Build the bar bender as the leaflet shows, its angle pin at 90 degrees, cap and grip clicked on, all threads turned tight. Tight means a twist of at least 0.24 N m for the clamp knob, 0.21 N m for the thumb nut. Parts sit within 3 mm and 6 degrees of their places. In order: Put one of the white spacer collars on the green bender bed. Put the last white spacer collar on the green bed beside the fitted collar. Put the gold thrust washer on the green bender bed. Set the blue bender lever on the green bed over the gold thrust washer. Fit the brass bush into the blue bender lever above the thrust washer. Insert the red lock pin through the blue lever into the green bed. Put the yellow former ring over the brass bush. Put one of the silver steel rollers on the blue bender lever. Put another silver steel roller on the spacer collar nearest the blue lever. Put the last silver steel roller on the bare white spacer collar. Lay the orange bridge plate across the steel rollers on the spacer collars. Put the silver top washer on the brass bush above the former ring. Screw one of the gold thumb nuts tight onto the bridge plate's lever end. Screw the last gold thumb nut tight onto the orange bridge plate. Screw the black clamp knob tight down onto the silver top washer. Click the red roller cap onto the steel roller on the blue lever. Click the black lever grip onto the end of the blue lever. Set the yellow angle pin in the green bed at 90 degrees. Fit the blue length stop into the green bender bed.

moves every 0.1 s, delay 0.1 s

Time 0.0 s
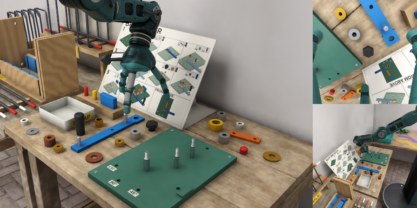C526 R486609486500600500534500594148t500416653i573542653m427542653e456528452

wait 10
R500501500501498500500t500506500i495497500m505497500
R500501500501496500500t500512500i490494500m510494500
R500502500502492501500t500511500i490494500m510494500
R501502501503489501500t500509500i491495500m509495500
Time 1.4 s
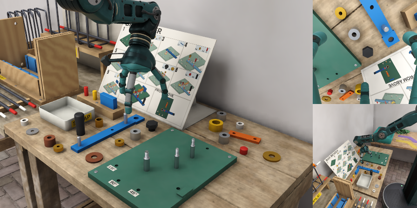C526 R486610486499600502528499596131t500426653i564537653m436537653e455530451

R501504501503486501500t500506500i491495500m509495500
R500504500503483501500t500505500i491495500m509495500
R500504499503479502500t500505500i491495500m509495500
R499504498503477502500t500507500i491495500m509495500
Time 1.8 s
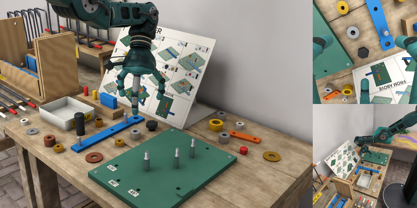C526 R486611486497600505508495600113t500433653i555532653m445532653e454533449

R498502498503475501500t500508500i491495500m509495500
R496501496503474501500t500508500i490494500m510494500
R496500495503473501500t500508500i490494500m510494500
R495499494503472501500t500508500i490494500m510494500
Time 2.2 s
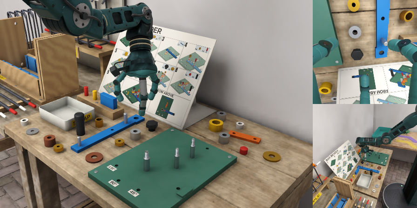C526 R485612485491599508467490594087t500443653i543525653m457525653e448542443

R494498493503471500500t500508500i491495500m509495500
R494498492503470499500t500508500i495497500m505497500
R493497491502469498500t500511500i497498500m503498500
R492496490501469497500t500502499i496497499m504497499
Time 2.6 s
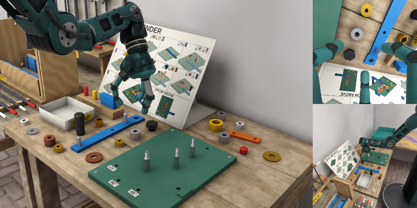C526 R482611482489599507431487571068t500454653i535520653m465520653e441550434

R492496490501470497500t500511497i484491495m516491495
R492497490501471496500t500504500i499500500m501500500
R492497490500472496500t500508499i495497498m506497498
R492497490499474496500t500500501i508505502m492505502
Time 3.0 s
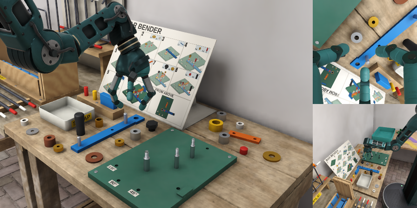C526 R479609477492600504407491535053t500461652i528516651m472516651e434557425

R492497491499477496500
R493497492499479496500
R494497493499483496500
R496497494500487497500
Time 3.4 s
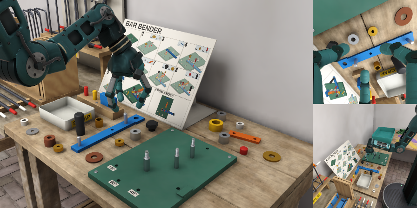C526 R476608474497600501400497506061t500461652i533519652m467519652e428560418

R497498496500491498500
R498499497500494498500
R499499499500497499500
hold
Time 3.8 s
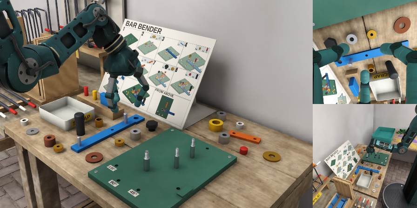C526 R475607473500600500400500496061t500461652i534519652m466519652e427561415

hold
hold
B501500503
B505500513
B512500529
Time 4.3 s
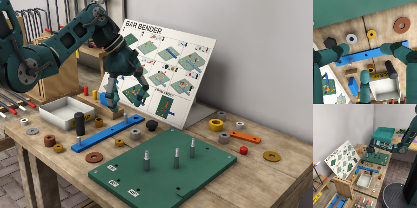C526 R475607473500600501400500495061t500461652i534519652m466519652e427561415

B518501545
R499501503 B523501557
B526502566
R499501502 B529502571
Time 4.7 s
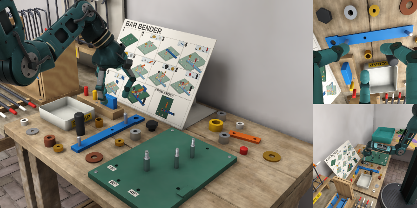C526 R461607492500600500402500479061t500461652i534519652m466519652e422561426

B530502575
B531502573
B529502571
B526502563
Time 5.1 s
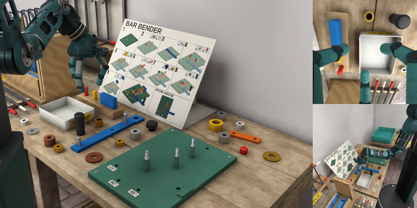C526 R441607510500600500408500461061t500461652i534519652m466519652e417561437

B521501554
B517501540
B511501527
R501499498 B505500512
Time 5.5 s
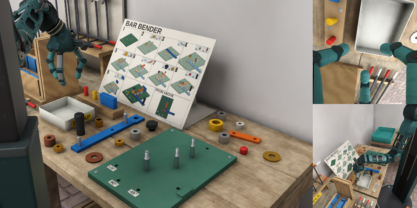C526 R423607522500600500415500448061t500461652i534519652m466519652e409561447

R502499499500500500500 B501500499
B500500490
B501500483
R500500500 B503500475
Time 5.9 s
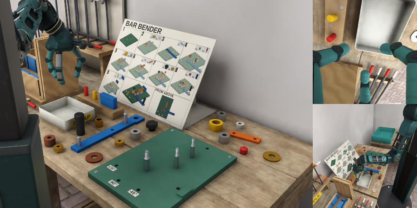C526 R425607522500600500414500449061t500461652i534519652m466519652e409561448

B504500467
R501501501 B504500460
B504500454
B505500448
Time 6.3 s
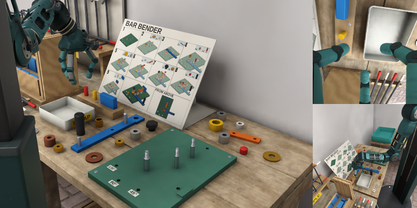C526 R435607522500600500410500457061t500461652i534519652m466519652e412561449

B506500442
B507500436
R500500500 B507500431
B508500427
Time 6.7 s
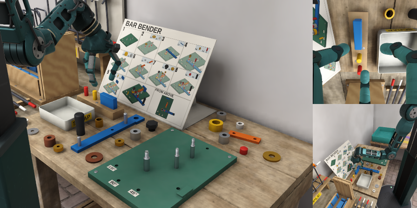C526 R458607518500600500403500476061t500461652i534519652m466519652e421561451

B508500423
B508500419
B508500416
B509500413
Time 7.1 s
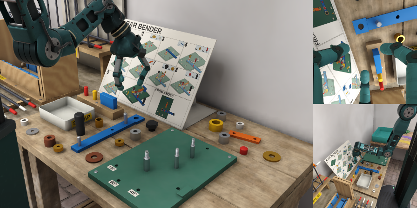C526 R482607508500600500400500499061t500461652i534519652m466519652e431561451

R501500500 B509500412
R501500500 B509500411
B509500411
B509500411
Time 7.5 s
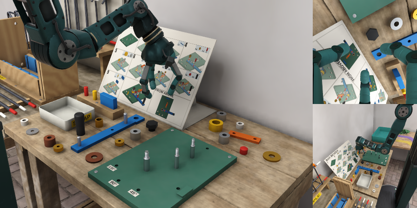C526 R505607490500600500403500524061t500461652i534519652m466519652e442561449

B509500412
B509500415
B509500417
B508500420
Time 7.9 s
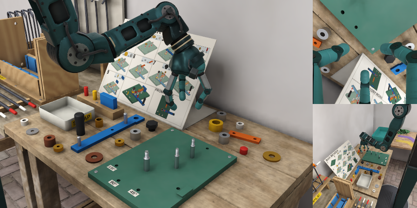C526 R523607469500600500412500547061t500461652i534519652m466519652e451561444

B508500424
B508500429
B507500434
R500500501 B506500439
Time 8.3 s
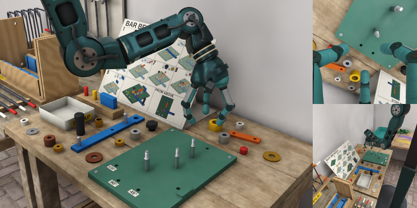C526 R533607447500600500423500564061t500461652i534519652m466519652e458561438

B506500446
B505500452
B504500459
B504500466
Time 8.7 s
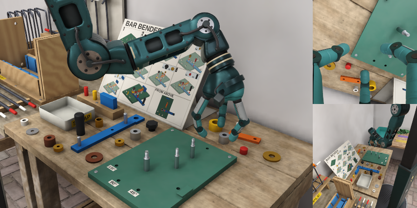C526 R537607433500600500432500573061t500461652i534519652m466519652e461561434

B504500475
R500500501 B502500482
B501500489
R499500501
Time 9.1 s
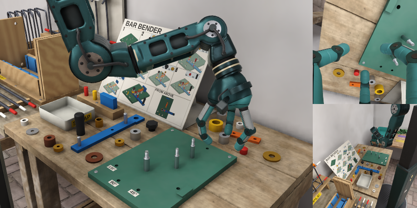C526 R539607426500600500438500578061t500461652i534519652m466519652e463561431

hold
hold
hold
R503500508500497500500i499500500m501500500 B500500500
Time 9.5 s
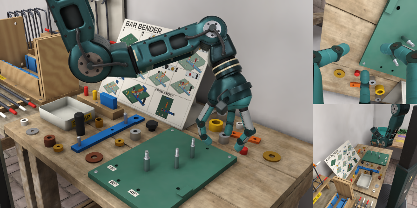C526 R539607425500600500438500578061t500461652i534519652m466519652e463561431

R507499518500494500500t500506500i494497500m506497500
R512498530500490500500t500511500i490494500m510494500
R516497540500486500500t500511500
R519497548500483500500t500506498i491495497m509495497
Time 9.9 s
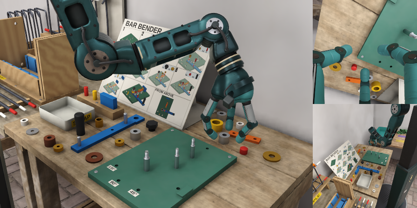C526 R542607434500600500430500571047t500469652i527516653m473516653e465560433

R520496551500482500500t500501500i499499500m501499500
R520496551500482500500t500504499i495497498m505497498
R520496552501482500500t500513496i485491494m515491494
R520496551501482500500t500499501i501500501m499500501
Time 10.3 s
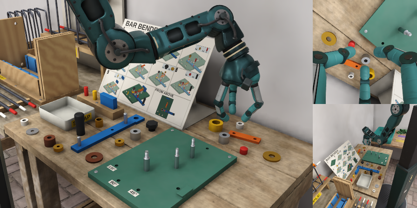C526 R552605458500600499412500548028t500477651i519511650m481511650e476555442

R520496552501482499500t500505499i492496498m508496498
R520497552501482499500t500493503i509505504m491505504
R520498551500482500500
R519498548500483500500
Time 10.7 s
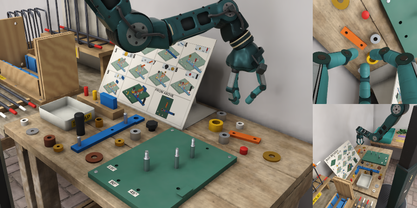C526 R560604480500600499403500523031t500475652i520511652m480511652e485548452

R517498544501484500500
R513499534501488499500
R509499522501492499500
R504500510
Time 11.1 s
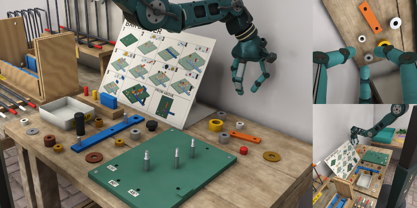C526 R566604495500600500400500505037t500473652i523513652m477513652e493539460

R501499503
R499500500500500500500
hold
hold
hold
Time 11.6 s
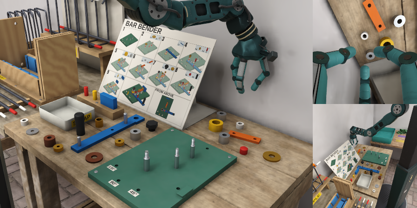C526 R566604496500600500400500504037t500473652i523513652m477513652e493538461

R500504499e500504500
R500512499e500512500
R500520500e500519500
R501525500e501522500
R501527500e501522500
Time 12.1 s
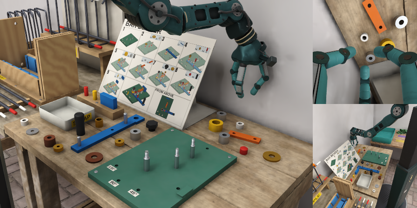C526 R566608495500600500400500504037t500473652i523513652m477513652e493542461

R500525500e500522500
R500522501e500521500
R500520500e500522500
R500521500e500522500
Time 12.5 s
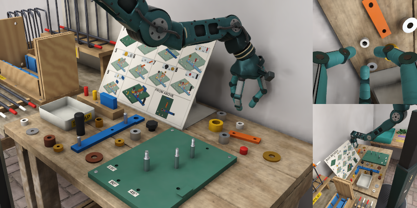C526 R566620495500600500400500504037t500473652i523513652m477513652e493554461

R500521500e500522500
R500518500e499522500
R500510500e499518499
hold
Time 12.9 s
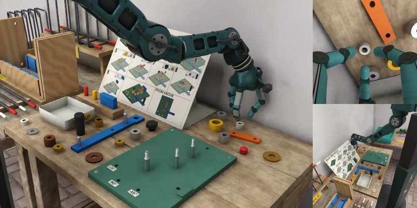C526 R566627495500600500400500504037t500473652i523513652m477513652e493561461

hold
hold
hold
R500501500
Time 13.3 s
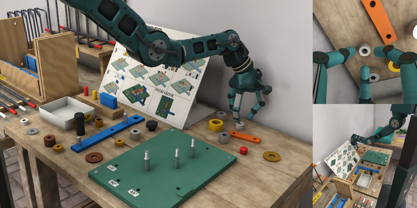C526 R566628495500600500400500504037t500473652i523513652m477513652e493563461

R501506501
R501511501
R500515500
R500515500
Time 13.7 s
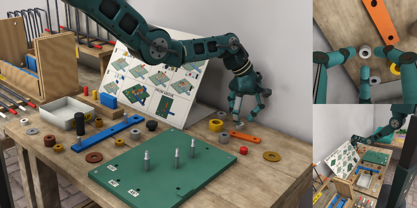C526 R566632496500600500400500504037t500473652i523513652m477513652e494562462

R500513500
R500509500
R500505500
hold
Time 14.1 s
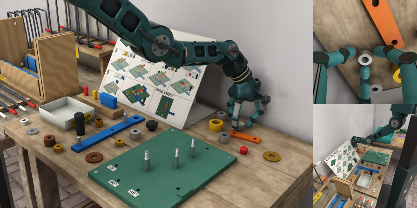C526 R566636496500600500400500504037t500473652i523513652m477513652e495560462

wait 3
Rt500505500i496498500m504498500
hold
Rt500505500i496498500m504498500
Rt500505500i496497500m504498500
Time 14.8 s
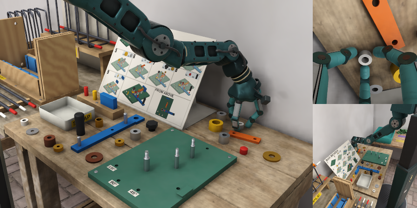C526 R566636496500600500400500504030t500477652i521512652m480512652e495560462

R500501500t500505500i496498500m504498500
Rt500505500i496497500m504498500
Rt500505500i496497500m504498500
Rt500501500i499500500m501500500
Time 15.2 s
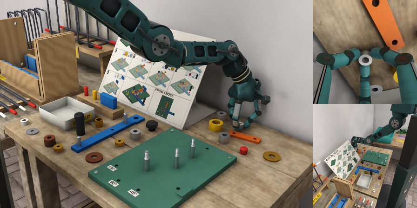C526 R566636496500600500400500504021t500483653i517510653m483510653e495560462

Rt500508496i489494495m510494495
Rt500516491i480488487m520489487
Rt500521488i473485482m526485482
hold
R500499500
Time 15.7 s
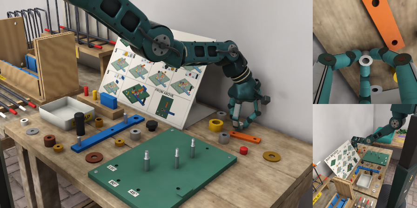C526 R566636496500600500400500504017t500485651i516509652m485509652e495560462

R500497500t500518490
R499492499
R498485497500502500500
R492481490500505500500
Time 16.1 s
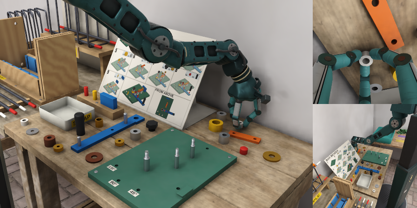C526 R566634495500600500400500505017t500485651i516509652m485509652e493562461

R484478481500509500500
R474478472500512500500
R469479466500513500500
R467483463500514501500
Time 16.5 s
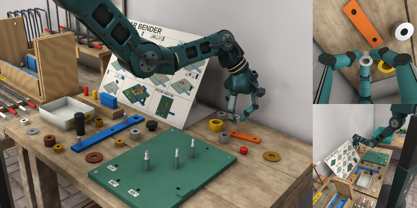C526 R558625487501600500402501518017t500485651i516509652m485509652e483573454

R467485462500515501500
R466487461499515501500
R466489461499515501500
R466491461499515501500
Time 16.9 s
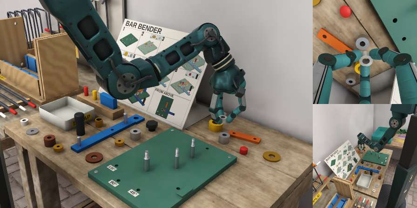C526 R546619473501600501407500536017t500485651i516509652m485509652e474580447

R465492460500515501500
R466493461499514501500
R469495464499513500500
R475498471499511500500
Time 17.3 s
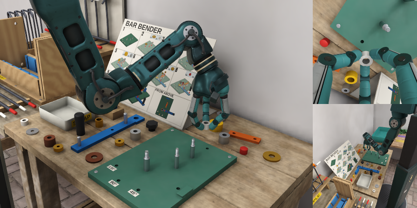C526 R531616457500600501416500554017t500485651i516509652m485509652e463585439

R482501479499509501500
R490502488499505501500i474486483m526486483
R496501495i474486483m526487483
Ri474487483m526487483
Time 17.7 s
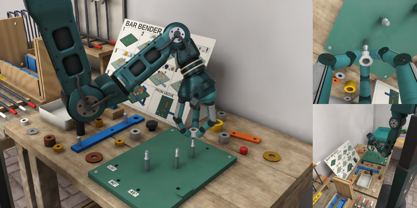C526 R523616447500600500424500564017t500485651i516509652m485509652e455587434

Ri474487483m526487483
Ri474487483m526487483
R501502500i474487483m526487483
R501505499i474487483m526487483
R501511499i474487483m526487483
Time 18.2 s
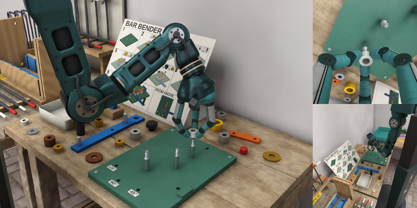C526 R523616447500600500423500564017t500485651i516509652m485509652e455587434

R501516499i474487483m526487483
R500520500i473487483m526487483
R499521500i473487483m526487483
R499522500i473487483m526487483
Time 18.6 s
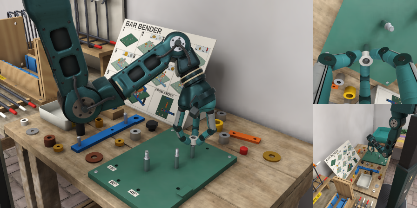C526 R524623447500600500423500564017t500485651i516509652m485509652e453588433

R500521500i473487483m526487483
R500518500i473487483m526487483
R500514500i473487483m526487483
R500508500i473487483m526487483
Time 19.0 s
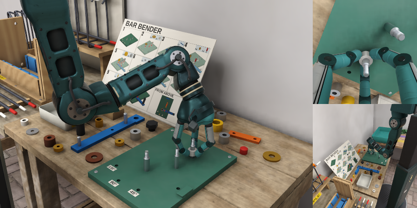C526 R523631447500600500423500564017t500485651i516509652m485509652e451588432

Ri473487483m526487483
Ri473487483m526487483
Ri474488483m527487483
Ri473488483m526487483
Rt500509496i486493493m514493493
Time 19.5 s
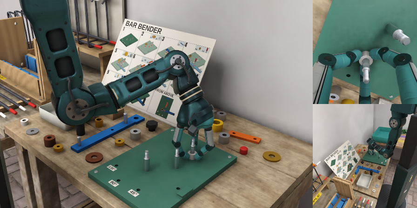C526 R523632447500600500423500564017t500485651i516509652m485509652e451588432

R500500500t500501500i499500500m501500500
Rt500499500i501500500m499500500
R500499500t500499500i501501500m499501500
R500494500t500498499i501501499m499501499
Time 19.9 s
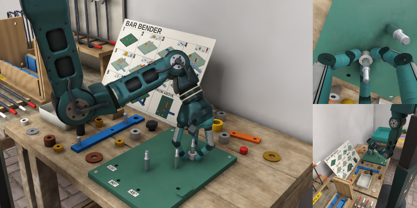C526 R523632447500600500423500564022t500483652i517510652m483510652e451588432

R500484500t500498499i502501499m498501499
R500473500t500490500i508504500m492505500
R500465500
R499466502500499500500t500492501i505503501m495503501
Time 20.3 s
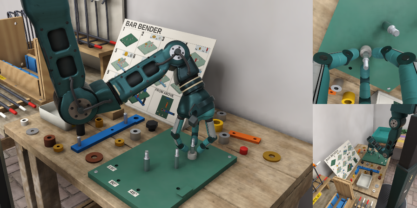C526 R523622447500600500423501564036t500475652i523513652m477513652e453588433

R498474506500496500500
R495483513500492501500
R490489522500488501500
R484493530500485500500
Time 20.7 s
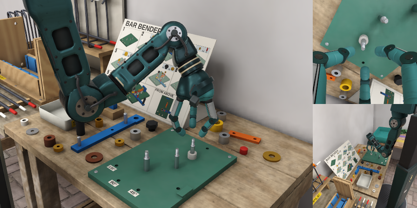C526 R521614452500600500417500556040t500472652i525514652m475514652e455587435

R479497535500482500500
R474499538501481500500
R470500539501480501500
R466501538500481501500
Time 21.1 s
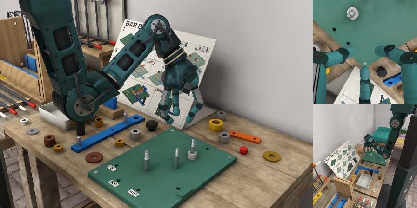C526 R511613468500600500405500532040t500472652i525514652m475514652e450588436

R463502538500481500500
R460503537501481500500
R457502536501480501500
R455502533501481501500
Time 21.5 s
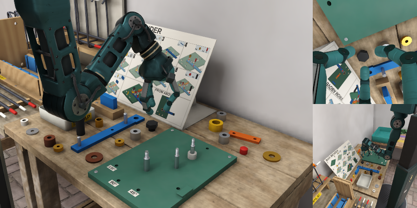C526 R494614483501600499400501504040t500472652i525514652m475514652e446588435

R454503531501481501500
R452504528501481501500
R449503526500481501500
R448503523500482501500
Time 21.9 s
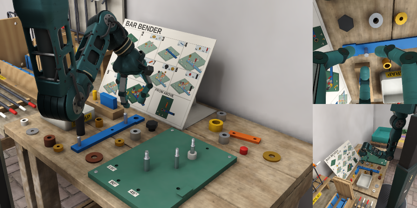C526 R474615495501600500403501476040t500472652i525514652m475514652e443588435

R447504521501482501500
R446504518501482501500
R445504515500481501500
R445504512500481501500
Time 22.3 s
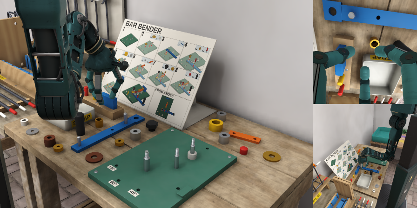C526 R454616502501600500411501454040t500472652i525514652m475514652e441588435

R445505509501481501500
R445505505501481501500
R445506502500481501500
R446506500500481501500
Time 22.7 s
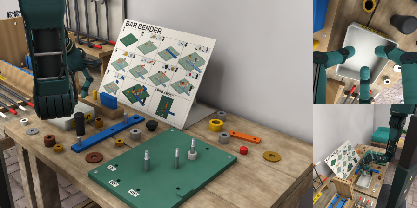C526 R431618505501600500427501432040t500472652i525514652m475514652e439588436

R448507498500480501500
R450508495500480501500
R453509492500481501500
R458511490500482501500
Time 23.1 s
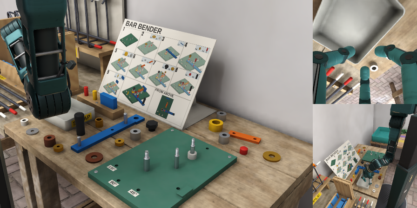C526 R407622503501600500452501412040t500472652i525514652m475514652e434588437

R463512489500482501500
R471512489500485501500
R481512492500489501500
R491509495500494501500
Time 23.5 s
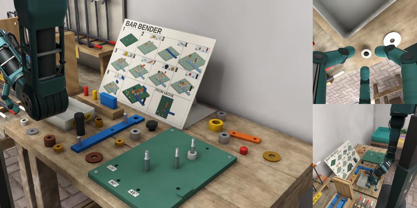C526 R395626499500600501471501404040t500472652i525514652m475514652e433588436

R497505498
hold
hold
R500500500500500500500
R500503500
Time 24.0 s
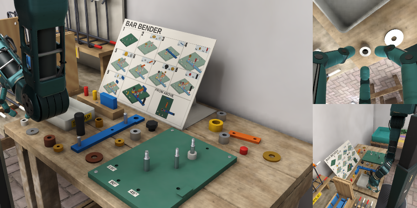C526 R394628499500600500474500403040t500472652i525514652m475514652e434588436

R500508499
R499513499499499500500
R499515500
R500514501500500500500
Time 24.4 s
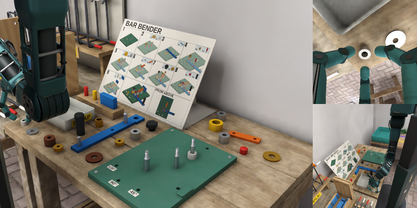C526 R393633498500600499475499403040t500472652i525514652m475514652e434588435

R500511500
R500507500
R500503500
hold
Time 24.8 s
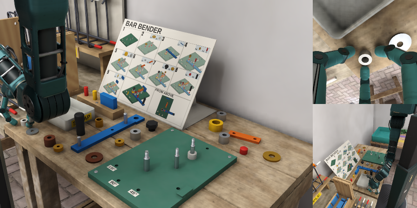C526 R393636498500600500475500403040t500472652i525514652m475514652e435588435

hold
Rt500503500i498499500m502499500
Rt500505500i496498500m504498500
hold
Rt500505500i496498500m504498500
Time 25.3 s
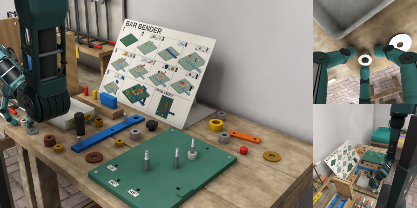C526 R393636498500600500475500403033t500476652i522513652m478513652e435588435

Rt500505500i496498500m504498500
Rt500505500i496498500m504498500
Rt500505500i496498500m504498500
Rt500505500i496498500m504498500
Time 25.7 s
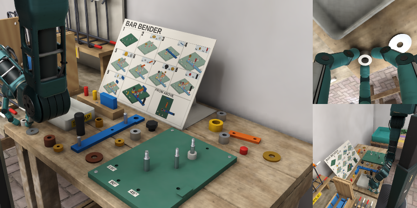C526 R393636498500600500475500403024t500481652i518511652m482511652e435588435

Rt500505500i496498500m504498500
Rt500503498i495497498m505497498
Rt500511494i485492492m515492492
Rt500518489i476486484m524486484
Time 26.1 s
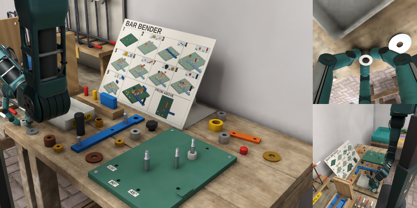C526 R393636498500600500475500403019t500484652i516509653m484509653e435588435

Rt500520489i474485482m526485482
R500497500
R500494500
R501486501500502500500
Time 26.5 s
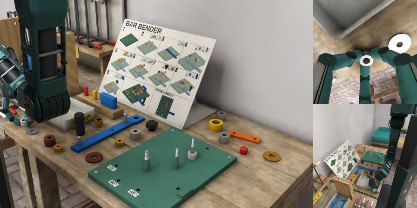C526 R393635498500600500475500403017t500486651i516509652m485509652e435588435

R503479503500504500500i474485482
R509473508500508500500
R516470514500512500500
R528472517500516500500
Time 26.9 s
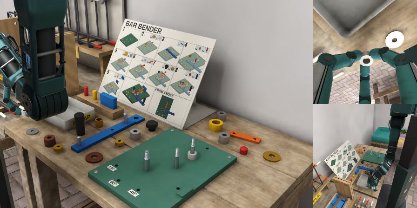C526 R397625501500600500465500406017t500486651i516509652m485509652e432588438

R539477518500518500500
R549484514500518499500
R553488510500518499500
R555491505500517500500
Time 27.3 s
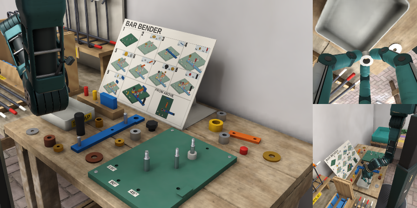C526 R416617508500600500442500419017t500486651i516509652m485509652e434587441

R556493501500516500500t500517491m525487484
R556496497500516499500
R556497495500516499500i473485482m525487484
R556497491500515499500i473486482m525487484
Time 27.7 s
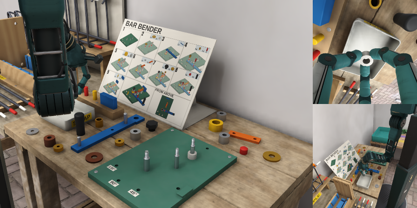C526 R436615507499600500426499433017t500486651i516509652m485509652e438588439

R555497487500514499500i473486482m525487484
R554498484500514499500i473486482m525487484
R553498481500514499500i473486482m525487484
R552498478500514499500i473486482m525487484
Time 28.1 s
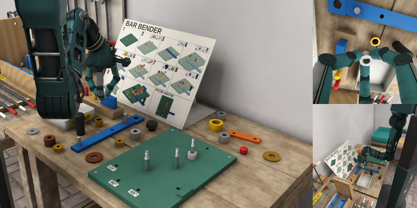C526 R459614502499600500414499450017t500486651i516509652m485509652e441588436

R551498475500514499500i473486482m526487484
R549499471499514499500i473486482m526487484
R547499468499514499500i473486482m526487484
R544500465500514499500i473486482m526488484
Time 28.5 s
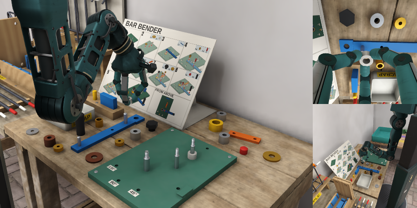C526 R483613489499600500404499471017t500486651i516509652m485509652e443589432

R542500463500514499500i473486482m526488484
R540500460499515499500i473486481m526488483
R537500457499515499500i473486481m526488483
R533500454500515499500i473486481m526488483
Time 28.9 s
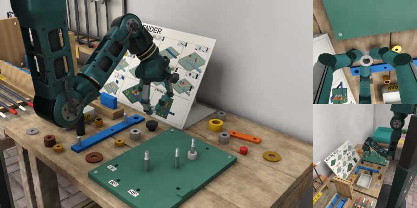C526 R498613474499600500401499489017t500485651i516509652m485509652e443589430

R530500452500515499500i473486482m526488483
R526501450499516499500i473486482m526488483
R521501449499517499500i473486482m526488483
R513502450499517499500i473486482m526488483
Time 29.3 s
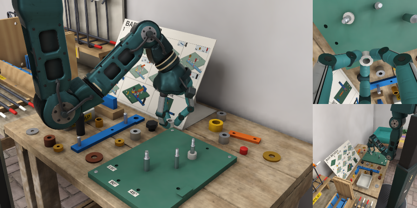C526 R510613454499600501401499512017t500485651i516509652m485509652e442589429

R507504454499516500500i473486482m526488483
R501505465499513500500i473486482m526488483
R499505478499509499500i473486482m526488483
R498503490499505499500i473486482m526488483
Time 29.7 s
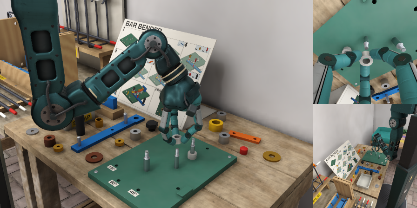C526 R512615437500600501405499533017t500485651i516509652m485509652e440589428

Ri473486482m526488483
R500500500i473486482m526488483
Ri473486482m526489483
Ri473486482m526489483
R502503501500499501500i473486481m526489483
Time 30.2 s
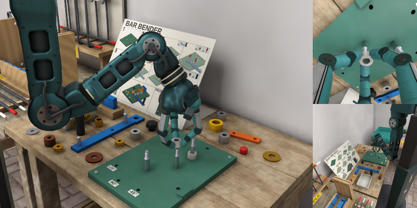C526 R512615435500600500406500535017t500485651i516509652m485509651e439589427

R503507501500500502500i473486481m526489483
R502514500i473486482m526489484
R501519500i473486482m526489484
R500522500i473487481m526489483
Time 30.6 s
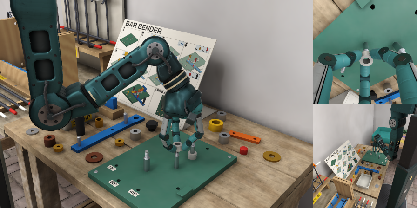C526 R513621435498600500406498535017t500485651i516509652m485509651e438589427

R500521500t500516491i473487481m526489483
R499521500i473487482m526489484
R500521500i473487482m526489484
R500516500i473487482m526489484
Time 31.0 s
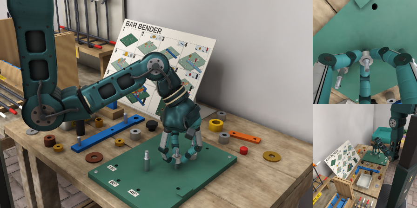C526 R513630435498600500406498535017t500485651i516509652m485509651e435588426

R500510500i473487482m527489484
R500505500i473487482m527489484
Ri473487482m527489484
Ri473487482m527490484
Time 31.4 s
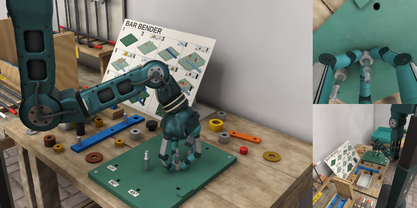C526 R513632435498600500406499535017t500485651i516509652m485509651e434588426

Ri473487482m527490484
Rt500512494i478490487m521492488
R500500500t500504498i492496497m508497497
R500499500t500499500i501500500m499500500
Rt500499500
R500497500t500499500i501501500m499501500
R500489500t500498500i501501500m499501500
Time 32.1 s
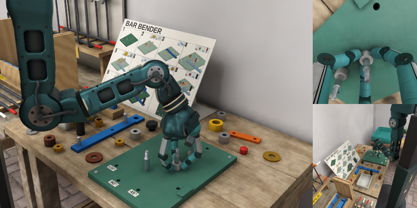C526 R513632435498600500406498535022t500483652i518510652m483510652e434588426

R500480500t500496499i503502499m497502499
R500471500
R501466500500499500500t500496500i502501500m498501500
R502471501500498500500t500497501m499501501
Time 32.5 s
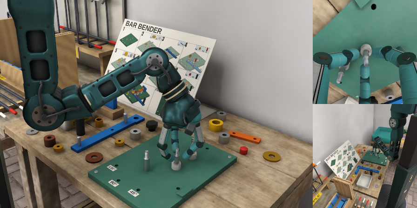C526 R513621435499600500406499535028t500479651i521512651m480511651e438589427

R505480502500496500500t500497501
R512488503500493500500t500498501
R519493505500490500500m499500500
R525496507500487500500
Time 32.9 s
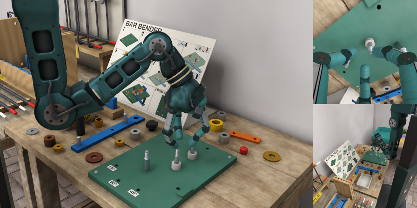C526 R516615436499600500404499528031t500476652i521512652m479512652e442589428

R527498508500485499500
R523500506500487499500
R515500504500491499500
R508500502
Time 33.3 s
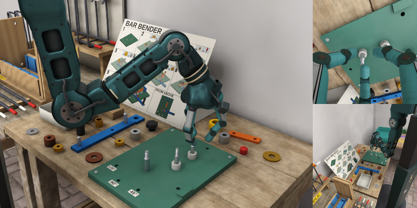C526 R527614439500600499400500508032t500476652i521512652m479512652e452588430

hold
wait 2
Rt500497501i503502501m497501501
Rt500482505i515509505m485509505
Rt500465505i534519505m467519505
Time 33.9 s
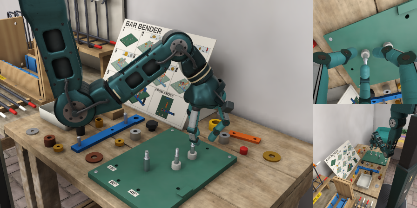C526 R527614440500600500400500507035t500474653i522513653m478513653e452588430

Rt500449500i544526500m456526500
Rt500458496i538522496m462522496
Rt500474495
Rt500489497
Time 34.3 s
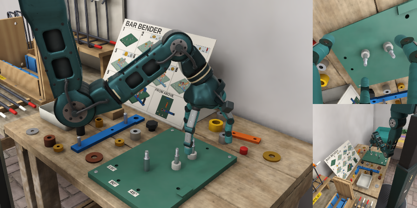C526 R527614440500600500400500507138t500422654i567539655m433539655e452588430

Rm496502498
hold
hold
hold
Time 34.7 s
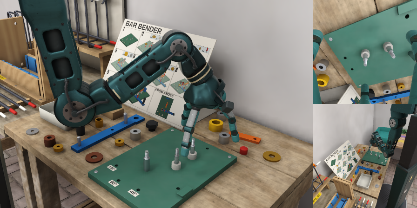C526 R527614440500600500400500507148t500415653i572542653m427542653e452588430

R504501501t500509500i496498499m505497500
R508502502t500513500i491495499m510494500
R514504504i491495500m510494500
R519506505500499500500t500508500i490494500m510494500
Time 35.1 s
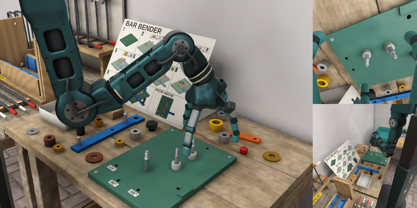C526 R529615440500600500400500507134t500425653i566538653m434538653e455588431

R525508507t500505500i490494500m510494500
R529509508t500505500i490494500m510494500
R531509509t500505500i490494500m510494500
R532509509t500507500i490494500m510494500
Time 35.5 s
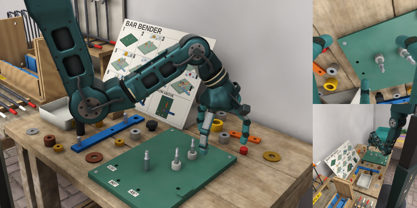C526 R538618443500600500400500506114t500432653i556532653m445532653e461586432

R533509509500499500500t500507500i490494500m510494500
R533509509t500508500i490494500m510494500
R533509509t500508500i490494498m510494497
R533510509t500509500i490494493m510494492
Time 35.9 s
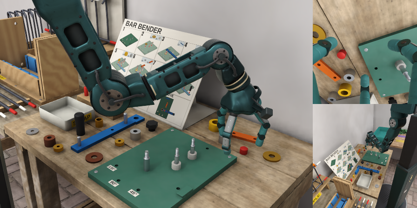C526 R554622447499600499400499505088t500442653i543525653m458524653e476581435

R533510509t500509500i490494489m510494489
R532510509500499499500t500509499i495497493m505497493
R531509509t500512494i497498495m502499496
R529509508t500512490
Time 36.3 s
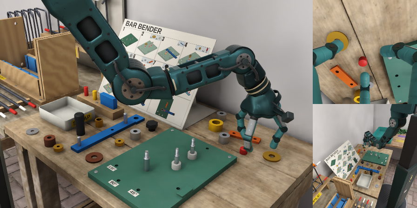C526 R566626450499600499400499505064t500451653i532518643m469518643e485576437

R525509507t500508496i496498497m504498498
R520509506t500509501i489493494m512493494
R514507504t500501498i501500500m500500499
R508506502501499500500t500503496i499499499m502499499
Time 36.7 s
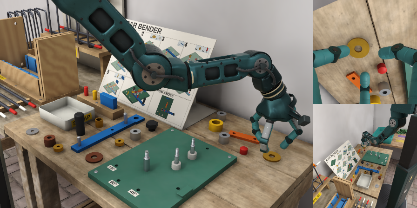C526 R578630453499600499400499505045t500465647i525514639m475514639e496567440

R504503501t500498495i505503501m495503501
R501501500t500499497i504502502m496502502
Ri504502502
hold
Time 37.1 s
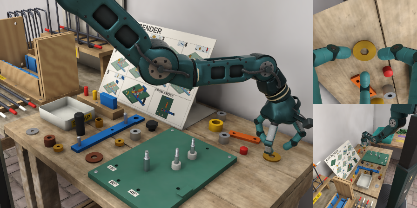C526 R579632454499600500400499504051t500465642i529517640m472516640e498566440

R500501500
R500506500500501499500
R501511500
R500514500
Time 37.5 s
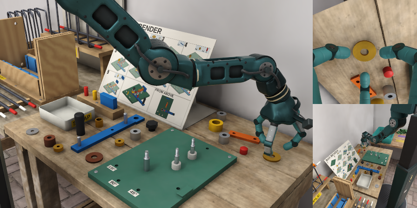C526 R579633454500600500400500505054t500465641i531518641m470518641e498566440

R501513500
R500511500
R500508500
R500505500
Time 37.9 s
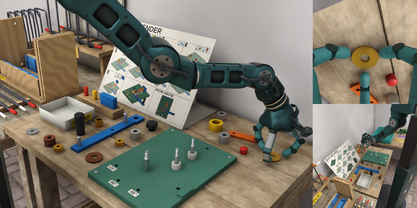C526 R579638454500600500400500505054t500465641i531518641m470518641e499565441

hold
Rt500500499
Rt500499500
Rt500502498i498499496m502499496
R500502500t500505496i496498495m504498495
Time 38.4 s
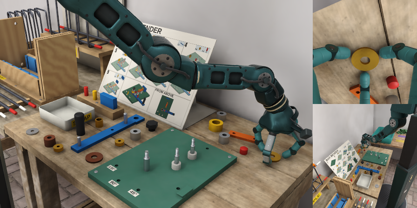C526 R579639454500600500400500505053t500465641i530518641m470517641e499565441

R500503500i496498496
R500503500i496498498m503498498
R500503500i496498500m504498500
R500502500t500501500i495497500m504497500
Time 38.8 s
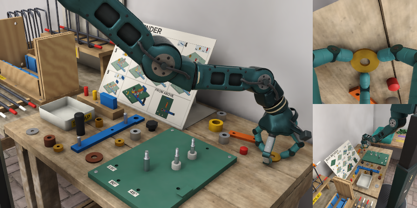C526 R579640454500600500400500505044t500469637i526515637m474515637e500564441

R500502500t500502500i500500499m501500500
R500503500t500499500i501500500
R500503500499500500500t500501499i495497497m505497497
hold
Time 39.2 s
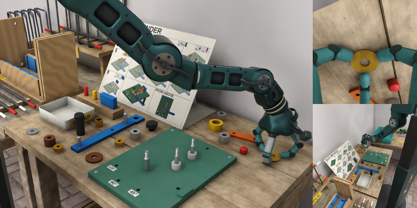C526 R579640454501600500400501505043t500469636i526515636m475514636e500564441

R500502500500500500500t500502499i493496498m506497498
R499501500
R499499500i495497499
R499498500
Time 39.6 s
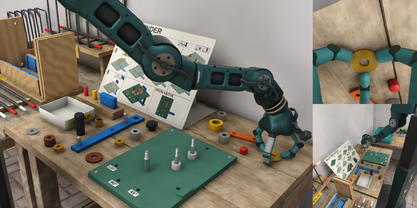C526 R579640454501600500400501505041t500470636i524514636m476514636e499565441

R500496500
R497490499500501500500
R493484498500504500500t500504498i495497497m505497498
R482478496500507500500i494496497m506496498
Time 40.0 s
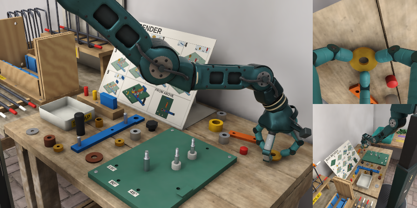C526 R578637453501600500400501507040t500469637i524514637m477513636e497567440

R471475494500510500500t500505497i493496496m506496497
R460475492500513500500t500506497i492495496m507495496
R456476491500515500500i492495495m508495495
R453479491500515501500t500507497i491494495m508494495
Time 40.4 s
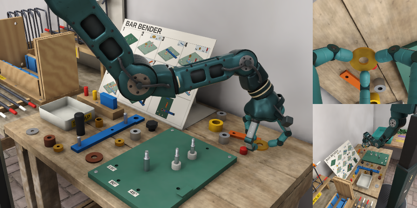C526 R566627451501600500402501521040t500469636i524514637m477513637e486575439

R453481490499515501500t500507496i490494494m509494494
R452484490499515501500
R452486490500515501500t500509496i489493494m510493494
R455489491500514501500t500509495i489492493m511492493
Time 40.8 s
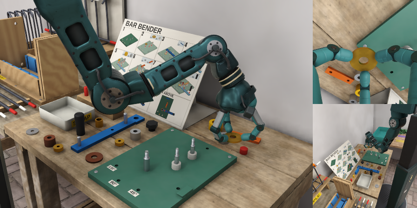C526 R546620447502600500409502542040t500469636i524514637m477513636e471583437

R459492491500513501500t500510495i488492492m512492493
R469496493500510501500i487491492m512492492
R479499495499507501500i487491492m512492492
R489500498i487491492m512491492
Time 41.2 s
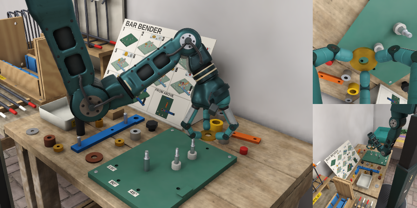C526 R530617444501600500417501556040t500469636i524514637m477513636e459587434

R497500499500501501500i488491492m512491492
R500500500i488491492m512491492
Ri488491492m512491492
Ri488491492m512491492 B499500500
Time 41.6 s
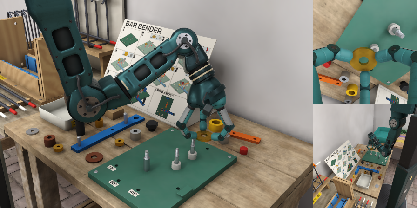C526 R529617443500600500418500558040t500469636i524514637m477513636e457587434

Ri488491492m512491492 B491500500
Ri488491492m512491492 B477500500
Ri488490492m512491493 B462500499
Ri488490492m512491493 B450500499
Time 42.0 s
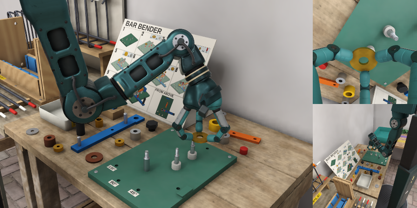C526 R522618441500600499418500558040t500469636i524514637m477513636e450587431

Ri488490492m512491492 B443500499
Ri488490492m512491492 B442500500
Ri488490492m512491492 B448500499
Ri488490492m512491492 B459500499
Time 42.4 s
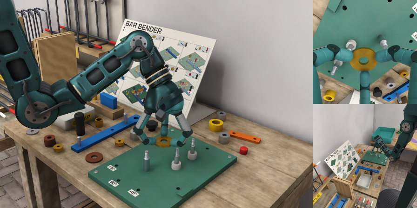C526 R498616434501600500419501558040t500469637i524514637m477513637e427587425

Ri488490492m512490492 B473500500
Ri488490492m512490492
Ri488490492m511490492
Ri488490492m511490492
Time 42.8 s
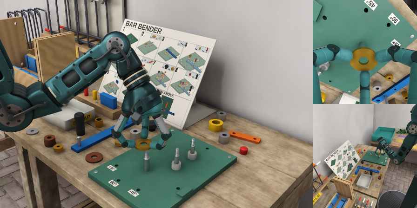C526 R491617432501600500419501558040t500469637i524514637m477513637e420587423

Ri488490492m511490492
Ri488490492m511490492
Ri488489492m511490492
Ri488489492m511490492
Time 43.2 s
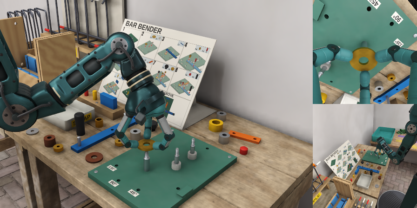C526 R492617432500600500419501558040t500469637i524514637m477513637e421587423

Ri489489492m511490492
Ri489489492m511490492
Ri489489492m511490492
Ri489489492m511490492
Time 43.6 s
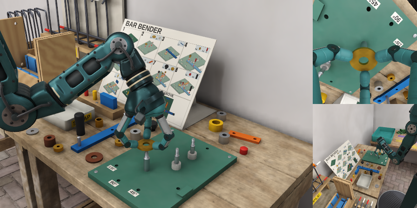C526 R492617432500600500418500558040t500469637i524514637m477513637e421587423

R500500501500500501500i489489492m511490492
R501502502501500502500i489489492m511490492
R502504503501500502500i489489492m511490492
R501506502501500501500i489489492m511490492
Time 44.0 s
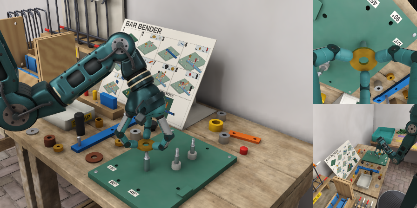C526 R492618433498600501419498558040t500469637i524514637m477513637e422587423

R500505501i489489492m511490492
Ri489489492m511490492
Ri489489492m511490492
Ri489489492m511490492
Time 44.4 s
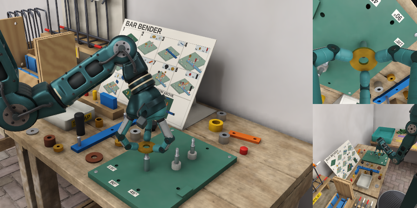C526 R492619433498600501418498558040t500469637i524514637m477513637e421587423

Rt500511494i489489492m511490492
R501502500i489489492m511490492
R501505499i489489492m511490492
R500511499i489489492m510490492
R500516500i489489492m510490492
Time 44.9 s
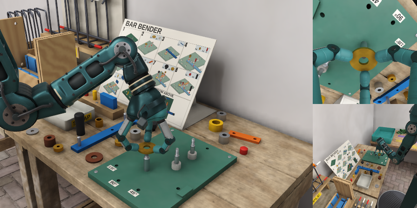C526 R493621433498600501419498558040t500469636i524514637m477513637e421587423

R500520500i489489492m510490492
R500520500i489489492m510490492
R500521500i489489492m510490492
R500521500i489489492m510490492
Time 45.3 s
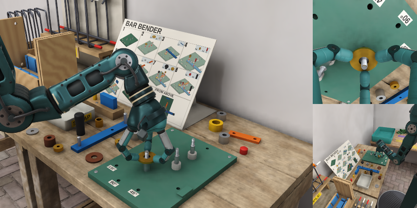C526 R492628433498600501418498558040t500469636i524514637m477513637e419587422

R500517500i489489492m510490492
R500512500i489489492m510489492
R500506500i489489492m510489493
Ri489488492m510489493
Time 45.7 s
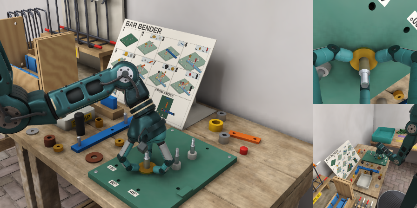C526 R493635433498600501418498558040t500469636i524514637m477513637e418588422

R500500500i489488492m510489492
Ri489488492m510489492
Rt500510495i489490493m510491493
Rt500505498i495494497m505495497
Rt500500501i499500500m500500501
R500499500t500499502i501501500m499501500
R500498500i502501500m498501500
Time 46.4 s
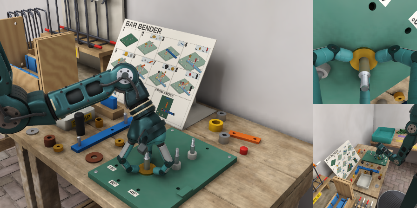C526 R493636433498600501418498558040t500469637i524514637m477513637e418588422

R500496500t500497504i503502500m497502500
R500495500t500496504i505503502m495503501
R500496500t500495505i506504505m493504505
Rt500498501
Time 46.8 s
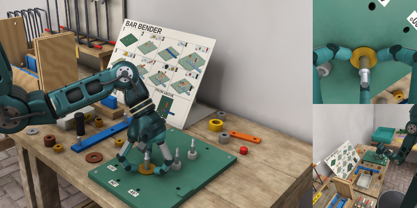C526 R493634433498600501418498558048t500466641i527516638m473516637e418588422

Rt500500498
hold
hold
R500498500
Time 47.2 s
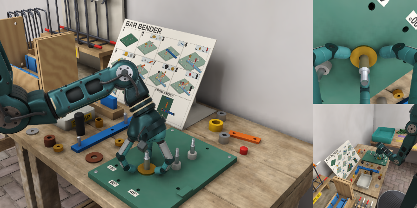C526 R493634433498600501418498558055t500465641i531518642m469518642e418587422

R500493500e500492500
R500485500e500484500
R500478500e500479500
R500474500e501479500
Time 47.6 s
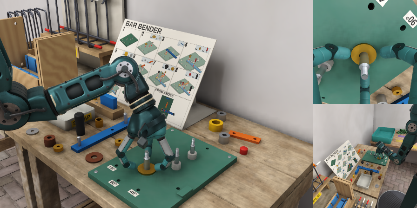C526 R493629433498600501418498558055t500465640i531518642m468518642e418582422

R500474500e501479500
R500477500e501479500
R500479500e500479500
R500480500e500479500
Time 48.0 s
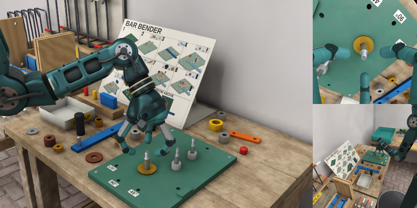C526 R493620433498600501418498558055t500465640i531518642m468518642e418576422

R500480500e500479500
R500480500e500479500
R500479500e500479500
R500480500e500479500
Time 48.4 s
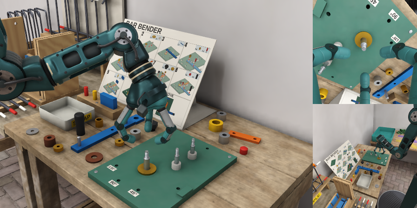C526 R493611433498600501418498558055t500465640i531518642m468518642e418567422

R500482500e499479500
R500487500e499480500
hold
hold
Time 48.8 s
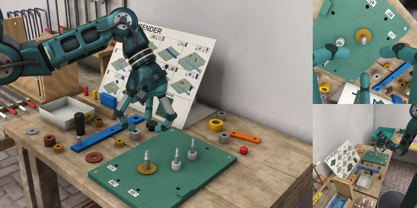C526 R493603433498600501418498558055t500465640i531518642m468518642e418557422

hold
hold
R500499500
R499499501
R497499505500503500500
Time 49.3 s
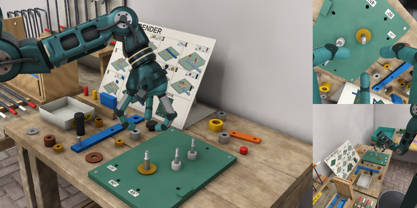C526 R493604433498600501418498558055t500465640i531518642m468518642e418557422

R493501510500506500500
R488505518500511500500
R483510525499515500500
R480514531499518500500
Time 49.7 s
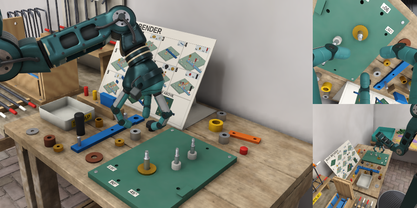C526 R490604437498600501424498565055t500465640i531518642m468518642e417557423

R479516533500519500500
R479518534500519500500
R480518534500520500500
R479519534500520500500
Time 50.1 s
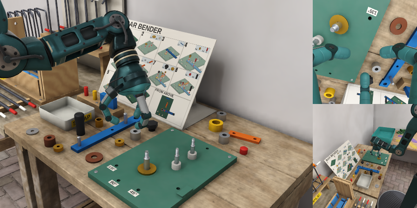C526 R480612453499600500446499584055t500465640i531518642m468518642e419557428

R479519533500520500500
R479519533500520500500
R480519533500520500500
R480519532501520500500
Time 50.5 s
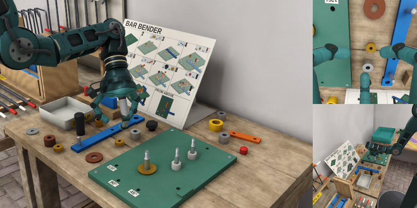C526 R471620466500600500473500596055t500465640i531518642m468518642e422554437

R482518528501520500500
R486515522500519500500
R490512516500519500500
R494508511500517500500
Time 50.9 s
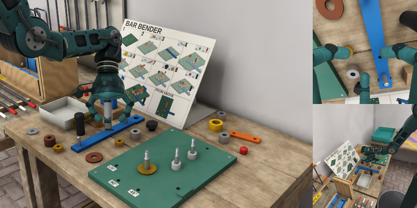C526 R464627477500600499501501600055t500465640i531518642m468518642e426551446

R496505506500514500500
R498504503501509500500
R499503502501506500500
hold
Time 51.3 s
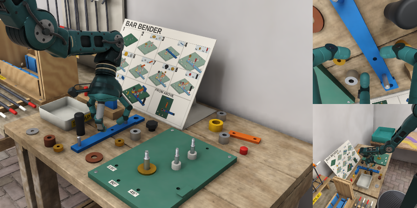C526 R462630480500600500519500598055t500465640i531518642m468518642e428549448

hold
hold
R500506500i499500499m501499499
R500512500500500501500
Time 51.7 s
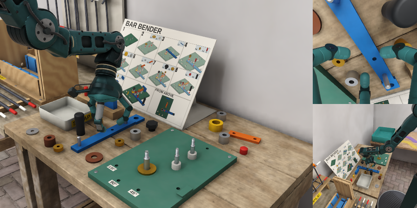C526 R462630480500600500520500598055t500465640i531518642m468518642e428549449

R500517500
R501519501
R500516500
R500510500
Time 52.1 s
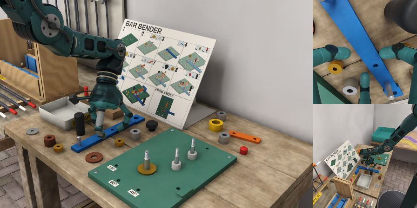C526 R462637480499600500521500598054t500465640i530518641m469518641e432546453

hold
hold
hold
R500502500t500504497i496498496m504498496
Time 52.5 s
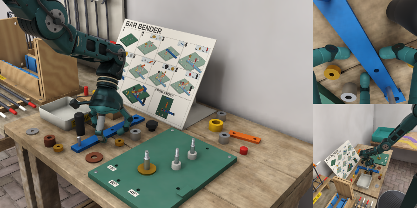C526 R462639480500600500521500598053t500465640i530518641m470518641e433545454

R500503500
R499503500t500504497
R500502500i501501500m503498498
R500502500m505497500
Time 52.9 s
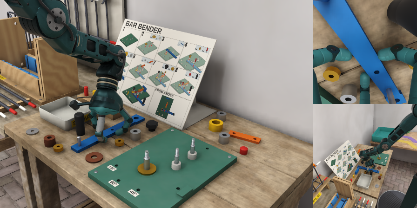C526 R462640480499600500521500598046t500469637i527516637m473516637e433544455

Rt500502500m505497500
hold
Rt500502500m505497500
Rt500506500m501500500
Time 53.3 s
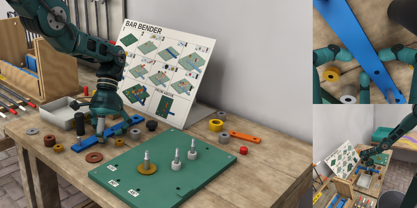C526 R462640480500600500521500598043t500470637i528516637m476514637e434544455

hold
R497502498m500500499
R495501496t500500499i497498499m503498498
R492502493t500503497i491495496m509495495
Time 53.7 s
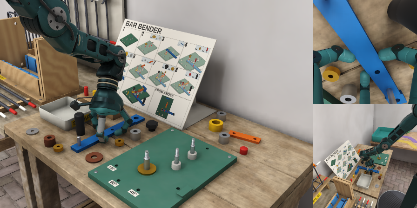C526 R463640480500600500521500598040t500475637i529517637m477513637e434544455

R490502492t500507495i486492493m513492492
R492501493t500508495i484491492m514492492
Ri485491493
hold
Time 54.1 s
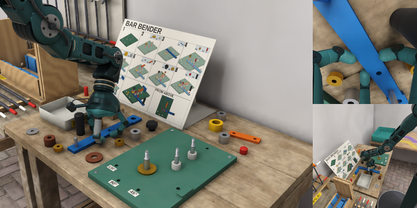C526 R460641478500600500521500598035t500477635i529517636m481511635e430547451

hold
R499500499m510494493
R499499499t500501499i488493496m505497497
R499498499t500494502i495497501m495503503
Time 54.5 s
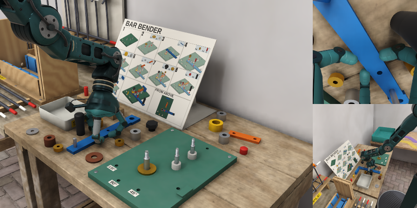C526 R460641478499600500521500598034t500478634i529517636m483510634e430548450

R499497499t500487506i501500504m488507506
R500495500t500487506i501501504m486508506
R500493500t500489504i502501503m488507504
R501491500t500497501m495503501
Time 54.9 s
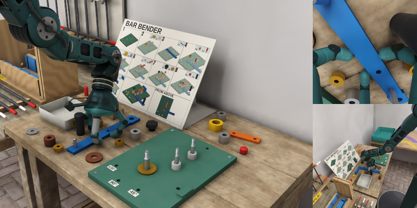C526 R459639477499600500521500598048t500468639i530517640m473515640e429548449

R501489500m499500500
R501487500i500500499
R500487500
R499492500
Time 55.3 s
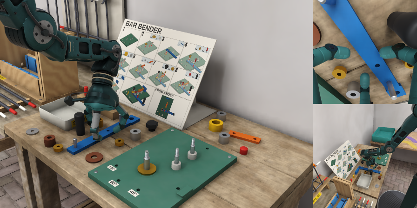C526 R460634478499600500521500598055t500465641i531518641m469518641e427550446

hold
hold
R501500500
R501499500
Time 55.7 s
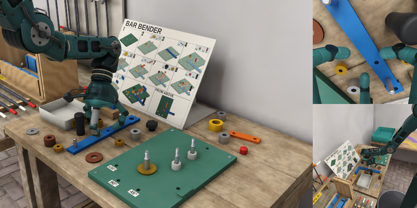C526 R459633477499600500520500598055t500465640i531518640m469518641e426551446

R502497502500498500500
R502495504500495500500
R503493506500492500500
R504492506500492500500
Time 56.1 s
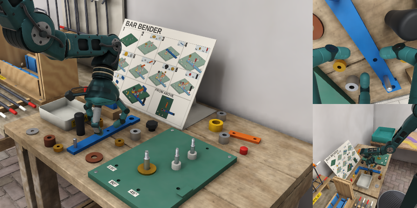C526 R460631479499600500516500599055t500465640i531518640m469518641e426550446

R504494505
R502498504500500499500
R501501502500503499500
R500501501500504500500
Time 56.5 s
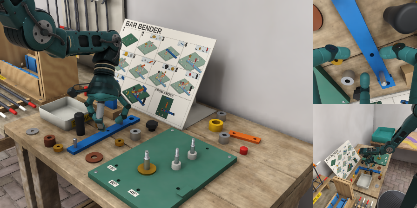C526 R461629481500600500511500599055t500465640i531518640m469518641e427550448

R500502500500504500500
R500502500500504500500
hold
hold
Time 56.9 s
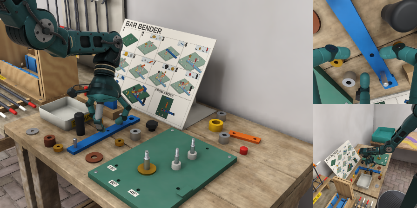C526 R462630481500600500517500599055t500465640i531518640m469518641e428549449

hold
R500506500
R499512500
R499517500
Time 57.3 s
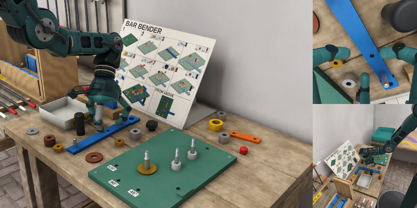C526 R462632481500600500517500599055t500465640i531518640m469518641e428549449

R500519501
R500515501
R500510500
hold
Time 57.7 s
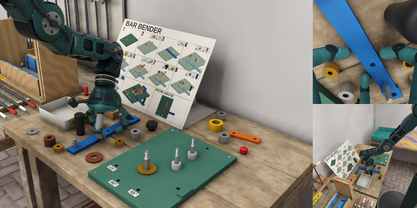C526 R461639481500600500517500599055t500465640i531518640m469518641e431546453

hold
hold
R500502500t500505496i495497496m505497496
R500503500
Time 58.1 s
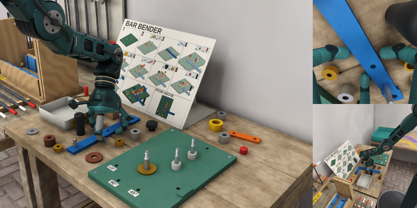C526 R461639481500600500517500599053t500466640i530517640m470517640e431545454

R500503500
R500503500i500500499m503498499
R500503500t500498502i501501500m505497499
R500503500t500496504
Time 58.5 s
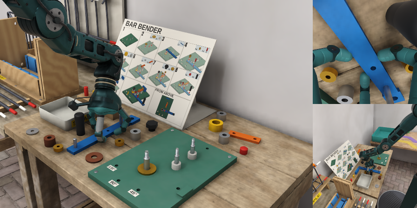C526 R461640481500600500517500599045t500469636i527516636m474515637e432544455

Rt500496503m505497500
R500503500500500501500
Rt500499501i499500499m501499499
Rt500508496i491495496m508495495
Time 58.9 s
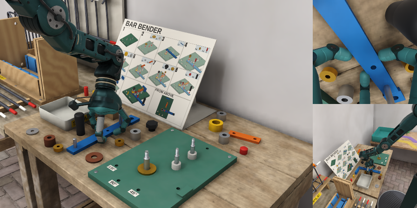C526 R462640481500600500518500598044t500468637i528516637m477513637e433543456

Rt500514493i483490491m515491490
R499503499t500517491i479488487m520489486
Rt500512494
Rm516490488
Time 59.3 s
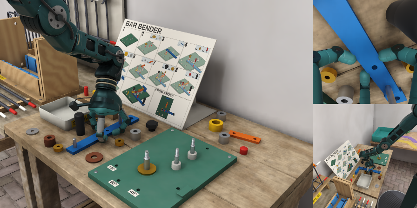C526 R462641481500600500517500598035t500477633i529516635m481511635e433544456

hold
hold
hold
R499500499
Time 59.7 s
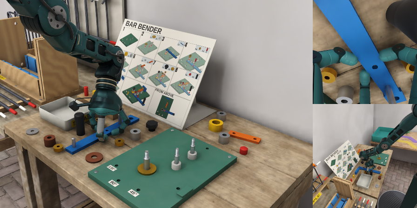C526 R462641481499600500517500599034t500479633i529517635m481511634e433544456

R499499499500500500500
R499497499
R499495499
R500492500
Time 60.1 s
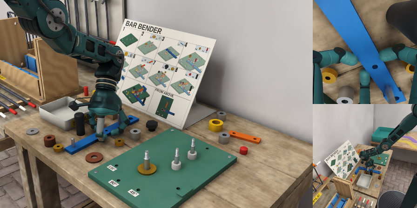C526 R461640481499600500517500598034t500479633i529517636m482511635e432545454

R501489501t500506496i477487487
R501487501m515492488
R500487500m515492488
R500488499m515492488
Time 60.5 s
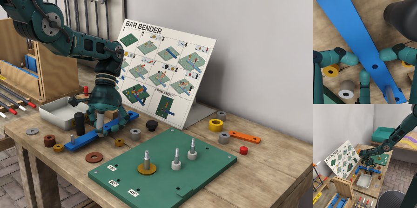C526 R461636481499600500517500599033t500479633i529517636m482511635e430547451

R500493500m515492488
Rm515492488
Ri477487486m515492488
R500497500m515492488
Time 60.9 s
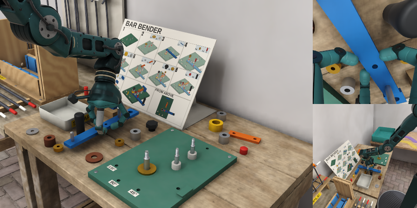C526 R461635481499600500517500599033t500480633i529517636m482510635e429548451

R502491497500497500500m515492488
R506485492500494500500i477487486m515493488
R513481485501489500500i477487486m515493488
R518481478501484500500i477487486m515493488
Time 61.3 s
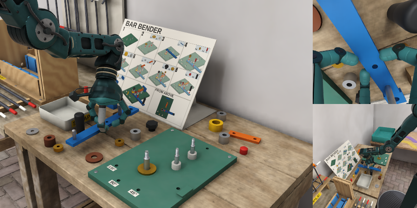C526 R464630478500600500509500600033t500480633i529517636m482510635e427550446

R522482472500482500500i477487486m515493488
R524484470500481500500i477487486m515493488
R525485469500480500500i477487486m515493488
R525487469500480500500i477487486m516493488
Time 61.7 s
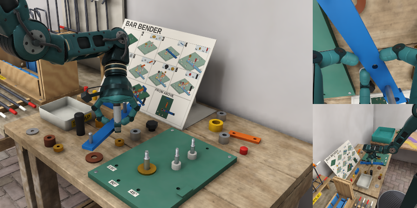C526 R473625467499600500485499599033t500480633i529517636m482510635e425553439

R524488470500480499500i477487486m516493488
R524489470500480499500t500505497i477487486m516493488
R525490469500480500500i477487486m516493488
R525491469500480500500i477487486m516493488
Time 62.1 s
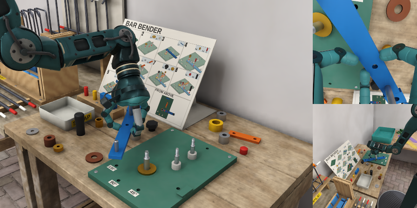C526 R484620453499600500454499589033t500480633i529517636m482510635e423555430

R525491469500480499500i477488486m516493488
R525492469500480499500i477488485m516494487
R525492469500480500500i476488486m516494487
R525493469500480500500i476488486m516494487
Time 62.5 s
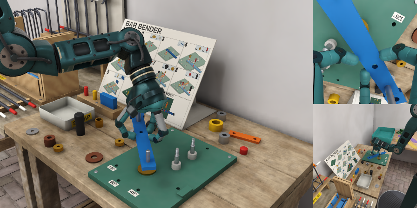C526 R494618441500600501433499574033t500480633i529517636m482510635e422556426

R525493469500480500500i476488485m516494487
R526494470500481499500i476488485m516494487
R526495469500481499500i476488485m516494487
R525496470500480500500i476488485m516494487
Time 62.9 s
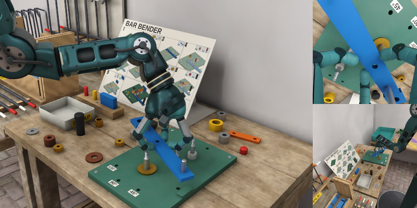C526 R506617427500600501413499549033t500480633i529517636m482510635e426556422

R523498471500481500500i476488485m516494487
R521500474500483499500i476488485m516494487
R514503480499487499500i476488485m516494487
R509503488499492500500i476488485m516494487
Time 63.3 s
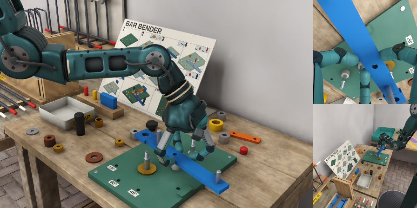C526 R515618416500600501404500527033t500480633i529517636m482510635e432554418

R503502495499496500500i476488486m516494487
Ri476488486m516494487
Ri476488486m516495487
Ri476488486m516495487
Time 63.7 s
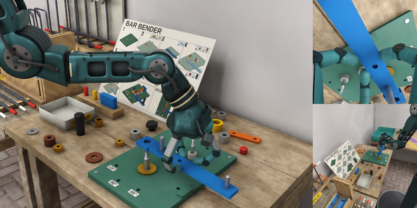C526 R516619415500600500403500523033t500480633i529517636m482510635e433554418

Ri476488486m516495487
Ri476488486m516495487
R500499500499500500500i476488485m517495487
R500502502498499498500i476488485m517495487
R500506502498498498500i476488485m517495487
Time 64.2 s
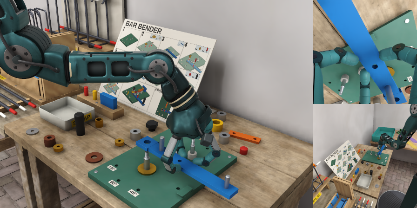C526 R516619415501600499403501523033t500480633i529517636m482510635e433554418

R498511502i476488485m517495487
R499514501i476488485m517495487
R500515500i476488485m517495487
R500514499i476488485m517495487
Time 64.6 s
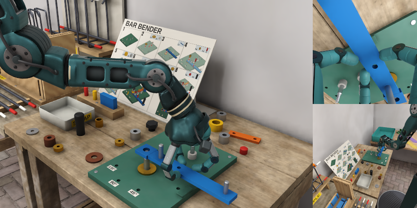C526 R516626415502600498402502522033t500480633i529517636m482510635e433553418

R499514500i476488485m517495487
R499515500i476488485m517495487
R500515500t500504497i476488485m517495487
R500512500i476488485m517495487
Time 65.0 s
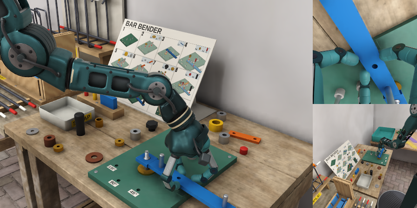C526 R516633415501600499402502522033t500480634i529517636m482510635e436553418

R501507500499500499500i476488485m517495487
R500504499i476488485m516496488
Rt500503498i476488485m515496489
Rt500503499i475488485m515496489
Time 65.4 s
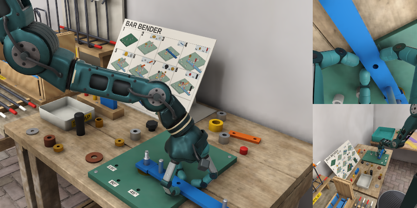C526 R516635415503600498402503522032t500481632i530517636m483510634e437552418

Ri475488485m515497490
Rt500502500i475488485m515497490
R499502500t500501500i486493494m508498495
Rt500500499i499500500m500500499
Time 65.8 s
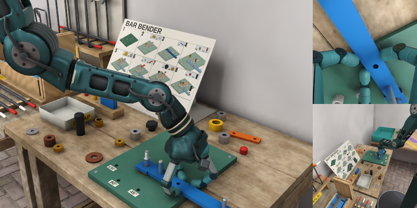C526 R516635415503600498403503522032t500481632i530517636m483510634e437552418

R499501500t500499500i500500502m499501500
R498500499t500498500i501500503m498501500
R498498498t500497500i501501505m498501500
R498497497t500497501i502501506m497501500
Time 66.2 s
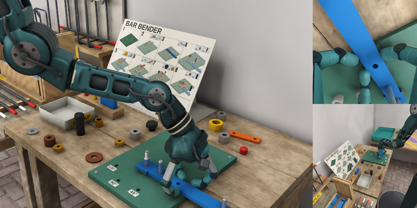C526 R516635415503600498402503522036t500479632i531518638m481511634e436552418

R498493498t500489506i504502511m488507506
R499485499501501500500t500486512i506503511m482511513
R497477502501505500500t500486513i506503509m485509512
R495471508501509500500t500491509i502501504m493504507
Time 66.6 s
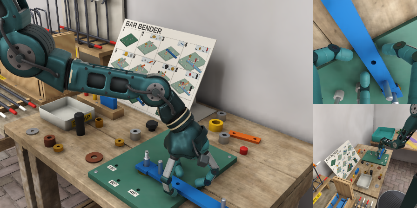C526 R515629414502600498403503525063t500465643i538522651m465520646e433553418

R491470514501512501500t500494505i499499499
R488473519501515501500t500497501i496498495
R486480521501515502500t500499500
R487487520501514502500t500500499
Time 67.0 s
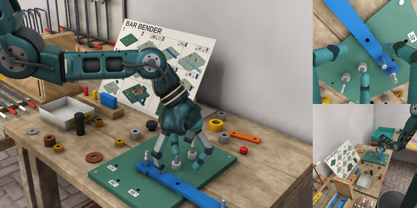C526 R511618422501600499410501543065t500459647i535520648m464521647e429555421

R489494516501511501500
R492500511500507501500
R496502506500504501500
R499501503
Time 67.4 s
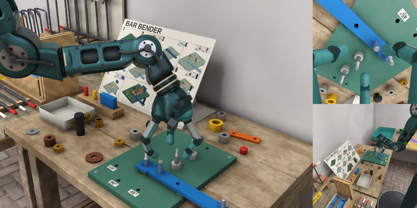C526 R507617427500600500416500554064t500460647i535520647m465520647e428555422

hold
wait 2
Rt500498501i502501501m499501501
Rt500487506i511506506m490506505
Rt500472508i524514508m478513507
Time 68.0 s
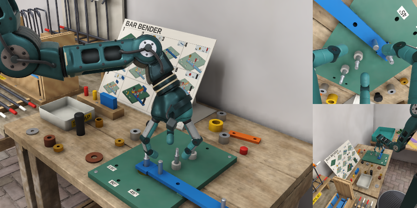C526 R507617427500600500416500554071t500456649i538522649m462522649e428555422

Rt500464504i529517505m468519504
Rt500471500i525514500m476514501
Ri517510498m483510498
Rt500491498
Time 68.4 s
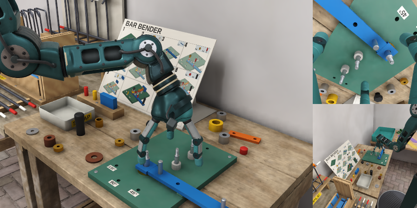C526 R507617427500600500416500554139t500421654i566538654m433539654e428555422

Rt500495499
hold
Rt500501500
R498499502t500512500i495497500m504497500
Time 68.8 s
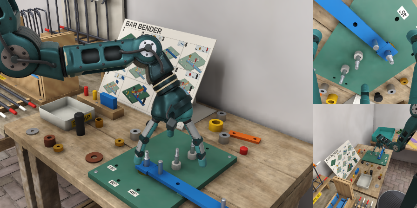C526 R507617427500600500416500554148t500414652i573542653m428542653e428555422

R495495505t500514500i490494500m509495500
R491492512500501500500t500511500m510494500
R486489518500502500500t500507499i491495499m509495499
R481488525500502500500t500505500i491495499m509495499
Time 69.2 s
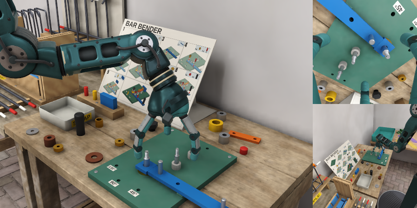C526 R503614431500600500417500555126t500429653i562536653m438536653e425556423

R477488530500502500500t500505500i491495500m509495500
R475488532500503501500t500505500i490494500m511494500
R474489533500503501500t500507500i489494500m511494500
R474490534501503501500t500508500i490494500m510494500
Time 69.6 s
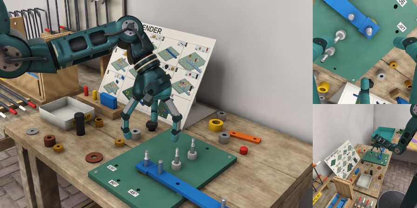C526 R493609444500600500419500558103t500436652i550529652m450529652e420557425

R474491534501503500500t500508500i490494500m510494500
R474492534500502500500t500508500i490494500m510494500
R474493534500502501500t500508500i490494500m510494500
R474494535500503501500t500508500i490494500m510494500
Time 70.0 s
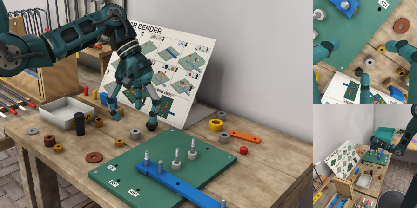C526 R484606457500600500421500561081t500445652i540523652m460523652e418557427

R473496535500503501500t500510500i490494500m510494500
R473499535500503501500t500512500i489494500m510494500
R474500535501503500500t500512500i491495500m509495500
R474503535501502500500t500512500i495497500m504497500
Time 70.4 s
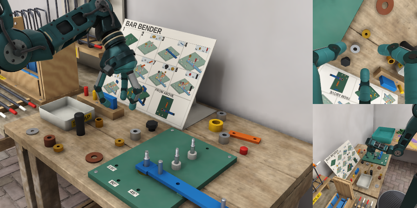C526 R471605474500600500424500565052t500459652i527516653m473515653e417556433

R474506535500502501500t500512500i497498500m503498500
R474510534500503501500t500502500i496497499m504498499
R475514532t500510497i484491494m516491494
R478520528501502501500t500504500i499500500m501500500
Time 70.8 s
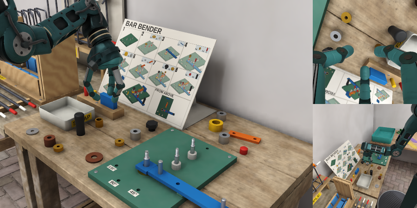C526 R461608486500600500426500567040t500468652i523513652m477513652e417555439

R482525524501502501500t500509498i493496497m507496497
R486528518500502500500t500500502i508505503m492504503
R491529511500502500500t500499501
R495526506
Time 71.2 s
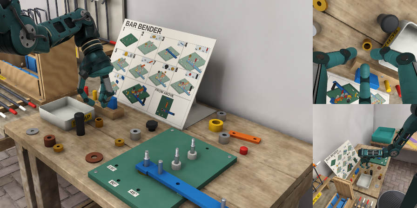C526 R454620496500600500428500569033t500474652i521512652m479512652e417552448

R498520503
R499511501
R500505500
hold
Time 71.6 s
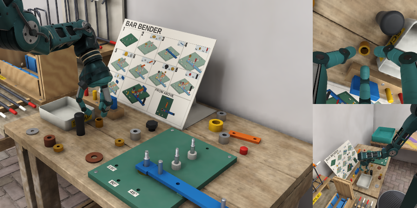C526 R453626496500600500428500570037t500473652i524514653m477513653e417551449

hold
R500499499500501500500
hold
hold
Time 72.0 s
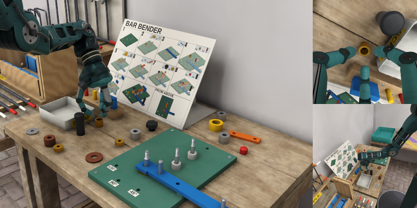C526 R453626496500600500429500570037t500473652i524514653m477513653e417551449

R501506500
R501512501
R501518500
R500519500
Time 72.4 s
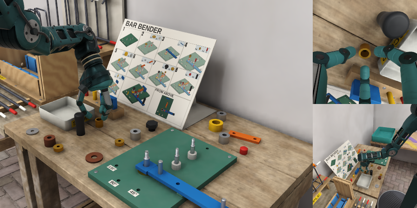C526 R454630496500600500429500570037t500473652i524514653m477513653e418550451

R500516500
R500511501
hold
R500501500
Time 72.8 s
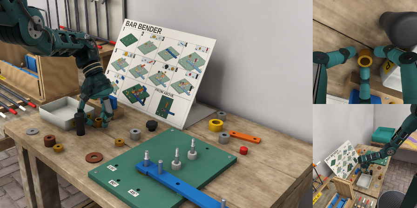C526 R454635497500600500429500570037t500473652i524514653m477513653e419549454

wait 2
Rt500503500i497498500m503499500
Rt500505500i495497500m504497500
Rt500505500
Rt500505500i495497500m505497500
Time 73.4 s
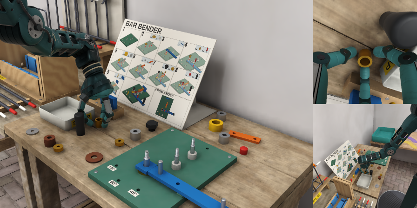C526 R454635497500600500429500570033t500476652i522512653m478513653e419549454

Rt500505500i495497500m505497500
Rt500505500i495497500
Rt500505500i495497500m505497500
Rt500504498i494497497m505497497
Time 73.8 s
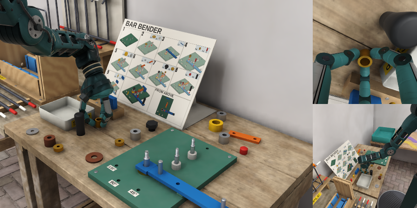C526 R454635496500600500429500570021t500481653i517510654m483510653e419549453

Rt500512494i484491491m515491491
Rt500519489i475486483m524486484
Rt500521488i473485481m526485482
R500497500i474485482
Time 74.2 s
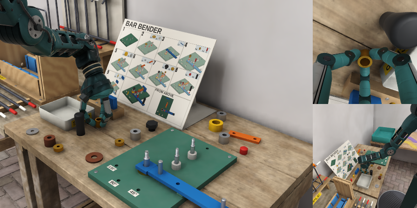C526 R454635496500600500429500570018t500483652i515509652m485509652e419549453

R500494500
R501488498500499500500t500517491i477487485m522487486
R503481495500497500500t500514494i481489489m518490490
R509475486500494500500
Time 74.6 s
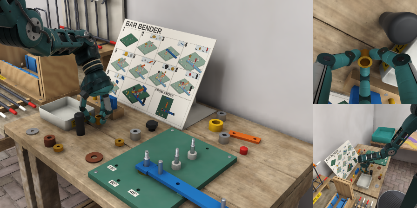C526 R454630496500600500428500569018t500483652i515509652m485509652e418551450

R515472475500492500500t500514493
R521474465500491500500t500516491i479488486m520488487
R525478460500490500500t500519490i477486484m523487485
R527482457500489499500t500520489i474485482m525485483
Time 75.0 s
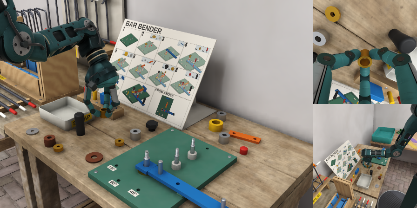C526 R462620483499600500419499559018t500483652i515509652m485509652e415556436

R527485457500488499500
R527488457499488499500
R527489456499489500500
R527491455500489500500
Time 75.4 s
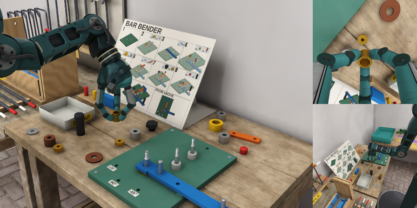C526 R474614464500600500411500545018t500483652i515509652m485509652e412558425

R528494455500488499500
R528496455499488499500
R527497455499489499500
R526500458500489499500
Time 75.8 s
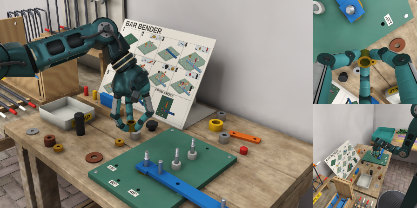C526 R485612445500600500404500529018t500483652i515509652m485509652e410558420

R523503463500490500500
R517506473499493500500
R510508484499495499500
R504505493
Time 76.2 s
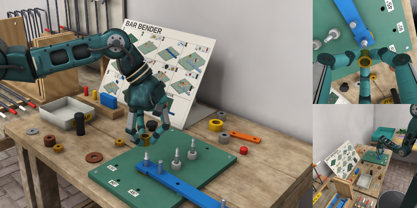C526 R492614434500600500402500519018t500483652i515509652m485509652e412558419

R501502498
hold
hold
R499503500499500500500
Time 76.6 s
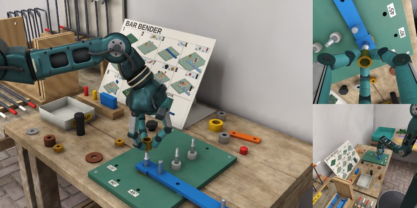C526 R493615433500600500402500518018t500483652i515509652m485509652e412558419

R499507500
R499514500499500501500
R500519500
R500521500
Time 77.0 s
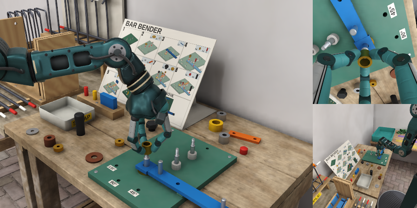C526 R493620433500600499402500518018t500483652i515509652m485509652e412558419

R500521500
R499516500
R499510500
R500505500
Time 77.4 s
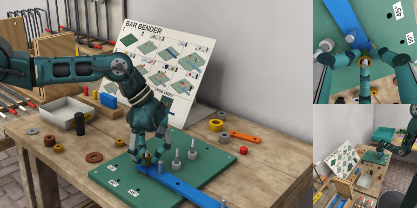C526 R493627433500600499402500518018t500483652i515509652m485509652e413558420

hold
hold
hold
R500499500t500510495i486492493m513492493
Rt500501500i499500500m501500500
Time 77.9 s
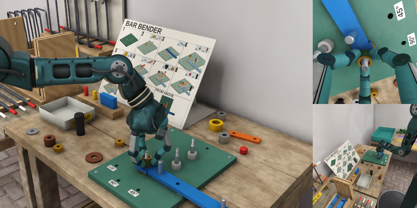C526 R493628433500600499402500518018t500483652i515509652m485509652e413558420

R500498500t500499500i501500500m499500500
R500497500t500499500i501501500m499501500
R499489500t500498499i501501499m499501499
R499481500t500498499i502501499m498501499
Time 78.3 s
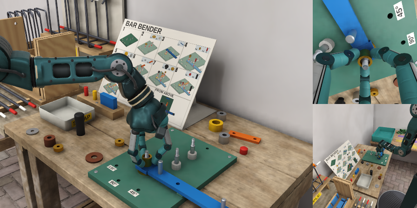C526 R493625433500600499402500518023t500480652i517510653m483510652e413558419

R499476501t500495500i505503500m496502500
R498477503i504502500
R492482511500498500500
R485488520500497500500
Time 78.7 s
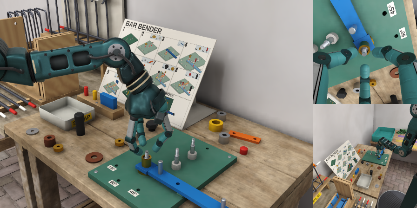C526 R492617434500600499402500518031t500476652i521512652m480512652e412558419

R476493531500496500500
R469496539500495500500
R466498544500495501500
R465499545501495501500
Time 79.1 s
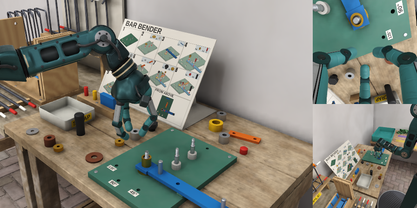C526 R479614450500600498401500510032t500475652i521512652m479512652e406559418

R466500545501494501500
R466501544501494501500
R466501545501494500500
R466501545501494500500
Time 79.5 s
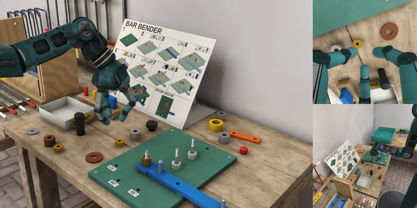C526 R465614469500600499400501502032t500475652i521512652m479512652e405559418

R466501545500494501500
R466502545500495501500
R465502545501495501500
R465502545501494501500
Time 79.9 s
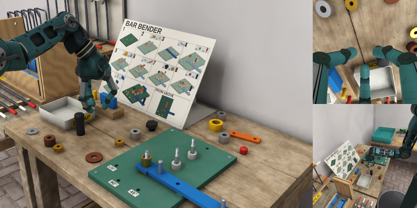C526 R450615488501600499400500494032t500475652i521512652m479512652e408558426

R466502544501494501500
R466502544501494500500
R466502545500494500500
R466501545500495501500
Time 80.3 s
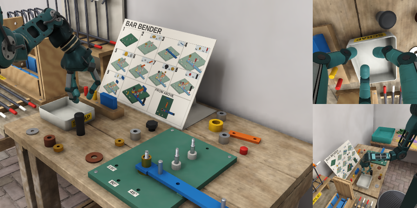C526 R436616506501600499401501485032t500475652i521512652m479512652e408556439

R466501545501495501500
R466501544501494501500
R468501541500494500500
R470500537500495500500
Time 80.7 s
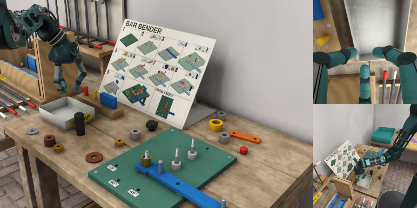C526 R423616523500600500402500478032t500475652i521512652m479512652e406551451

R477500529501496500500
R484500520
R493500510500499501500
hold
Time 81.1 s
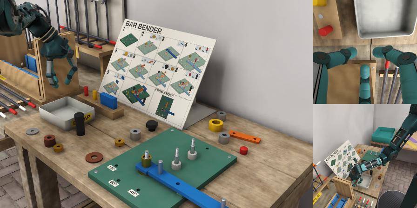C526 R415617534501600500403501474032t500475652i521512652m479512652e402544464

hold
R500500499
B501500500
B510500500
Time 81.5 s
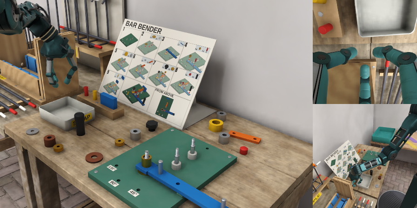C526 R415616534500600500404500474032t500475652i521512652m479512652e402544465

B525500500
B540500501
B547500501
B545500501
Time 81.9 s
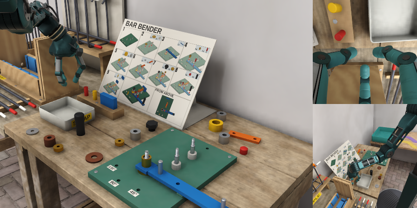C526 R424616537501600500404501473032t500475652i521512652m479512652e410544468

B534500500
B517500500
hold
hold
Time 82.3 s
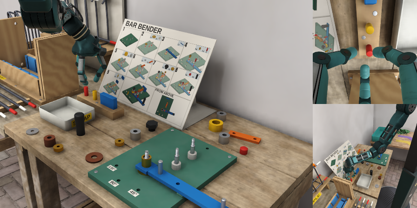C526 R439617541499600499404499473032t500475652i521512652m479512652e424544472

hold
hold
hold
hold
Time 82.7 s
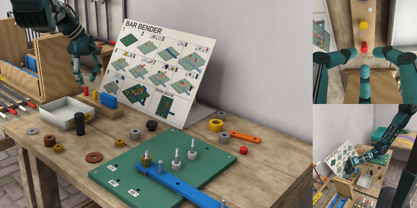C526 R436616540500600500404500473032t500475652i521512652m479512652e423544472

hold
hold
hold
hold
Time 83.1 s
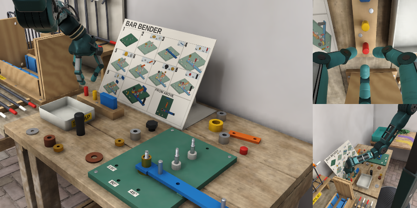C526 R436616540500600500404500473032t500475652i521512652m479512652e424544472

R500506500
R499513499
R498520499
R499522500501500500500
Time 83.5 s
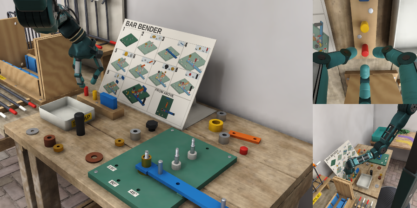C526 R436621540500600499404500473032t500475652i521512652m479512652e423543473

R499518500
R500512500
hold
R501501500
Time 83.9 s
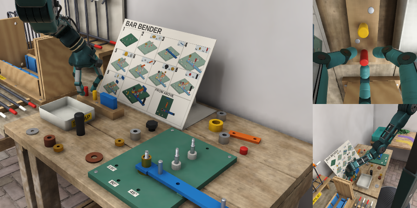C526 R436627540500600500404500473032t500475652i521512652m479512652e423541476

hold
hold
Rt500502500i498499500m502499500
Rt500505500i496498500m504498500
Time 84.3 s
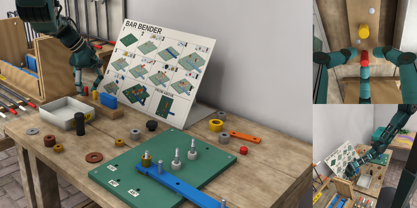C526 R436627540500600500404500473032t500476652i521512652m479512652e423541476

hold
R500500500t500505500i496498500m504498500
Rt500505500i496498500m504498500
Rt500505500i496498500m504498500
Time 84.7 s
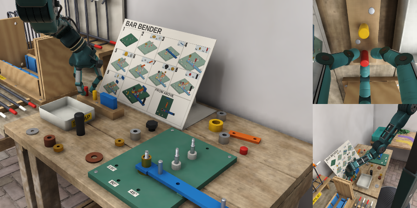C526 R436627540500600500404500474021t500482652i517510652m484509652e423541476

Rt500505500i496498500m504498500
Rt500505500i496498500m504498500
Rt500505500i496497500m504498500
Rt500499500i495497500m501500500
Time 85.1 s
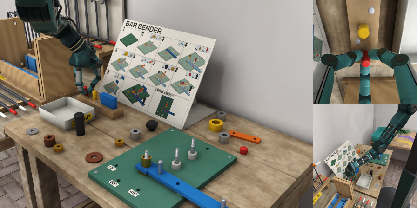C526 R436627540500600500404500473012t500487653i513508653m487508653e423541476

Rt500505497i494496496m506496496
Rt500513493i485491490m516491490
Rt500516491i482490487m520489487
Rt500515492m518489488
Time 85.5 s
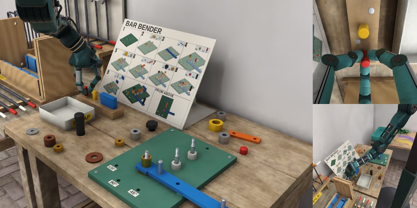C526 R436627540500600500404500473009t500488652i511507652m488507652e423541476

Ri483490489
R500497500
R500494500i482490488m518489488
R500487500
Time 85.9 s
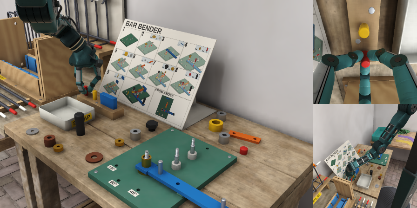C526 R436626540500600500404500473009t500488652i511507652m488507652e423541476

R500480500t500516492i481489488m519488488
R501472498500501500500t500516491i481489487m520488487
R503468495500503500500i480488487
R510470487499505500500t500517490i479488485m522487485
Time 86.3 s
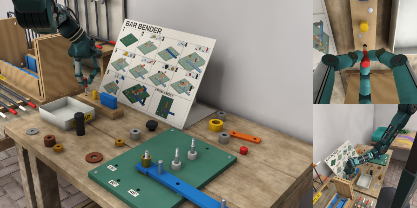C526 R436615540500600501403500475009t500488652i511507652m489507652e424545470

R518475478499508500500t500519489i477486483m524486483
R526481468500510500500t500520488i476486482m524485482
R531486461500512500500m524485482
R533491457499512500500
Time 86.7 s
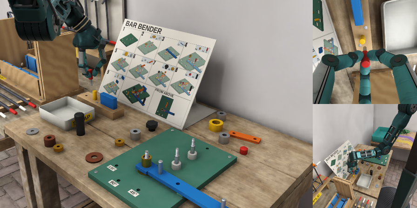C526 R446606527500600501401500489008t500488652i511506652m489507652e427551459

R533494456499513500500
R533498456500513500500
R533500456500512500500
R533501456499512500500
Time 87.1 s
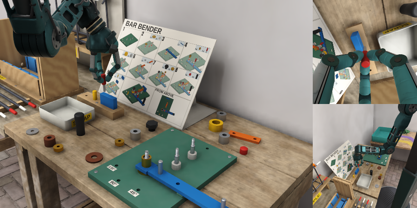C526 R458605511499600501400499505008t500488652i511506652m489507652e430555449

R532501456499512499500
R531502456499512499500
R531503455499511499500
R530504455500511500500
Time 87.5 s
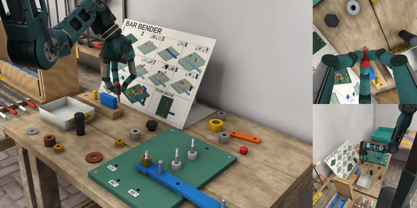C526 R473606490500600500403500524008t500488652i511506652m489507652e431558434

R529504454500512500500
R529504453499512499500
R528505453499512499500
R527505453499511499500
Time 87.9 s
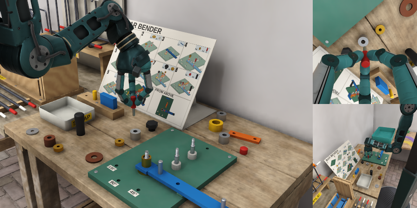C526 R484607473499600500408499538008t500488652i511506652m489507652e429558428

R526505453500511499500
R525506452500512499500
R524507451499512499500
R523507451499512500500
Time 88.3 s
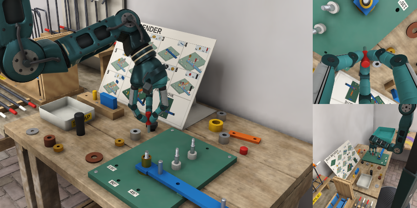C526 R496610450500600501417500555008t500488652i511506652m489507652e426559424

R523508451499512500500m524485482
R523508451499512499500m524485482
R522509451499511499500m524485482
R520509453499511499500m524485482
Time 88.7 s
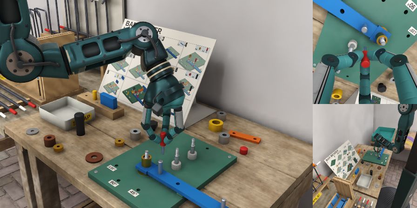C526 R505614429500600501427499569008t500488652i511506652m489507652e429558424

R518509458499510499500m524485482
R513509468499508500500m524485482
R509507479499505500500m524485482
R505504491499503500500m524485482
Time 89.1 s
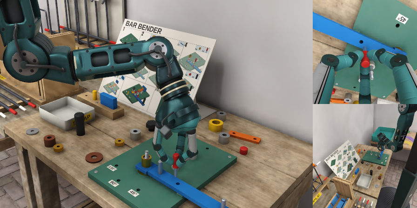C526 R511617415500600500436499577008t500488652i511506652m489507652e434558424

R502501498m524485482
Rm524485482
Rm524485482
R500500499m524485483
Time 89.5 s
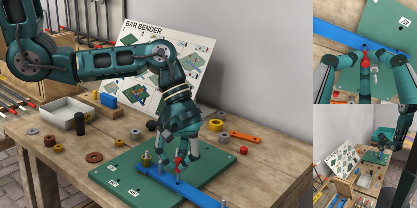C526 R511617415500600500437500577008t500488652i511506652m489507652e434558424

R500502498501500500500m523485483
R501503498502500500500m523485483
R501505499m523485483
R501505500501500500500i476485482m523485483
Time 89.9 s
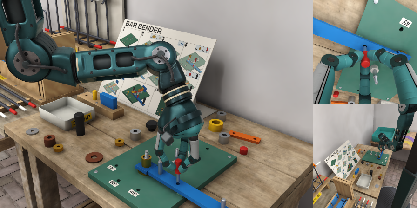C526 R512619414500600501437499577008t500488652i511506652m489507652e435558424

R500506500m523485483
R500505500m523485483
R500506501m523485483
R501505501m523484483
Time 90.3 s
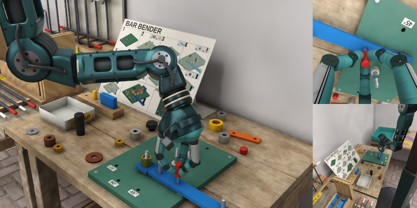C526 R512621414500600502437498577008t500488652i511506652m489507652e435558424

R502505501m523484483
R501506501m523484483
R500506500i476485482m523484483
R500506500i476485482m523484483
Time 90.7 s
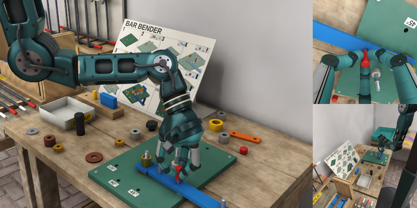C526 R512623415499600502437498577008t500488652i511506652m489507652e435558424

R500506500i476485482m523484483
R500506500i476485482m523484483
R500505500i476485482m523484483
R500504500i476485482m523484483
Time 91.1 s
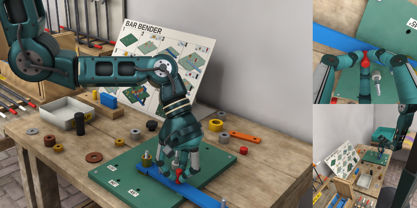C526 R512626414500600502437498577008t500488652i511506652m489507652e436558424

Ri476485482m523484483
Ri476485482m523484483
Ri476485482m523484483
R500500500i476485482m523484483
Rt500516491i480488487m519487487
Rt500506497i492495496m508495496
R500499500t500499500i501500500m499500500
R500498500t500499500
R500497500t500499500i501501500m499501500
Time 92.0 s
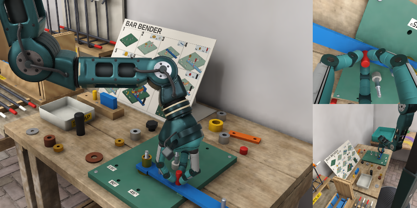C526 R512626415500600502437498577012t500487652i513507652m487507652e436558424

R500490500t500498499i501501499m499501499
R500483500t500495500i504502500m496502500
R501479504500498501500t500488500i510506500m490506500
R504478509500496501500t500484501i514508501m486508501
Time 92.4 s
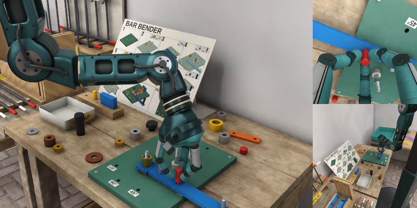C526 R512622414500600502437499577016t500484652i514508652m486508652e435558424

R510478520500493500500t500482500i516509500m484509500
R516478532500491500500t500486500i512507500m488507500
R521479541500488500500t500492500
R523480545500487500500
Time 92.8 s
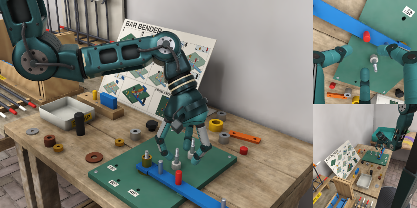C526 R517612425499600501428499570056t500463652i531518652m469518652e441557426

R523482548500487500500
R523483549500487500500
R524484548500486500500
R524485548501486500500
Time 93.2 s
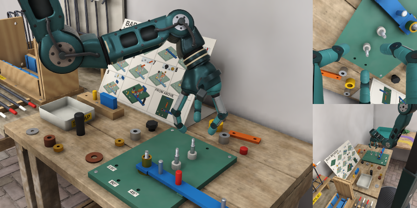C526 R526604445499600500416499555060t500461652i533519652m467519652e452554433

R524487549501486499500
R524488549500486499500
R524489549500486500500
R524490550500487500500
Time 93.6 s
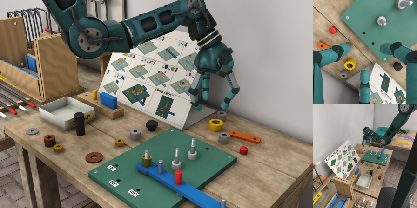C526 R537599465499600500407499536060t500461652i533519652m467519652e464548443

R523493547501487500500
R521495543501488499500
R516497534500491499500
R511498524500494499500
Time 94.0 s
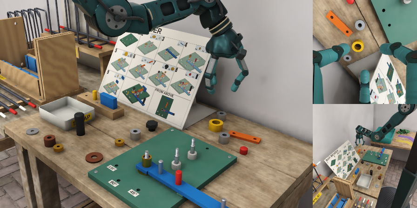C526 R546596484499600500402499519060t500461652i533519652m467519652e474538454

R506499512501497500500
R502499503501499500500
hold
hold
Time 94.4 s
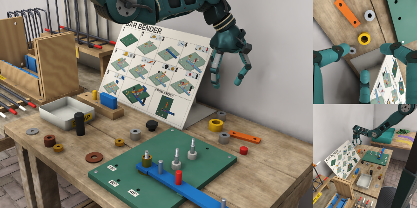C526 R548596489499600500401499515060t500461652i533519652m467519652e476535455

hold
hold
R500502500
R500506500e500506500
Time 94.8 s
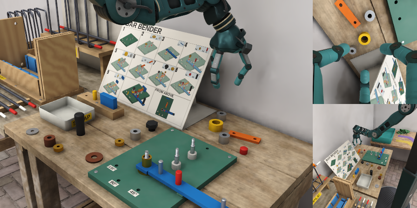C526 R548596489500600500401500515060t500461652i533519652m467519652e475536455

R500513500e500514500
R500520500e500521500
R500526500e500522500
R500527500e500521500
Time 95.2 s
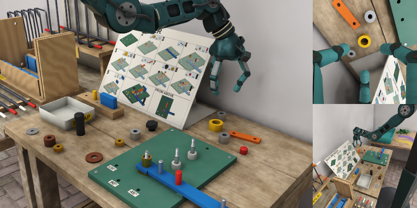C526 R548604489499600500401499515060t500461652i533519652m467519652e475543455

R500524500e500520500
R500519500e500520500
R500518500e500520500
R500519500e500521500
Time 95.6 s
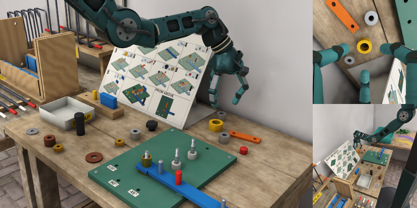C526 R548612489500600500401500515060t500461652i533519652m467519652e475549455

R500521500e500521500
R500521500e500521500
R500520500e500521500
R500518500e500521500
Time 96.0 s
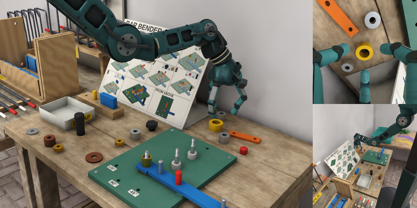C526 R548621489499600500401499515060t500461652i533519652m467519652e475558455

R500514500e500521500
R500508500e500513500
R500502500
hold
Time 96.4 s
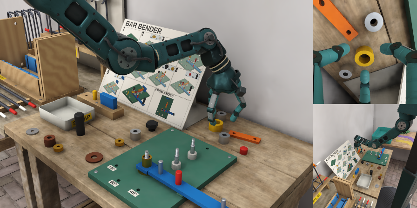C526 R548626489500600500401499515060t500461652i533519652m467519652e475566455

hold
hold
R498498506
R496497512
R496499513
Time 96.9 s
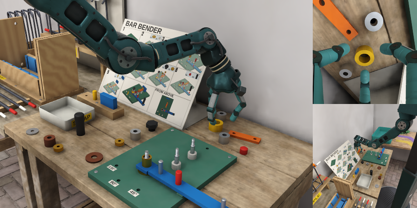C526 R548626489499600500401499515060t500461652i533519652m467519652e475566456

R496503509
R498503504500500499500
hold
hold
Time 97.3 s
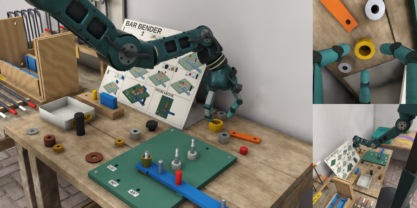C526 R546626493500600500401500515060t500461652i533519652m467519652e475565458

hold
R500507500
R500513500500499501500
R500517500
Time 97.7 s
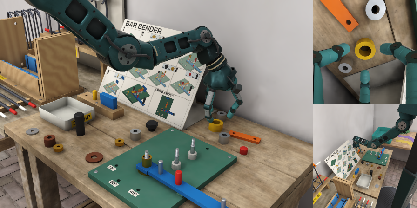C526 R546628493500600500401500515060t500461652i533519652m467519652e475564458

R500518500500500500500
R500516500
R500511500
hold
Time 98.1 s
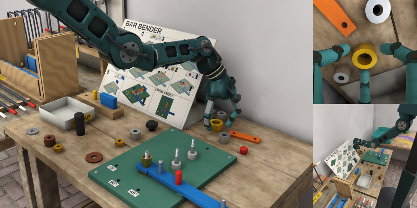C526 R546634493500600500401500515060t500461652i533519652m467519652e476563459

hold
hold
Rt500505500i496498500m504498500
hold
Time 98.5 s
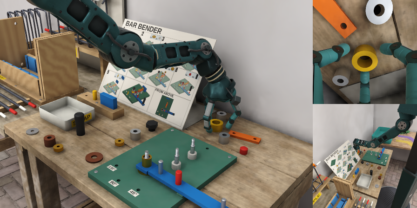C526 R546635493500600500401500514059t500462652i533519652m467519652e476563459

Rt500505500i496498500m504498500
Rt500505500i496498500m504498500
Rt500505500i496498500m504498500
Rt500505500i496498500m504498500
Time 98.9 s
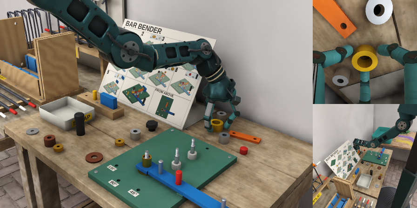C526 R546635493500600500401500514048t500468652i528516652m472516652e476563459

Rt500505500i496498500m504498500
Rt500505500i496498500m504498500
Rt500499500i496498500m504498500
Rt500504498i496497498m505497498
Rt500513495i485492494m515492494
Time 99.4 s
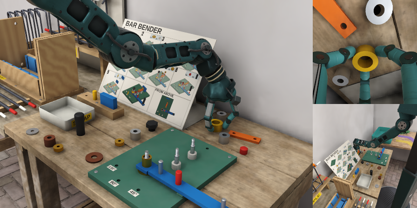C526 R546635493500600500401500514038t500473652i524514652m476514652e476563459

Rt500521491i477486487m523486487
R500499500t500522490i474485485m526485485
R500496500
R501492498m525485486
R502488495
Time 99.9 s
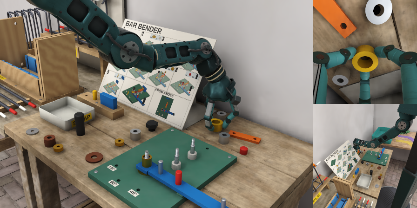C526 R546634493500600500401500514036t500474652i523513652m477513652e476564458

R500484487i475485486
R494479477500501500500
R485477468
R476478463
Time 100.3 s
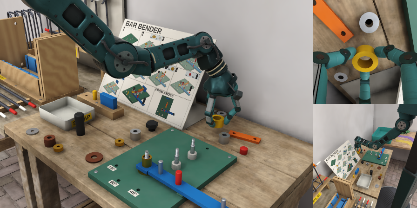C526 R544626484500600500401500515036t500474652i523513652m477513652e471571452

R470481461
R467483461500501500500
R466485463
R465487463
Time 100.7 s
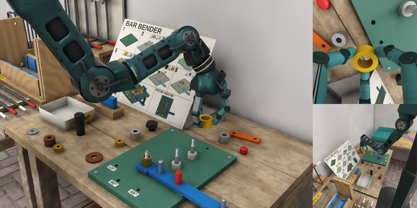C526 R532620470501600500401501516036t500474652i523513652m477513652e461579443

R464489463
R463490463499501501500
R463491464
R462492465500501501500
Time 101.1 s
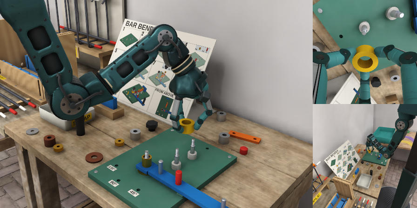C526 R515615453500600500401500517036t500474652i523513652m477513652e444586431

R462494465500501500500
R462495465
R464498468
R469501473500501501500
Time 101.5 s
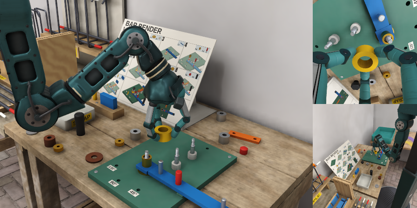C526 R501613440501600500402501518036t500474652i523513652m477513652e432588425

R477506480
R487511489
R494515496
R499517499
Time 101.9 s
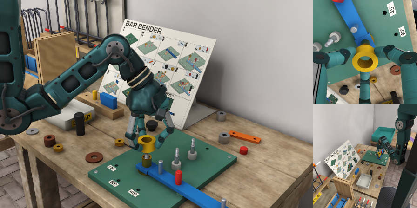C526 R493617433500600500402500519036t500474652i523513652m477513652e418588421

R500513499
R500506500
R500501500
hold
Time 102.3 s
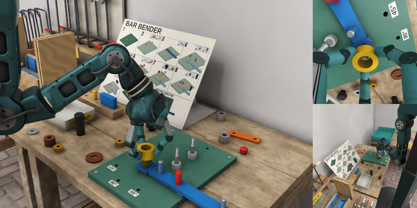C526 R493621433500600500402500519036t500474652i523513652m477513652e416588421

hold
R500500500
R501502500
R501503500
R501504500
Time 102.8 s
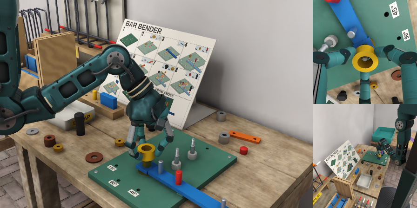C526 R493621433500600500402500519036t500474652i523513652m477513652e416588421

R500505500
R500505500
R500504500
R500505500
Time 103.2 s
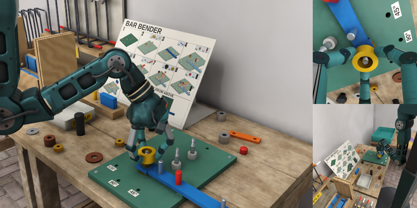C526 R493624433500600500402500519036t500474652i523513652m477513652e415588421

R500505500
R500505500
R500504500
R500505500
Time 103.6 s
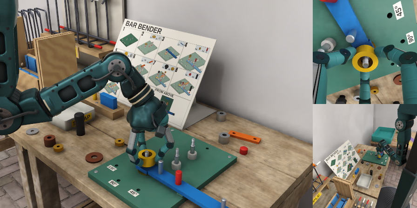C526 R493626433500600500402500519036t500474652i523513652m477513652e415588421

R500504500
R500504500
hold
hold
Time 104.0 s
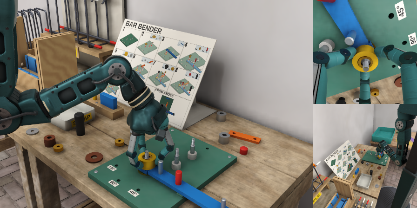C526 R493628433500600500402500519036t500474652i523513652m477514652e414588421

hold
Rt500511496i487492494m513492494
Rt500499500i499500500m501500500
R500499500i501500500m499500500
R500497500t500499500i501501500m499501500
R500490500t500499500i501501500m499501500
R500482500t500498500i502501500m498501500
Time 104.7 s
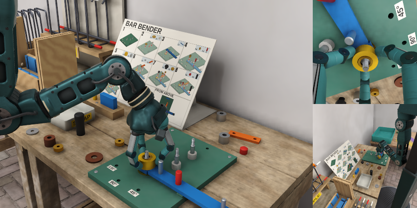C526 R493627433500600500402500519041t500472652i525515652m474515652e415588421

R500476500t500494500i504502500m496502500
R502474502
R509477506500501500500
R517483512500502500500
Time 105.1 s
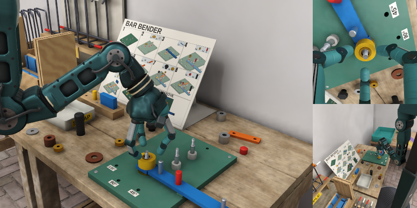C526 R494617433500600500402500519050t500467652i529516652m471517652e420588422

R527490520500503500500
R536494526499503500500
R541498530500503500500
R542502531500503500500
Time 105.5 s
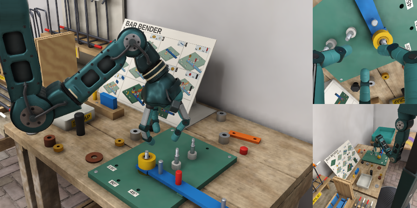C526 R504613441500600500402500522051t500466652i529517652m471517652e432588426

R542505530500504500500
R542506530500504500500
R541507530500503500500
R541509531500503499500
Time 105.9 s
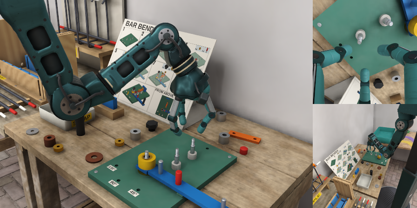C526 R524615455499600499404499528051t500466652i529517652m471517652e454583436

R541511531501503499500
R540513529501504499500
R537515526500504499500
R532516524500503499500
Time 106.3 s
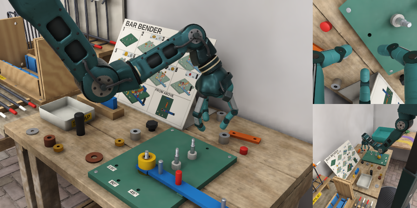C526 R539619466499600500405499532051t500466652i529517652m471517652e465577443

R522515517
R513513509500501499500
R505508503
hold
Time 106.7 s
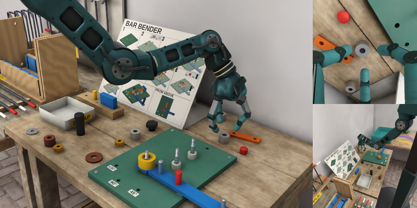C526 R549625474500600499406500535051t500466652i529517652m471517652e474569449

R500500500
hold
R500501500
R501506500501500500500t500504499i495497499m505497499
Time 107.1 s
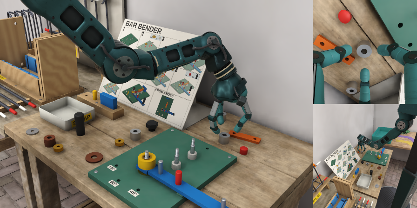C526 R549626474500600499406500535051t500466652i529517652m471517652e474569449

R501512500t500501500i499500500m501499500
R501516500t500505499i494497499m506497499
R501518500t500499501i502501501m499501501
R500515500
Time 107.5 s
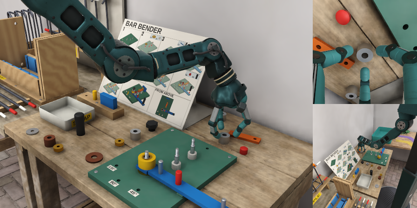C526 R550632474500600500406500535043t500469652i526515652m474515652e475569449

R500511500
R500505500
hold
hold
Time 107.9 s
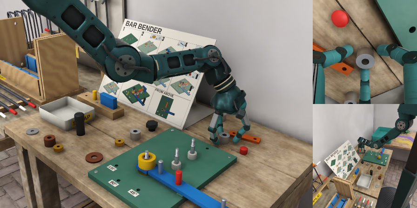C526 R550635474500600500406500535048t500467653i528516653m472516653e475568449

hold
Rt500506500i495497500m505497500
hold
Rt500506500m505497500
Rt500506500i495497500m505497500
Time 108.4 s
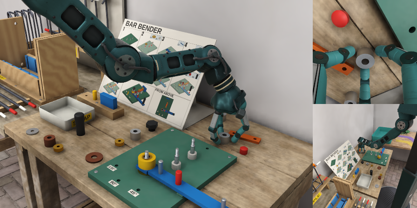C526 R550635474500600500406500535039t500472653i525514653m476514653e475568449

Rt500506500i495497500m505497500
Rt500506500i495497500m505497500
Rt500506500i495497500m505497500
Rt500502499i498499499m502499499
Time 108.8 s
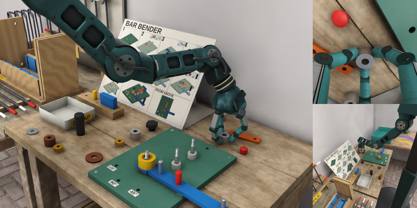C526 R550635474500600500406500535029t500478653i520512653m480511653e475568449

Rt500509496i488493494m512493494
Rt500517491i478487487m522487487
Rt500522488i473484482m527484482
hold
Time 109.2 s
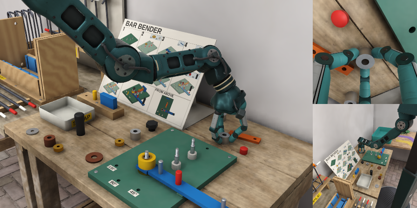C526 R550635474500600500406500535026t500480652i519511652m482510652e475569449

R500498500i474485484m526485483
R500496500
R499491499
R498485498501501500500
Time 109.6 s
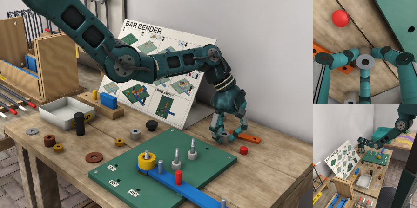C526 R549634474500600500406500535025t500480652i519511652m482510652e475569449

R494478493
R486471485500502500500
R477470477499503500500
R471473471500503500500
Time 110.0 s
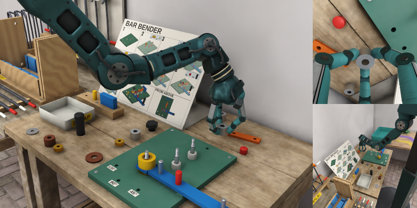C526 R546624470500600501407500537025t500480652i519511652m482510652e471572447

R468477467500503500500
R466481465500504501500
R465485464499504501500
R465488464499503501500
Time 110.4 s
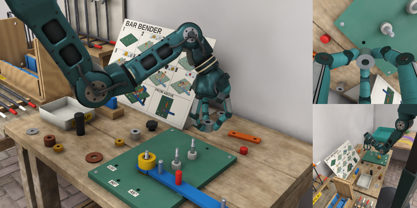C526 R530615454501600501409501542025t500480652i519511652m482510652e458582437

R464490463499503501500
R463492463500504501500
R463495462500504501500
R463499462500504501500
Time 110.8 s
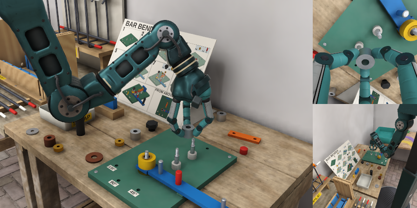C526 R515611439501600501412500547025t500480652i519511652m482510652e445586429

R466504465499503500500
R470509470499503500500
R478512478
R487514487500501501500
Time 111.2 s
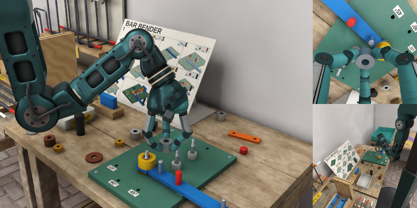C526 R503613427501600501414500550025t500480652i519511652m482510652e433588425

R495511494
hold
R500501500
hold
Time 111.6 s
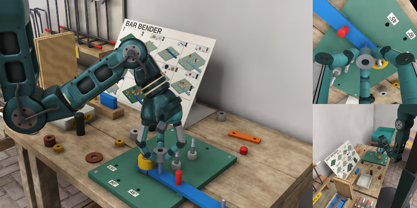C526 R501617425500600501414500551025t500480652i519511652m482510652e427588424

hold
R500501500
R501502500
R501504500
R501504500
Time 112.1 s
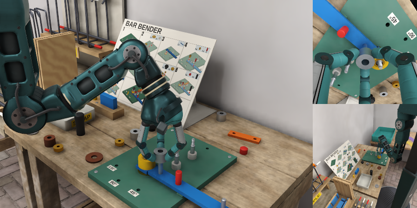C526 R501618425500600501414500551025t500480652i519511652m482510652e427588424

R500505500
R500505500
R500505500
R500505500
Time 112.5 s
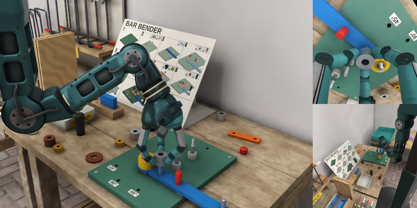C526 R502620425500600501414500551025t500480652i519511652m482510652e427588424

R500505500
R500504500
R500504500
R500505500
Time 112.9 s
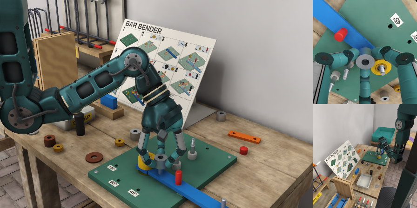C526 R502623425500600501414500551025t500480652i519511652m482510652e425588423

R500505500
R500505500
R500505500
R500505500
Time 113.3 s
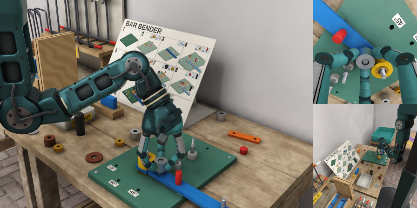C526 R502625425500600501414500551025t500480652i519511652m482510652e425588423

R499505500
R499505500
R500504500
R500504500
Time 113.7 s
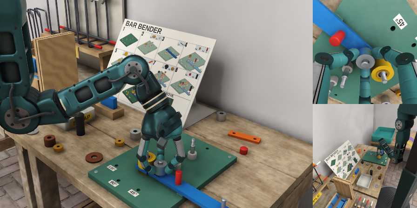C526 R502627425500600501414500551025t500480652i519511652m482510652e424588423

hold
R500501500
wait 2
Rt500511496i486492494m514492493
R500499500t500501500i499500500m501500500
Rt500499500i501500500m499500500
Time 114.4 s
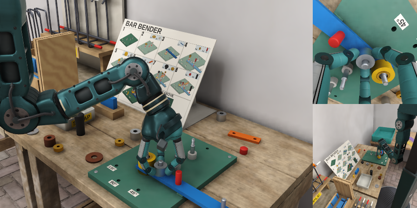C526 R502627425500600501414500551026t500479653i519511652m481511652e424588423

R500497500t500499500i501501500m499501500
R500489500t500498499i501501499m499501499
R500480500t500498499i502501499m498501499
R500475502t500491500i507504500m492504500
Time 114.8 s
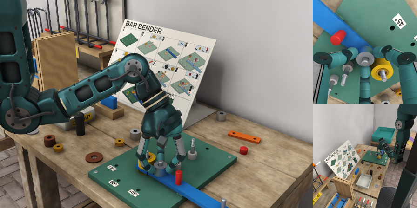C526 R502624425500600501414500551031t500477652i521512652m480512652e424588423

R500476506500498500500t500491500i507504500
R499481518500494500500
R496488531500490500500t500497500
R493495543499487500500
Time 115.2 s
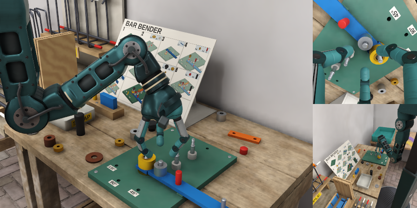C526 R501615432501600500410500544047t500468652i528516652m472516653e428588424

R490501551500485500500
R487506554500484501500
R484510554500484501500
R482512553501484500500
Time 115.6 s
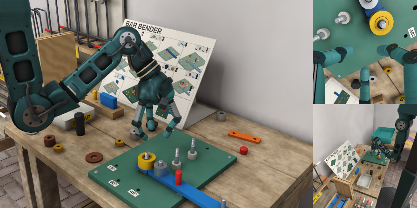C526 R496617453500600499403500523048t500468652i528516652m472516653e429588425

R480514551501484500500
R478515547501485501500
R478516541501487501500
R482514530501490500500
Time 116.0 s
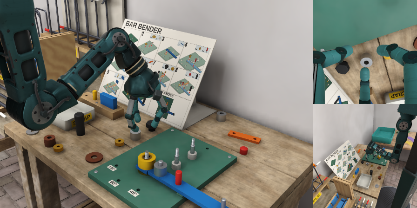C526 R487623473500600499400500501048t500468652i528516652m472516653e429588427

R489511519501493500500
R495507509
R498503503
hold
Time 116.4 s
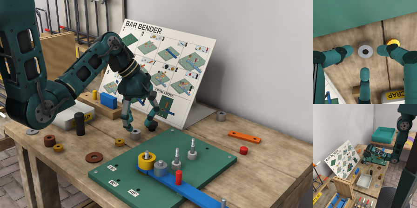C526 R484626478500600500400500495048t500468652i528516652m472516653e429588427

hold
R500506500500499500500
R499512499500498500500
R499517499
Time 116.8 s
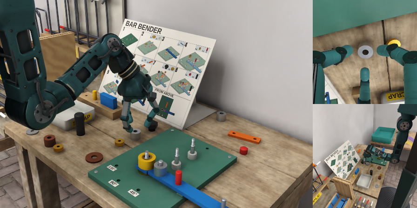C526 R483629478500600500400500494048t500468652i528516652m472516653e428588426

R500517500
R500515500
R500510500
R500505500
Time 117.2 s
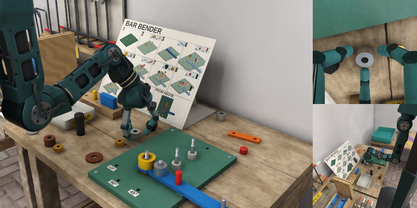C526 R483635478500600500400500493048t500468652i528516652m472516653e427588425

hold
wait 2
Rt500505500i496498500m505497500
hold
hold
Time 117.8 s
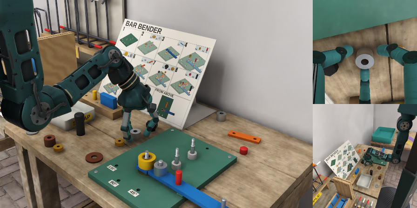C526 R483635478500600500400500493044t500470652i527515652m474515653e427588425

Rt500505500i496498500m505497500
Rm505497500
Rt500505500i496498500m505497500
Rt500505500i496498500m505497499
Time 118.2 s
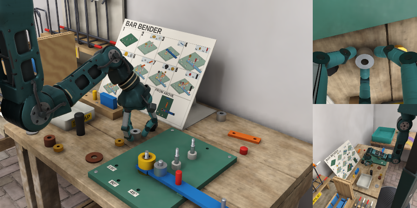C526 R483635478500600500400500493033t500476652i523513652m480512653e427588425

Rt500505500m501500499
Rt500499500i496498500
Rt500504499i496498499m505497498
Rt500511495i487492494m516491493
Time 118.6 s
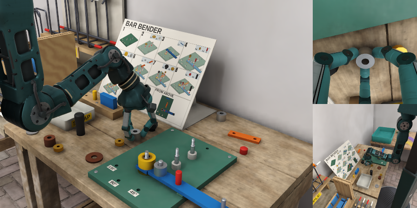C526 R483635478500600500400500493029t500477653i520512653m480511652e427588425

Rt500517492i482490490m521488489
R500499500i482490490
R500496500t500515493
R501490499500501500500
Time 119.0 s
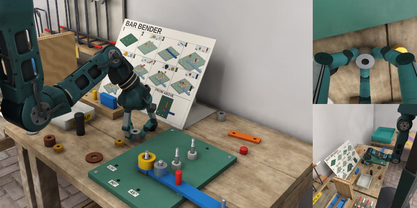C526 R483635478500600500400500493025t500479652i519511652m482510652e427588425

R502483498500503500500
R505477493500507500500
R510472486500512500500t500515493i481489490m520488489
R515472477500516500500t500518491i479488487m523487486
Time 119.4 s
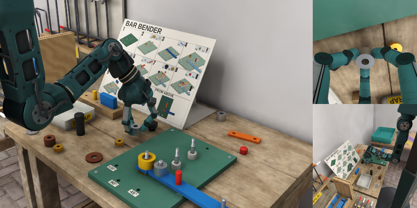C526 R485627476500600500400500501025t500479652i519511652m482510652e429588426

R519476471500518500500t500520490i476487485m525485484
R521481468500518501500i475486484m526485483
R523484467500518500500
R523488466499518500500
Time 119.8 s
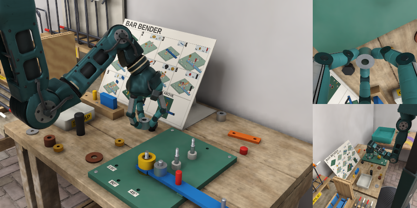C526 R493618464499600501403499526025t500480652i518511651m483510652e432588428

R523490465499519500500
R523492465499519500500
R523494465499519500500
R522496467499518500500
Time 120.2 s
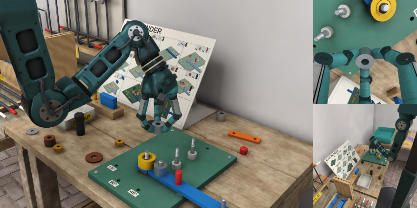C526 R501614451499600501412499548025t500480652i518511651m483510652e436588429

R521498469500517500500
R517500474500514500500
R512502481499510499500
R507503489499506499500
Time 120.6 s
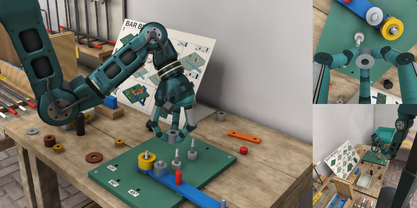C526 R510614437499600501428499569025t500480652i518511651m483510652e443587429

R503501496
hold
hold
R500503501
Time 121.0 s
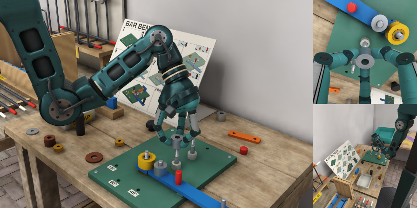C526 R512614435500600500430500572025t500480652i518511651m483510652e444587429

R501508501
R500514500
R500519500
R500522500
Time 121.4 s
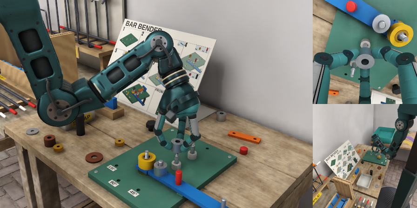C526 R512620436500600500430500572025t500480652i518511651m483510652e442587429

R500522500
R500517500
R499510500
R500504500
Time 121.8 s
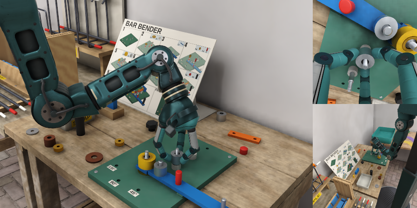C526 R512627436500600500430500572025t500480652i518511651m483510652e440587428

hold
R500500500
hold
Rt500516493i481490490m520488489
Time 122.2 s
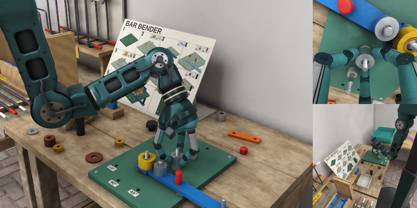C526 R512627436500600500430500572025t500480652i518511651m483510652e439587428

Rt500505498i493496497m507496497
R500499500t500499500i501500500m499500500
Rt500499500
R500497500t500498500i501501500m499501500
R500489500t500498500i501501500m499501500
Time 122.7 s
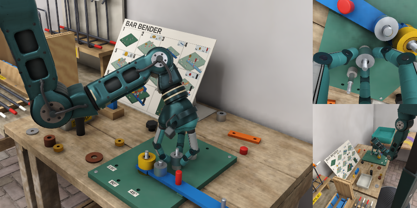C526 R512627436500600500430500572029t500477652i520512652m481511652e439587428

R500479500t500494500i505503500m495503500
R501473501500499500500t500493500i506504500m493504500
R503470503500497501500i505503500
R511473509500492501500
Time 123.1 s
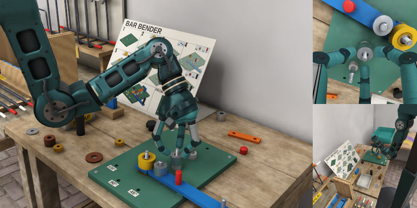C526 R512618436500600500429500571041t500471652i525514652m476514652e443587429

R519478517501488500500
R526484525501484500500
R530487531502481500500
R532490533502480500500
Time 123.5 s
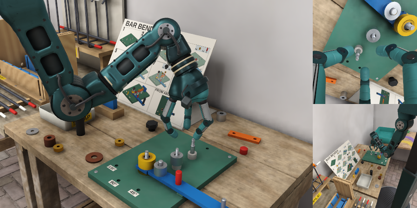C526 R519610442500600501419499559045t500470652i527515652m473515653e451585432

R533493534502481500500
R532495535503481500500
R531496536504481500500
R530497536504481499500
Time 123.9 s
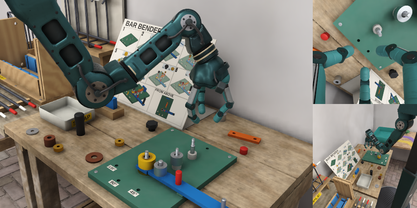C526 R534607458498600504405497531045t500470652i527515652m473515653e465577440

R529498537503480499500
R527499537503480498500
R526500538504481498500
R525500539504481498500
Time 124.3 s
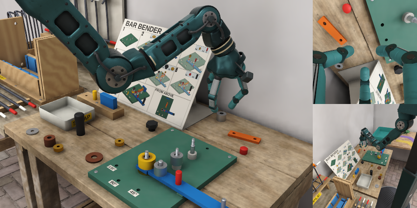C526 R545606472497600507400497506045t500470652i527515652m473515653e473572444

R523500541503481498500
R520500540503482498500
R516500537503483498500
R511500529502487498500
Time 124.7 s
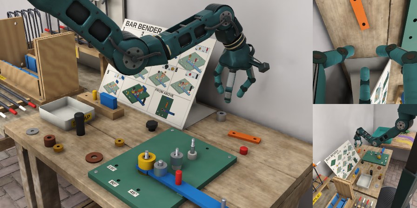C526 R555606491496599510403499476045t500470652i527515652m473515653e483560452

R507500521501491499500
R503500511
R501500503501499499500
hold
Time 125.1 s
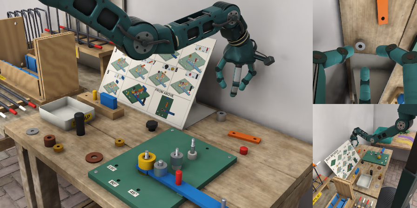C526 R558606498496599511406500465045t500470652i527515652m473515653e486556455

R500500499
R500500500
R500505500e500504500
R500513500e500512500
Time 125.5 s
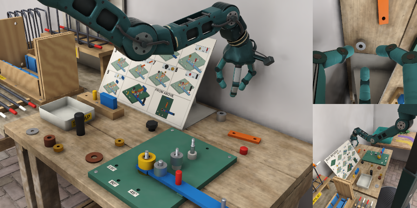C526 R558606498497599512406501465045t500470652i527515652m473515653e485557455

R500521500e500519500
R500525500e500522500
R500524500e500521500
R500521500e500520500
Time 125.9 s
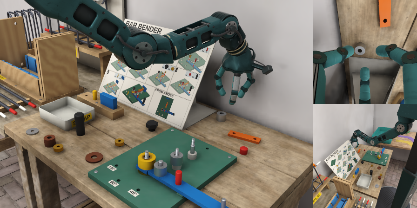C526 R558615498497599511406501465045t500470652i527515652m473515653e485566455

R500520500e500520500
R500520500e500520500
R500518500e500520500
R500513500e501519500
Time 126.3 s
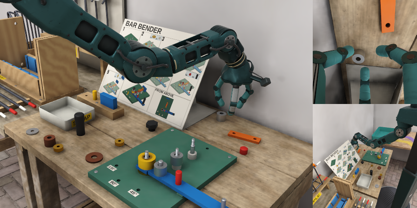C526 R558624498497599511406501465045t500470652i527515652m473515653e485574455

Re501511500
hold
hold
hold
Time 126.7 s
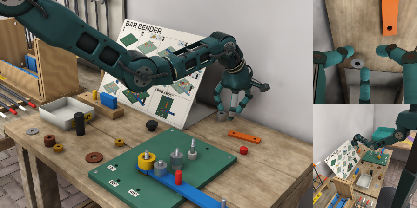C526 R558626498497599512406501465045t500470652i527515652m473515653e485577455

hold
R498501504500499500500
R495500510
R493500516500498500500
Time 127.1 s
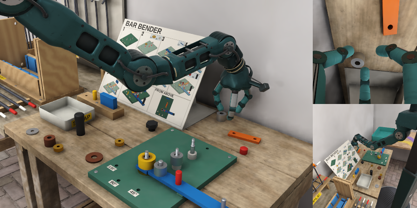C526 R557626500496599512407501464045t500470652i527515652m473515653e485577456

R492499519500498500500
R492500517500498500500
R494500513
hold
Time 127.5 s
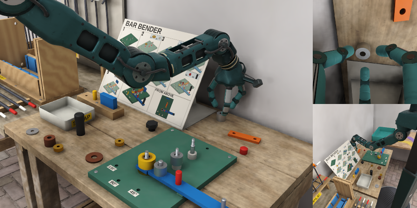C526 R554626507496599511408501462045t500470652i527515652m473515653e484576459

hold
R500500500
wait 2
R499505501
R499512502501499499500
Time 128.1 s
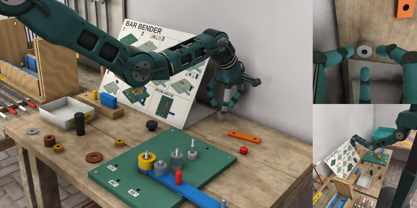C526 R554626508496599511407501462045t500470652i527515652m473515653e484576459

R499518502
R499519502500500500500
R499515502
R500510502
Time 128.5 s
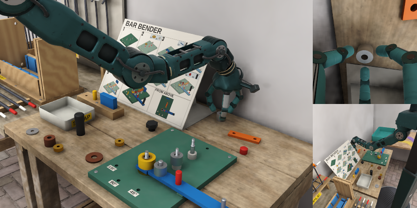C526 R553633508496599512408501462045t500470652i527515652m473515653e483576460

hold
R500501500
hold
hold
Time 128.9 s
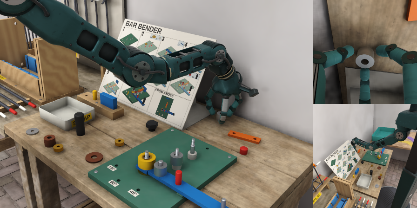C526 R553635509497599512408501462045t500470652i527515652m473515653e483576460

Rt500505500i496498500m505497500
hold
Rt500505500
Rt500505500i496498500m505497500
Rt500505500i496498500m505497500
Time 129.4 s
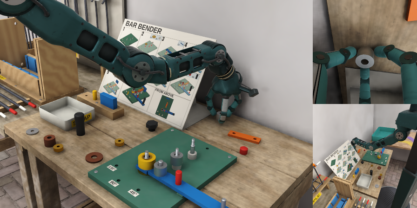C526 R553635509497599512408501462035t500475652i523513652m478513653e483576460

Rt500505500
Rt500499500i496498500m505497500
Rt500504498i496498498m505497497
Rt500512495i486492493m515491492
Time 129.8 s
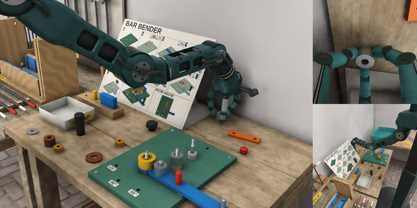C526 R553635509497599512408501462028t500477653i520512653m482511653e483576460

Rt500521490i477487486m524486485
R500499500t500522489i475485484m526485483
R500496500
R500493499
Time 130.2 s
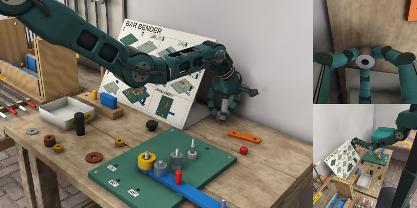C526 R553635509497599512408501462025t500480652i519511651m483510652e483576460

R500489499
R501487498
R501485498
R501483498
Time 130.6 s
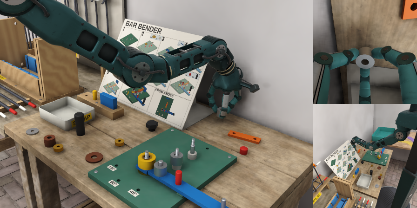C526 R553630508497599512408502462025t500480652i519511651m483510652e483576459

R500481498
R500484498
R500491499
hold
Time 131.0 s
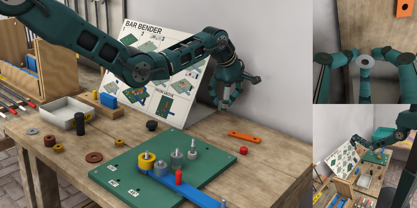C526 R554624507497599512408502462025t500480652i519511651m483510652e484576459

hold
hold
R502499491500503500500
R503498480499507501500
R502496467498511501500
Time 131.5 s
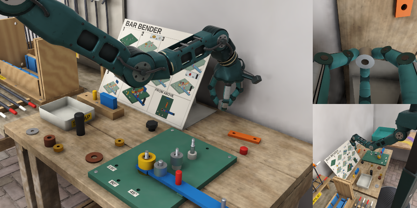C526 R554624506497599512407501463025t500480652i519511651m483510652e484576459

R500495457498515501500
R496494451497518501500
R491493450497519501500
R485491451497519501500
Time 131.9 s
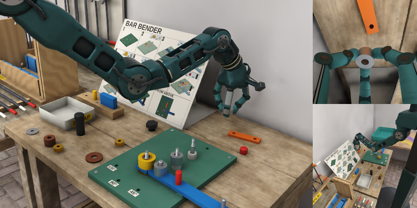C526 R554621487498600509401499486025t500480652i519511651m483510652e480584450

R479491453496520501500
R475491455496520501500
R471491457496520501500
R468491460496519501500
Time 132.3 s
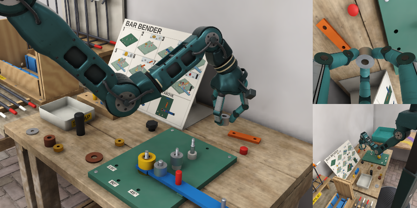C526 R545618468500600506401499515025t500480652i519511651m483510652e473592443

R465492463496519501500
R464493466497519501500
R465495470498517501500i476485485
R472498478498513501500
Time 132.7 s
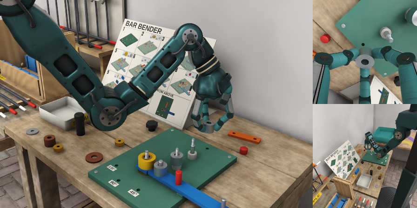C526 R530615452500600502409500541025t500480652i519511651m483510652e465598439

R480501486498509501500
R490501494
R496500498
Ri476485485m525485484
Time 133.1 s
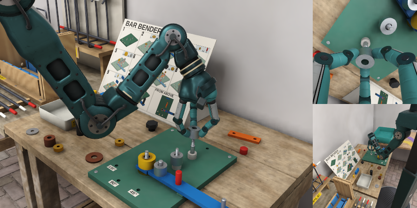C526 R523615447500600500414500551025t500480652i519511651m483510652e461600437

Ri476485485m525485484
R500500500500500500500i476485485m525485484
R500503500503500496500i476485485m525485484
R500508500506500493500i476485485m525485484
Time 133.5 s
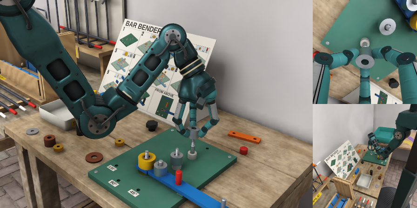C526 R523615447502600502414501551025t500480652i519511651m483510652e460600437

R499514500506500494500i476485485m525485484
R499519500i476485485m525485484
R500522500i476485485m525485484
R501521500i476485485m525485484
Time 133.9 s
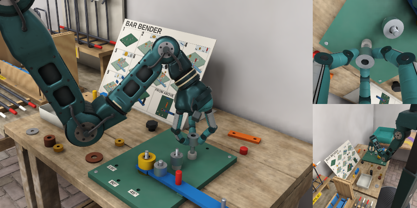C526 R523621447507599507414503551025t500480652i519511651m483510652e455603434

R500517500i476485485m525485484
R500511500i476485485m525485484
Ri476485485m525485484
Ri476485485m525485484
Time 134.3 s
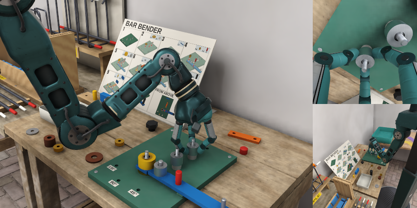C526 R523628447507599507414503551025t500480652i519511651m483510652e451604433

Ri476485485m525485484
Ri477484485m525485484
Rt500516493i482488490m519489489
Rt500505498i494496497m507496497
Rt500499500i501500500m499500500
R500499500t500499500
R500497500t500498500i501501500m499501500
R500489500t500498500i501501500m499501500
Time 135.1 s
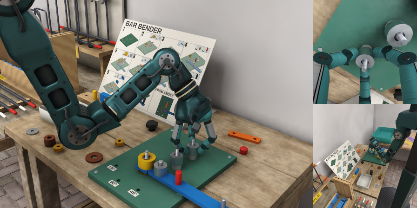C526 R523627447507600507414502551029t500477652i521512652m481511652e451604433

R500480500t500496500i504502500m495503500
R500476500t500496500i504502500m495503500
R501477501499499500500
R504482504499496501500t500498500i501500501
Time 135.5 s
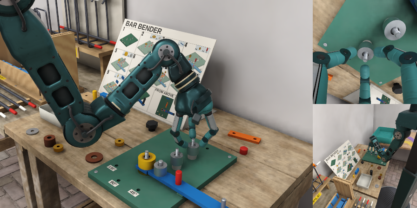C526 R523619447507599507414503551038t500473652i524514652m477513652e456603435

R509488507498492502500
R515492511497488502500
R520494515496484502500
R521497517496483503500
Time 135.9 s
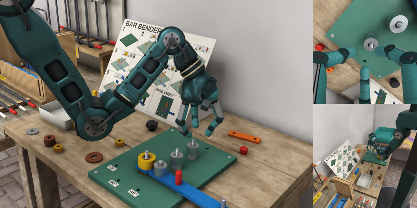C526 R527615450505600505409502541040t500472652i525514653m476514653e461600437

R519501515497485503500
R514504511498489502500
R508505506499493501500
hold
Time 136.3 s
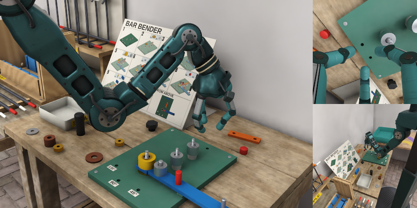C526 R534615456500600500402500521040t500472652i525514653m476514653e468596440

R500501500
hold
hold
Rt500499500
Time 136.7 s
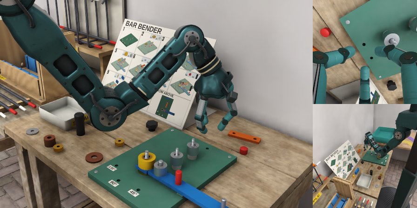C526 R535616457500600500402500519040t500472652i525514653m476514653e468596440

Rt500492502i507504502m493504502
R500500500t500477505i522513505m477513505
Rt500460503i538522502m463522502
Rt500456499i540523498m460523498
Rt500467496i529517495m471517495
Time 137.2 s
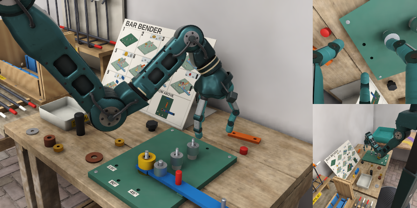C526 R535616457500600500402500519101t500442657i551529658m449529657e468596440

Rt500482496
Rt500492498
Rt500497499
hold
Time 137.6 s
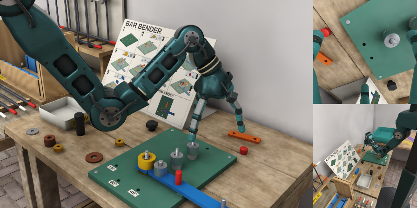C526 R535616457500600500402500519148t500416653i572542653m428542653e468596440

Rt500506500i498499500m502499500
R502499501t500513500i493496500m507496500
R504498503500499500500i490494500m510494500
R506499505t500509500i491495500m510494500
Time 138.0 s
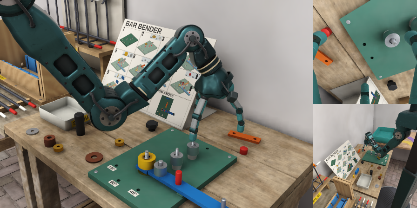C526 R536615457500600500402500518134t500427653i566538653m434538653e468596440

R508500507500498500500t500506500i491495500m510494500
R511502509500498500500t500505500i491495500m510494500
R514504511500498500500t500504500i491495500m510494500
R517506513500497500500t500505500i491495500m510494500
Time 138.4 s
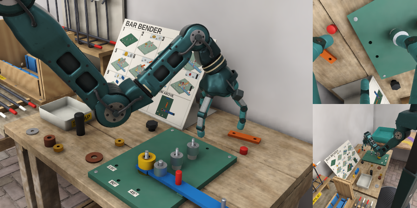C526 R540616461500600500401500516111t500434653i555532653m446531653e471594442

R518507514500497500500t500507500i491495500m510494500
R519508515500497500500t500508500i491495500m510494500
R520509515500497499500t500508499i491495499m510494499
R520509515500497499500t500508499i490494498m510494494
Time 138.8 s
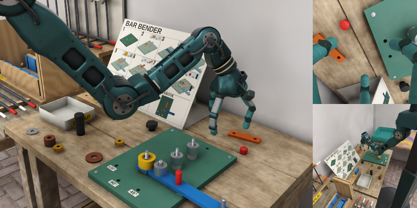C526 R548619467499600499401499511089t500442653i545526653m458524653e476589445

R519510515500497499500t500508500i490494494m510494490
R519510515500496499500t500508500i490494490m511494485
R520510515500496500500t500511497i490494486m504498493
R520510515501497500500t500512492i496498493m503498493
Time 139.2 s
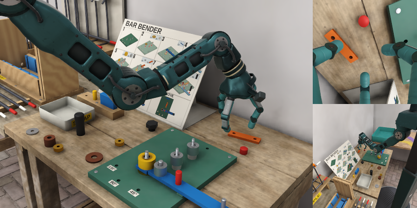C526 R556624473499600499400499506061t500453652i531518643m471517639e481584448

R518510514501497499500t500511489i497498493m501499497
R516510513500497499500t500509489i499499497
R514509511t500504494
R512508510500498499500t500503496
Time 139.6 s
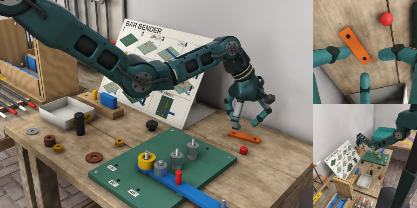C526 R563628479499600499400499502049t500466639i528516636m472516636e487577452

R510507508t500502499i498499500m501499500
R506506505501499500500t500503501i494497497m506497497
R504504502501499500500t500501499i500500501m500500501
R502503501t500500498i502501501m499501501
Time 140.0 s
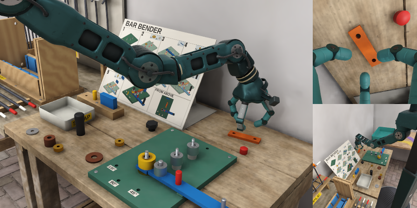C526 R566631481499600500400499500044t500468639i525515635m475515635e489574453

hold
hold
hold
R500505499
R500512499
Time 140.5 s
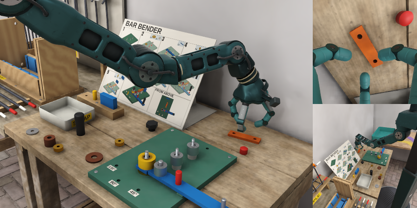C526 R567632481500600500400500500048t500467637i528516637m472516637e489573453

R500518499
R501520500
R501517500
R500511500
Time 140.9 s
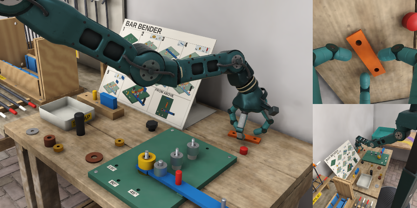C526 R567639481500600500400500500048t500467637i528516637m472516637e490572453

R500505500
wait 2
R500501500
hold
Rt500505500i496498500m504497500
hold
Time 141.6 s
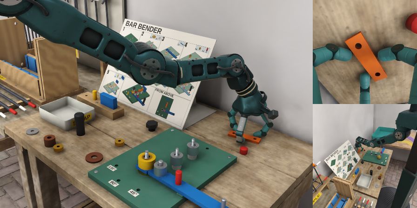C526 R567640481500600500400500500048t500468637i528516637m473516637e490572453

Ri495497500
Rt500505500i496497500m504497500
Rt500505500i496497500m504498500
Ri501500500m502499500
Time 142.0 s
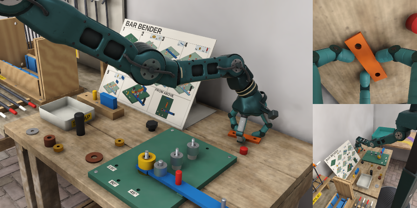C526 R567640481500600500400500500037t500474637i524514637m477513637e490572453

Rt500499499i499499499
Rt500501498i494497497m505497497
Rt500505496i489493494m509495494
Rt500508495i486492492m512493492
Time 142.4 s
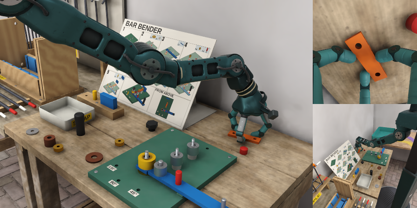C526 R567641481500600500400500500034t500475636i523513636m479512636e490572453

Rt500507496
R500500500m510494494
hold
hold
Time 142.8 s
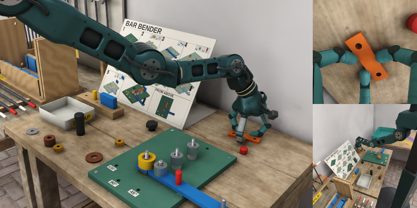C526 R567641481500600500400500500030t500478634i524514636m482511635e490572453

R500499500
R500497500
R500496500
R500495500
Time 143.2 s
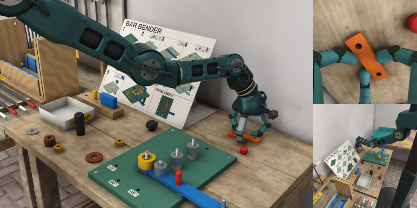C526 R567640481500600500400500500030t500478634i524514636m482510635e490572453

hold
hold
R500499500
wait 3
R500498500
R500494500e500495500
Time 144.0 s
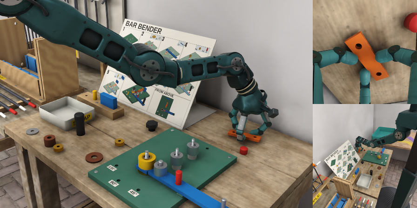C526 R567639481500600500400500500030t500478634i524514636m482510635e490573453

R500489500e500489500
R500483500e500483500
R500478500e500481500
R500473500e499481500
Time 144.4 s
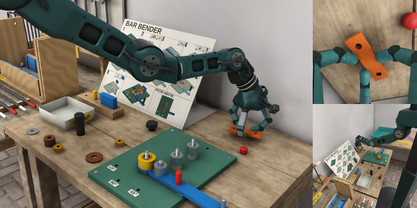C526 R567634481500600500400500500030t500478634i524514636m482510635e490567453

R499476500e499481500
R499478500e499480500
R500478500e500479500
R500479500e500479500
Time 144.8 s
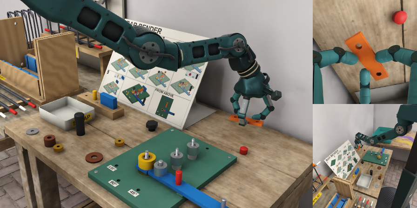C526 R567624481500600500400500500030t500478634i524514636m482510635e490558453

R500479500e500479500
R500480499e500479500
R500478500e500479500
R500479500e500479500
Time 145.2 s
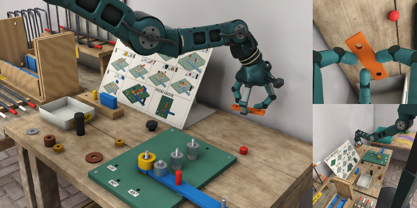C526 R567615481500600500400500500030t500478634i524514636m482510635e490550453

R500479500e500480500
R500480500e500480500
R500481500e500480500
R500480500e500480500
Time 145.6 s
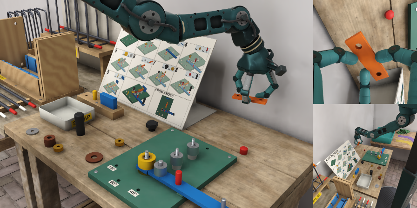C526 R567607481500600500400500500030t500478634i524514636m482510635e490541453

R500480500e499480500
R499480500e499480500
R499479500e499479500
R500478500e500479500
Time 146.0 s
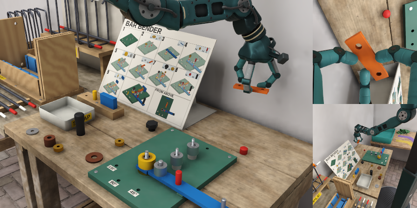C526 R567599481500600500400500500030t500478634i524514636m482510635e490535453

R500479500e500479500
R500482499e500479500
R500486500e501478501
R500492500e501486501
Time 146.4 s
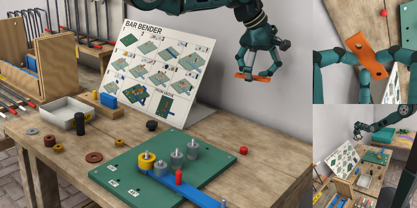C526 R567590481500600500400500500030t500478634i524514636m482510635e490524453

Re500495500
hold
R500498500
hold
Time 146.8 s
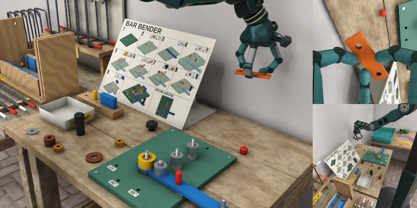C526 R567589481500600500400500500030t500478634i524514636m482510635e490523453

hold
R497501498500503500500
R494503495500507500500
R490506491500511500500
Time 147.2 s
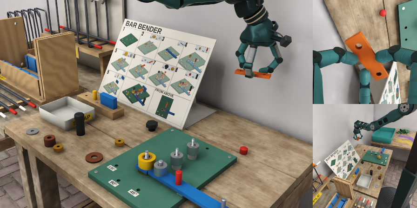C526 R566590480500600500400500503030t500478634i524514636m482510635e489524453

R487507489500514500500
R484509487500517500500
R483509486500518500500
R483510485499518500500
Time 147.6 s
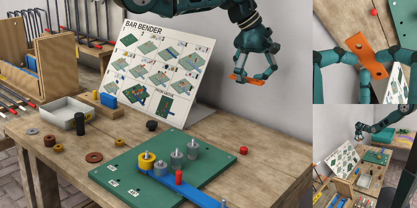C526 R561593476500600500403500524030t500478634i524514636m482510635e483531451

R483510485499519500500
R483510485500519500500
R483510485500518500500
R483510485499518500500
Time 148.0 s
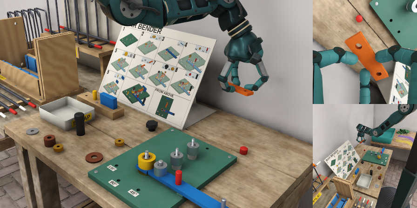C526 R554597470500600500411500546030t500478634i524514636m482510635e479536449

R482509485499519500500
R482509485500519500500
R482510485500518501500
R483510485500518501500
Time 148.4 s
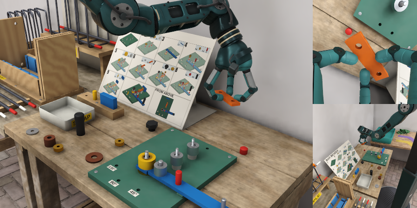C526 R546602463501600500429501571030t500478634i524514636m482510635e473541446

R483510485500519500500
R483510485500519500500
R483510486500518501500
R483510486500518501500
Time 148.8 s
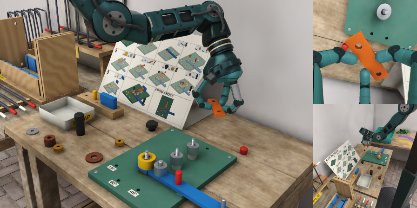C526 R540606458501600500448500586030t500478634i524514636m482510635e471544444

R483510486500518500500
R483510485500519500500
R482510485500519500500
R483510485500518500500
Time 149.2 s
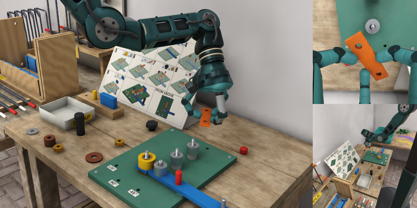C526 R533610452501600500473500596030t500478634i524514636m482510635e467546442

R483510485500518501500
R483510486500518501500
R483511486499518501500
R484511487500517500500
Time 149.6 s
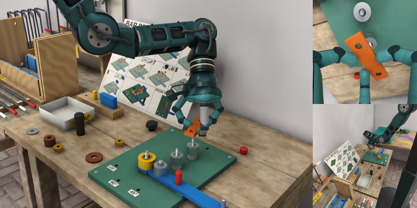C526 R525615445500600500500500600030t500478634i524514636m482510635e464548439

R486511488500516500500
R490509491500512501500
R494506494500508501500
R497503497
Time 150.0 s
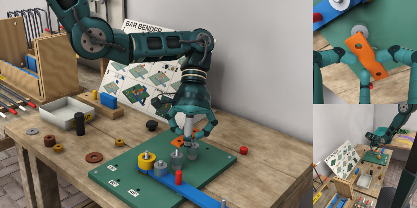C526 R520619441500600500522500598030t500478634i524514636m482510635e462550436

R499501500500501500500
hold
hold
R500500500500500499500
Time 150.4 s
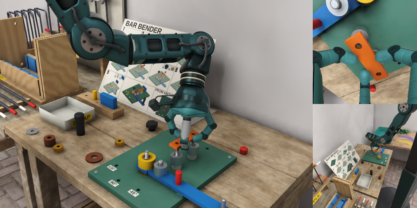C526 R519620440500600500525500597030t500478634i524514636m482510635e462550436

R500501500499500497500
R500503500499500495500
R500504500
R500505500
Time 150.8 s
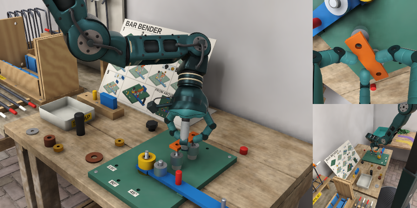C526 R519621440505600499525500597030t500478634i524514636m482510635e460551436

R501505500
R501505500
R500505500
R500505500
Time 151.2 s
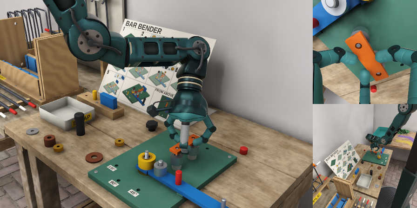C526 R519624440505600499525500597030t500478634i524514636m482510635e461551436

R500505500
R500505500
R500504500
R500503500
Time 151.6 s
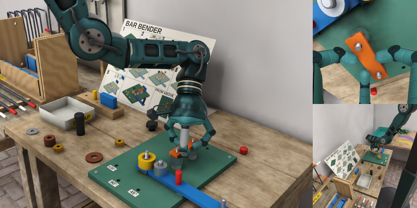C526 R519626440505600499525500597030t500478634i524514636m482510635e461550436

hold
hold
hold
Rt500502498i488493494m506496495
Rt500497502i495497499m499500500
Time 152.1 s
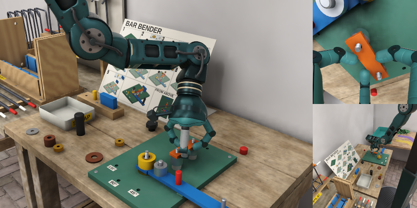C526 R519627440505600499525500597029t500478634i524514636m483510635e461550436

R500498500t500490503i503502502m491505503
R500497500t500488504i506503503m488507504
R500496500t500489503i506504503m487507504
R500494500499499500500t500495502m493504502
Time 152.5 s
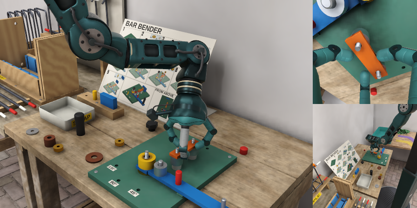C526 R519626440505600499525500597048t500467638i528516639m472516638e461550436

R500488501499498500500m498501501
R499482504500496500500t500500501
R496480509500493500500i500500499
R493482516499489500500
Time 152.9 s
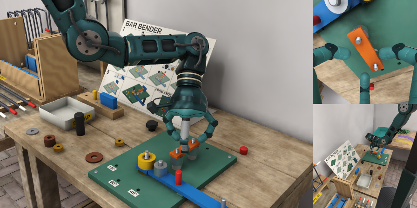C526 R519619442505600499519500598052t500466639i530517640m470517639e458552436

R488487525499485501500
R484490531499483501500
R478494534499482501500
R473496536500481501500
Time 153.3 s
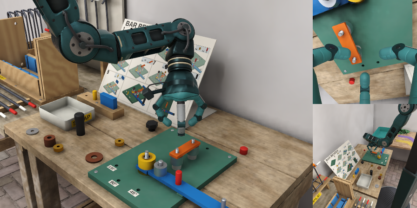C526 R513615452505600498499502600052t500466639i530517639m470517639e454553438

R469499536500480501500
R466500535500480501500
R462501534500481501500
R460502533500481501500
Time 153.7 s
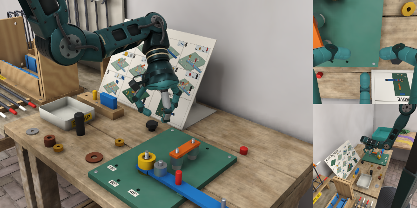C526 R500614467504600498471503596052t500466639i530517639m470517639e445555440

R457503532500480501500
R455503530500480501500
R452503528500481501500
R450504525500481502500
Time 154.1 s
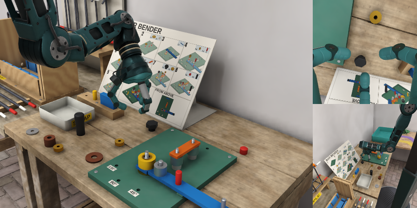C526 R479615481504600498442504582052t500466639i530517639m470517639e435557439

R448504523500481502500
R447505520500481502500
R446505517500481502500
R446505514501481502500
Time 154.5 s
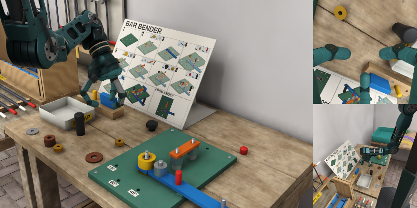C526 R457617490503600498422503563052t500466639i530517639m470517639e429558437

R445506510501480502500
R444507506500481501500
R444508502500481501500
R444509498500482502500
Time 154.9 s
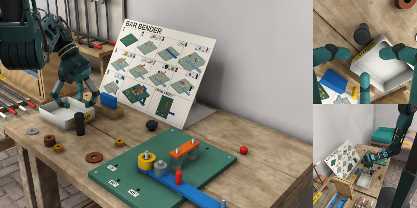C526 R433620493502600499408503538052t500466639i530517639m470517639e425558435

R445511493500483502500
R447513490500484502500
R452516486500485502500
R458519485500486501500
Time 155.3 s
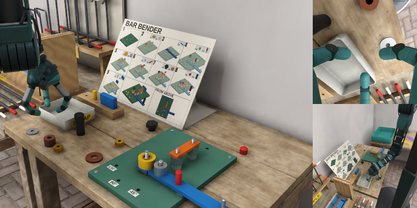C526 R411625489501600499401501515052t500466639i530517639m470517639e422558433

R472519487500490501500
R485517492500494501500
R495511497500497501500
R499504500
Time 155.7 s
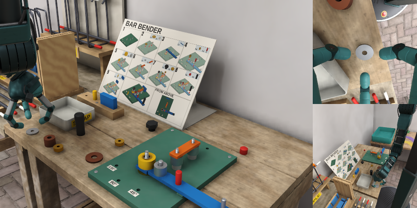C526 R403632485501600500400501504052t500466639i530517639m470517639e420558433

hold
hold
R500505501500500501500t500503498i499499500
R501512502t500505498i493496497m507496497
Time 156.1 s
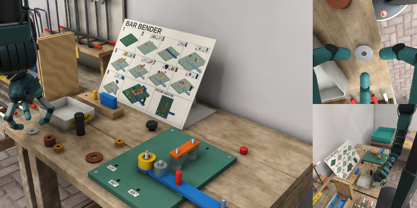C526 R403632485500600500400500504052t500466639i530517639m470517639e421558433

R501516502500501501500t500501498i498499497m502499497
R500516501t500502500i495497498m504497498
R500513500t500500499i501500500m499500499
R500509500
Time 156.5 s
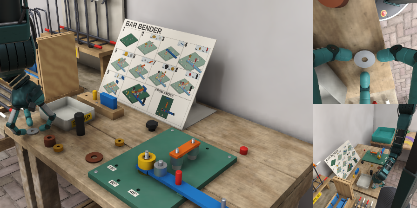C526 R403639486499600499400499505044t500469637i526515636m474515637e420558435

R500505500
hold
hold
Rt500501500i498499500m502499500
Rt500503500i496498500m504498500
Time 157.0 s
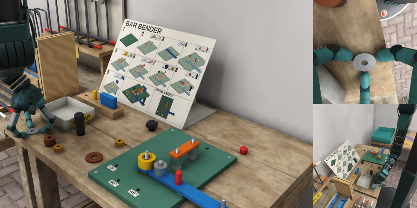C526 R403640486499600500400499505044t500469636i526515636m474515636e419558435

hold
Rt500505500i496498500m504498500
Ri496498500m504498500
Rt500504500i496498500m504498500
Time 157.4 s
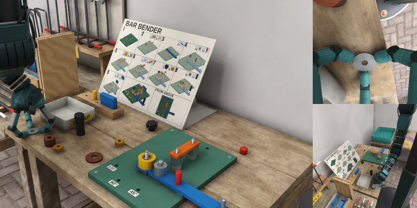C526 R403640486499600500400499505034t500474636i521512636m479512636e419558435

Rt500498500i499500500m500500501
Rt500502499i496498498m504498498
Ri496498497
R500499500t500504499i495497498m505497498
R500497500
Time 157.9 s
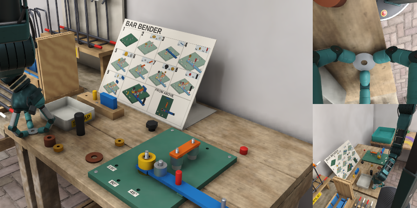C526 R403641486499600500400499505032t500474636i520512636m479512636e419558435

R500496500
R500495500t500503498i496497497m505497497
R501488501t500504498i495497497
R503480502m506496496
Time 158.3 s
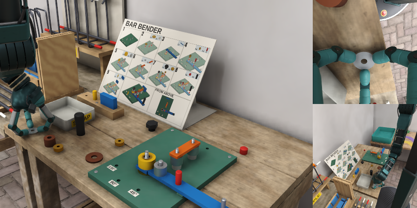C526 R403639486499600500400499505031t500475636i520511636m480511636e419558435

R510473506t500505497i494496496
R519469509500501500500i493496496m507495496
R532471511500502500500
R542475511500502500500t500506497i492495495m508495495
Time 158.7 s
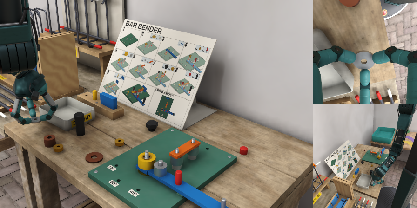C526 R407629488499600500400499505031t500475636i520511636m480511636e422558432

R550481507500502499500t500507496i491494494m509494494
R553486502
R554490497501502499500t500508496i490493494m510493493
R554493492t500509495i489493493m511493492
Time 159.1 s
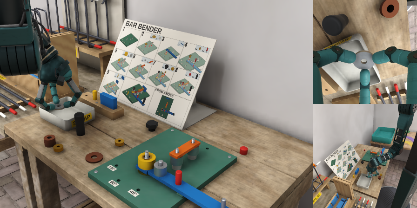C526 R430620491499600499400499508031t500475636i520511636m480511636e426559427

R553495487500502499500
R552495483i488492492m512492491
R550496479500501499500
R549497476501501499500
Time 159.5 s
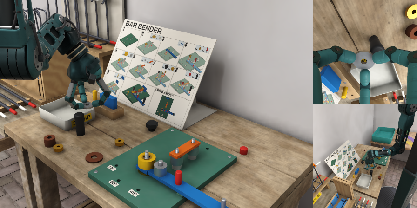C526 R452617485499600500401499511031t500475636i520511636m480511636e426559421

R547498472500502499500
R545498469500502499500
R542499466
R540499463500501499500i488492492m512492491
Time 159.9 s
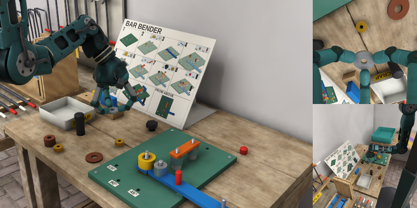C526 R471616473499600500401499513031t500475636i520511636m480511636e422558417

R537500460500502499500i488492492m512492491
R534500457t500510494i489492492m512492491
R529502454500502499500i489492492m512492491
R524503452i489492492m512492491
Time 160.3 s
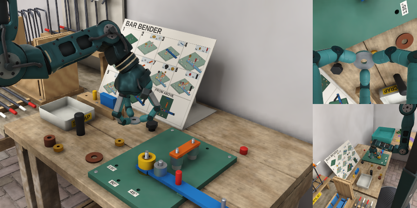C526 R485616458499600500401499515031t500475636i520511636m480511636e419558417

R517505453500501499500i489492492m512492491
R511507456500502499500i489492492m512491491
R504510467i489492492m512491491
R501511480i489492492m512491491
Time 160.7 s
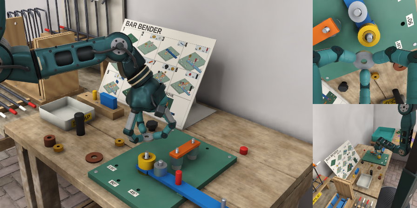C526 R493618437500600501402499518031t500475636i520511636m480511636e413557419

R500508492i489492492m512491491
R500503498i489492492m512491491
Ri489492492m512491491
Ri489492492m511491491
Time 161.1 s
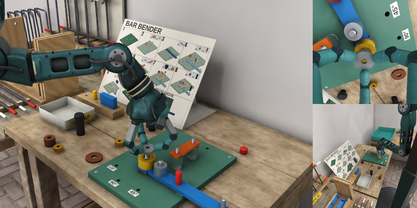C526 R493621433500600501402500518031t500475636i520511636m480511636e412557420

Ri489492492m511491491
R498501500i489492492m511491491
R498503499i489492492m511491492
R498505499i489492492m511491492
R499505500i489491492m511491492
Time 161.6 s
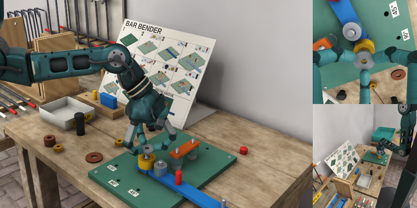C526 R492621433500600501402500518031t500475636i520511636m480511636e411557420

R500504501i489491492m511491492
R500504500i489491493m511491492
R500505500i489491493m511491492
R500505500i489491492m511491492
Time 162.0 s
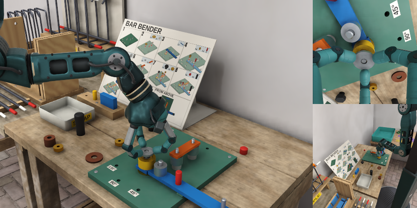C526 R492623433500600501402500518031t500475636i520511636m480511636e411557420

R500504500i489491492m511491492
R500504500i489491492m511491492
R500504500i489491492m511491492
R500503500i489491492m511491492
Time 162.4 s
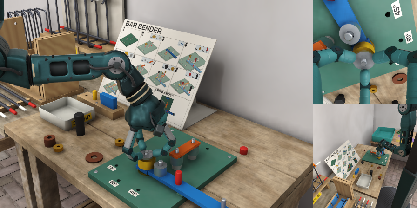C526 R492625433500600500402500518031t500475636i520511636m480511636e412557420

R500502500i489491492m511491492
Ri489491492m511491492
Ri489491492m511490492
Ri489491492m511490492
Rt500507495i492493494m508493494
R500500500t500503498i497498498m503497498
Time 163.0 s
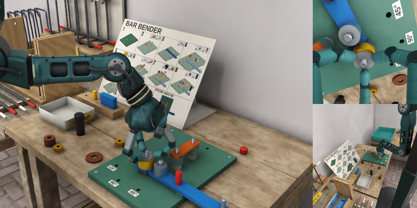C526 R492626433500600500402500518031t500475636i520511636m480511636e412557420

R500499500t500499500i501500500m499500500
R500498500t500498500i501501500m499501500
R500497500t500497500i502501500m498501500
R500496500t500497500i503502500m497502500
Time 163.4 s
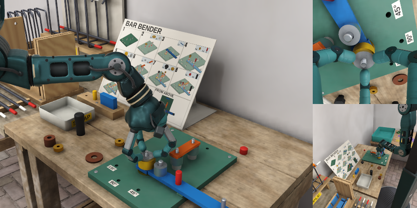C526 R492625433500600501402500518032t500474636i520512636m480512636e412557420

R500494500t500495500i507504500m494504500
R500490500
R499486501
R497487506
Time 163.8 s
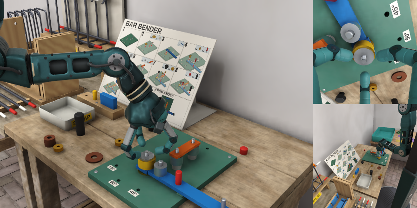C526 R492622433500600501402500518044t500469636i526515636m474515636e411557420

R494492513500499500500
R489498521
R485502527500498500500t500501500
R486504525
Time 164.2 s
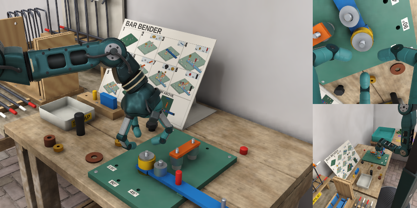C526 R489619440500600500401500517046t500468636i527516636m473516636e411557418

R489503518
R494501510
hold
R500500500500499500500
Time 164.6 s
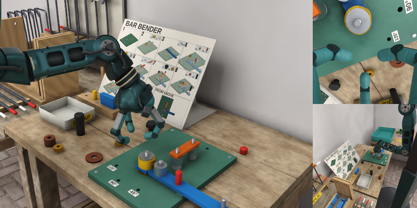C526 R485620446500600500401500516046t500469636i527516636m473516636e411557414

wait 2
Rt500499501
Rt500494506i505503506m494503506
Rt500479515i519511515m480511515
Rt500460516i531518516m469518516
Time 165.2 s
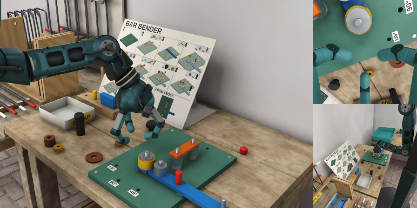C526 R485620446500600500401500515048t500467638i528516638m472516637e411557414

Rt500460510i535520510m464521510
Rt500467502
Ri517510499m483510499
hold
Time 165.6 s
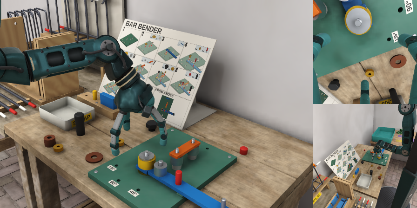C526 R485620446500600500401500515134t500423654i565537654m435538654e411557414

hold
hold
R499501501t500506500i498499500m502499500
R499501503t500512500i492496500m508496500
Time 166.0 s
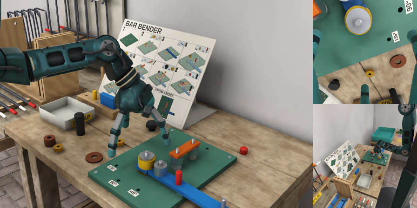C526 R485620446500600500401500515148t500415653i573542653m427542652e411557414

R498501505t500512500i490494500m510494500
R498501506t500509500i490494500m510494500
R498502507t500506500i491495500m509495500
R497502508t500504500i491495500m510494500
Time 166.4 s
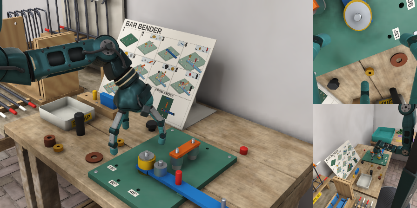C526 R484621449500600500401500515123t500430653i561535653m439535653e412557414

R496503510t500504500i491495500m510494500
R495503511t500506500i491495500m510494500
R495503512t500507500i490495500m510494500
R494503513t500508500i490494500m510494500
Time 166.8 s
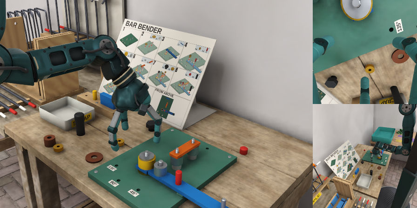C526 R482622453501600500401500515101t500437653i550529653m451528653e414557413

R493503514t500508500i490494500m510494500
R492504515t500508500i490494500m510494500
R492504515500500501500t500508500i490494500m510494500
R491504515t500508500i489494500m511494500
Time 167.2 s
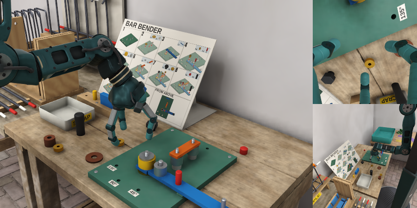C526 R479624459500600500401500515077t500447653i538522653m463521653e417558413

R491503514t500510500i489494500m510494500
R491503512t500512499i495497499m505497499
R492504511t500513499i495497499m504498499
R493504509t500513500i497498500m502499500
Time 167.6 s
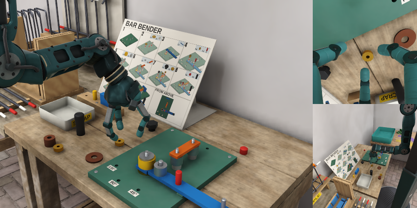C526 R476625464500600500401500515056t500458653i529517652m471516652e419558414

R494503508500500500500t500502499i495497499m505497499
R495503507t500510497i483490494m516490494
R496504506t500503500i499500500m500500501
R496504504t500510498i493496497m507496497
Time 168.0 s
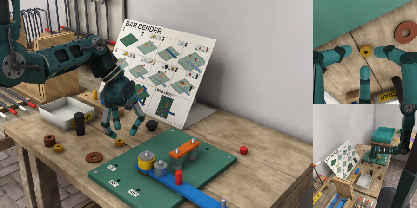C526 R473627467500600500401500515031t500470651i518511649m482511650e421558415

R497504502t500499502i508505503m492505503
R499503501
hold
hold
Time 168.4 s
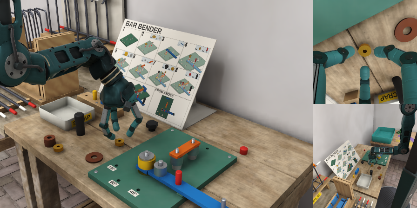C526 R472628468500600500401500515041t500470653i525514652m475514652e422558415

R500500500
hold
R500501500
R499506500
R499511500
R500514500
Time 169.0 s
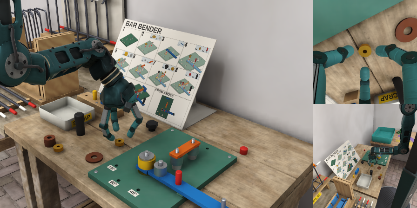C526 R472630468500600500401500515044t500469653i526515652m474515652e422558416

R501514500
R500512500
R500509500
R500505500
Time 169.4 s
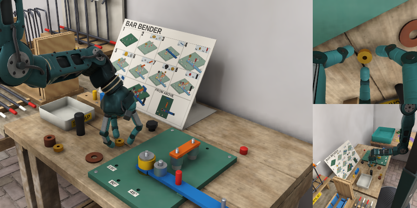C526 R472635468500600500401500515044t500469653i526515652m474515652e422558417

R500502500
hold
hold
Rt500506500i496498500m504498500
hold
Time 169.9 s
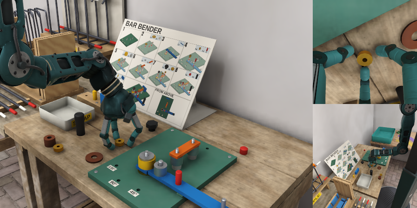C526 R472636468500600500401500515044t500469653i526515652m474515652e423558417

Rt500506500i496498500m504498500
Rt500506500i496498500m504497500
Rt500506500i496498500m504498500
Rt500506500i496498500m504498500
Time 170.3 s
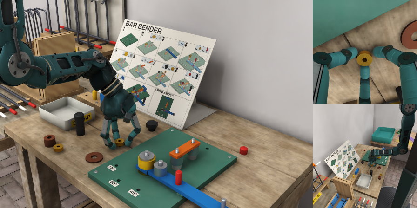C526 R472636468500600500401500515031t500477653i521512652m479512652e422558417

Rt500506500i496498500m504497500
Rt500506500i496498500m504497500
Rt500505498i496497498m505497498
Rt500512494i485492492m515492492
Rt500519489i476486485m524486485
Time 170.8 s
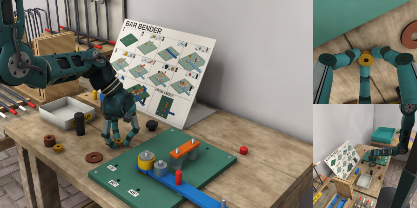C526 R472636468500600500401500515024t500482653i519511653m482511653e422558417

Rt500521488i474485483m526485483
R500499500
R500496500i474485483
R502493499t500518490
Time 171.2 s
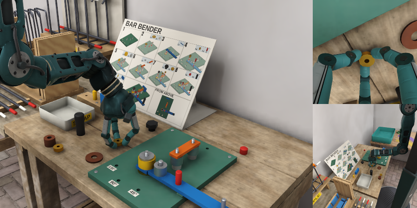C526 R472636468500600500401500515021t500485652i518510652m483510652e422558417

R506489498
R513486494
R523483488
R532481482500499500500
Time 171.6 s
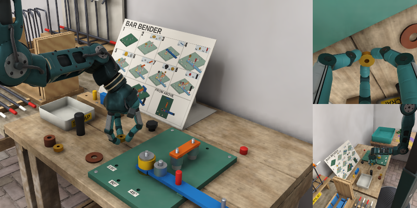C526 R476631466500600500401500515021t500484652i518510652m483510652e422558416

R539479477
R541479473500498499500
R540480470i473485483m526487484
R538481467499498499500i473485483m526487484
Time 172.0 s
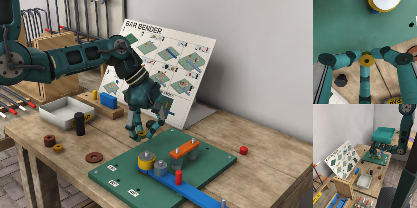C526 R494622454500600501401500513021t500484652i518510652m483510652e421558420

R537481465i473486483m526487484
R533484465499498500500m526487483
R529489468i473486482m526487483
R521495474i473486482m526487483
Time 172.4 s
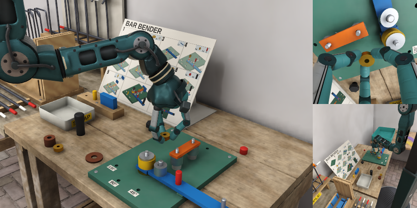C526 R508615440500600500401500511021t500484652i518510652m483510652e427559424

R513501483i473486482m526487484
R506504491i473486483m526488484
Ri473486483m526488484
Ri473486483m526488484
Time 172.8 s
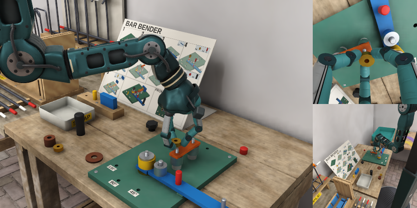C526 R512616435500600500401500511021t500484652i518510652m483510652e429559424

Ri473486483m526488484
Ri473486483m526488484
R501501500i473486483m526488484
R503502501i473486483m526488484
R504504501i473486483m526488484
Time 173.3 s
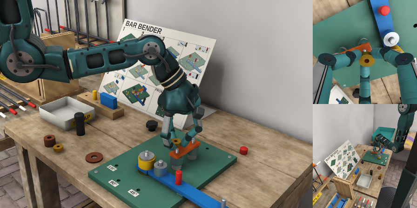C526 R512616435500600500401500511021t500484652i518510652m483510652e430559424

R503505501i473486483m526488484
R501505500i473486483m527489484
R500505500i473487483m527489484
R500505500i473487483m527489484
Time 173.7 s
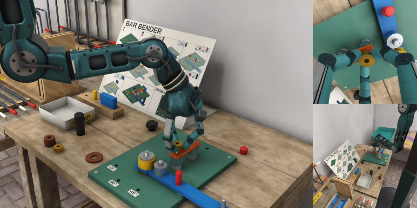C526 R513618436500600499401500510021t500484652i518510652m483510652e431559424

R500504500i473487483m527489484
R500503500i473487483m527489484
Ri473487483m527489484
Ri473487483m527489484
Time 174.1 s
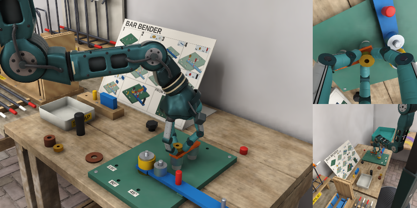C526 R513619436500600499401500511021t500484652i518510652m483510652e431559424

Ri473487483m527489484
Ri473487483m527489484
R500502500501501500500i473487483m527490484
R500502500501505500500i472487483m527490484
R500502500500512500500i472487483m527490484
R500502501500522500500t500517491i473487483m527490484
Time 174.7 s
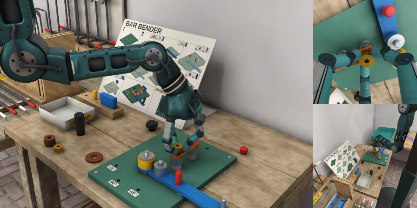C526 R513619436500600500401500513021t500484652i518510652m483510652e431559424

R500502501500532500500i472487483m527490484
R500502501500539500500i472487483m527490484
R500502501500543500500i472487483m527490484
R500502502500545500500i472487483m527490484
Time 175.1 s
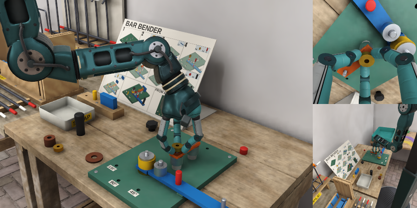C526 R513619435500600500419500558021t500484652i518510652m483510651e436558427

R501502502500540500500i472487483m527490484
R501501502500524500500i472487483m527490485
Ri472487483m527491485
Ri472487482m527491484
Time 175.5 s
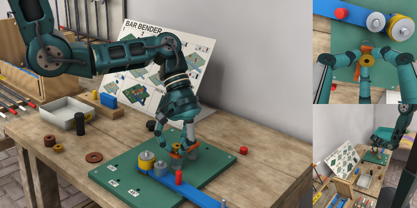C526 R512619435500600500452500588021t500484652i518510652m483510651e442557429

Ri472487482m527491484
Rt500512495i481491490m518493491
R501502504t500503499i495498498m505498498
R499502505t500499500i501500500m499500500
R498501507t500499499m499501500
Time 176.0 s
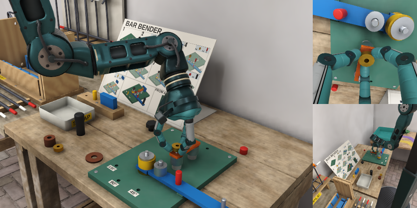C526 R512619435500600500452501588023t500483652i519511652m483510652e442557429

R496501509t500499499i501501500m498501500
R494501510t500500499i502501500m497501500
R493500510t500496498i506503500m494504500
R492500511t500491498i510506501m489506501
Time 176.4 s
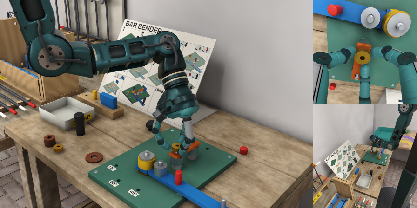C526 R511619438501600499452501588035t500471654i522512652m480512652e441557429

R492501510t500492497i510506500m489506501
R491501505t500496497i506503500
R489501501
R487500501t500504498
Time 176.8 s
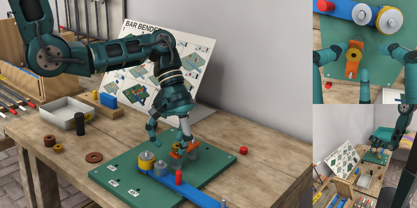C526 R508619440501600500452501588058t500458652i530517652m470517652e439558429

R487500503t500506499
R490500507t500509499
R492500511t500510499
R496500514t500512499
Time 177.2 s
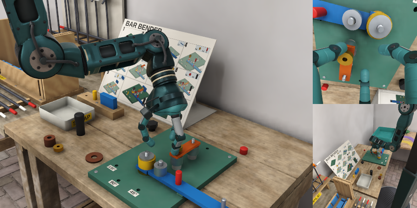C526 R504619441500600500452501588059t500457652i530517652m469518652e437558428

R501500516t500513499
R508500517t500511499
R513500515
R515500509
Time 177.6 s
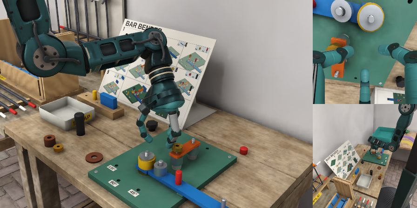C526 R505620447500600500453500588049t500472651i530517652m469518652e439557431

R513500502t500498501
R512499496t500495501
R509500493t500493502
R507501490t500492502
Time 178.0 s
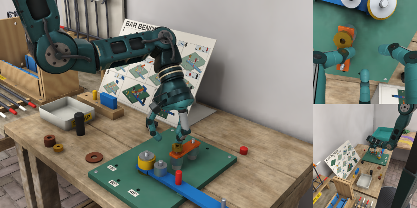C526 R510619447500600500452500588048t500473651i530517652m469518652e443557432

R504501487t500490502
R499501486t500488502
R495501486t500489502
R491501488t500492502
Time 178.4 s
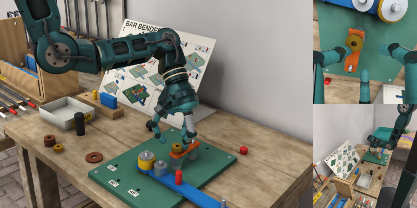C526 R512619443501600500452500587056t500462653i530517652m469518652e443557431

R488501491
R488501494t500501500
R489500498t500503499
R490500501t500505499
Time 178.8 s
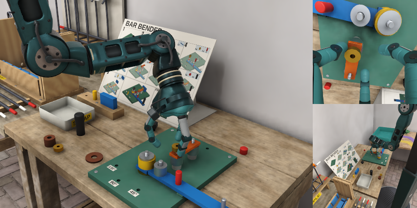C526 R508620440500600500452500588058t500457654i530517652m469518652e440557429

R491501503t500507499
R491501507t500509499
R492500511t500510498
R496500514t500511498
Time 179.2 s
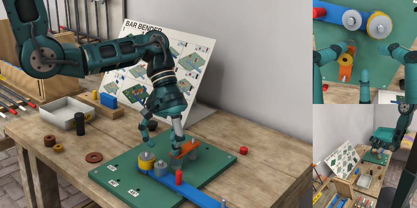C526 R504620441500600500453500588058t500458654i530517652m469518652e437558428

R502500516t500512498
R508499517t500510498
R513499514
R515500508t500501500
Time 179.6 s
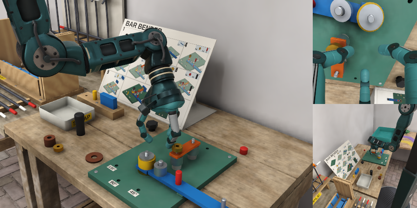C526 R504620446500600500453500588049t500471651i530517652m469518652e438558430

R514500502t500498501
R512500497t500496501
R510500493t500494501
R508500490t500492502
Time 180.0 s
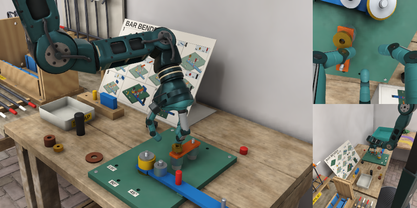C526 R510620447500600500452500588048t500473651i530517652m469518652e442557432

R505501488t500490502
R500501486t500488503
R495501486t500489502
R491501488t500491502
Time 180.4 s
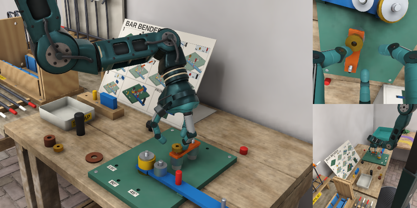C526 R512620443501600500452500588055t500463653i530517652m469518652e443557431

R489501491
Rt500501500
hold
Rt500505499
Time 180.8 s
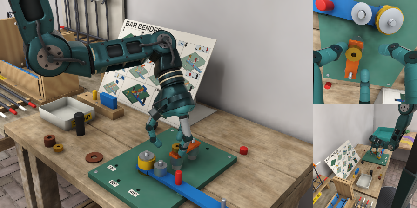C526 R509620440501600500452500588058t500458654i530517652m469518652e440557430

Rt500506499
R498500500t500507498
R494500499t500508498
R491500499t500509498
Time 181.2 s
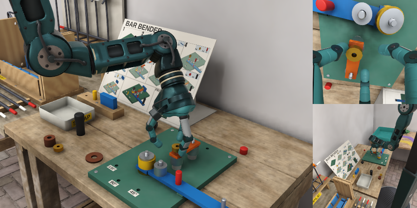C526 R509620440500600500452500588057t500459653i530517652m469518652e440557429

R488500501t500509498
R488500505t500510498
R490500509t500511498
R493500512t500512498
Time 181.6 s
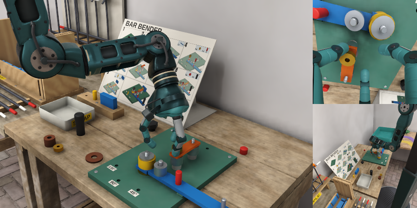C526 R504620440500600500453500588057t500460653i530517652m469518652e437558428

R498500515t500512498
R503500517t500510498
R507500516t500504499
R511500512t500500499
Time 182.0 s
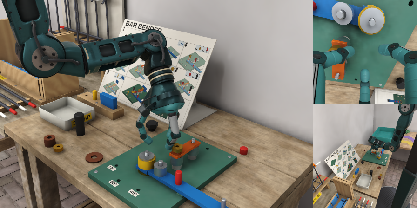C526 R504620446500600500453500588048t500473651i530517652m469518652e438558430

R512500506t500496501
R512499501t500495501
R512499497t500493502
R511500493t500491502
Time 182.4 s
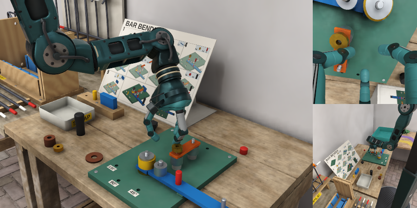C526 R509620448500600500452500588049t500472651i530517652m469518652e443557432

R508501490t500490502
R505501487t500489503
R499502485t500489503
R495501486
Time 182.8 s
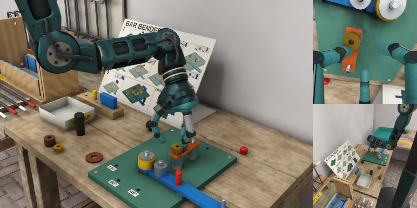C526 R512620444501600500452500588054t500463653i530517652m469518652e443557431

R491501489t500495501
R490500492t500499500
R489501495t500502499
R490500498t500504499
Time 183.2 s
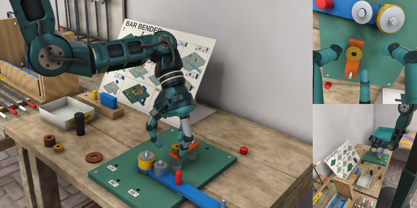C526 R509620440500600500452500588059t500457654i530517652m469518652e440557429

R490500500t500506499
R490500503t500508499
R490500507t500509498
R492500511t500511498
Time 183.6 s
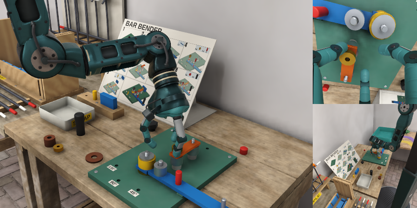C526 R505620440500600500452500588058t500458654i530517652m469518652e437558428

R497500514t500512498
R502500516t500512498
R509499517t500510498
R514499518
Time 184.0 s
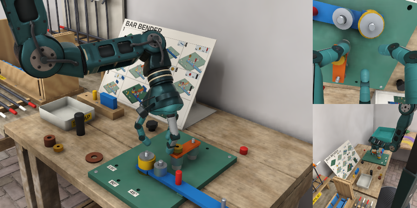C526 R502620443499600498454501589057t500459654i530517652m469518652e437558429

R520499517t500514497
R525499515t500516496
R529499513t500516496
R531499511t500516496
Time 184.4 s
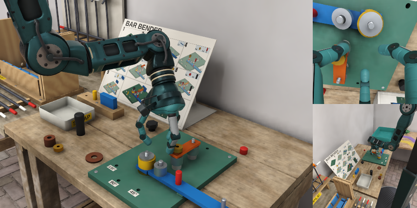C526 R503621443496600496457502590055t500462653i530517652m469518652e441557431

R532498508
R531498506t500512497
R528498506
R524497506t500506498
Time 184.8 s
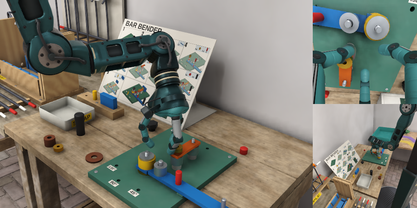C526 R505621440495600497457501590049t500472651i530517652m469518652e442557431

R520497506t500502499
R517497506t500500499
Rt500502499
hold
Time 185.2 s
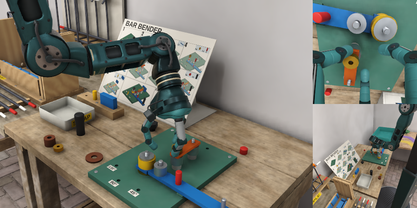C526 R507621438498600498455500589052t500467652i530517652m469518652e440557429

Rt500504499
hold
R511498509t500505499
R508499505
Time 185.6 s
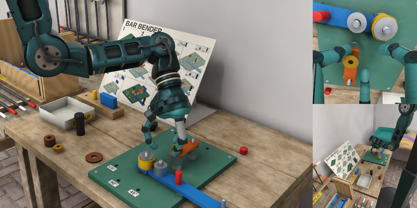C526 R507621439498600499455500589054t500465652i530517652m469518652e440557430

R502500499
R500499496
R499495495t500503499
R499490495t500501500
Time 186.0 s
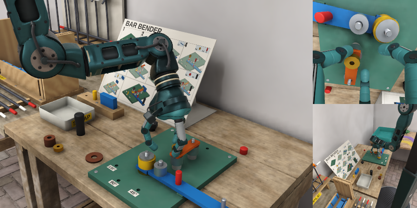C526 R507620438500600500453500588051t500468652i530517652m469518652e438558428

R498486497
R506488498t500497501
R518494498t500496501
R520499498
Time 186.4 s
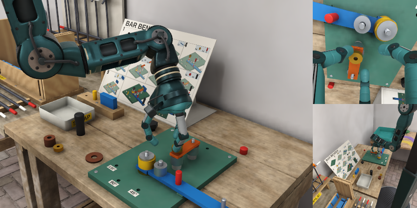C526 R509616436500600500452500588052t500467652i530517652m469518652e439558428

hold
R502506500
R499513500
R499513500
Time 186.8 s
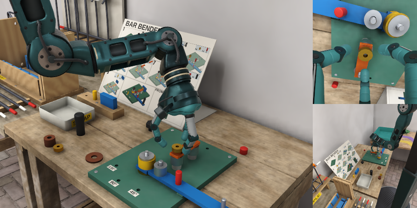C526 R512618436500600500452500588053t500465653i530517652m469518652e441557429

hold
hold
hold
R499500502
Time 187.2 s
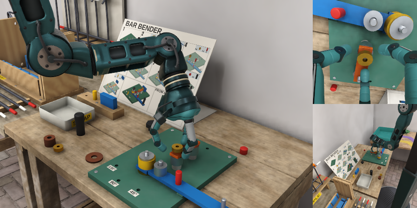C526 R512620436500600500452500588053t500465653i530517652m469518652e441557429

R494500509
R489500516500501500500
R488500512
R489500504
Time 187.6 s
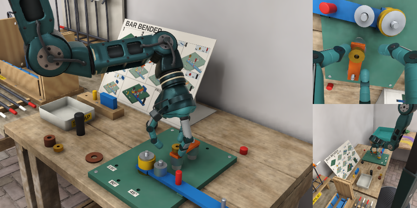C526 R509620440501600500453501588056t500461653i530517652m469518652e441557429

R489501501t500506499
R488501503t500508498
R489501507t500509498
R491500511t500510498
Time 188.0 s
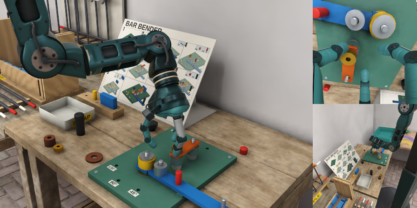C526 R505620440500600500453501588057t500459653i530517652m469518652e437558428

R496500514t500510498
R502500515501499500500t500510498
R507500514t500505499
R511499513
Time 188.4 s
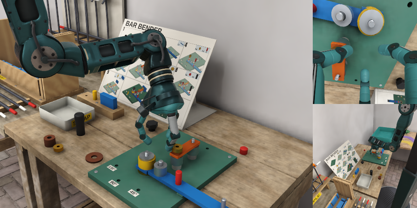C526 R504620446500600500453500588050t500471651i530517652m469518652e438558430

R513500508t500498500
R513500502t500496501
R512500497t500495501
R511500494t500493502
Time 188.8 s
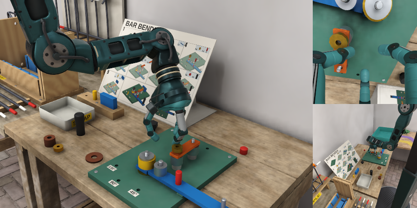C526 R508620448500600500453500588049t500472651i530517652m469518652e441557432

R509500490t500492502
R506501487t500490502
R500501485t500489502
R496501485t500489502
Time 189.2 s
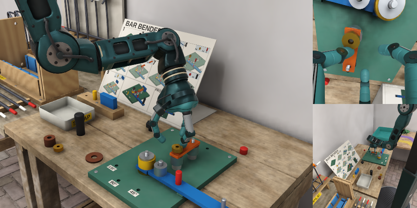C526 R512620445500600501452500588051t500468651i530517652m469518652e444557432

R491501488
R488501491t500497501
R488501494t500501500
R489500496t500504500
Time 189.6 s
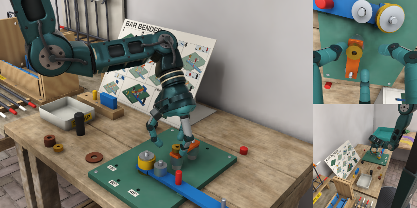C526 R509620440500600500452500588059t500457654i530517652m469518652e440557429

R490500499t500506500
R490500502t500507499
R490500507t500508499
R492500510t500508498
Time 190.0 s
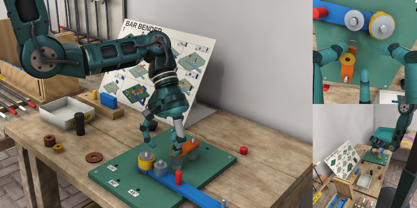C526 R505620440500600500453500588058t500459654i530517652m469518652e436558428

R496500514t500509498
R501500516t500510498
R507499517
R512499515
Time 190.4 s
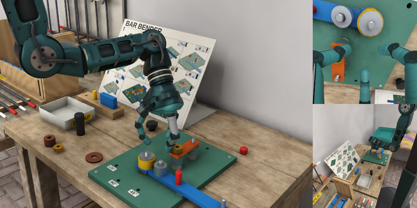C526 R503620445500600500453500588051t500469652i530517652m469518652e438558430

R514500509
R515500503t500497501
R514500498t500495501
R511500494t500494501
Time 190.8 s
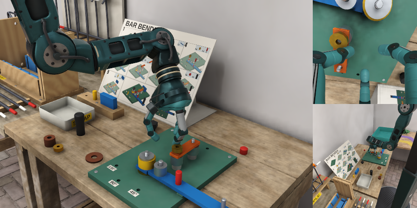C526 R509620448500600500453500588049t500471651i530517652m469518652e443557432

R509500490t500492501
R506500487t500491502
R501501485t500491502
R496501485t500492502
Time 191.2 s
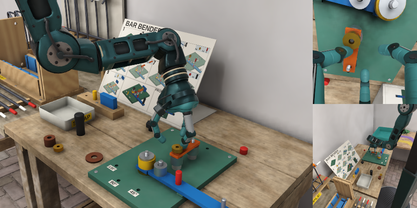C526 R512620444500600501452500588053t500465652i530517652m469518652e444557432

R491501488
R489500492
R492500496t500501500
Rt500503499
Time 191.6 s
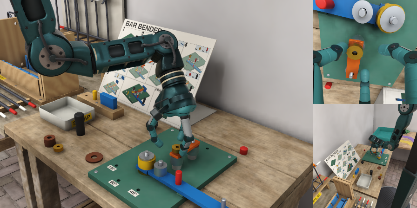C526 R509620440500600500452500588058t500458654i530517652m469518652e441557430

Rt500505499
Rt500507499
R499500501t500508499
R495500499t500508498
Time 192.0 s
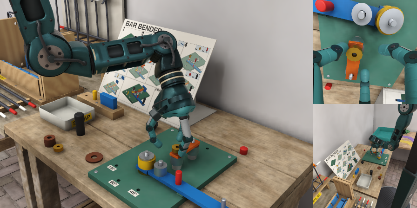C526 R510620440500600500453500588057t500459653i530517652m469518652e440557430

R491500499t500509498
R488500500t500509498
R487500504t500509498
R489500508t500510498
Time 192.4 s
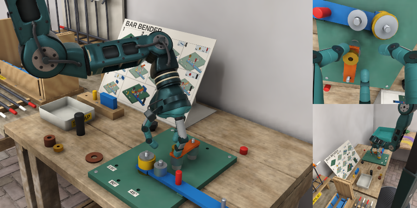C526 R506620439500600500453500588056t500461653i530517652m469518652e438558429

R492500512t500510498
R497499515
R502499516
R506500515t500499500
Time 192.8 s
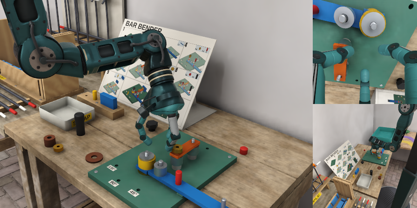C526 R503620445500600500453500588049t500471651i530517652m469518652e437558429

R509500512t500497501
R511500507t500495501
R513500502t500495501
R514500498t500495501
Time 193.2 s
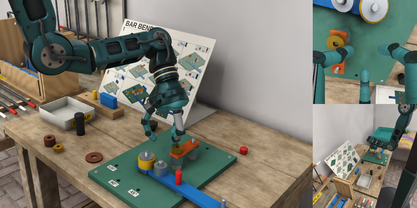C526 R507620448500600500453500588050t500470651i530517652m469518652e440557431

R513500494t500493502
R510500490t500493502
R506501486t500492502
R500501485t500493501
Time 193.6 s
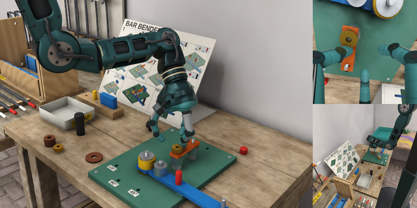C526 R512620446500600501452500588052t500468652i530517652m469518652e444556432

R496501485t500492501
R491501488
R488501490
R488500493t500501500
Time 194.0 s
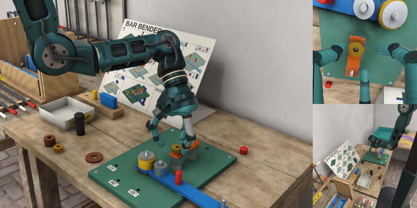C526 R510620441500600500452500588058t500458653i530517652m469518652e441557430

R488500496t500503500
R488500499t500505500
R489500503t500506499
R490500507t500507499
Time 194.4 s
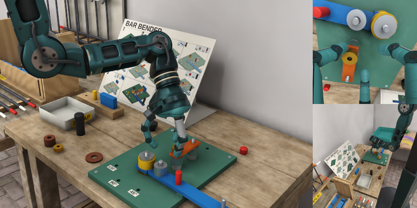C526 R505620440500600500453500588057t500459654i530517652m469518652e437558428

R492499510t500507499
R494496508t500508498
R497493504t500507498
R499491502t500505499
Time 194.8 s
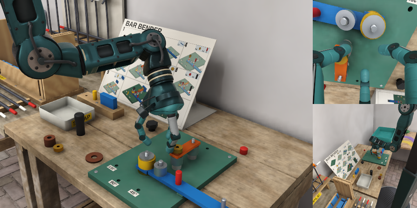C526 R502619442500600500453500588052t500467652i530517652m469518652e435558428

R502491498t500500501
R517494488t500497501
R530499479
R526507482
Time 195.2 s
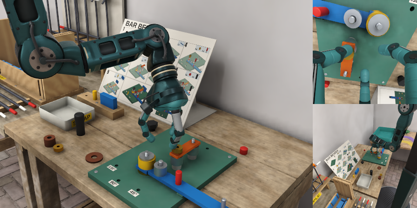C526 R507616439500600500453500588053t500466653i530517652m469518652e437558428

R513513491500497500500
R504510498500481500500
R500503500500463499500
R498500500500453499500
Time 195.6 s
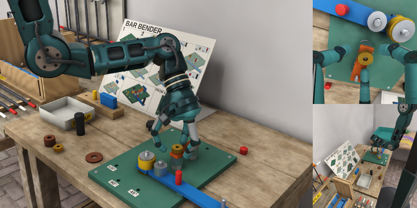C526 R512620436499600501431499572054t500465653i530517652m469518652e438558427

R499500499500454499500
R501500499500470499500
hold
R500500500
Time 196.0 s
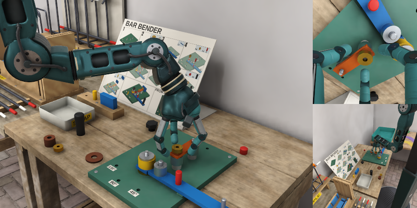C526 R512620436500600500407500536054t500465653i530517652m469518652e432558425

hold
Rt500503500i498499500m502499500
Rt500505500i496498500m504498500
Rt500505500
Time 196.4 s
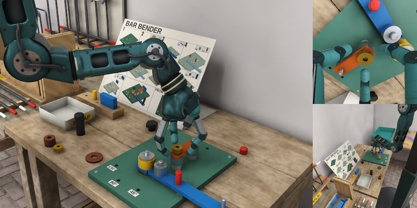C526 R512620436500600501407500537050t500467653i529517652m471517652e432559425

Rt500505500i496498500m504498500
Rt500505500i496498500m504498500
Rt500505500i496498500m504498500
Rt500505500i496498500m504498500
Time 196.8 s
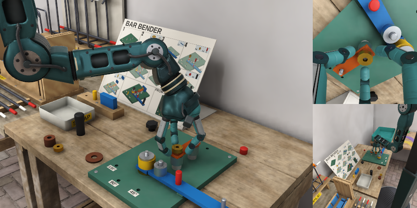C526 R512620436500600501407500537040t500473653i525514652m475515652e432559425

Rt500505500i496498500m504498500
Rt500505500i496498500m504498500
Rt500505500i496498500m504498500
Rt500505500i496498500m504497500
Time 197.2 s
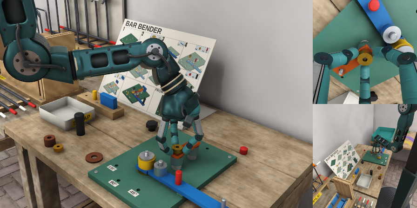C526 R512620436500600501407500537029t500479653i521512652m479512652e432559425

Rt500501500i496498500m504497500
Rt500499499i496498500m504497500
Rt500502499i499499499m501499499
Rt500513495i487492493m513493493
Rt500524489i475486484m524486484
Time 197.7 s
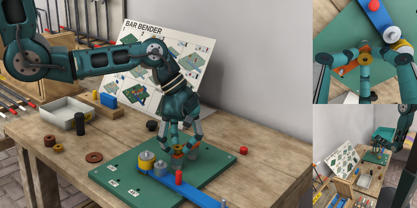C526 R512620436500600501407500537024t500480653i518511653m482510653e432559425

R500500500500501500500t500529483i468481476m532481476
R500500500500506500500
R499499501500512500500t500527484m531482477
R499499501500518500500t500522488i475485483m525485483
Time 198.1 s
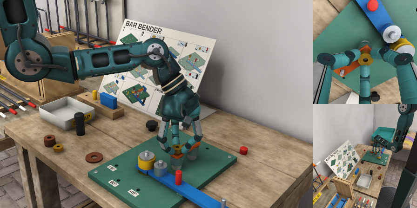C526 R512620436500600500410500544020t500483652i517510652m484509652e433558425

R499500500500522500500
R499499501500525500500t500524486i472483480m528484480
R499499501500526500500t500527484i469481477m531482477
R500500501500525500500
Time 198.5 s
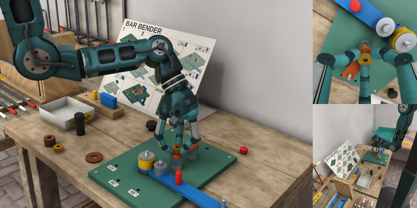C526 R512620435501600500430500572020t500482652i517510652m484509652e437558427

R500499501500525501500
R500499501500526501500
R500499501500525500500
R500499501500525500500
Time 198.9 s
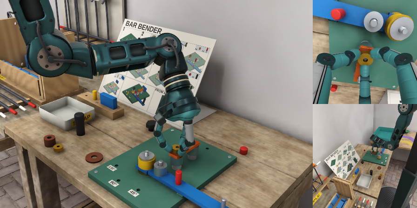C526 R512620435500600500460500592020t500483652i517510652m484509651e443557429

R500499501500525500500
R500499501500525501500
R500499501500525501500
R500499501500525500500
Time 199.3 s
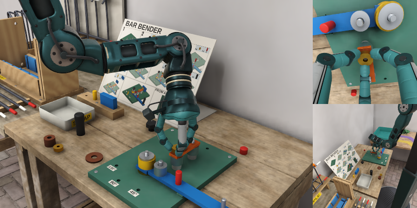C526 R512620435500600500496500600020t500483652i517510652m484509652e449555431

R500499501500523500500
R500499501501515500500
hold
hold
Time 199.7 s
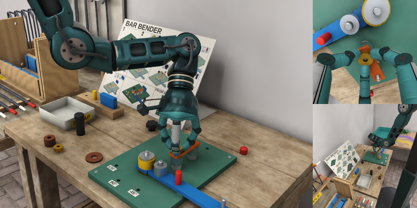C526 R512620435500600500518500598020t500483652i517510652m484509652e453554432

Rt500521489i476485484m524486484
Rt500507497i491495496m509495496
Rt500499500i501500500m499500500
Rt500499500
Rt500499500i501501500m499501500
Rt500499499i501501499m499501499
Rt500494500i505503500m495503500
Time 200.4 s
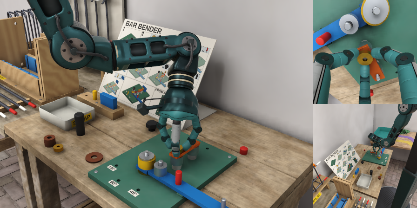C526 R512620436500600501518499598026t500479653i519511652m482511652e453554432

Rt500493499
hold
Rt500498500
hold
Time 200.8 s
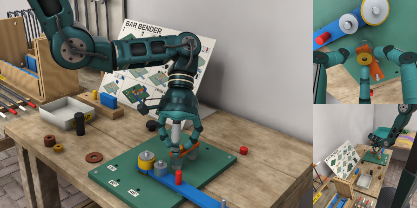C526 R512620436500600501518499598037t500473652i524514652m477513652e453554432

hold
R500500500500497500500t500501500
R500500500500481500500
R500500500500463500500
R499500500500454500500
R499500500500452499500
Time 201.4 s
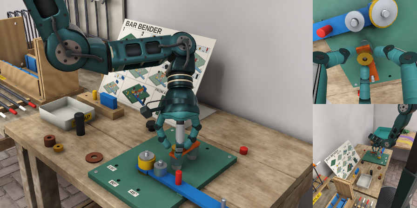C526 R512620436500600501483499599037t500473652i524514652m477513652e446556430

R499500500500452499500
R500500500500452499500
R500500500500452500500
R500500499500455499500
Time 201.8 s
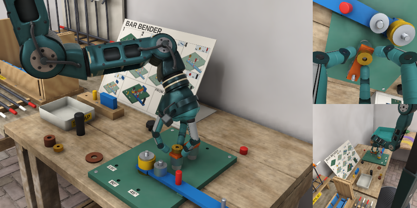C526 R512620436500600501424499565037t500473652i524514652m477513652e435558426

R501499499500471499500
R500499499500489499500
R500500500
hold
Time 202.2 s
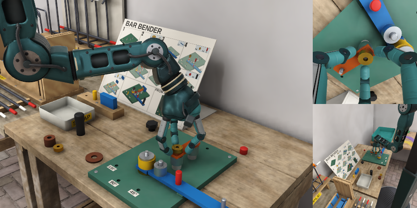C526 R512620436500600501406500535037t500473652i524514652m477513652e431559425

Rt500503500i498499500m502499500
Rt500505500i496498500m504498500
hold
Rt500505500i496498500m504498500
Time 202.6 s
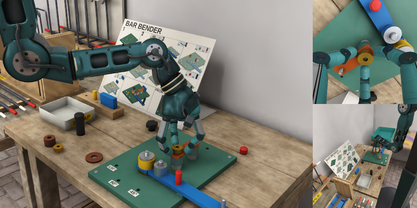C526 R512620436500600501406500535031t500477652i521512652m479512652e432559425

Rt500505500i496498500m504498500
Rt500505500i496498500m504498500
Rt500499500i499500500m504498500
Rt500510495i488493494m512493494
Rt500520489i476486484m524486484
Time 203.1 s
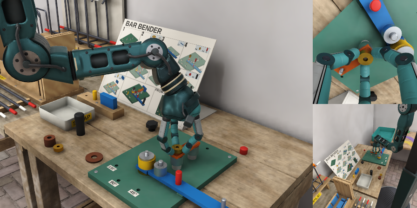C526 R512620436500600501406500535025t500480653i519511653m482510653e432559425

Rt500524487i471483480m528484480
hold
R500500500500505500500
R500500500500512500500t500523487m528484480
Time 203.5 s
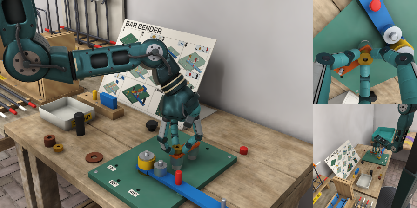C526 R512620436500600501407500536021t500482652i517510651m484509652e432559425

R500499500500519500500i471483480
R500499500500523500500t500524486m529483479
R500500500500525500500t500525486i470483479
R500500500500525501500m530483478
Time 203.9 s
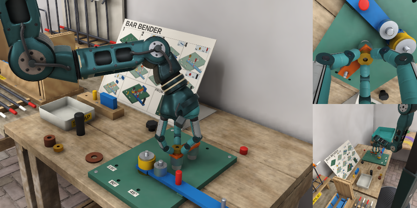C526 R512620436500600501420500560021t500482652i517510651m484509652e435558426

R499499500500525501500t500525485i469482478m530482477
R500499501500526500500
R500499501499526500500
R500499501500525500500
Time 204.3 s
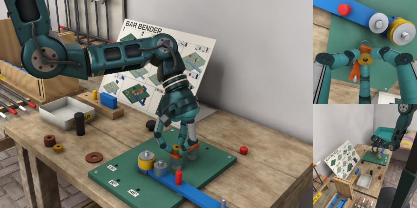C526 R512620436500600501448500585021t500482651i517510651m484509651e441557429

R500499501500525500500
R500499501500525501500
R499499501500526501500
R499499501500525500500
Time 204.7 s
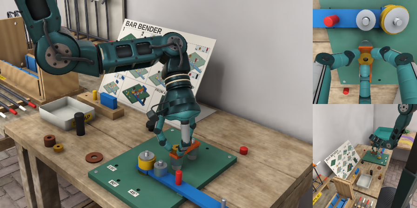C526 R512620435500600500481500598021t500482651i518510652m485509651e448556431

R499499501500519500500
R500499501501513500500
R500500501501510500500
R500500500500499500500
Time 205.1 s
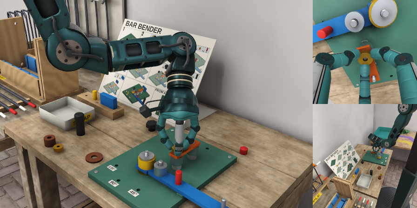C526 R512620435500600500506500600020t500482651i517510652m484509651e451555432

hold
hold
hold
hold
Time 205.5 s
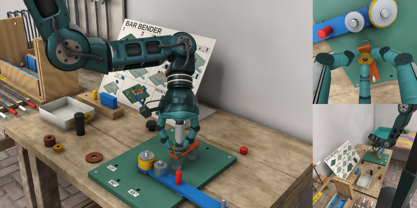C526 R512620435500600500502500600020t500482651i517510652m484509651e450555432

R500500500500506500500
R500500500500511500500i469481477m529483478
R500500500500513500500
R500500500500512500500
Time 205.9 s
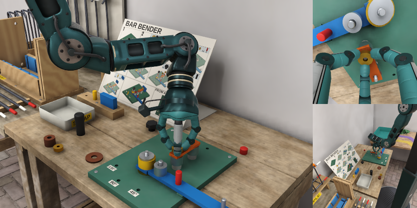C526 R512620435500600500513500599021t500482651i517510652m484509651e452554432

R500500501500509500500i469481477
Rt500525486i469481477m530482478
Ri469481477
R500499502t500523487i468480477
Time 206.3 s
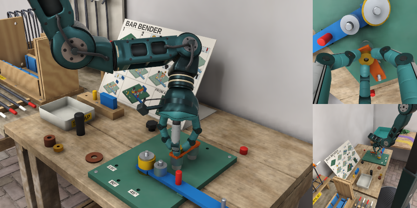C526 R512620435500600500520500598020t500484651i518510652m484509651e453554432

Ri468480477
Rt500517491i475484484m524486485
Rt500506497i491494496m509495496
Rt500499500i500500501m499500500
R500498502t500499500i501500500
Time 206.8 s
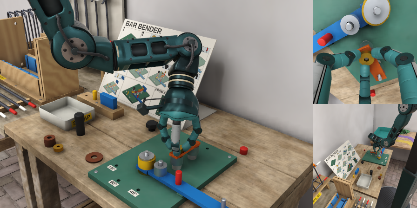C526 R512620435500600500520500598022t500483651i519511652m483510652e453554432

R500497502t500499500i501501500m499501500
R499491502500500500500t500499499i501501499m499501499
R499486502500498500500t500495499i504503499m495503499
R496487504500496500500t500490500i506504500m492504500
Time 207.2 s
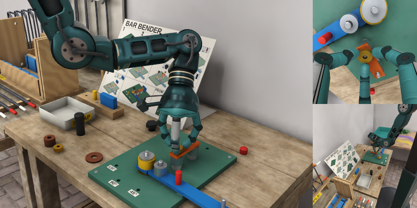C526 R512617436500600500520500598027t500480651i520512652m482511652e453554432

R493491507500493500500m493504501
R487495513500489500500t500494501
R481498520500485500500
R475501524500482500500
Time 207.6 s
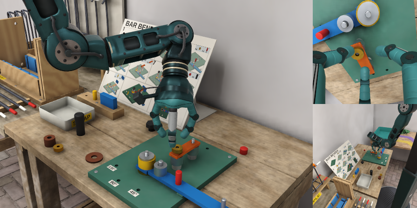C526 R507614441500600500505500600043t500470652i526515652m474515652e447556432

R472502526500481500500
R469504526500480500500
R468505525500480501500
R466506524500480501500
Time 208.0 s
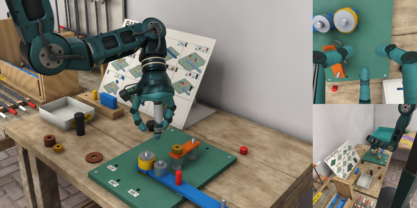C526 R494615452500600499476501597043t500470652i526515652m474515652e436558431

R466506523501480500500
R464507522501480500500
R463507521501481501500
R462507519500481501500
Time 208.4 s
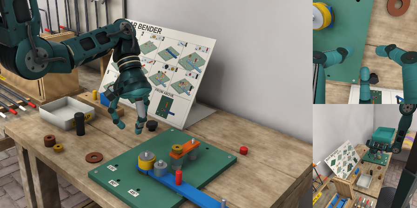C526 R479618461501600500449501586043t500470652i526515652m474515652e428559426

R461508517500481501500
R463509515501481501500
R466509512501483501500
R474508508501487500500
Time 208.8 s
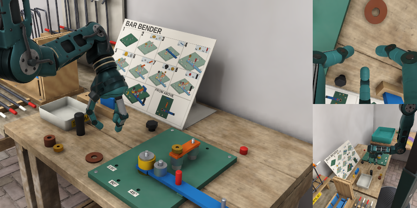C526 R465621467500600499430501572043t500470652i526515652m474515652e425559421

R482507505500491500500
R491505502500495501500
hold
hold
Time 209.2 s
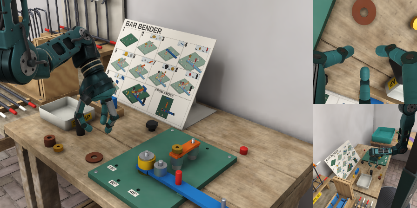C526 R459624469500600499422500563043t500470652i526515652m474515652e425558418

hold
B499500500
B491500500
B476500500
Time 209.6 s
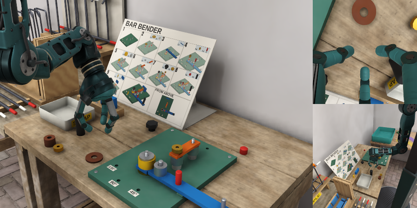C526 R458624469500600500423500563043t500470652i526515652m474515652e424558418

B460500500
B450500499
B447500499
B451500499
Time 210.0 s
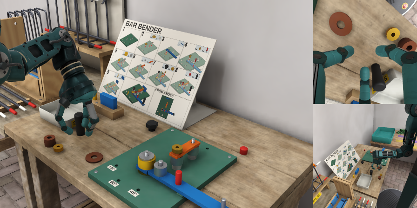C526 R443624464500600500423500563043t500470652i526515652m474515652e411558414

B463500500
B480500500
hold
hold
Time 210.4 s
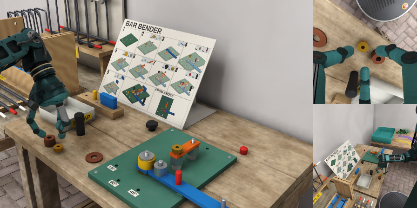C526 R429623460500600500423500563043t500470652i526515652m474515652e395558409

hold
hold
hold
hold
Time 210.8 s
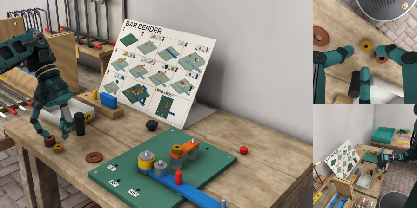C526 R430624460500600500423500563043t500470652i526515652m474515652e396558410

hold
hold
hold
hold
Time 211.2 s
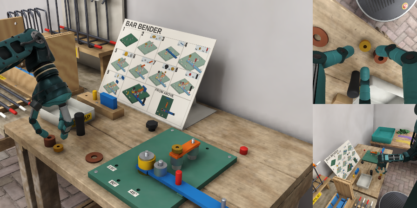C526 R430624460500600500423500563043t500470652i526515652m474515652e396558410

R499504499
R498509498500499500500
R499513499
R500514500500499500500
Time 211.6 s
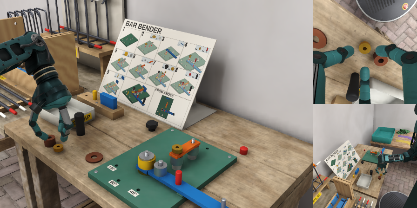C526 R430627460500600500422500563043t500470652i526515652m474515652e396558409

R501515500
R500515500
R500514500
R499512500
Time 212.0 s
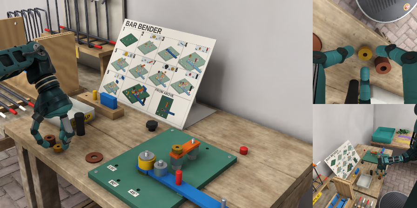C526 R430633460500600500422500562043t500470652i526515652m474515652e396559411

R500509499
R500507500
hold
R500501500
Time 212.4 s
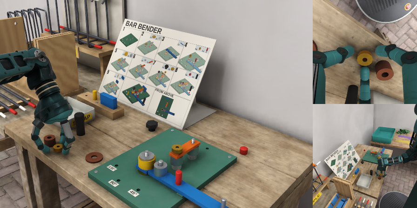C526 R430636460500600500422500562043t500470652i526515652m474515652e396559411

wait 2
Rt500504500i496498500m504498500
hold
Rt500504500i496497500
Rt500504500i496497500m504498500
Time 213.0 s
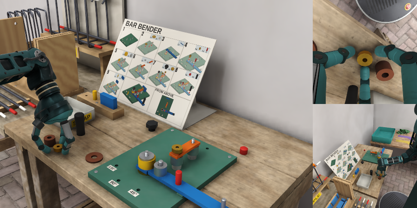C526 R430636460500600500422500562037t500473652i523513652m477513652e396559411

Rt500504500i496497500m504498500
Rt500504500i496497500m504498500
Rt500504500i495497500m504498500
Rt500504500i495497500m504498500
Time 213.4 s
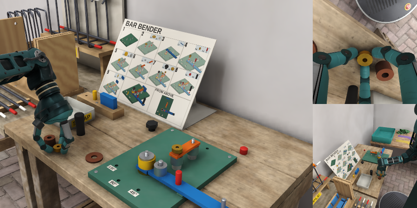C526 R430636460500600500422500562027t500478652i519511653m481511652e396559411

Rt500504500i499500500m500500501
Rt500504498i494496497m506497497
Rt500511495i484491491m516491491
Rt500518490i474485483m525485483
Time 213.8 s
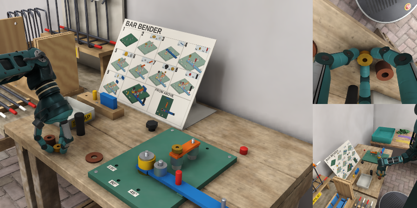C526 R430636460500600500422500562024t500480652i517510653m482510652e396559411

R500499500t500520489i474485482m526485483
R500496500t500519490i475485483m525486484
R502493500
R505490499500498500500
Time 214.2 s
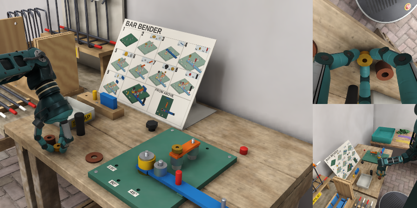C526 R430635460500600500422500562021t500481651i516509652m483510651e396559411

R513488499500496500500
R524486498500493500500
R536484496500490500500
R544483494500488499500
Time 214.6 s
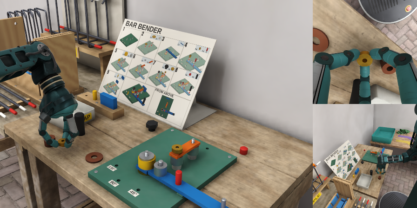C526 R437630459499600500417500556021t500481651i516509652m483510651e396559411

R548483492500486499500
R549484491500486499500
R549485489500486499500
R549485488500486499500
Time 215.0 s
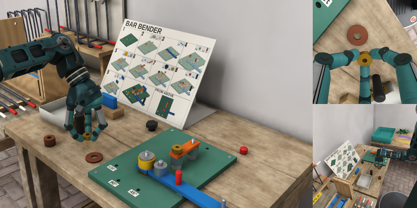C526 R457623456500600500408500539021t500481651i516509652m484510651e397559415

R549485487500486499500
R548486485500485500500
R548488484500485500500
R548488483500485499500
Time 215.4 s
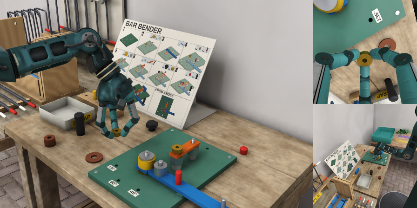C526 R477617450499600500402499519021t500481651i516509652m484510651e405558420

R546489483500485499500
R543491483500486499500
R535494486500489499500
R525497489500492499500
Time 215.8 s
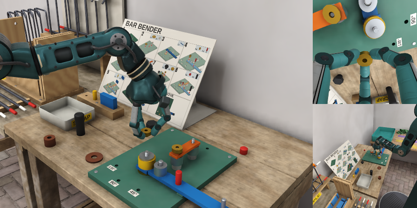C526 R494614444500600501400500501021t500481651i516509652m484510651e415557421

R514499494499495499500
R505499497
R500499500500499500500
hold
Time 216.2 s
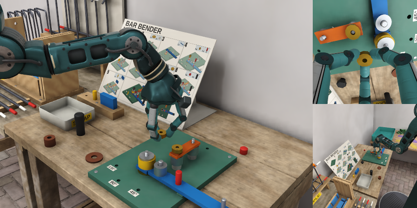C526 R502613441500600500400500493021t500481651i516509652m484510651e420555422

R500500500
hold
B504500500
B517500500
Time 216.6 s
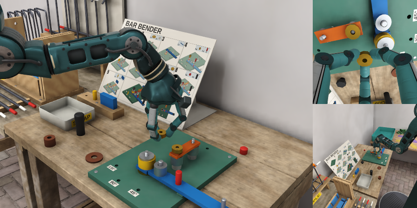C526 R502613441500600500400500492021t500481651i516509652m484510651e421555422

B533500500
B545500500
B547500500
B540500500
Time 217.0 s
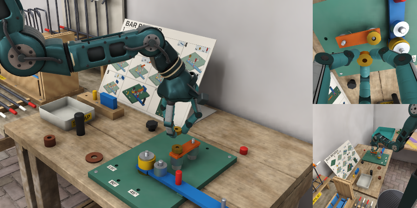C526 R518613445500600500400500493021t500481651i516509652m484510651e436555426

B524500500
hold
hold
hold
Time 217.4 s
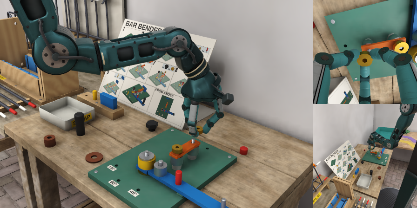C526 R524613447500600500400500493021t500481651i516509652m484510651e442555428

hold
hold
hold
hold
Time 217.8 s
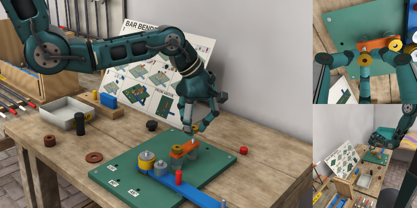C526 R523613447500600500400500493021t500481651i516509652m484510651e442555428

hold
hold
R497502500
R497506500
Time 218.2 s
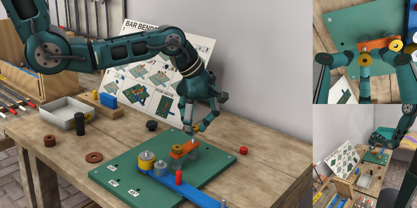C526 R523613447500600500400500493021t500481651i516509652m484510651e442555428

R499508500
R500507500
R499504500
hold
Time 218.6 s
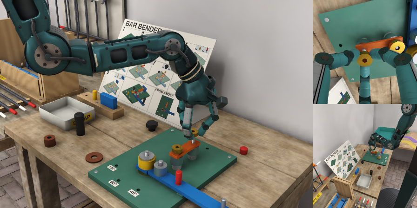C526 R522616447500600500400500493021t500481651i516509652m484510651e441556428

hold
hold
hold
hold
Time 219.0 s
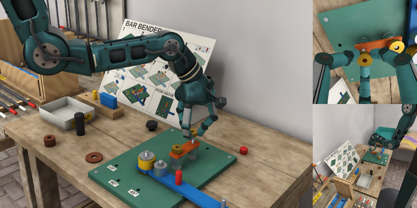C526 R522616447500600500400500493021t500481651i516509652m484510651e441556428

R501500500
R502502501
R503503501
R502504501
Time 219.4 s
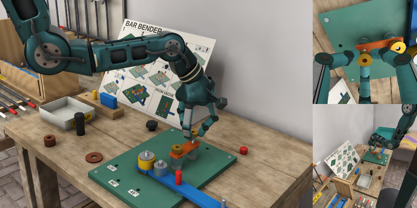C526 R523617447500600500400500493021t500481651i516509652m484510651e442555428

R501504500
R500504500
R500504500
R500504500
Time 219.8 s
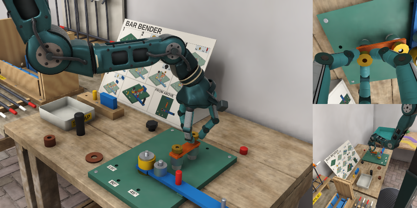C526 R523618447500600500400500493021t500481651i516509652m484510651e442555428

R500504500
R500504500
hold
R500502500
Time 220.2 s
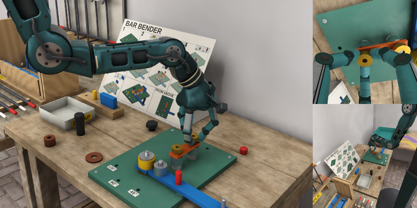C526 R523619447500600500400500493021t500481651i516509652m483510651e442555428

R500500500
hold
hold
hold
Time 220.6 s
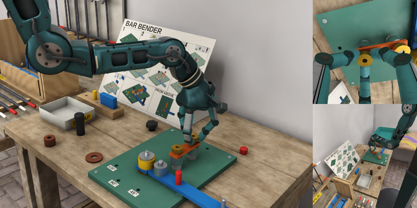C526 R523619447500600500400500493021t500481651i516509652m483510651e442555428

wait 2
R501500500500505500500
R501500500500511500500
R500500500500521500500
R500500500500530500500
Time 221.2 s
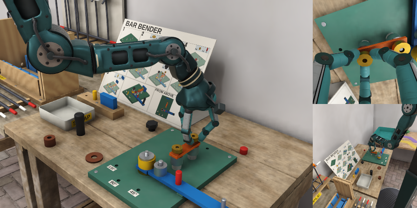C526 R523619447500600500400500503021t500481651i516509652m483510651e442555428

R500501500500538500500
R500501500500543500500
R501500500500546500500
R501500500500544500500
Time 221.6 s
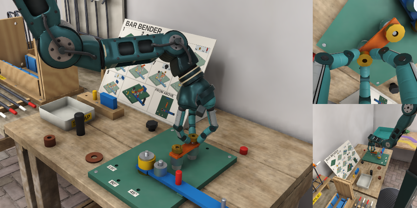C526 R523619447500600500417500556021t500481651i516509652m483510651e446554432

R501500500500528500500
R501500500500511500500
hold
Rt500519490i475487484m524486485
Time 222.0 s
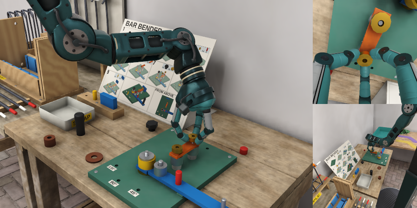C526 R523619447500600500441500580021t500481651i516509652m483510651e452551436

Rt500515493i481490489m519489490
R500500501t500505498i493496497m507496497
R499500502t500499500i501500500m499500500
R498501504t500499500
R496501506t500499500i501501500m499501500
R495501508t500499500i502501500m498501500
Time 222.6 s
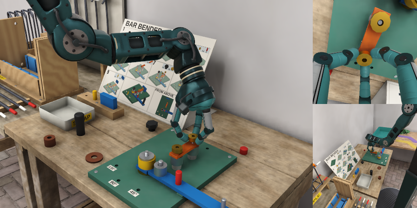C526 R523619448501600500440500580025t500478652i517510652m482510652e452551436

R493501509t500497499i506504500m495503500
R493501510t500491498i511506500m490506500
R493502509t500491498i511506500m489506500
R492502505t500494498
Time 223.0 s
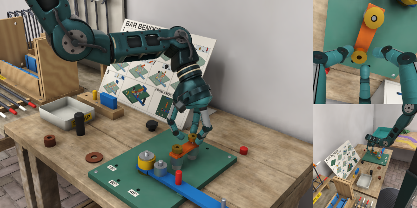C526 R521619450501600500440501580044t500465653i524514652m476514652e451551437

R490501501m495503501
R488501500
R488501501t500504500
R489501504t500506500
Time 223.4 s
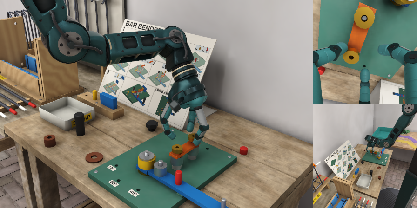C526 R518619451501600500440501580058t500457652i530517652m470518652e448552436

R490500508t500508500
R493500513t500509499
R498501516t500511499
R504500518501499500500t500511499
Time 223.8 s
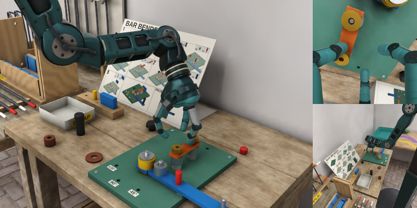C526 R513620453500600499441501581057t500459653i530517652m469518653e446553436

R510499518t500508499
R515499514
R516501506
R514501499t500497501
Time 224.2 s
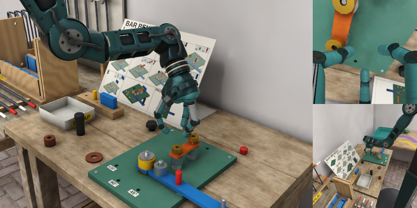C526 R516620459500600500441500580049t500471651i530517652m469518653e450551440

R512500495t500494502
R509500491t500492502
R507500488t500490502
R502501486t500488503
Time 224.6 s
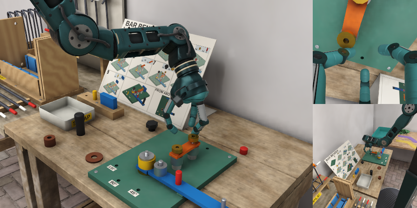C526 R521619458501600500440500580049t500472651i530517652m469518653e454549440

R498502486t500489502
R494502487t500491502
R490501489
R489500493t500499500
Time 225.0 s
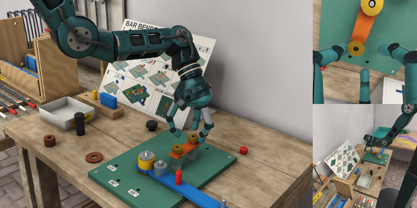C526 R521620453500600500440500580058t500459654i530517652m469518653e451551437

R491500496t500502499
R491501499t500504499
R490501501t500506499
R490500505t500507499
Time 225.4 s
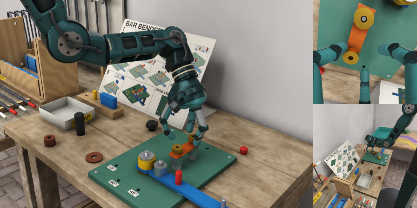C526 R518620451500600500440500580059t500457653i530517652m469518653e448552436

R491500508t500508499
R494500512t500510498
R498500516t500511498
R504499518t500511498
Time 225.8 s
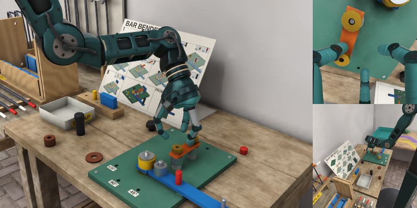C526 R514620452500600500441500581058t500459653i530517652m469518653e446553436

R510498518t500509498
R515499513
R515501506t500498501
R514500499t500496501
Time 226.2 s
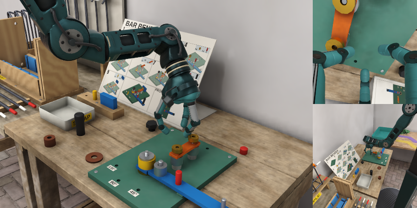C526 R516620459500600500440500580049t500472650i530517652m469518653e450551440

R512499495t500493502
R509500492t500491502
R507501489t500490503
R503501485t500488503
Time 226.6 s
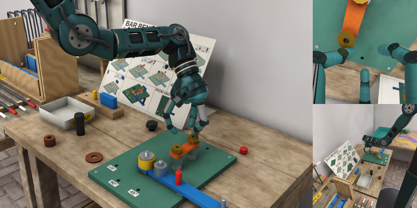C526 R521620458500600500440500580049t500471651i530517652m469518653e454549440

R499501485t500489502
R494501487t500492501
R491501490
hold
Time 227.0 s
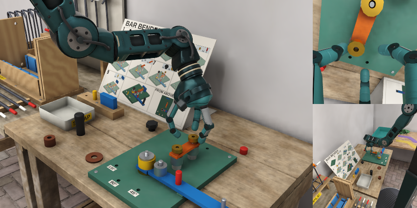C526 R521620453500600500440500580058t500459653i530517652m469518653e451551437

Rt500502500
R500500501t500504500
Rt500505499
R499500500t500506499
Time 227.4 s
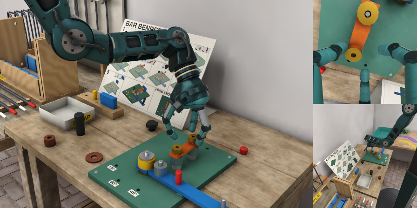C526 R520620452500600500440500580058t500458654i530517652m469518653e451551437

R496500499t500507499
R492500498t500508499
R489500499
R488500501t500509498
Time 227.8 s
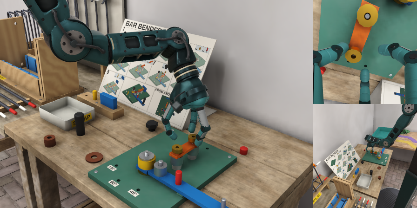C526 R519620451500600500440500580057t500459653i530517652m469518653e450552436

R488500506t500510498
R490500510t500511497
R494500514t500511497
R499500517t500510497
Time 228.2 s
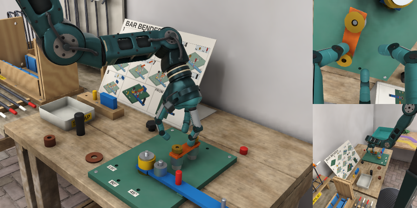C526 R514620451500600500441500580056t500461653i530517652m469518653e446553436

R505499518t500507498
R509499515
R511500509t500499501
R513500504t500496502
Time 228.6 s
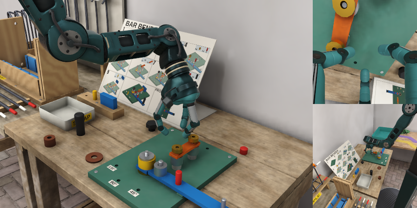C526 R515620458500600500440500580049t500472650i530517652m469518653e448552438

R513500499t500494502
R512500495t500492503
R509501492t500491503
R507501488t500489503
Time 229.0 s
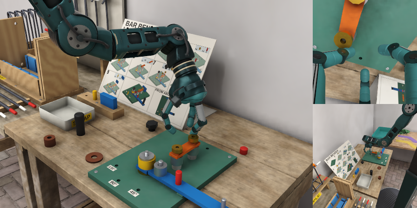C526 R520620459500600500440500580049t500471651i530517652m469518653e453549440

R503501485t500489502
R498501486t500491501
R493501487t500494501
R491501490
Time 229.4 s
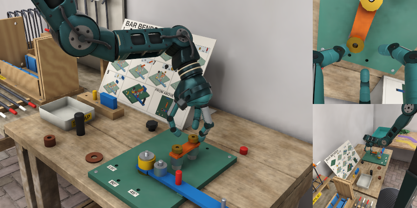C526 R522620455501600500440500580056t500462653i530517652m469518653e453550439

R490501493t500501500
R491500496t500503499
R490501498t500505499
R489500501t500506499
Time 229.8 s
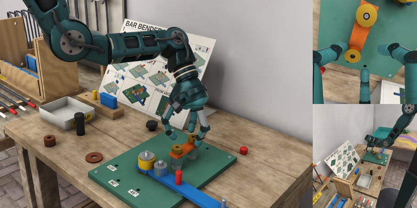C526 R519620451500600500440500580058t500458654i530517652m469518653e450552436

R489500505t500508499
R490500509t500509498
R494500513t500511498
R498500516t500512498
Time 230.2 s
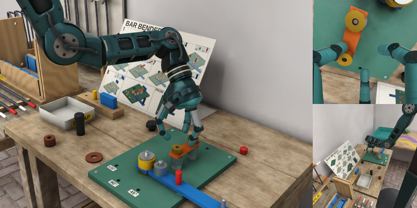C526 R514620452500600500441500580058t500458653i530517652m469518653e446553436

R504500518t500512498
R510500518t500509498
R515500513
R515500506t500498500
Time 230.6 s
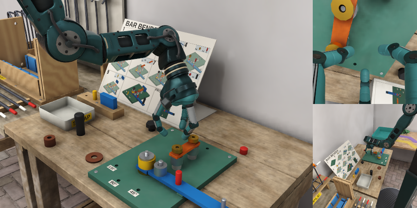C526 R515620458500600500441500580049t500472651i530517652m469518653e449551439

R514499499t500495501
R511499495t500494502
R509500491t500492502
R507501489t500490503
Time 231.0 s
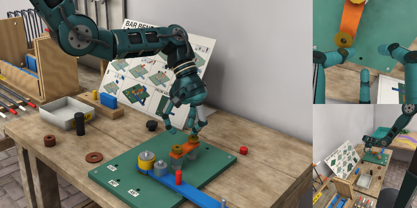C526 R520620459500600500440500580049t500472651i530517652m469518653e453549440

R503501486t500489503
R499501486t500490502
R494501487t500493501
R491500490
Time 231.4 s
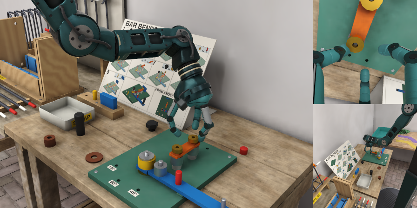C526 R522620454500600500440500580056t500461653i530517652m469518653e453550438

R493500495t500501500
Rt500503500
Rt500505499
Rt500506499
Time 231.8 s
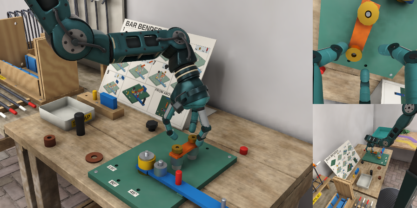C526 R520620452500600500440500580058t500458654i530517652m469518653e451551437

R499500500t500507499
R496500499t500508499
R492500498t500508499
R489500499t500509498
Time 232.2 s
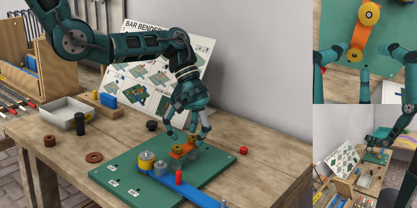C526 R520620451500600500440500580057t500460653i530517652m469518653e451551437

R487500502t500510498
R488500506
R490500510t500511497
R493500515t500513497
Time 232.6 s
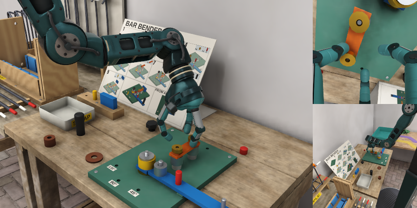C526 R516620451501600500440500580058t500458654i530517652m469518653e447553436

R495500517t500517496
R499500520t500521495
R503500522t500526494
R508499522t500530493
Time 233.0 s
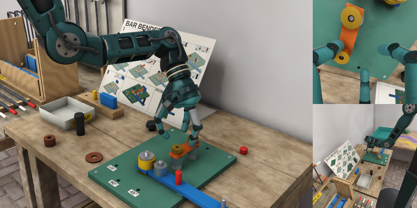C526 R514621453500600498441501581064t500450654i530517652m469518653e447552437

R514499522t500534492
R518499520t500537491
R521499518t500539490
R516500514t500541489
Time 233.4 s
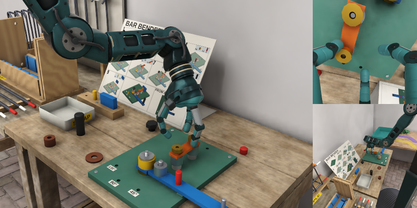C526 R519620454500600498443501582063t500450654i530517652m469518653e453549440

R504501503t500539487
R498499490t500509496
R497497485t500483507
R496499485t500476510
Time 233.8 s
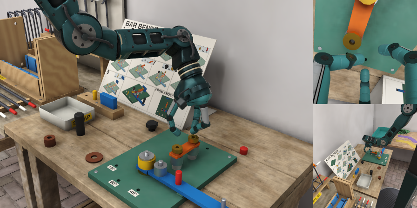C526 R522621457500600500440500580036t500491642i530517652m469518653e454549440

R496501488t500475509
R493502485t500471509
R489502483t500466510
R486502482t500462510
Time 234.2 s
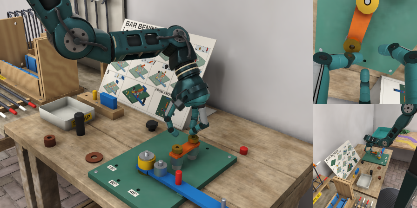C526 R521620455501600502439499579039t500487645i530517652m469518653e451551438

R484503483t500458509
R487504489t500454509
R494505498t500453507
R501504511t500471501
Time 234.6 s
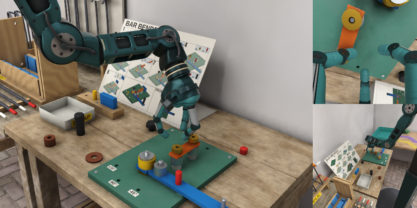C526 R513619451501600500440501580055t500462653i530517652m469518653e446553435

R501502517t500512500
R501500518t500525499
R503498514t500527498
R508498514t500532497
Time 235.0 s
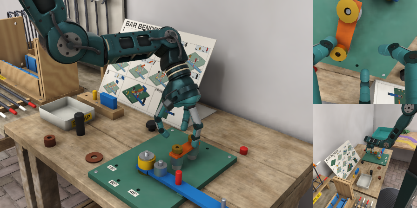C526 R515621455500600499441501581071t500438654i530517652m469518653e447553437

R513498515t500536496
R517499515t500539494
R515499513t500541492
R507500503t500539490
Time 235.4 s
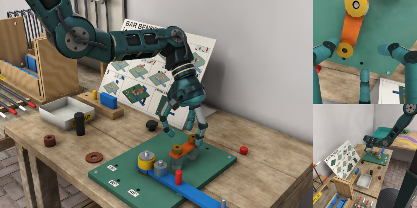C526 R521620458501600501441500581060t500455654i530517652m469518653e454549441

R501500494t500531490
R499499490t500529490
R495499490t500525490
R491500491t500515493
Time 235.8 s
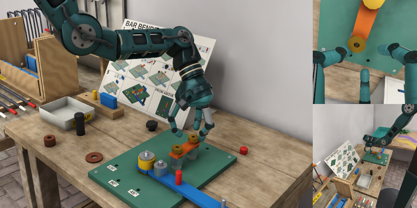C526 R523620455501600501440500580043t500481647i530517652m469518653e454549439

R488501490t500503498
Rt500498500
R488500490t500494502
Rt500490503
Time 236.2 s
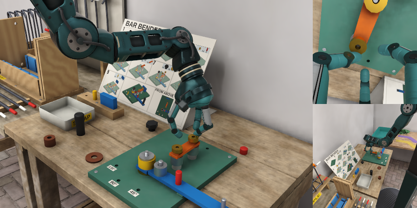C526 R523620455502600501439500579041t500484646i530517652m469518653e452551438

Rt500487504
Rt500485505
R493502492t500483505
R500502499t500482505
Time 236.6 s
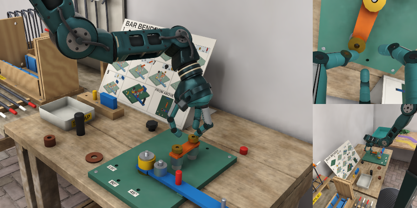C526 R523620455502600502438500579045t500477648i530517652m469518653e453550438

R503501503t500483504
R505496507t500489502
R504491506t500499501
R502489505t500505500
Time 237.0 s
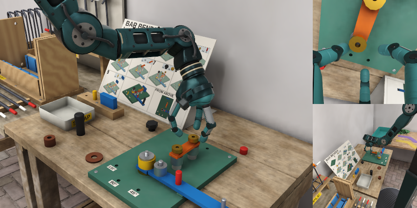C526 R524619456500600500440500580058t500459653i530517652m469518653e456548440

R499492493
R497496473t500504499
R496499467
R498500480
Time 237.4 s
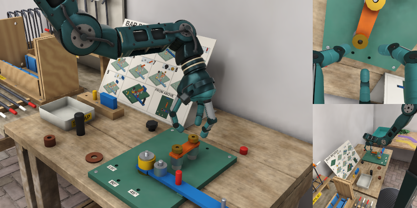C526 R524616450500600500440500580054t500464653i530517652m469518653e453550436

R500504494
R501512501
R500514502
R500508501
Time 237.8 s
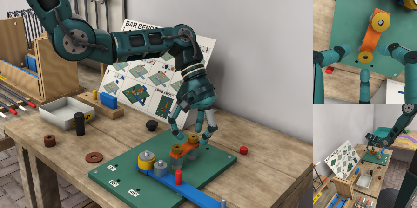C526 R523618447500600500440500580054t500464652i530517652m469518653e453551436

hold
hold
hold
R493499508
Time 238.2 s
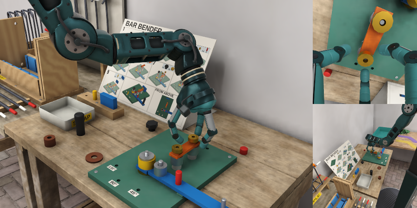C526 R523620447500600500440500580054t500464652i530517652m469518653e453550436

R486499515
R485499511
R489499502
R489500499500500501500t500506499
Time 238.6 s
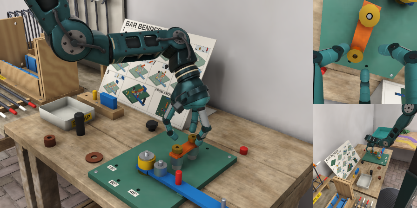C526 R520620451501600500440500580057t500460653i530517652m469518653e450552436

R488501502t500507499
R489501506t500508499
R490500509t500509499
R494500513t500509498
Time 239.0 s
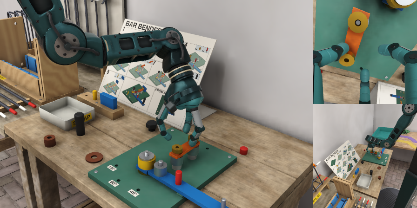C526 R515620451500600500440500580057t500460653i530517652m469518653e447553436

R499500515t500509498
R504499515t500505499
R509499514
R512500510t500499500
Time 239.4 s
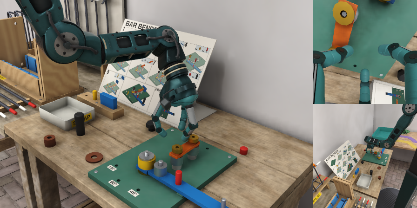C526 R514620457500600500440500580050t500471651i530517652m469518653e448552438

R514500505t500496501
R514500499t500494501
R513500495t500493502
R510501491t500491502
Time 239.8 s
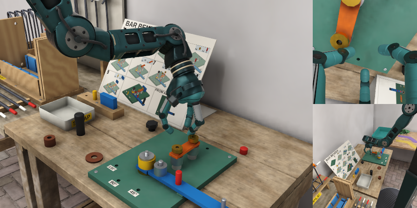C526 R519620459500600500440500580049t500472651i530517652m469518653e453550440

R507501488t500489503
R503501485t500488503
R498501484t500488503
R493501485t500491501
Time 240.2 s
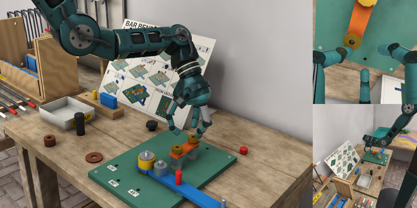C526 R522620456501600500440500580054t500464653i530517652m469518653e453550439

R490501488
R490500492t500501499
R491500496t500503500
R490501498t500505499
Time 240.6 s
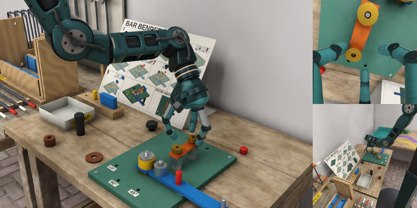C526 R519620451500600500440500580059t500457653i530517652m469518653e450551437

R490501501t500506499
R490500505t500507499
R491500508t500508499
R494499512t500509499
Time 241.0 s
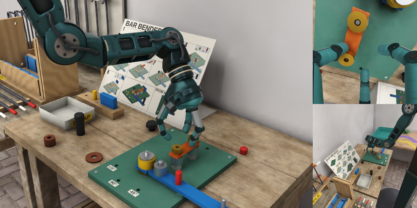C526 R515620451500600500440500580058t500458653i530517652m469518653e447553436

R498499515t500510498
R504499517
R509499516t500505499
R514499511
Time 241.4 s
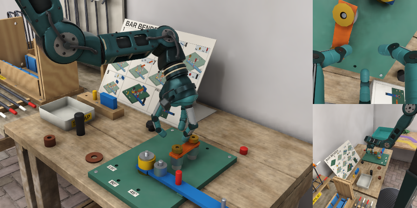C526 R513620456499600500441500580051t500469651i530517652m469518653e448552438

R515500505t500498501
R514500499t500497501
R512500495t500494501
R510501492t500492502
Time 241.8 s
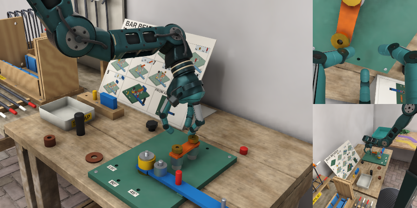C526 R519620459500600500440500580048t500473651i530517652m469518653e453550440

R508501488t500490502
R504501485t500488503
R499501484t500488503
R493501485t500490502
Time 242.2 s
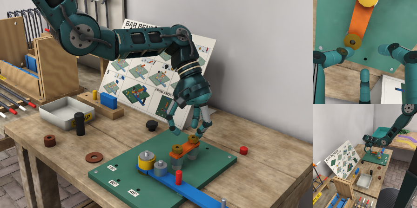C526 R522620456500600500440500580053t500466652i530517652m469518653e453550439

R490501488
R492500494
Rt500502499
Rt500503499
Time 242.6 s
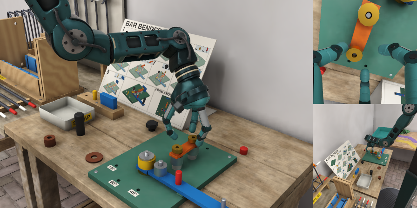C526 R520620451500600500440500580058t500458654i530517652m469518653e451551437

Rt500505499
Rt500506499
R496500499t500507499
R492500498t500508499
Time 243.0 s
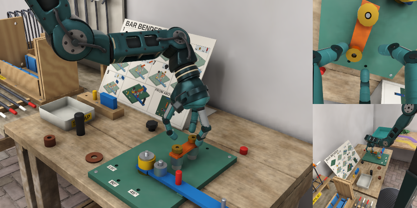C526 R520620451500600500440500580057t500459653i530517652m469518653e451551437

R489500499t500508499
R488500501t500509499
R488500506t500509498
R490500510t500509498
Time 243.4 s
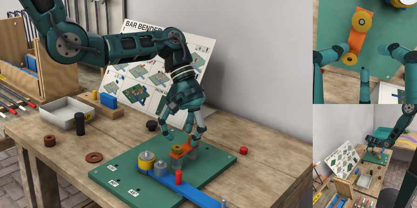C526 R516620450500600500440500580056t500461653i530517652m469518653e447553436

R494499514t500509498
R499499516
R504500515t500502499
R508500514
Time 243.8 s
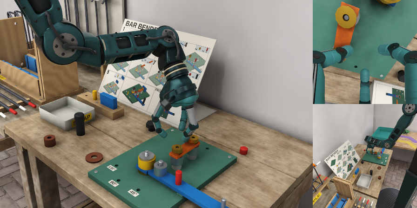C526 R513620454500600500440500580051t500469652i530517652m469518653e446553437

R510500509t500496501
R513500504t500495502
R514500499t500494502
R513500496t500493502
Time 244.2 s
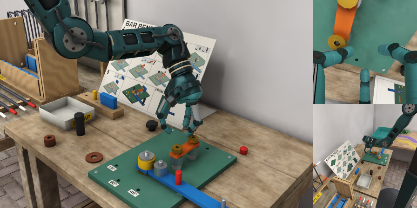C526 R518620459500600500440500580050t500471651i530517652m469518653e452550440

R511501491t500492502
R508501487t500491502
R503501485t500490502
R498501485
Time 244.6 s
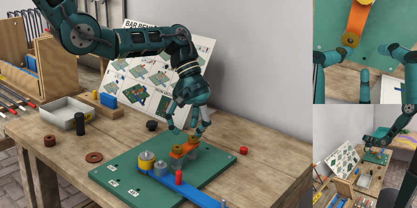C526 R522620456500600500440500580053t500466652i530517652m469518653e454549440

R493501486
R490500490
R490500493t500501499
R490500495t500503499
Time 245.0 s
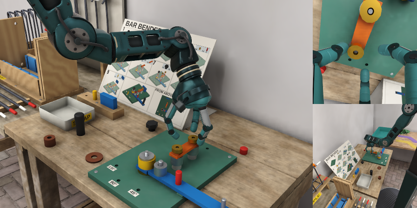C526 R520620452500600500440500580058t500459654i530517652m469518653e451551437

R489501497t500505499
R489500501t500505499
R489500505t500506499
R491499509t500506499
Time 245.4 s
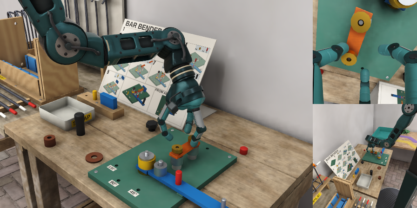C526 R515620450500600500440500580057t500460653i530517652m469518653e446553435

R494500513t500507499
R499500516
R504500516t500506499
R510499515
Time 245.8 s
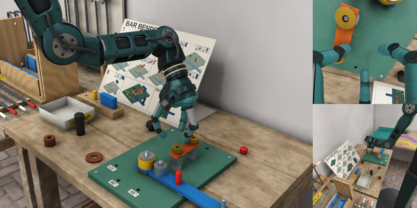C526 R512620455499600500441500580053t500466652i530517652m469518653e447553437

R514499511
R515500506t500498500
R515500500
R513500495t500495501
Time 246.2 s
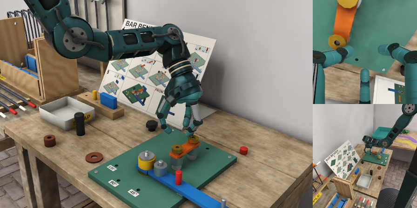C526 R517620459500600500440500580050t500470651i530517652m469518653e451551440

R510500491
R508500488t500492502
R503501485t500491502
R499501484t500489503
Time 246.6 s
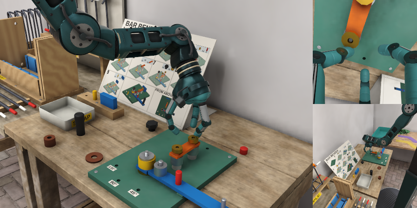C526 R522620457500600500440500580049t500472650i530517652m469518653e454549440

R494501483t500486504
R491501482t500483504
Rt500481504
R491502483t500479504
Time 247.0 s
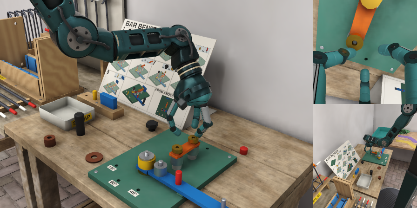C526 R522620456501600502438499579048t500474650i530517652m469518653e452551438

Rt500478504
R491502483t500476504
Rt500474504
R494501488t500473504
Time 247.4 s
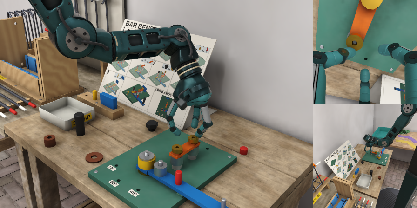C526 R522619456502600502438499578048t500473651i530517652m469518653e452551438

R500501497t500472504
R505498501t500472503
R506495502t500476502
R505491505t500509499
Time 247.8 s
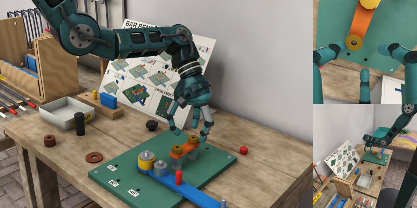C526 R523619456500600500440500580066t500446654i530517652m469518653e456548440

R502492505t500518499
R499494493t500519498
R497496472
R497499465
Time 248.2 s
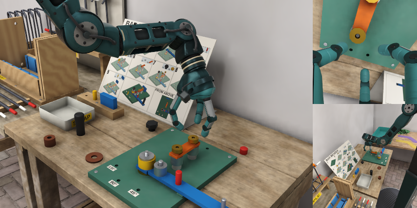C526 R524616455500600500440500580055t500462653i530517652m469518653e454550438

R498500478
R500505493t500501500
R501512500
R501514502
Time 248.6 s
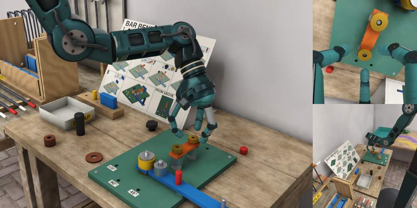C526 R523617447500600500440500580054t500464653i530517652m469518653e453551436

R500508501
hold
hold
hold
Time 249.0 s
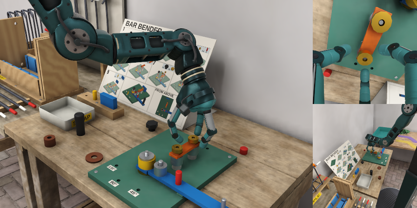C526 R523620447500600500440500580054t500465653i530517652m469518653e453551436

hold
R500499501500498500500
R500499501500487500500
R500500500500477500500
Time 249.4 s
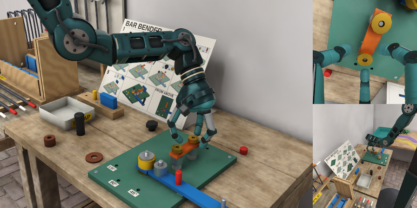C526 R523620447500600500439500579054t500465653i530517652m469518653e453551436

R500500499500482499500
hold
R500500500500499500500
hold
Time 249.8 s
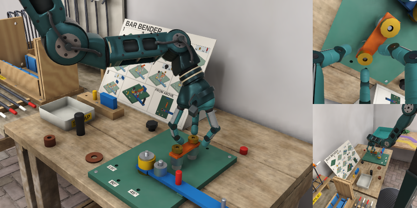C526 R523620447501600500423500564054t500465653i530517652m469518653e449552434

hold
Rt500503500i498499500m503498500
R500499499t500505500i496498500m505497500
Rt500505500
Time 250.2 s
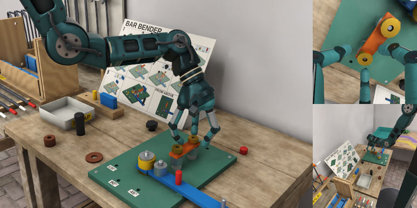C526 R523620447500600500423500564053t500465653i530517652m470518653e449552434

Rt500505500i496498500m505497500
Rt500505500i496498500m505497500
Rt500505500m505497500
Rt500505500i496498501m505497500
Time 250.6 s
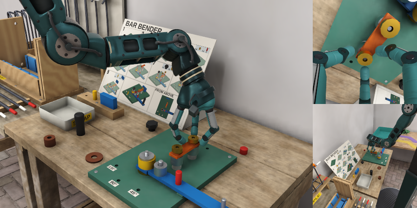C526 R523620447500600500423500564039t500473653i525514652m476514653e449552434

Rt500505500i496498500m505497500
Rt500505500i496498500m505497500
Rt500505500i495497500m505497500
Rt500505500m501500500
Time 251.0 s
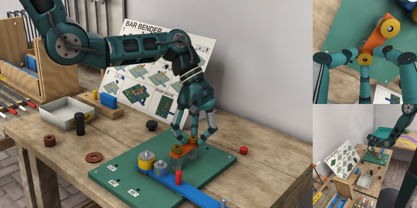C526 R523620447500600500423500564028t500479653i521512652m481511653e449552434

Rt500501500i496498500m500500499
Rt500502499i499499499m503498498
Rt500512495i486492493m517490492
Rt500520490i477487486m526485485
Rt500521489i476486485m527485484
R500500500500501500500
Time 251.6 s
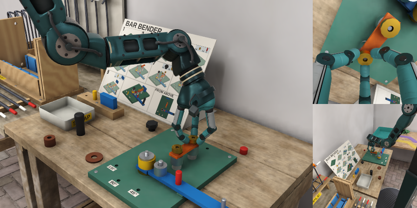C526 R523620447500600500423500564022t500482652i517510652m483510652e449552434

R499500500500506500500t500521488i474485482m528483481
R499500500500511500500t500523487i471483480m531482478
R499500501500517500500t500521489i474485483m529483481
R500500500500522500500t500518490i477487486m525485484
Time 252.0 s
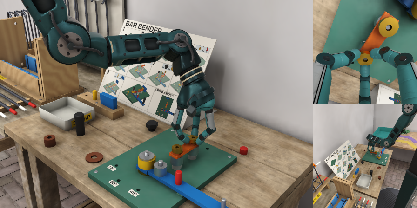C526 R523620447500600500431500572021t500482652i517510651m483510652e451551435

R500500500500524500500t500521488i475486483m528484481
R500499500500525500500t500524486i472484480m530482478
R500499500500525500500t500526484i469482477m533481475
R500499500500524500500
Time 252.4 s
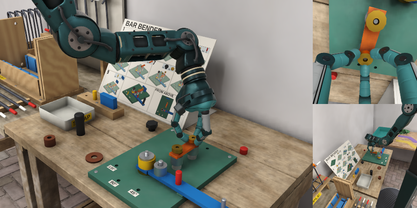C526 R523620447500600500455500589020t500482652i517510651m484509652e456549437

R500499500500518500500
R500500500500495500500t500526485
hold
Rt500523487
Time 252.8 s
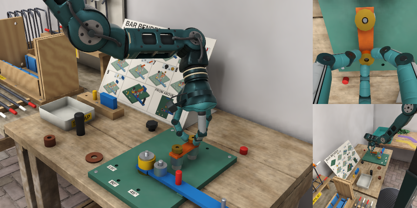C526 R524620447500600500471500596020t500484651i518510652m484509652e459547438

hold
hold
R498500501500504500500
R498500501500509500500
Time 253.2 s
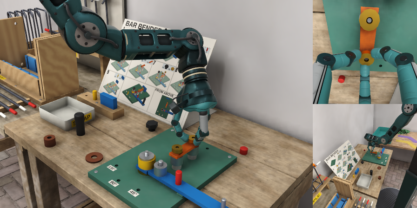C526 R524620447501600500467500595020t500484651i518510652m484509652e458547438

R498500501500511500500
R499500502500511500500
R499500502500507500500i467482476m534482475
Ri466482476m534482475
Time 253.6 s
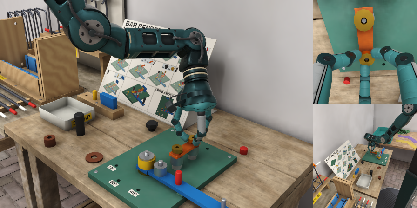C526 R523620447501600500480500598020t500484651i518510652m484509652e460546439

Ri466482476m534482475
Ri466482476m534482475
Rt500517491i473486484m527486483
R499499502t500506497i490495496m510495496
Rt500499500i500500501m499500500
R499498502t500499500i501500500
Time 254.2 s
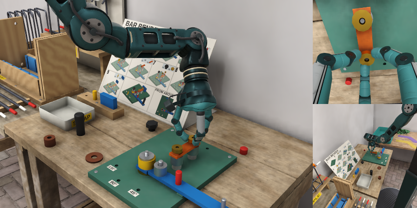C526 R523620447501600500482500598023t500483651i519511652m482510653e461546439

R499497502t500499499i501501499m499501499
R499492502t500499499i502501499m499501499
R499486502500499500500t500495499i505503499m495503499
R497486506500496500500t500487500i510506500m490506500
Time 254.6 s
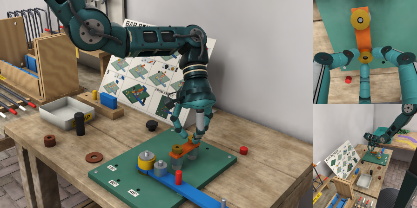C526 R523617447501600500483500598027t500481651i520512652m481511652e460546439

R493490510500492501500t500487501
R489494517500488501500t500491501i505503500
R486497523500484500500i501501501
R483500526500481500500
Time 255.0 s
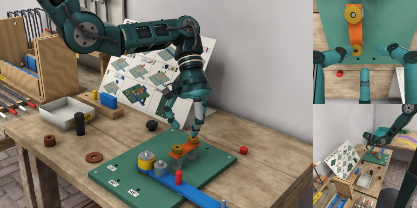C526 R519614454500600500467500594050t500467652i529517652m471517652e455549440

R482501527500481500500
R481502528500481500500
R481504528500480500500
R482505528500480500500
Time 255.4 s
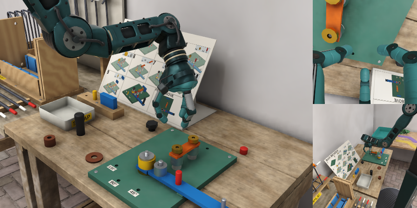C526 R512614464500600500444501583050t500467652i529517653m471517652e449551441

R482506528500481501500
R483506528501481501500
R482508528501481500500
R482509528501481500500
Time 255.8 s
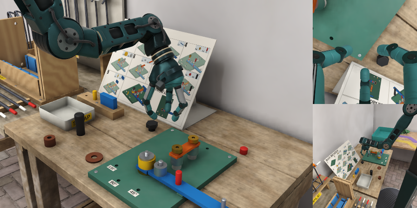C526 R505617476500600500423500564050t500467652i529517653m471517652e443552443

R482510528500480500500
R484511526500481500500
R485513522500483500500
R489513516501487501500
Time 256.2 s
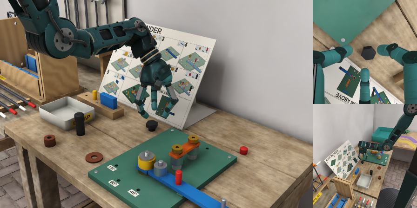C526 R497622488500600499408501538050t500467652i529517653m471517652e439553445

R493512510501492501500
R498507504501496500500
R500502501
hold
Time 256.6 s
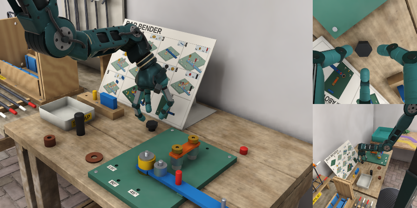C526 R495625491500600500405500530050t500467652i529517653m471517652e438553446

hold
R502505500500501500500
R503512500
R502516500
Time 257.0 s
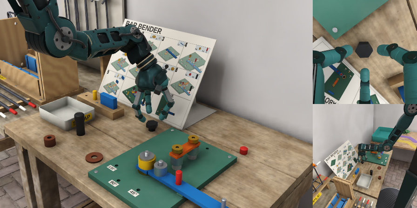C526 R495627491500600500405500531050t500467652i529517653m471517652e439553446

R501517499
R500514499
R500510500
R500505500
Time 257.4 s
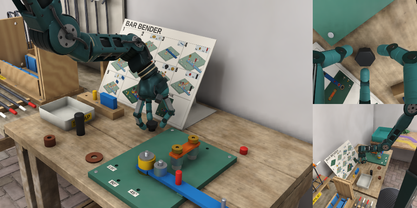C526 R496633491500600500405500531050t500467652i529517653m471517652e440552448

hold
hold
Rt500502501i497498500m502499500
Rt500504501i495497500m504497500
Rt500505500
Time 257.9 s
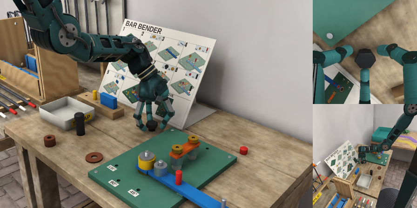C526 R496634491500600500405500531048t500468653i527516653m471516652e441552448

Rt500506500i495497500m504497500
Rt500506500i495497500m504497500
Rt500505500i495497500m504497500
Rt500506500i495497500m504497500
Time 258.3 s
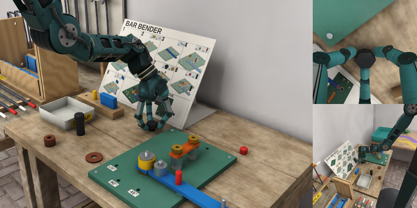C526 R496634491500600500405500531033t500476653i521512653m477513653e441552448

Rt500506500i495497500m504497500
Rt500501500i499499500m505497500
Rt500508496i489494494m510494495
Rt500516492i479488488m520489489
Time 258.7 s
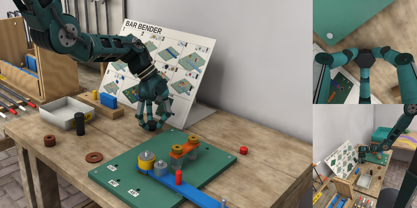C526 R496634491500600500405500531029t500477653i520511654m479512653e441552448

Rt500520490i476486485m523487486
Rt500515493i480489489m518489490
R500497500
R500494500
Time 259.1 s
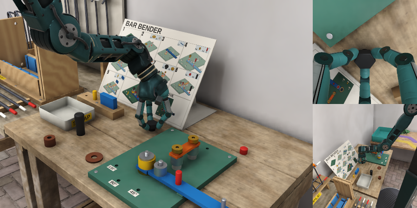C526 R496633491500600500405500531026t500479652i518510652m480511652e441552448

R500491496
R500488490500498500500
R499484476500496500500
R498481464500495500500
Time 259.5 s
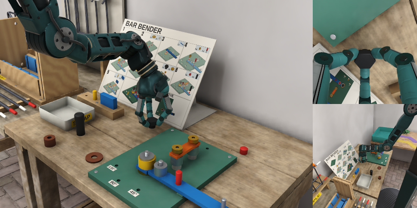C526 R496629488500600500404500529026t500479652i518510652m480511652e439553445

R497480454500493500500t500516492i480488488m519489489
R497479449500492500500t500518491i477487486m522487487
R497480446500492500500t500520490i475485484m524486485
R497481446500492500500t500521489i474485483m525485484
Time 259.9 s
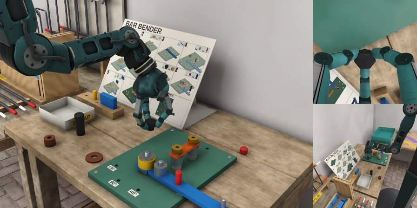C526 R495621468500600500402500520026t500479652i518510652m480511652e429558430

R497483446499492500500
R497485446499492500500
R498489449499492499500
R497493454499493499500
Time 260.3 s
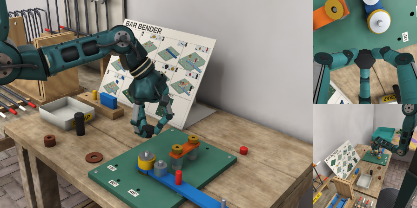C526 R493614443500600500400500507026t500479652i518510652m481511652e414559419

R498499467499495500500
R499504480499497500500
R500504491500498500500
hold
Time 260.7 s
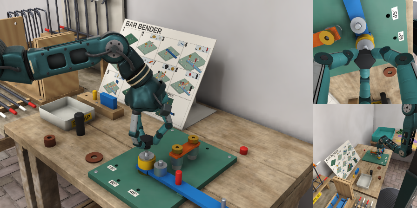C526 R493614433500600500400500502026t500479652i518510652m481511652e411558419

R500500500499500500500
hold
hold
hold
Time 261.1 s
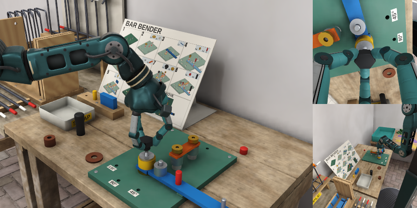C526 R493614433500600500400500502026t500479652i518510652m481511652e410558419

R501502500
R502504499
R501505499
R501505500
R500505500
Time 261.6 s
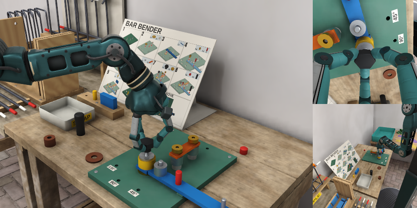C526 R493615433500600500400500502026t500479652i518510652m481511652e411558420

R500505500
R500505500
R500504500
hold
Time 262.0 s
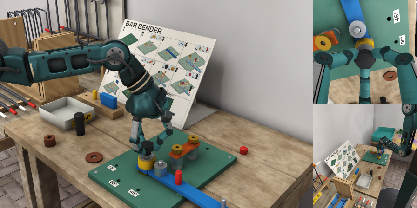C526 R493618433500600499400500502026t500479652i518510652m481511652e411558420

hold
R500502500500505500500
R500502500500511500500
R500502500500520500500
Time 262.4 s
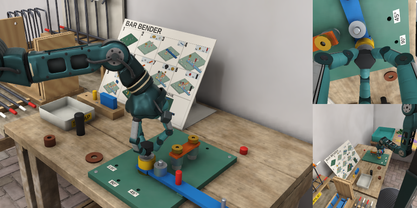C526 R493618433501600500400501504026t500479652i518510652m481511652e411558420

R500502500501530501500
R500502500501538501500
R500502500500542500500
R500502500499544500500
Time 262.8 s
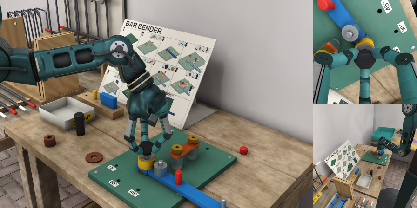C526 R493618433500600501412500548026t500479652i518510652m481511652e416559420

R501502500499542500500
R501502500500528500500
hold
hold
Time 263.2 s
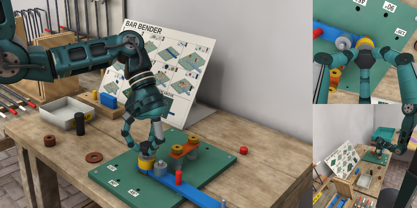C526 R493618433501600500443500582026t500479652i518510652m481511652e421559422

hold
R501501501t500511495i486492493m514492493
R500501502t500501500i499500500m501500500
R499501504t500499500i501500500m499500500
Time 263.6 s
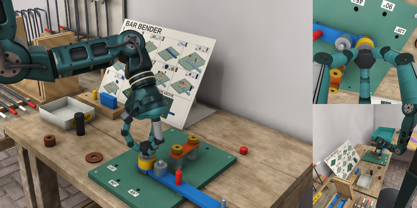C526 R493618433500600500444500583027t500479652i518511652m480511652e422559422

R497501505t500499500i501501500m499501500
R496501507t500499500i501501500m498501500
R495500509t500499499i502501500m497501500
R494500509501500501500t500494499i508505500m493504500
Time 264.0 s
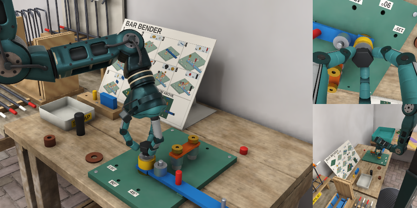C526 R492617434501600500444501583033t500472654i520512652m479512652e421559422

R494500508t500492498i511506500m490506500
R491500505t500494498
R488500501t500497498
R485501500t500501498
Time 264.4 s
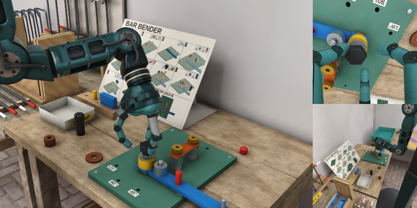C526 R489617436500600500444500583058t500458652i530518653m469518652e419559421

R484500502t500504499
R486500506t500506499
R488500511t500507499
R493500516t500508499
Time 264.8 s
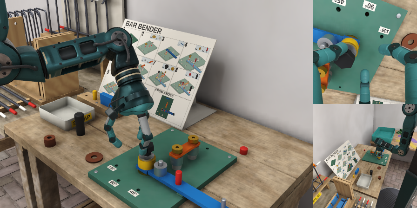C526 R483617438500600500445500583059t500458652i531518653m468518652e416559420

R499500518t500509499
R506500519t500508500
R512500518
R516501512
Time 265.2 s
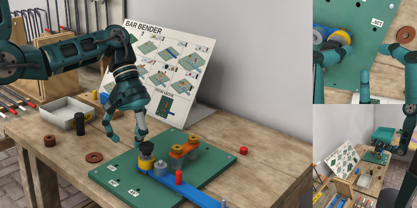C526 R484617444500600500445500583052t500469651i531518653m468518652e420559422

R518500506t500497501
R517500500t500495501
R515500494500500500500t500494502
R512500489t500493502
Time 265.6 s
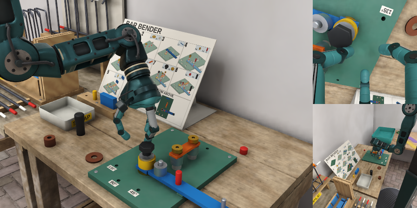C526 R490617445500600500445500583052t500470651i531518653m468518652e425558425

R508501486t500492502
R503501484t500491502
R498501483
R492501484t500493501
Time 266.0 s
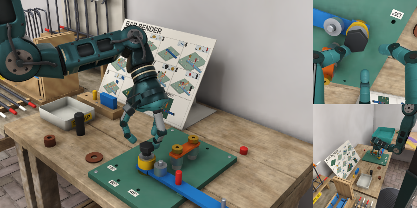C526 R493617440500600500444500583057t500462653i531518653m468518652e424558424

R488501487
R487500491
R486500494t500502500
R486500499t500504499
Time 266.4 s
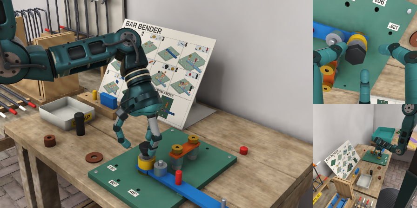C526 R489617436500600500444500583060t500457654i531518653m468518652e421559422

R486501502t500506499
R487500507t500507499
R489500512t500508499
R494500516t500508499
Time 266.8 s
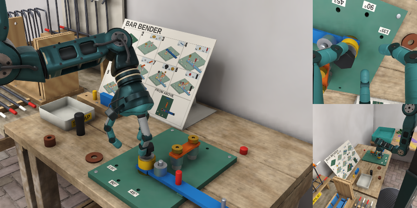C526 R484618437500600500445500583059t500459653i531518653m468518652e417559420

R499500518t500508498
R506500518
R512500517t500503499
R516500512
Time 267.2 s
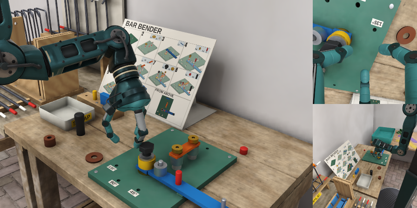C526 R483618443500600500445500584053t500468651i531518653m468518652e418559421

R518500506t500497501
R518500500t500496501
R516500495t500494502
R513500489t500493502
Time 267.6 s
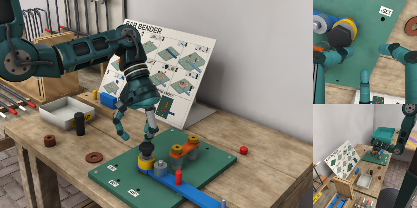C526 R489618446500600500445500583052t500470651i531518653m468518652e424559424

R510500485t500491502
R504501483t500491502
R498500483t500491502
R492501484t500493501
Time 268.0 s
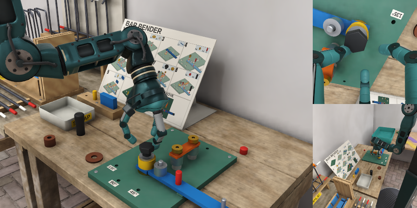C526 R493618441500600501444500583056t500464652i531518653m468518652e425558424

R490501487
R493500493
Rt500502500
Rt500504500
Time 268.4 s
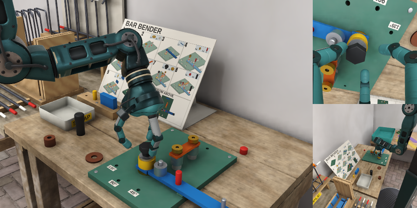C526 R490618437500600500444500583060t500457653i531518653m468518652e421559422

Rt500505499
R499500500t500506499
R494500499t500507499
R489500498t500507499
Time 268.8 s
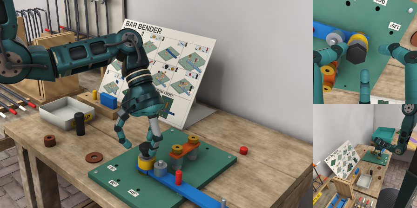C526 R490618436500600500445500583059t500459653i531518653m468518652e421559422

R486500499t500508498
R485501503t500509498
R487500508
R489500512t500509498
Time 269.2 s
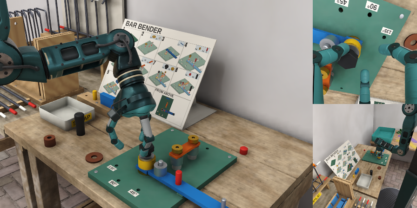C526 R485618436500600500445500583058t500461653i531518653m468518652e417559420

R494500516
R499500518
R506500518
R511500516t500501500
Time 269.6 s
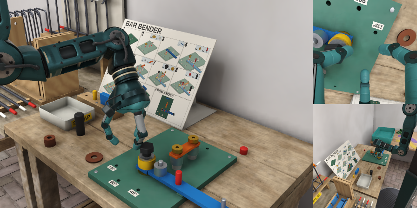C526 R483618443500600500445500584052t500470651i531518653m468518652e418559421

R515500511t500498501
R517500506t500496501
R517500500t500494502
R516500495t500493502
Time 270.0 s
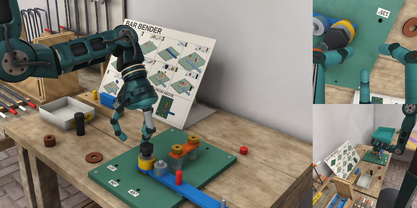C526 R489618446500600500445500583051t500471651i531518653m468518652e424559424

R513500490t500491502
R509500486t500491502
R503501483t500491502
R498501483t500492502
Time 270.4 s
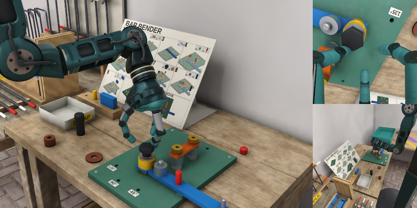C526 R493618442500600501444500583055t500464652i531518653m468518652e425558425

R492501485t500494501
R489500488
R487500491t500501500
R486500494t500503499
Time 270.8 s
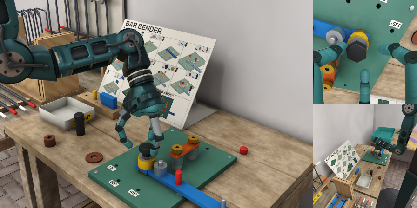C526 R490618437500600500444500583060t500457654i531518653m468518652e421559422

R486500498t500505499
R486501502t500506499
R487500507t500506499
R489500511t500507499
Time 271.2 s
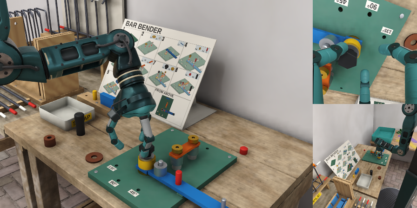C526 R484618437500600500445500583059t500459653i531518653m468518652e416559420

R494500516t500508498
R499500518t500508498
R506500518
R512500516
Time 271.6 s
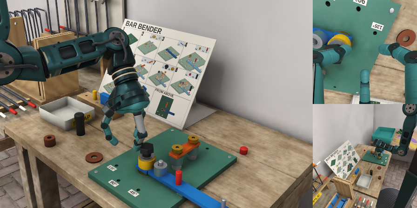C526 R482618442500600500445500584054t500467651i531518653m468518652e417559420

R516500512
R518500507t500497501
R519500500t500496502
R517500495t500494502
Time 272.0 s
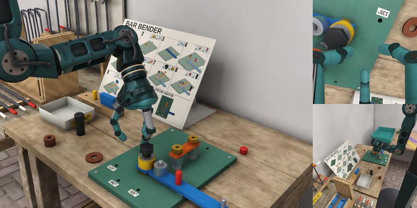C526 R488618446500600500445500583052t500470651i531518653m468518652e423559424

R514500490t500493502
R510500486t500492502
R504500483t500492502
R498500483t500493501
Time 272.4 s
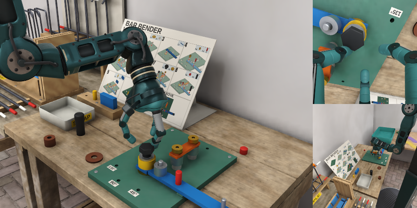C526 R493618442500600500444500583054t500466652i531518653m468518652e426558425

R492501485
R490501486t500497500
R496501485
R503501483500497500500t500502500
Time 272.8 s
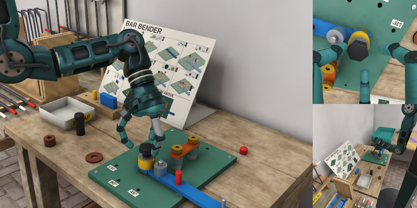C526 R491618437500600500444500583059t500459653i531518653m468518652e422559423

R506500489500478500500t500504500
R504500496500458500500t500504499
R501500500500447500500
R500499500500449499500
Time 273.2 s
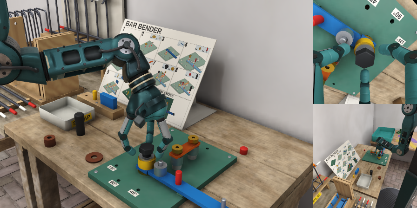C526 R493619433499600501411499546056t500463652i531518653m468518652e415559420

R500499499500466498500
R500500499500486499500
R500500500
R501500500500500500500
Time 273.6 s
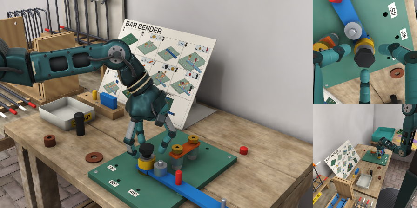C526 R493618433500600500402500517056t500464652i531518653m468518652e412558419

Rt500502500i498499500m501499500
Rt500504500i495497500m504498500
R499500500t500504500
Rt500504500i495497500m504498500
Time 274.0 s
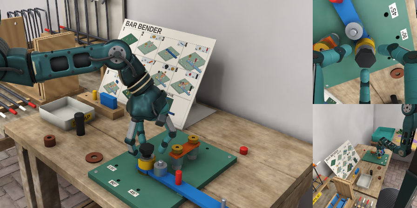C526 R493618433500600500402500518049t500467652i528516653m471517652e412558419

Rt500504500i495497500m504498500
Rt500504500i495497500m504498500
Rt500504500i495497500m504498500
Rt500504500i495497500m504498500
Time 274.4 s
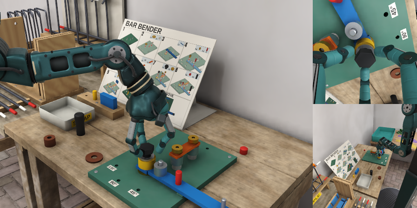C526 R493618433500600500402500518040t500471652i523513653m475515652e412558419

Rt500504500i495497500m504498500
Rt500504500i498499499m504498500
Rt500504500i500500499m504498500
Rt500504500m504498500
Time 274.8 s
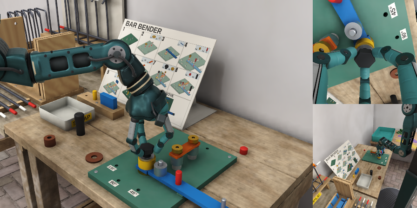C526 R493618433500600500402500518031t500477652i520512652m479512652e412558419

Rt500504500m499500500
Rt500508497i488493495m510494495
Rt500517491i475486486m523487486
Rt500520489i472484483m527485483
R500500500500501500500t500517491i476486486m523487487
R500500500500505500500
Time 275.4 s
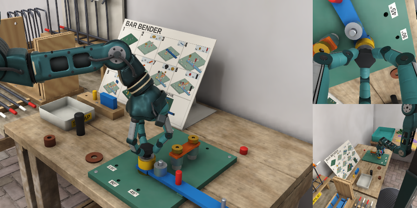C526 R493619433500600500402500518026t500479652i519511652m481511651e412558419

R500499500500511500500
R500499500500518500500t500518491i475486485m524486486
R500500500500523500500t500521489i472484482m527485483
R500500501500525500500t500523487i469483479m530483480
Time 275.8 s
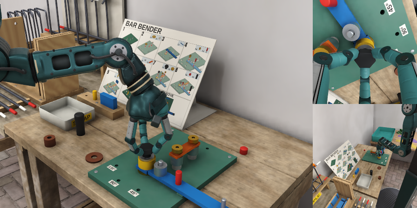C526 R493619433500600500407500536026t500479651i519511652m481511651e414558420

R500499501500525500500t500524486i468482477m531482478
R500499500500526500500
R500499501500526500500
R500499501500526500500
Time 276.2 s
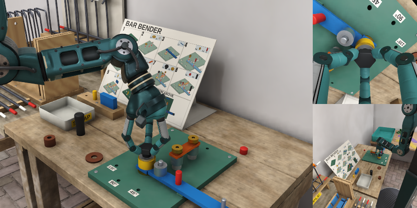C526 R493619433500600500426500567025t500480651i518511652m481511651e419559421

R500499501500526500500
R500499501500526500500
R500499501500526500500
R500499501500521500500
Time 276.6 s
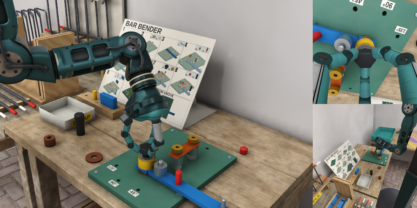C526 R493619433500600500454500589025t500480651i518511652m481511651e424559423

R500499501500515501500
R500500500500496500500
hold
hold
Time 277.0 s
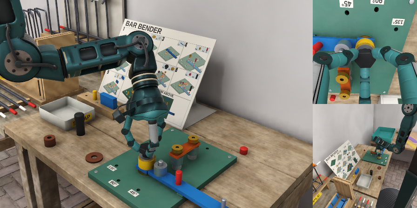C526 R493619433500600500460500591025t500480651i518511651m481511651e424558424

hold
hold
R500500500500507500500
R500500500500512500500m531483479
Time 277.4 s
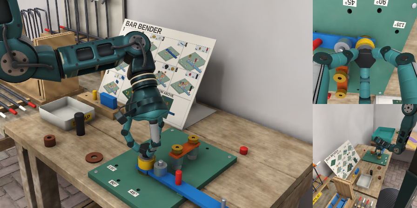C526 R493619433500600500460500592025t500480651i518511651m481511651e425558424

R500500500500509500500
hold
Rm531483479
Rm531483479
R500500500500503500500t500518491i475486485m525487486
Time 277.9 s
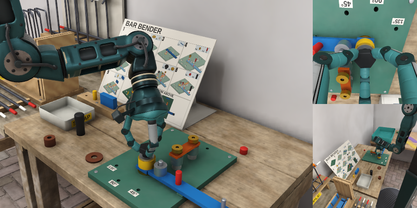C526 R493619433500600500468500595025t500480651i518511651m481511651e426558424

R500499500t500506497i491495496m509495496
Rt500499500i501500500m499500500
R500498500t500499500
R500496500t500499500i501501500m499501500
R500490500t500499500i501501500m499501500
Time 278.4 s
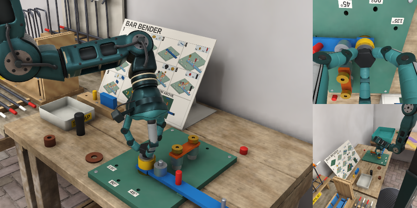C526 R493618433500600500469500595030t500477652i520512652m479512652e426558424

R501483501500499500500t500495500i505503500m496502500
R505479502500496500500t500494500i505503500m495503500
R511478504500491500500m496502500
R520480507500487500500
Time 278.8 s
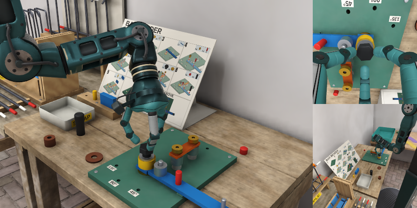C526 R494611433500600500466500594040t500472652i524514652m476514652e428558425

R527483510500484500500i501501500
R532486511500483500500t500499500
R533488512500482500500
R534490512500482500500
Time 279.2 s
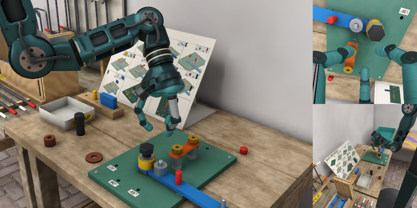C526 R504605437500600500448500585042t500471652i526515652m474515652e434557427

R534491512500482499500
R534492513500482499500
R534493513500482500500
R535494513500481500500
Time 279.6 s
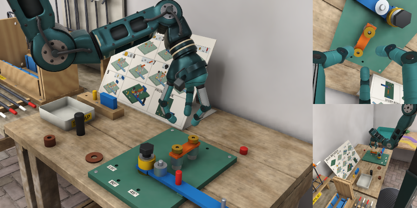C526 R518601442500600500428500569043t500470652i526515652m474515652e444554431

R535495512500482499500
R535496512500482499500
R534496512500482499500
R534496513500482500500
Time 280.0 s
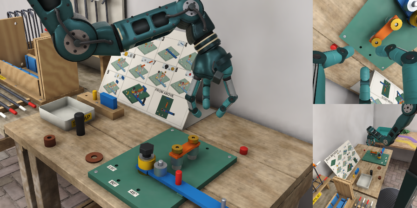C526 R533599447500600500412500547043t500470652i526515652m474515652e456550434

R535497513500482500500
R535498512501481499500
R534498512501482499500
R532498511500483499500
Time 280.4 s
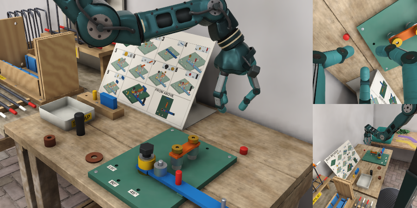C526 R549598453500600500402500518043t500470652i526515652m474515652e471540437

R529498510500485499500
R522499508501489500500
R515499506501492500500
R507500503
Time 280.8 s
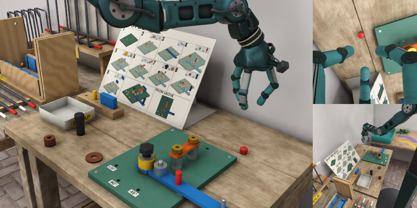C526 R560597457499600500400499499043t500470652i526515652m474515652e480531439

hold
R500500500500500499500
hold
hold
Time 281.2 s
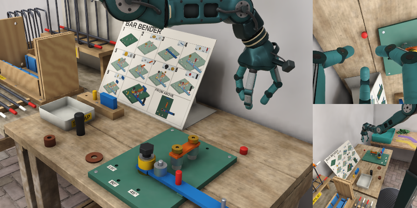C526 R561597458500600500400500497043t500470652i526515652m474515652e481530439

R500504500e500504500
R500511500e500511500
R500518500e500518500
R500523500e501520500
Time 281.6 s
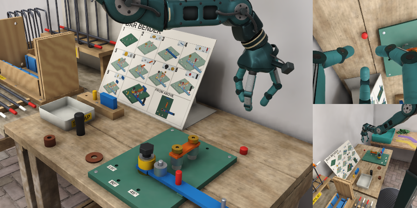C526 R561599458500600500400500497043t500470652i526515652m474515652e481532439

R500525500e501519500
R500523500e501519500
R500521500e501520500
R500520500e500520500
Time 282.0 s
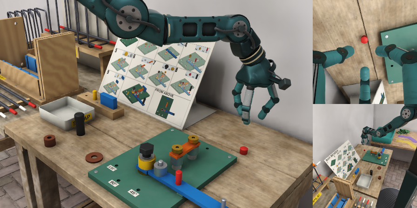C526 R561611458500600500400500497043t500470652i526515652m474515652e481542439

R500518500e500520500
R500520500e500520500
R500519500e500520500
R500519500e500520500
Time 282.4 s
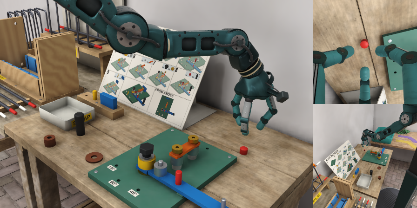C526 R561619458500600500400500497043t500470652i526515652m474515652e481551439

R500519500e500520500
R500518500e500521500
R500512500e499520500
Re499512500
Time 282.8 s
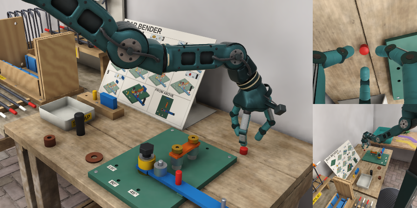C526 R561627458500600500400500497043t500470652i526515652m474515652e481559439

hold
hold
hold
hold
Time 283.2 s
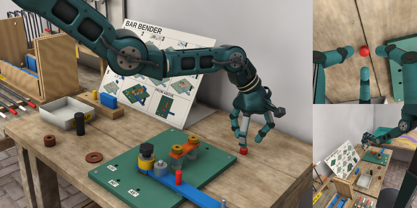C526 R561627458500600500400500497043t500470652i526515652m474515652e481560439

R499505503500498500500t500502500i498499500m501499500
R499509506500497500500t500504499i493496498m507496498
R499512505t500500501i499499501m501499501
R500513502t500504499i494497498m506497498
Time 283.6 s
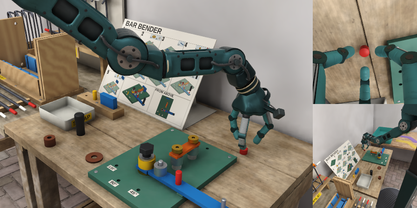C526 R561629459500600500400500494036t500472651i523513651m477513651e481559440

R500514500t500512496i485492493m514492493
R500513499t500500501i502501501m498501501
R500510499t500496502
R499506500i510506504
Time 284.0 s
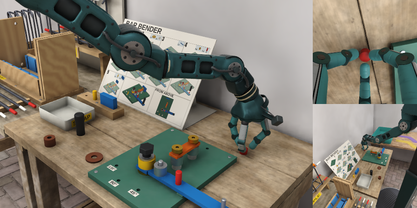C526 R561635459500600500400500494025t500477651i517510650m483510650e483557440

R499503500
hold
hold
hold
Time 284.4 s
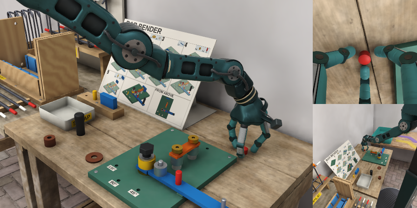C526 R561636459500600500400500494039t500472653i524514652m476514653e483557440

Rt500505500i496498500m505497500
hold
Rt500505500i496498500
Rt500505500i496498500m505497500
Rt500505500i496498500m505497500
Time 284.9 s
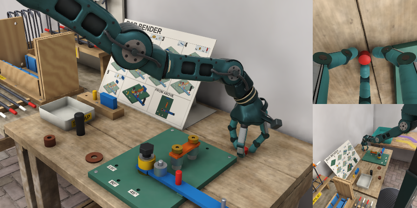C526 R561636459500600500400500494028t500478653i520512652m481511653e483557440

Rt500505500i496498500m505497500
Rt500505500i496497500m505497500
Rt500505500i496497500m505497500
Rt500500499i495497500m501499500
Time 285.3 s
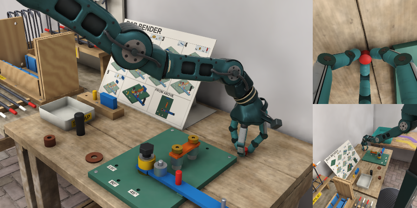C526 R561636459500600500400500494019t500483653i516510653m485509654e483557440

Rt500508496i490494495m511494494
Rt500516492i481489488m520488487
Rt500520490i478487484m524486483
R500499500t500515493i482490489m519489488
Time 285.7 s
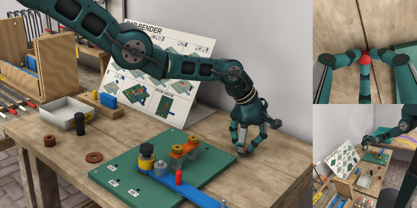C526 R561636459500600500400500494016t500484652i515508652m487508653e483557440

R500496500
R499491500
R498485499500502501500
R493479496500505501500
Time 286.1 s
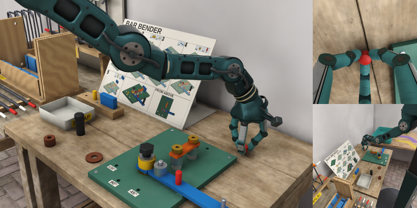C526 R560632459500600500400500495015t500484652i514508652m487508652e481559440

R484474490500508500500
R474472485500511500500t500516492i482489489m520488488
R466473480500513500500t500518490i479488486m522487485
R461476477500514501500t500520489i477486484m525485483
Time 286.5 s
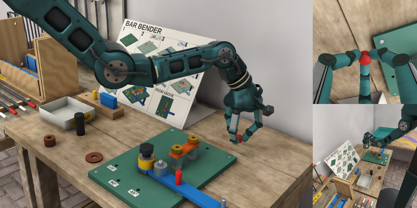C526 R551621453501600500400501510015t500484652i514508652m487508652e470570436

R458481475499515501500t500521488i476486483m526484481
R458484475499516501500m526484481
R457487475500516501500m526484482
R456489474500515501500
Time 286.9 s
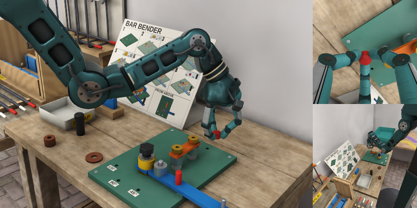C526 R536615444501600500404501529015t500484652i514508652m487508652e460578433

R455492473499515501500
R455495473499516501500
R456499474500516501500
R458503475500515501500
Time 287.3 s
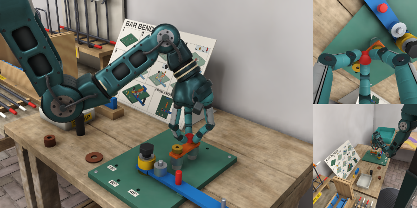C526 R517611433501600500413501549015t500484652i514508652m487508652e446584428

R463508478499513501500
R472512483499510501500
R483515490500507501500t500519490i478487486m523485484
R493513495500504501500t500514493i483490490m518488488
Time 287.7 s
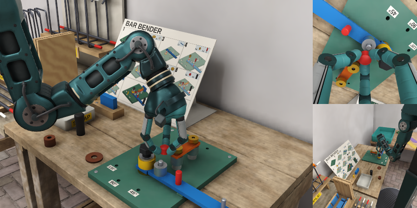C526 R503615425500600500422500563015t500484652i514508652m487508652e433587424

Rm518488488
R500502500m518488489
Rm518488489
Rm518488489
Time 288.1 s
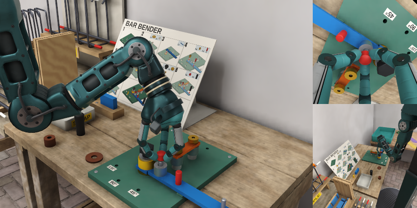C526 R502618425500600500424500565015t500484652i515508652m487508652e430588424

Rm518488488
R499502500m518488488
R499504500m518488488
R499505501m518488488
R500504501m518488488
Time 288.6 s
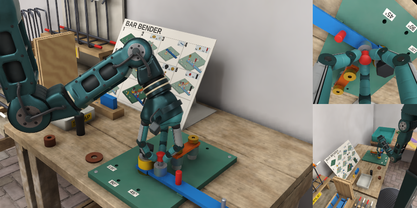C526 R501619424499600500424500565015t500484652i515508652m487508652e429588424

R500504500m518488488
R500504500m518488488
R500504500m518488488
R500505500t500515492i482489488m519487487
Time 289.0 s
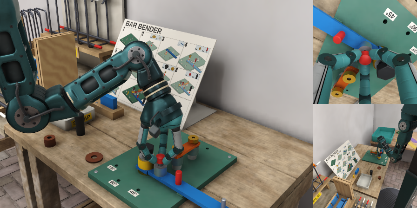C526 R501620425500600500424500565015t500484652i515508652m487508652e429588423

R500505500m519487487
Rm519487487
R499501500i482489489m519487487
Ri482489489m519487487
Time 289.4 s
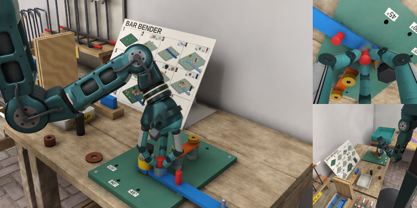C526 R502622425500600500424500565015t500484652i514508651m487508652e428588423

Rt500516492i482489489m519487487
Ri482489489m519487487
Rt500509496i490494495m511492494
Rt500501500i499499500m501499500
R500499499t500499500i501500500m499500500
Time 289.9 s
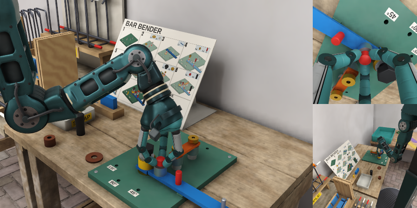C526 R501622425500600500424500565016t500484652i515509652m487508652e428588423

R500497499t500499500i501501500m499501500
R500493500t500498499i501501499m499501499
R500488500t500498499i502501499m499501499
R500487500t500497499i502501499m498501499
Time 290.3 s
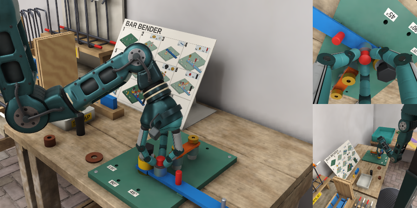C526 R501620425500600500424500565021t500481652i517510652m484509653e429588423

R500492500t500498500i502501500
Rm497502500
Rt500499501
Ri501500501
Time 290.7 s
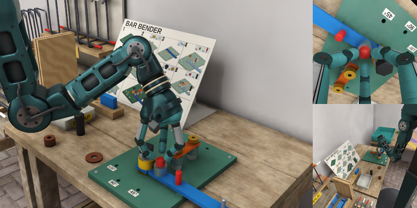C526 R501617425500600500424500565025t500479652i518511651m483510652e430588424

Rt500504500i498499501m503498500
R501500500500500499500t500505500i497498501
Rt500505500i496498500
Rt500505500i496497500m504498500
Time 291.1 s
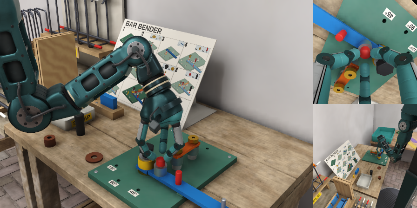C526 R502617425500600500424500565020t500483652i516509653m484509652e430588424

R500501500t500505500i495497500m504498500
Rt500505500
Rt500505500i495497500m504498500
R500501500t500505500i495497500m504498500
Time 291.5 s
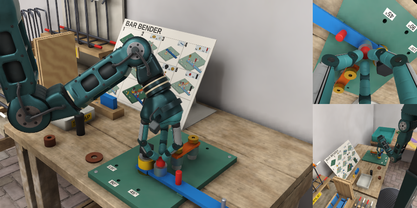C526 R502617425500600500424500565009t500489652i511507653m488507652e429588424

R500502500t500505500i495497500m504498500
R500505500t500505500i495497500m504498500
R500508500i499500499m504498500
R500511500t500504498i494497497m504498498
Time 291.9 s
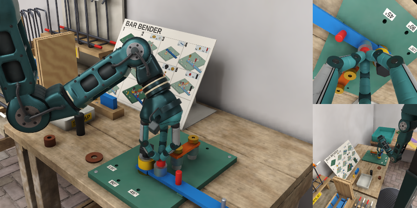C526 R501618424501600500424501565002t500493653i509505653m491505653e429588424

R501514500t500506497i491495495m507496496
R501516500t500506496
R501517500
hold
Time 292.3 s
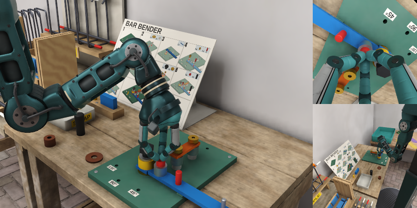C526 R501618425502600500424501565002t500493653i509505653m491505652e429588423

R501515500
R501510500
R501506500
R501500500
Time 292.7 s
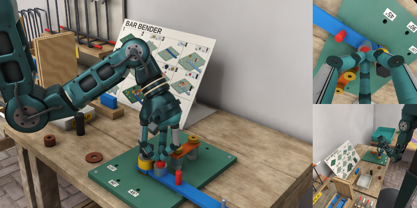C526 R501618424501600500424500565002t500493652i509505653m491505652e429588424

R501497500
R501497500t500505498
R500498500
Rt500506497i492495495m507496496
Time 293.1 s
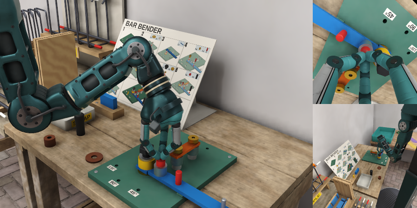C526 R502617424500600500424500565000t500494652i507504652m492504652e430588424

Rt500507496i490494494m508495495
Rt500508496m509495495
Rt500509496i488493493m510494494
Rt500509495i487493492m511494493
Rt500503499i496498498m502499499
Rt500502499
Ri497498498
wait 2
R499494504500498500500t500502498
R498487510500496500500t500495499i503502499m497502499
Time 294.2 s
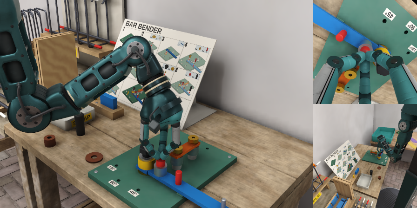C526 R501617425500600500424500565000t500493652i508504653m492505652e430588424

R495485521500492500500t500483500i513507500m488507500
R490487532500489501500t500481500i519511500m482510501
R484491541500487501500t500482501
R480494546500486500500
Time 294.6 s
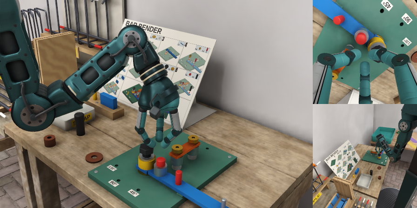C526 R499611435500600500416500554029t500477652i520512652m480511652e430588426

R475497546500485500500
R472498545501485500500t500499500i501500500
R469499542501486501500
R466500541501486501500
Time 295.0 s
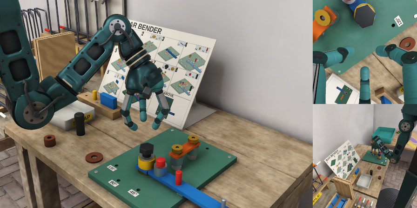C526 R488610454501600499407501536043t500470653i526515652m474515653e426588427

R463502538500486501500
R461502536500486501500
R459502533501486501500
R457503530501486501500
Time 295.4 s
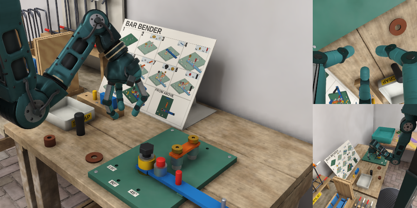C526 R472610470500600499401500516043t500470653i526515652m474515653e423588427

R454504526501487501500
R453504523501487501500
R455505518501487501500
R459506514500488501500
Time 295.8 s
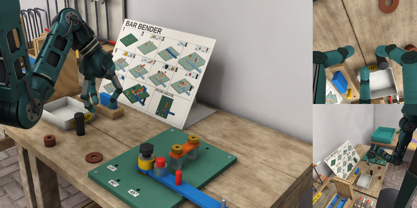C526 R455611479500600500400500499043t500470653i526515652m474515653e421588426

R468506509500490501500
R478506505501493501500
R490504501
hold
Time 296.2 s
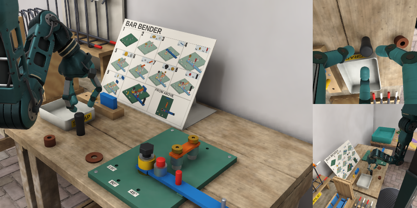C526 R441614484500600500401500484043t500470653i526515652m474515653e419588423

R500500500
hold
R500501500
R501504501
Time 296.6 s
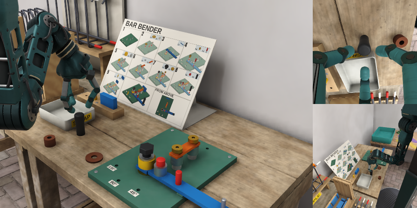C526 R441614484499600500401500484043t500470653i526515652m474515653e419588423

R501509501499500499500
R501513500
R500516500500500500500
R500517500
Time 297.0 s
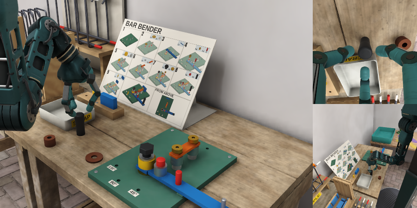C526 R441619484500600499401500484043t500470653i526515652m474515653e419588421

R500516500
R500514500
R500513500
R500510500
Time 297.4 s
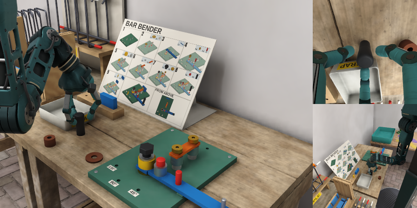C526 R441625484500600499401500484043t500470653i526515652m474515653e419588419

R500507500
R500503500
hold
hold
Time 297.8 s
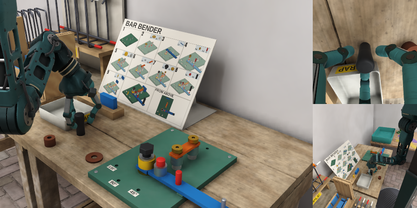C526 R441627484500600500401500484043t500470653i526515652m474515653e419588418

Rt500503500i498499500m503498500
Rt500505500i496498500m505497500
Rt500505500
Rt500505500i496498500m505497500
Rt500505500i496498500m505497500
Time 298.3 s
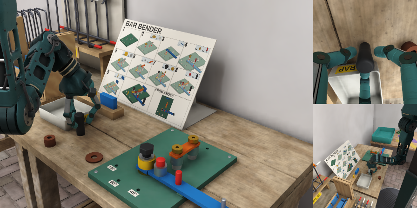C526 R441627484500600500401500484033t500476653i523513652m479512653e419588418

Rt500505500i496498500m505497500
Rt500505500i496498500m505497500
Rt500503500i496498500m503498500
Rt500500499i499499500m501500499
Rt500509496i490494495m511493494
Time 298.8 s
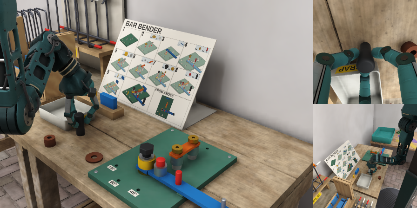C526 R441627484500600500401500484025t500480653i519511653m483510654e419588418

Rt500517492i481489489m521488487
Rt500517492i481489489m521488487
Rt500515493i482490490m520489489
R500497500
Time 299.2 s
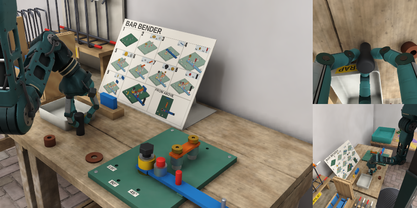C526 R441627484500600500401500484022t500481652i518510652m484509652e419588418

R501494500
R504489499500501500500
R509485497500503500500
R521481492500507500500
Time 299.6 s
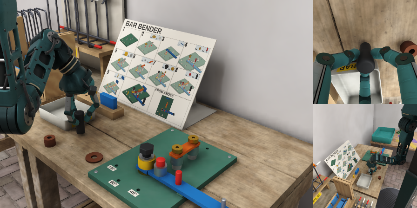C526 R442624484500600500401500485022t500481652i518510652m484509652e419588419

R533479488500510500500
R542480483500511500500
R546483479500512499500t500517492i480488488m522487487
R548486475499512499500t500519490i477487486m524486485
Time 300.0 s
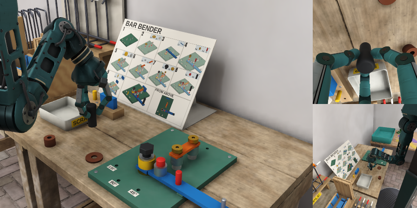C526 R456616478499600500400499499022t500481652i518510652m484509652e420588423

R547487473499512499500t500521489i475485484m526485483
R546488471500512499500
R545489469500512499500
R544490467500512499500
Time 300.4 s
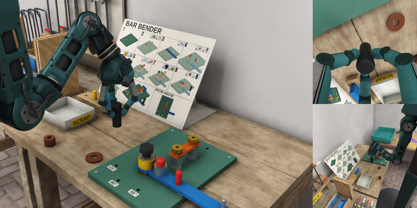C526 R476611466500600500401499516021t500482652i518510652m484509652e424588426

R542491465499512500500
R541491464499513500500
R540491462499513499500
R538492461499512499500
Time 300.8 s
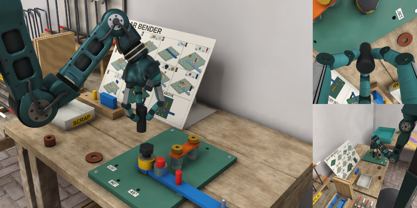C526 R491607453499600500405499532021t500482652i518510652m484509652e430587429

R537493459499512499500
R536493458500513499500
R534493458500513499500
R533494456499513500500
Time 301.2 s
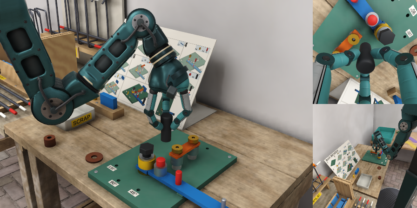C526 R509604434500600501414499550021t500482652i518510652m484509652e444585428

R532495455499513500500
R531496455500513499500
R530497454500513499500
R528500453499514500500
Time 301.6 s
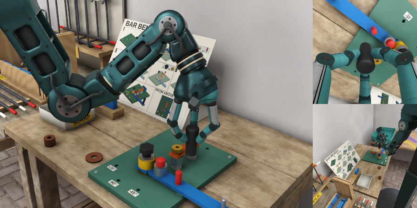C526 R522602415500600501425499566021t500482652i518510652m484509652e456580423

R527503454499514500500
R522509460499513499500
R517515468499511499500
R510518480499508499500
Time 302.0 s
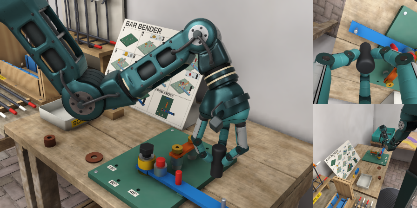C526 R532604397500600500439499579021t500482652i518510652m484509652e464576416

R504516491500505499500
R501510498
R500504500t500515493i482489490m519489489
Ri482490490m518489490
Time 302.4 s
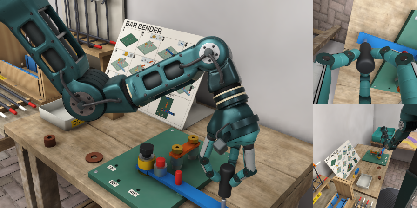C526 R534610393500600501444500583021t500482652i518510652m484509652e463576416

hold
R500500500499500500500t500515493
R500501500
R499503499499500501500
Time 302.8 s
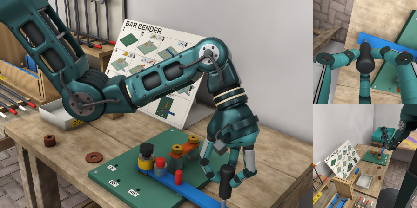C526 R534610393500600500444500583022t500482652i518510652m484509652e463576416

R499505499
R500505500
R500505500
R500505500
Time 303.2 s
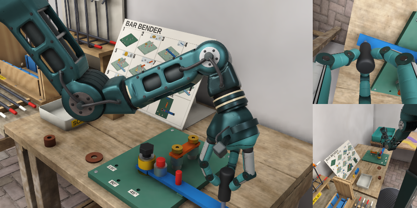C526 R534612393499600499444500583022t500482652i518510652m484509652e463576416

R500505500
R500505500
R500505500
R500506500
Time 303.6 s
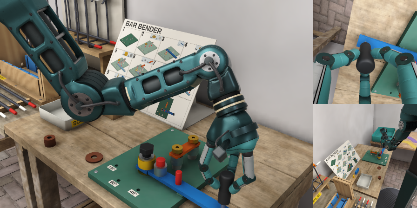C526 R534614393499600499444500583022t500482652i518510652m484509652e462577416

R500505500
R500505500
R500505500
R499505500
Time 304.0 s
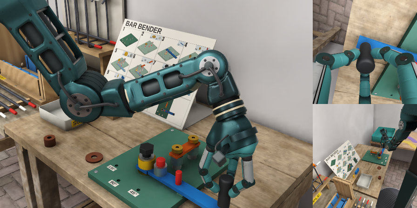C526 R534616393499600499444500583022t500482652i518510652m484509652e462577416

R499505500
R500505500
R500505500
R500504500
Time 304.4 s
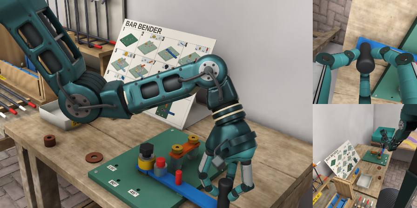C526 R534619393499600499444500583022t500482652i518510652m484509652e461577416

hold
hold
Rt500517492i479488488m521488487
R501502501t500518490i478487486m523486485
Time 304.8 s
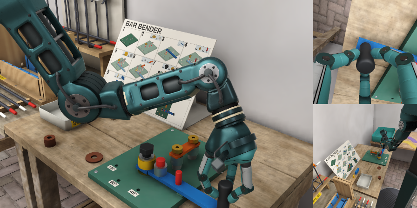C526 R534620393500600499444501583022t500482652i518510652m484509652e461577416

R502504502t500519490i477487486
R502505503t500520489i475486484m525485484
R502506502t500522488i473484482m528484481
R502508501t500525486i470482479m530482478
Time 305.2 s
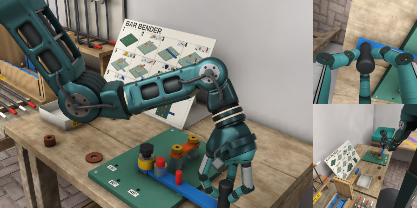C526 R535620393500600499444501583021t500482652i518510651m485509652e461577416

R501509501t500526485i469482477m532482477
R501511502
R501512501
R501514501i469482478m532482476
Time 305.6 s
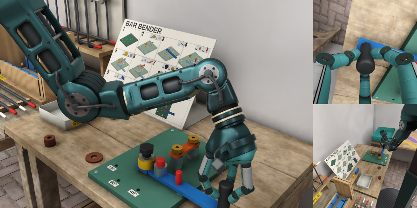C526 R535620393500600498444501583020t500482651i518510651m485509652e461577416

R501515501
hold
hold
R501512502
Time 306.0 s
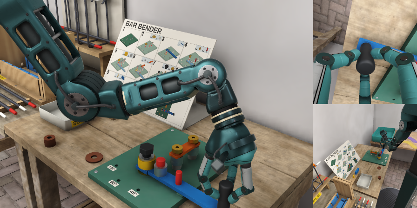C526 R535620393501600498444502583020t500483651i518510651m485509651e461577416

R501509502
R501506501
R501504501
R501501501
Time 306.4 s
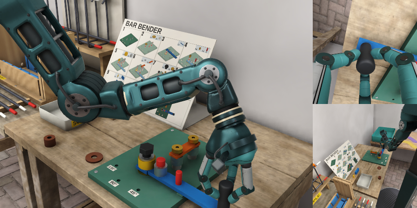C526 R535620393500600499444501583020t500482651i518510651m485509651e461577416

R501499502
R501499501
R501499501
hold
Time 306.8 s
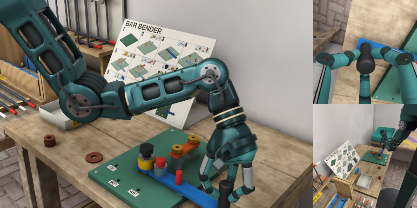C526 R535620393499600499444500583020t500482651i518510651m485509652e461577416

hold
R500498501t500514494i483490491m518490490
Rt500500499i499500500m501500500
R501497501t500499500i501500500m499500500
R500496501t500499500i501501500m499501500
R500488501t500499499i501500499m499501499
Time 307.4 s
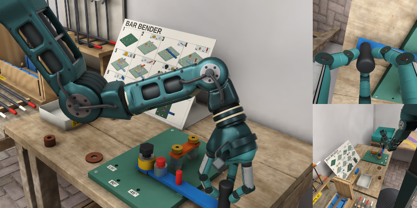C526 R535619393499600499444500583025t500480652i520512652m483510652e461577416

R500480500t500498499i501500499m498501499
R499476501t500495500i504502500m494503500
R497477504500499500500t500494500i505503500
R491482513500497501500t500496501i503502501
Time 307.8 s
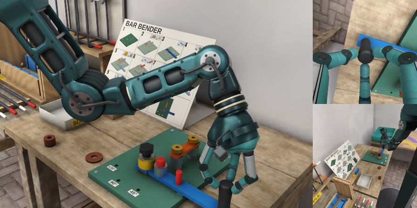C526 R535611394500600499444501583032t500476652i522513652m480512652e463576416

R484487524500494501500i500500501
R477492536500492501500m499501500
R472494543500491500500i499499500
R469497547500490500500
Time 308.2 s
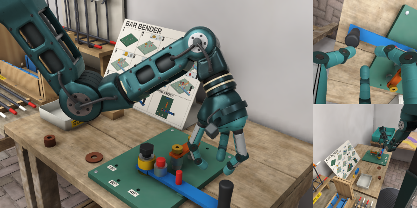C526 R527606405500600499436501577038t500473653i524514653m477513652e456580422

R469499547500490501500
R469500548501490501500
R470501548501490501500
R469502548501490501500
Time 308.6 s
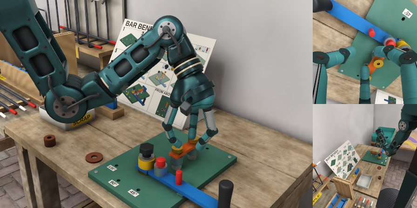C526 R514605425500600499426501567037t500473653i524514653m477514652e446584428

R469502548501490501500
R469502548501490500500
R470502547501490500500
R469503547501490501500
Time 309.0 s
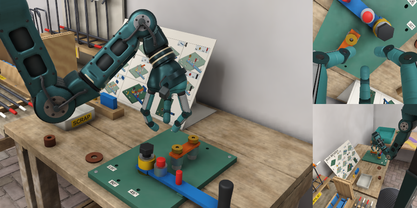C526 R501606445500600499417501555038t500473653i524514653m477514652e437586431

R470504548501490501500
R469504548500490501500
R469504547500490500500
R470504547501490500500
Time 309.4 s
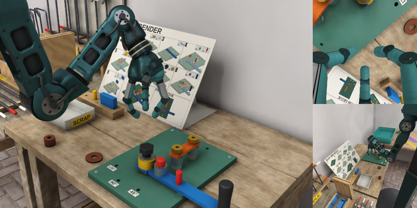C526 R490608463500600499410501544038t500473653i524514653m477514652e433586434

R470504547501490501500
R470504547501490501500
R470504548501490501500
R469505548501490501500
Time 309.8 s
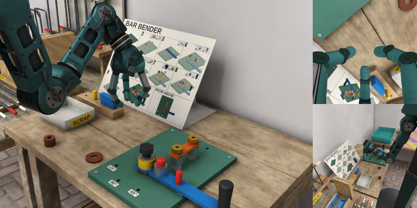C526 R475609485500600499404501529038t500473653i524514653m477514652e430585442

R469505548501489500500
R469505547501489500500
R470505547501490501500
R470506547501490501500
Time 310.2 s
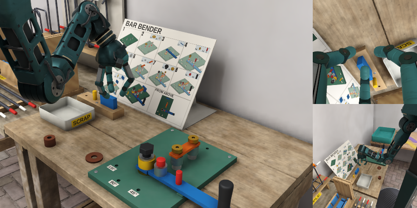C526 R462612505500600499401500514038t500473653i524514653m477514652e428582452

R470506547501490500500
R471507545501491500500
R474506541501491500500
R480506531501493500500
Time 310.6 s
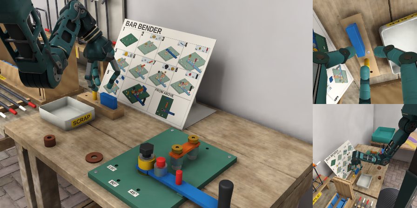C526 R450615524500600499400500500038t500473653i524514653m477514652e424577464

R487505520501496501500
R494503509500498501500
hold
R500500500
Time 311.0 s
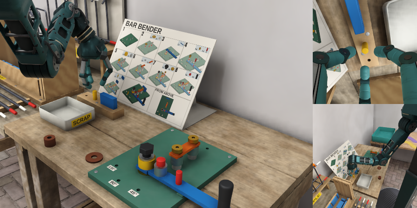C526 R445616532500600499400500494038t500473653i524514653m477514652e423575468

hold
R500501500t500503500i498499500m502499500
R500506499501500500500t500504499i496498499m504498499
R500512498t500510496i487493495m512493495
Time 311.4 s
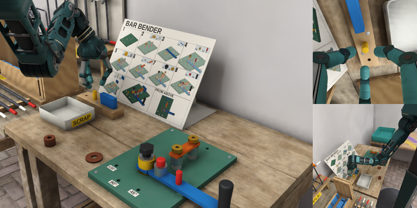C526 R445617532500600500400500494034t500475652i522513652m478513652e423575467

R500520498t500502499i497499499m502499499
R500524500t500498501i502501501m498501501
R500520500m495503503
R500512500
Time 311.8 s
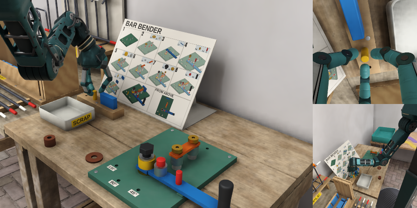C526 R445625532500600500400500494028t500477652i519511651m481511651e423576465

R500505500
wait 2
Rt500502500i498499500m502499500
R500500500t500505500i496498500m504498500
Rm504498500
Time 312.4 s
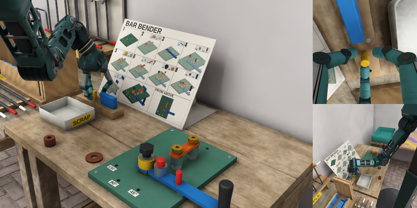C526 R445627532500600500400500494030t500477652i520512652m480512652e423576465

Rt500505500i496498500m504497500
Rt500505500i496498500m504497500
Ri496498500m504497500
Rt500505500i496498500m505497500
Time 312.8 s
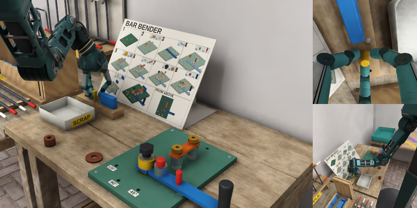C526 R445627532500600500400500494018t500483652i516509652m485509653e423576465

Rt500505500i496498500m505497500
Ri496498500m505497500
Rt500501499i499499499m502499499
Rt500508496i489494494m511493493
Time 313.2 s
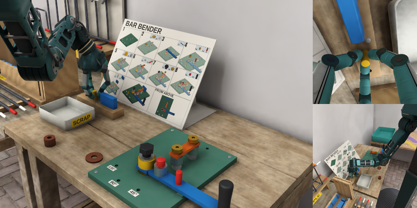C526 R445627532500600500400500494012t500487653i513508653m488507654e423576465

Rt500516491i480488487m521488486
Rt500521487i474485481m526485480
R500497500
R500494500t500520488
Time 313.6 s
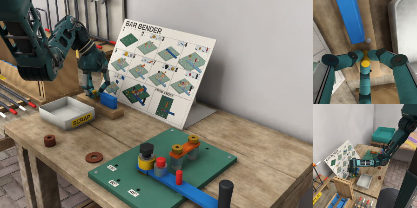C526 R445627532500600500400500494009t500488652i512507652m489506652e423576465

R500486500i476486482
R500478499
R503471496500502499500
R507468491500504499500
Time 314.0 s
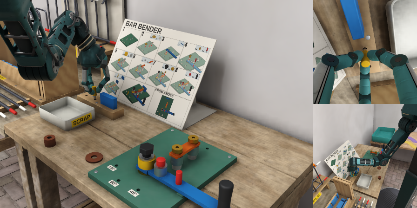C526 R445622532500600501400500494008t500488652i512507652m489506652e423576466

R515471482500505500500
R522477472500507501500
R527486462499508500500
R530493456499509500500
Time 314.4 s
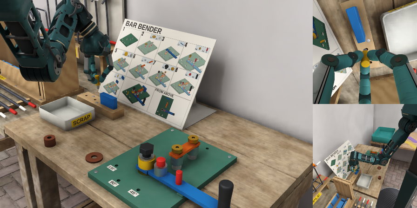C526 R451610525500600501400500502008t500488652i512507652m489506652e425577464

R529498452499509500500
R527501450500508500500
R525503449500508500500
R524505449499509500500
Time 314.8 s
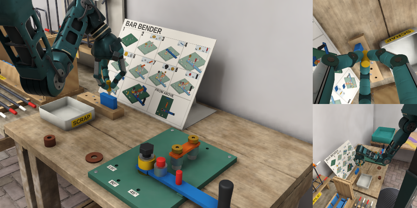C526 R464608502500600501401500515008t500488652i512507652m489506652e429584448

R522506449499511499500
R520506448499513499500
R517506447500514500500
R515507446500515500500
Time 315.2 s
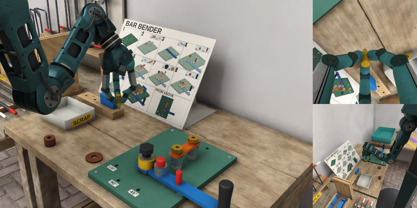C526 R472611483500600501404500529008t500488652i512507652m489506652e428586438

R513508445499515500500
R511509446499515499500
R507509446499514499500
R505510445499514500500
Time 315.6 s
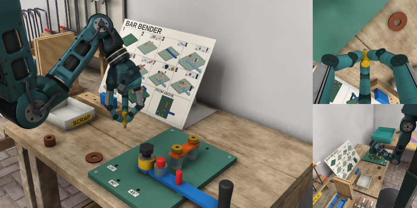C526 R478614460500600501413500549008t500488652i512507652m489506652e423588426

R501511445499515500500
R498512446499515500500
R495514449499514499500
R494515455499513499500
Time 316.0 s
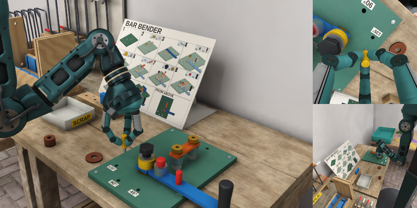C526 R478619435500600501427499568008t500488652i512507652m489506652e411588417

R494514467499510500500
R496512479500506500500
R498508490500503500500
hold
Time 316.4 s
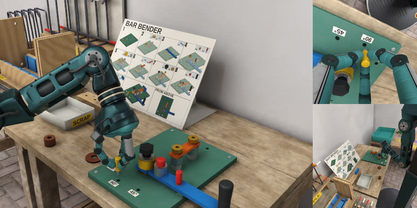C526 R476625422500600501436499577008t500488652i512507652m489506652e404587417

hold
R500500501499500500500
hold
hold
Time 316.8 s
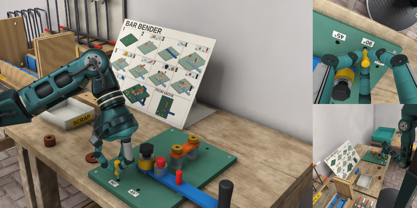C526 R476625422500600501437500577008t500488652i512507652m489506652e404587417

hold
R500501499
R500503499
R500505500
R500506500
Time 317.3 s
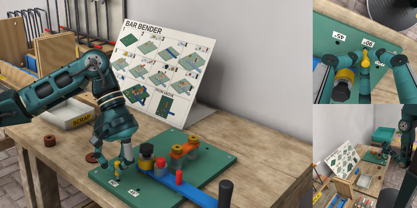C526 R476626422500600500437500577008t500488652i512507652m489506652e404587417

R500506500
R500505500
R500505500
R500505500
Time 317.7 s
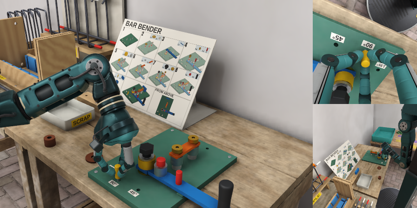C526 R476628422500600500437500577008t500488652i512507652m489506652e404587417

R500505500
R500504500
hold
hold
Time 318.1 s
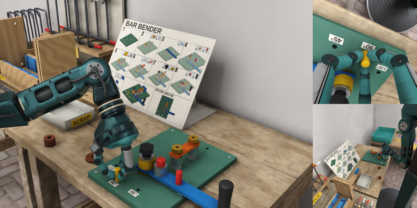C526 R476630422500600500437500577008t500488652i512507652m489506652e403587416

hold
Rt500510495i487492492m513492492
R500499500t500499500i499500500m501500500
R500498500i501500500m499500500
R500496500t500499500i501501500m499501500
R500489500t500499499i501501499m499501499
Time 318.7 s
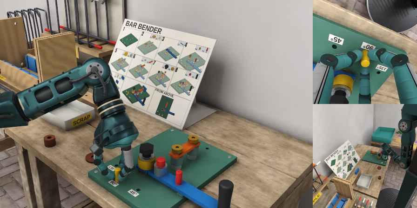C526 R476630422500600500437500577013t500486652i513508652m487507653e403587416

R501481501t500498499i502501499m498501499
R501474504500497500500t500491500i508504500m492505500
R503470509500495500500t500486501i512507501m488507501
R505470520500491500500t500485501i512507501m487508501
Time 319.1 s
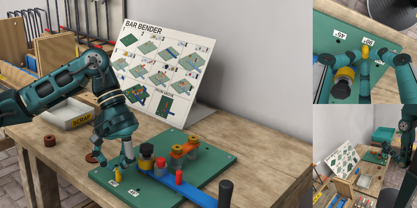C526 R476623423501600500436500576018t500483651i516509652m485509652e405587417

R508474532500489500500m491505500
R509480544500487500500
R508485550500485500500i502501500
R504490553500485501500
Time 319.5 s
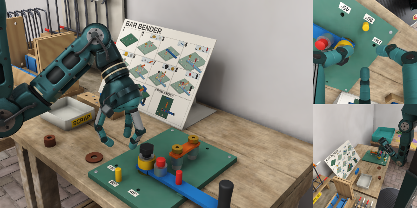C526 R479612435501600500425501566046t500468652i527516653m473516652e416588419

R502493554500485501500
R499496554501485500500
R497497554501485500500
R494498553501487500500
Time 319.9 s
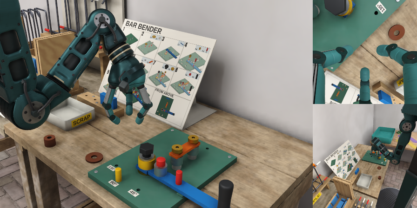C526 R480608460501600500411501545047t500468652i528516653m472516652e427588430

R492499553501488500500
R489501553501490501500
R488502553501492501500
R486503552501495500500
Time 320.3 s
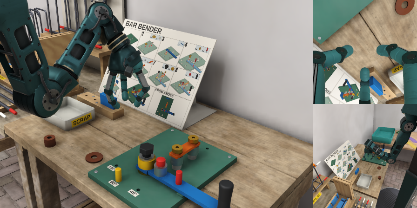C526 R476608483500600500405500530047t500468652i528516653m472516652e431585442

R484504551501496500500
R481505550
R480506549
R480508545
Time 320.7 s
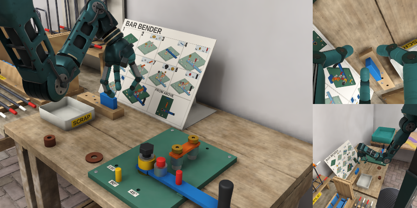C526 R469610504500600500403500526048t500468652i528516653m472516652e431581455

R481509540
R484509529
R489508518
R495505508500499500500
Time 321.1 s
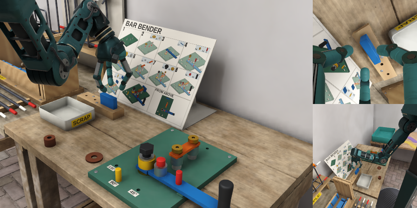C526 R462613518500600500403500526048t500468652i528516653m472516652e430577462

hold
R500500500
hold
R500501500
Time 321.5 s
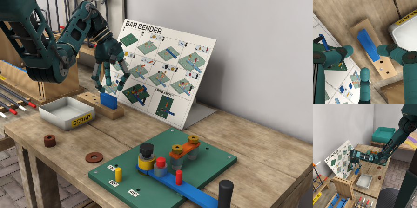C526 R461615520501600500403501525048t500468652i528516653m472516652e429577464

R500505500
R500511501500499501500
R500517501
R500520500
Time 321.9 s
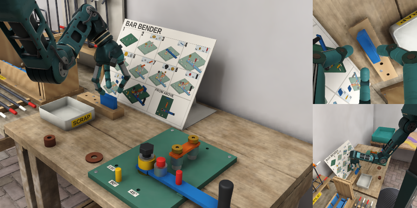C526 R461619521500600500403500524048t500468652i528516653m472516652e429577463

R500516499
R500510500
R500505500
hold
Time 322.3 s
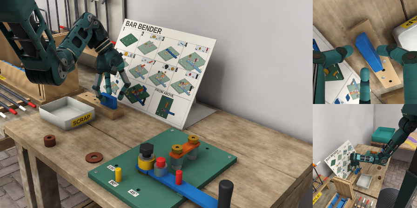C526 R461624521500600500403500524048t500468652i528516653m472516652e429578462

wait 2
Rt500505500i495497500m504498500
hold
Rt500505500m504498500
Rt500505500i495497500m504498500
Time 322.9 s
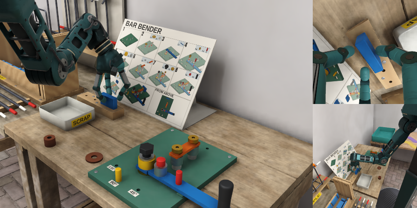C526 R461624521500600500403500524040t500472652i524514653m475514652e429578462

Rt500505500i499500500m504498500
R500500500t500505500m504498500
Rt500505500m504498500
Rt500505500m504498500
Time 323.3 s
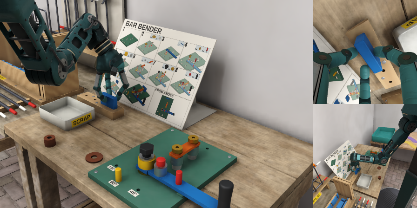C526 R461624521500600500403500524032t500478652i523513653m479512652e429578462

Rt500505500m504498500
Rt500505500m504498500
Rt500505500m504498500
Rt500505500m504497500
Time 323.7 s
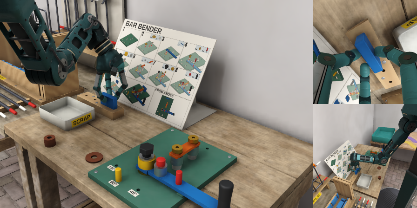C526 R461624521500600500403500524025t500484652i524514653m483510653e429578462

Rt500505500m504497500
Rt500505500m504497500
Rt500505500m505497500
Rt500506500m505497500
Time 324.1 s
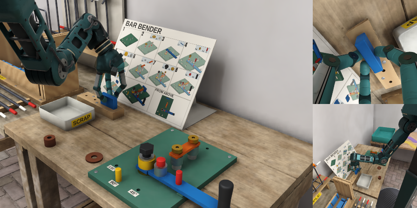C526 R461624521500600500403500524019t500489653i524514653m488507653e429578462

Rt500500499m505497500
Rm505497499
Rt500503499i497499499m502499499
Rt500512495i487493495m511494493
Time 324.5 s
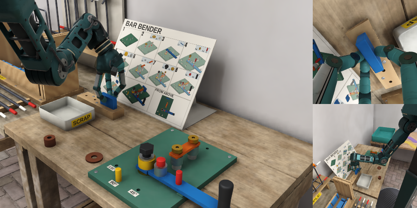C526 R461624521500600500403500524014t500490653i524514653m492504653e429578462

Rt500520490i478487488m520489485
Rt500523486i472484483m525485479
Rt500519488i476486486m522488483
Rt500515491i481489491m517490488
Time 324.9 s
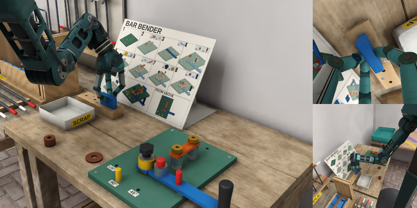C526 R461624521500600500403500524009t500494652i522513652m494503651e429578462

hold
hold
R500497500
R500494500
R500487500
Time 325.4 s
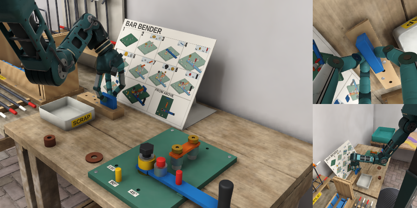C526 R461624521500600500403500524009t500494652i523513652m494503651e429578462

R500483500
R503484497500499500500
R508488493t500517490i478487489m519489486
R517493486500500500500t500519488i475486486m522488483
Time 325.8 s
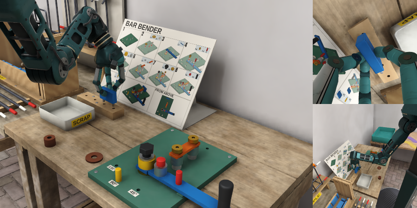C526 R461618521500600500403500524009t500494652i523513652m494503651e429577462

R527496479t500521487i473484485m524486481
R535499473
R540500469
R542501467
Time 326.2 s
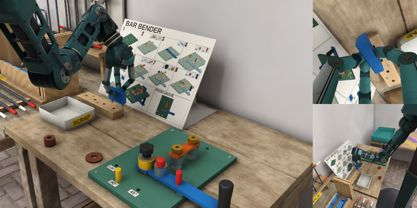C526 R471616513500600500403500524009t500494652i522513652m494503651e433579458

R543500467
R543501467
R542502467
R542502467
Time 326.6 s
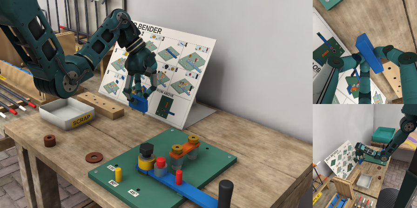C526 R491617497499600500403499523009t500494652i522513652m494503651e440581449

R543502467
R543503467
R542503468
R542503468
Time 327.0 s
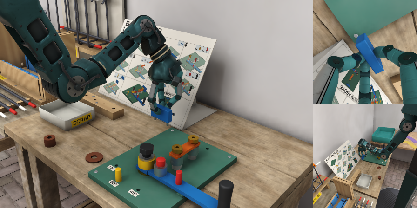C526 R509618483499600500403499523009t500494652i522513652m494503651e447581445

R542504468
R539505469
R535505473
R526504479
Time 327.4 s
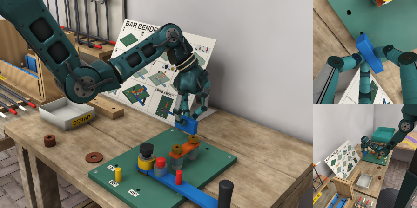C526 R524620472499600500403499524009t500494652i522513652m494503651e453579442

R517504486
R508503494
hold
hold
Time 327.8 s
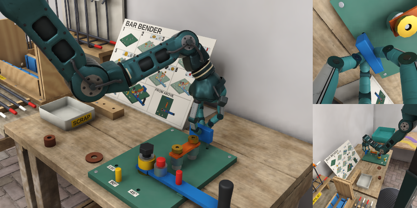C526 R533622465499600500403499523009t500494652i522513652m494503651e458577440

hold
hold
hold
R499501499499500500500
R499502499497500500500
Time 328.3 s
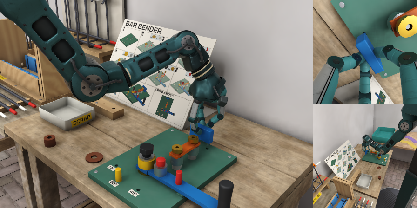C526 R533622465500600500403500524009t500494652i522513652m494503651e457577440

R499504499
R500504500
R500504500
R500504500
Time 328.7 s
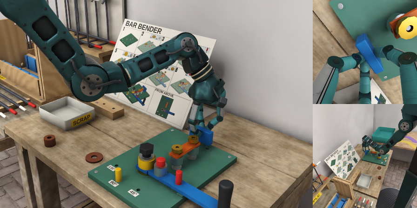C526 R532624465500600498403500523009t500494652i522513652m494503651e457577441

R500504500
R500504500
R500504500
R500504500
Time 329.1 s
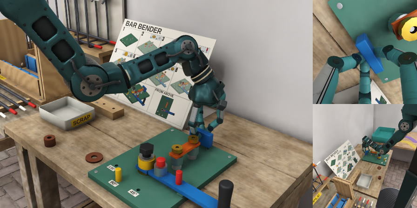C526 R533626465500600498403500524009t500494652i522513652m494503651e457577441

R500504500
R500503500
hold
hold
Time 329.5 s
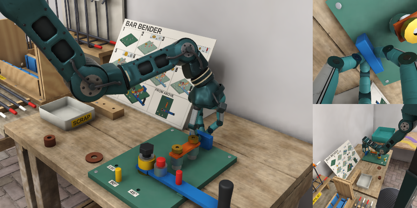C526 R533627465500600498403500524009t500494652i522513652m494503651e457577441

Rt500520487i474485485m523487482
R500499500t500509493i482490490m512493489
Rt500486500i498499498m490506499
R500497500t500473501i509505500m475514501
R500490500t500468501i511507501m471517502
R499482500t500476500i512507501m475514502
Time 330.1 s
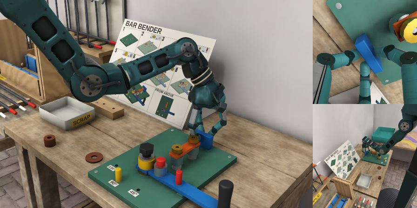C526 R533626465500600498403500524043t500471653i528516652m476514652e457577441

R496473498t500490500i506503501m490506501
R492466497501500500500t500498500m498501500
R486465494
R481469492501501500500t500501500
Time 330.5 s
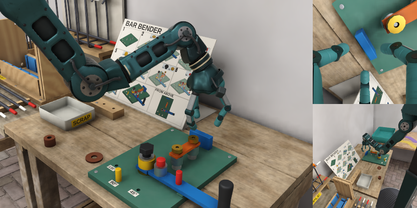C526 R529613464501600499403501524062t500461652i534520653m466520652e457578440

R481479493
R485489495501500501500
R492496497i499500500
hold
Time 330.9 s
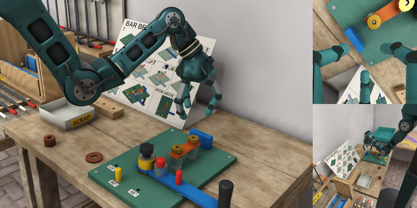C526 R523607461500600500403500524061t500461652i534520653m466520652e454579439

hold
hold
hold
hold
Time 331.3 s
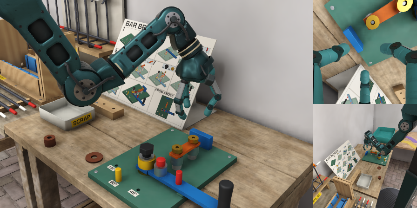C526 R523607461500600500403500524061t500461652i533519653m466520652e454579439

hold
hold
hold
hold
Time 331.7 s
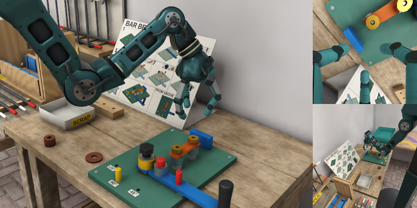C526 R523607461500600500403500524061t500461652i533519653m466520652e454579439

hold
hold
hold
hold
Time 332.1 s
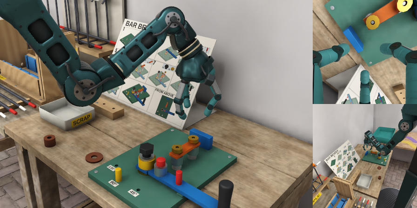C526 R523607461500600500403500524061t500461652i533519653m466520652e454579439

done
